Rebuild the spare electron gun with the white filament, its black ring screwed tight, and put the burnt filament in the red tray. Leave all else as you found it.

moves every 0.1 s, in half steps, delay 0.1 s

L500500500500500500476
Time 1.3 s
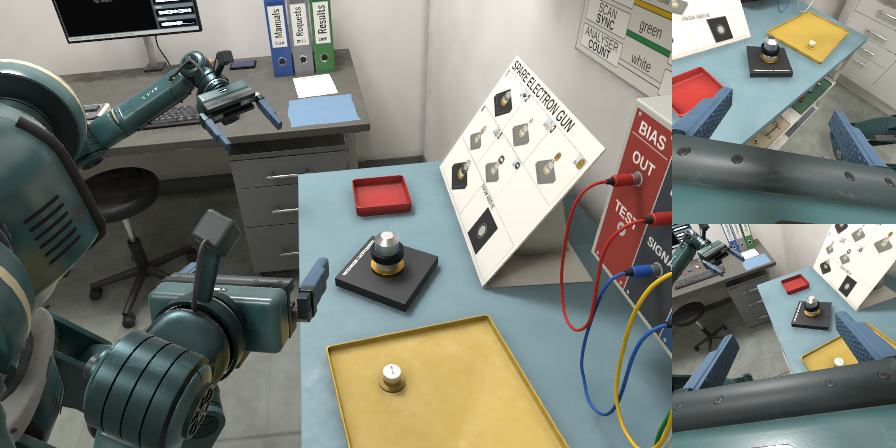C537 R476586348519533592598496482110e437634279 L452613476558542430423501436110e355619490

L510502492510504497500
L524506478523510492500
L543512462540520485500
L561516448557532480500
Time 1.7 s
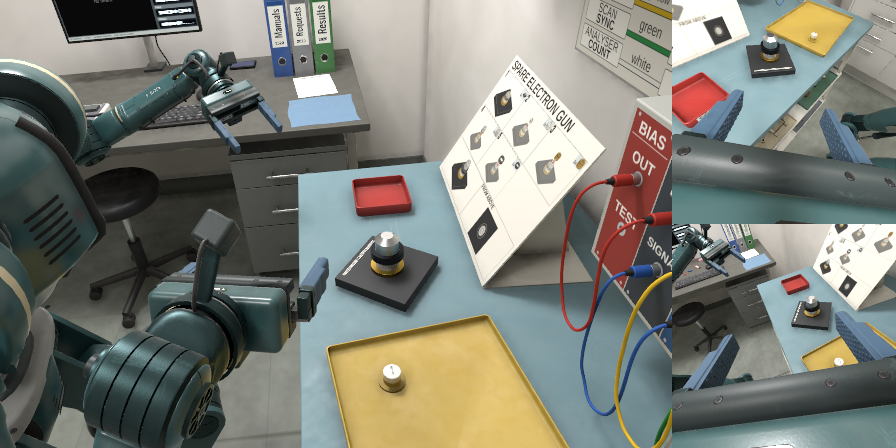C537 R476586348519533592598496482110e437634279 L456614472556547432420512442086e357618491

L567518440564538479500e581470531
L566518441562542480500e602494510
L566516441561546482500e618506494
L569516439560550485500
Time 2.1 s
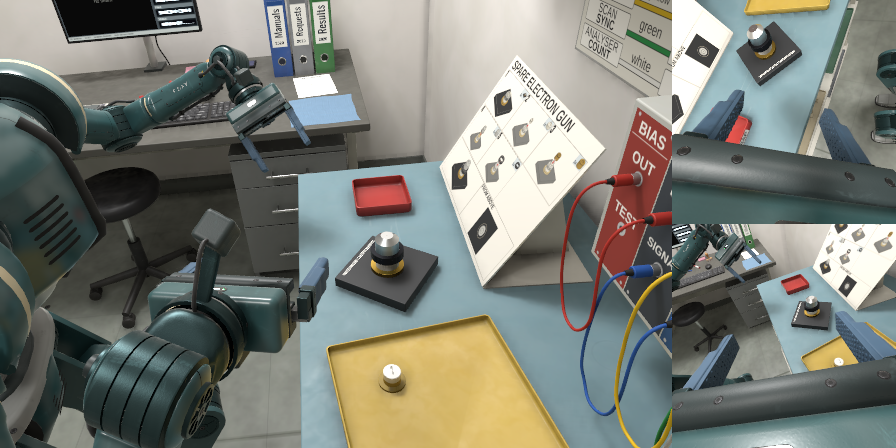C537 R476586348519533592598496482110e437634279 L470619459546569444412544483086e374613497

L573518437559556488500
L573516437556560490500
L571516438553564493500
L571516438551566497500
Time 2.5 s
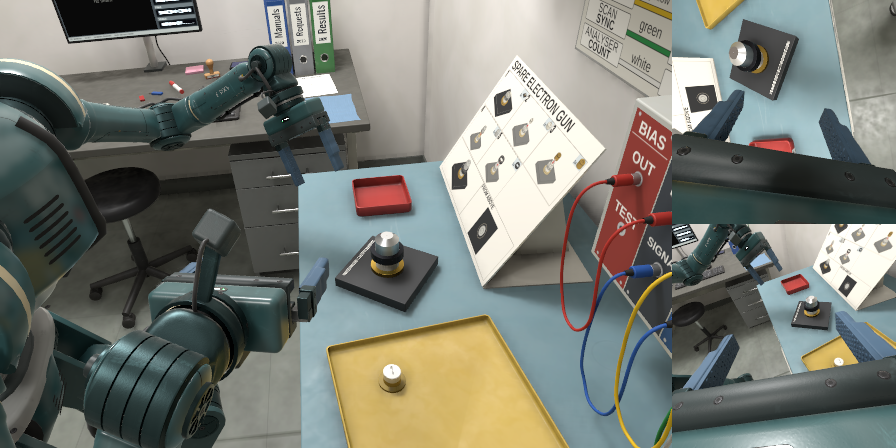C537 R476586348519533592598496482110e437634279 L486622446531587461422547542086e404611491

L570514436548568501500
L568512437544570505500
L569514439539570508500
L567516440534570511500
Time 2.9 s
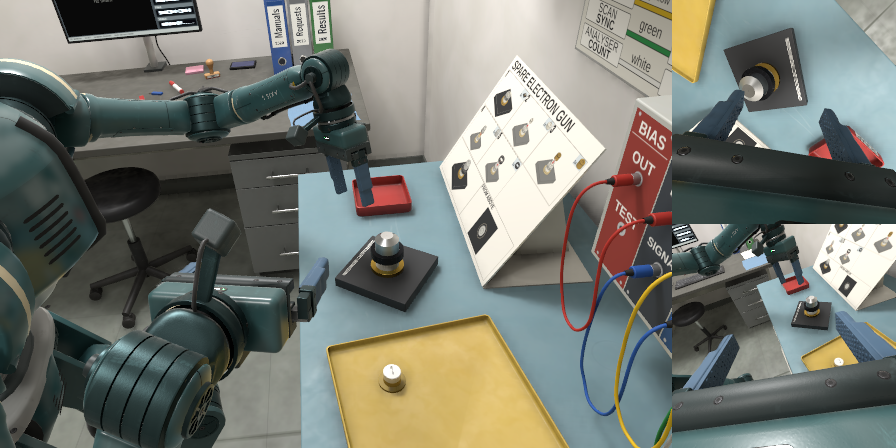C537 R476586348519533592598496482110e437634279 L500625434516597480453525584086e430601476

L556516448529562511500
L538516465519544510500
L522514481511526508500
L510508492
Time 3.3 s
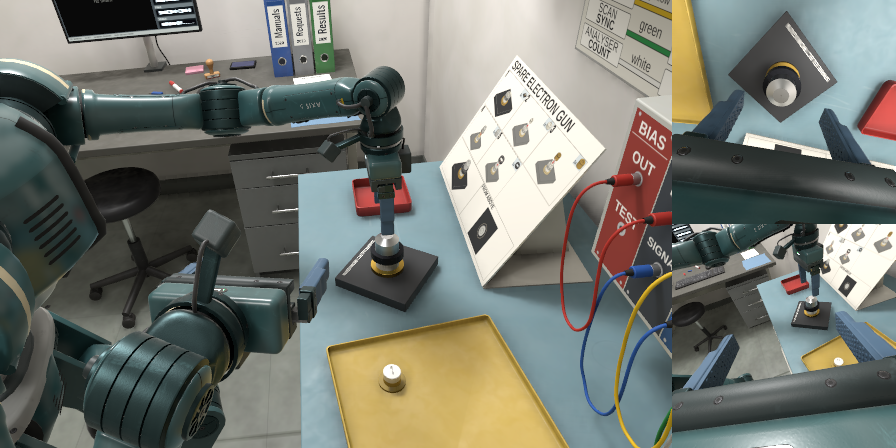C537 R476586348519533592598496482110e437634279 L512629423501600498495502600086e445590457

L503504496500502500500
hold
hold
L500516500
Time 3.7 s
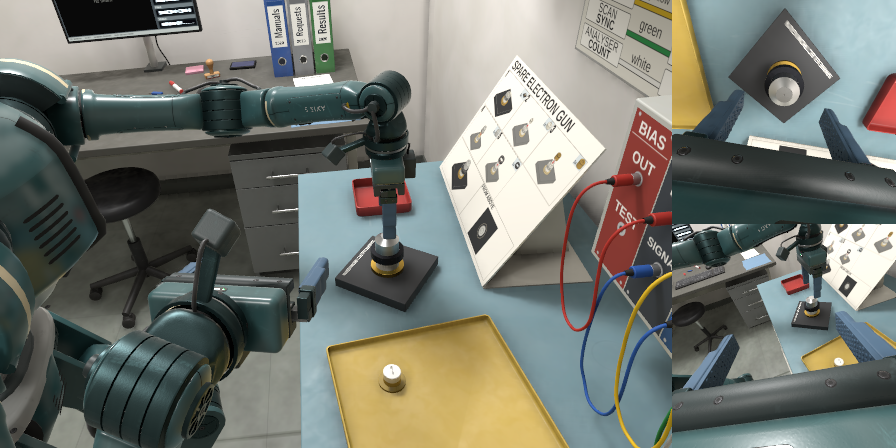C537 R476586348519533592598496482110e437634279 L513630422500600500500500600086e447589454

L500534500
L498546501
L501548502
L500548500
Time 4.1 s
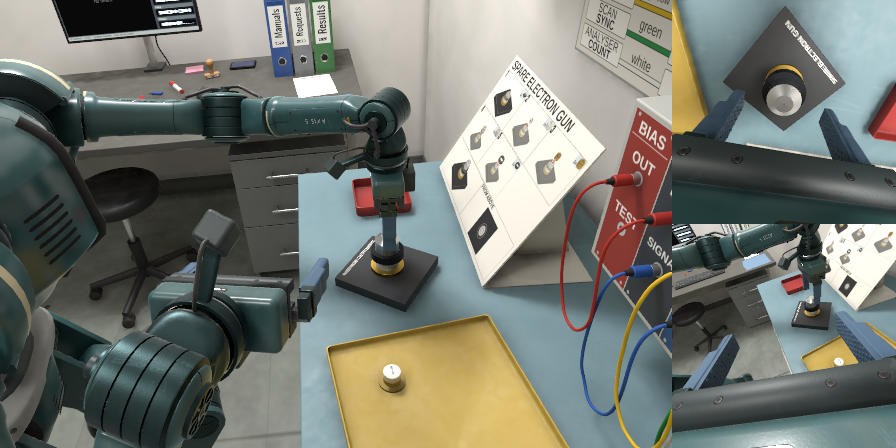C537 R476586348519533592598496482110e437634279 L513637422500600500499500600086e446592454

L500546500
L500540500
L500530500
L500516500
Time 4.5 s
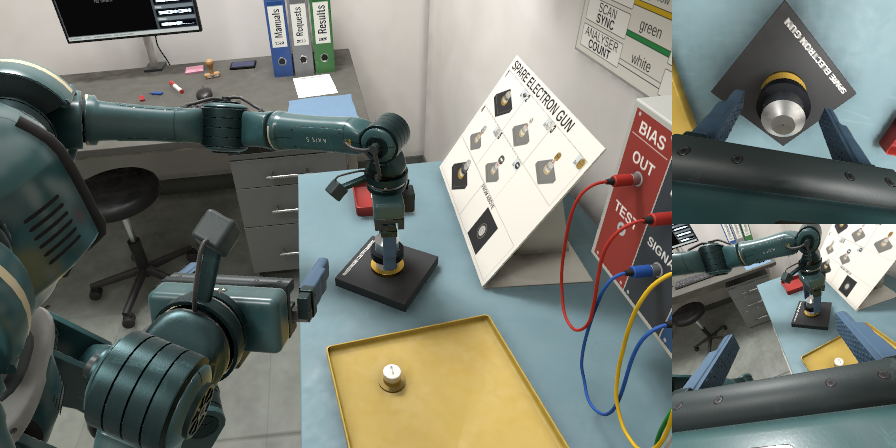C537 R476586348519533592598496482110e437634279 L513647422500600500500500600086e445596453

L500506500
hold
L500500500500500500460
hold
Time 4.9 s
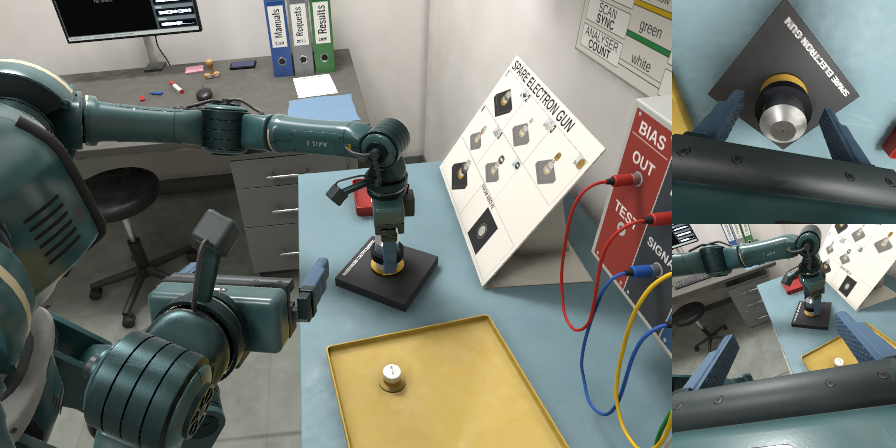C537 R476586348519533592598496482110e437634279 L513648422500600500499500600085e445597453

hold
hold
hold
hold
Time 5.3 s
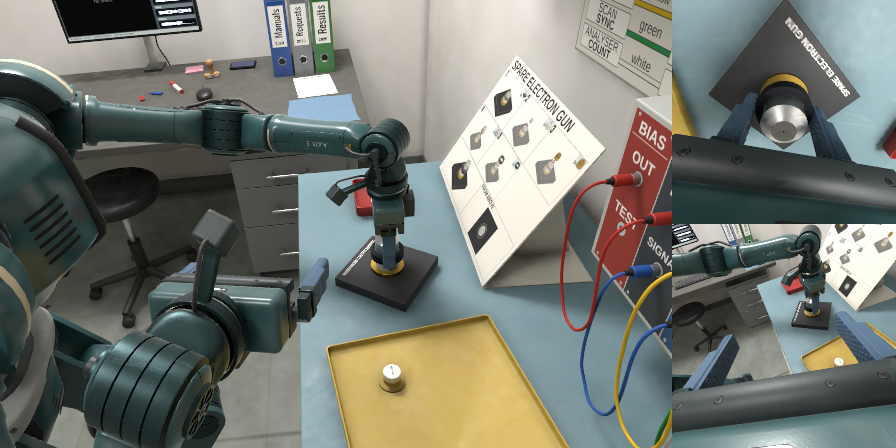C537 R476586348519533592598496482110e437634279 L513648422500600500500500600058e445597453

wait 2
L500500500500466500500
L500500500500430500500
L500500500500408500500e497514495
L500500500500394500500
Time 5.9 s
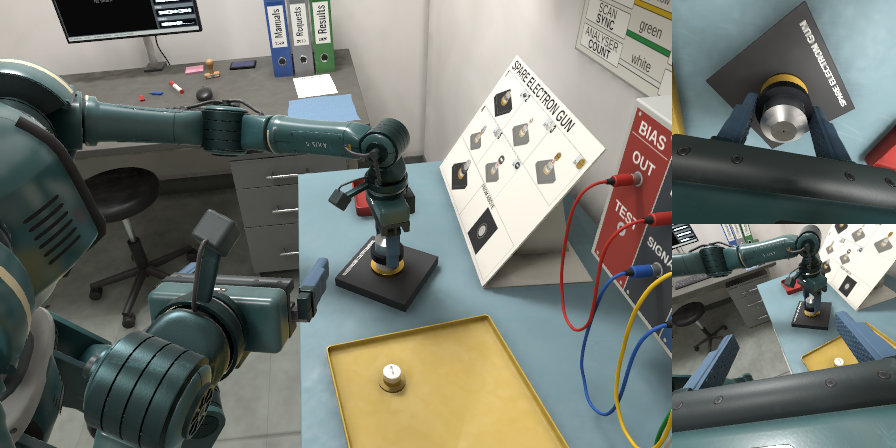C537 R476586348519533592598496482110e437634279 L513648422500600500481500598058e445598453

L500500500498388501500
L500500500498388501500
L500500500500390500500e498514492
L500500500500388500500
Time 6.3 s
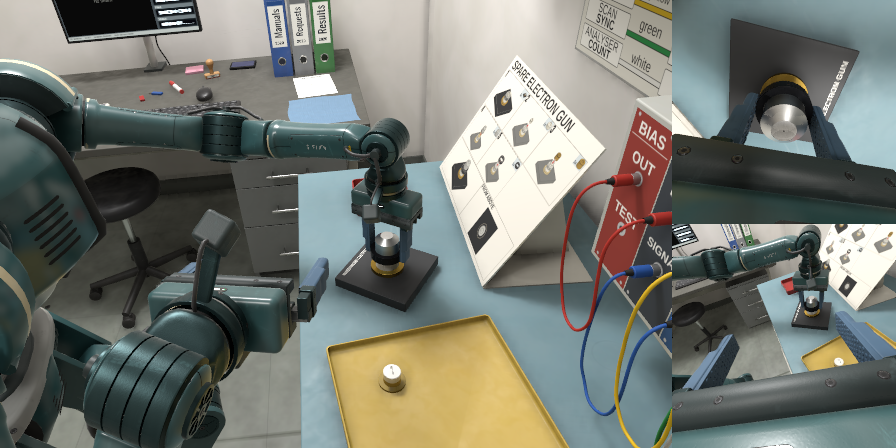C537 R476586348519533592598496482110e437635279 L513648422500600500411500545058e444600452

L500500500500388500500
L500500500498386501500
L500500500498388501500e497516486
L500500500498388501500
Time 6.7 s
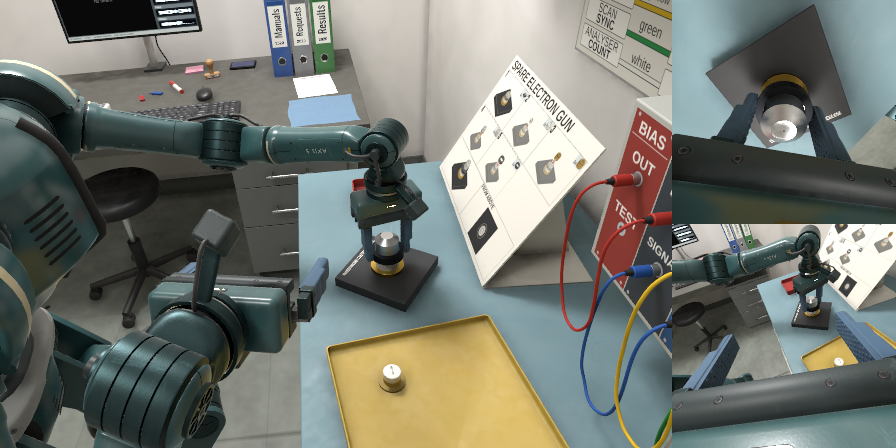C537 R476586348519533592598496482110e437635279 L513648422500600500408500461058e444603450

L500500500498388501500
L500500500499388503500e502500495
L500500500498386501500
L502500499498388501500e501496502
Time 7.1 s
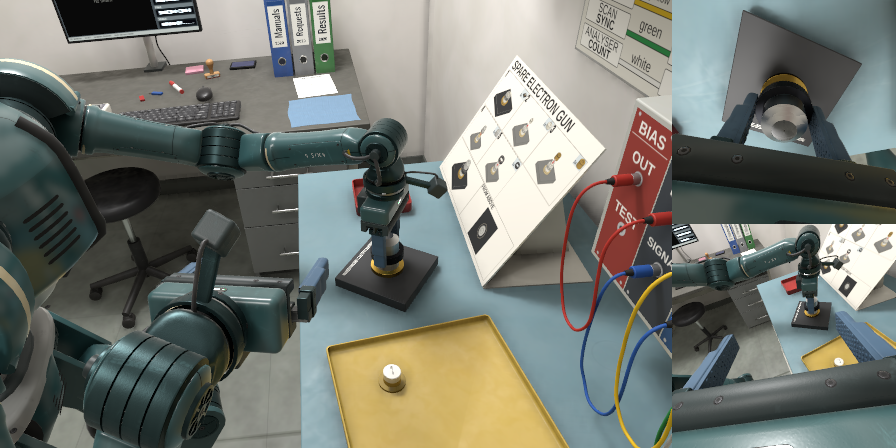C537 R476586348519533592598496482110e437634279 L513648422501600500469500405058e443606448

L501500502498388501500
L501500502498388501500e500498500
L501500502497388499500
L501500502497386499500e500498504
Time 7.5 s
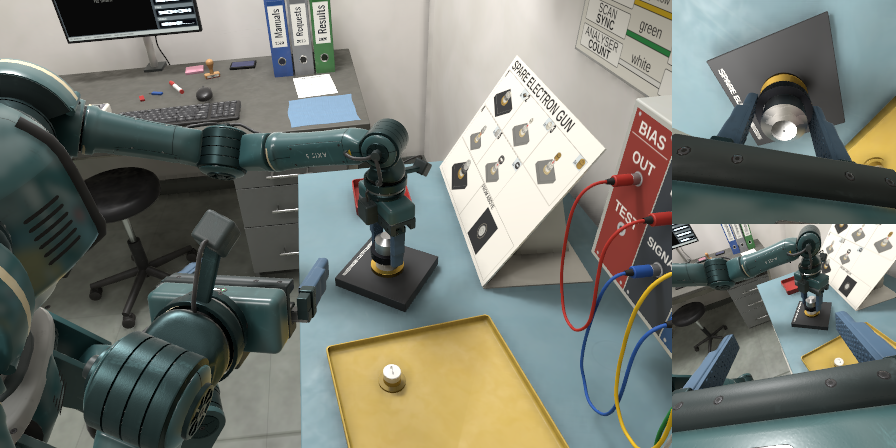C537 R476586348519533593598496482110e437634279 L513648422500600501552501415058e443605448

L501500502497386499500
L501500502497386499500e500500504
L501500502497388499500
L501500502499392498500e498500505
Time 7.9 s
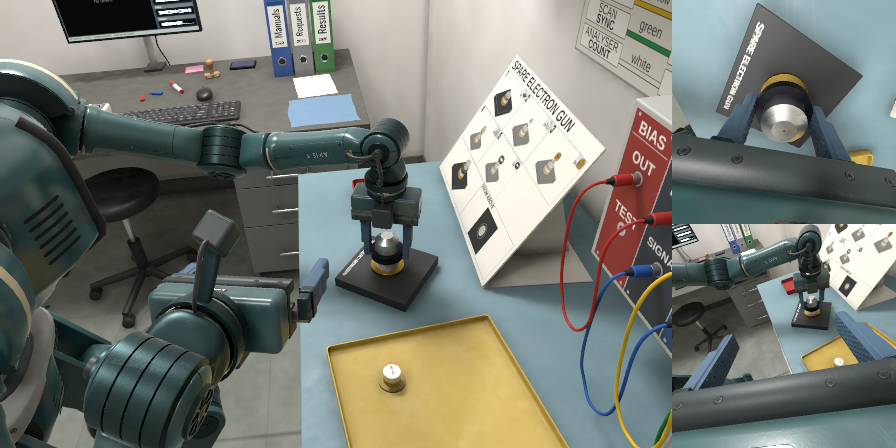C537 R476586348519533593598496482110e437635279 L513648422500600500599501484058e444605447

L501500502499410498500
L501500502500436500500
L501500502500466500500
hold
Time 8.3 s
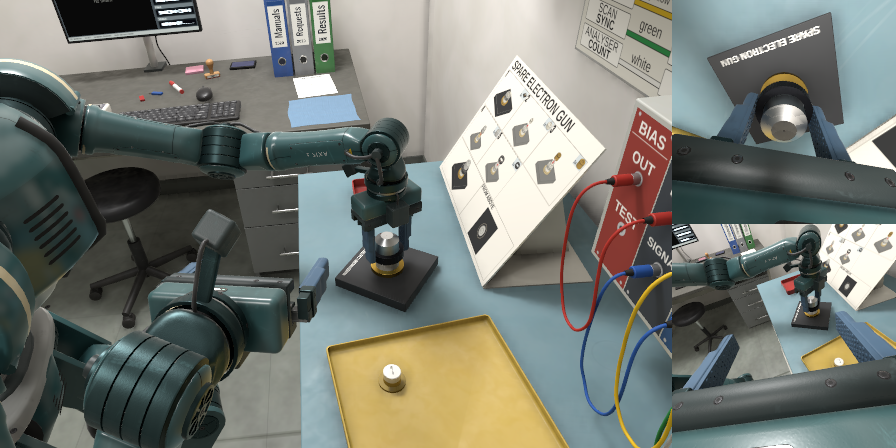C537 R476586348519533592598496482110e437634279 L513648422500600500587500550058e444605447

hold
L501500502500500500511
hold
hold
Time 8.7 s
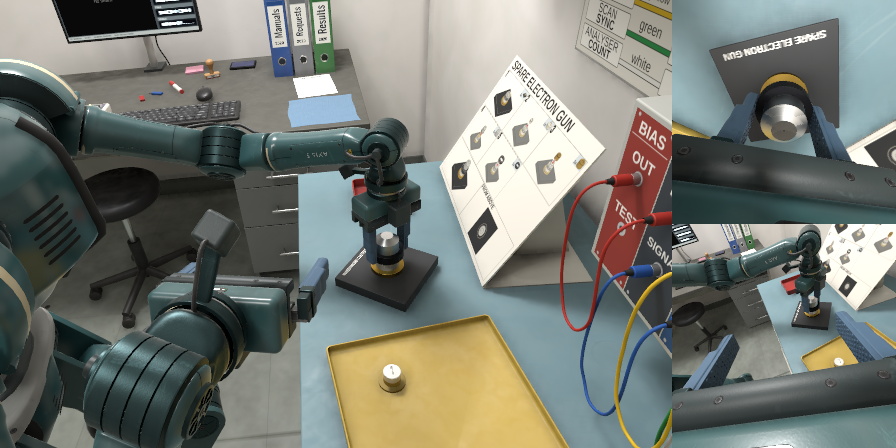C537 R476586348519533592598496482110e437634279 L513648422500600500584500554058e443605447

hold
L499500498500506500500
L499500498500534500500
L500500500500566500500
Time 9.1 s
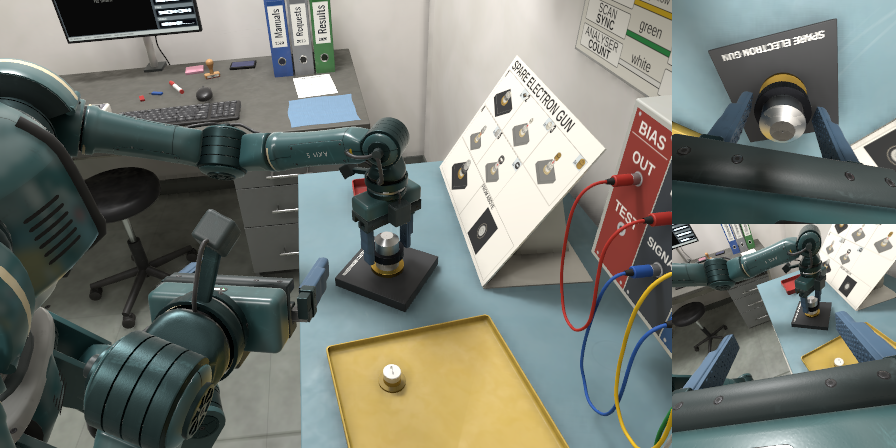C537 R476586348519533592598496482110e437634279 L513648422500600500584500554069e444605447

L500500500500588500500
L500500500501604497500
L501500502501610497500
L500500500500610500500
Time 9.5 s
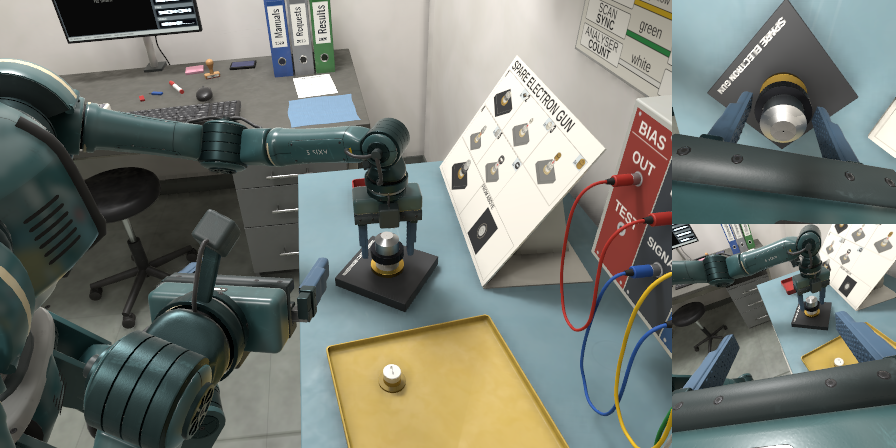C537 R476586348519533592598496482110e437634279 L513648422500600500600500492069e444603450

L500500500500608500500
L500498500500610500500
L500500500500610500500
L500500500501610497500
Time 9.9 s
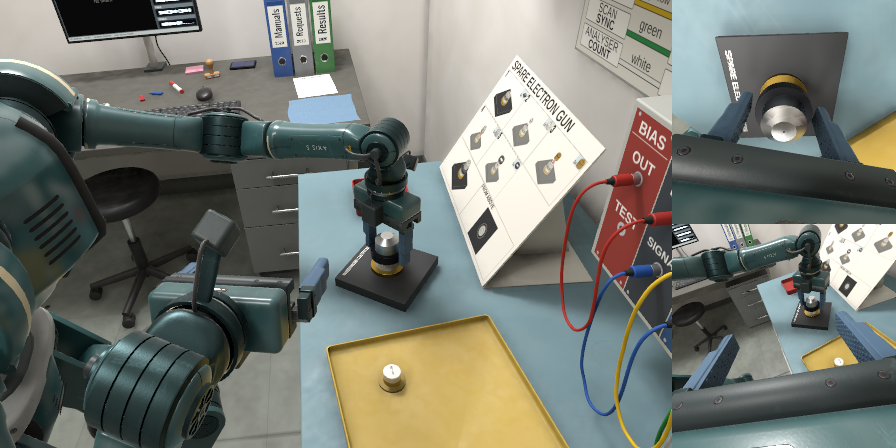C537 R476586348519533592598496482110e437634279 L513648422500600500560500420069e444600452

L500500500501610497500
L500500500500610500500e501494502
L501500502500610500500
L500500500500608500500
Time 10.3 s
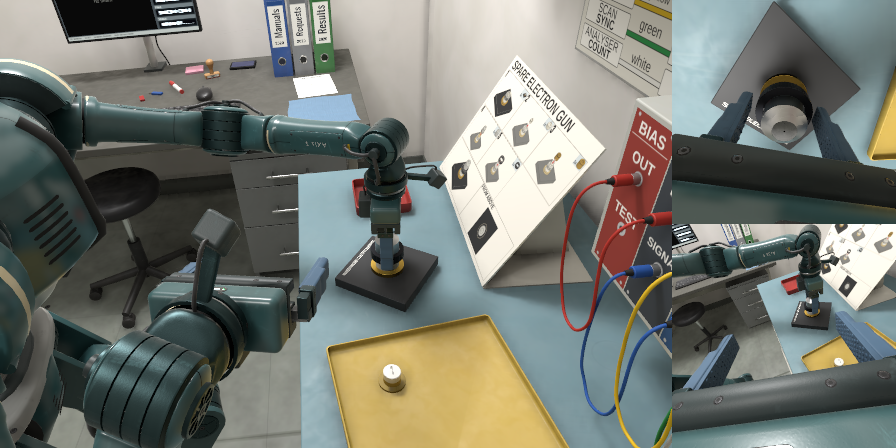C537 R476586348519533592598496482110e437634279 L513648422500600500490500401069e445598453

L500498500502608499500
L500500500502608499500
L500500500500610500500
L500500500500610500500
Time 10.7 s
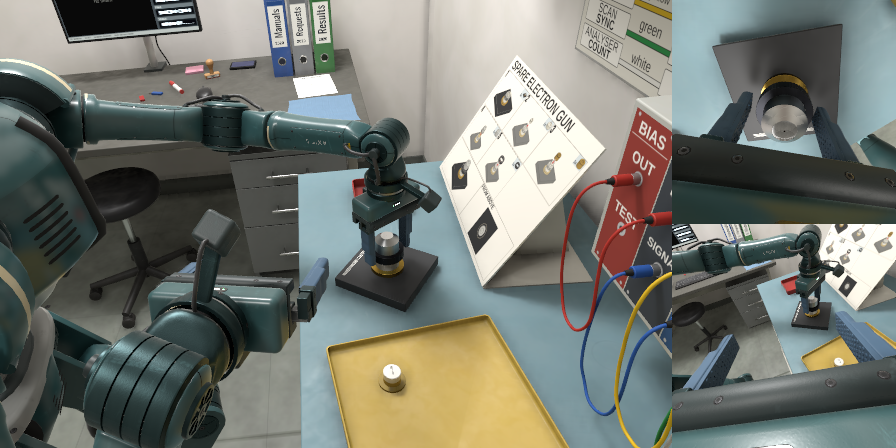C537 R476586348519533592598496482110e437634279 L513648422500600500413500450069e445595454

L500500500499610498500
L500498500500610500500
L500498500500610500500
L500500500500606500500e500500500
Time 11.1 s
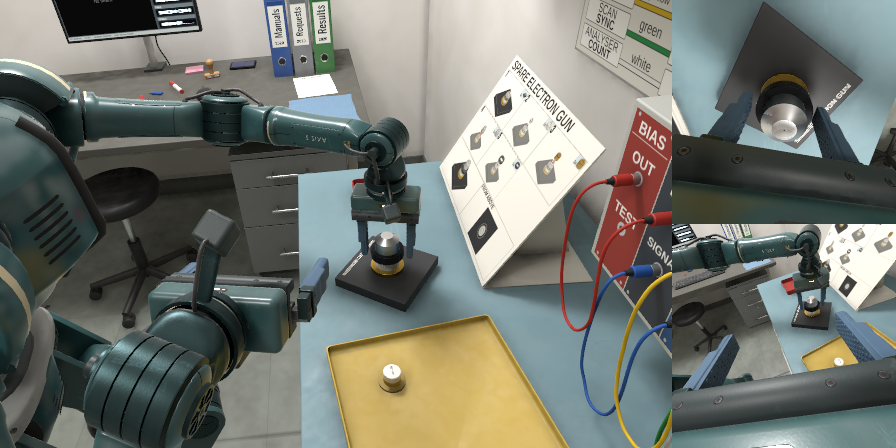C537 R476586348519533592598496482110e437634279 L513648422500600500405500531069e445593455

L500500500502586499500
L500500500502562499477
L500500500500534500500
hold
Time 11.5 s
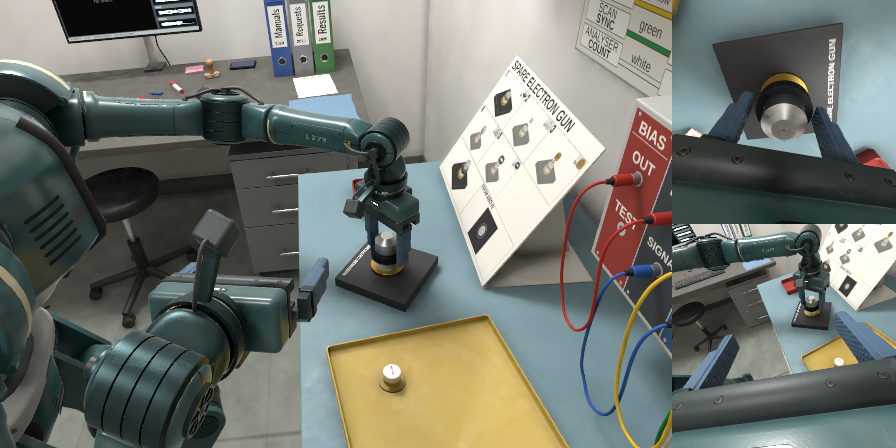C537 R476586348519533592598496482110e437635279 L513648422500600500445500583064e445592455

hold
L500500500500494500500
L500500500500466500500
L500500500500434500500
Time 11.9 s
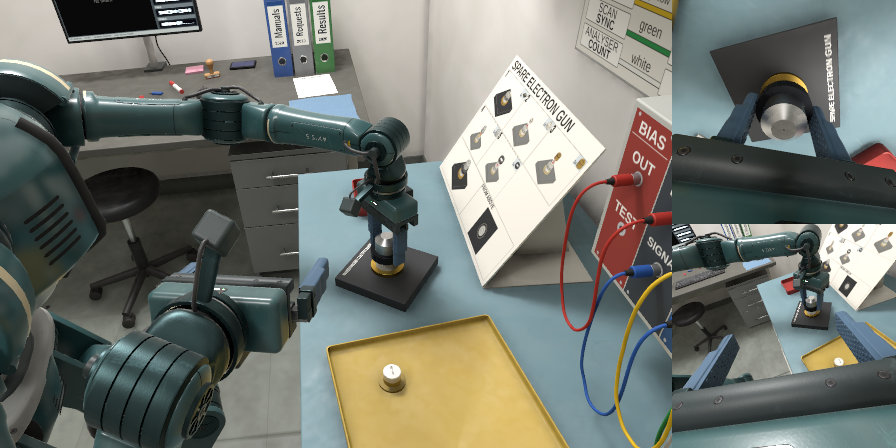C537 R476586348519533592598496482110e437635279 L513648422500600500447500585058e445592455

L500500500498410501500
L500500500498396501500
L500500500500390500500
L500500500500388500500
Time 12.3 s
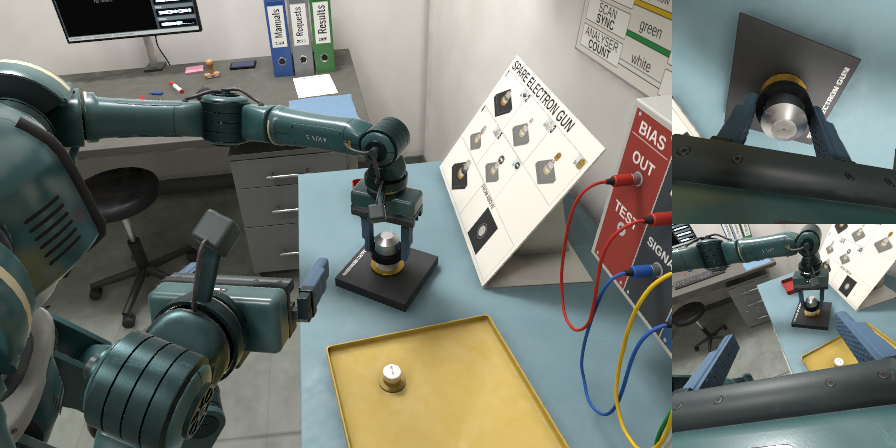C537 R476586348519533592598496482110e437635279 L513648422500600500407500535058e445593455

L500500500498388501500
L502500499498390501500e497512495
L502500499500390500500
L502500499498388501500
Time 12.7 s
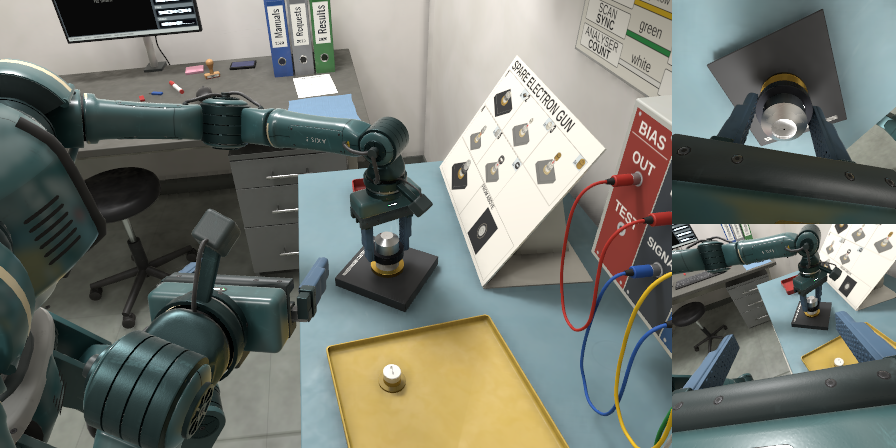C537 R476586348519533592598496482110e437634279 L513648422500600500412500453058e445595455

L502502499498388501500
L503502501498388501500
L503502501498388501500e499516489
L503502501498386501500
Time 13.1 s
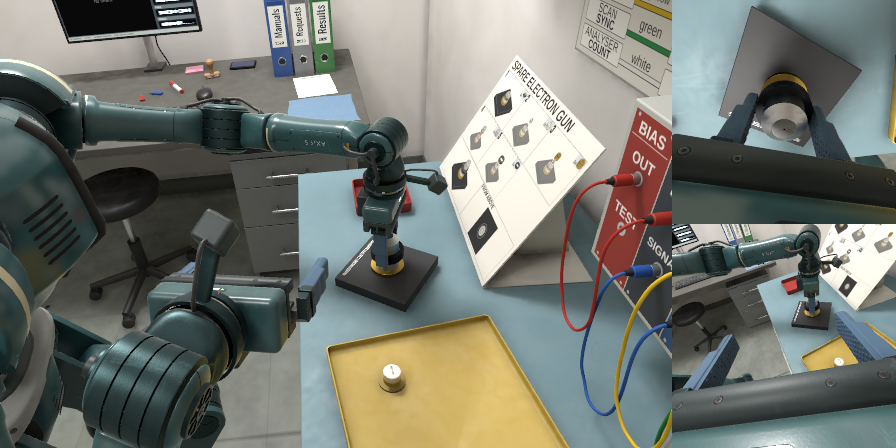C537 R476586348519533592598496482110e437634279 L513648422501600500478500403058e445597454

L503502501498388501500
L503502501498388501500
L503502501497386499500
L501502502497388499500
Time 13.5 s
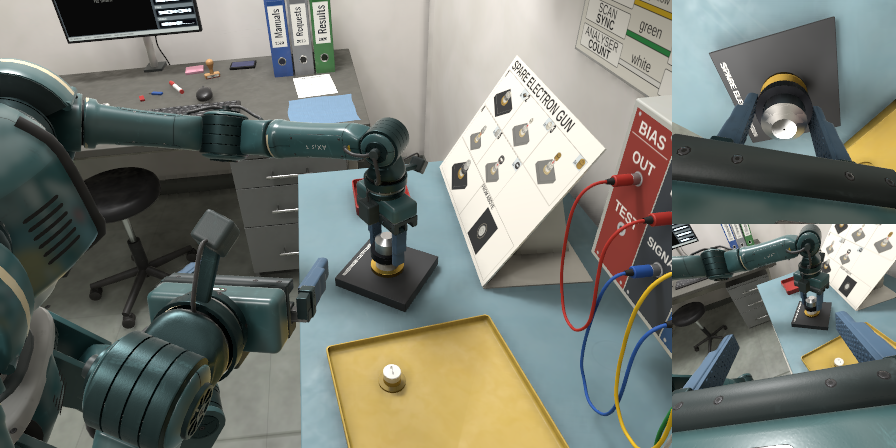C537 R476586348519533592598496482110e437634279 L513648422500600501551501414058e444600451

L501502502497390499500
L501502502497386499500e497520490
L501502502497388499500
L501502502499392498500
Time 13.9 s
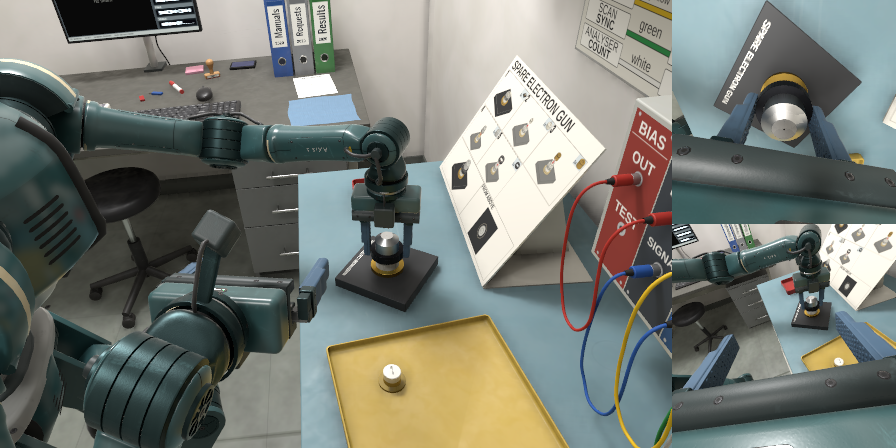C537 R476586348519533592598496482110e437635279 L513648422500600500600501493058e444603449

L501502502500412500500
L501502502500436500500
L501502502500466500500
hold
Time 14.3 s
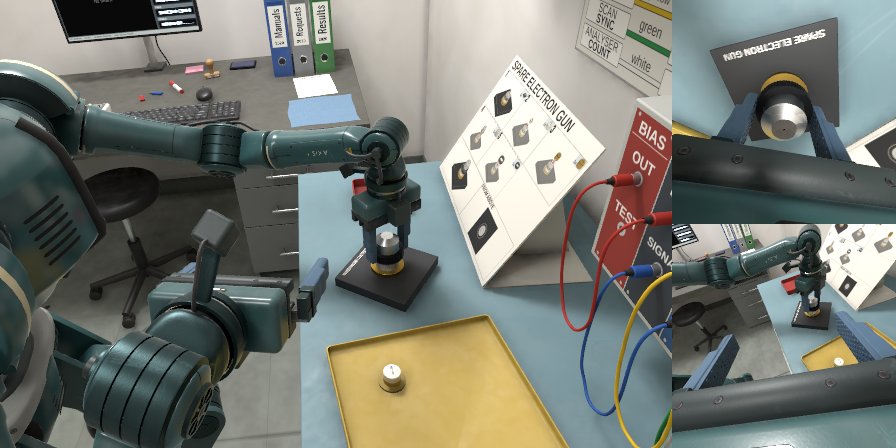C537 R476586348519533593598496482110e437635279 L513648422500600500582500557058e444605448

hold
L499502503500500500511
hold
hold
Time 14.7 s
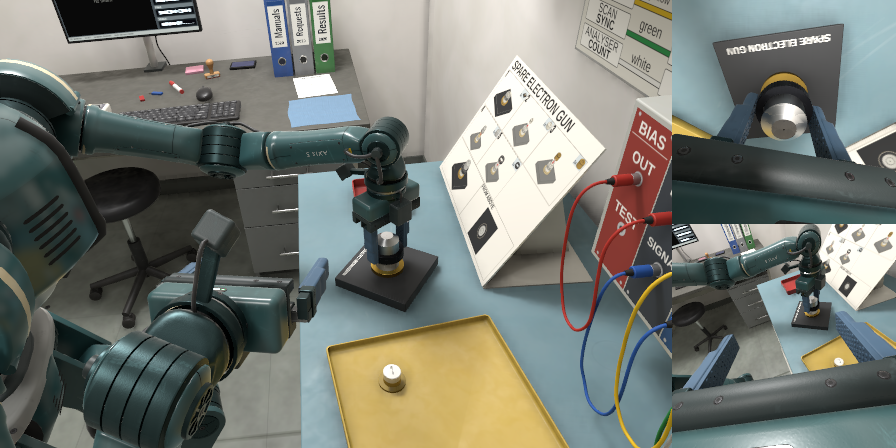C537 R476586348519533592598496482110e437635279 L513648422500600500579500561058e444605448

hold
L501500497500506500500
L499500498500534500500
L500500500500566500500
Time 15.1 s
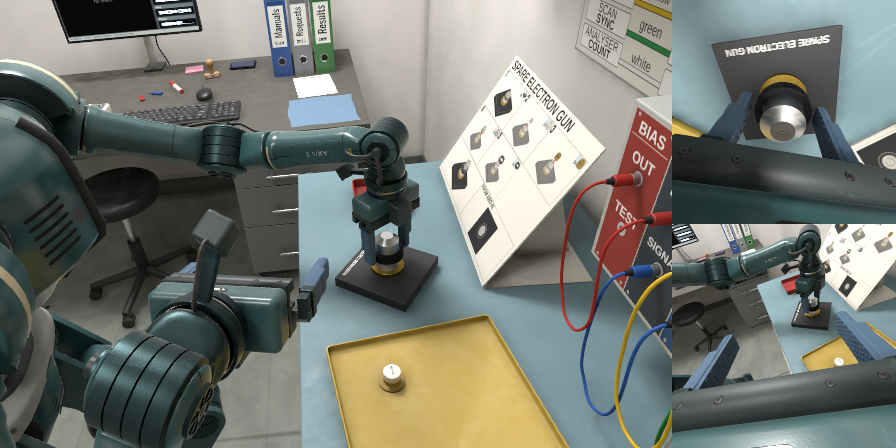C537 R476586348519533592598496482110e437635279 L513648422500600500580500560069e444605448

L501500502501592497500
L500498500501606497500
L500498500500612500500
L502500499500612500500
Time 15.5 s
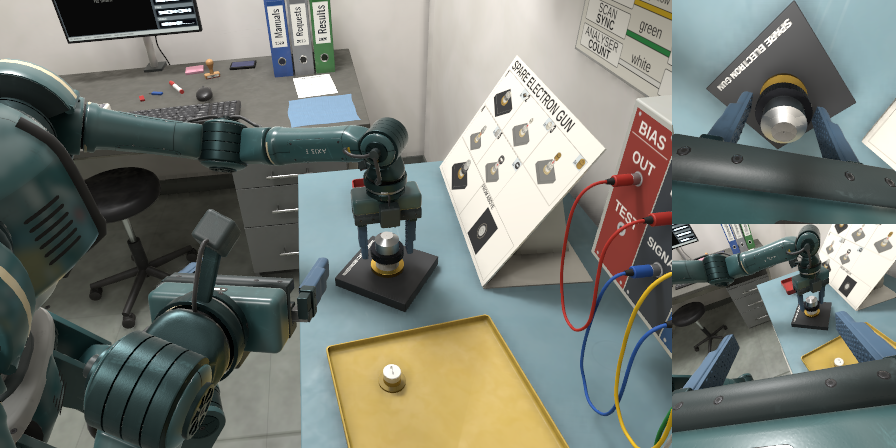C537 R476586348519533592598496482110e437635279 L513648422501600500600499510069e444603450

L500500500502610499500e502492504
L500500500502610499500
L500500500500614500500
L501500502500612500500
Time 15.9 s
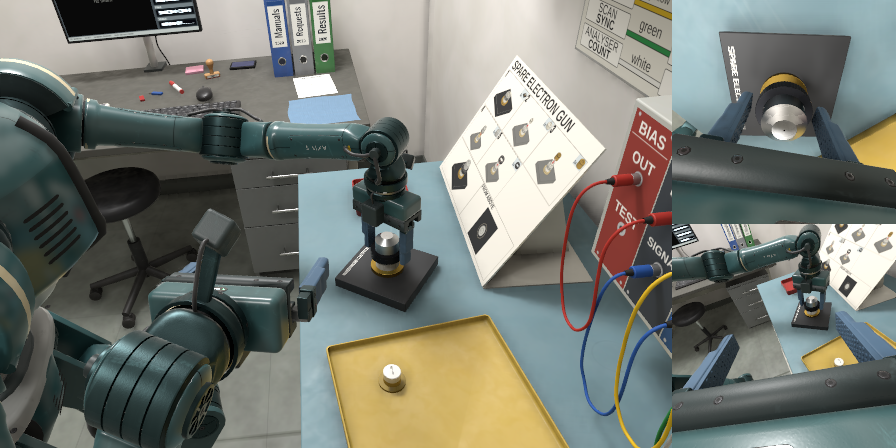C537 R476586348519533593598496482110e437634279 L513648422500600500565500424069e444600451

L500498500499612498500
L500500500499612498500
L500500500502610499500
L500500500502612499500
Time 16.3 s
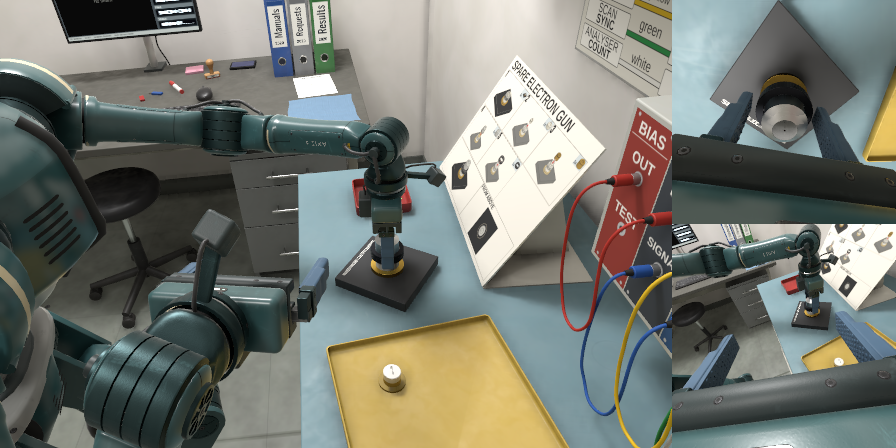C537 R476586348519533592598496482110e436634279 L513648422500600499484499401069e445597453

L500500500500612500500
L500500500500612500500e501496502
L500498500500612500500
L500500500500612500500
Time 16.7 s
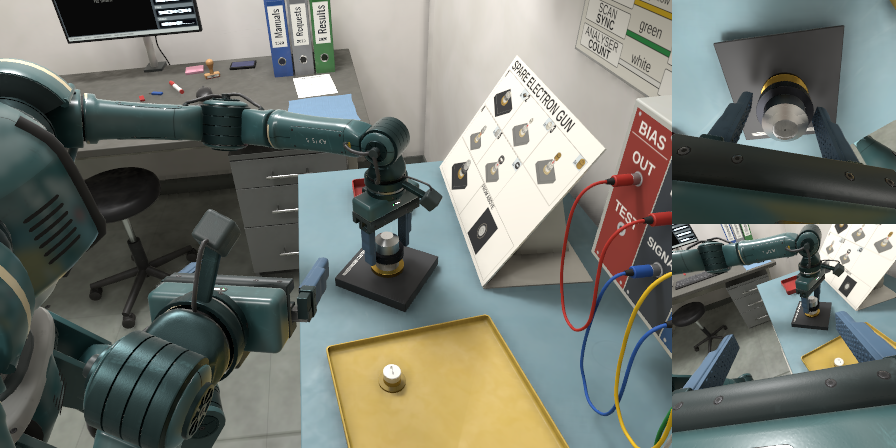C537 R476586348519533592598496482110e437635279 L513648422500600500415500448069e445595454

L500500500501612497500
L500500500501612497500
L500498500500612500500
L500500500500608500500
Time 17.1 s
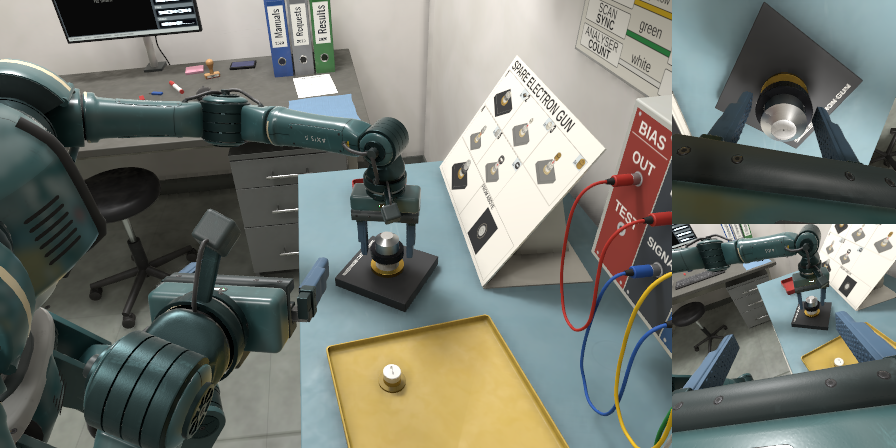C537 R476586348519533592598496482110e437635279 L513648422501600500402501521069e445593455

L500502500500588500500
L501500502502562499477
L502498499500532500500
L500498500500510500500
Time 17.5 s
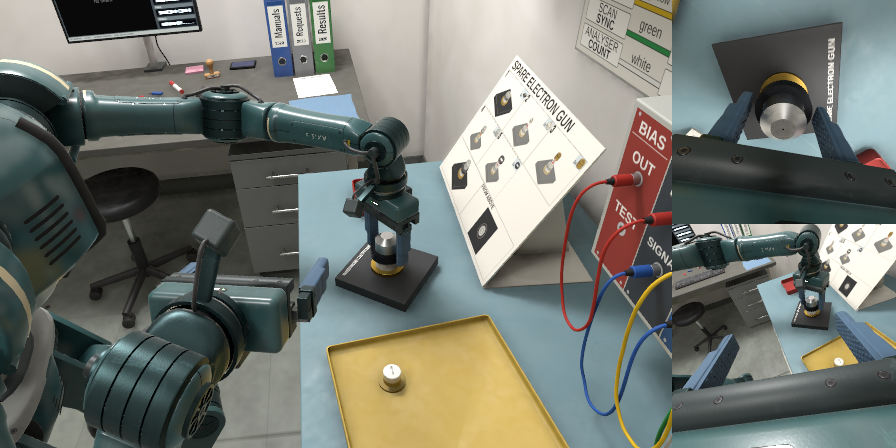C537 R476586348519533592598496482110e437635279 L513648422500600500445500583064e445592456

L500500500
L500500500500494500500
L500500500500466500500
L500500500500434500500
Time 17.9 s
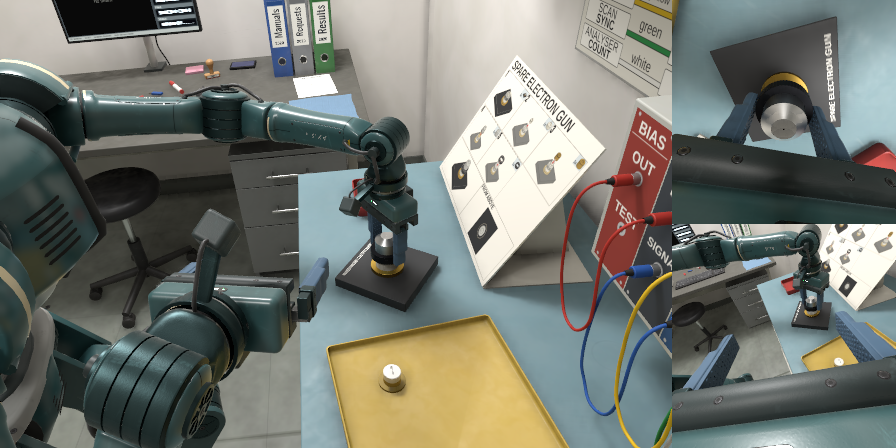C537 R476586348519533592598496482110e437635279 L513648422500600500448500586058e445591456

L500500500498410501500e498512496
L500500500498396501500
L500500500498390501500
L500500500500390500500
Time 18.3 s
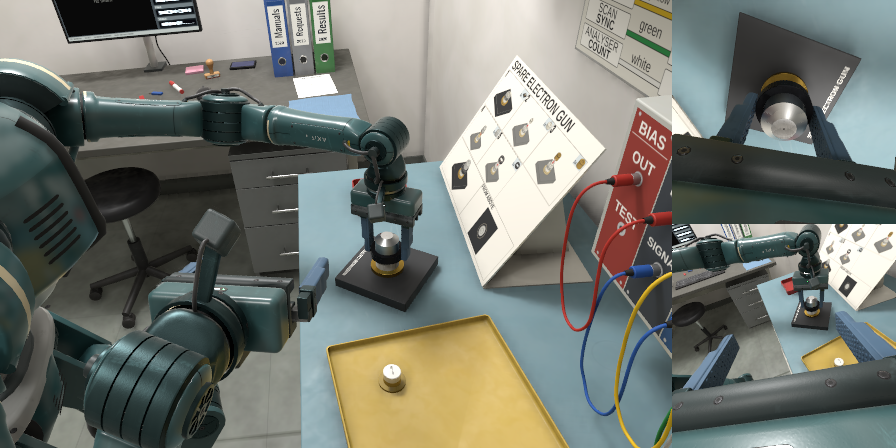C537 R476586348519533593598496482110e437634279 L513648422500600500407500536058e445593455

L502500499498388501500
L502500499498388501500
L502500499499388503500e500514488
L502500499499388503500
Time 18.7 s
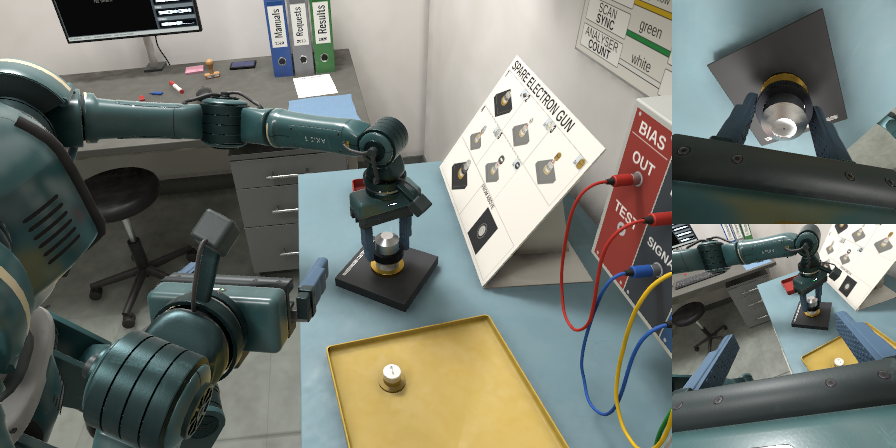C537 R476586348519533592598496482110e436634279 L513648422501600500412501453058e445595455

L502500499498388501500
L502500499498388501500
L503500501498388501500
L503500501497388499500
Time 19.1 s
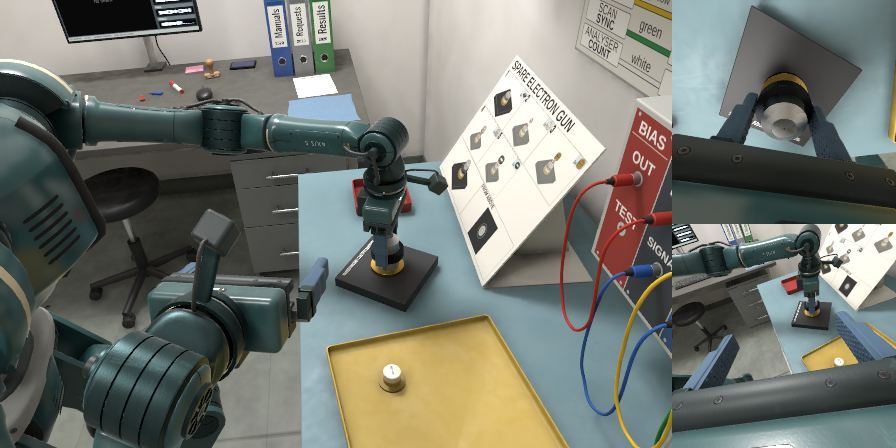C537 R476586348519533592598496482110e437634279 L513648422500600500467501405058e445597453

L503500501497388499500
L503500501497388499500
L503500501497388499500e497518490
L503500501497386499500
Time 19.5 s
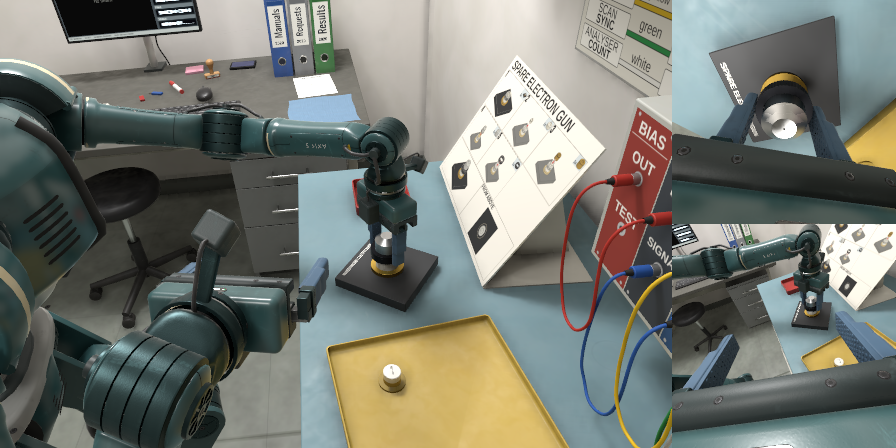C537 R476586348519533592598496482110e437634279 L513648422500600500559500419058e444599452

L501500502497388499500
L501500502499388498500
L501502502500388500500
L501502502500392500500
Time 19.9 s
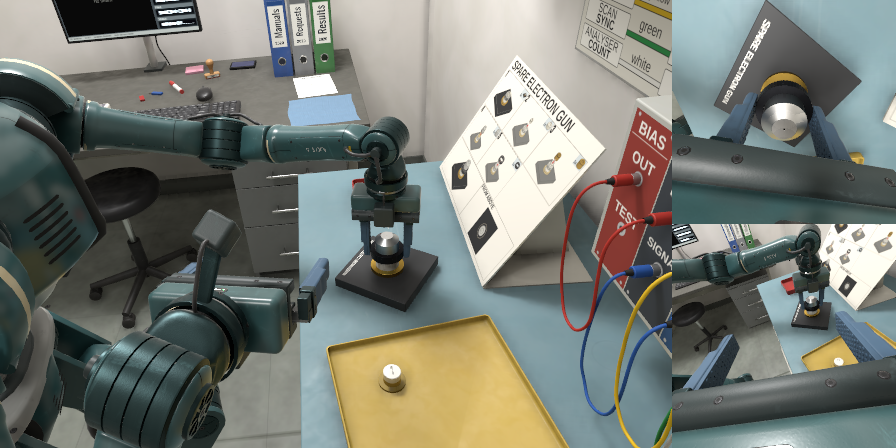C537 R477586348519533592598496482110e436634279 L513648422500600500600500492058e444603450

L501502502500412500500
L499502503500436500500
L499502503500466500500
hold
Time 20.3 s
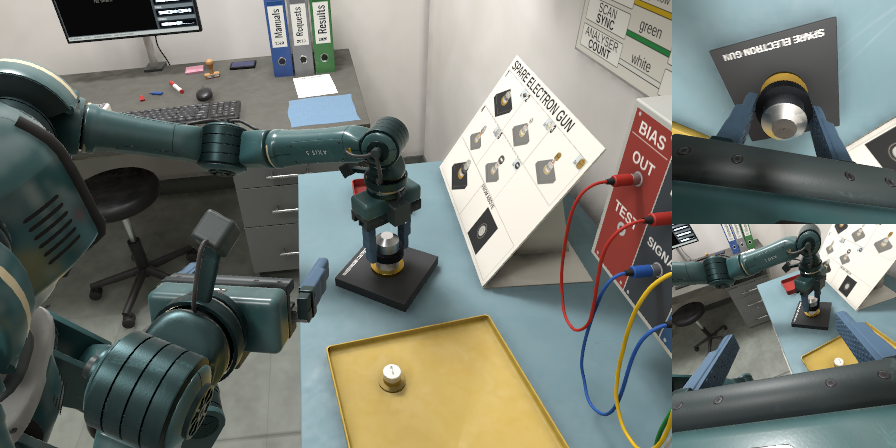C537 R476586348519533592598496482110e436634279 L513647422500600500585500552058e444604448

hold
L499502503500500500511
hold
hold
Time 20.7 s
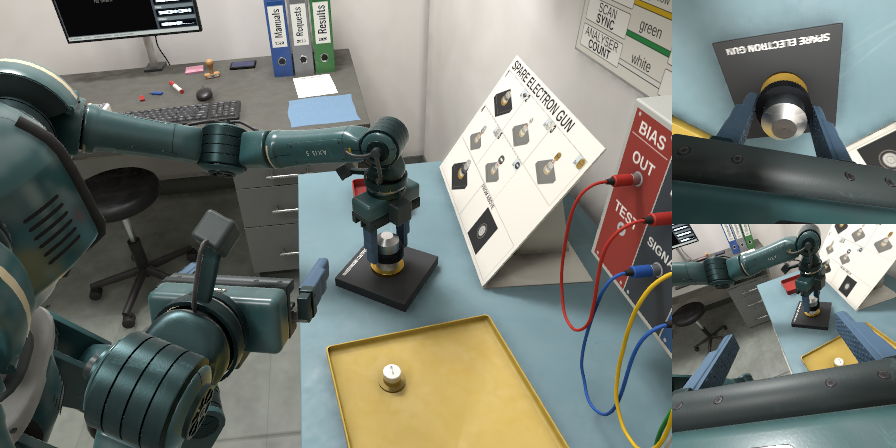C537 R476586348519533593598496482110e436634279 L513648422500600500580500560060e444605448

hold
L501500497500506500500
L500500500500534500500
L500498500500566500500
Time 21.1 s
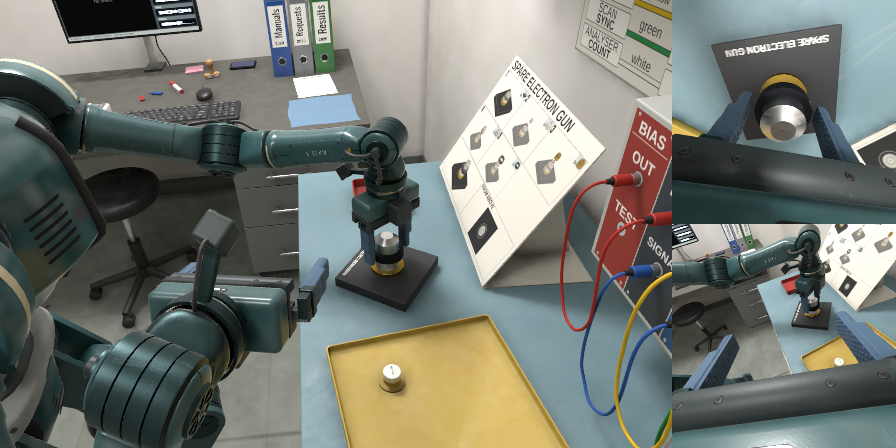C537 R476586348519533593598496482110e436634279 L513648422500600500581500559069e443605448

L500500500500590500500
L500500500502604499500e501492506
L500500500502612499500
L501500497500612500500
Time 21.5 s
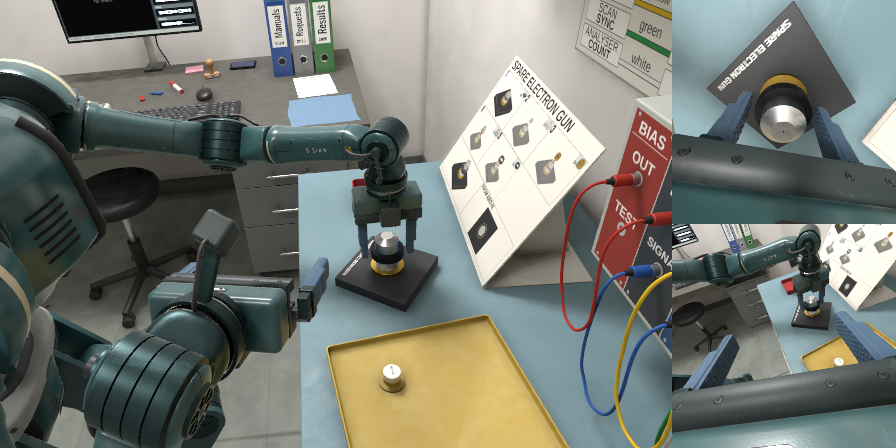C537 R476586348519533592598496482110e436634279 L513648422500600500600500499069e444603450

L500498500500612500500
L501498502499612498500
L501500502499612498500
L500500500502610499500
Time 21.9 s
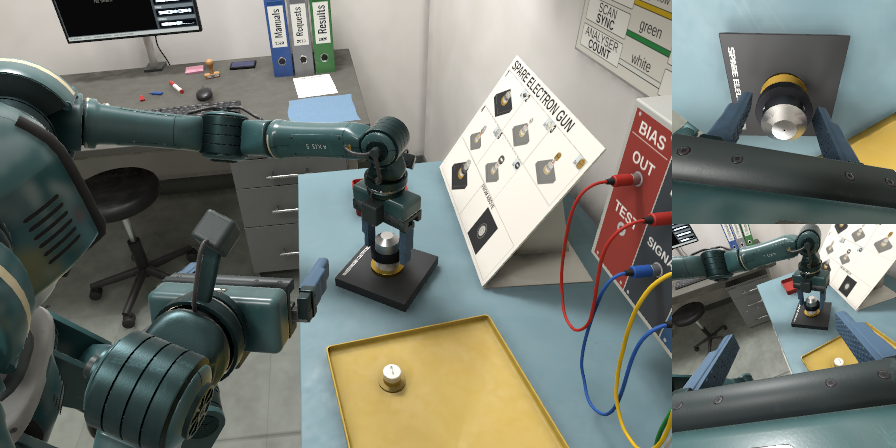C537 R476586348519533592598496482110e436634279 L513648422500600500572500430069e444600452

L499500498502612499500
L500500500500612500500e503496501
L501498502500612500500
L500500500500610500500
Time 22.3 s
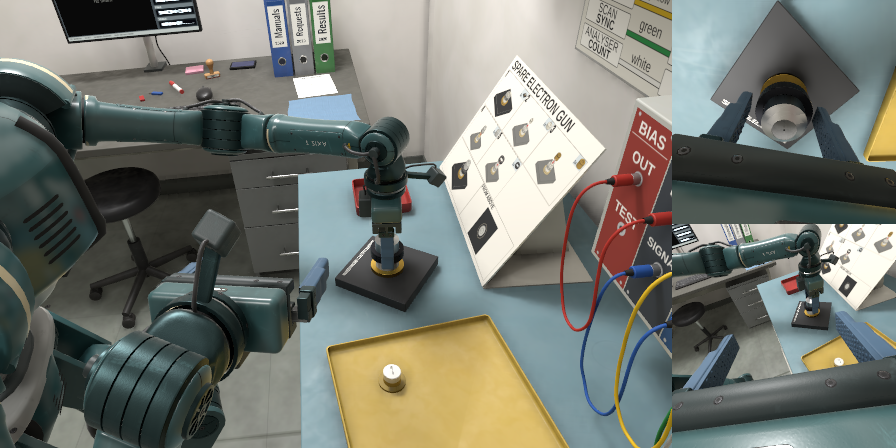C537 R476586348519533593598496482110e436634279 L513648422500600500483500401069e445597453

L500500500501612497500
L500500500499612498500
L500498500500612500500
L500500500502610499500
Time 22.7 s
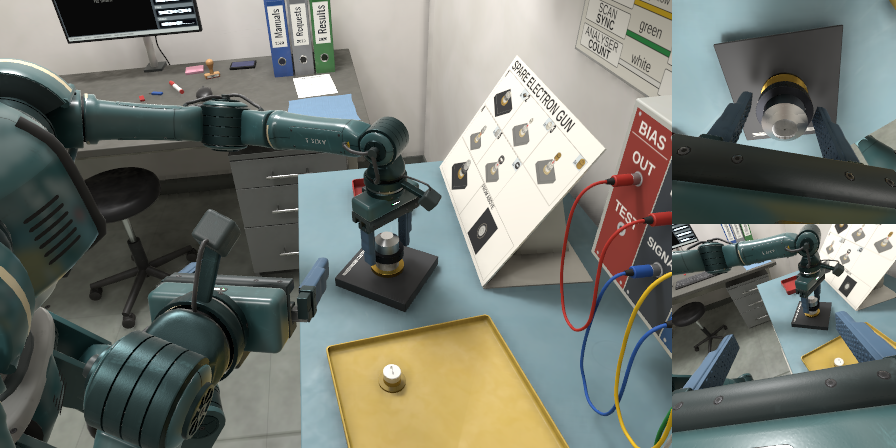C537 R476586348519533592598496482110e437634279 L513648422501600500420500440069e445595455

L500502500502612499500
L500500500500612500500
L500498500500612500500
L500500500500608500500
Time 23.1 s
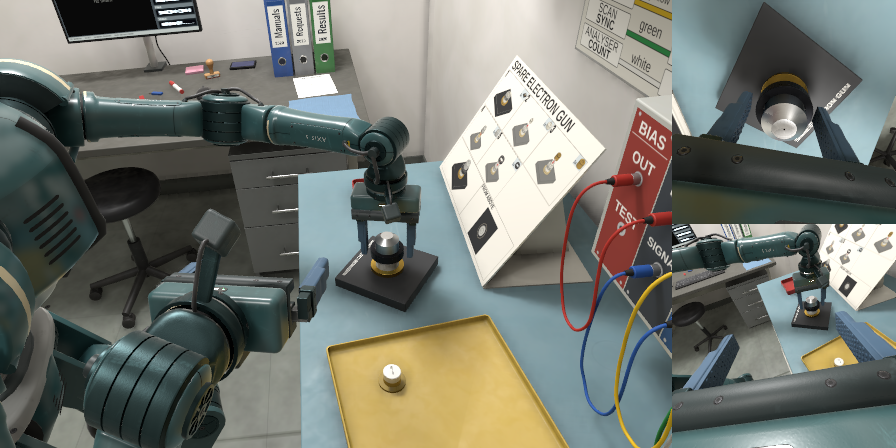C537 R476586348519533592598496482110e437634279 L513648422500600500402500521069e445593455

L500500500500588500500
L500500500502562499477
L500500500500534500500
hold
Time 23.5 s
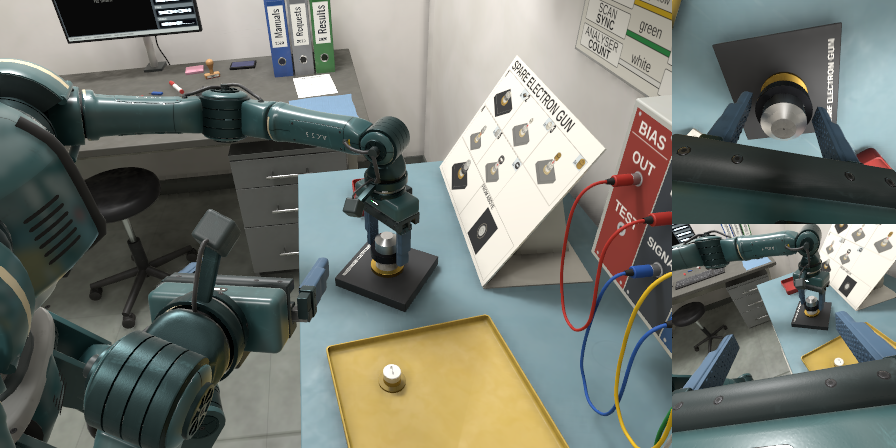C537 R476586348519533592598496482110e437634279 L513648422500600500445500584065e446591456

L500500500500500500500
L500500500500494500500
L500500500500466500500e499508498
L500500500500434500500
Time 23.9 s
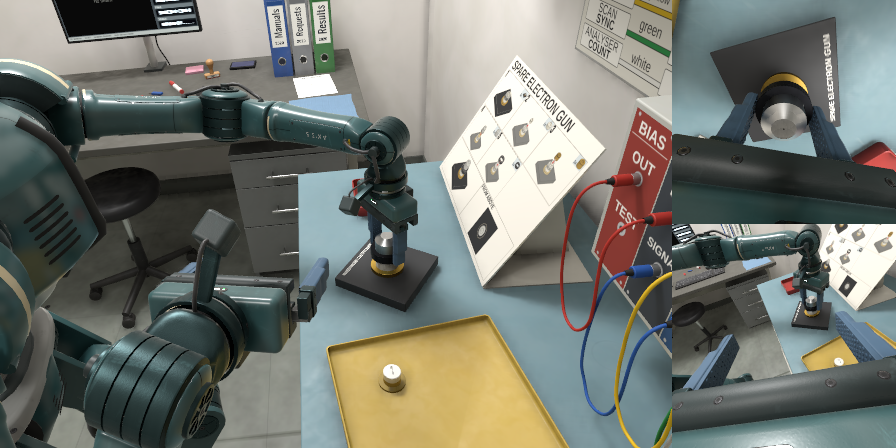C537 R476586348519533592598496482110e437634279 L513648422500600500448500585059e446591456

L500500500500410500500
L500500500500396500500
L500500500498388501500
L500500500498388501500
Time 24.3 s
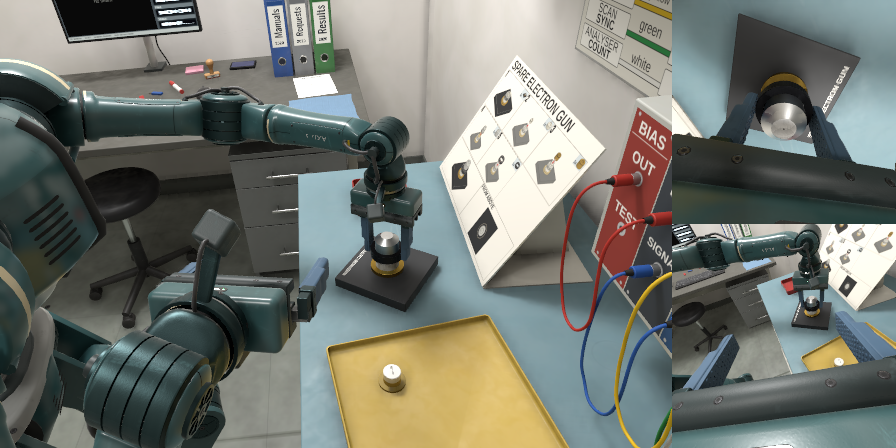C537 R476586348519533592598496482110e437635279 L513648422500600500407500537059e445593455

L500500500498388501500e501516493
L500500500498388501500
L500500500499388503500
L500500500499388503500
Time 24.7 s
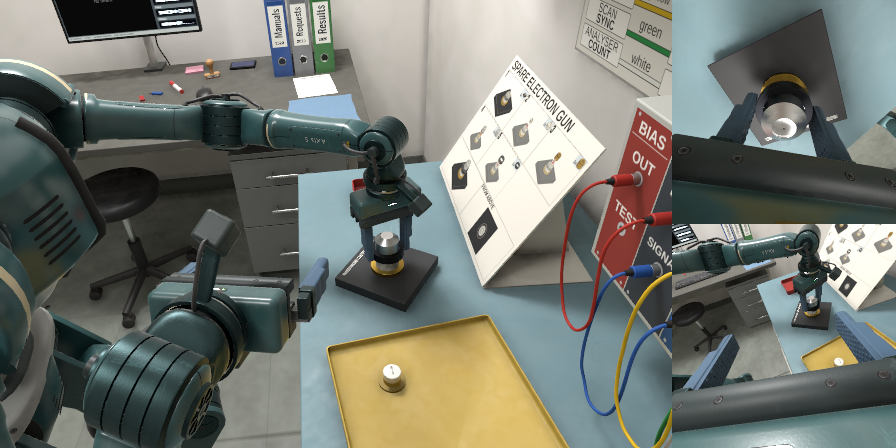C537 R476586348519533592598496482110e437634279 L513648422501600500411501454059e445596455

L502500499498390501500
L503500501498388501500
L503500501498388501500
L501500502498388501500
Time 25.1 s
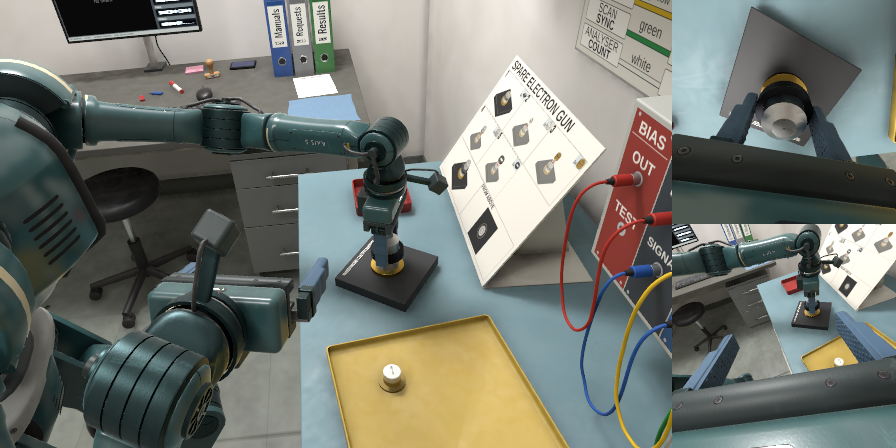C537 R476586348519533592598496482110e437634279 L513648422500600501477501403059e445597453

L501500502497388499500e497516495
L501500502497388499500
L503500501497388499500
L501500502497388499500
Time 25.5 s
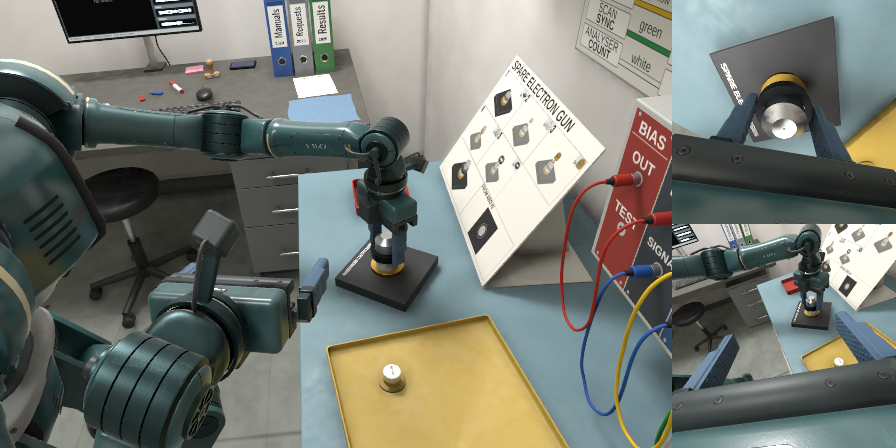C537 R476586348519533592598496482110e437634279 L513647422500600501559501419059e444600452

L501500502497388499500
L501500502499388498500
L501500502500388500500e496518489
L500502500500392500500
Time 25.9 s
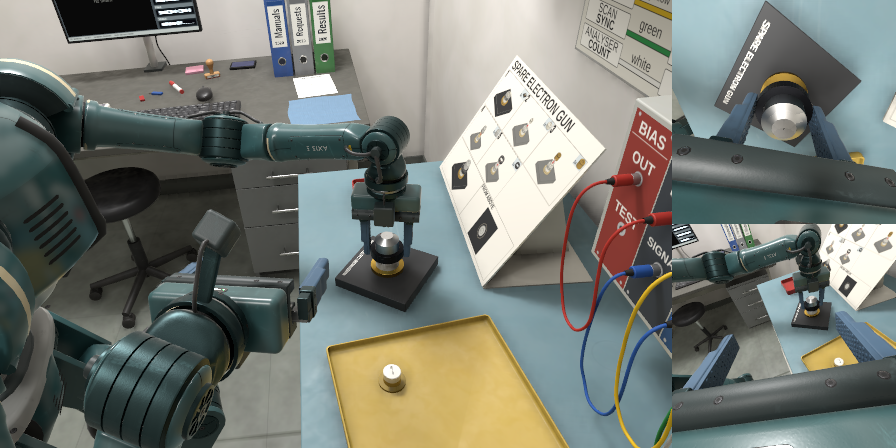C537 R476586348519533592598496482110e437634279 L513647422500600500600500492059e444602450

L500502500500412500500
L500500500500438500500
L500498500500466500500
L500494500
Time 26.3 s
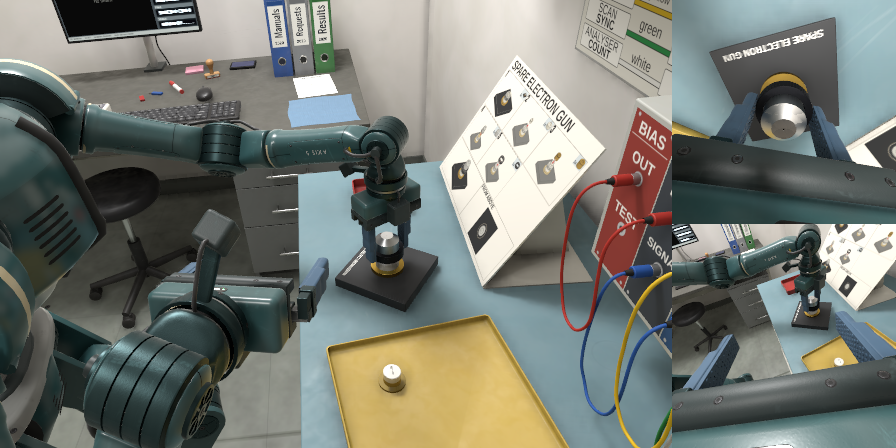C537 R476586348518533593598496482110e437634279 L513647422500600500585500552059e444605448

hold
L500496500
hold
hold
L500480500
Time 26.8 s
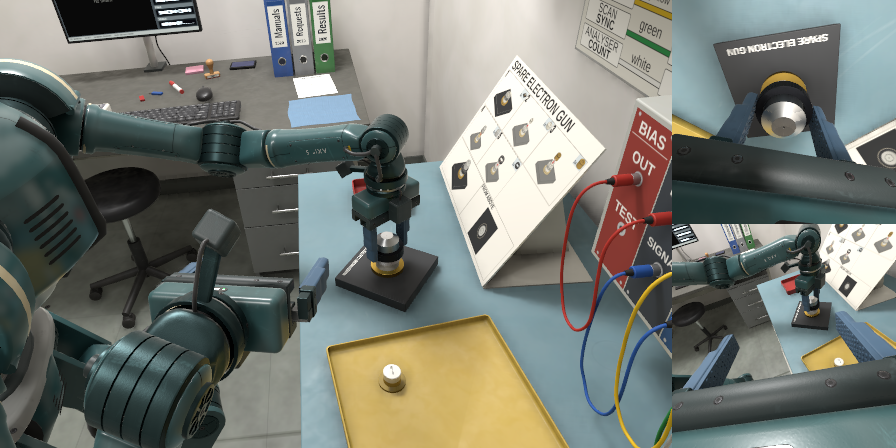C537 R476586348519533592598496482110e437634279 L513647422500600500580500560059e444605448

L500460500
L500450500
L498448501
L496448505500508500500
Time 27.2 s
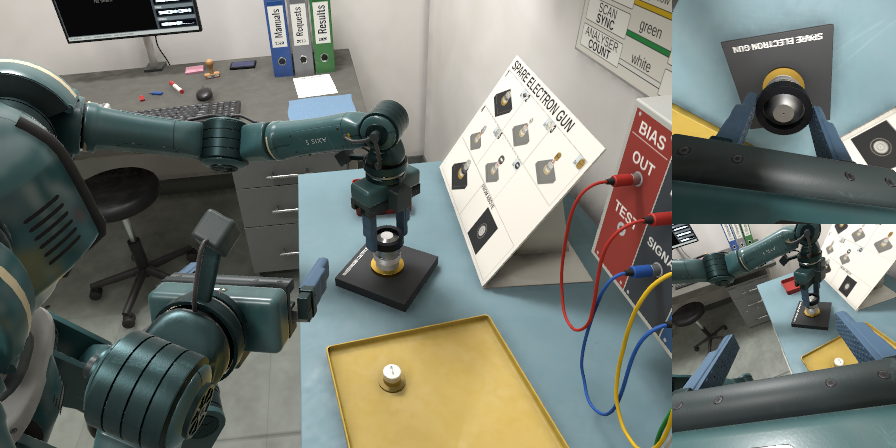C537 R476586348519533592598496482110e437634279 L513640422500600500580500560059e445602449

L490450515500516500500
L475466537500526500500e487486551
L457488558500536500500e469490585
L446512576500542500500e452490604
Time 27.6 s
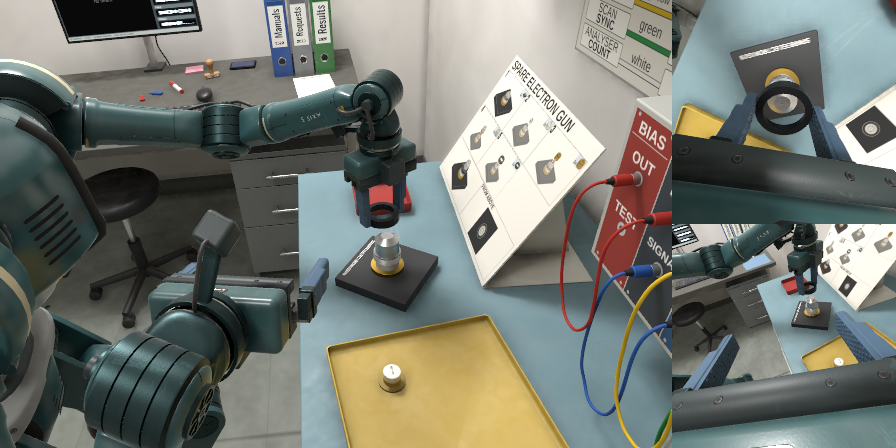C537 R476586348519533593598496482110e437634279 L510629426501600500587499549059e444597455

L443532579499546503500e441490601
L442552573499552503500e439506584
L446568560500554500500e439526563
L457586542500556500500e448532542
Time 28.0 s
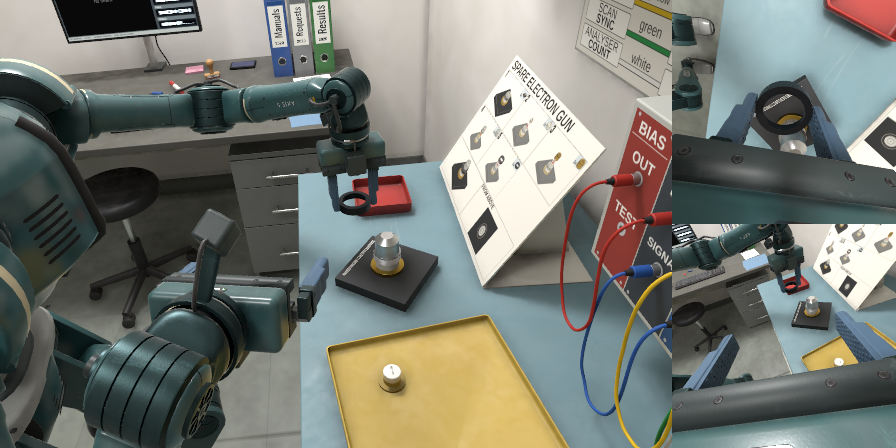C537 R476586348518533593598496482110e437635279 L498636443500600500599500516059e432597476

L471592525500554500500
L484584513500540500500
L494568506502526499500
L498546501
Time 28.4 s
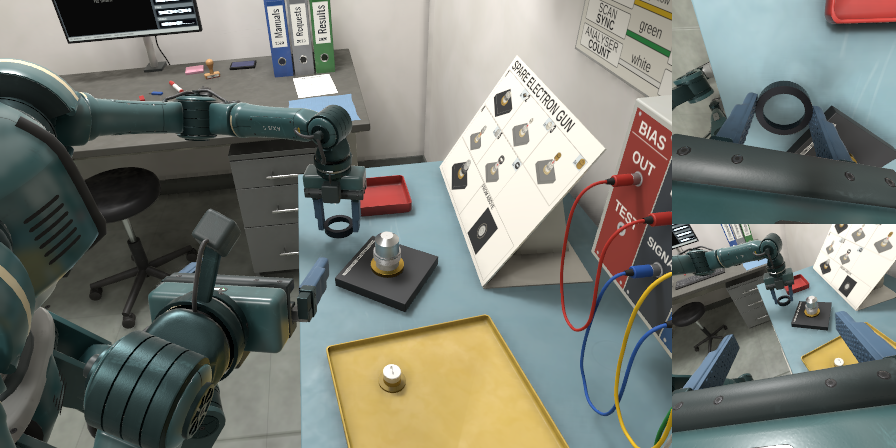C537 R476586348519533592598496482110e437634279 L491655449500600499598500478059e423604482

L500526500500502500500
L500510500
L500508500500500500500
hold
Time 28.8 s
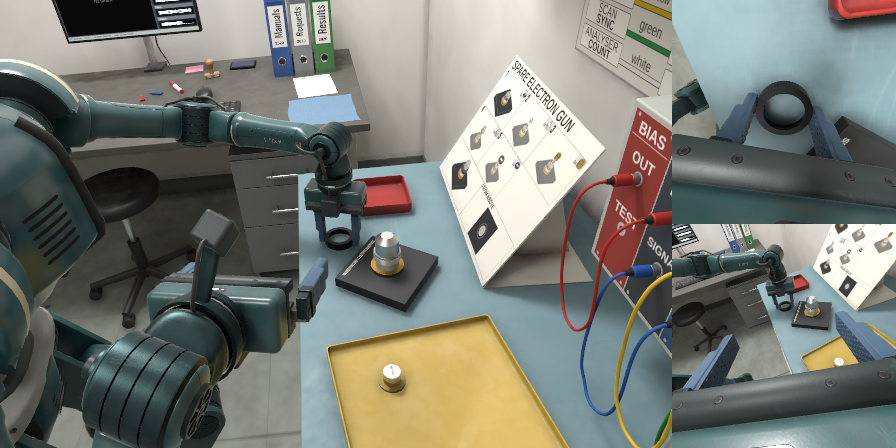C537 R476586348519533592598496482110e437634279 L491661449500600500596500473059e423606481

hold
L500500500
hold
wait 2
L500500500500500500519
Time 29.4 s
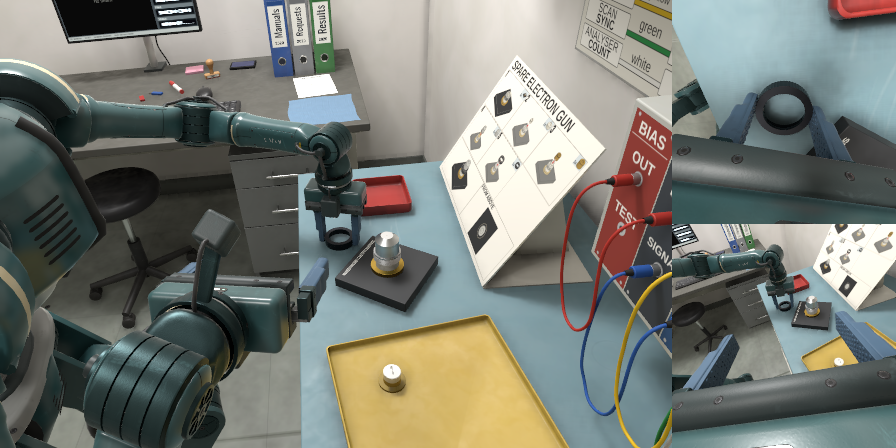C537 R476586348519533592598496482110e437635279 L491661449500600500596500473059e423606481

hold
hold
hold
L500496500500500500492
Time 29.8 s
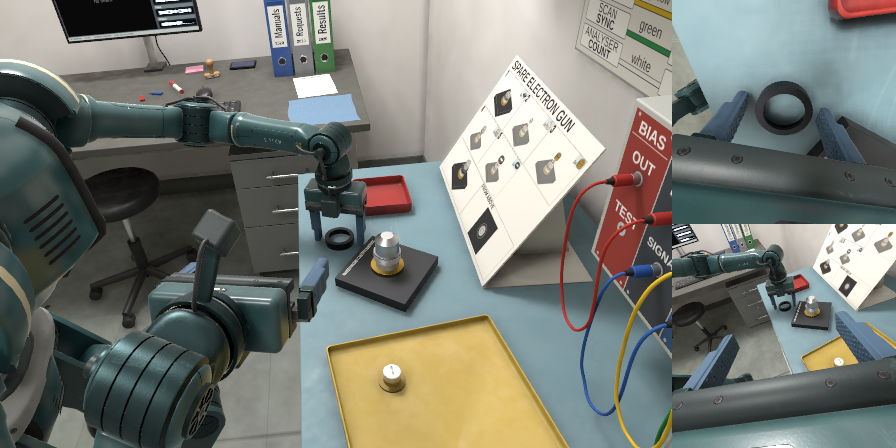C537 R476586348519533592598496482110e437634279 L491661449500600500596500473078e423606481

L500482500499502498500
L503460501501514493500
L508432498502538478500
L514416492505558468500
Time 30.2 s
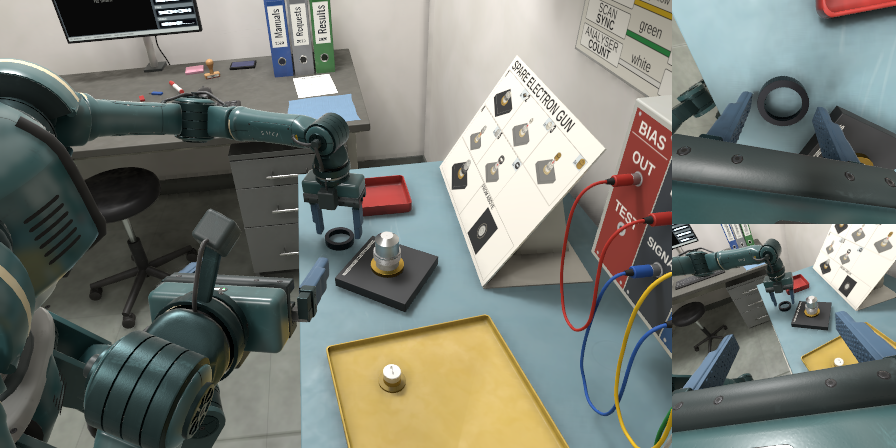C537 R476586348519533592598496482110e437634279 L491655449505600500593496464070e422604483

L519416485510562465500
L527428474514558467500
L535450460514552472500
L544466451517552472500
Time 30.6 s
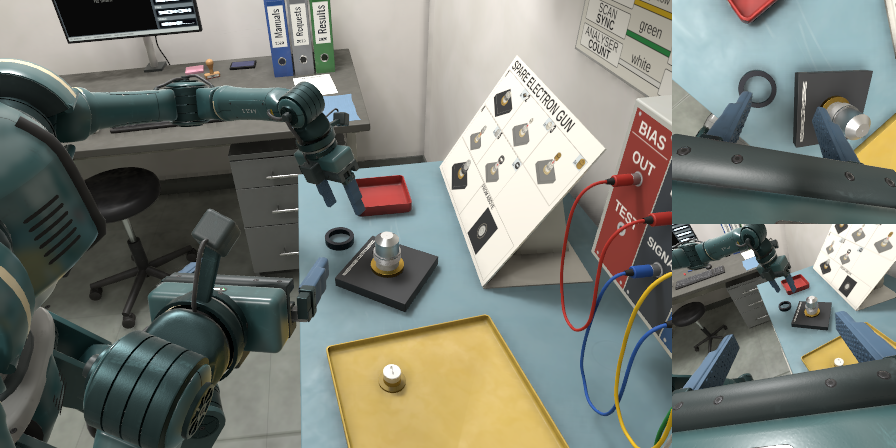C537 R476586348518533593598496482110e437634279 L496637445530595500564480426070e419598488

L553470439523556467500
L557472430530558463500
L560480426534556463500
L552492437530548467500
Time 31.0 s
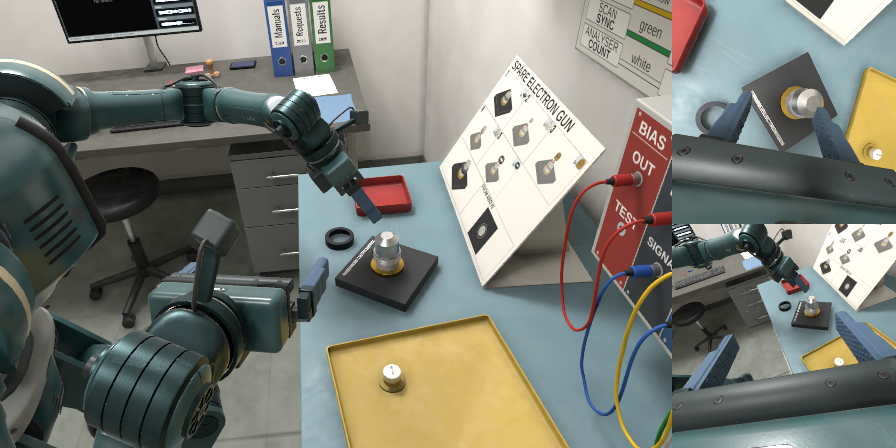C537 R476586348519533592598496482110e437634279 L508631430553585499522486403070e425596484

L536506457523534476500
L520510478515520485500
L507508492508508493500
L502504499501502497500
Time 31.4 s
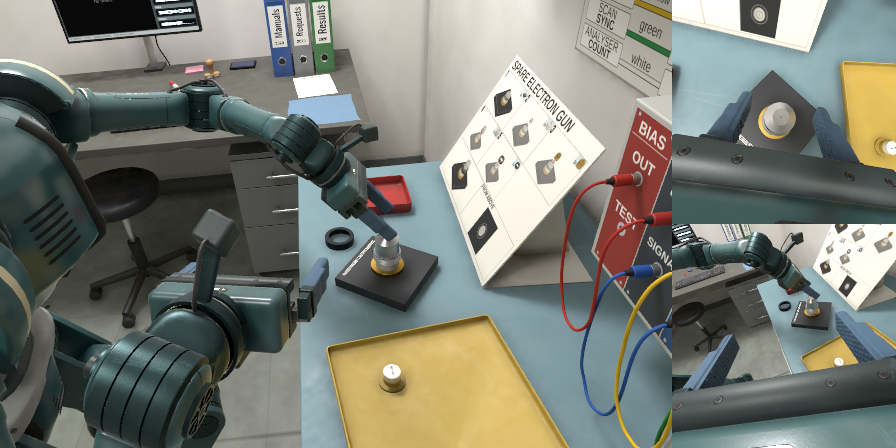C537 R476586348519533592598496482110e437634279 L515632422565576498497500400070e429597479

hold
hold
L500514500
L500530500
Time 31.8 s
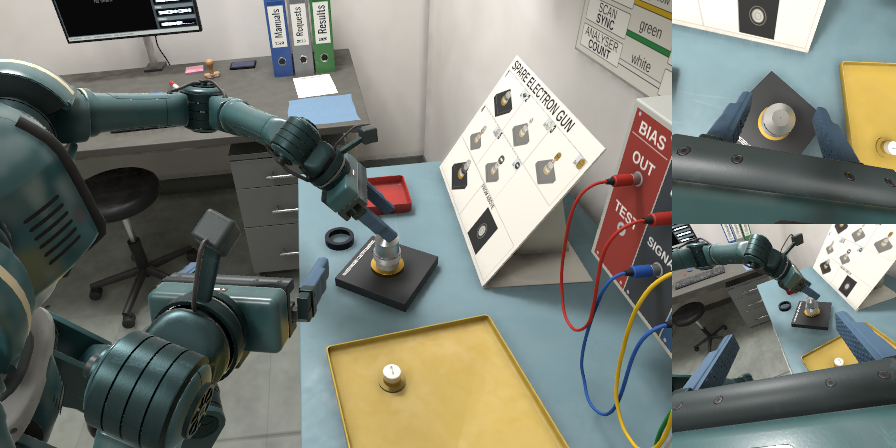C537 R476586348519533592598496482110e437634279 L515632422566575498497500400070e429597479

L500540500
L500540500
L500536500
L500528500
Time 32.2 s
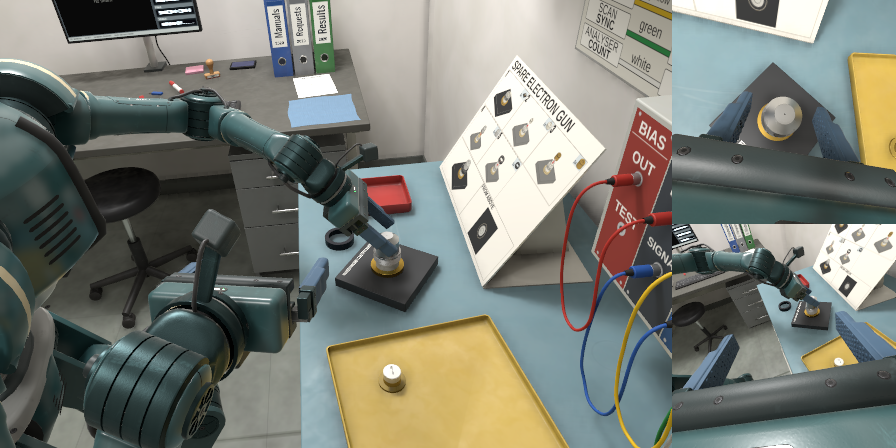C537 R476586348519533592598496482110e437634279 L515641422566575498497500400070e428601479

L497516499
hold
L500500500
L501500502501500502460
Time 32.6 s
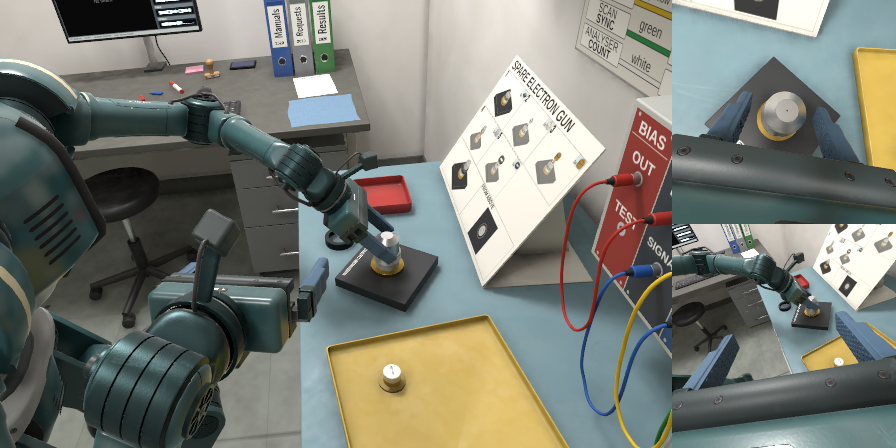C537 R476586348519533592598496482110e437634279 L515644422566575498497499400070e427603478

hold
hold
hold
hold
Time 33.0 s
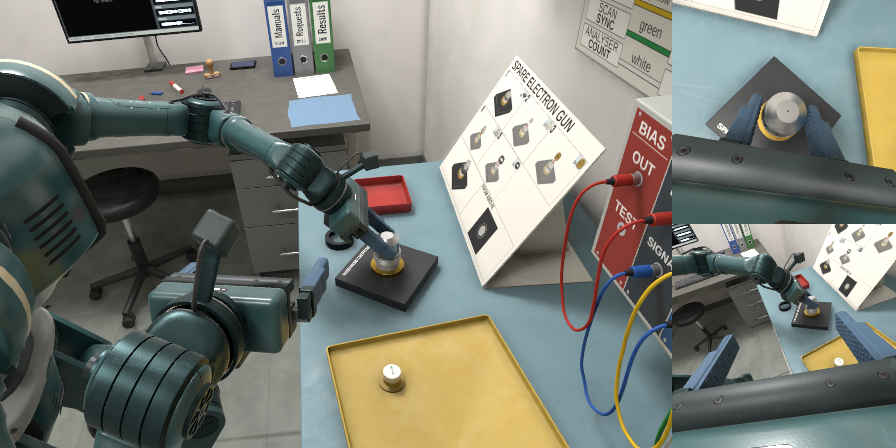C537 R476586348519533592598496482110e437634279 L515644422565576498497500400044e428603478

L500500500
hold
hold
L500482500e504486503
L500462500e506476506
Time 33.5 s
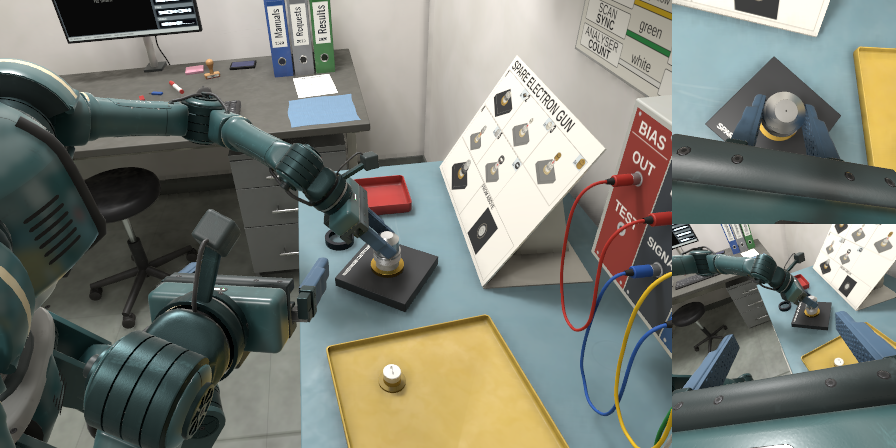C537 R476586348519533592598496482110e437634279 L515644422565576498497500400041e428603478

L500450500
L501450497
L505452488500504500500
L510460472499512498500
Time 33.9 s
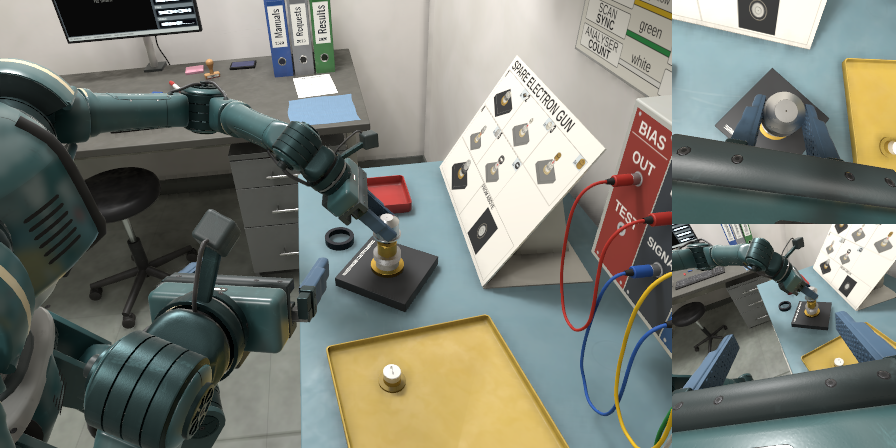C537 R476586348519533592598496482110e437634279 L515633422565576498497500400041e429598479

L520480445500518500500
L532498421500522500500
L537516406500526500500
L536530405499528498500
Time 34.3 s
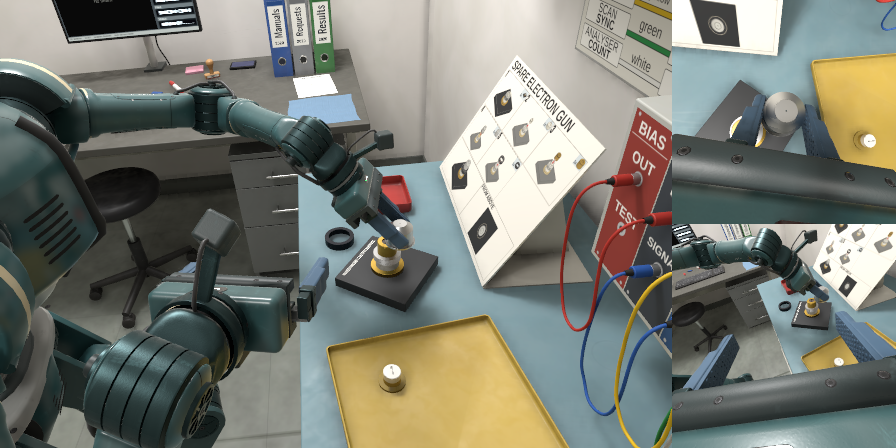C537 R476586348519533592598496482110e437634279 L520630408564576488482500402041e435595473

L534542408499528498500
L531550412499526498500
L534550413499526498500
L535548410502528499500
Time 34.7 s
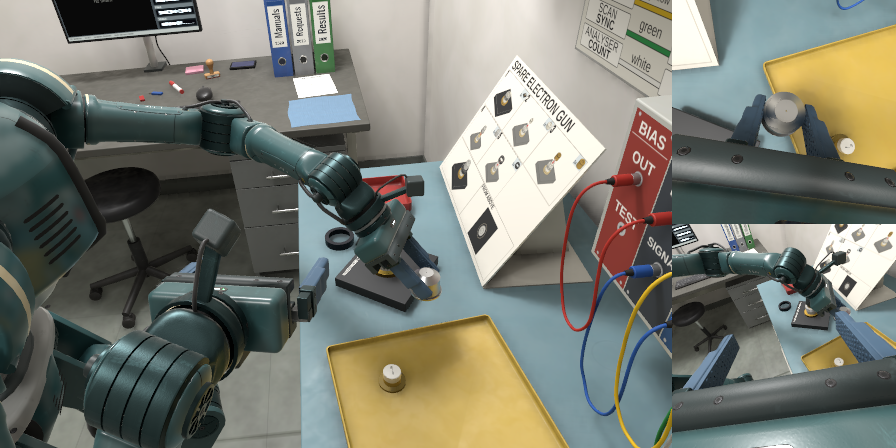C537 R476586348519533592598496482110e437634279 L528640387560575475462499408041e442599458

L531548415502526499500
L526548426499524498500
L516550455499518498500
L507550480500510500500
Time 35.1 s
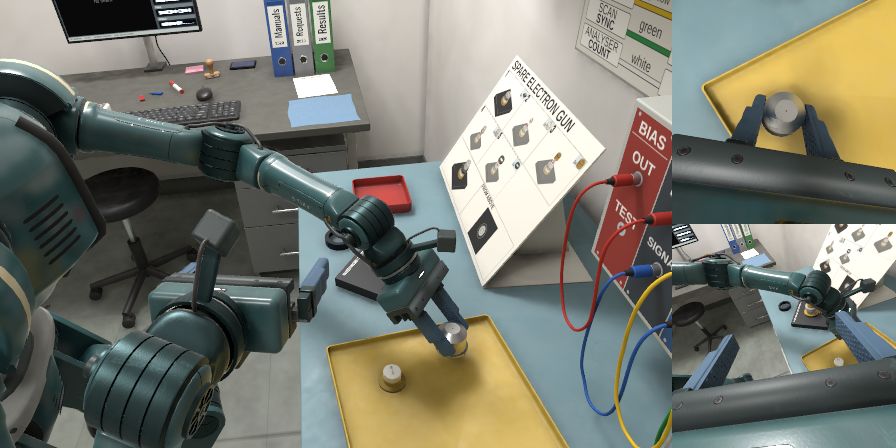C537 R476586348519533592598496482110e437634279 L534649371555576465446500416041e447601439

L502540495500504500500
L500526500
hold
L500504500
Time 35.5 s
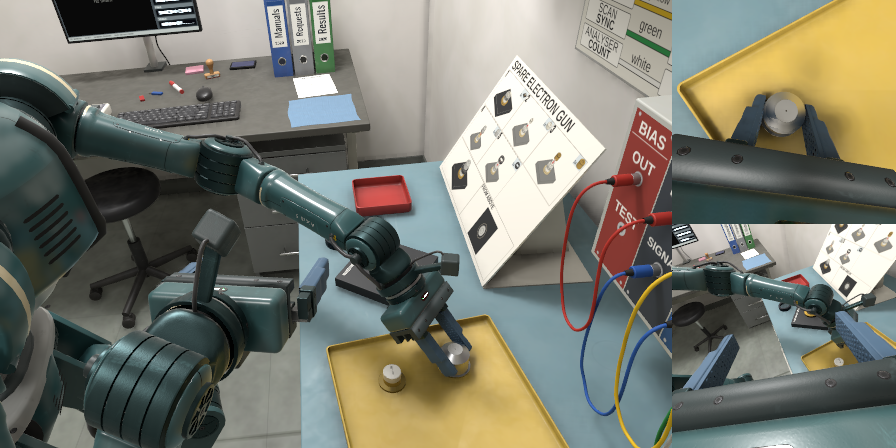C537 R476586348519533592598496482110e437634279 L535657368554575462442500418041e446605434

hold
hold
L500500500
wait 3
L500500500500500500520
hold
hold
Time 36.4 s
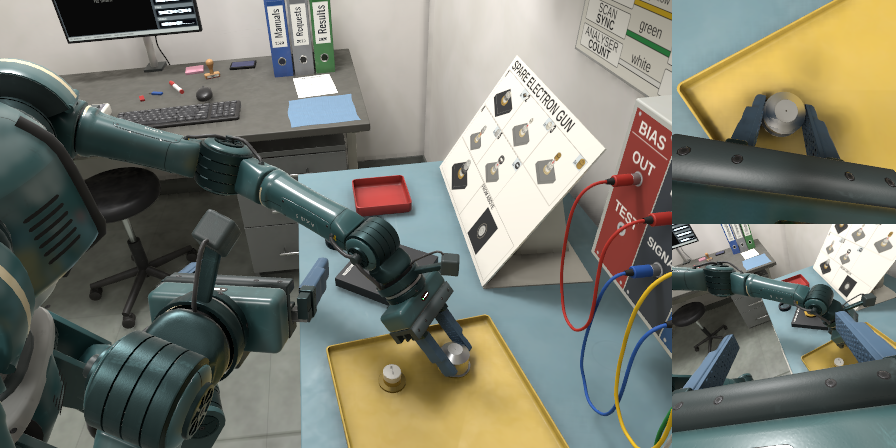C537 R476586348519533592598496482110e437634279 L535657368554575462442500418041e446605434

hold
hold
hold
L500494500
L500478500
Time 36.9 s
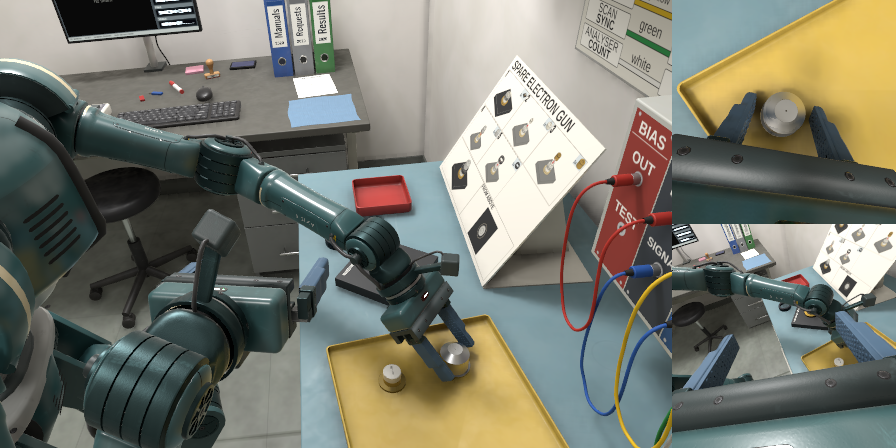C537 R476586348519533592598496482110e437634279 L535657368554575462442500418061e446605434

L498458501
L497444504500496500500
L495442519500492500500
L486452544500484500500
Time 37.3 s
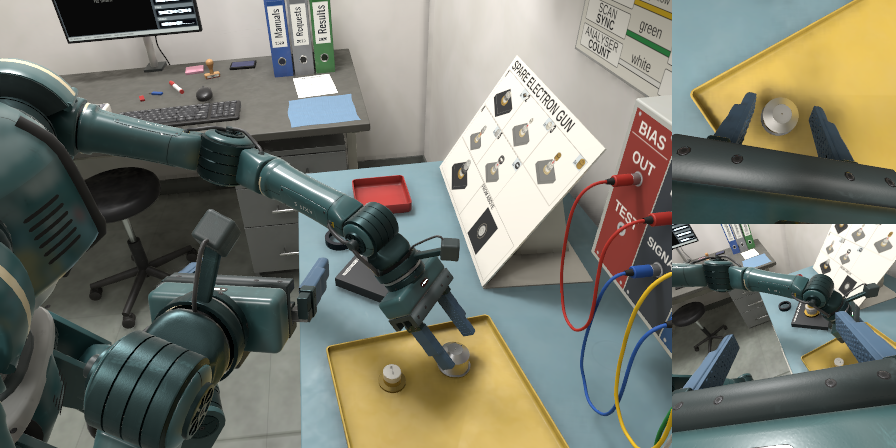C537 R476586348519533592598496482110e437634279 L535649369554575463444500417061e447601437

L476462568500478500500
L469470584498474501500
L467472589498472501500
L466470592501472502500
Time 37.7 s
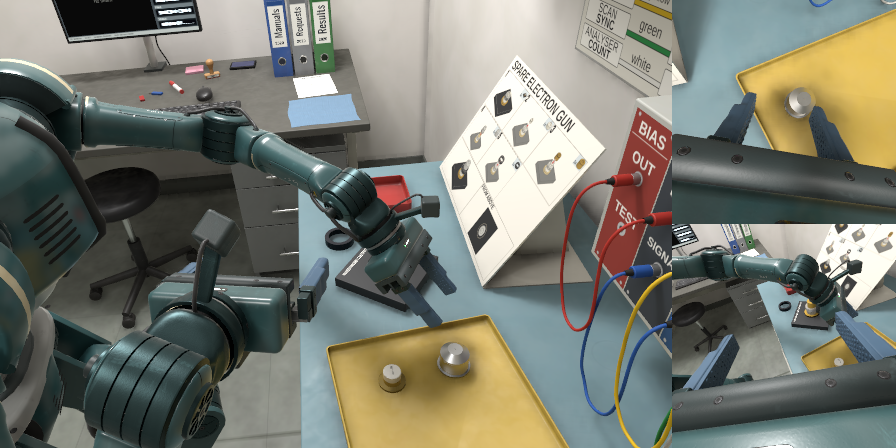C537 R476586348518533593598496482110e437634279 L530640382560575471457500410061e445599452

L465470595501472502500
L464474593500472500500
L464482593500472500500
L465490590501472502500
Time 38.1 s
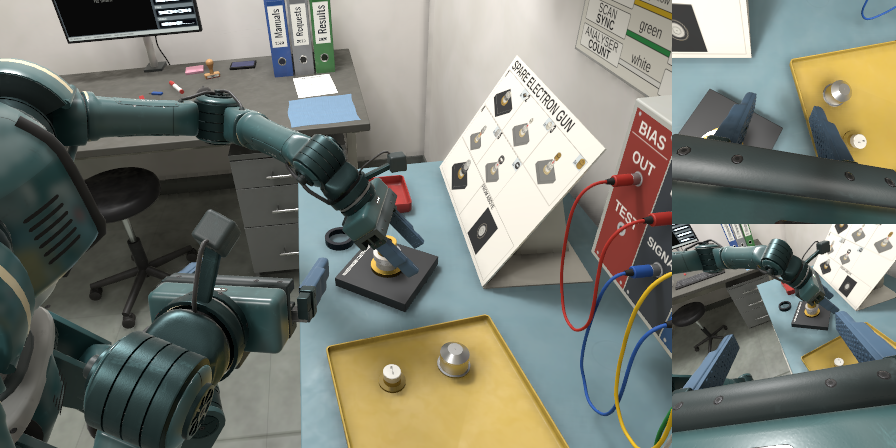C537 R476586348518533593598496482110e436634279 L522633403564575485478500403061e438597468

L469500581501476502500
L477508558501482502500
L487512535500490500500
L494508515500496500500
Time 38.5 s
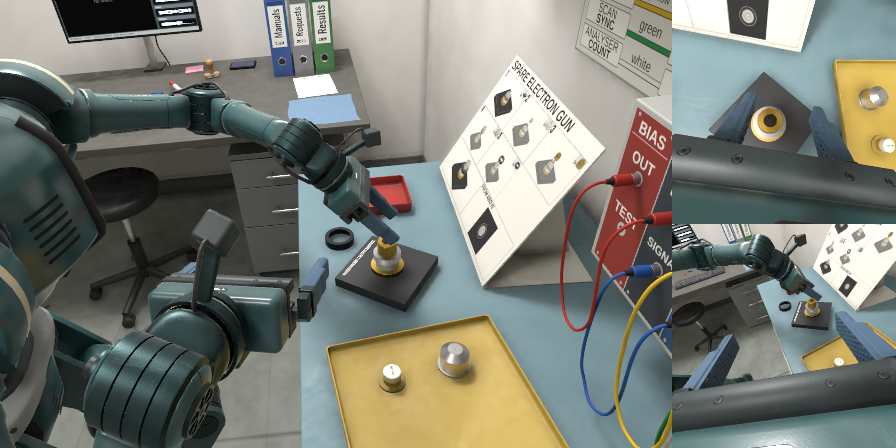C537 R476586348518533593598496482110e437634279 L515632420566575497495500400061e430598478

hold
hold
L502514499
L502530499
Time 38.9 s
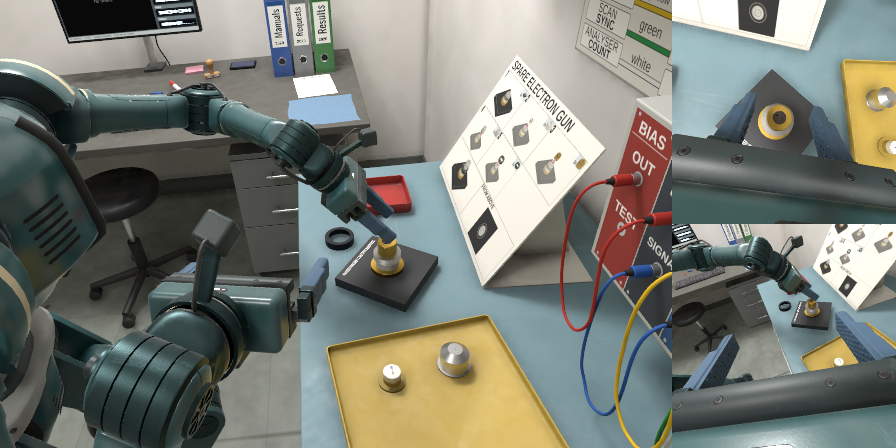C537 R476586348519533592598496482110e437634279 L515633422566575498497500400061e429598479

L500538500
L500540500
L500534500
L500528500
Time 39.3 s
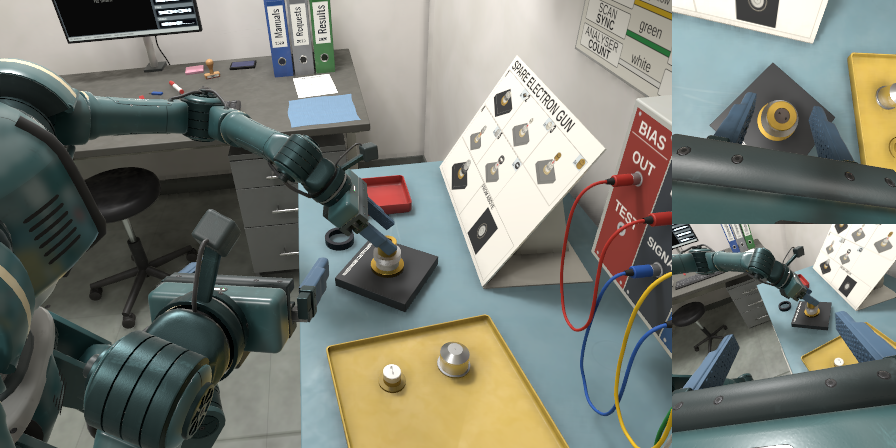C537 R476586348519533592598496482110e437634279 L515641422566575498497500400061e428602478

L500516500
hold
hold
L500500500501498502460
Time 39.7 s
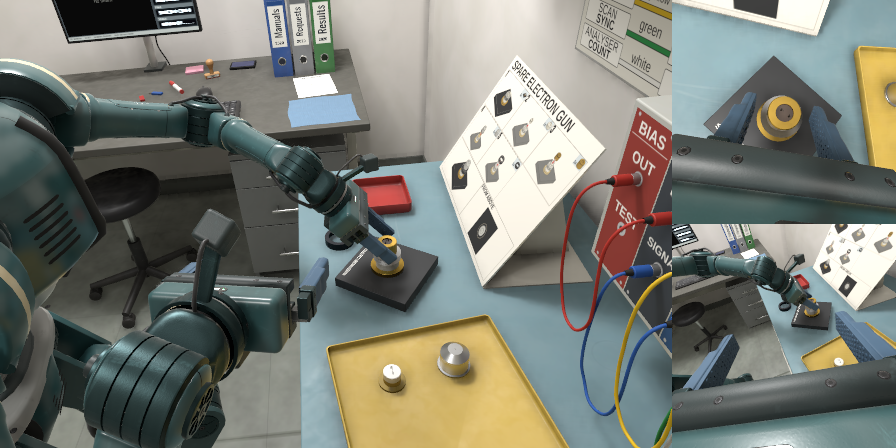C537 R476586348519533592598496482110e437634279 L515645422566575498497500400061e427604478

Le503492501
L500500500500500500500
hold
hold
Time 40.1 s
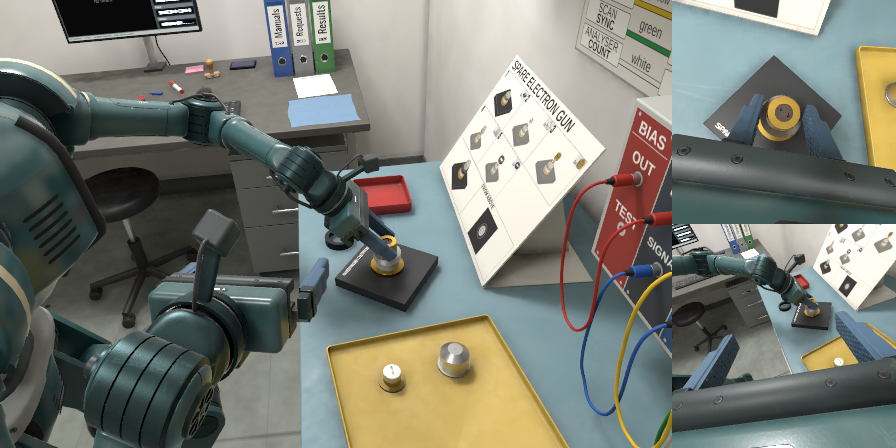C537 R476586348519533592598496482110e436634279 L515645422565576499498500400041e428603478

hold
hold
hold
L500480500
L500462500
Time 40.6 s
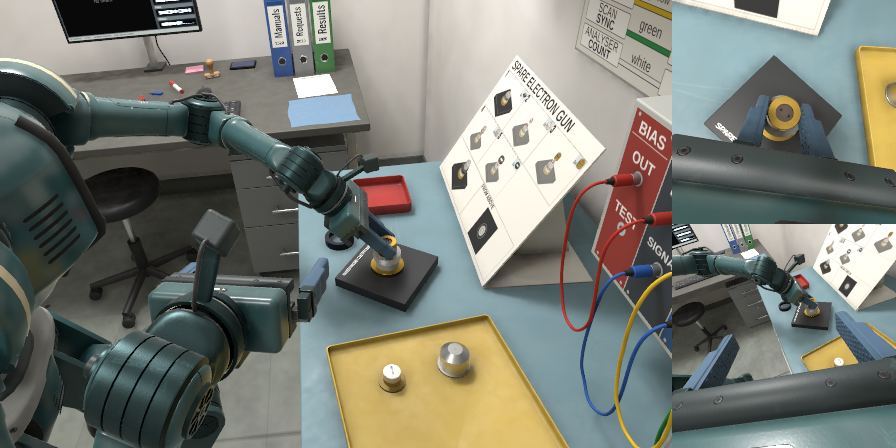C537 R476586348519533592598496482110e436634279 L515645422565576498498500400034e428603478

L500450500
L501448502
L506450511
L513460520500502500500
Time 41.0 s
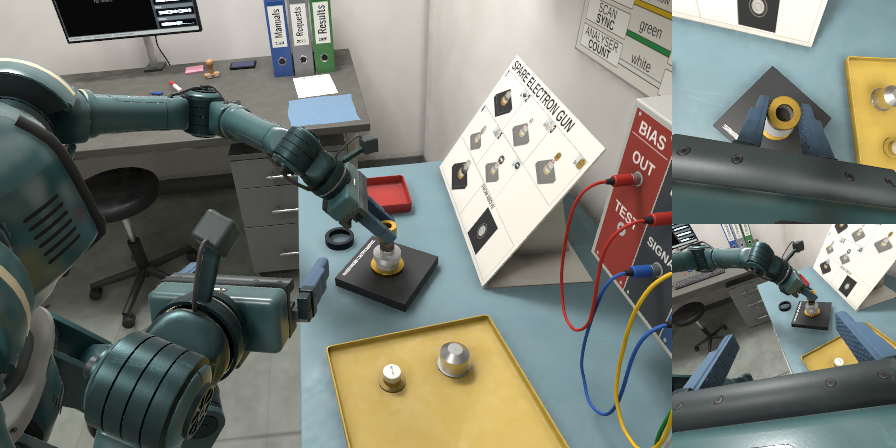C537 R476586348519533592598496482110e436634279 L515635422565576499498500400034e429599479

L531478544
L544500567500504500500
L551518579
L552534581499504498500
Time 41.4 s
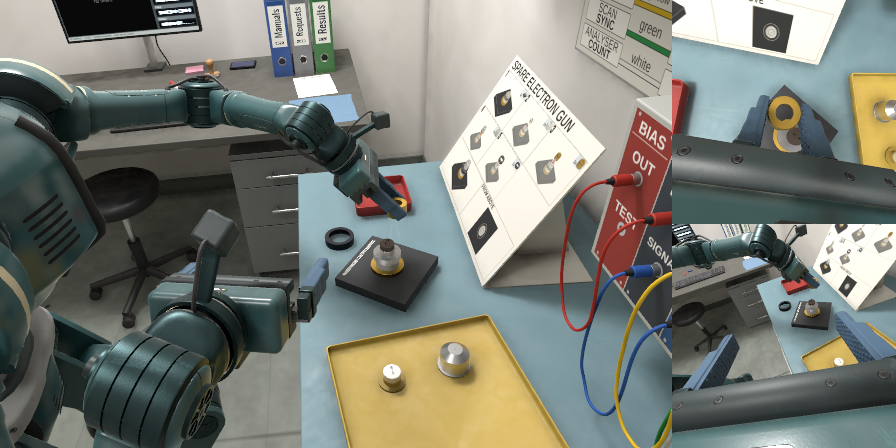C537 R476586348519533592598496482110e436634279 L521630431565576497496500400034e428595481

L550550578
L547562572500504500500
L540574560
L532580549501502497500
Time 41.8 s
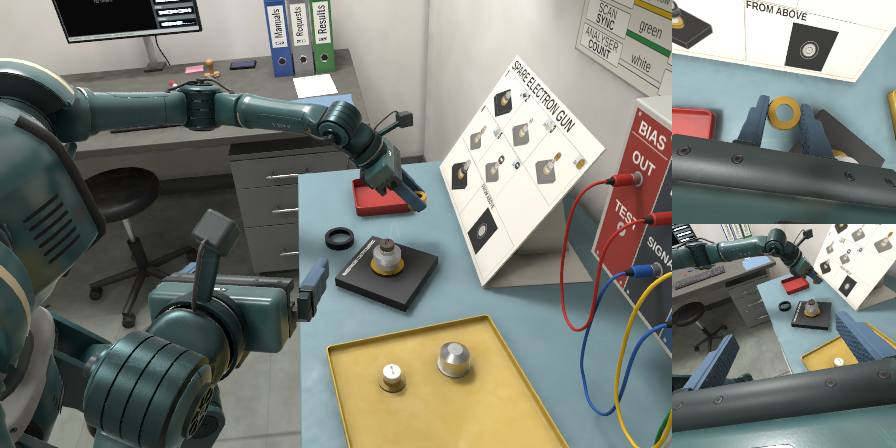C537 R476586348519533592598496482110e436634279 L532640448565576495493500400034e428598481

L518576529501502497500
L509564511
L501546502
L499528498
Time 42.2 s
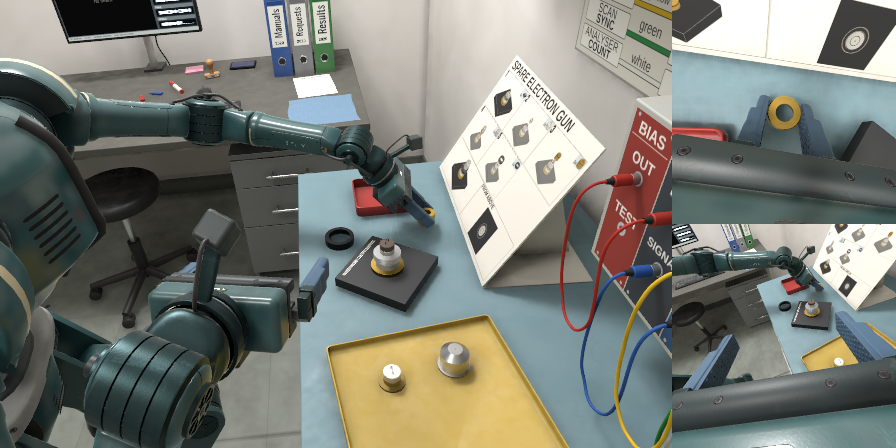C537 R476586348519533592598496482110e436634279 L537655456565575494491500400034e429603476

L500514500
hold
hold
L500500500500500500500
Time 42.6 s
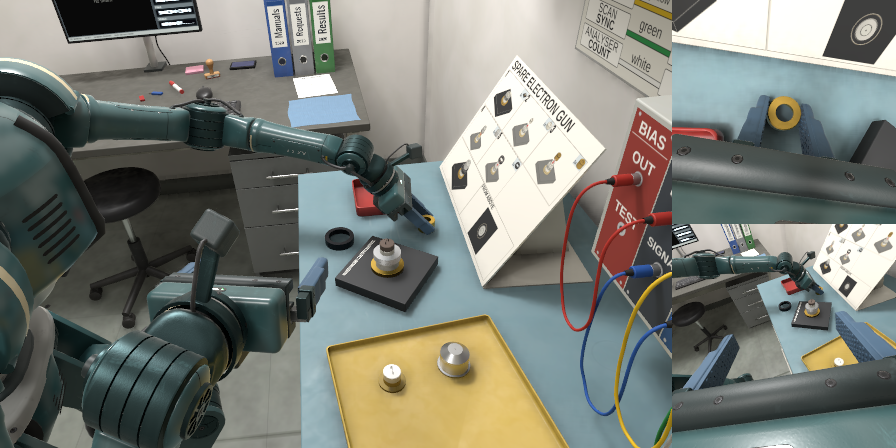C537 R476586348519533592598496482110e436634279 L537659456566575494491500400034e429605475

hold
hold
hold
L500502500500500500520
hold
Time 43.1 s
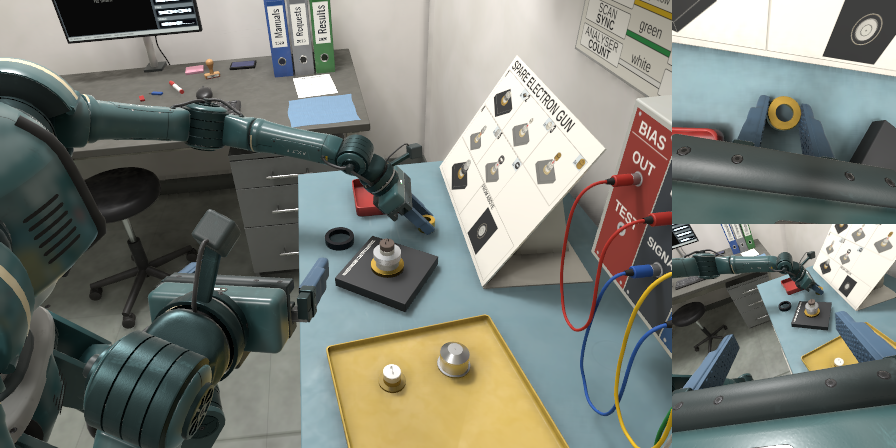C537 R476586348519533593598496482110e436634279 L537659456566575494491500400034e429605475

hold
hold
L500498500
L500486500
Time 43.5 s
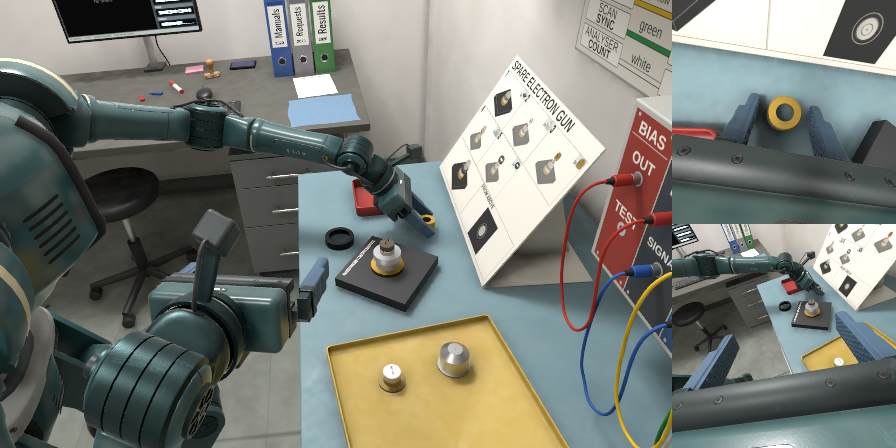C537 R476586348519533592598496482110e436634279 L537660456566575494491500400054e429605475

L500470500501500502500
L494454494
L490444485
L477442467500498500500
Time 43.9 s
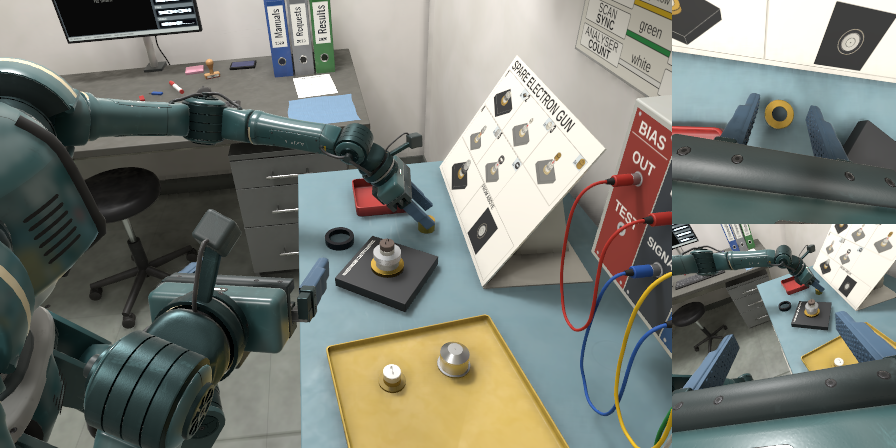C537 R476586348519533592598496482110e436634279 L536652455565576494491500400054e429602477

L465446449498496501500
L458446441
L456442442500496500500
L454448437
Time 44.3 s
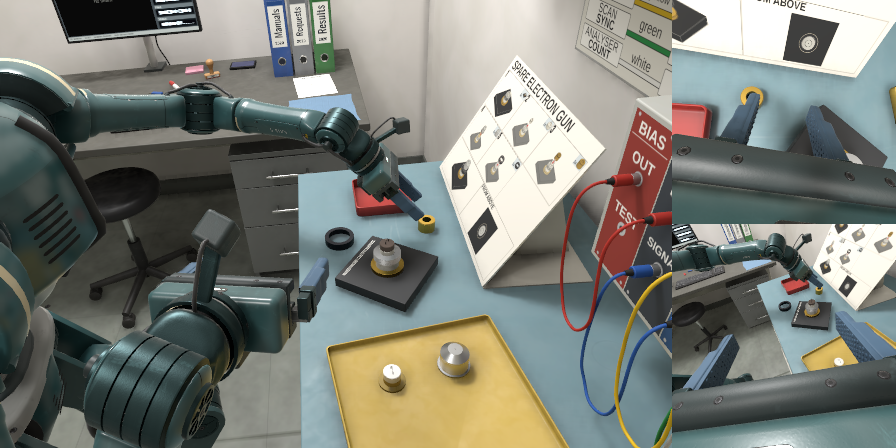C537 R476586348518533593598496482110e436634279 L529639444565576496493500400054e427599481

L453458432500496500500
L457474430
L460490428499498503500
L471504443499498503500
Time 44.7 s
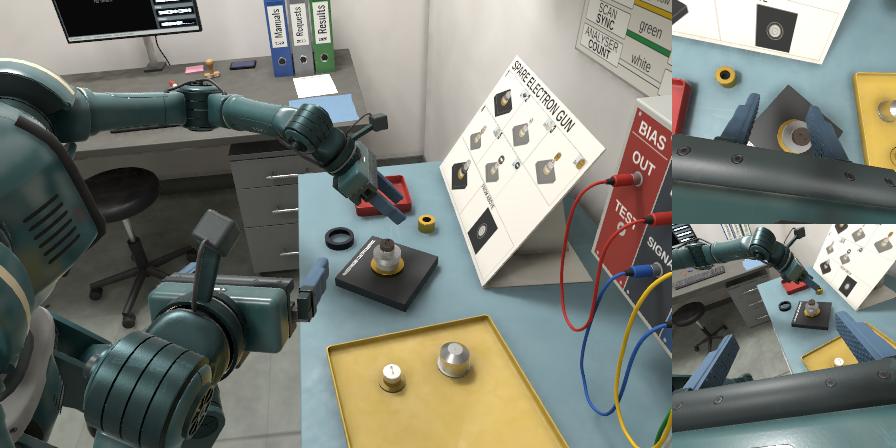C537 R476586348518533593598496482110e436634279 L518631429566575498496500400054e427597481

L481512462500498500500
L490512482
hold
L499500498
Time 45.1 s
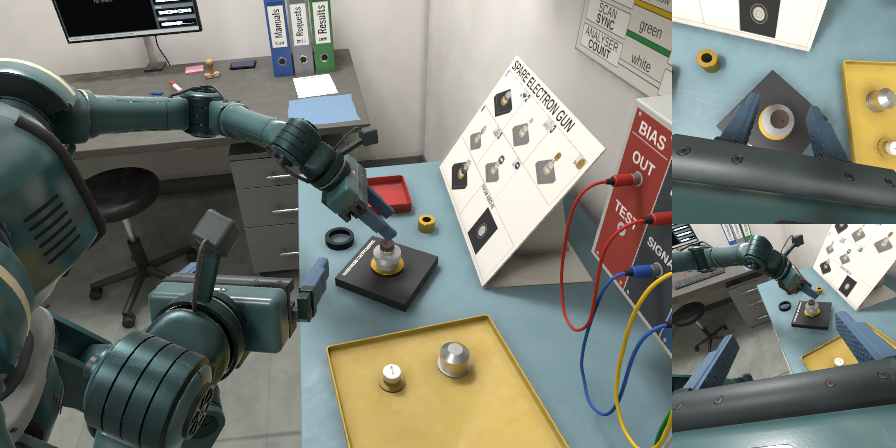C537 R476586348519533592598496482110e436634279 L515633422566575498498500400054e429599479

hold
L502500499
L502510499
L500522500
L500532500
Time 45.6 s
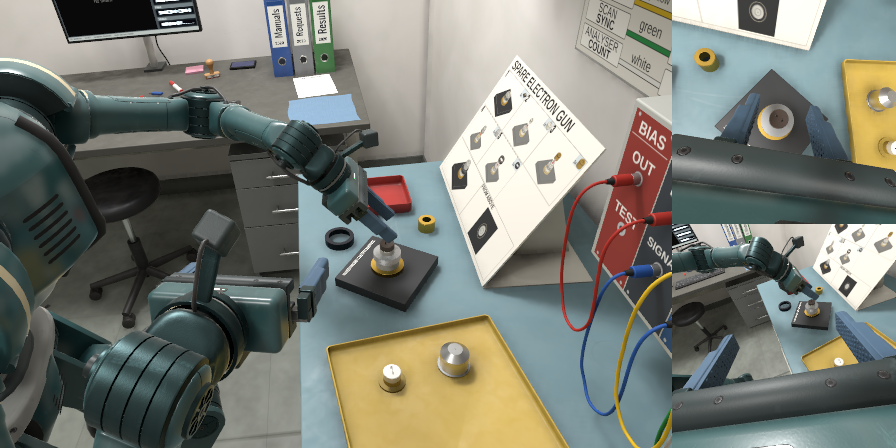C537 R476586348519533592598496482110e436634279 L515634422565576498497500400054e429600478

L500536500
L500534500
L500526500
L500516500
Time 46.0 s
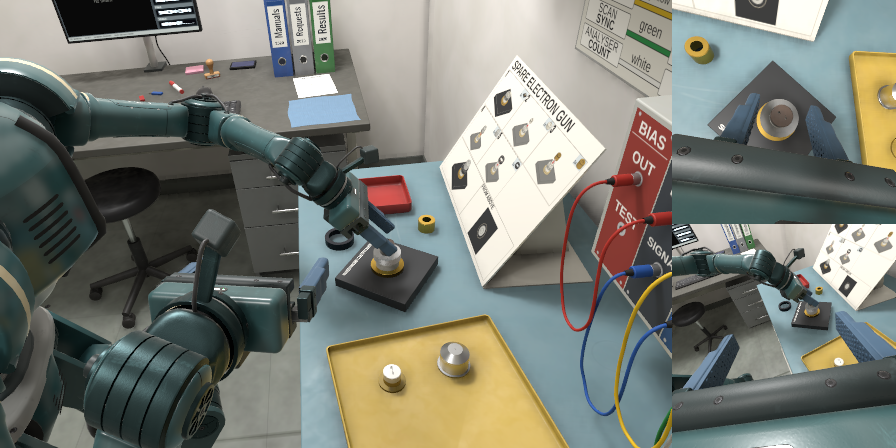C537 R476586348519533592598496482110e436634279 L515642422565576498497500400054e428603478

hold
hold
L500498500500500500460
L500498500500500500460
L500500500500500500460
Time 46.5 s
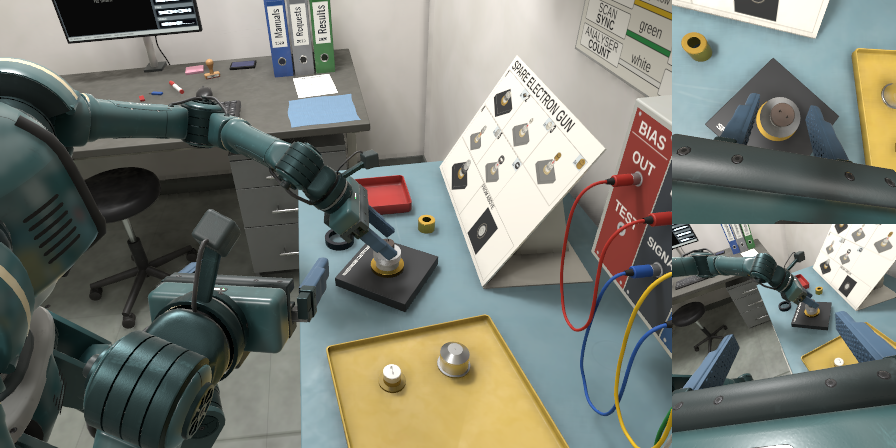C537 R476586348519533592598496482110e436634279 L515643422565576498497500400054e427604477

L500500500500500500468
hold
hold
hold
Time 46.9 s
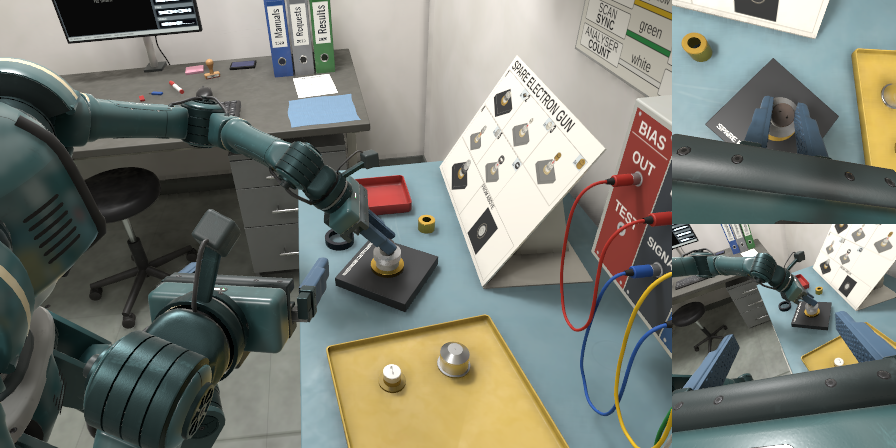C537 R476586348519533592598496482110e436634279 L515643422565576498497500400025e427604477

hold
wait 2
L500484500e503486505
L500468500
L498460501
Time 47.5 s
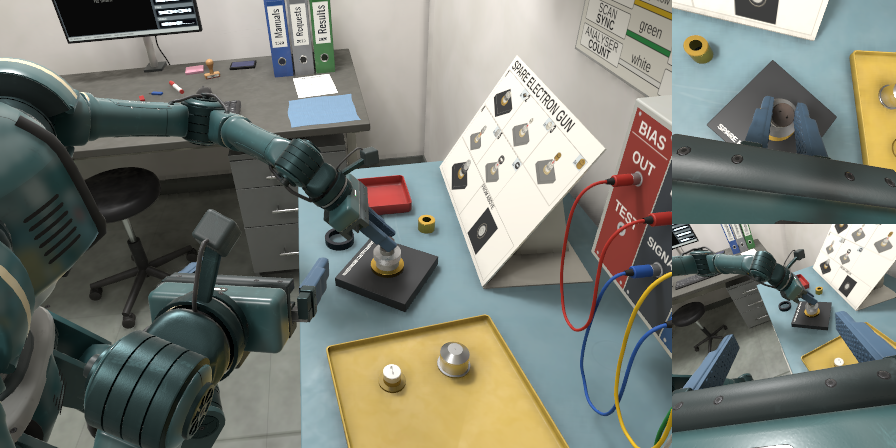C537 R476586348519533592598496482110e436634279 L515640422566575498497500400024e428603478

L500460504500498500500
L500466521500494500500
L500474541500490500500
L503492567500484500500
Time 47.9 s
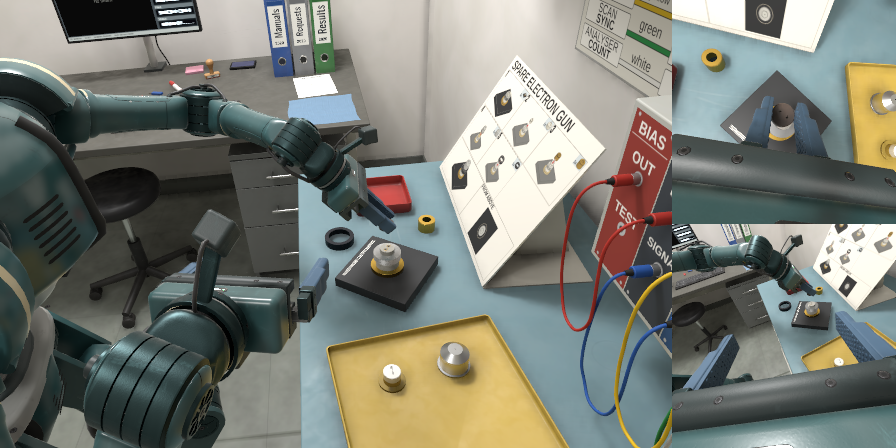C537 R476586348519533593598496482110e436634279 L515632425566575500501500400024e428599479

L502510590500480500500
L502518599500478500500
L502520602500478500500
L502520602500478500500
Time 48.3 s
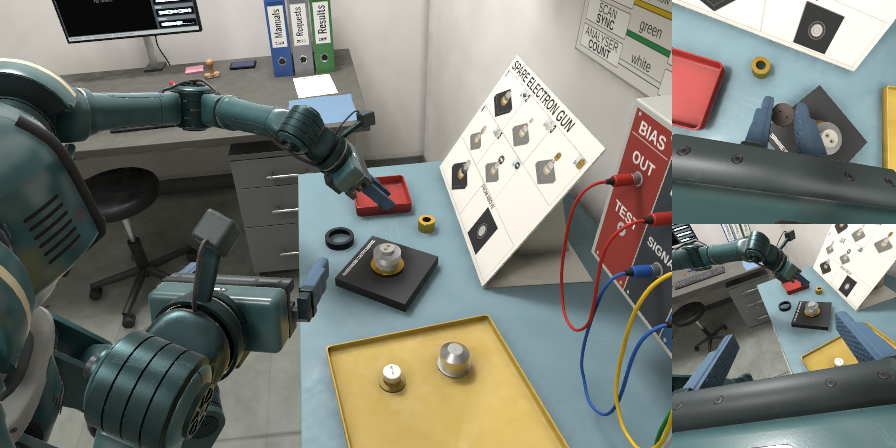C537 R476586348519533592598496482110e436634279 L515634445565576510516500401024e422599485

L502520602500478500500e471494523
L502520602500478500500e475492521
L501520600500478500500
L500522598500478500500
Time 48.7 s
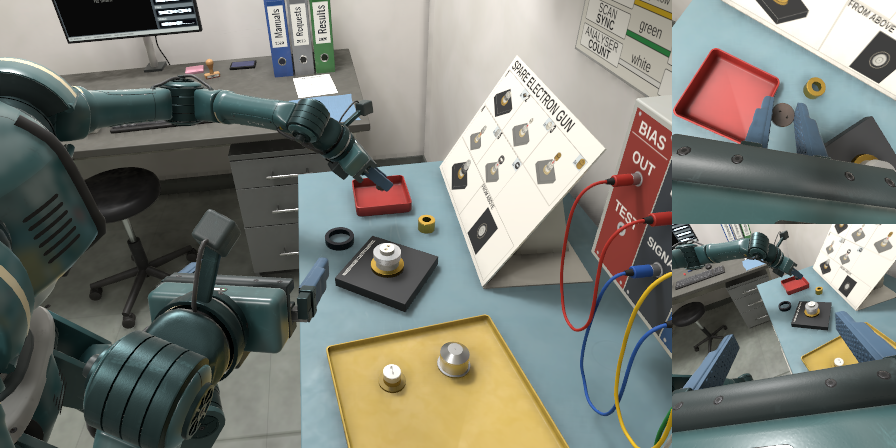C537 R476586348519533592598496482110e436634279 L516639468562576521532500405024e416598490

L500520591502480499500
L500520566502484499500
L499520539500490500500
L501512518500494500500
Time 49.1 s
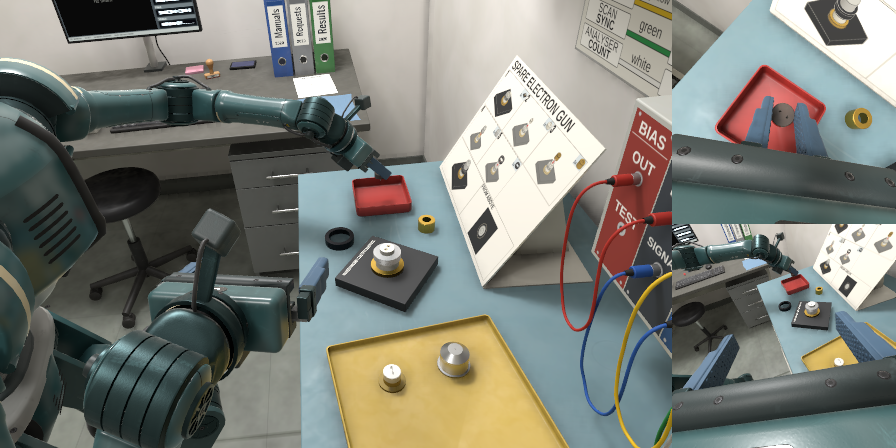C537 R476586348519533592598496482110e436634279 L516643484559576529544500410024e413599492

hold
hold
hold
hold
L500514500
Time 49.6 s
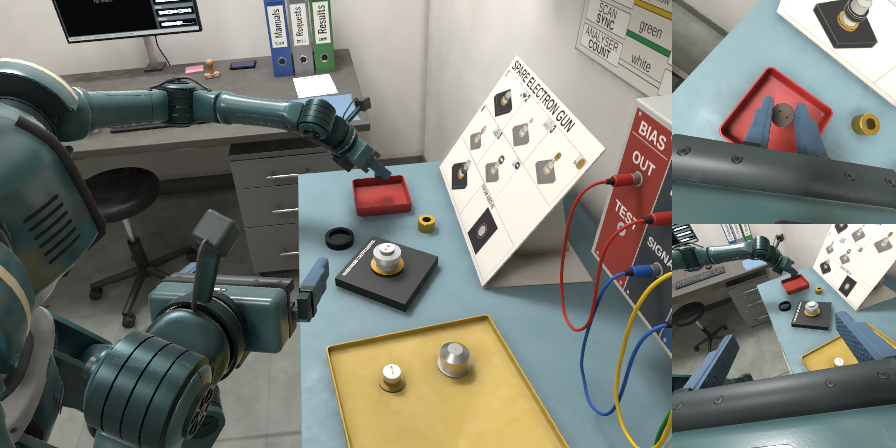C537 R476586348519533592598496482110e436634279 L516645486558576530547500411024e413599492

L500528500500502500500
L500538500
L500538500
L500530500
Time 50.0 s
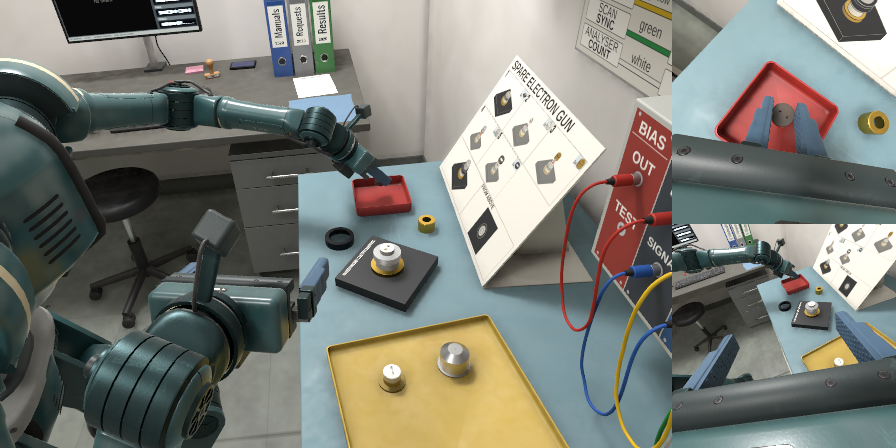C537 R476586348519533592598496482110e436634279 L516650486558576530546500411024e412601491

L500524500
L500518500
L500514500
hold
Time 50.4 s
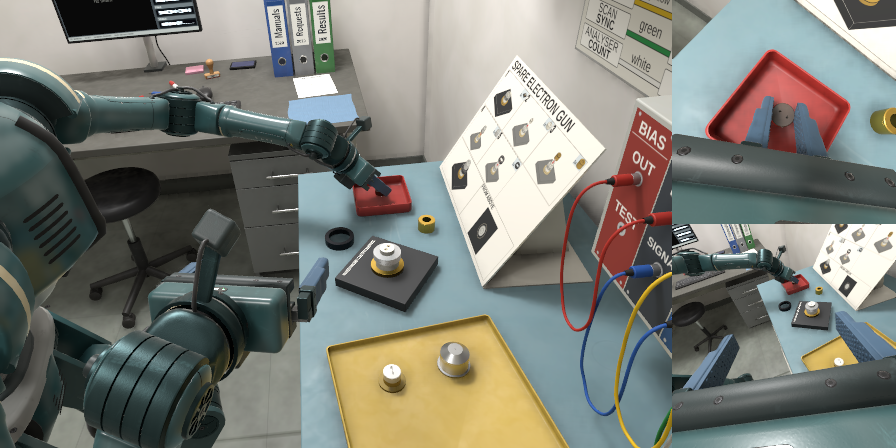C537 R476586348519533592598496482110e436634279 L516656486558576530546500411024e412604490

hold
hold
L500500500500500500520
hold
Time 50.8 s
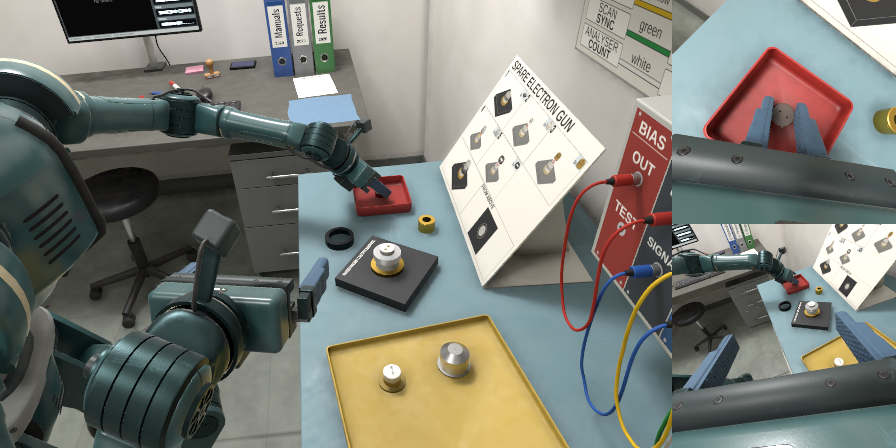C537 R476586348519533592598496482110e436634279 L516657486558576530546500411024e412604490

hold
hold
hold
hold
L500490500
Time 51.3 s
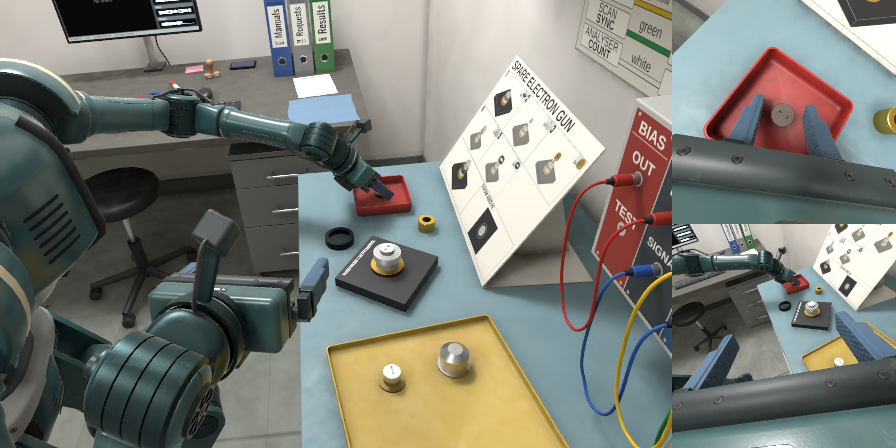C537 R476586348519533592598496482110e436634279 L516657486558576530546500411044e412604490

L500468500
L500454496500500500508
L499452487500502500500
L498456463500506500500
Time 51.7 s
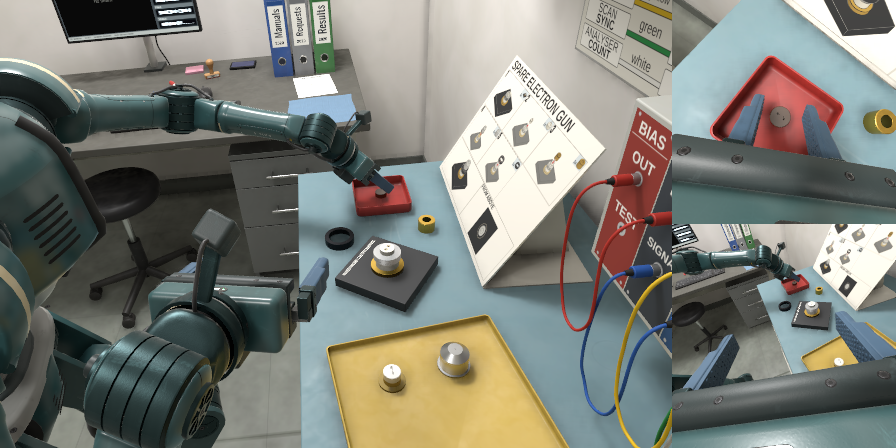C537 R476586348519533592598496482110e436634279 L516651486558576530546500411045e412602491

L499462432501510502500e512484498
L499468407499512503500
L498474396498514501500
L497480395498514501500
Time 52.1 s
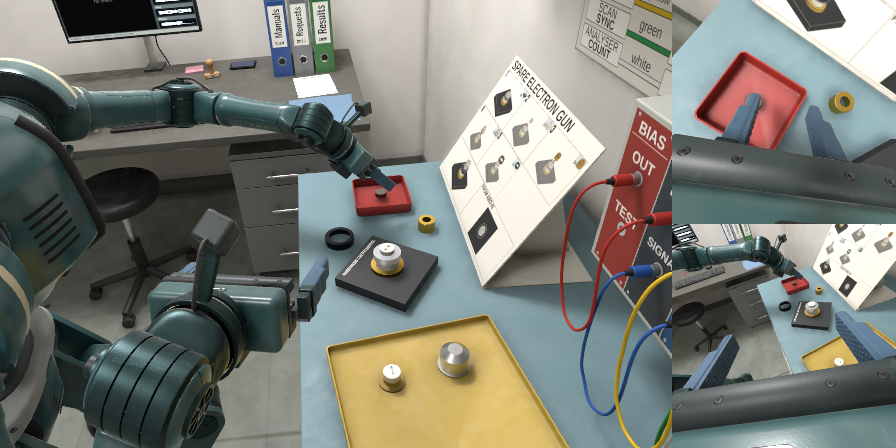C537 R476586348519533592598496482110e436634279 L516643475560576527541500409052e415599490

L498484394501514502500
L498488394501512502500
L498490394498514501500
L497490395498514501500e539502463
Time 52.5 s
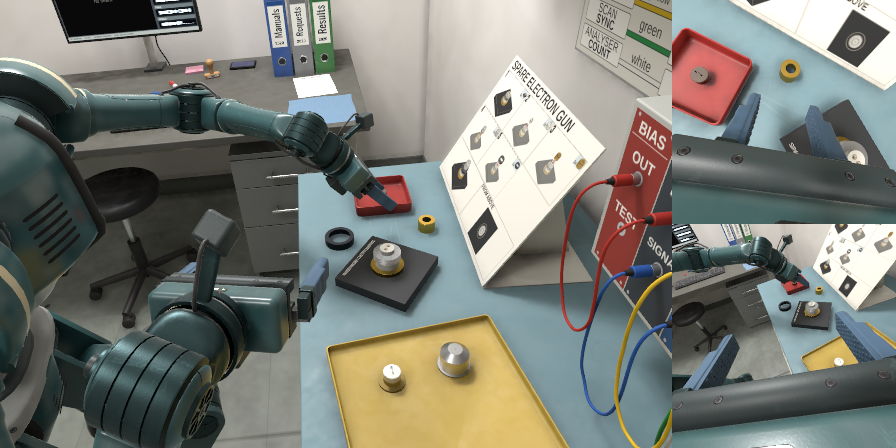C537 R476586348519533592598496482110e436634279 L515638448561576519530500405052e422600484

L497492395501512502500e543498458
L497496392501514502500
L497500392498514501500
L497502392498514501500
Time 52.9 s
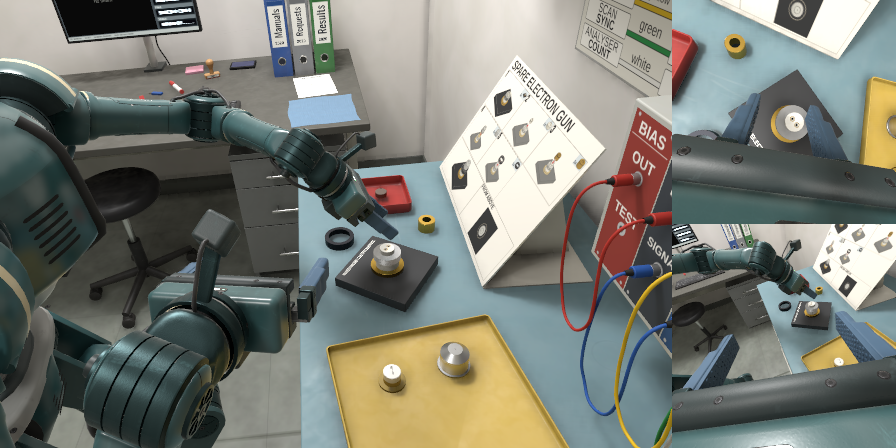C537 R476586348519533592598496482110e436634279 L514636425562577513520500402052e431601475

L496506393501514502500
L497508395501512502500
L496510393498514501500
L497514395498514501500
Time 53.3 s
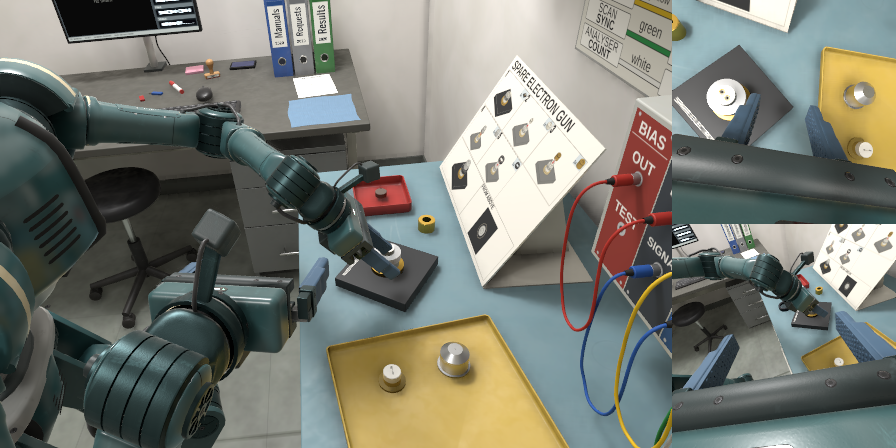C537 R476586348519533592598496482110e436634279 L513637400563578506510500400052e440603461

L497516395500514500500
L495520395500514500500
L495522400500512500500
L497522417499510503500e512494439
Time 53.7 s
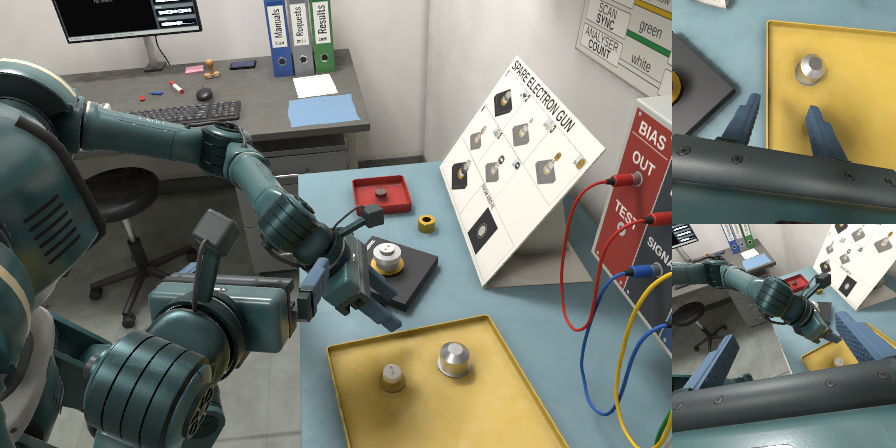C537 R476586348519533592598496482110e436634279 L512641377563578499499500400052e445604444

L497520440498508501500e512484459
L499514469500506500500e508484482
hold
hold
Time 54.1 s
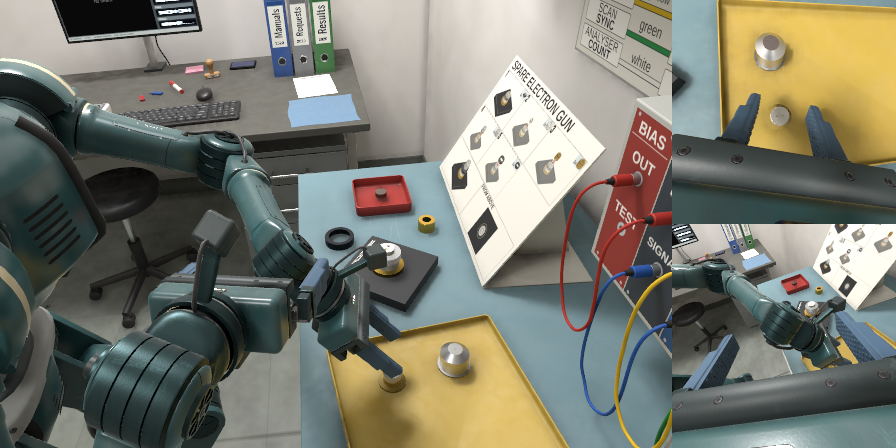C537 R476586348519533592598496482110e436634279 L511645363562579496493500400052e447602434

L500500500
hold
L500506500
L501518502
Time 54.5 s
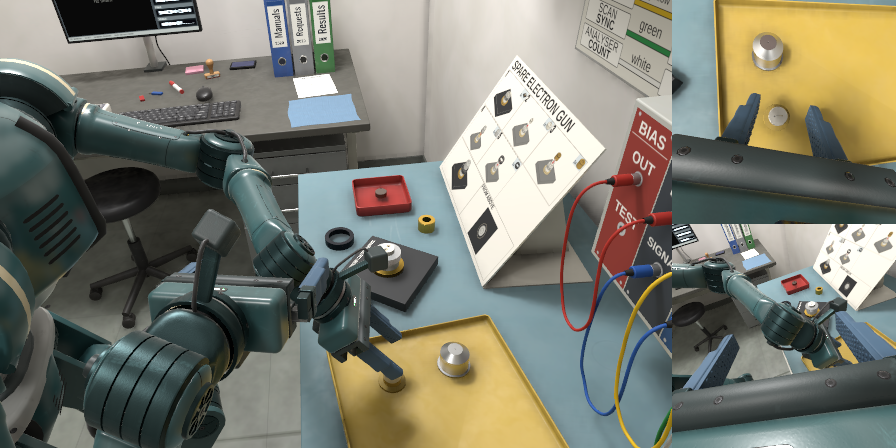C537 R476586348519533592598496482110e437634279 L512646363562579495492500400052e447602434

L499528503
L499534503
L501532502
L500528500
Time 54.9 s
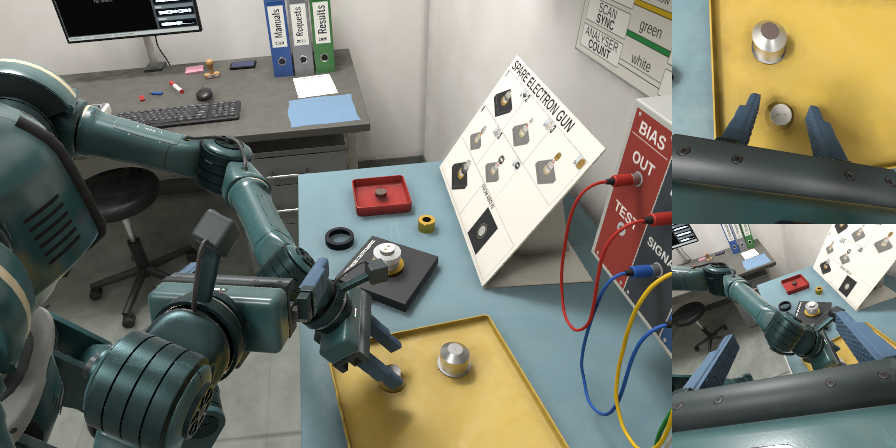C537 R476586348519533592598496482110e437634279 L512651363562579495492500400052e446605434

L499520498
hold
hold
L500500500499498498460
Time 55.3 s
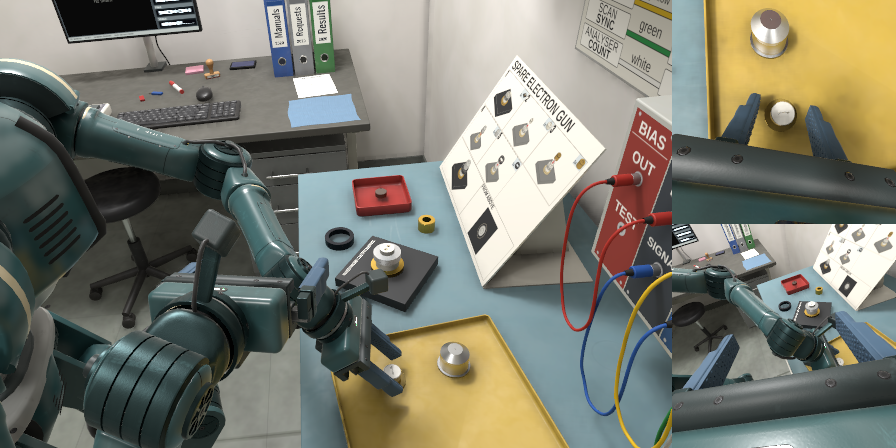C537 R476586348519533592598496482110e437634279 L512655363562579495492500400052e445606433

hold
L500500500500500500500
hold
hold
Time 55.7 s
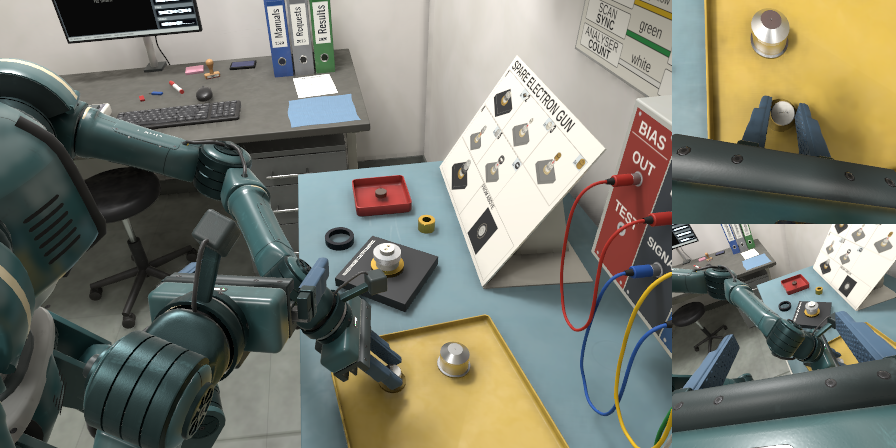C537 R476586348519533592598496482110e437634279 L512655363562578495493500400025e445607433

hold
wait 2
L500482500
L499462503500502500500
L500454516500510500500
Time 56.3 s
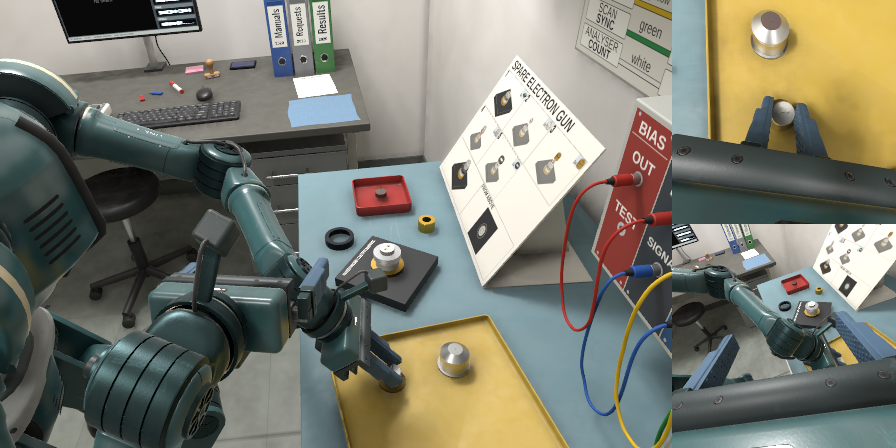C537 R476586348519533592598496482110e437634279 L512654363562578495493500400025e445606434

L502456533500518500500
L506464561500526500500
L505472579500530500500
L504476589500532500500
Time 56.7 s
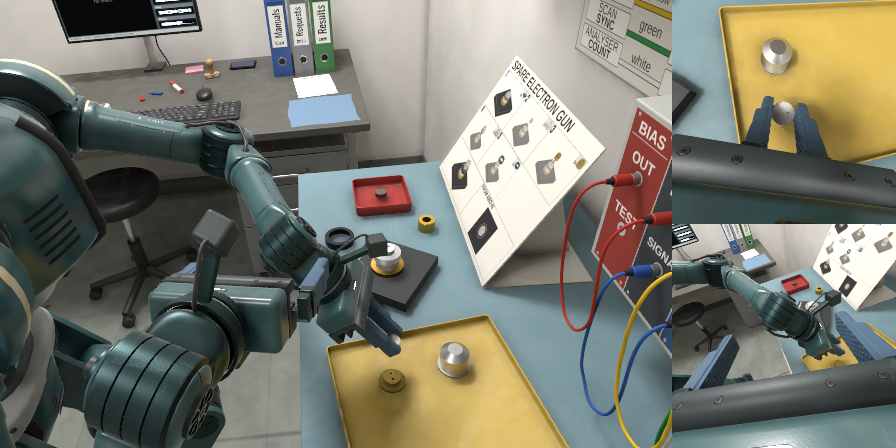C537 R476586348519533593598496482110e437634279 L512644371561578488480500402025e446601445

L504478589500532500500
L504478589500532500500
L505476591500532500500
L502478590500532500500
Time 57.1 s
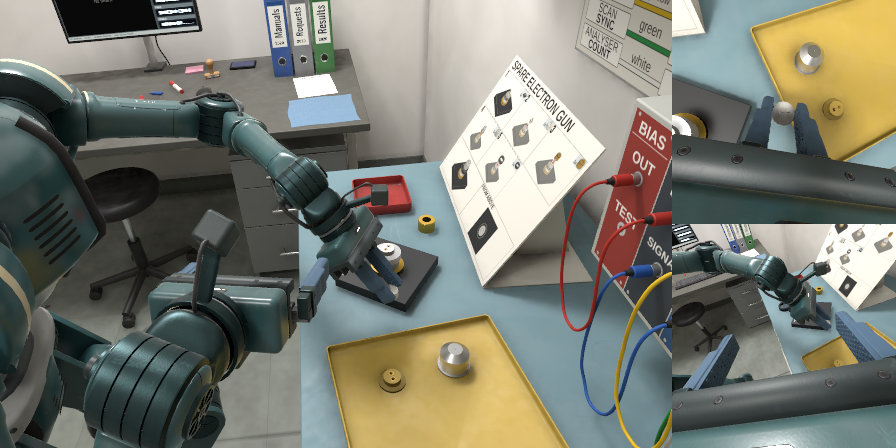C537 R476586348518533593598496482110e437634279 L513640388557578475459500409025e438597467

L502482590500532500500
L504484589500530500500
L503490583500528500500
L502498561500522500500
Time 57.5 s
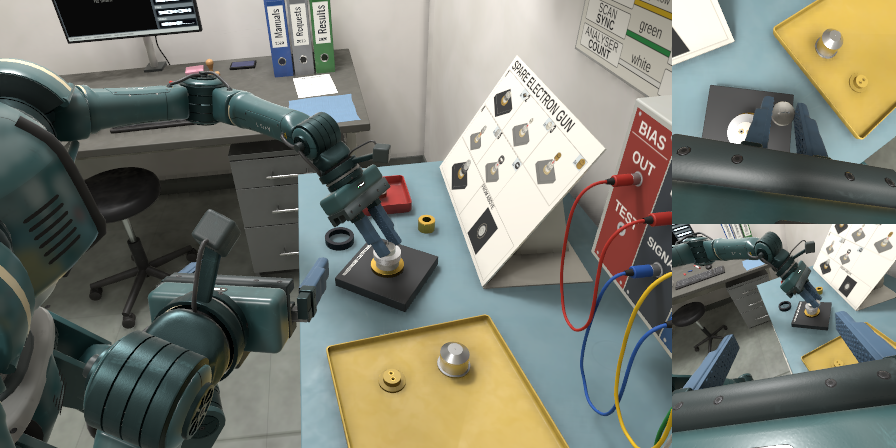C537 R476586348519533593598496482110e437634279 L513635411548578460436500423025e429593481

L500508537501514502500
L501508518502508499500
hold
hold
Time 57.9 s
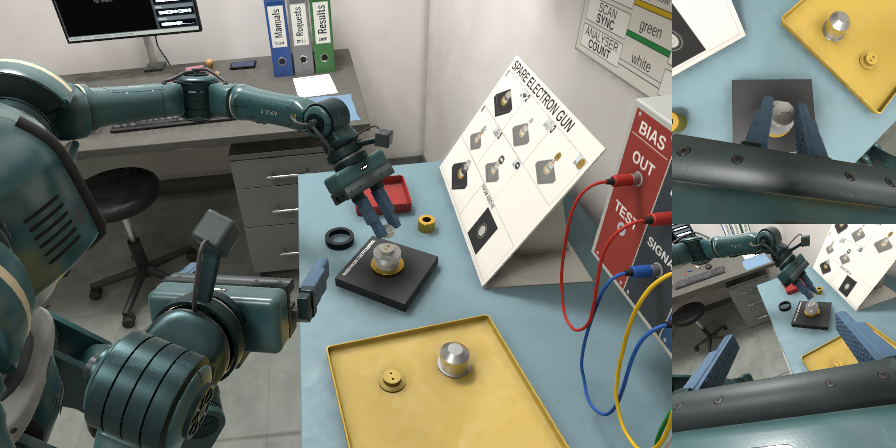C537 R476586348519533592598496482110e437634279 L514635420543578455427500431025e426593484

hold
L499502498
L500506500501500502500
L500510500
L500512500
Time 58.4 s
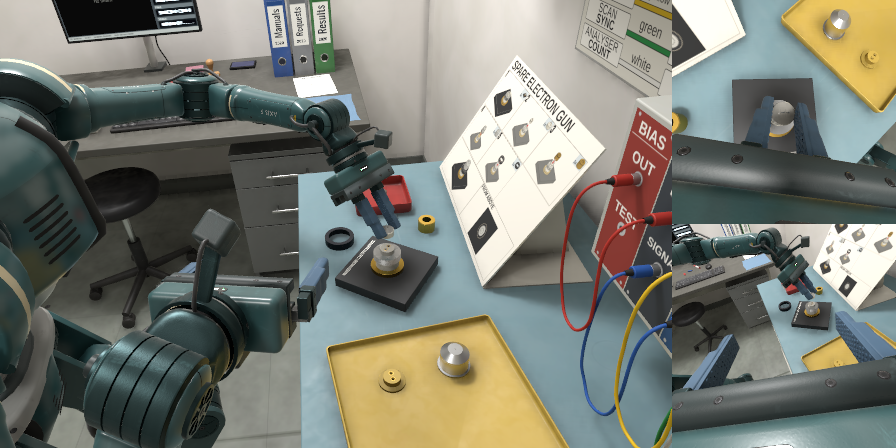C537 R476586348519533592598496482110e437634279 L514636421543578455427500431025e426593484

L500512500
L500512500
L500510500
L500510500
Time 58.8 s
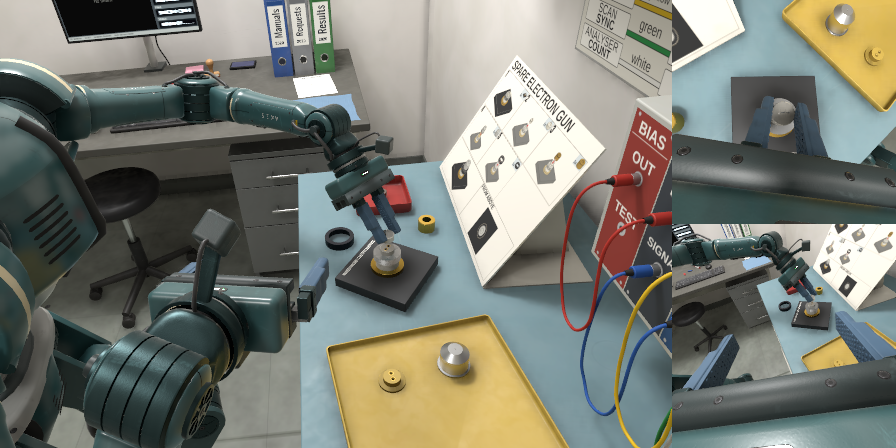C537 R476586348519533592598496482110e437634279 L514639421542579455427500431025e426594484

L500510500
L500512500
L500510500
L500510500e500496500
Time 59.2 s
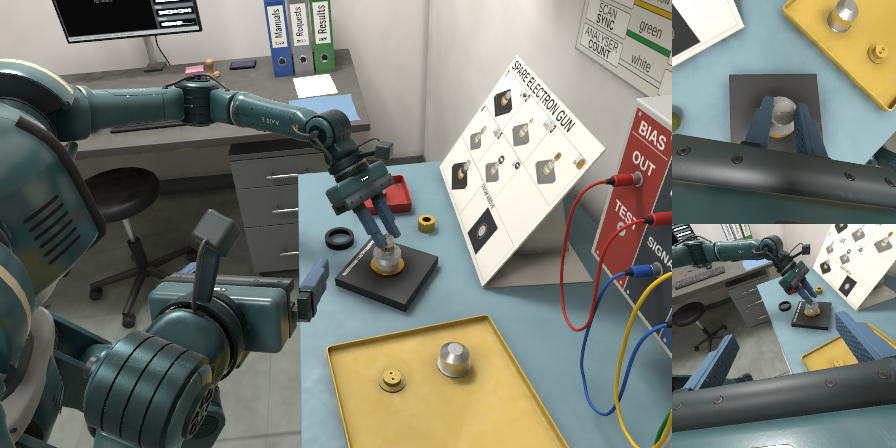C537 R476586348519533592598496482110e437634279 L514641421542579455427500431025e426596483

L500510500
L500510500
hold
hold
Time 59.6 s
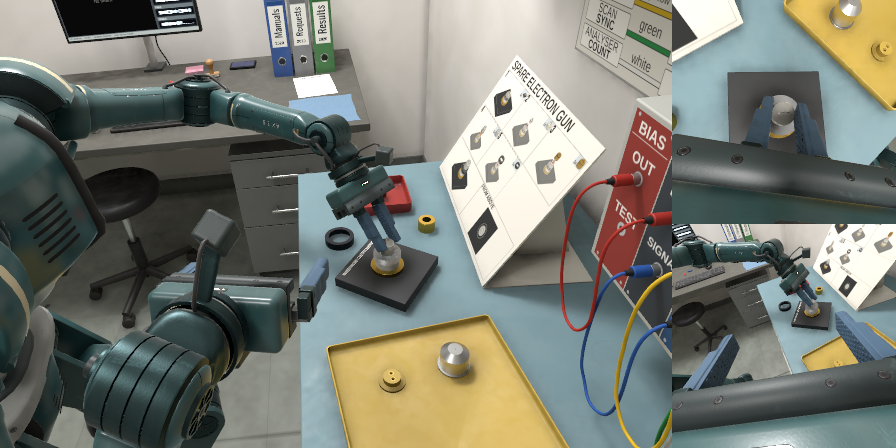C537 R476586348519533592598496482110e436634279 L514643420543578455427500431025e426595483

L500504500501500502520
hold
hold
hold
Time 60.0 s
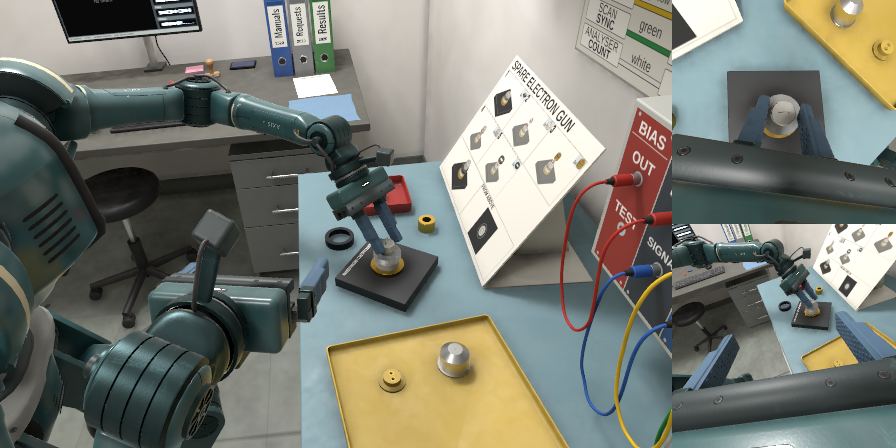C537 R476586348519533592598496482110e436634279 L514644421542579455427500431038e426595483

hold
hold
L500496500
L500478500
L501460502499498498517
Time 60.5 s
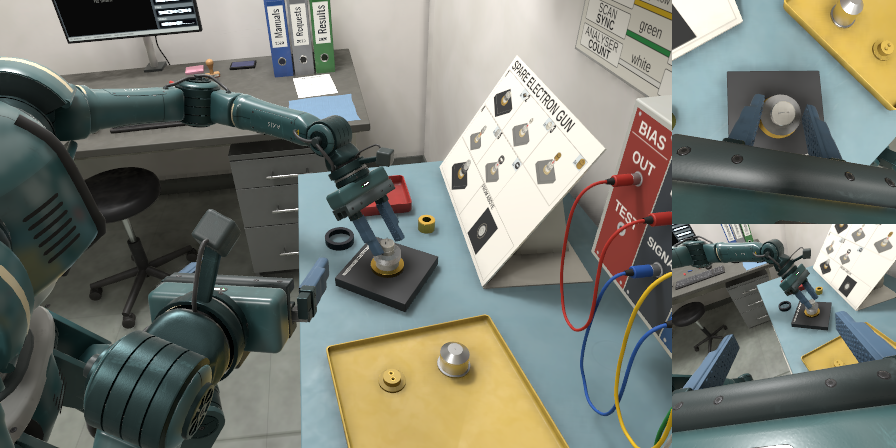C537 R476586348519533592598496482110e436634279 L514644420542579455427500431045e426595483

L504450507499492498500
L512452518498484501500
L528464539497474499500
L541482562499468498500
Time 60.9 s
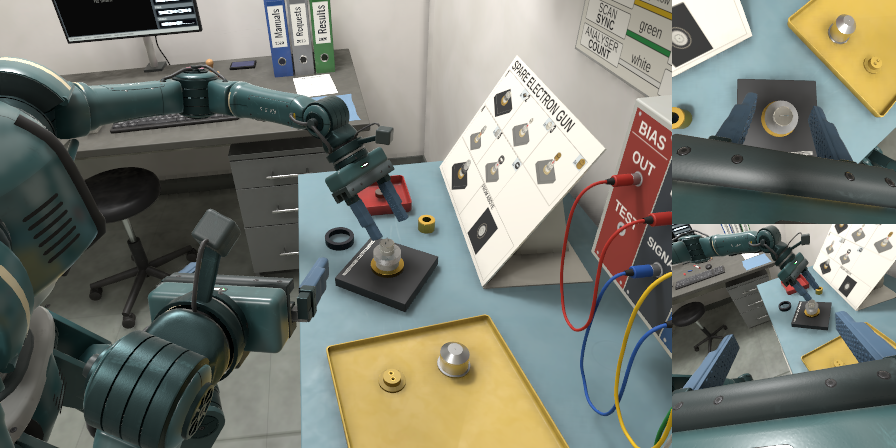C537 R476586348519533592598496482110e436634279 L515633422545578457432500427062e426591485

L551500575499464498500
L553516580499460498500
L551534579499458498500
L548546574500460496500
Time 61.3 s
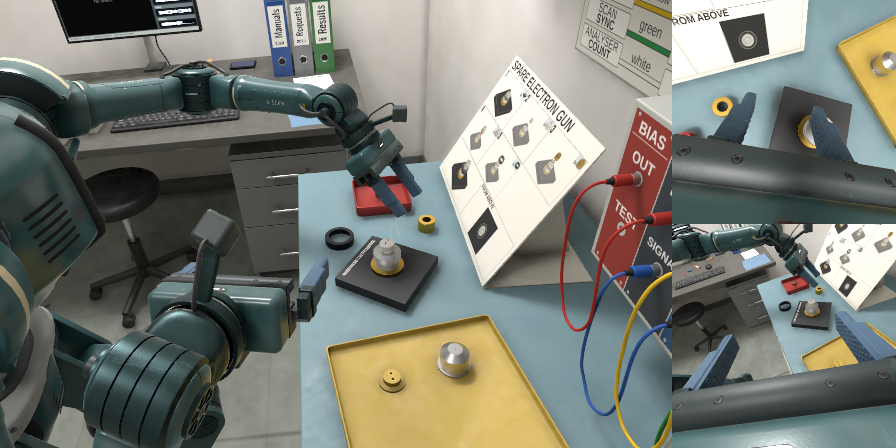C537 R476586348519533592598496482110e436634279 L526633438556577471455499411062e426590485

L542554568501460497500
L536556558501464497500
L523546538501474497500
L512532521499482498500
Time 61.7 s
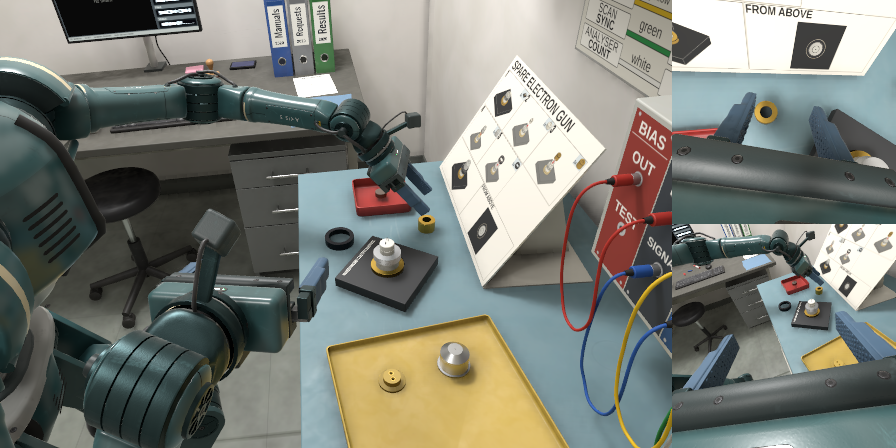C537 R476586348519533592598496482110e436634279 L535644453564576488482500402062e429594481

L505518509
L501506502502498499500
hold
hold
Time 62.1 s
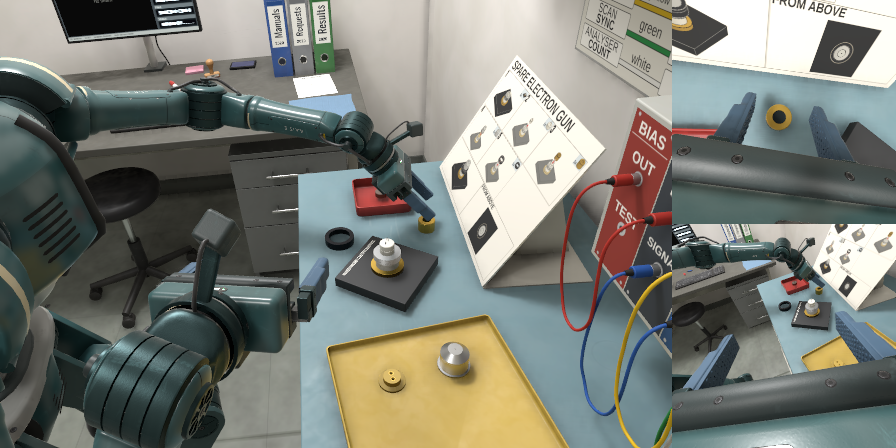C537 R476586348519533592598496482110e436634279 L537648456565576494491500400062e429596479

L503514501
L503528501
L500538500
L500538500
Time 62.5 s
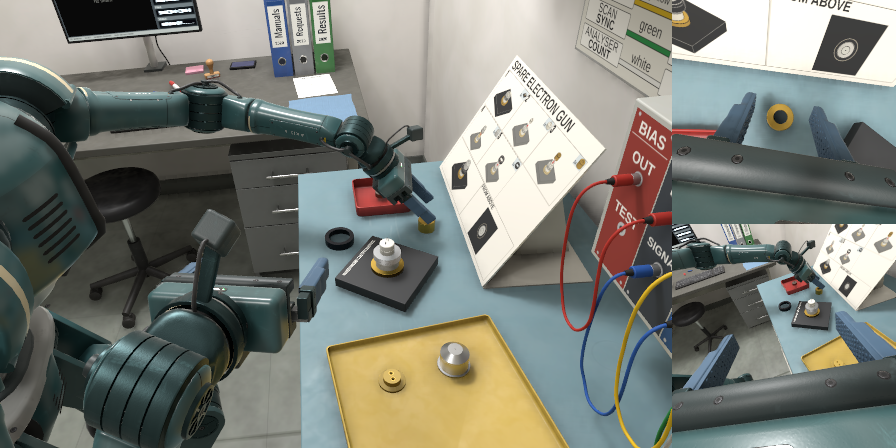C537 R476586348519533592598496482110e436634279 L537651456565576494490500400062e430597478

L500536500
L500528500
L498516501
L500504500
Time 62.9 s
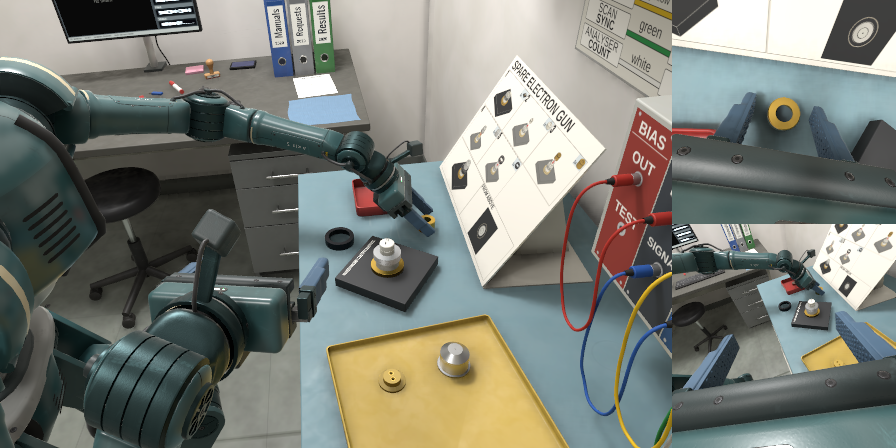C537 R476586348519533592598496482110e436634279 L537658456565576494491500400062e430601476

hold
L500500500500500500460
hold
hold
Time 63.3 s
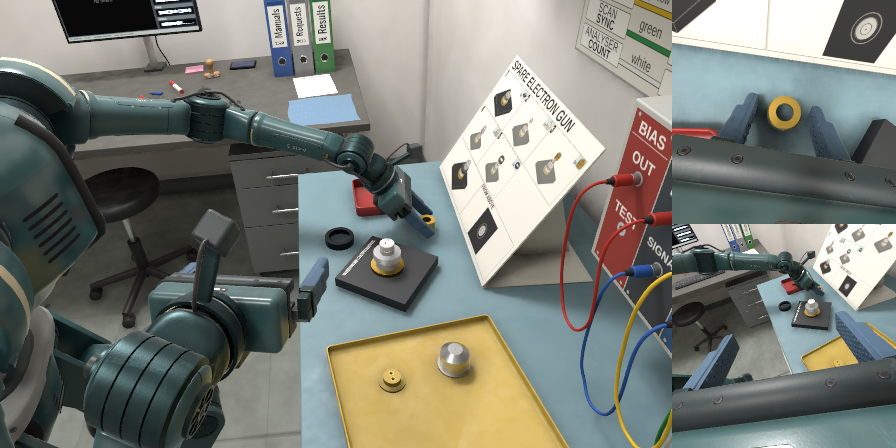C537 R476586348519533592598496482110e436634279 L537659456565576494490500400057e430601476

hold
hold
hold
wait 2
L499478498
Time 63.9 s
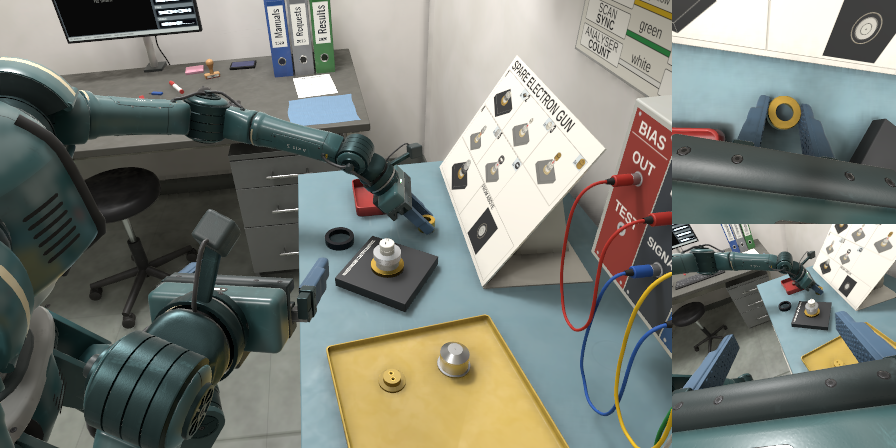C537 R476586348519533592598496482110e436634279 L537659456565576494490500400034e430601476

L496452493
L485430476500498500500
L472422458500496500500
L465420444498496501500e492464523
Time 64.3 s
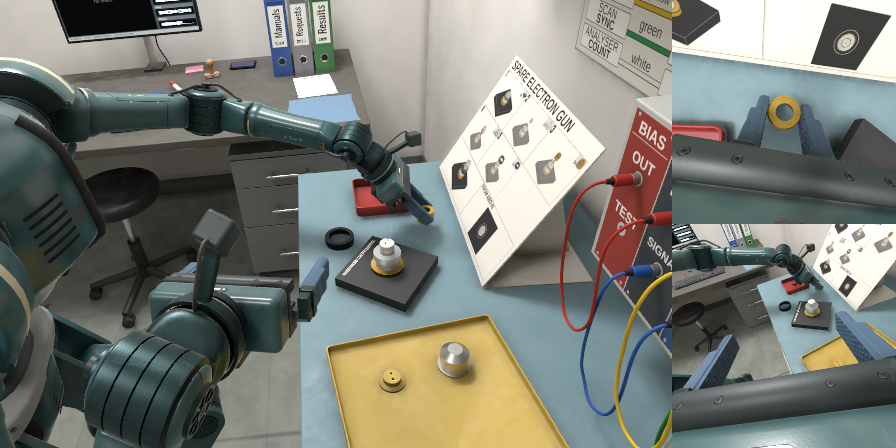C537 R476586348519533592598496482110e436634279 L536650453565575494491500400034e429597479

L459426434498496501500
L453438428
L450450422500496500500
L448472419
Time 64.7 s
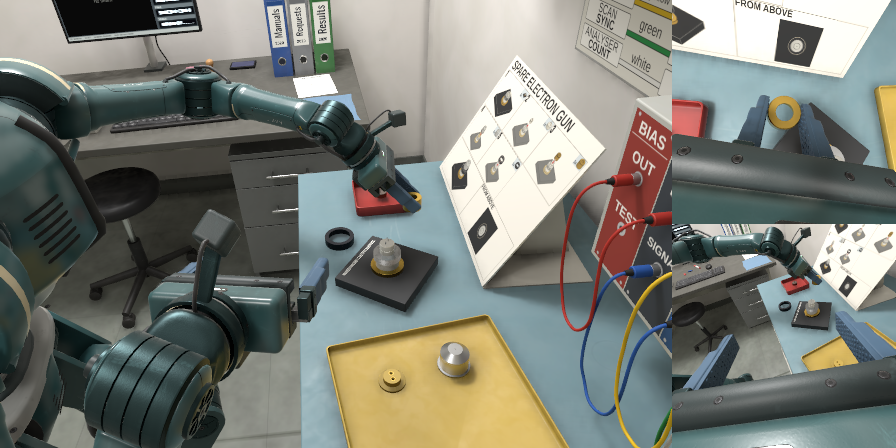C537 R476586348518533593598496482110e436634279 L527634440566575496494500400034e427591483

L448496419501496502500
L459514438
L477520462
L490514482
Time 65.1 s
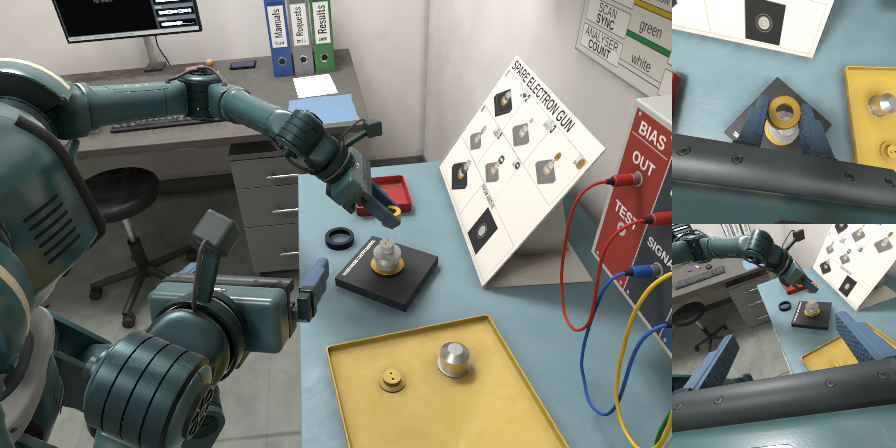C537 R476586348518533593598496482110e436634279 L516631424566576499497501400034e430592481

hold
hold
hold
L500502500
L500508500
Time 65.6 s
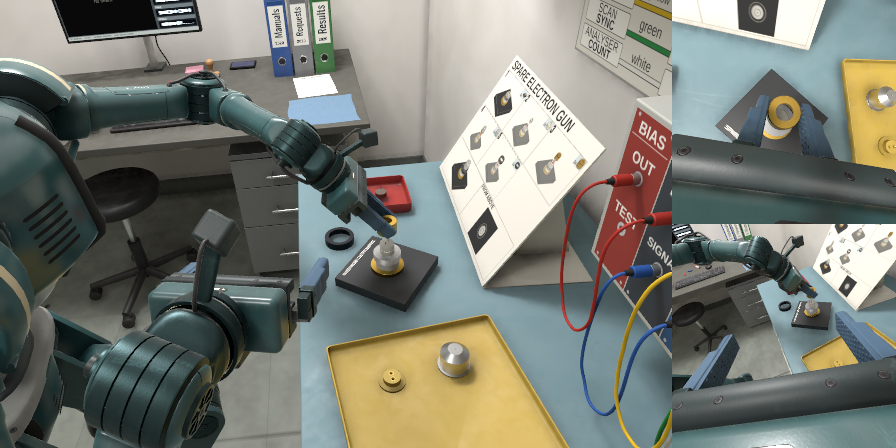C537 R476586348519533592598496482110e436634279 L515633422565576498497500400034e430593480

L500510500
L500510500
L500512500
L500512500
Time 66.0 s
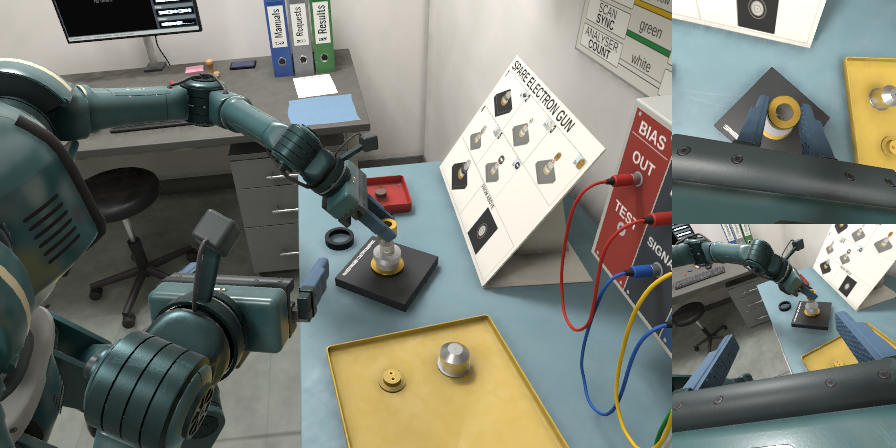C537 R476586348519533592598496482110e436634279 L515636422565576498497500400034e430594480

L500510500
L500510500
L500510500
L498512501
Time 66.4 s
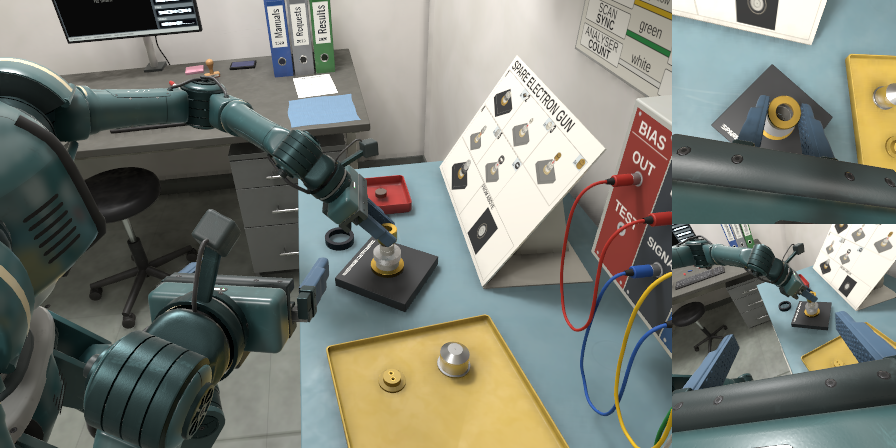C537 R476586348519533592598496482110e436634279 L515638422565576498497500400034e430595480

L498512501
L500510500
L500510500
L500510500
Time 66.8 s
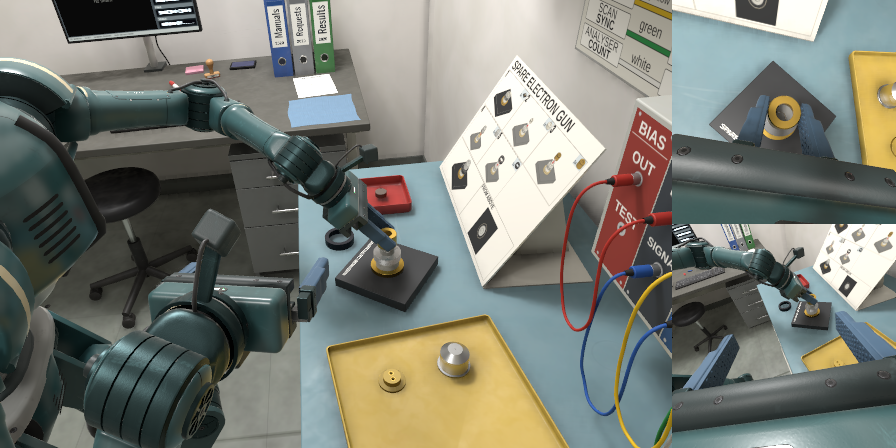C537 R476586348519533592598496482110e436634279 L515641422565576498497500400034e429596479

L500510500e502498499
L500510500
L500510500
L500510500
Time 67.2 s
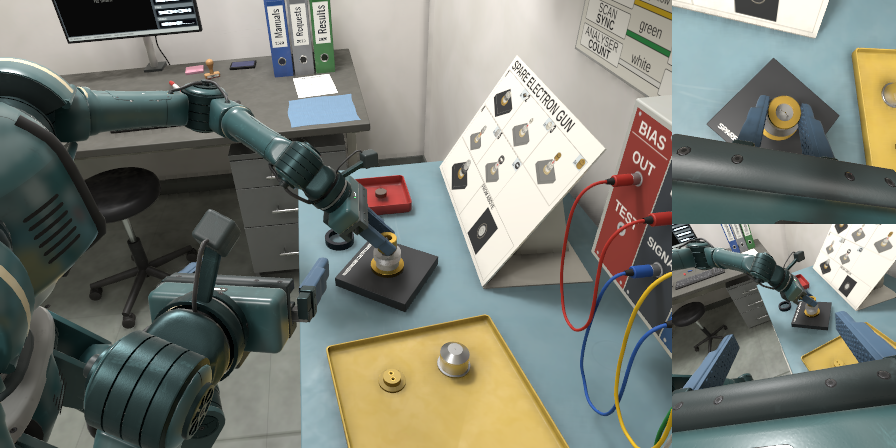C537 R476586348519533592598496482110e436634279 L515643422565576498497500400034e429597479

L500510500
L500510500
hold
L500506500498498501500
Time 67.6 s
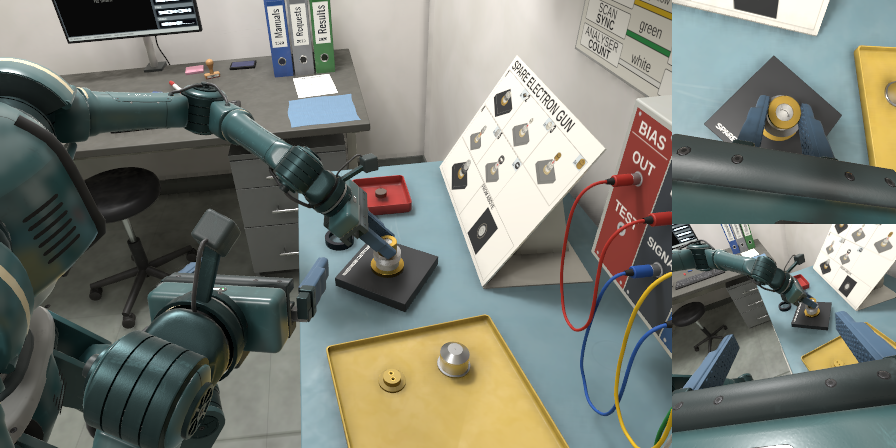C537 R476586348519533592598496482110e436634279 L515645422566575498497500400034e429598479

hold
hold
L500500500500500500500
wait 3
L500500500500500500520
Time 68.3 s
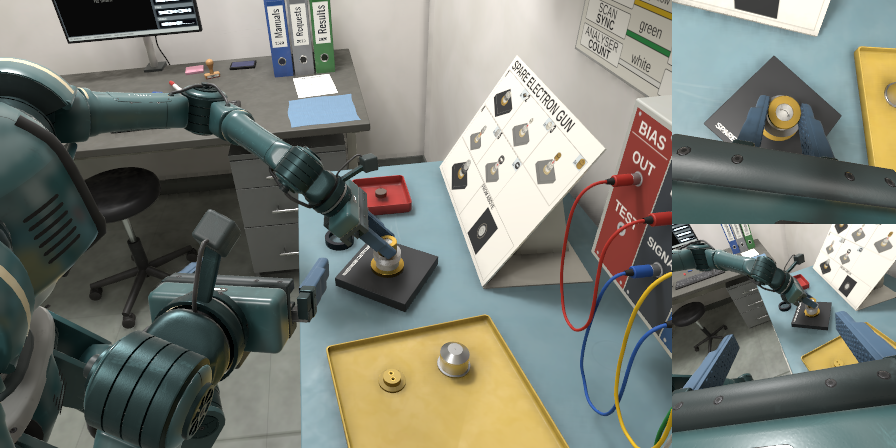C537 R476586348519533592598496482110e436634279 L515645422566575498498500400034e429598479

hold
hold
hold
hold
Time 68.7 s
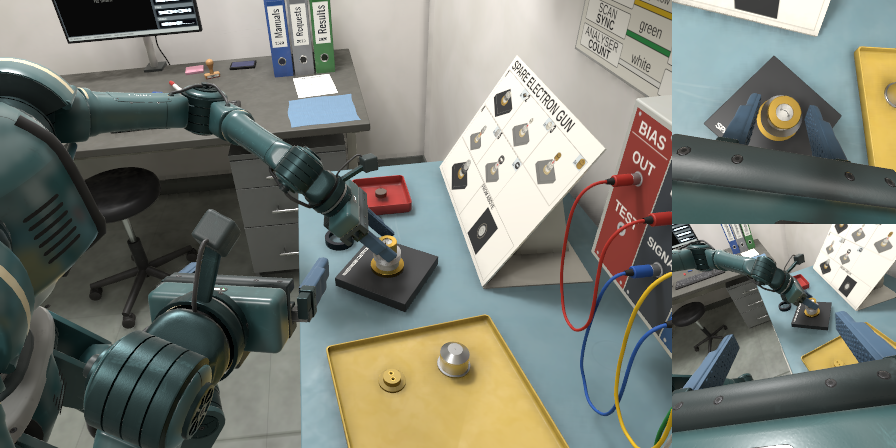C537 R476586348519533592598496482110e436634279 L515645422566575498498500400054e429598479

L500488500
L499470498500500500516
L502456495500504500500
L506450485500508500500
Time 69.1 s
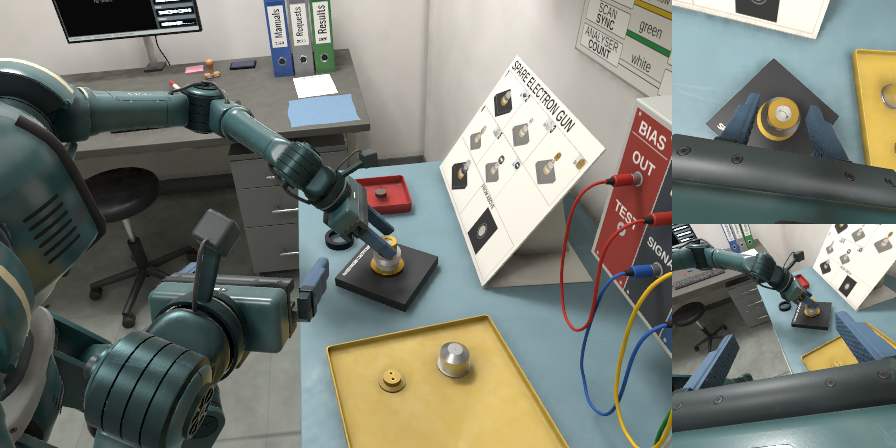C537 R476586348519533592598496482110e436634279 L515641422566575498498500400054e429597479

L515458462500514500500
L526470435500522500500
L532490418500526500500
L537504409500526500500
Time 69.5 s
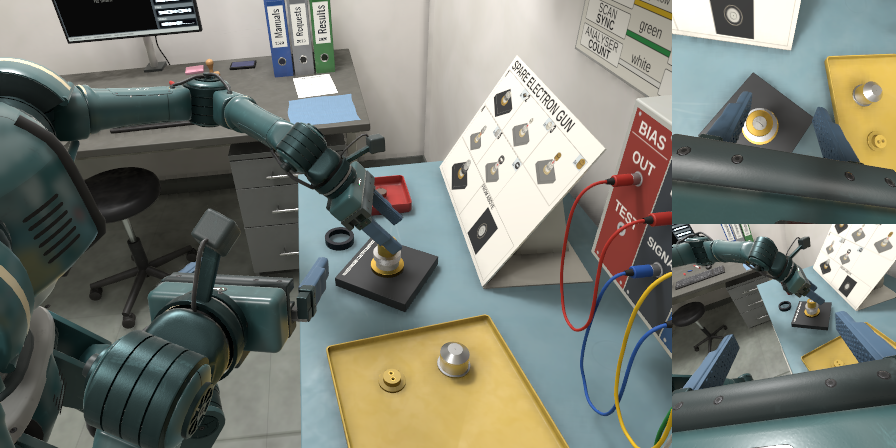C537 R476586348519533592598496482110e436634279 L518633413565575491486500401070e434593476

L536520407500526500500e539500438
L535530410500528500500
L534534413500528500500
L535534410499528498500
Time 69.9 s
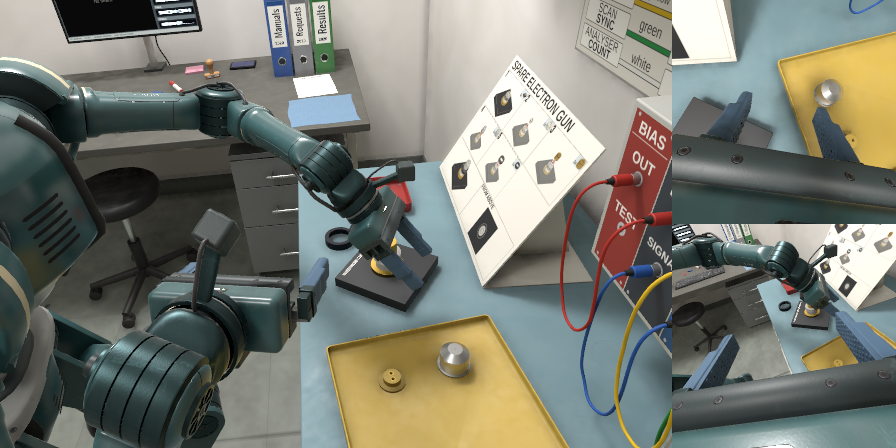C537 R476586348519533592598496482110e436634279 L525635396562576480469500405070e442593462

L533528411499528498500
L530524417500526500500
L524522436500520500500
L515520462499512498500
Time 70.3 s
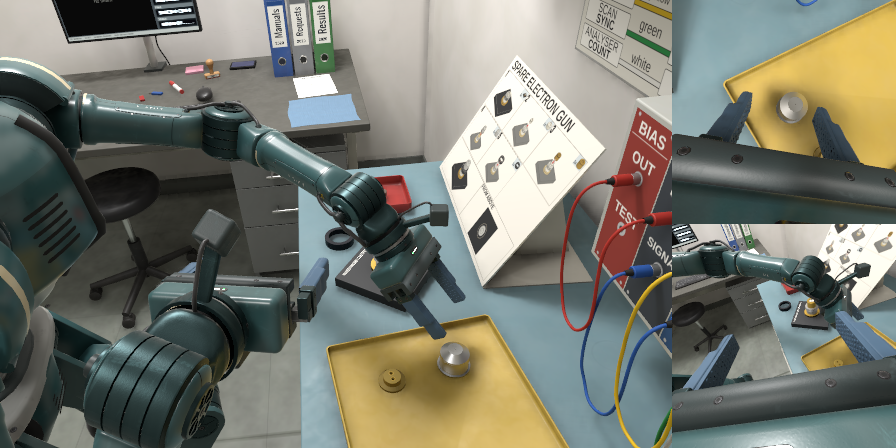C537 R476586348519533592598496482110e436634279 L532642376556576467449500414070e448595444

L506514483499506498500
hold
hold
hold
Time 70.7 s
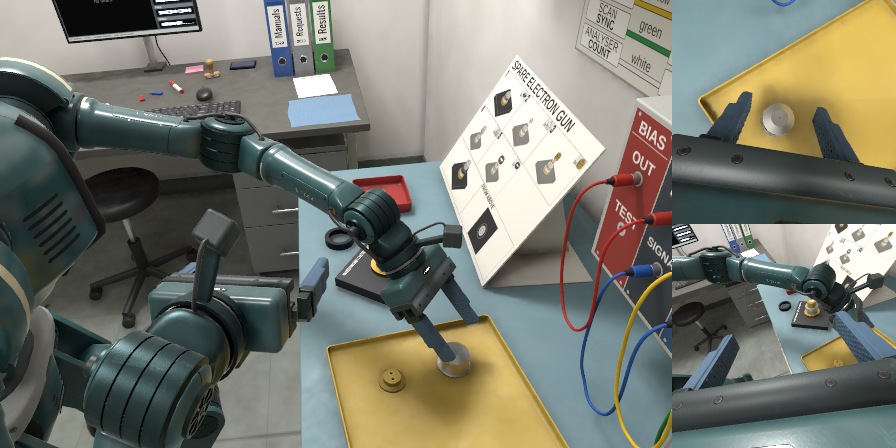C537 R476586348519533592598496482110e436634279 L535645368554575462442500418070e448596437

L500516500
L500532500
L500540500
L501542502
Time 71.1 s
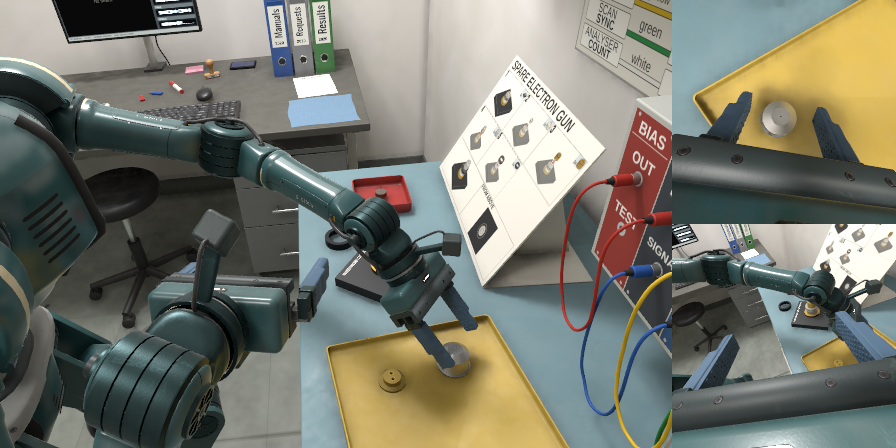C537 R476586348519533592598496482110e436634279 L535650368554575462442500418070e448598437

L501536502
L500528500
L500516500
hold
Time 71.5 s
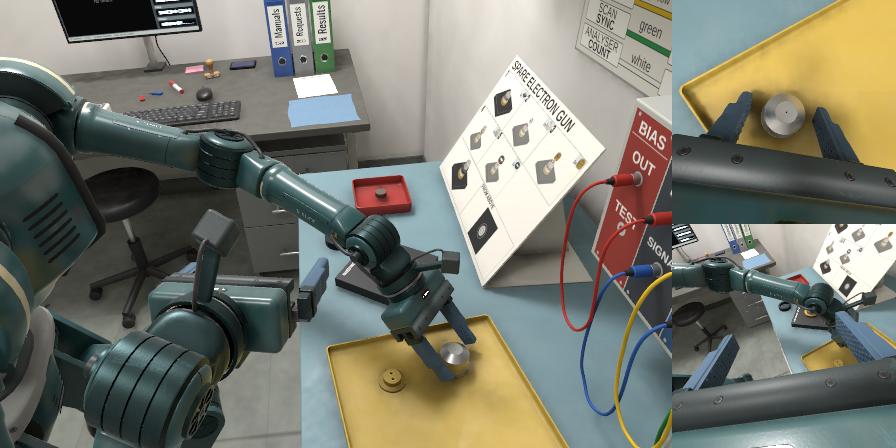C537 R476586348519533592598496482110e436634279 L535657368554575462442500418070e447602434

hold
L500500500501500502460
hold
hold
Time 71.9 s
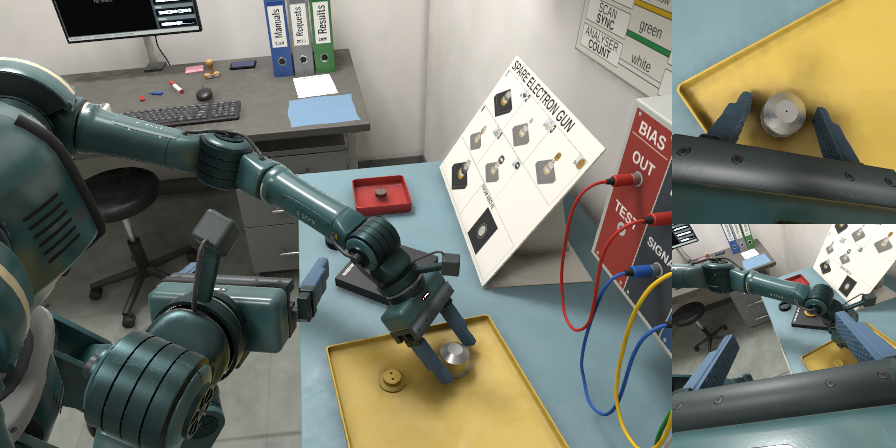C537 R476586348519533592598496482110e436634279 L535657368553576462442500418065e447602434

hold
hold
hold
hold
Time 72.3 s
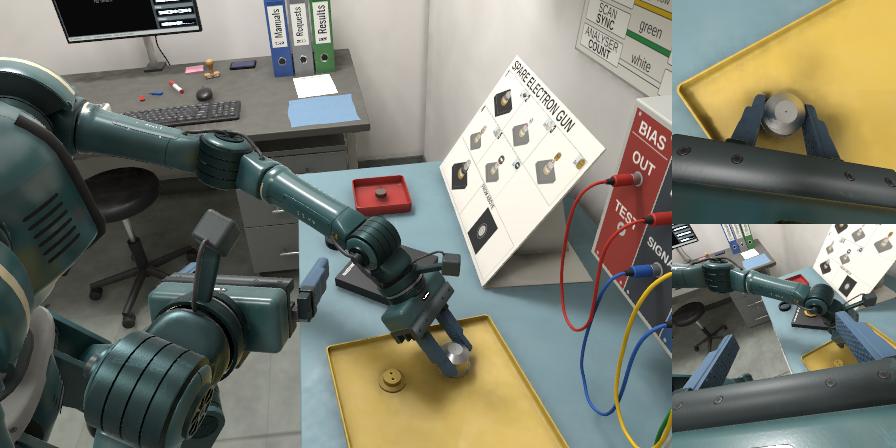C537 R476586348519533592598496482110e436634279 L535657368553576462442500418042e447602434

hold
L499478503500498500500
L498454508500494500500
L490438528500486500500
L482434554500478500500
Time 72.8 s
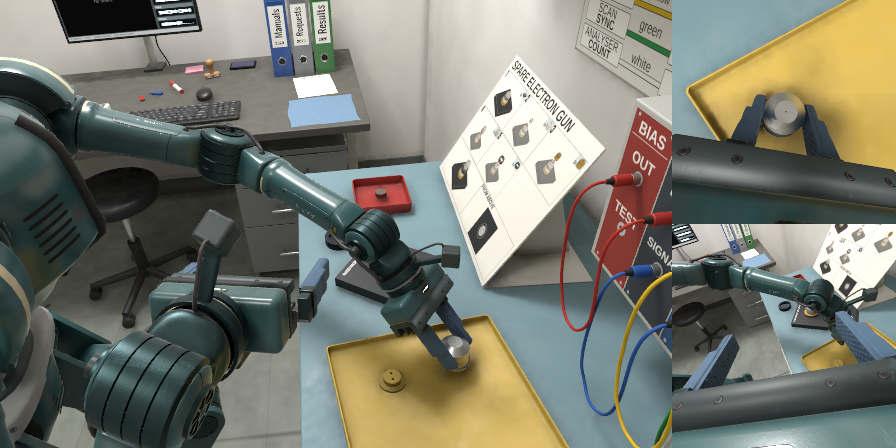C537 R477586348519533592598496482110e436634279 L535653369554576463444500417041e448600436

L471440575500474500500
L466450587500474500500
L466452592500472500500
L464452593498472501500
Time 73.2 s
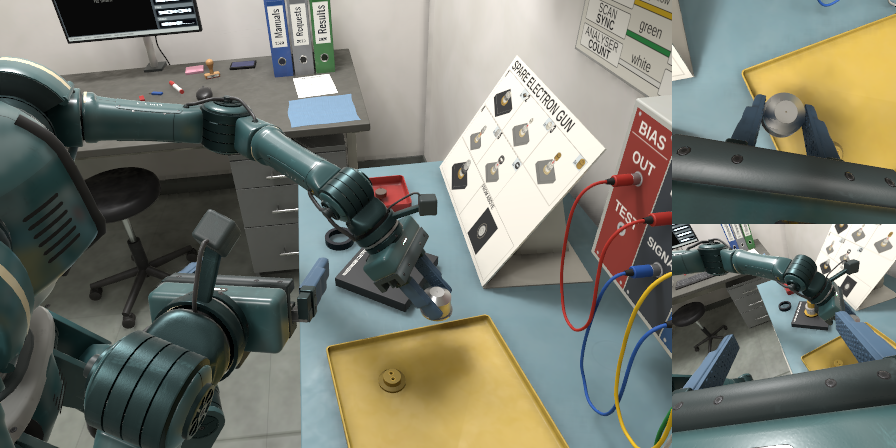C537 R476586348518533593598496482110e436634279 L529640384560575474460500408041e445594454

L464458595498472501500
L463468598501472502500
L462484596501472502500e461490562
L464500593500474500500e460494556
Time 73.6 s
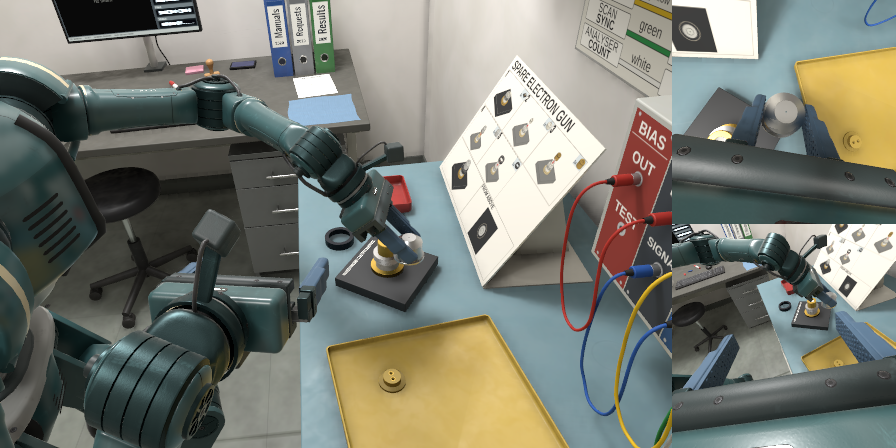C537 R476586348518533593598496482110e436634279 L521630406564575487481500402041e438591470

L473512572500480500500
L483516544501486502500
L491512521
hold
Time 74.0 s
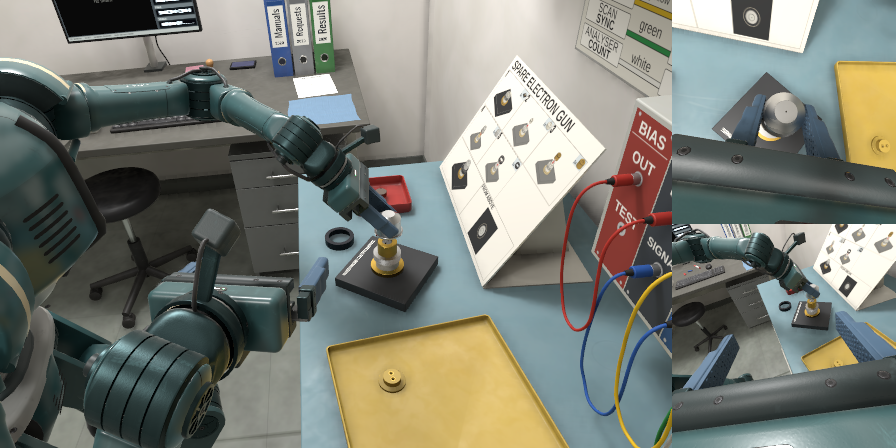C537 R476586348518533593598496482110e436634279 L516631420566575496495499400041e431591480

hold
hold
L500502500
L500506500
L500510500
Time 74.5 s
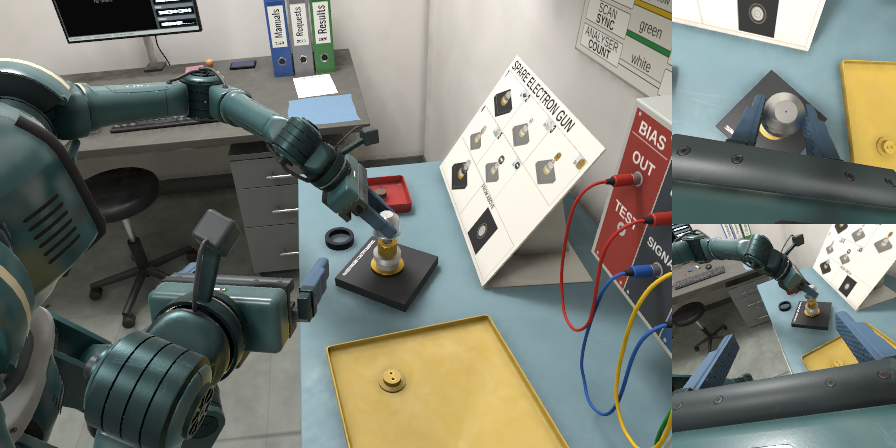C537 R476586348519533592598496482110e436634279 L515633422565576498497500400041e430591480

L500510500499500498500
L500510500
L498510501
L500510500
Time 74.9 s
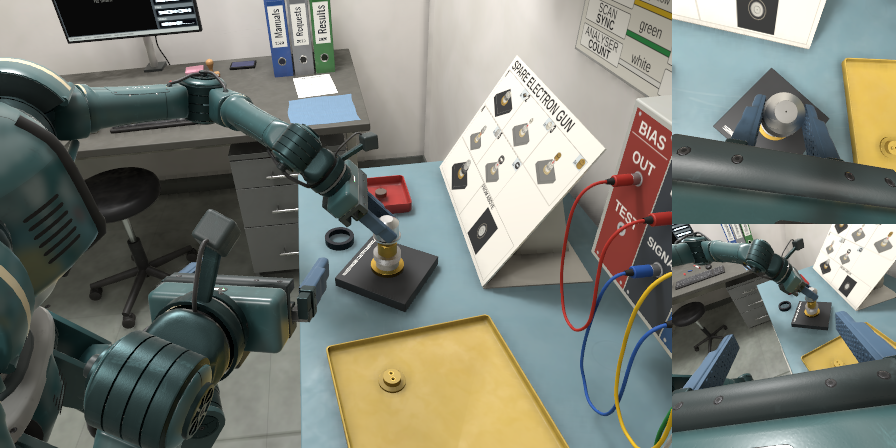C537 R476586348519533592598496482110e436634279 L515635422566575498497500400041e430593480

L500510500
L500510500
L500510500
L500510500
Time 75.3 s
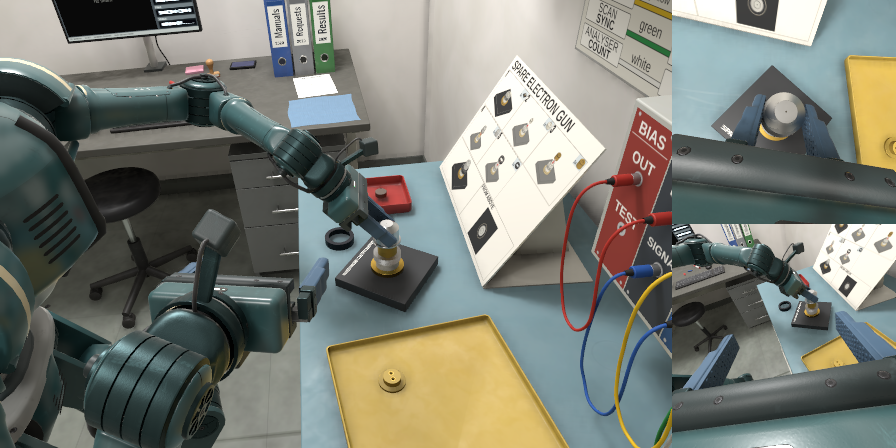C537 R476586348519533592598496482110e436634279 L515638422566575498497499400041e430594480

L500510500
L500510500
L500510500
L500512500
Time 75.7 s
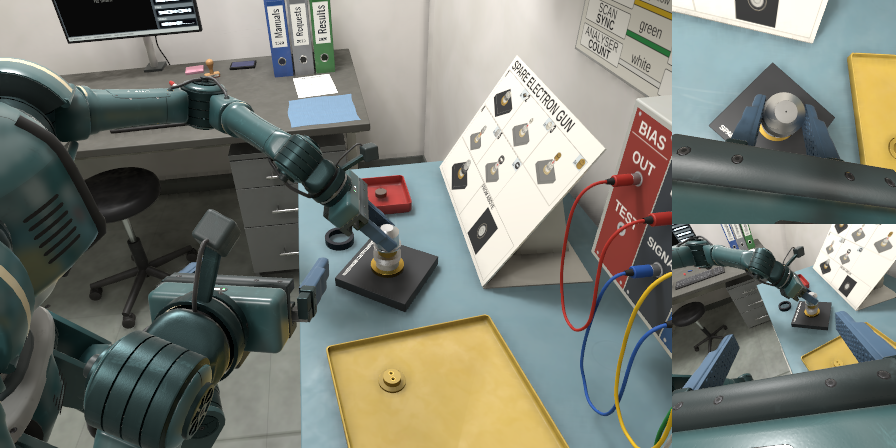C537 R476586348519533592598496482110e436634279 L515640422566575498497499400041e429595480

L500512500
L500510500
L500508500
L500510500
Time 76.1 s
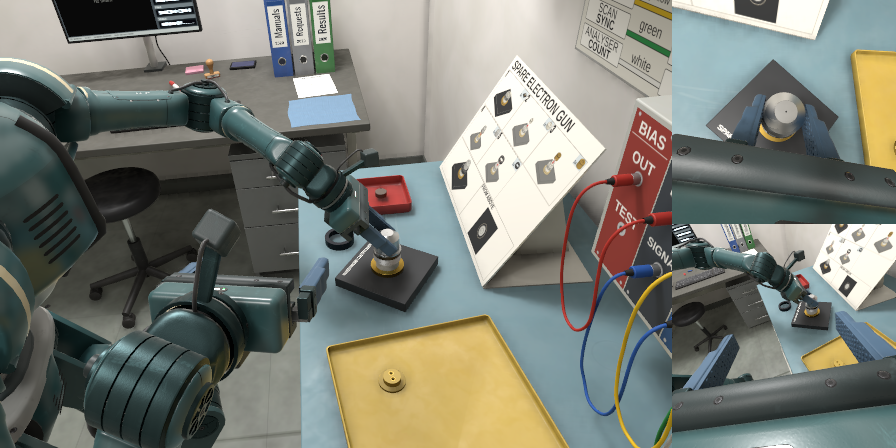C537 R476586348519533592598496482110e436634279 L515643422566575498497499400041e429597479

L500510500
hold
hold
L500500500
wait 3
L500500500500500500520
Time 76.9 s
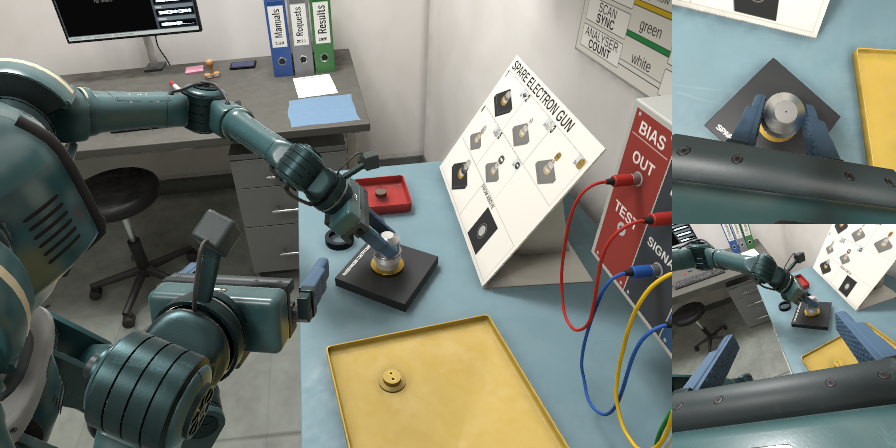C537 R476586348519533592598496482110e436634279 L515644422566575498497500400041e429597479

hold
hold
hold
hold
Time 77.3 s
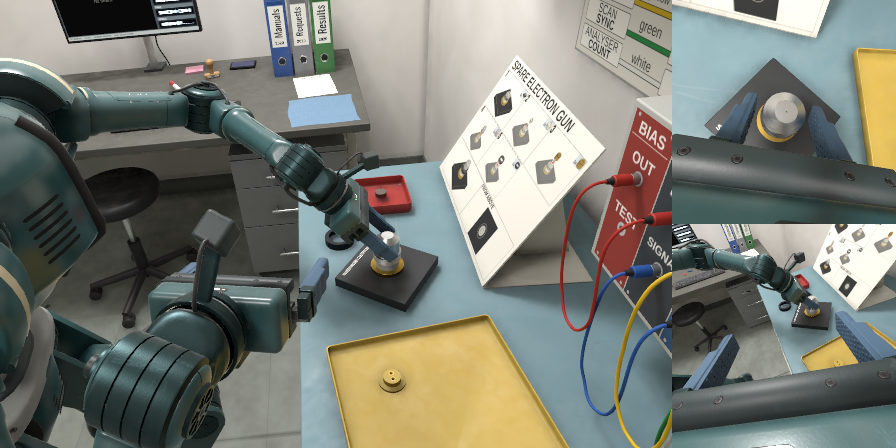C537 R476586348519533592598496482110e436634279 L515644422566575498497500400059e429597479

L500488500
L498470501500500500525
L495454503496494505500
L492446507488484511500
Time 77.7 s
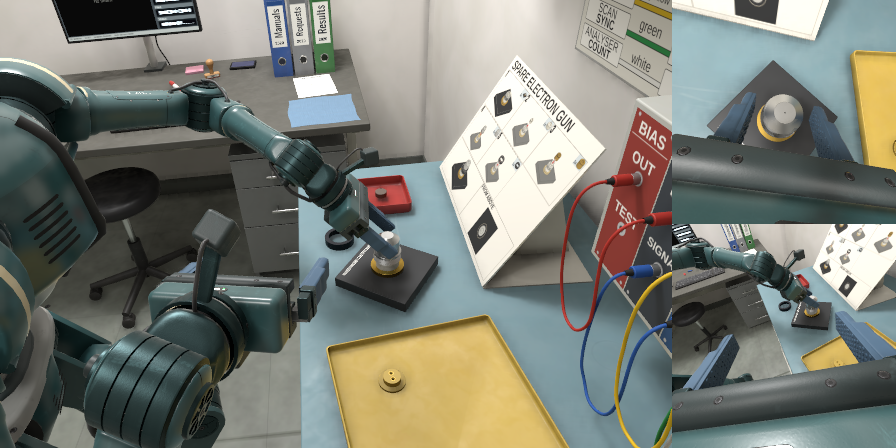C537 R476586348519533592598496482110e436634279 L515641422566575498497500400066e429596480

L482462521481474520500
L467488539476464527500
L453500556471454534500
L444500565469444540500
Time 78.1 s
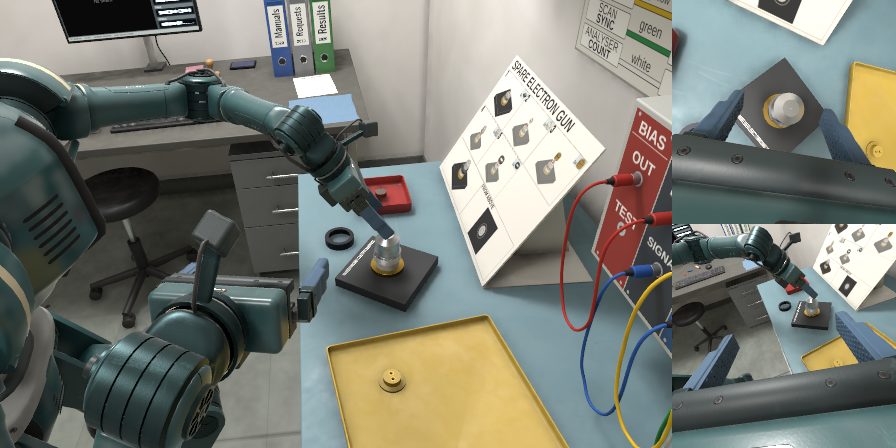C537 R476586348519533593598496482110e436634279 L511633427555584499517488402086e429592482

L440508570473438542500
L440520570479434544500e482496517
L447536561485434543500e490502508
L455552547488436541500e497512499
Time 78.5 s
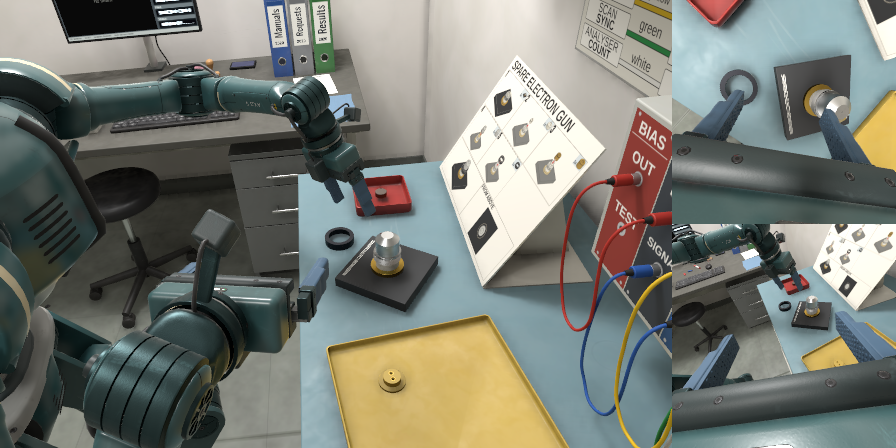C537 R476586348518533593598496482110e436634279 L498635442526596499564482425086e423592487

L471554530493448533500
L484542513498464522500
L493524504500480512500
hold
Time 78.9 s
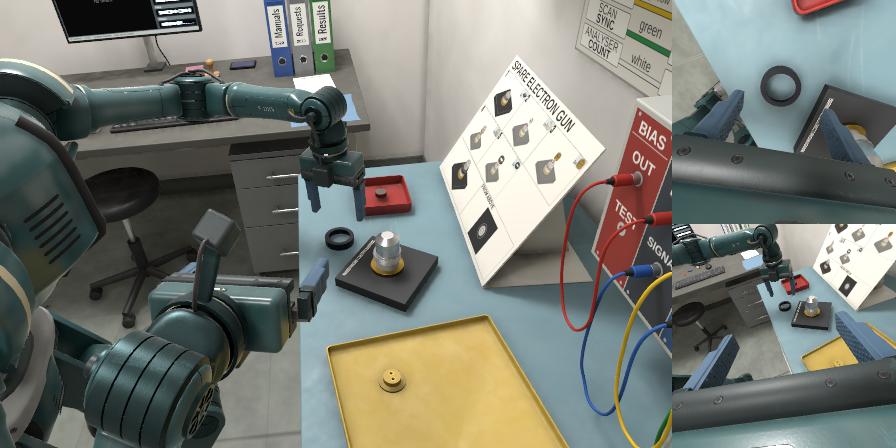C537 R476586348519533592598496482110e436634279 L491645449502600500590498457086e424595485

hold
L502518499
L502538499503502501500
L500548500
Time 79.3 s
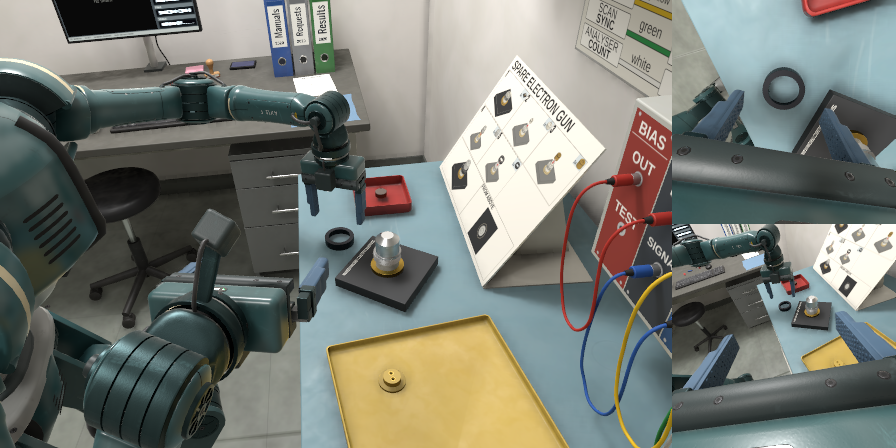C537 R476586348519533592598496482110e436634279 L491648449500600500592499460086e424596485

L501548502
L500544500
L500536500
L501520502
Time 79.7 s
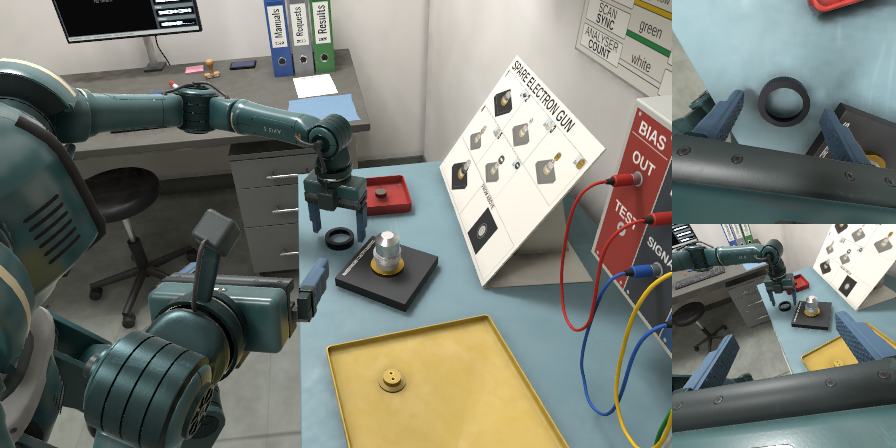C537 R476586348519533592598496482110e436634279 L491658449500600501591501459086e424600483

hold
hold
L500500500500500500460
hold
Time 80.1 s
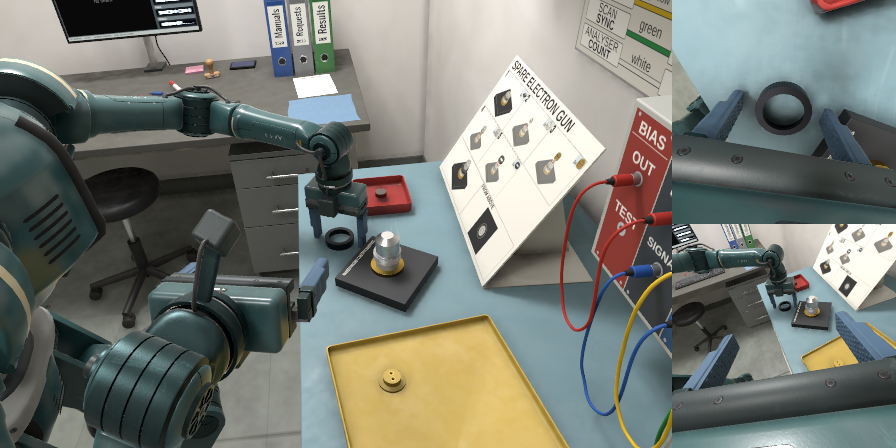C537 R476586348519533592598496482110e436634279 L491661449500600501591500459086e424601483

hold
hold
hold
hold
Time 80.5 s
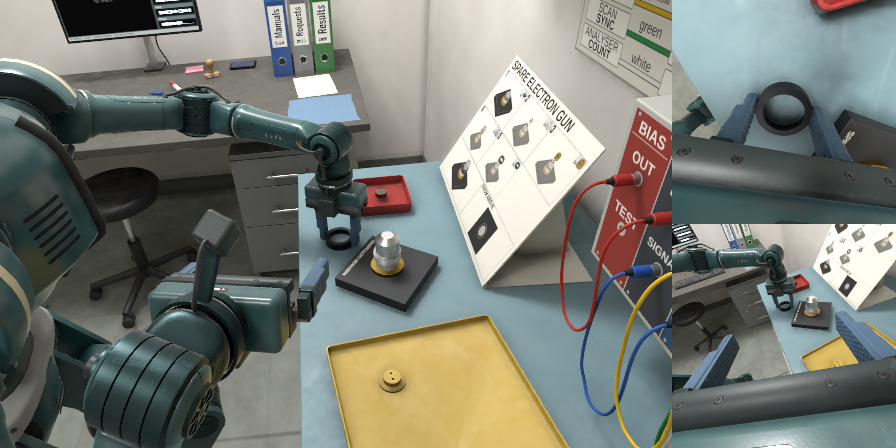C537 R476586348519533592598496482110e436634279 L491661449500600501591500459058e424601483

hold
hold
L499478498499494498500
L501452497499486498500
L510424492498470496500
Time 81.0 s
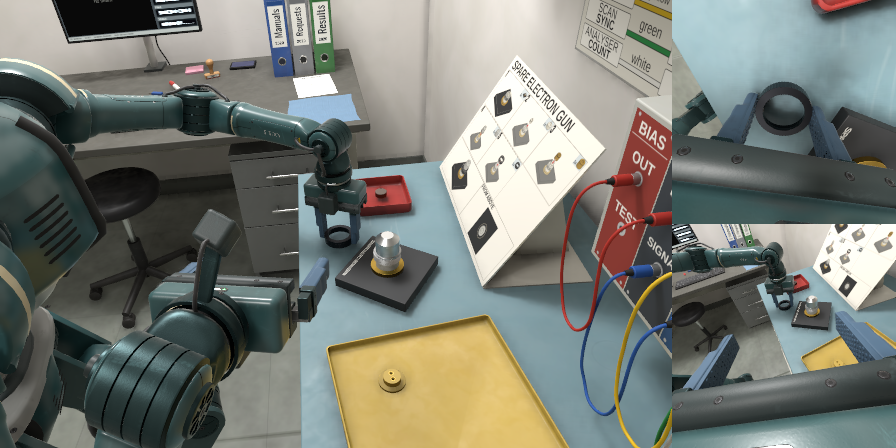C537 R477586348519533592598496482110e436634279 L491659449500600500592500461058e424600483

L521408484497456495500
L535406472499450494500
L547416460498446496500
L551442444497448499500
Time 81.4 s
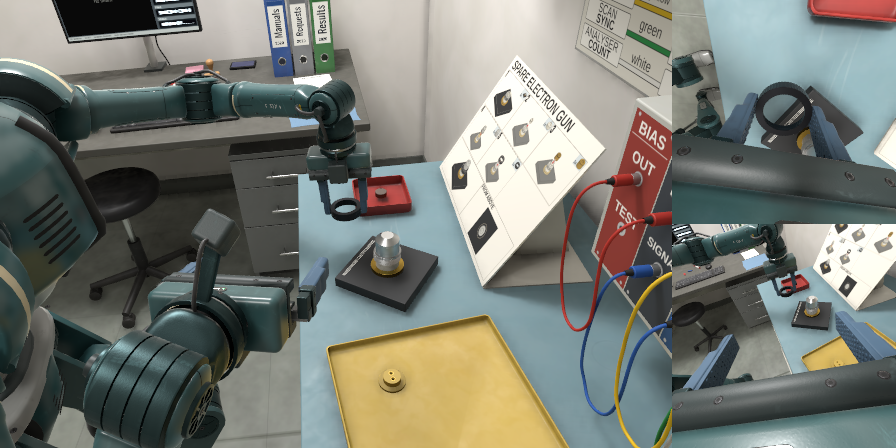C537 R476586348519533592598496482110e436634279 L497638445505600500600495495058e428594482

L552468433499452503500
L553484423498452505500
L550496420498452505500
L537506439500462504500
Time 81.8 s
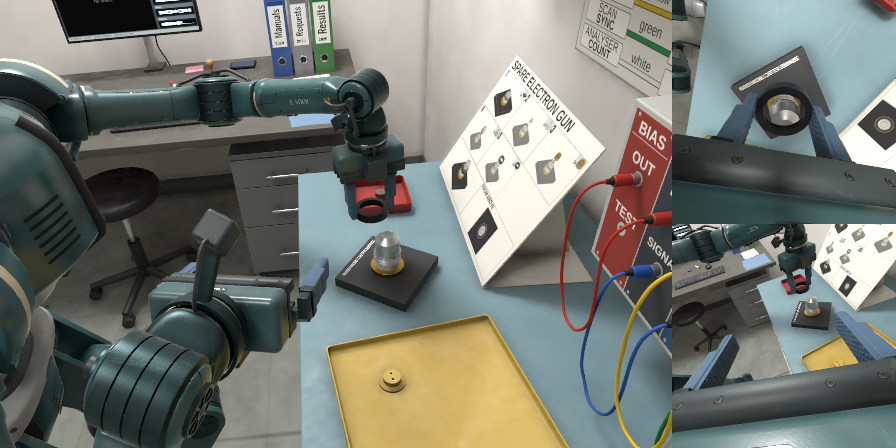C537 R476586348519533592598496482110e436634279 L508632429501600500594499534058e441589467

L523514462501476502500
L512510484499488498500
L504504495
hold
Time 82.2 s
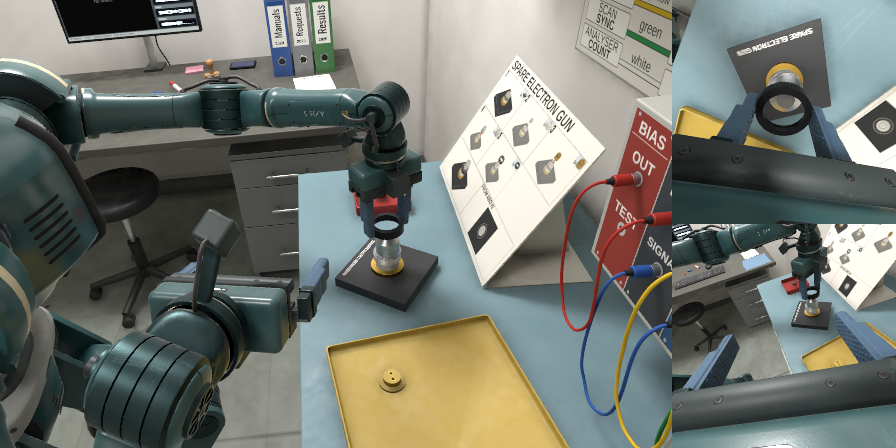C537 R476586348519533592598496482110e436634279 L513634422500600500587500548058e446588455

hold
L498516501
L499532503
L501538502
L501536502
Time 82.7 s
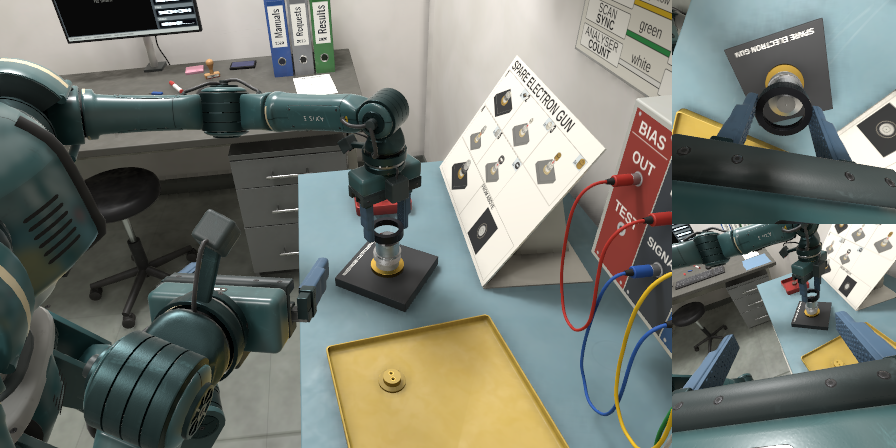C537 R476586348519533592598496482110e436634279 L513636422500600500588500548058e446590455

L500528500
L500520500
L500518500
L500516500
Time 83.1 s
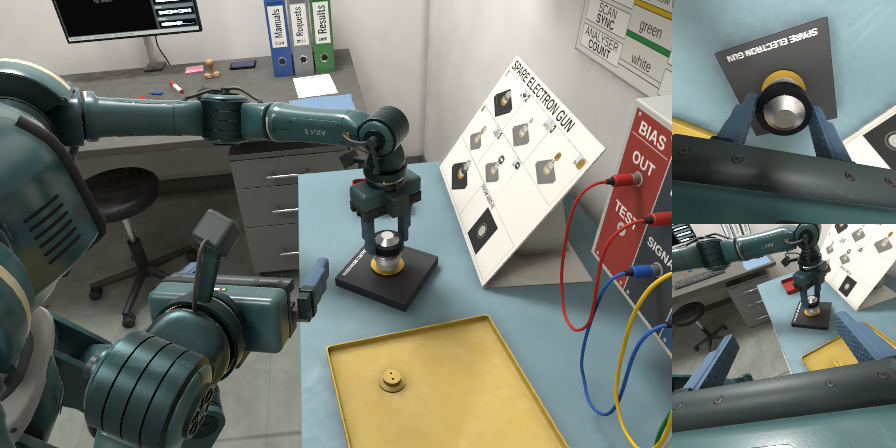C537 R476586348519533592598496482110e436634279 L513644422500600500588500548058e445593455

L499516498
L500514500
L500508500
hold
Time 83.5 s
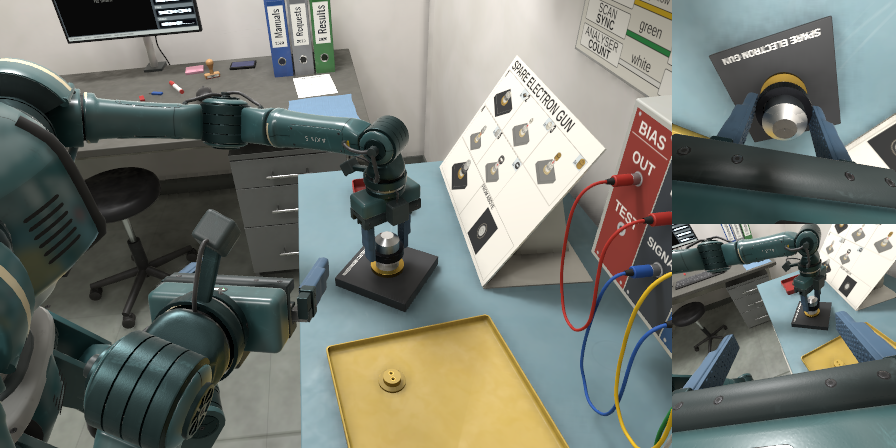C537 R476586348519533592598496482110e436634279 L513647422500600500588500548058e445595455

L500504500
hold
L500504500500504500500
L500502500500532500500
L500502500500566500500
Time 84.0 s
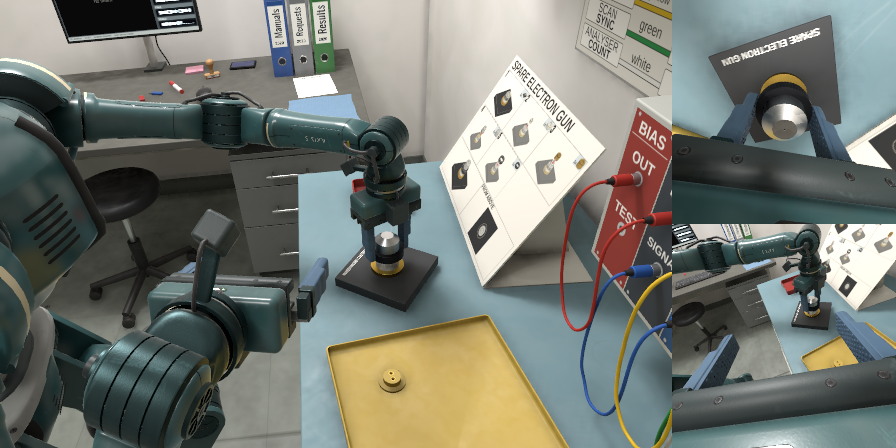C537 R476586348519533592598496482110e436634279 L513647422500600500590500544058e445595455

L500502500500590500500
L500502500500604500500
L500502500502610499500
L500502500502610499500
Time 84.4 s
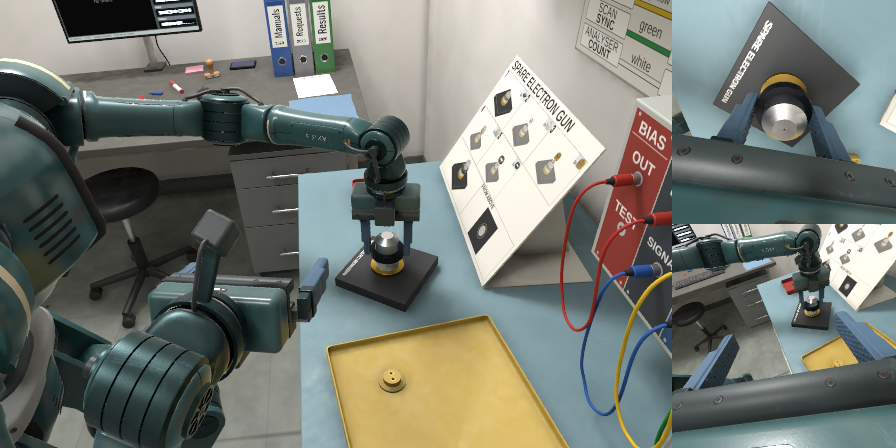C537 R476586348519533592598496482110e436634279 L513647422500600500599500485058e445593455

L499502498500610500500
L499502498500610500500
L499502498500612500500
L498502501500610500500
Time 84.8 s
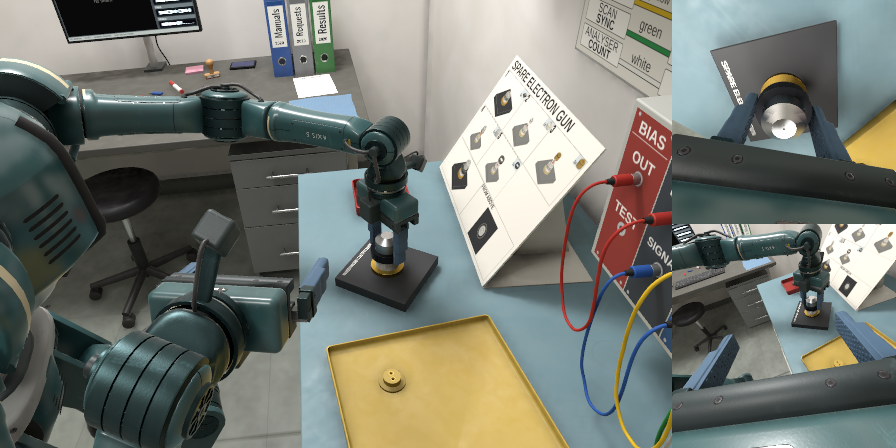C537 R476586348519533592598496482110e436634279 L513647422500600500545500411058e446591455

L498500501500610500500
L498500501500612500500
L498500501500612500500
L498500501500612500500
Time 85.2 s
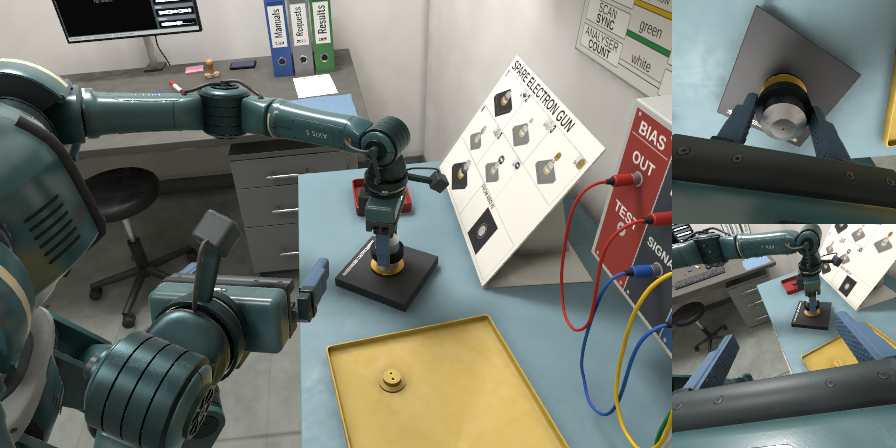C537 R476586348519533592598496482110e436634279 L513648422500600500462500408058e446589456

L498500501500610500500
L498500501500610500500
L498500501502610499500
L500500500502610499500
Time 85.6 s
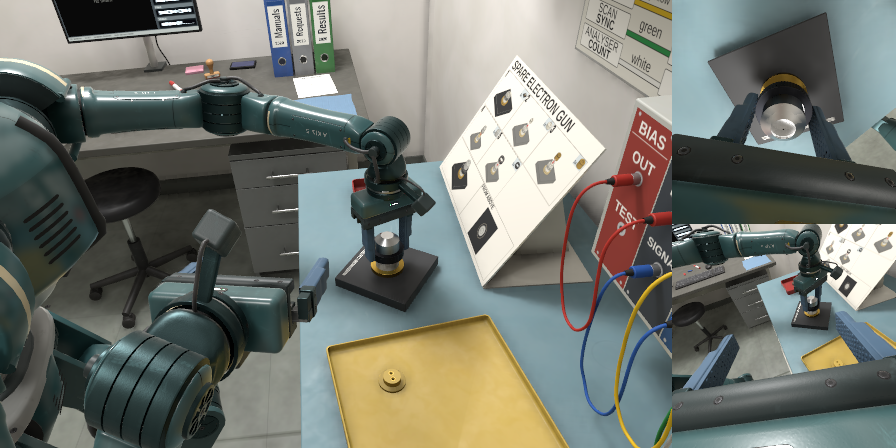C537 R476586348519533592598496482110e436634279 L513648422500600500405500468058e446588456

L500500500500610500500
L500500500500612500500
L500500500499612498500
L500500500499612498500
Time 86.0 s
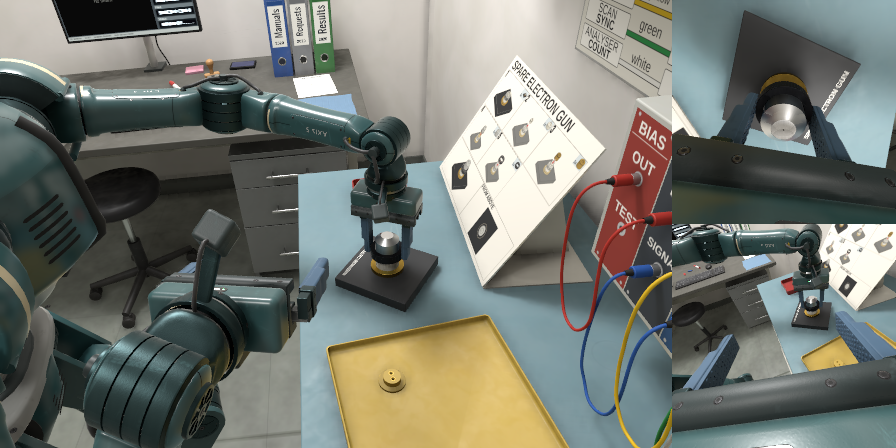C537 R476586348519533592598496482110e436634279 L513648422499600500413499550058e446587456

L500500500501610497500
L500500500501606497500
L500500500500586500500
L500500500500562500500
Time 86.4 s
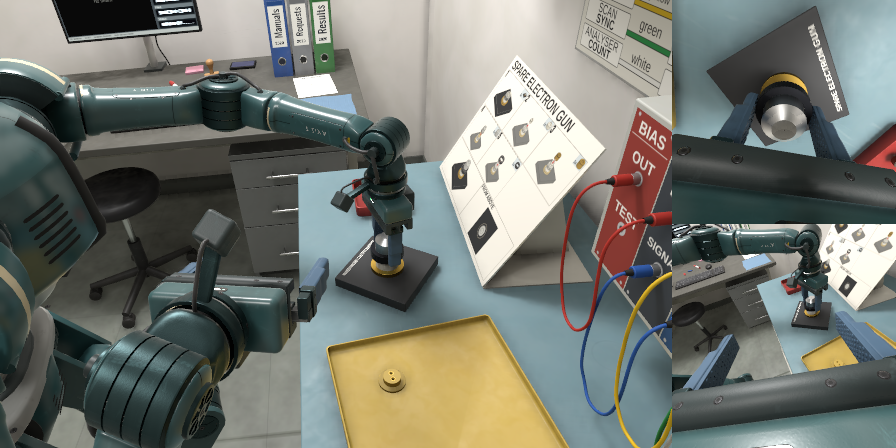C537 R476586348519533592598496482110e436634279 L513648422500600500477500597058e446586456

L500500500500534500500
hold
hold
L500500500500500500511
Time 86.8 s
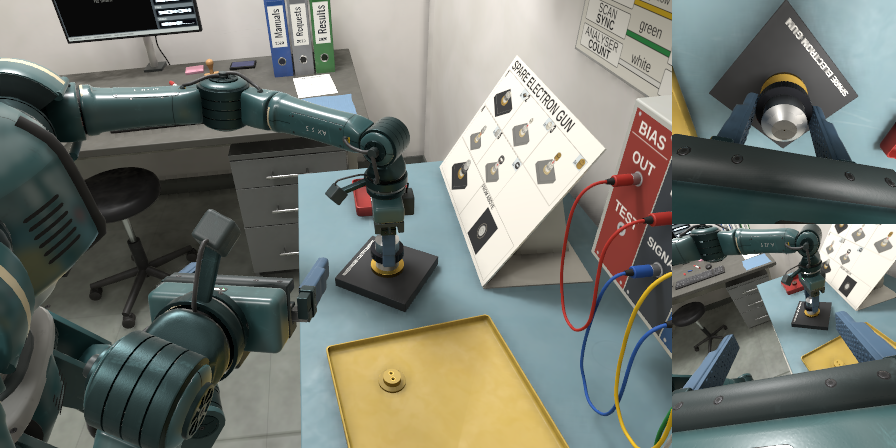C537 R476586348519533592598496482110e436634279 L513648422500600500499500600058e446586456

hold
hold
hold
L500500500500494500500
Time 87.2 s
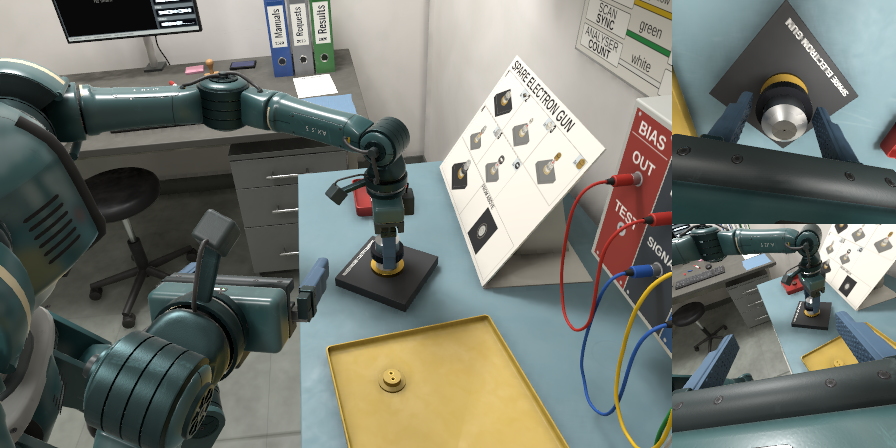C537 R476586348519533592598496482110e436634279 L513648422500600500499500600069e446586456

L500500500500466500500
L500500500500434500500
L500502500498410501500
L500502500498396501500
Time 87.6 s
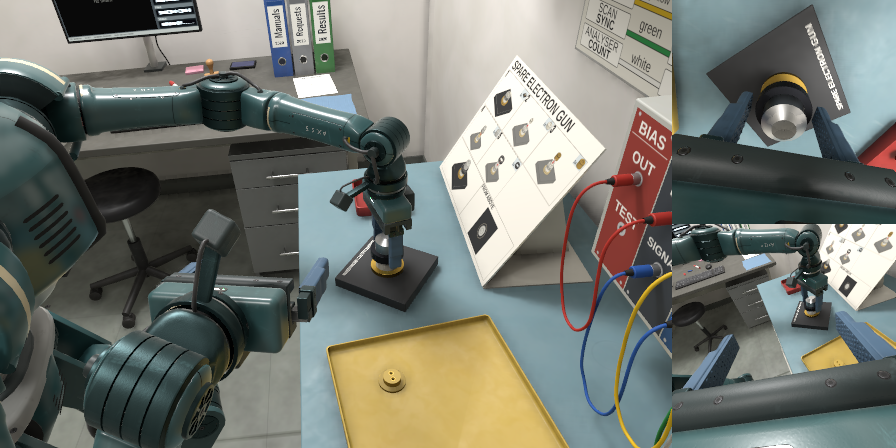C537 R476586348519533592598496482110e436634279 L513648422500600500464500593069e446586456

L500500500500392500500
L500500500500392500500
L500500500500390500500e499512498
L501500502500390500500
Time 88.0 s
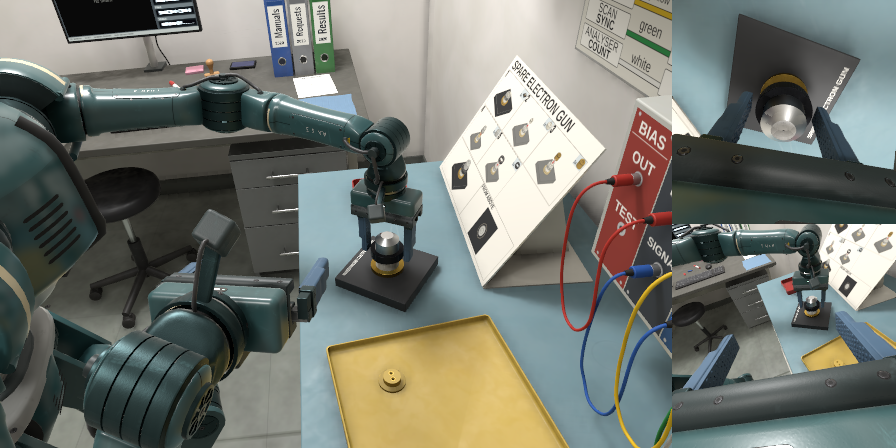C537 R476586348519533592598496482110e436634279 L513648422500600500407500537069e446587456

L500500500500388500500
L500500500500388500500
L499500498500390500500
L500500500500390500500
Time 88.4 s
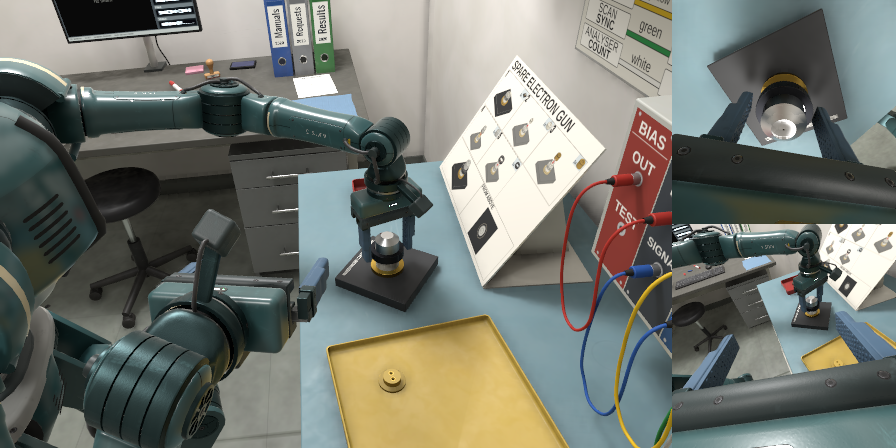C537 R476586348519533592598496482110e436634279 L513648422500600500411500454069e446588456

L500500500500392500500
L500500500498390501500
L500500500498388501500
L500500500500388500500
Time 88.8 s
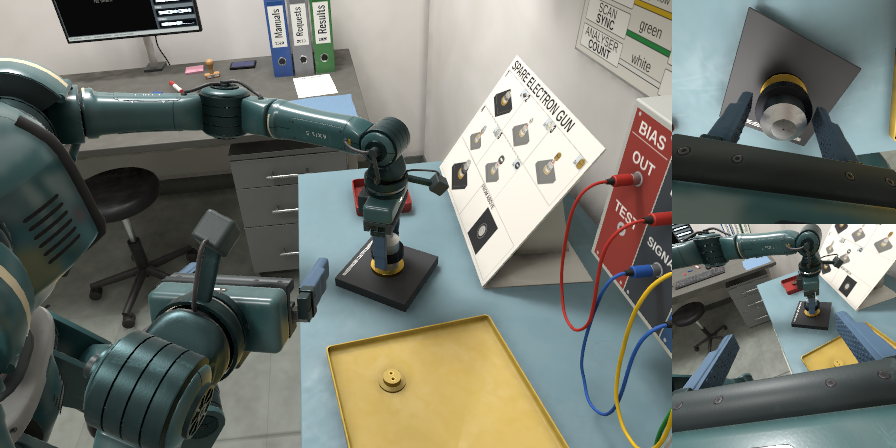C537 R476586348519533592598496482110e436634279 L513648422499600500476499403069e446589456

L500500500500390500500
L500500500500390500500
L500500500500390500500
L500500500500390500500
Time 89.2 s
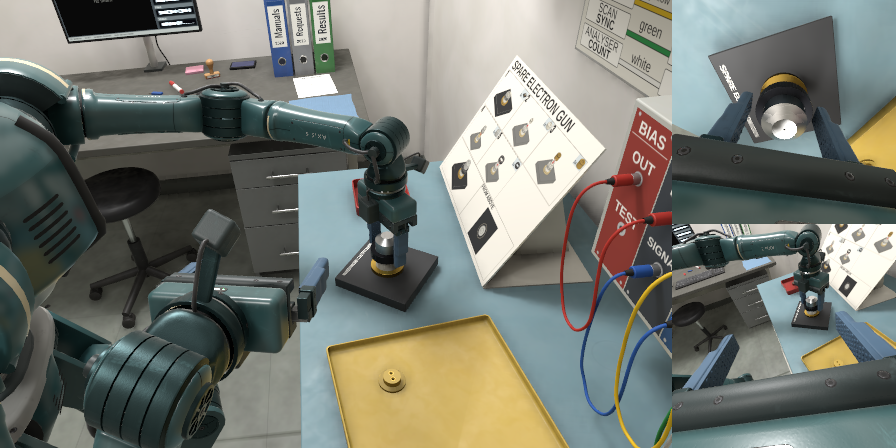C537 R476586348519533592598496482110e436634279 L513648422500600500557500418069e446591456

L498500501501390502500
L500500500499394503500
L500500500500414500500e498514496
L500500500500438500477
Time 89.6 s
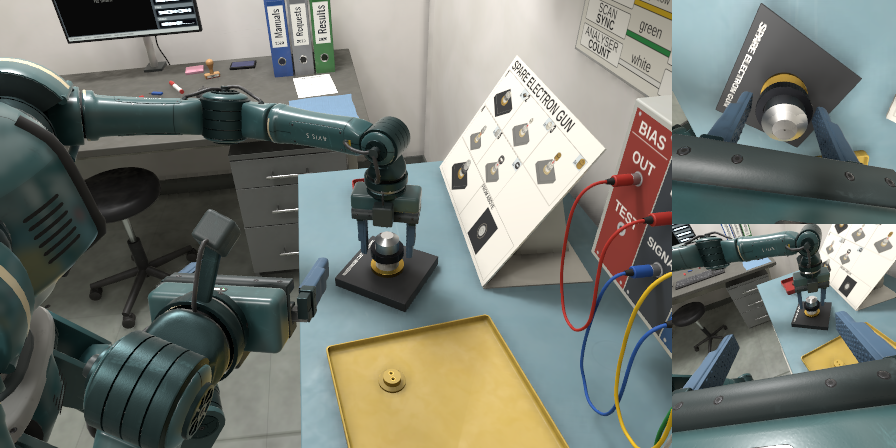C537 R476586348519533592598496482110e436634279 L513648422499600500599501485069e446592455

L500502500500466500500
hold
hold
L499500498500506500500
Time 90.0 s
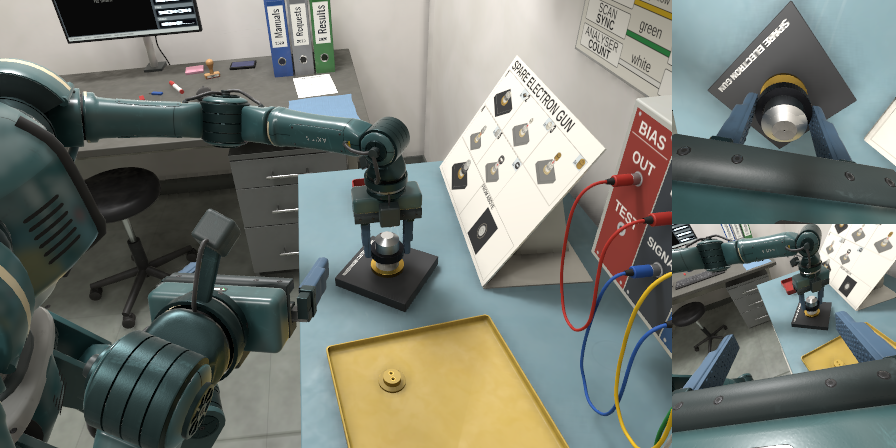C537 R476586348519533592598496482110e437634279 L513648422500600500600500507058e445594455

L499500498500534500500
L499500498500566500500
L499500498500590500500
L499500498500606500500
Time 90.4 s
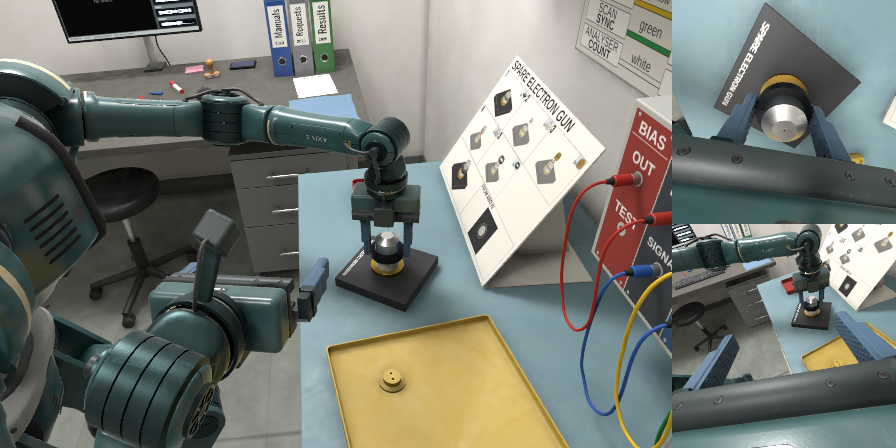C537 R476586348519533592598496482110e437634279 L513648422500600500596500473058e445593455

L499500498500612500500
L499500498500612500500
L497500499500614500500
L497500499500614500500
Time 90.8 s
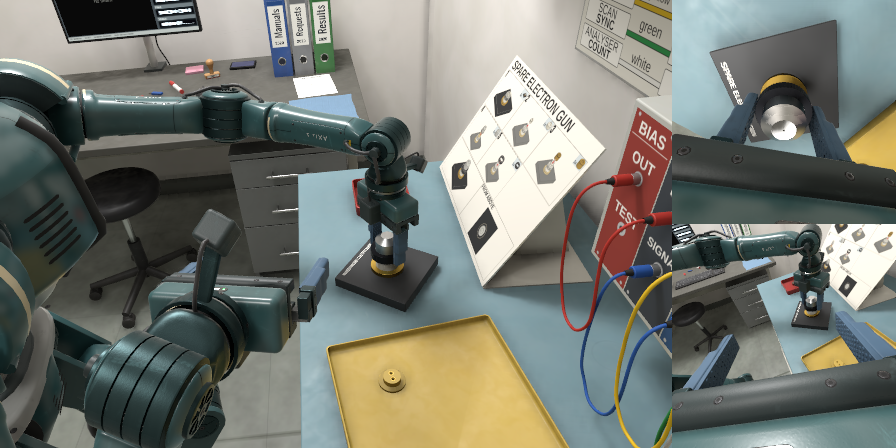C537 R476586348519533592598496482110e437634279 L513648422500600500544500410058e446591455

L497500499500614500500
L498500501500612500500
L498500501500612500500
L498500501500614500500
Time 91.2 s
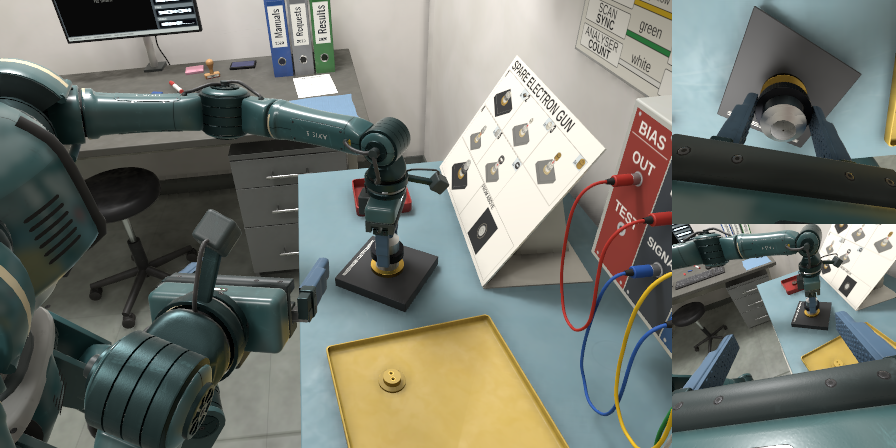C537 R476586348519533592598496482110e437634279 L513648422500600500460500408058e446590456

L498500501500612500500
L498500501500610500500
L499500503502612499500
L499500503502612499500
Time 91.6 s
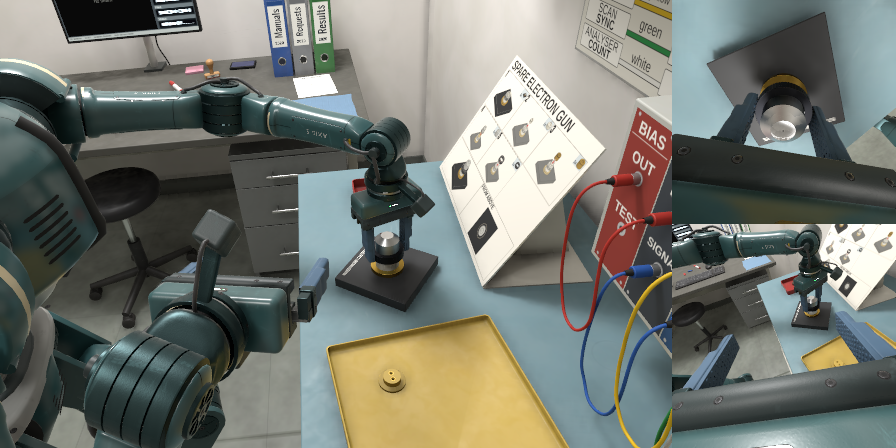C537 R476586348519533592598496482110e437634279 L513648422500600500405499470058e446588456

L499500503502610499500
L501500502501610497500
L501500502499612498500
L501500502499610498500
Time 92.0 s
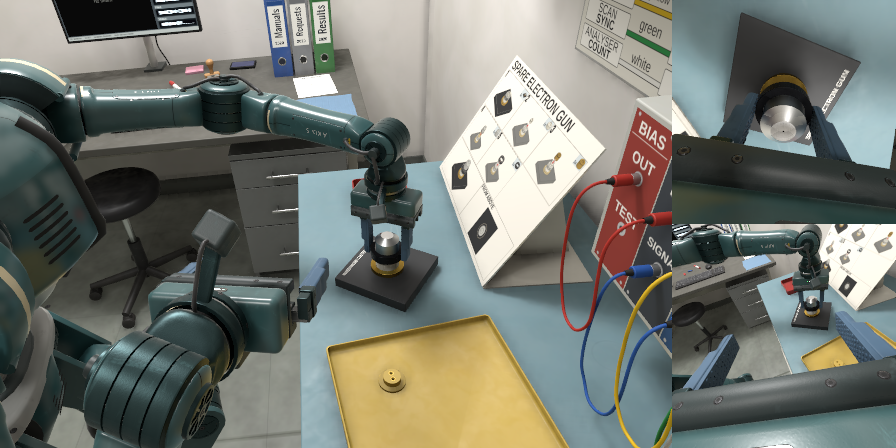C537 R476586348519533592598496482110e437634279 L513648422499600500415500553058e446587456

L501500502501610497500
L501500502501608497500
L501500502500588500500
L501500502500562500500
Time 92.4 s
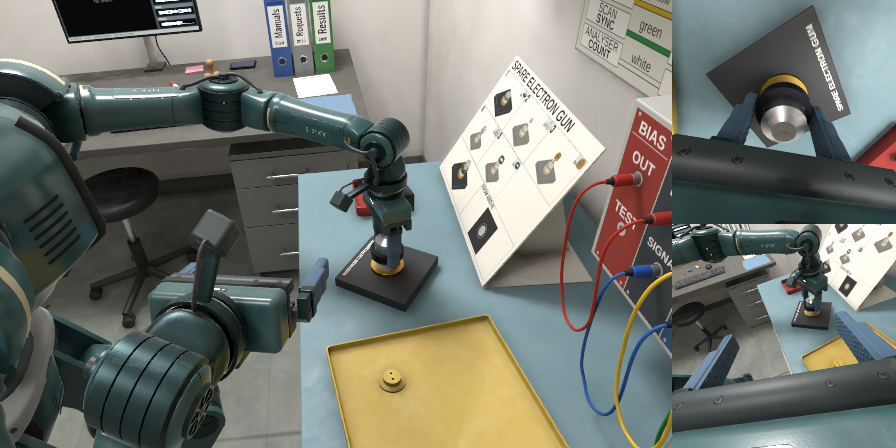C537 R476586348519533592598496482110e437634279 L513648422500600500480500598058e446586456

L501500502500534500500
hold
hold
L501500502499500498511
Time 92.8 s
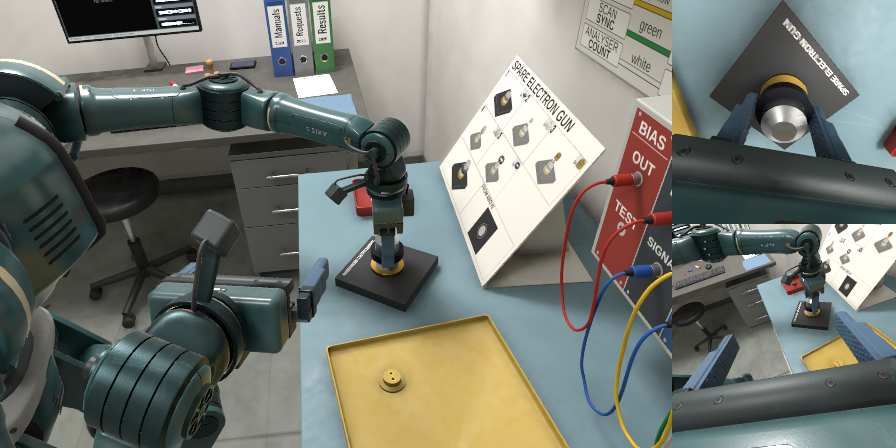C537 R476586348519533592598496482110e437634279 L513648422499600500502500600058e446586456

hold
hold
L501500497
L501500497500494500500
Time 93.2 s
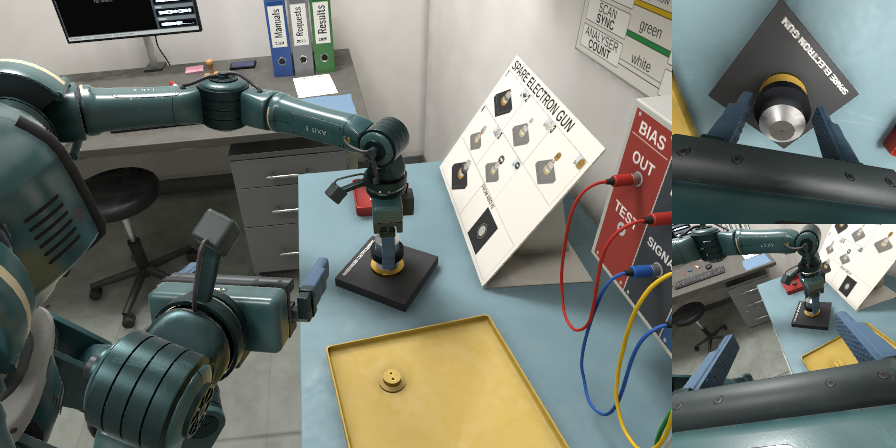C537 R476586348519533592598496482110e437634279 L513648422500600500502500600069e446586457

L499500498500466500500
L500500500501434502500
L500500500501410502500
L499500498500396500500
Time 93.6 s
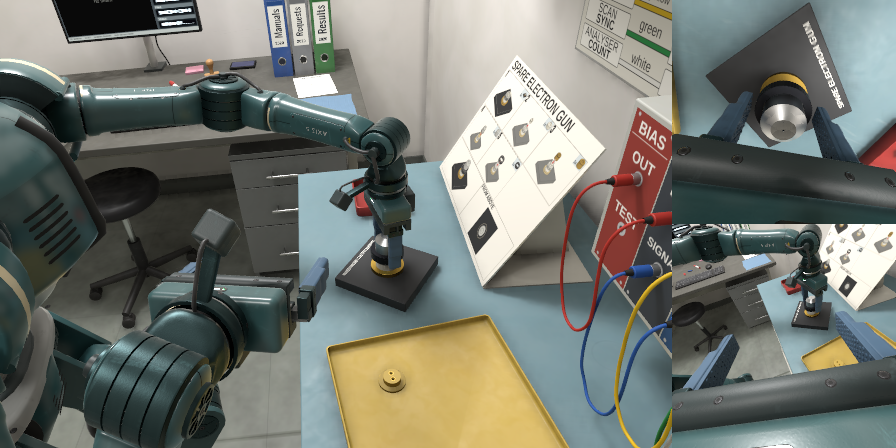C537 R476586348519533592598496482110e437634279 L513648422500600500467500595069e446586456

L498500501500390500500
L501500502500390500500
L500500500500388500500
L499500498498388501500e496514500
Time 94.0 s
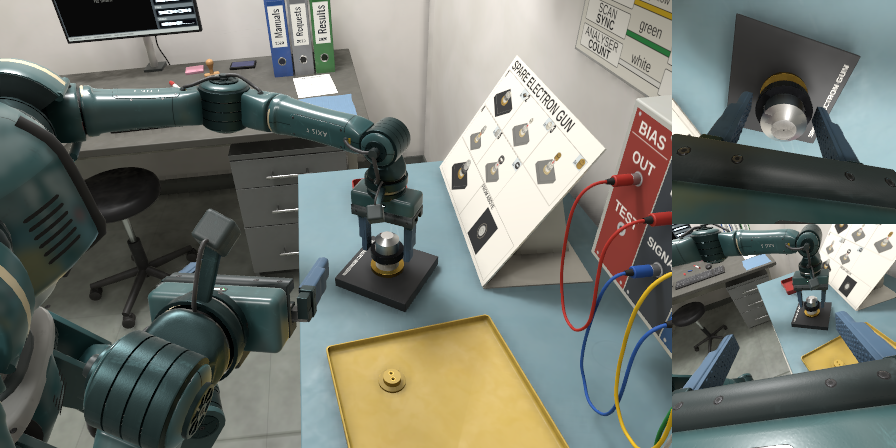C537 R476586348519533592598496482110e437634279 L513648422500600500412499548069e446587456

L500500500499390498500
L501500502500390500500
L500500500500390500500
L500500500500390500500
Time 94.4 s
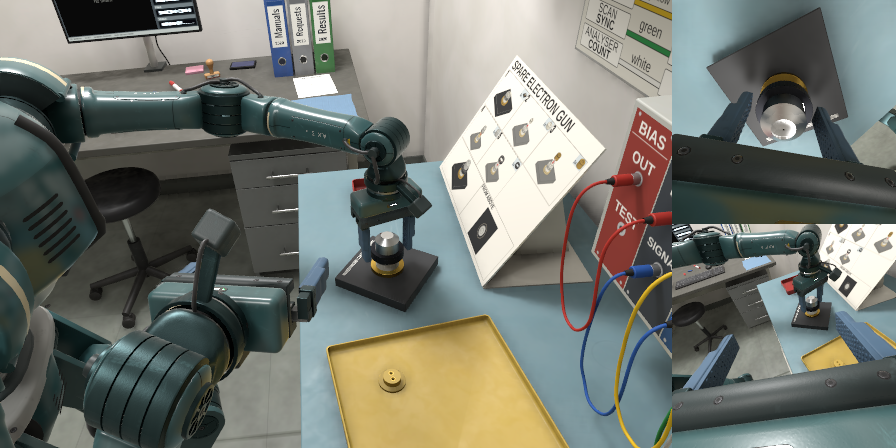C537 R476586348519533592598496482110e436634279 L513648422500600500410500456069e446589456

L500500500500388500500
L500500500500388500500
L500500500500390500500
L500500500498388501500
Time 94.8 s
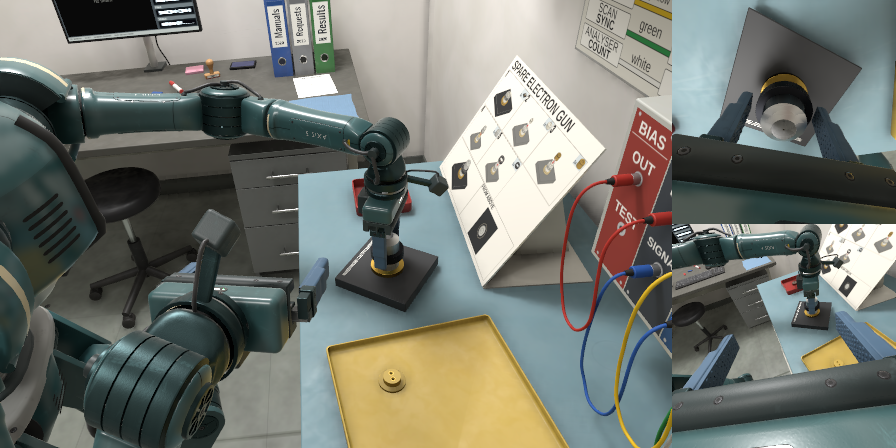C537 R476586348519533592598496482110e436634279 L513648422500600500475500403069e446590456

L500502500498388501500
L500502500500388500500
L500500500500390500500
L500498500500390500500
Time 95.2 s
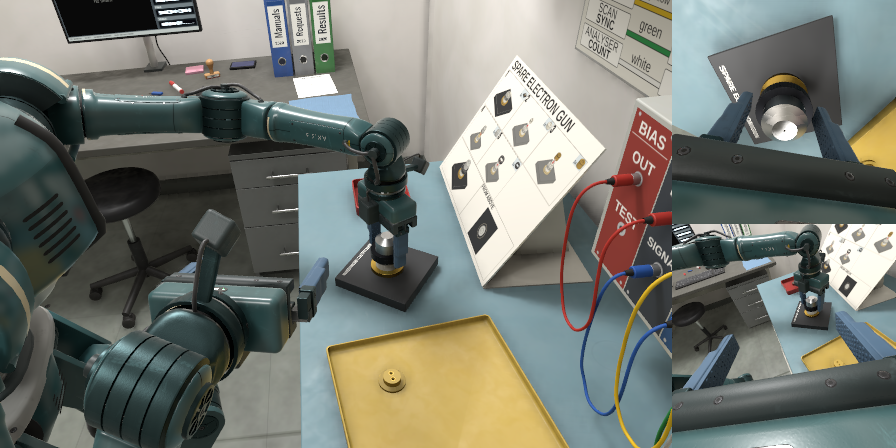C537 R476586348519533592598496482110e436634279 L513648422500600500548500412069e445591455

L500500500500390500500
L500500500500392500500
L500500500498412501500
L499500498498438501477
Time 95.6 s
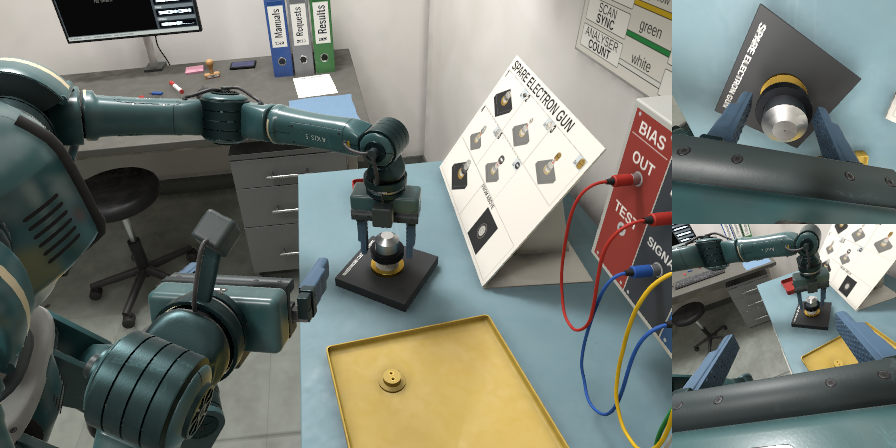C537 R476586348519533592598496482110e436634279 L513648422500600500597500477069e445592455

L500502500501468502500
L500500500501490502500
hold
L500498500500506500500
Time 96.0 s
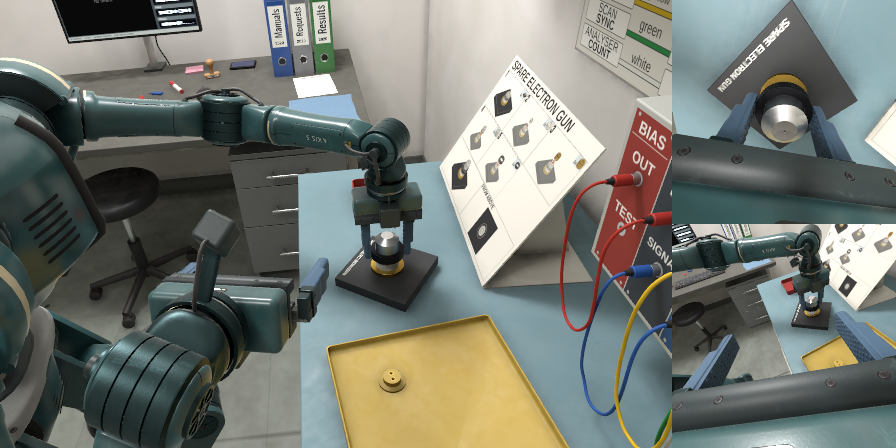C537 R476586348519533592598496482110e436634279 L513648422499600500600500507059e445593455

L500498500500534500500
L500498500500566500500
L500498500500590500500
L500498500499604498500
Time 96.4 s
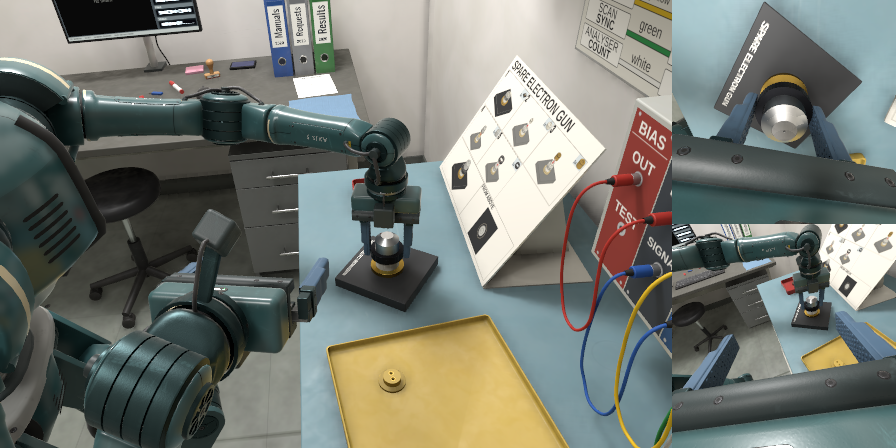C537 R476586348519533592598496482110e436634279 L513648422499600500596501472058e445592455

L500498500499610498500
L500498500499610498500
L500498500499612498500
L500498500499612498500
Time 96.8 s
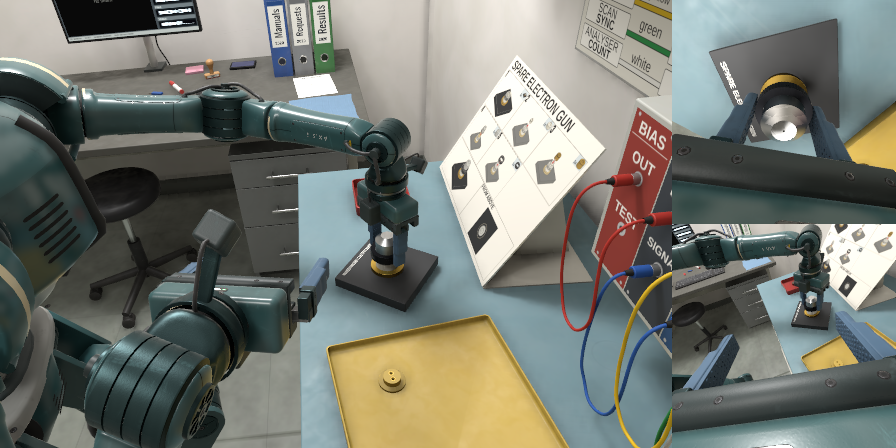C537 R477586348519533592598496482110e436634279 L513648422499600500543501410058e446591455

L500498500499610498500
L500498500499612498500
L498498501499612498500
L498498501500610500500
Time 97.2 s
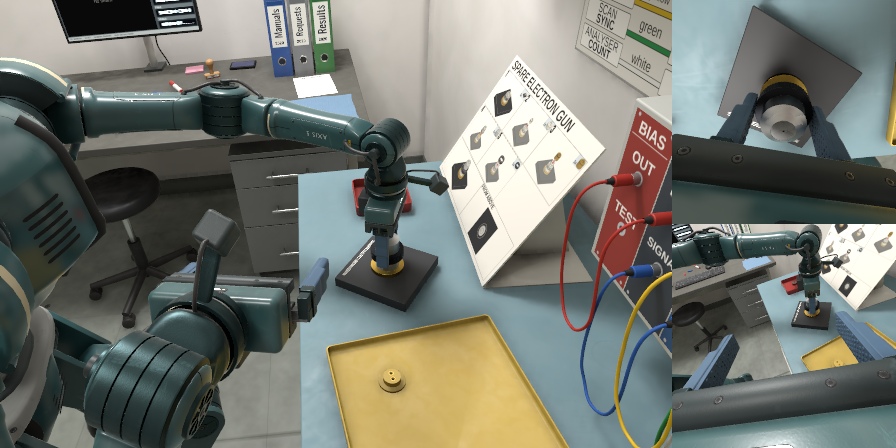C537 R476586348519533592598496482110e436634279 L513648422500600500460500408058e446589455

L498498501500610500500
L500498500500610500500
L500498500502610499500
L500498500502610499500
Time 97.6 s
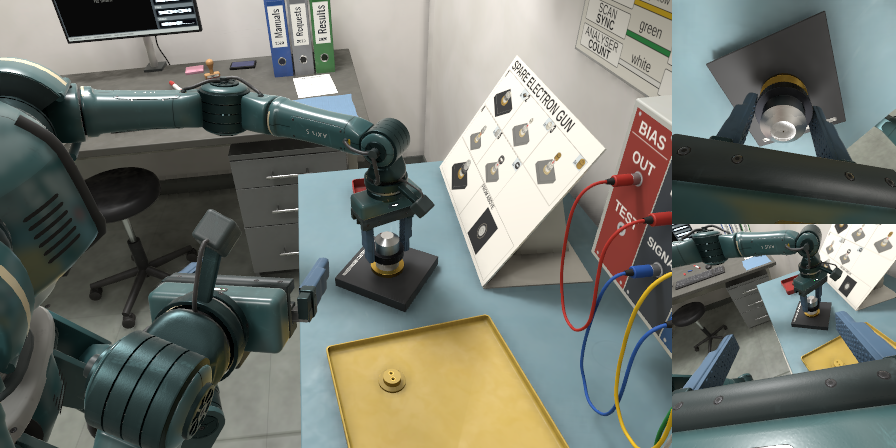C537 R476586348519533592598496482110e436634279 L513648422500600500405500470058e446588456

L500498500502612499500
L501498502501612497500
L501498502499612498500
L501498502499612498500
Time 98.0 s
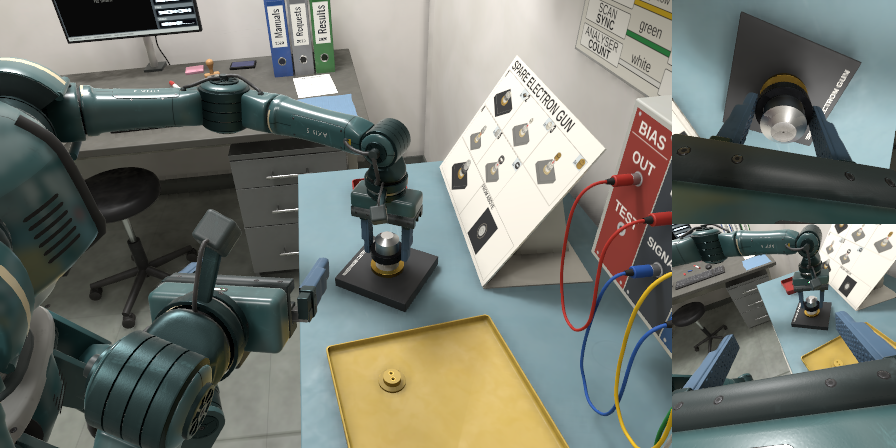C537 R477586348519533592598496482110e436634279 L513648422499600500415499552058e446587456

L501498502501610497500
L500498500501606497500
L500498500499588498500
L500498500500562500500
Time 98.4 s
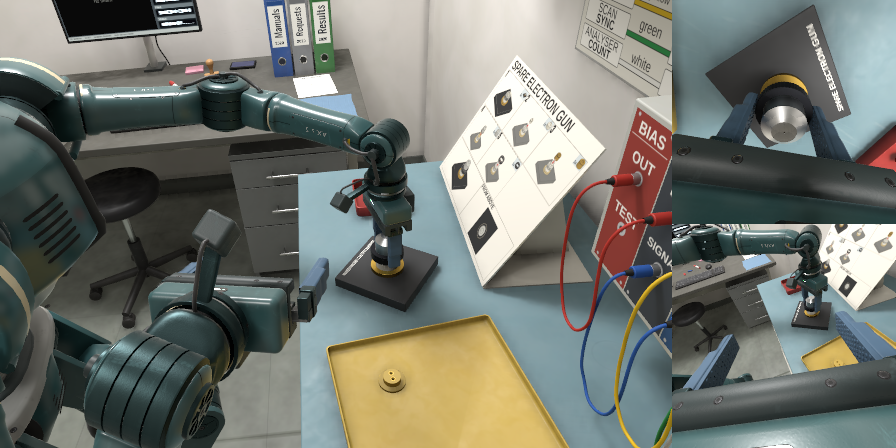C537 R476586348519533592598496482110e436634279 L513648422500600500480500598058e446586456

L500498500500532500500
L500498500500510500500
hold
hold
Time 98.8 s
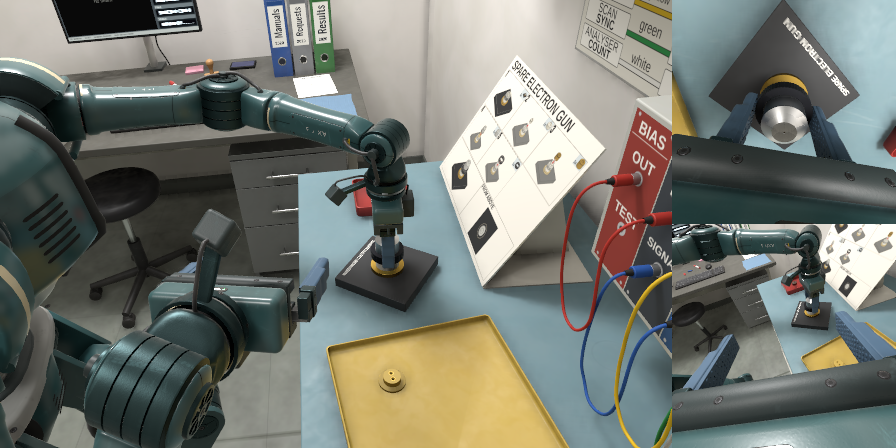C537 R477586348519533592598496482110e436634279 L513648422500600500501500600058e446586456

hold
hold
L500496500
hold
hold
L500496500500500500511
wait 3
L500502500500482500500
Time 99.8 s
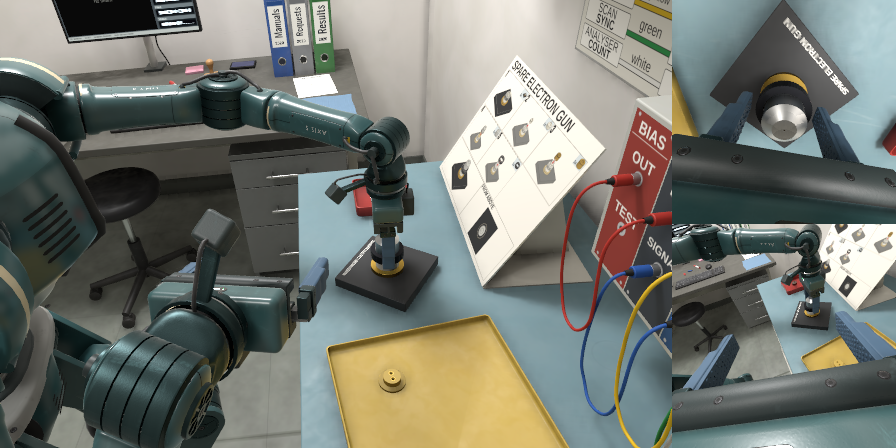C537 R476586348519533592598496482110e436634279 L513648422500600500501500600069e446585456

L500502500500452500500
L500500500498426501500
L500500500498406501500
L500502500500396500500e497514499
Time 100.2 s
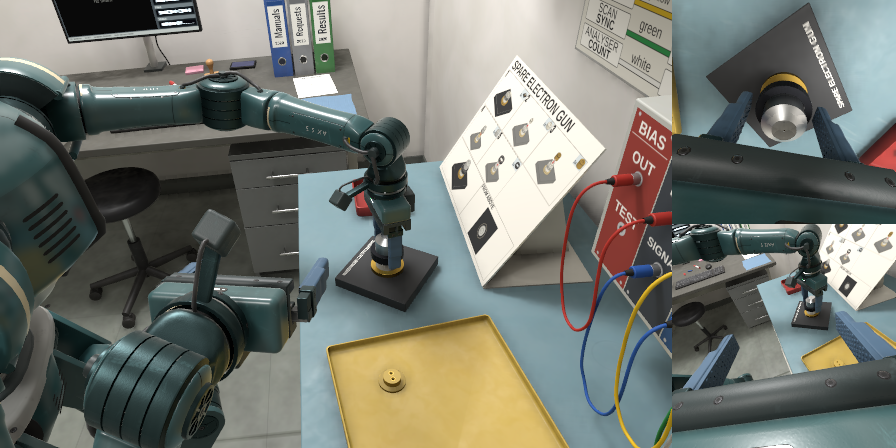C537 R476586348519533592598496482110e436634279 L513648422500600500468500595069e446586456

L500502500500392500500
L500500500500394500500
L500498500500394500500
L500500500498392501500
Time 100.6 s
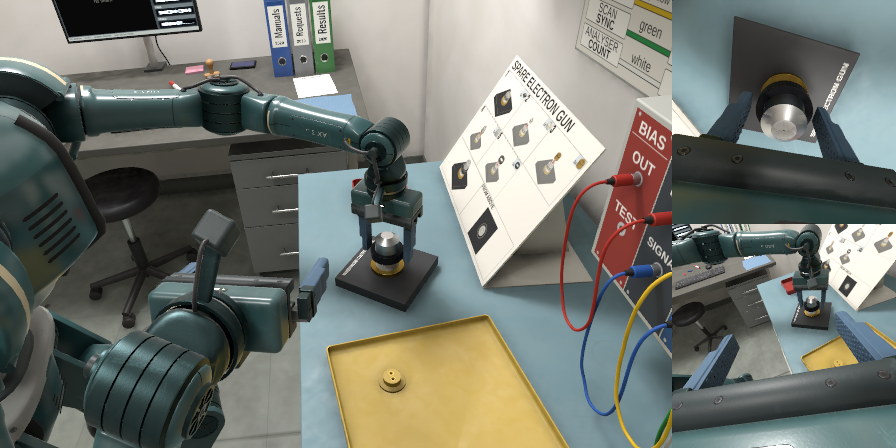C537 R476586348519533592598496482110e436634279 L513648422500600500410500543069e446588456

L500502500498392501500
L500500500500392500500
L500500500500394500500
L498500501500392500500
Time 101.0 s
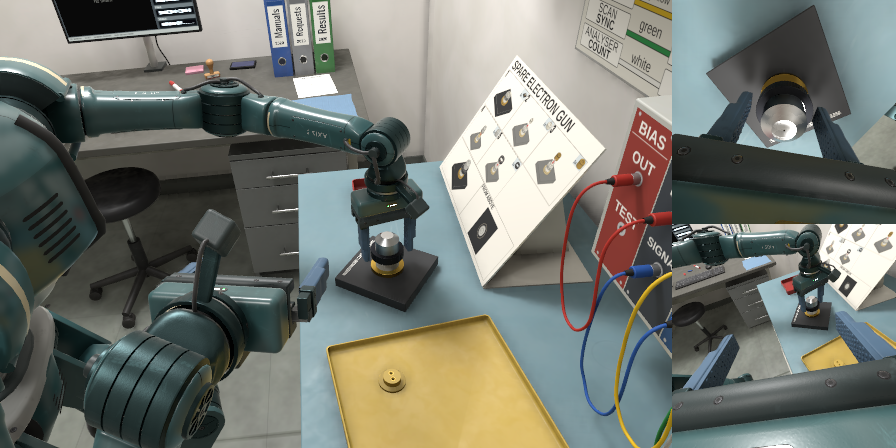C537 R476586348519533592598496482110e436634279 L513648422500600500407500462069e446589456

L498500501500394500500
L500500500500394500500
L500500500500392500500
L500500500498392501500
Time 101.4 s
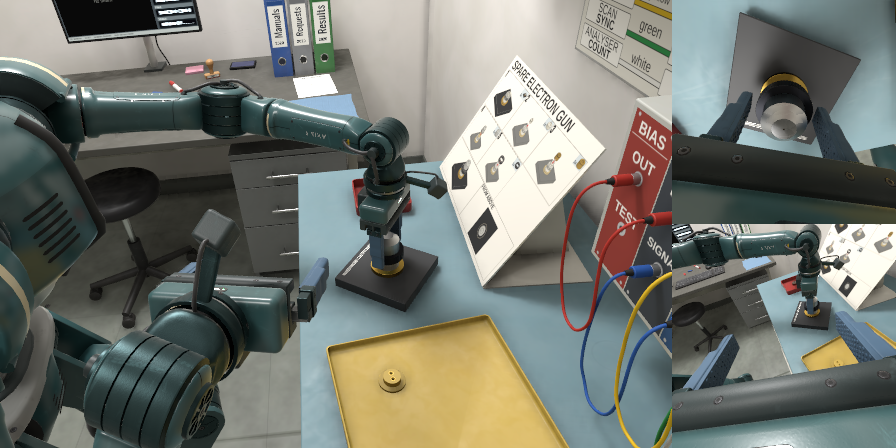C537 R476586348519533592598496482110e436634279 L513648422500600500464500407069e446590456

L500500500498392501500
L500500500500392500500
L500500500500394500500
L500500500500394500500
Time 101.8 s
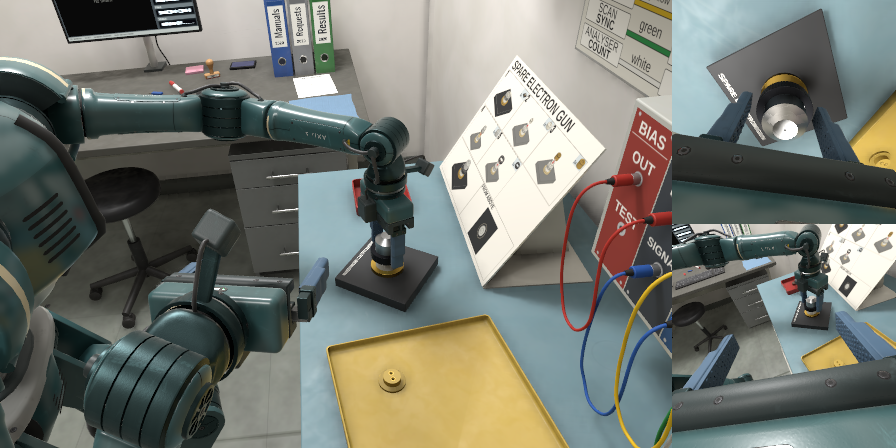C537 R476586348519533592598496482110e436634279 L513648422500600500545500411069e445591456

L500500500499394503500
L499500498498394501500
L500500500500392500500
L500500500500406500500
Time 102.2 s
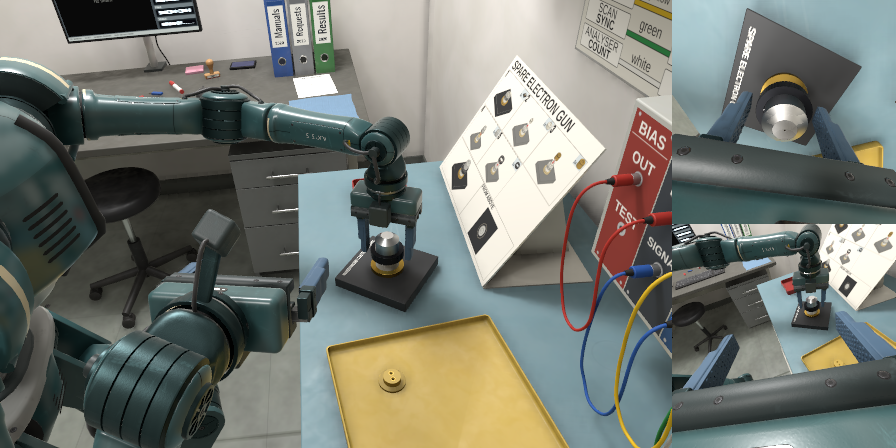C537 R476586348519533592598496482110e436634279 L513648422500600500596500472069e445592455

L500500500500428500500
L500500500501454502477
L500500500500480500500
L500500500500496500500
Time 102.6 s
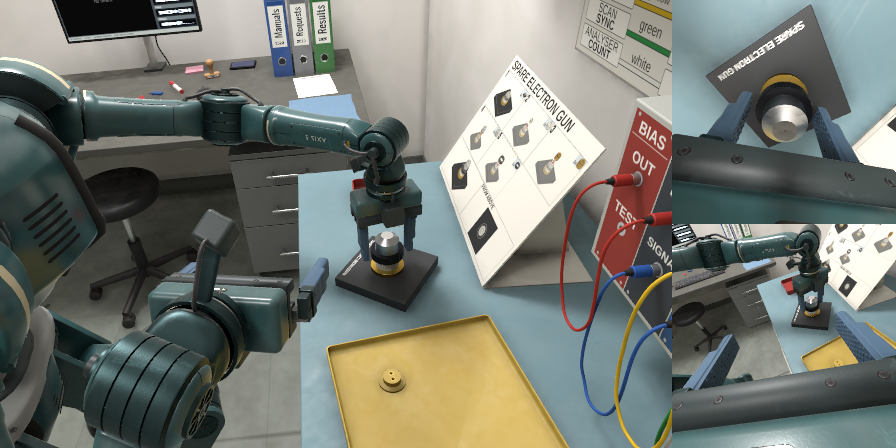C537 R476586348519533592598496482110e436634279 L513648422500600500596500528069e445593455

hold
hold
hold
L500500500500518500500
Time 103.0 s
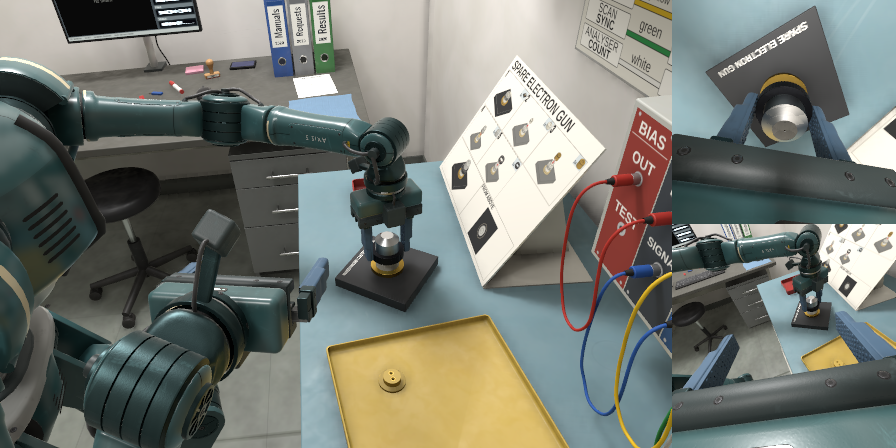C537 R476586348519533592598496482110e436634279 L513648422500600500595500530058e445593455

L500500500500550500500
L500500500500580500500
L500500500500598500500
L500500500500608500500
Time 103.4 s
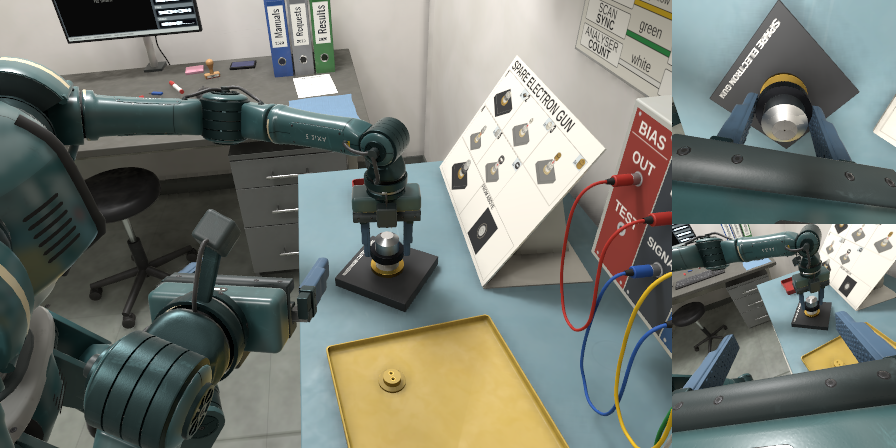C537 R476586348519533592598496482110e436634279 L513648422500600500599500485058e445592455

L500500500500610500500
L500500500500610500500
L500500500502612499500
L500500500502612499500
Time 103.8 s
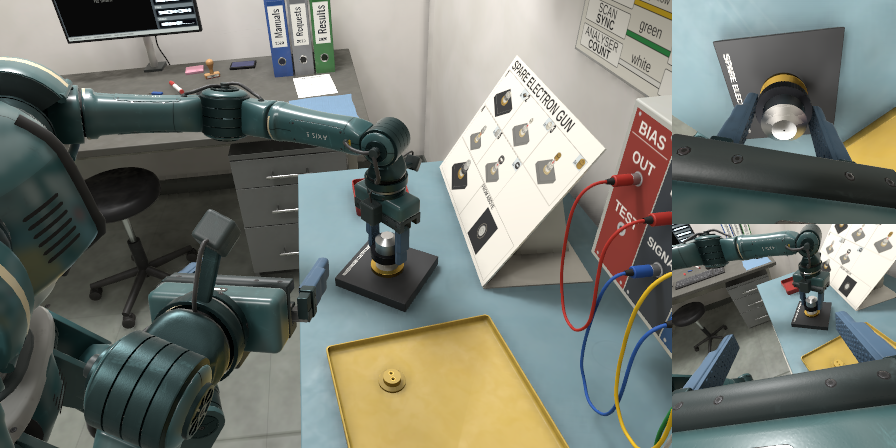C537 R476586348519533592598496482110e436634279 L513648422500600500563500422058e446590455

L500500500500612500500
L498500501500612500500
L498500501500610500500
L498500501500612500500
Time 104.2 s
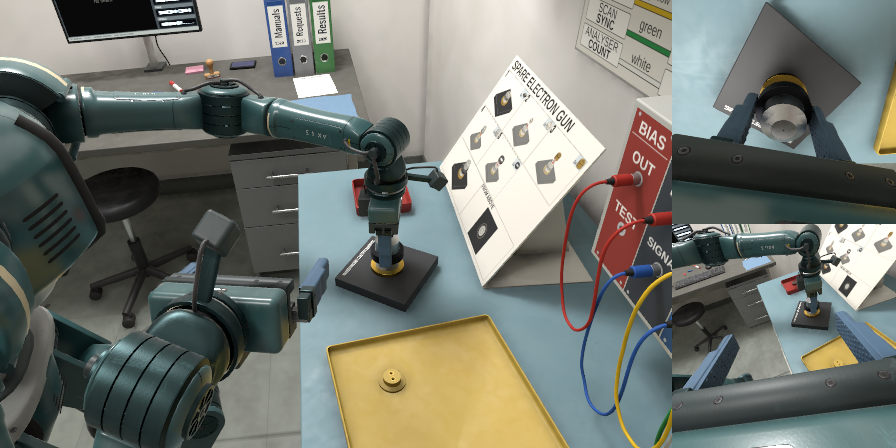C537 R476586348519533592598496482110e436634279 L513648422500600500482500402058e446589456

L500500500502612499500
L500500500502612499500
L500500500502612499500
L500500500502610499500
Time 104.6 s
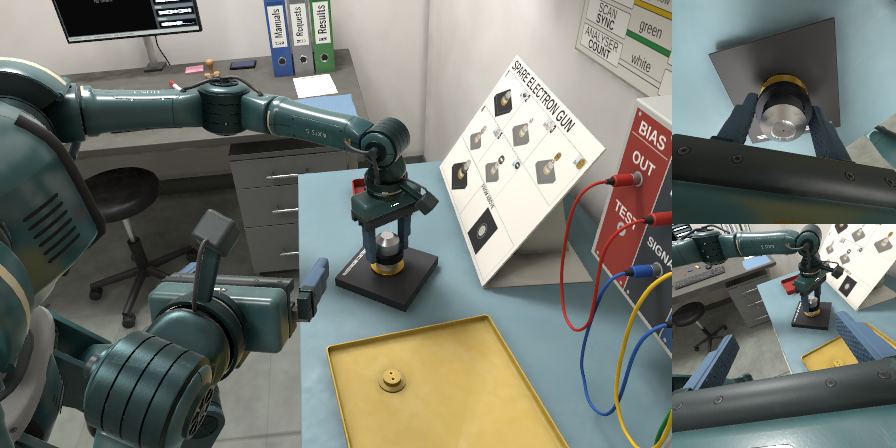C537 R476586348519533592598496482110e436634279 L513648422500600500409499459058e446588456

L500500500502612499500
L500500500499612498500
L500500500499612498500
L500500500501602497500
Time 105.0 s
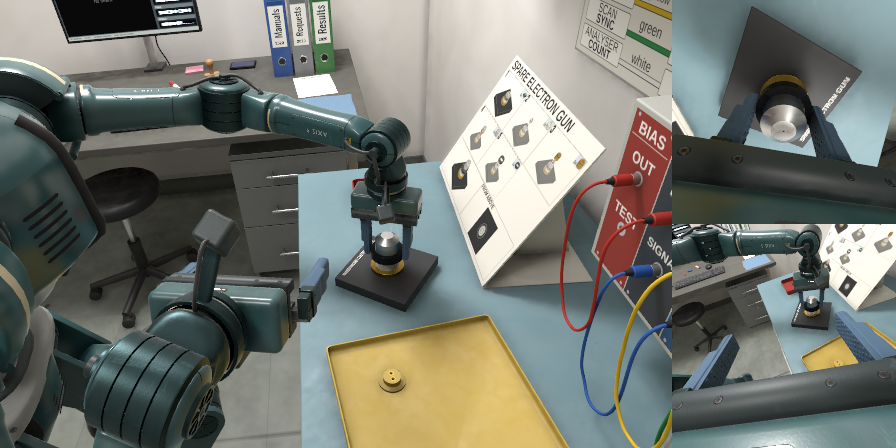C537 R476586348519533592598496482110e436634279 L513648422499600500409499542058e446587456

L500500500501584497500
L500500500500566500500
L501500502500554500500
L501500502500546500500
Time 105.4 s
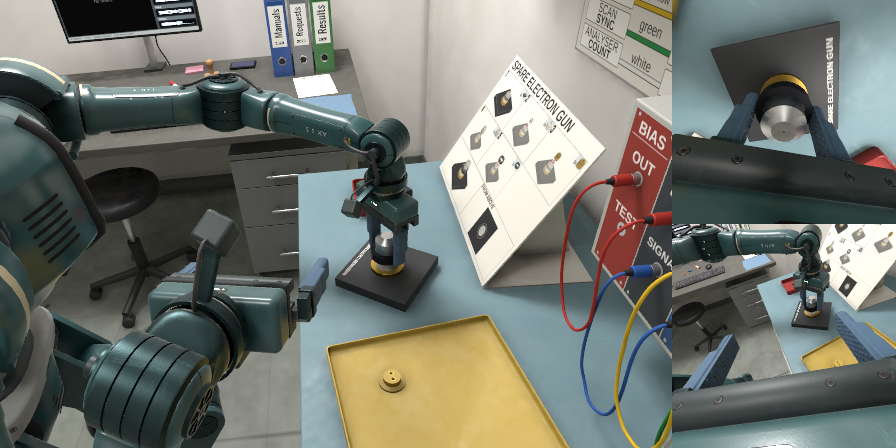C537 R476586348519533592598496482110e436634279 L513648422500600500448500586058e446586456

L501500502500538500500
L500500500500534500500
L500500500500528500500
L500500500500520500500
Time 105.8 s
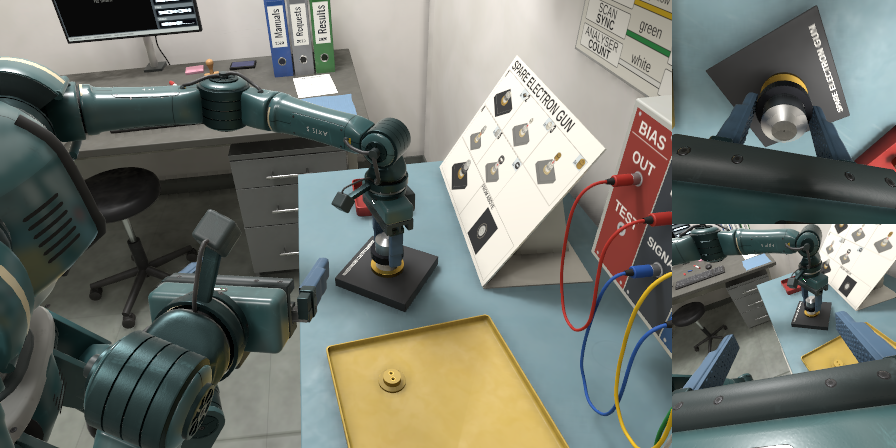C537 R476586348519533592598496482110e436634279 L513648422499600500471500596059e446586456

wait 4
L498500501
L498502501
hold
hold
L498502501500514500500
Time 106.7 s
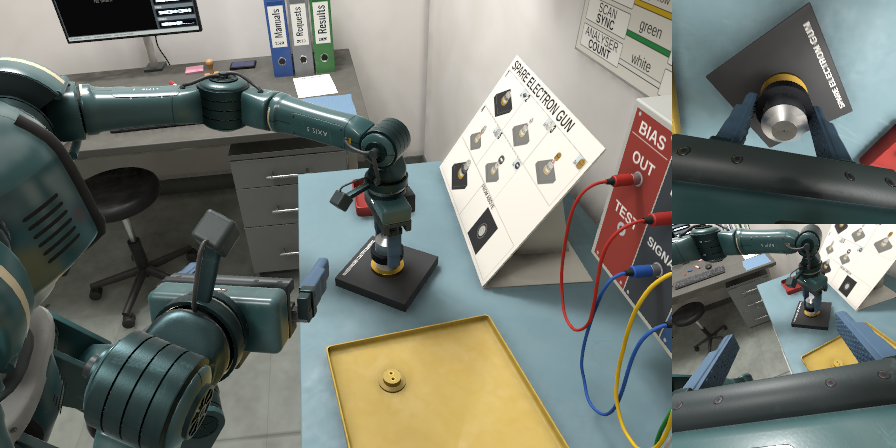C537 R476586348519533592598496482110e436634279 L513648422500600500476500597059e446586456

L498502501500524500500
L500502500500532500500
L500502500500534500500
L500500500499536498500
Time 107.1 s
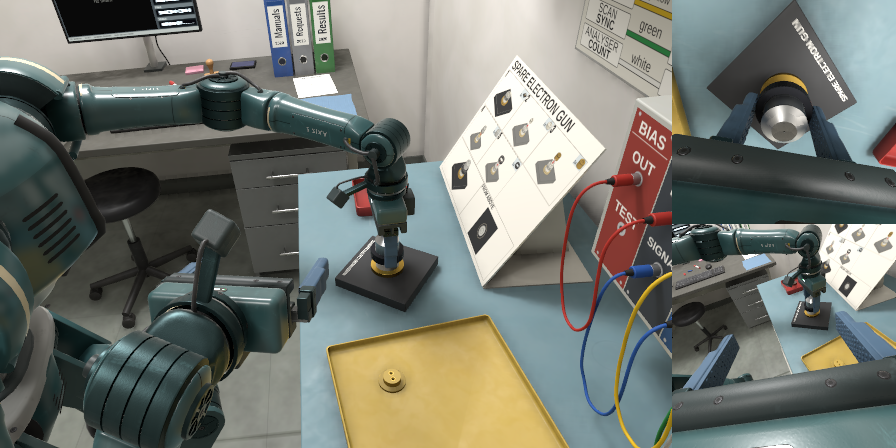C537 R476586348519533592598496482110e436634279 L513648422500600500490500600058e446586456

L500500500499534498500
L500500500500530500500
L498500501500526500500
L498500501500516500500
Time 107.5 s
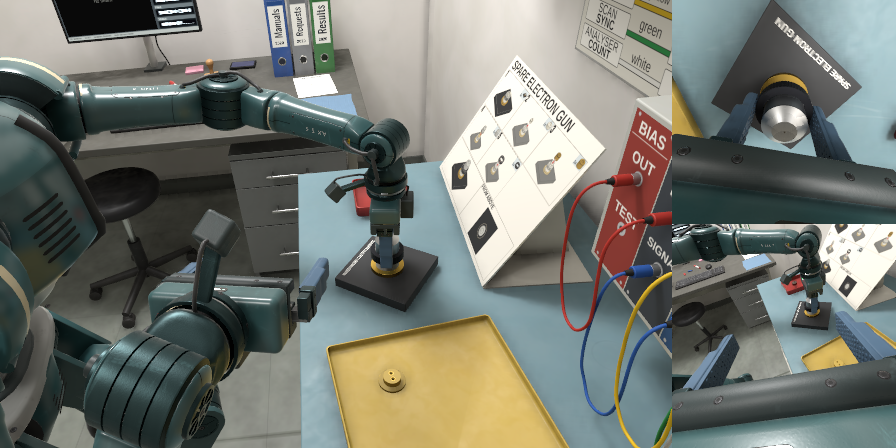C537 R476586348519533593598496482110e436634279 L513648422500600500514500599058e446585456

hold
hold
L500500500500504500519
hold
hold
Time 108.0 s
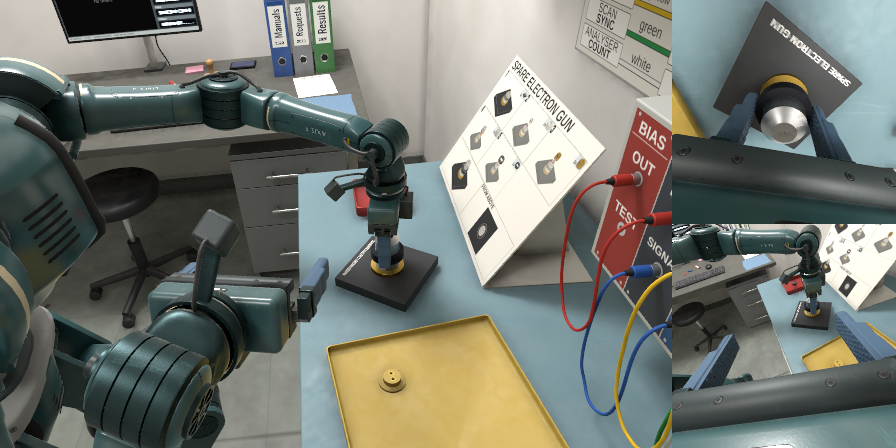C537 R476586348519533592598496482110e436634279 L513648422500600500518500598058e446585456

hold
hold
hold
L500490500
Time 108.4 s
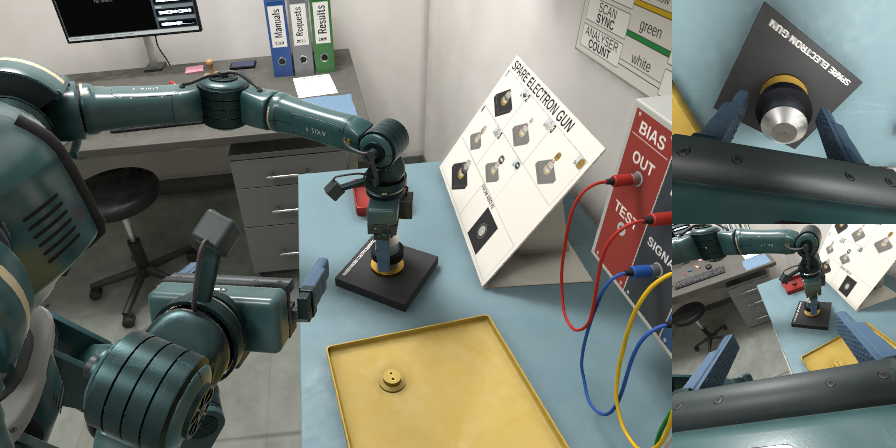C537 R476586348519533592598496482110e436634279 L513648422500600500520500598078e446585456

L500472500
L500450500500500500512
L502432499499500498500
L493426499499500489500e490474531
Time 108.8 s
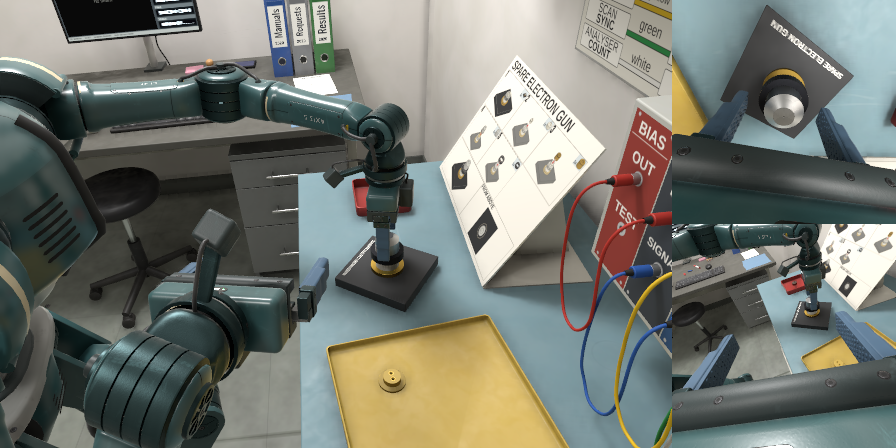C537 R476586348519533592598496482110e436634279 L513640422500600500520500598083e446582457

L479430503499500473500
L463438504499500464500
L449442503498500463500
L443446500498500463500
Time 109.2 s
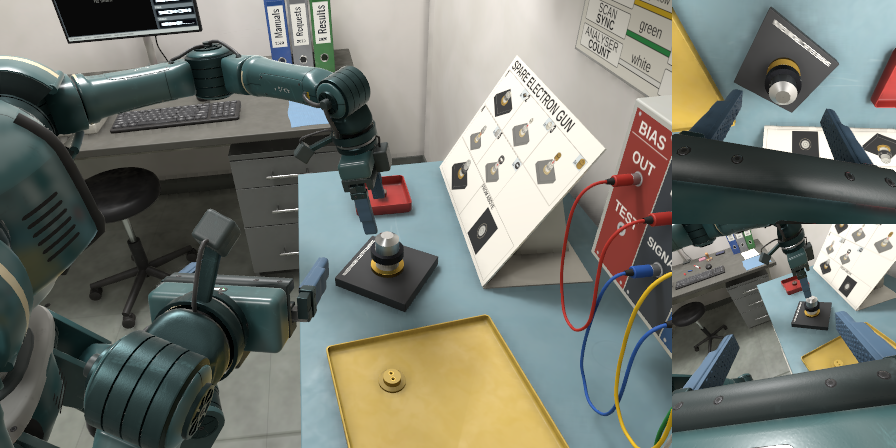C537 R476586348518533593598496482110e436634279 L507625423522598499519497598090e440577470

L441448501498500463500
L442450502498500463500
L444450501499500464500
L453462501500500470500
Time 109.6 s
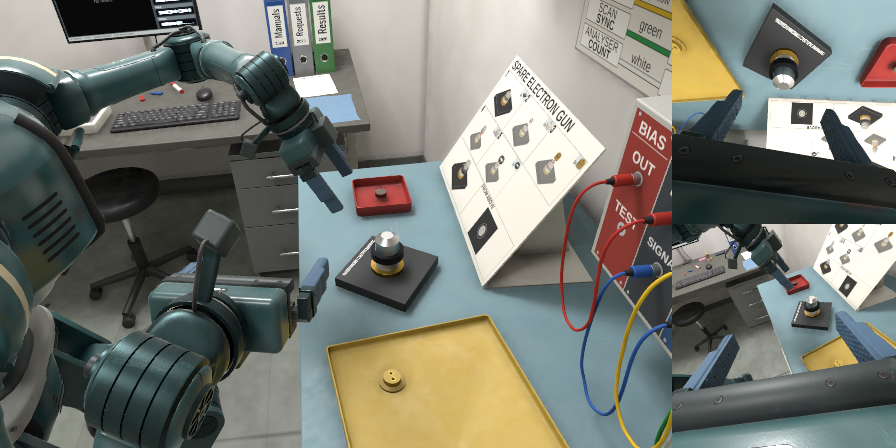C537 R476586348518533593598496482110e436634279 L494613423550587498517493598090e427574486

L469482501498500480500
L482496501499500489500
hold
hold
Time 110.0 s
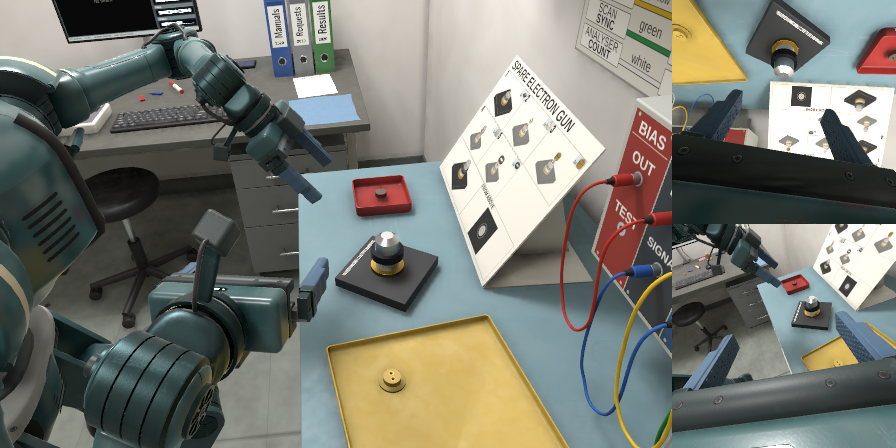C537 R476586348518533593598496482110e436634279 L488609423561579497516491598090e420574492

hold
hold
hold
hold
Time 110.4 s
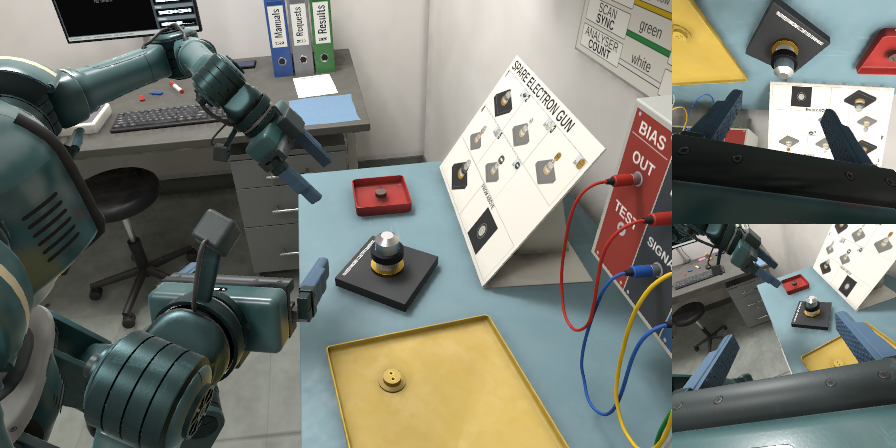C537 R476586348519533592598496482110e436634279 L487609423561579497516491598090e420574492

hold
hold
hold
hold
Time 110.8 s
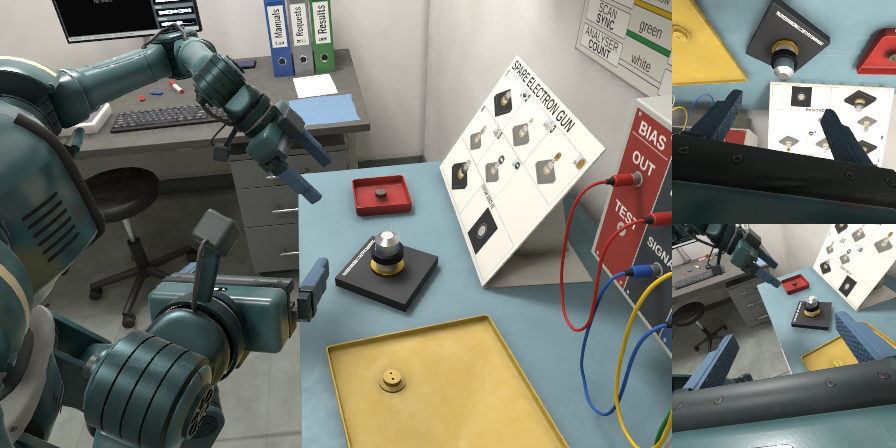C537 R476586348519533592598496482110e436634279 L487609423561579497516491598090e420574492

done
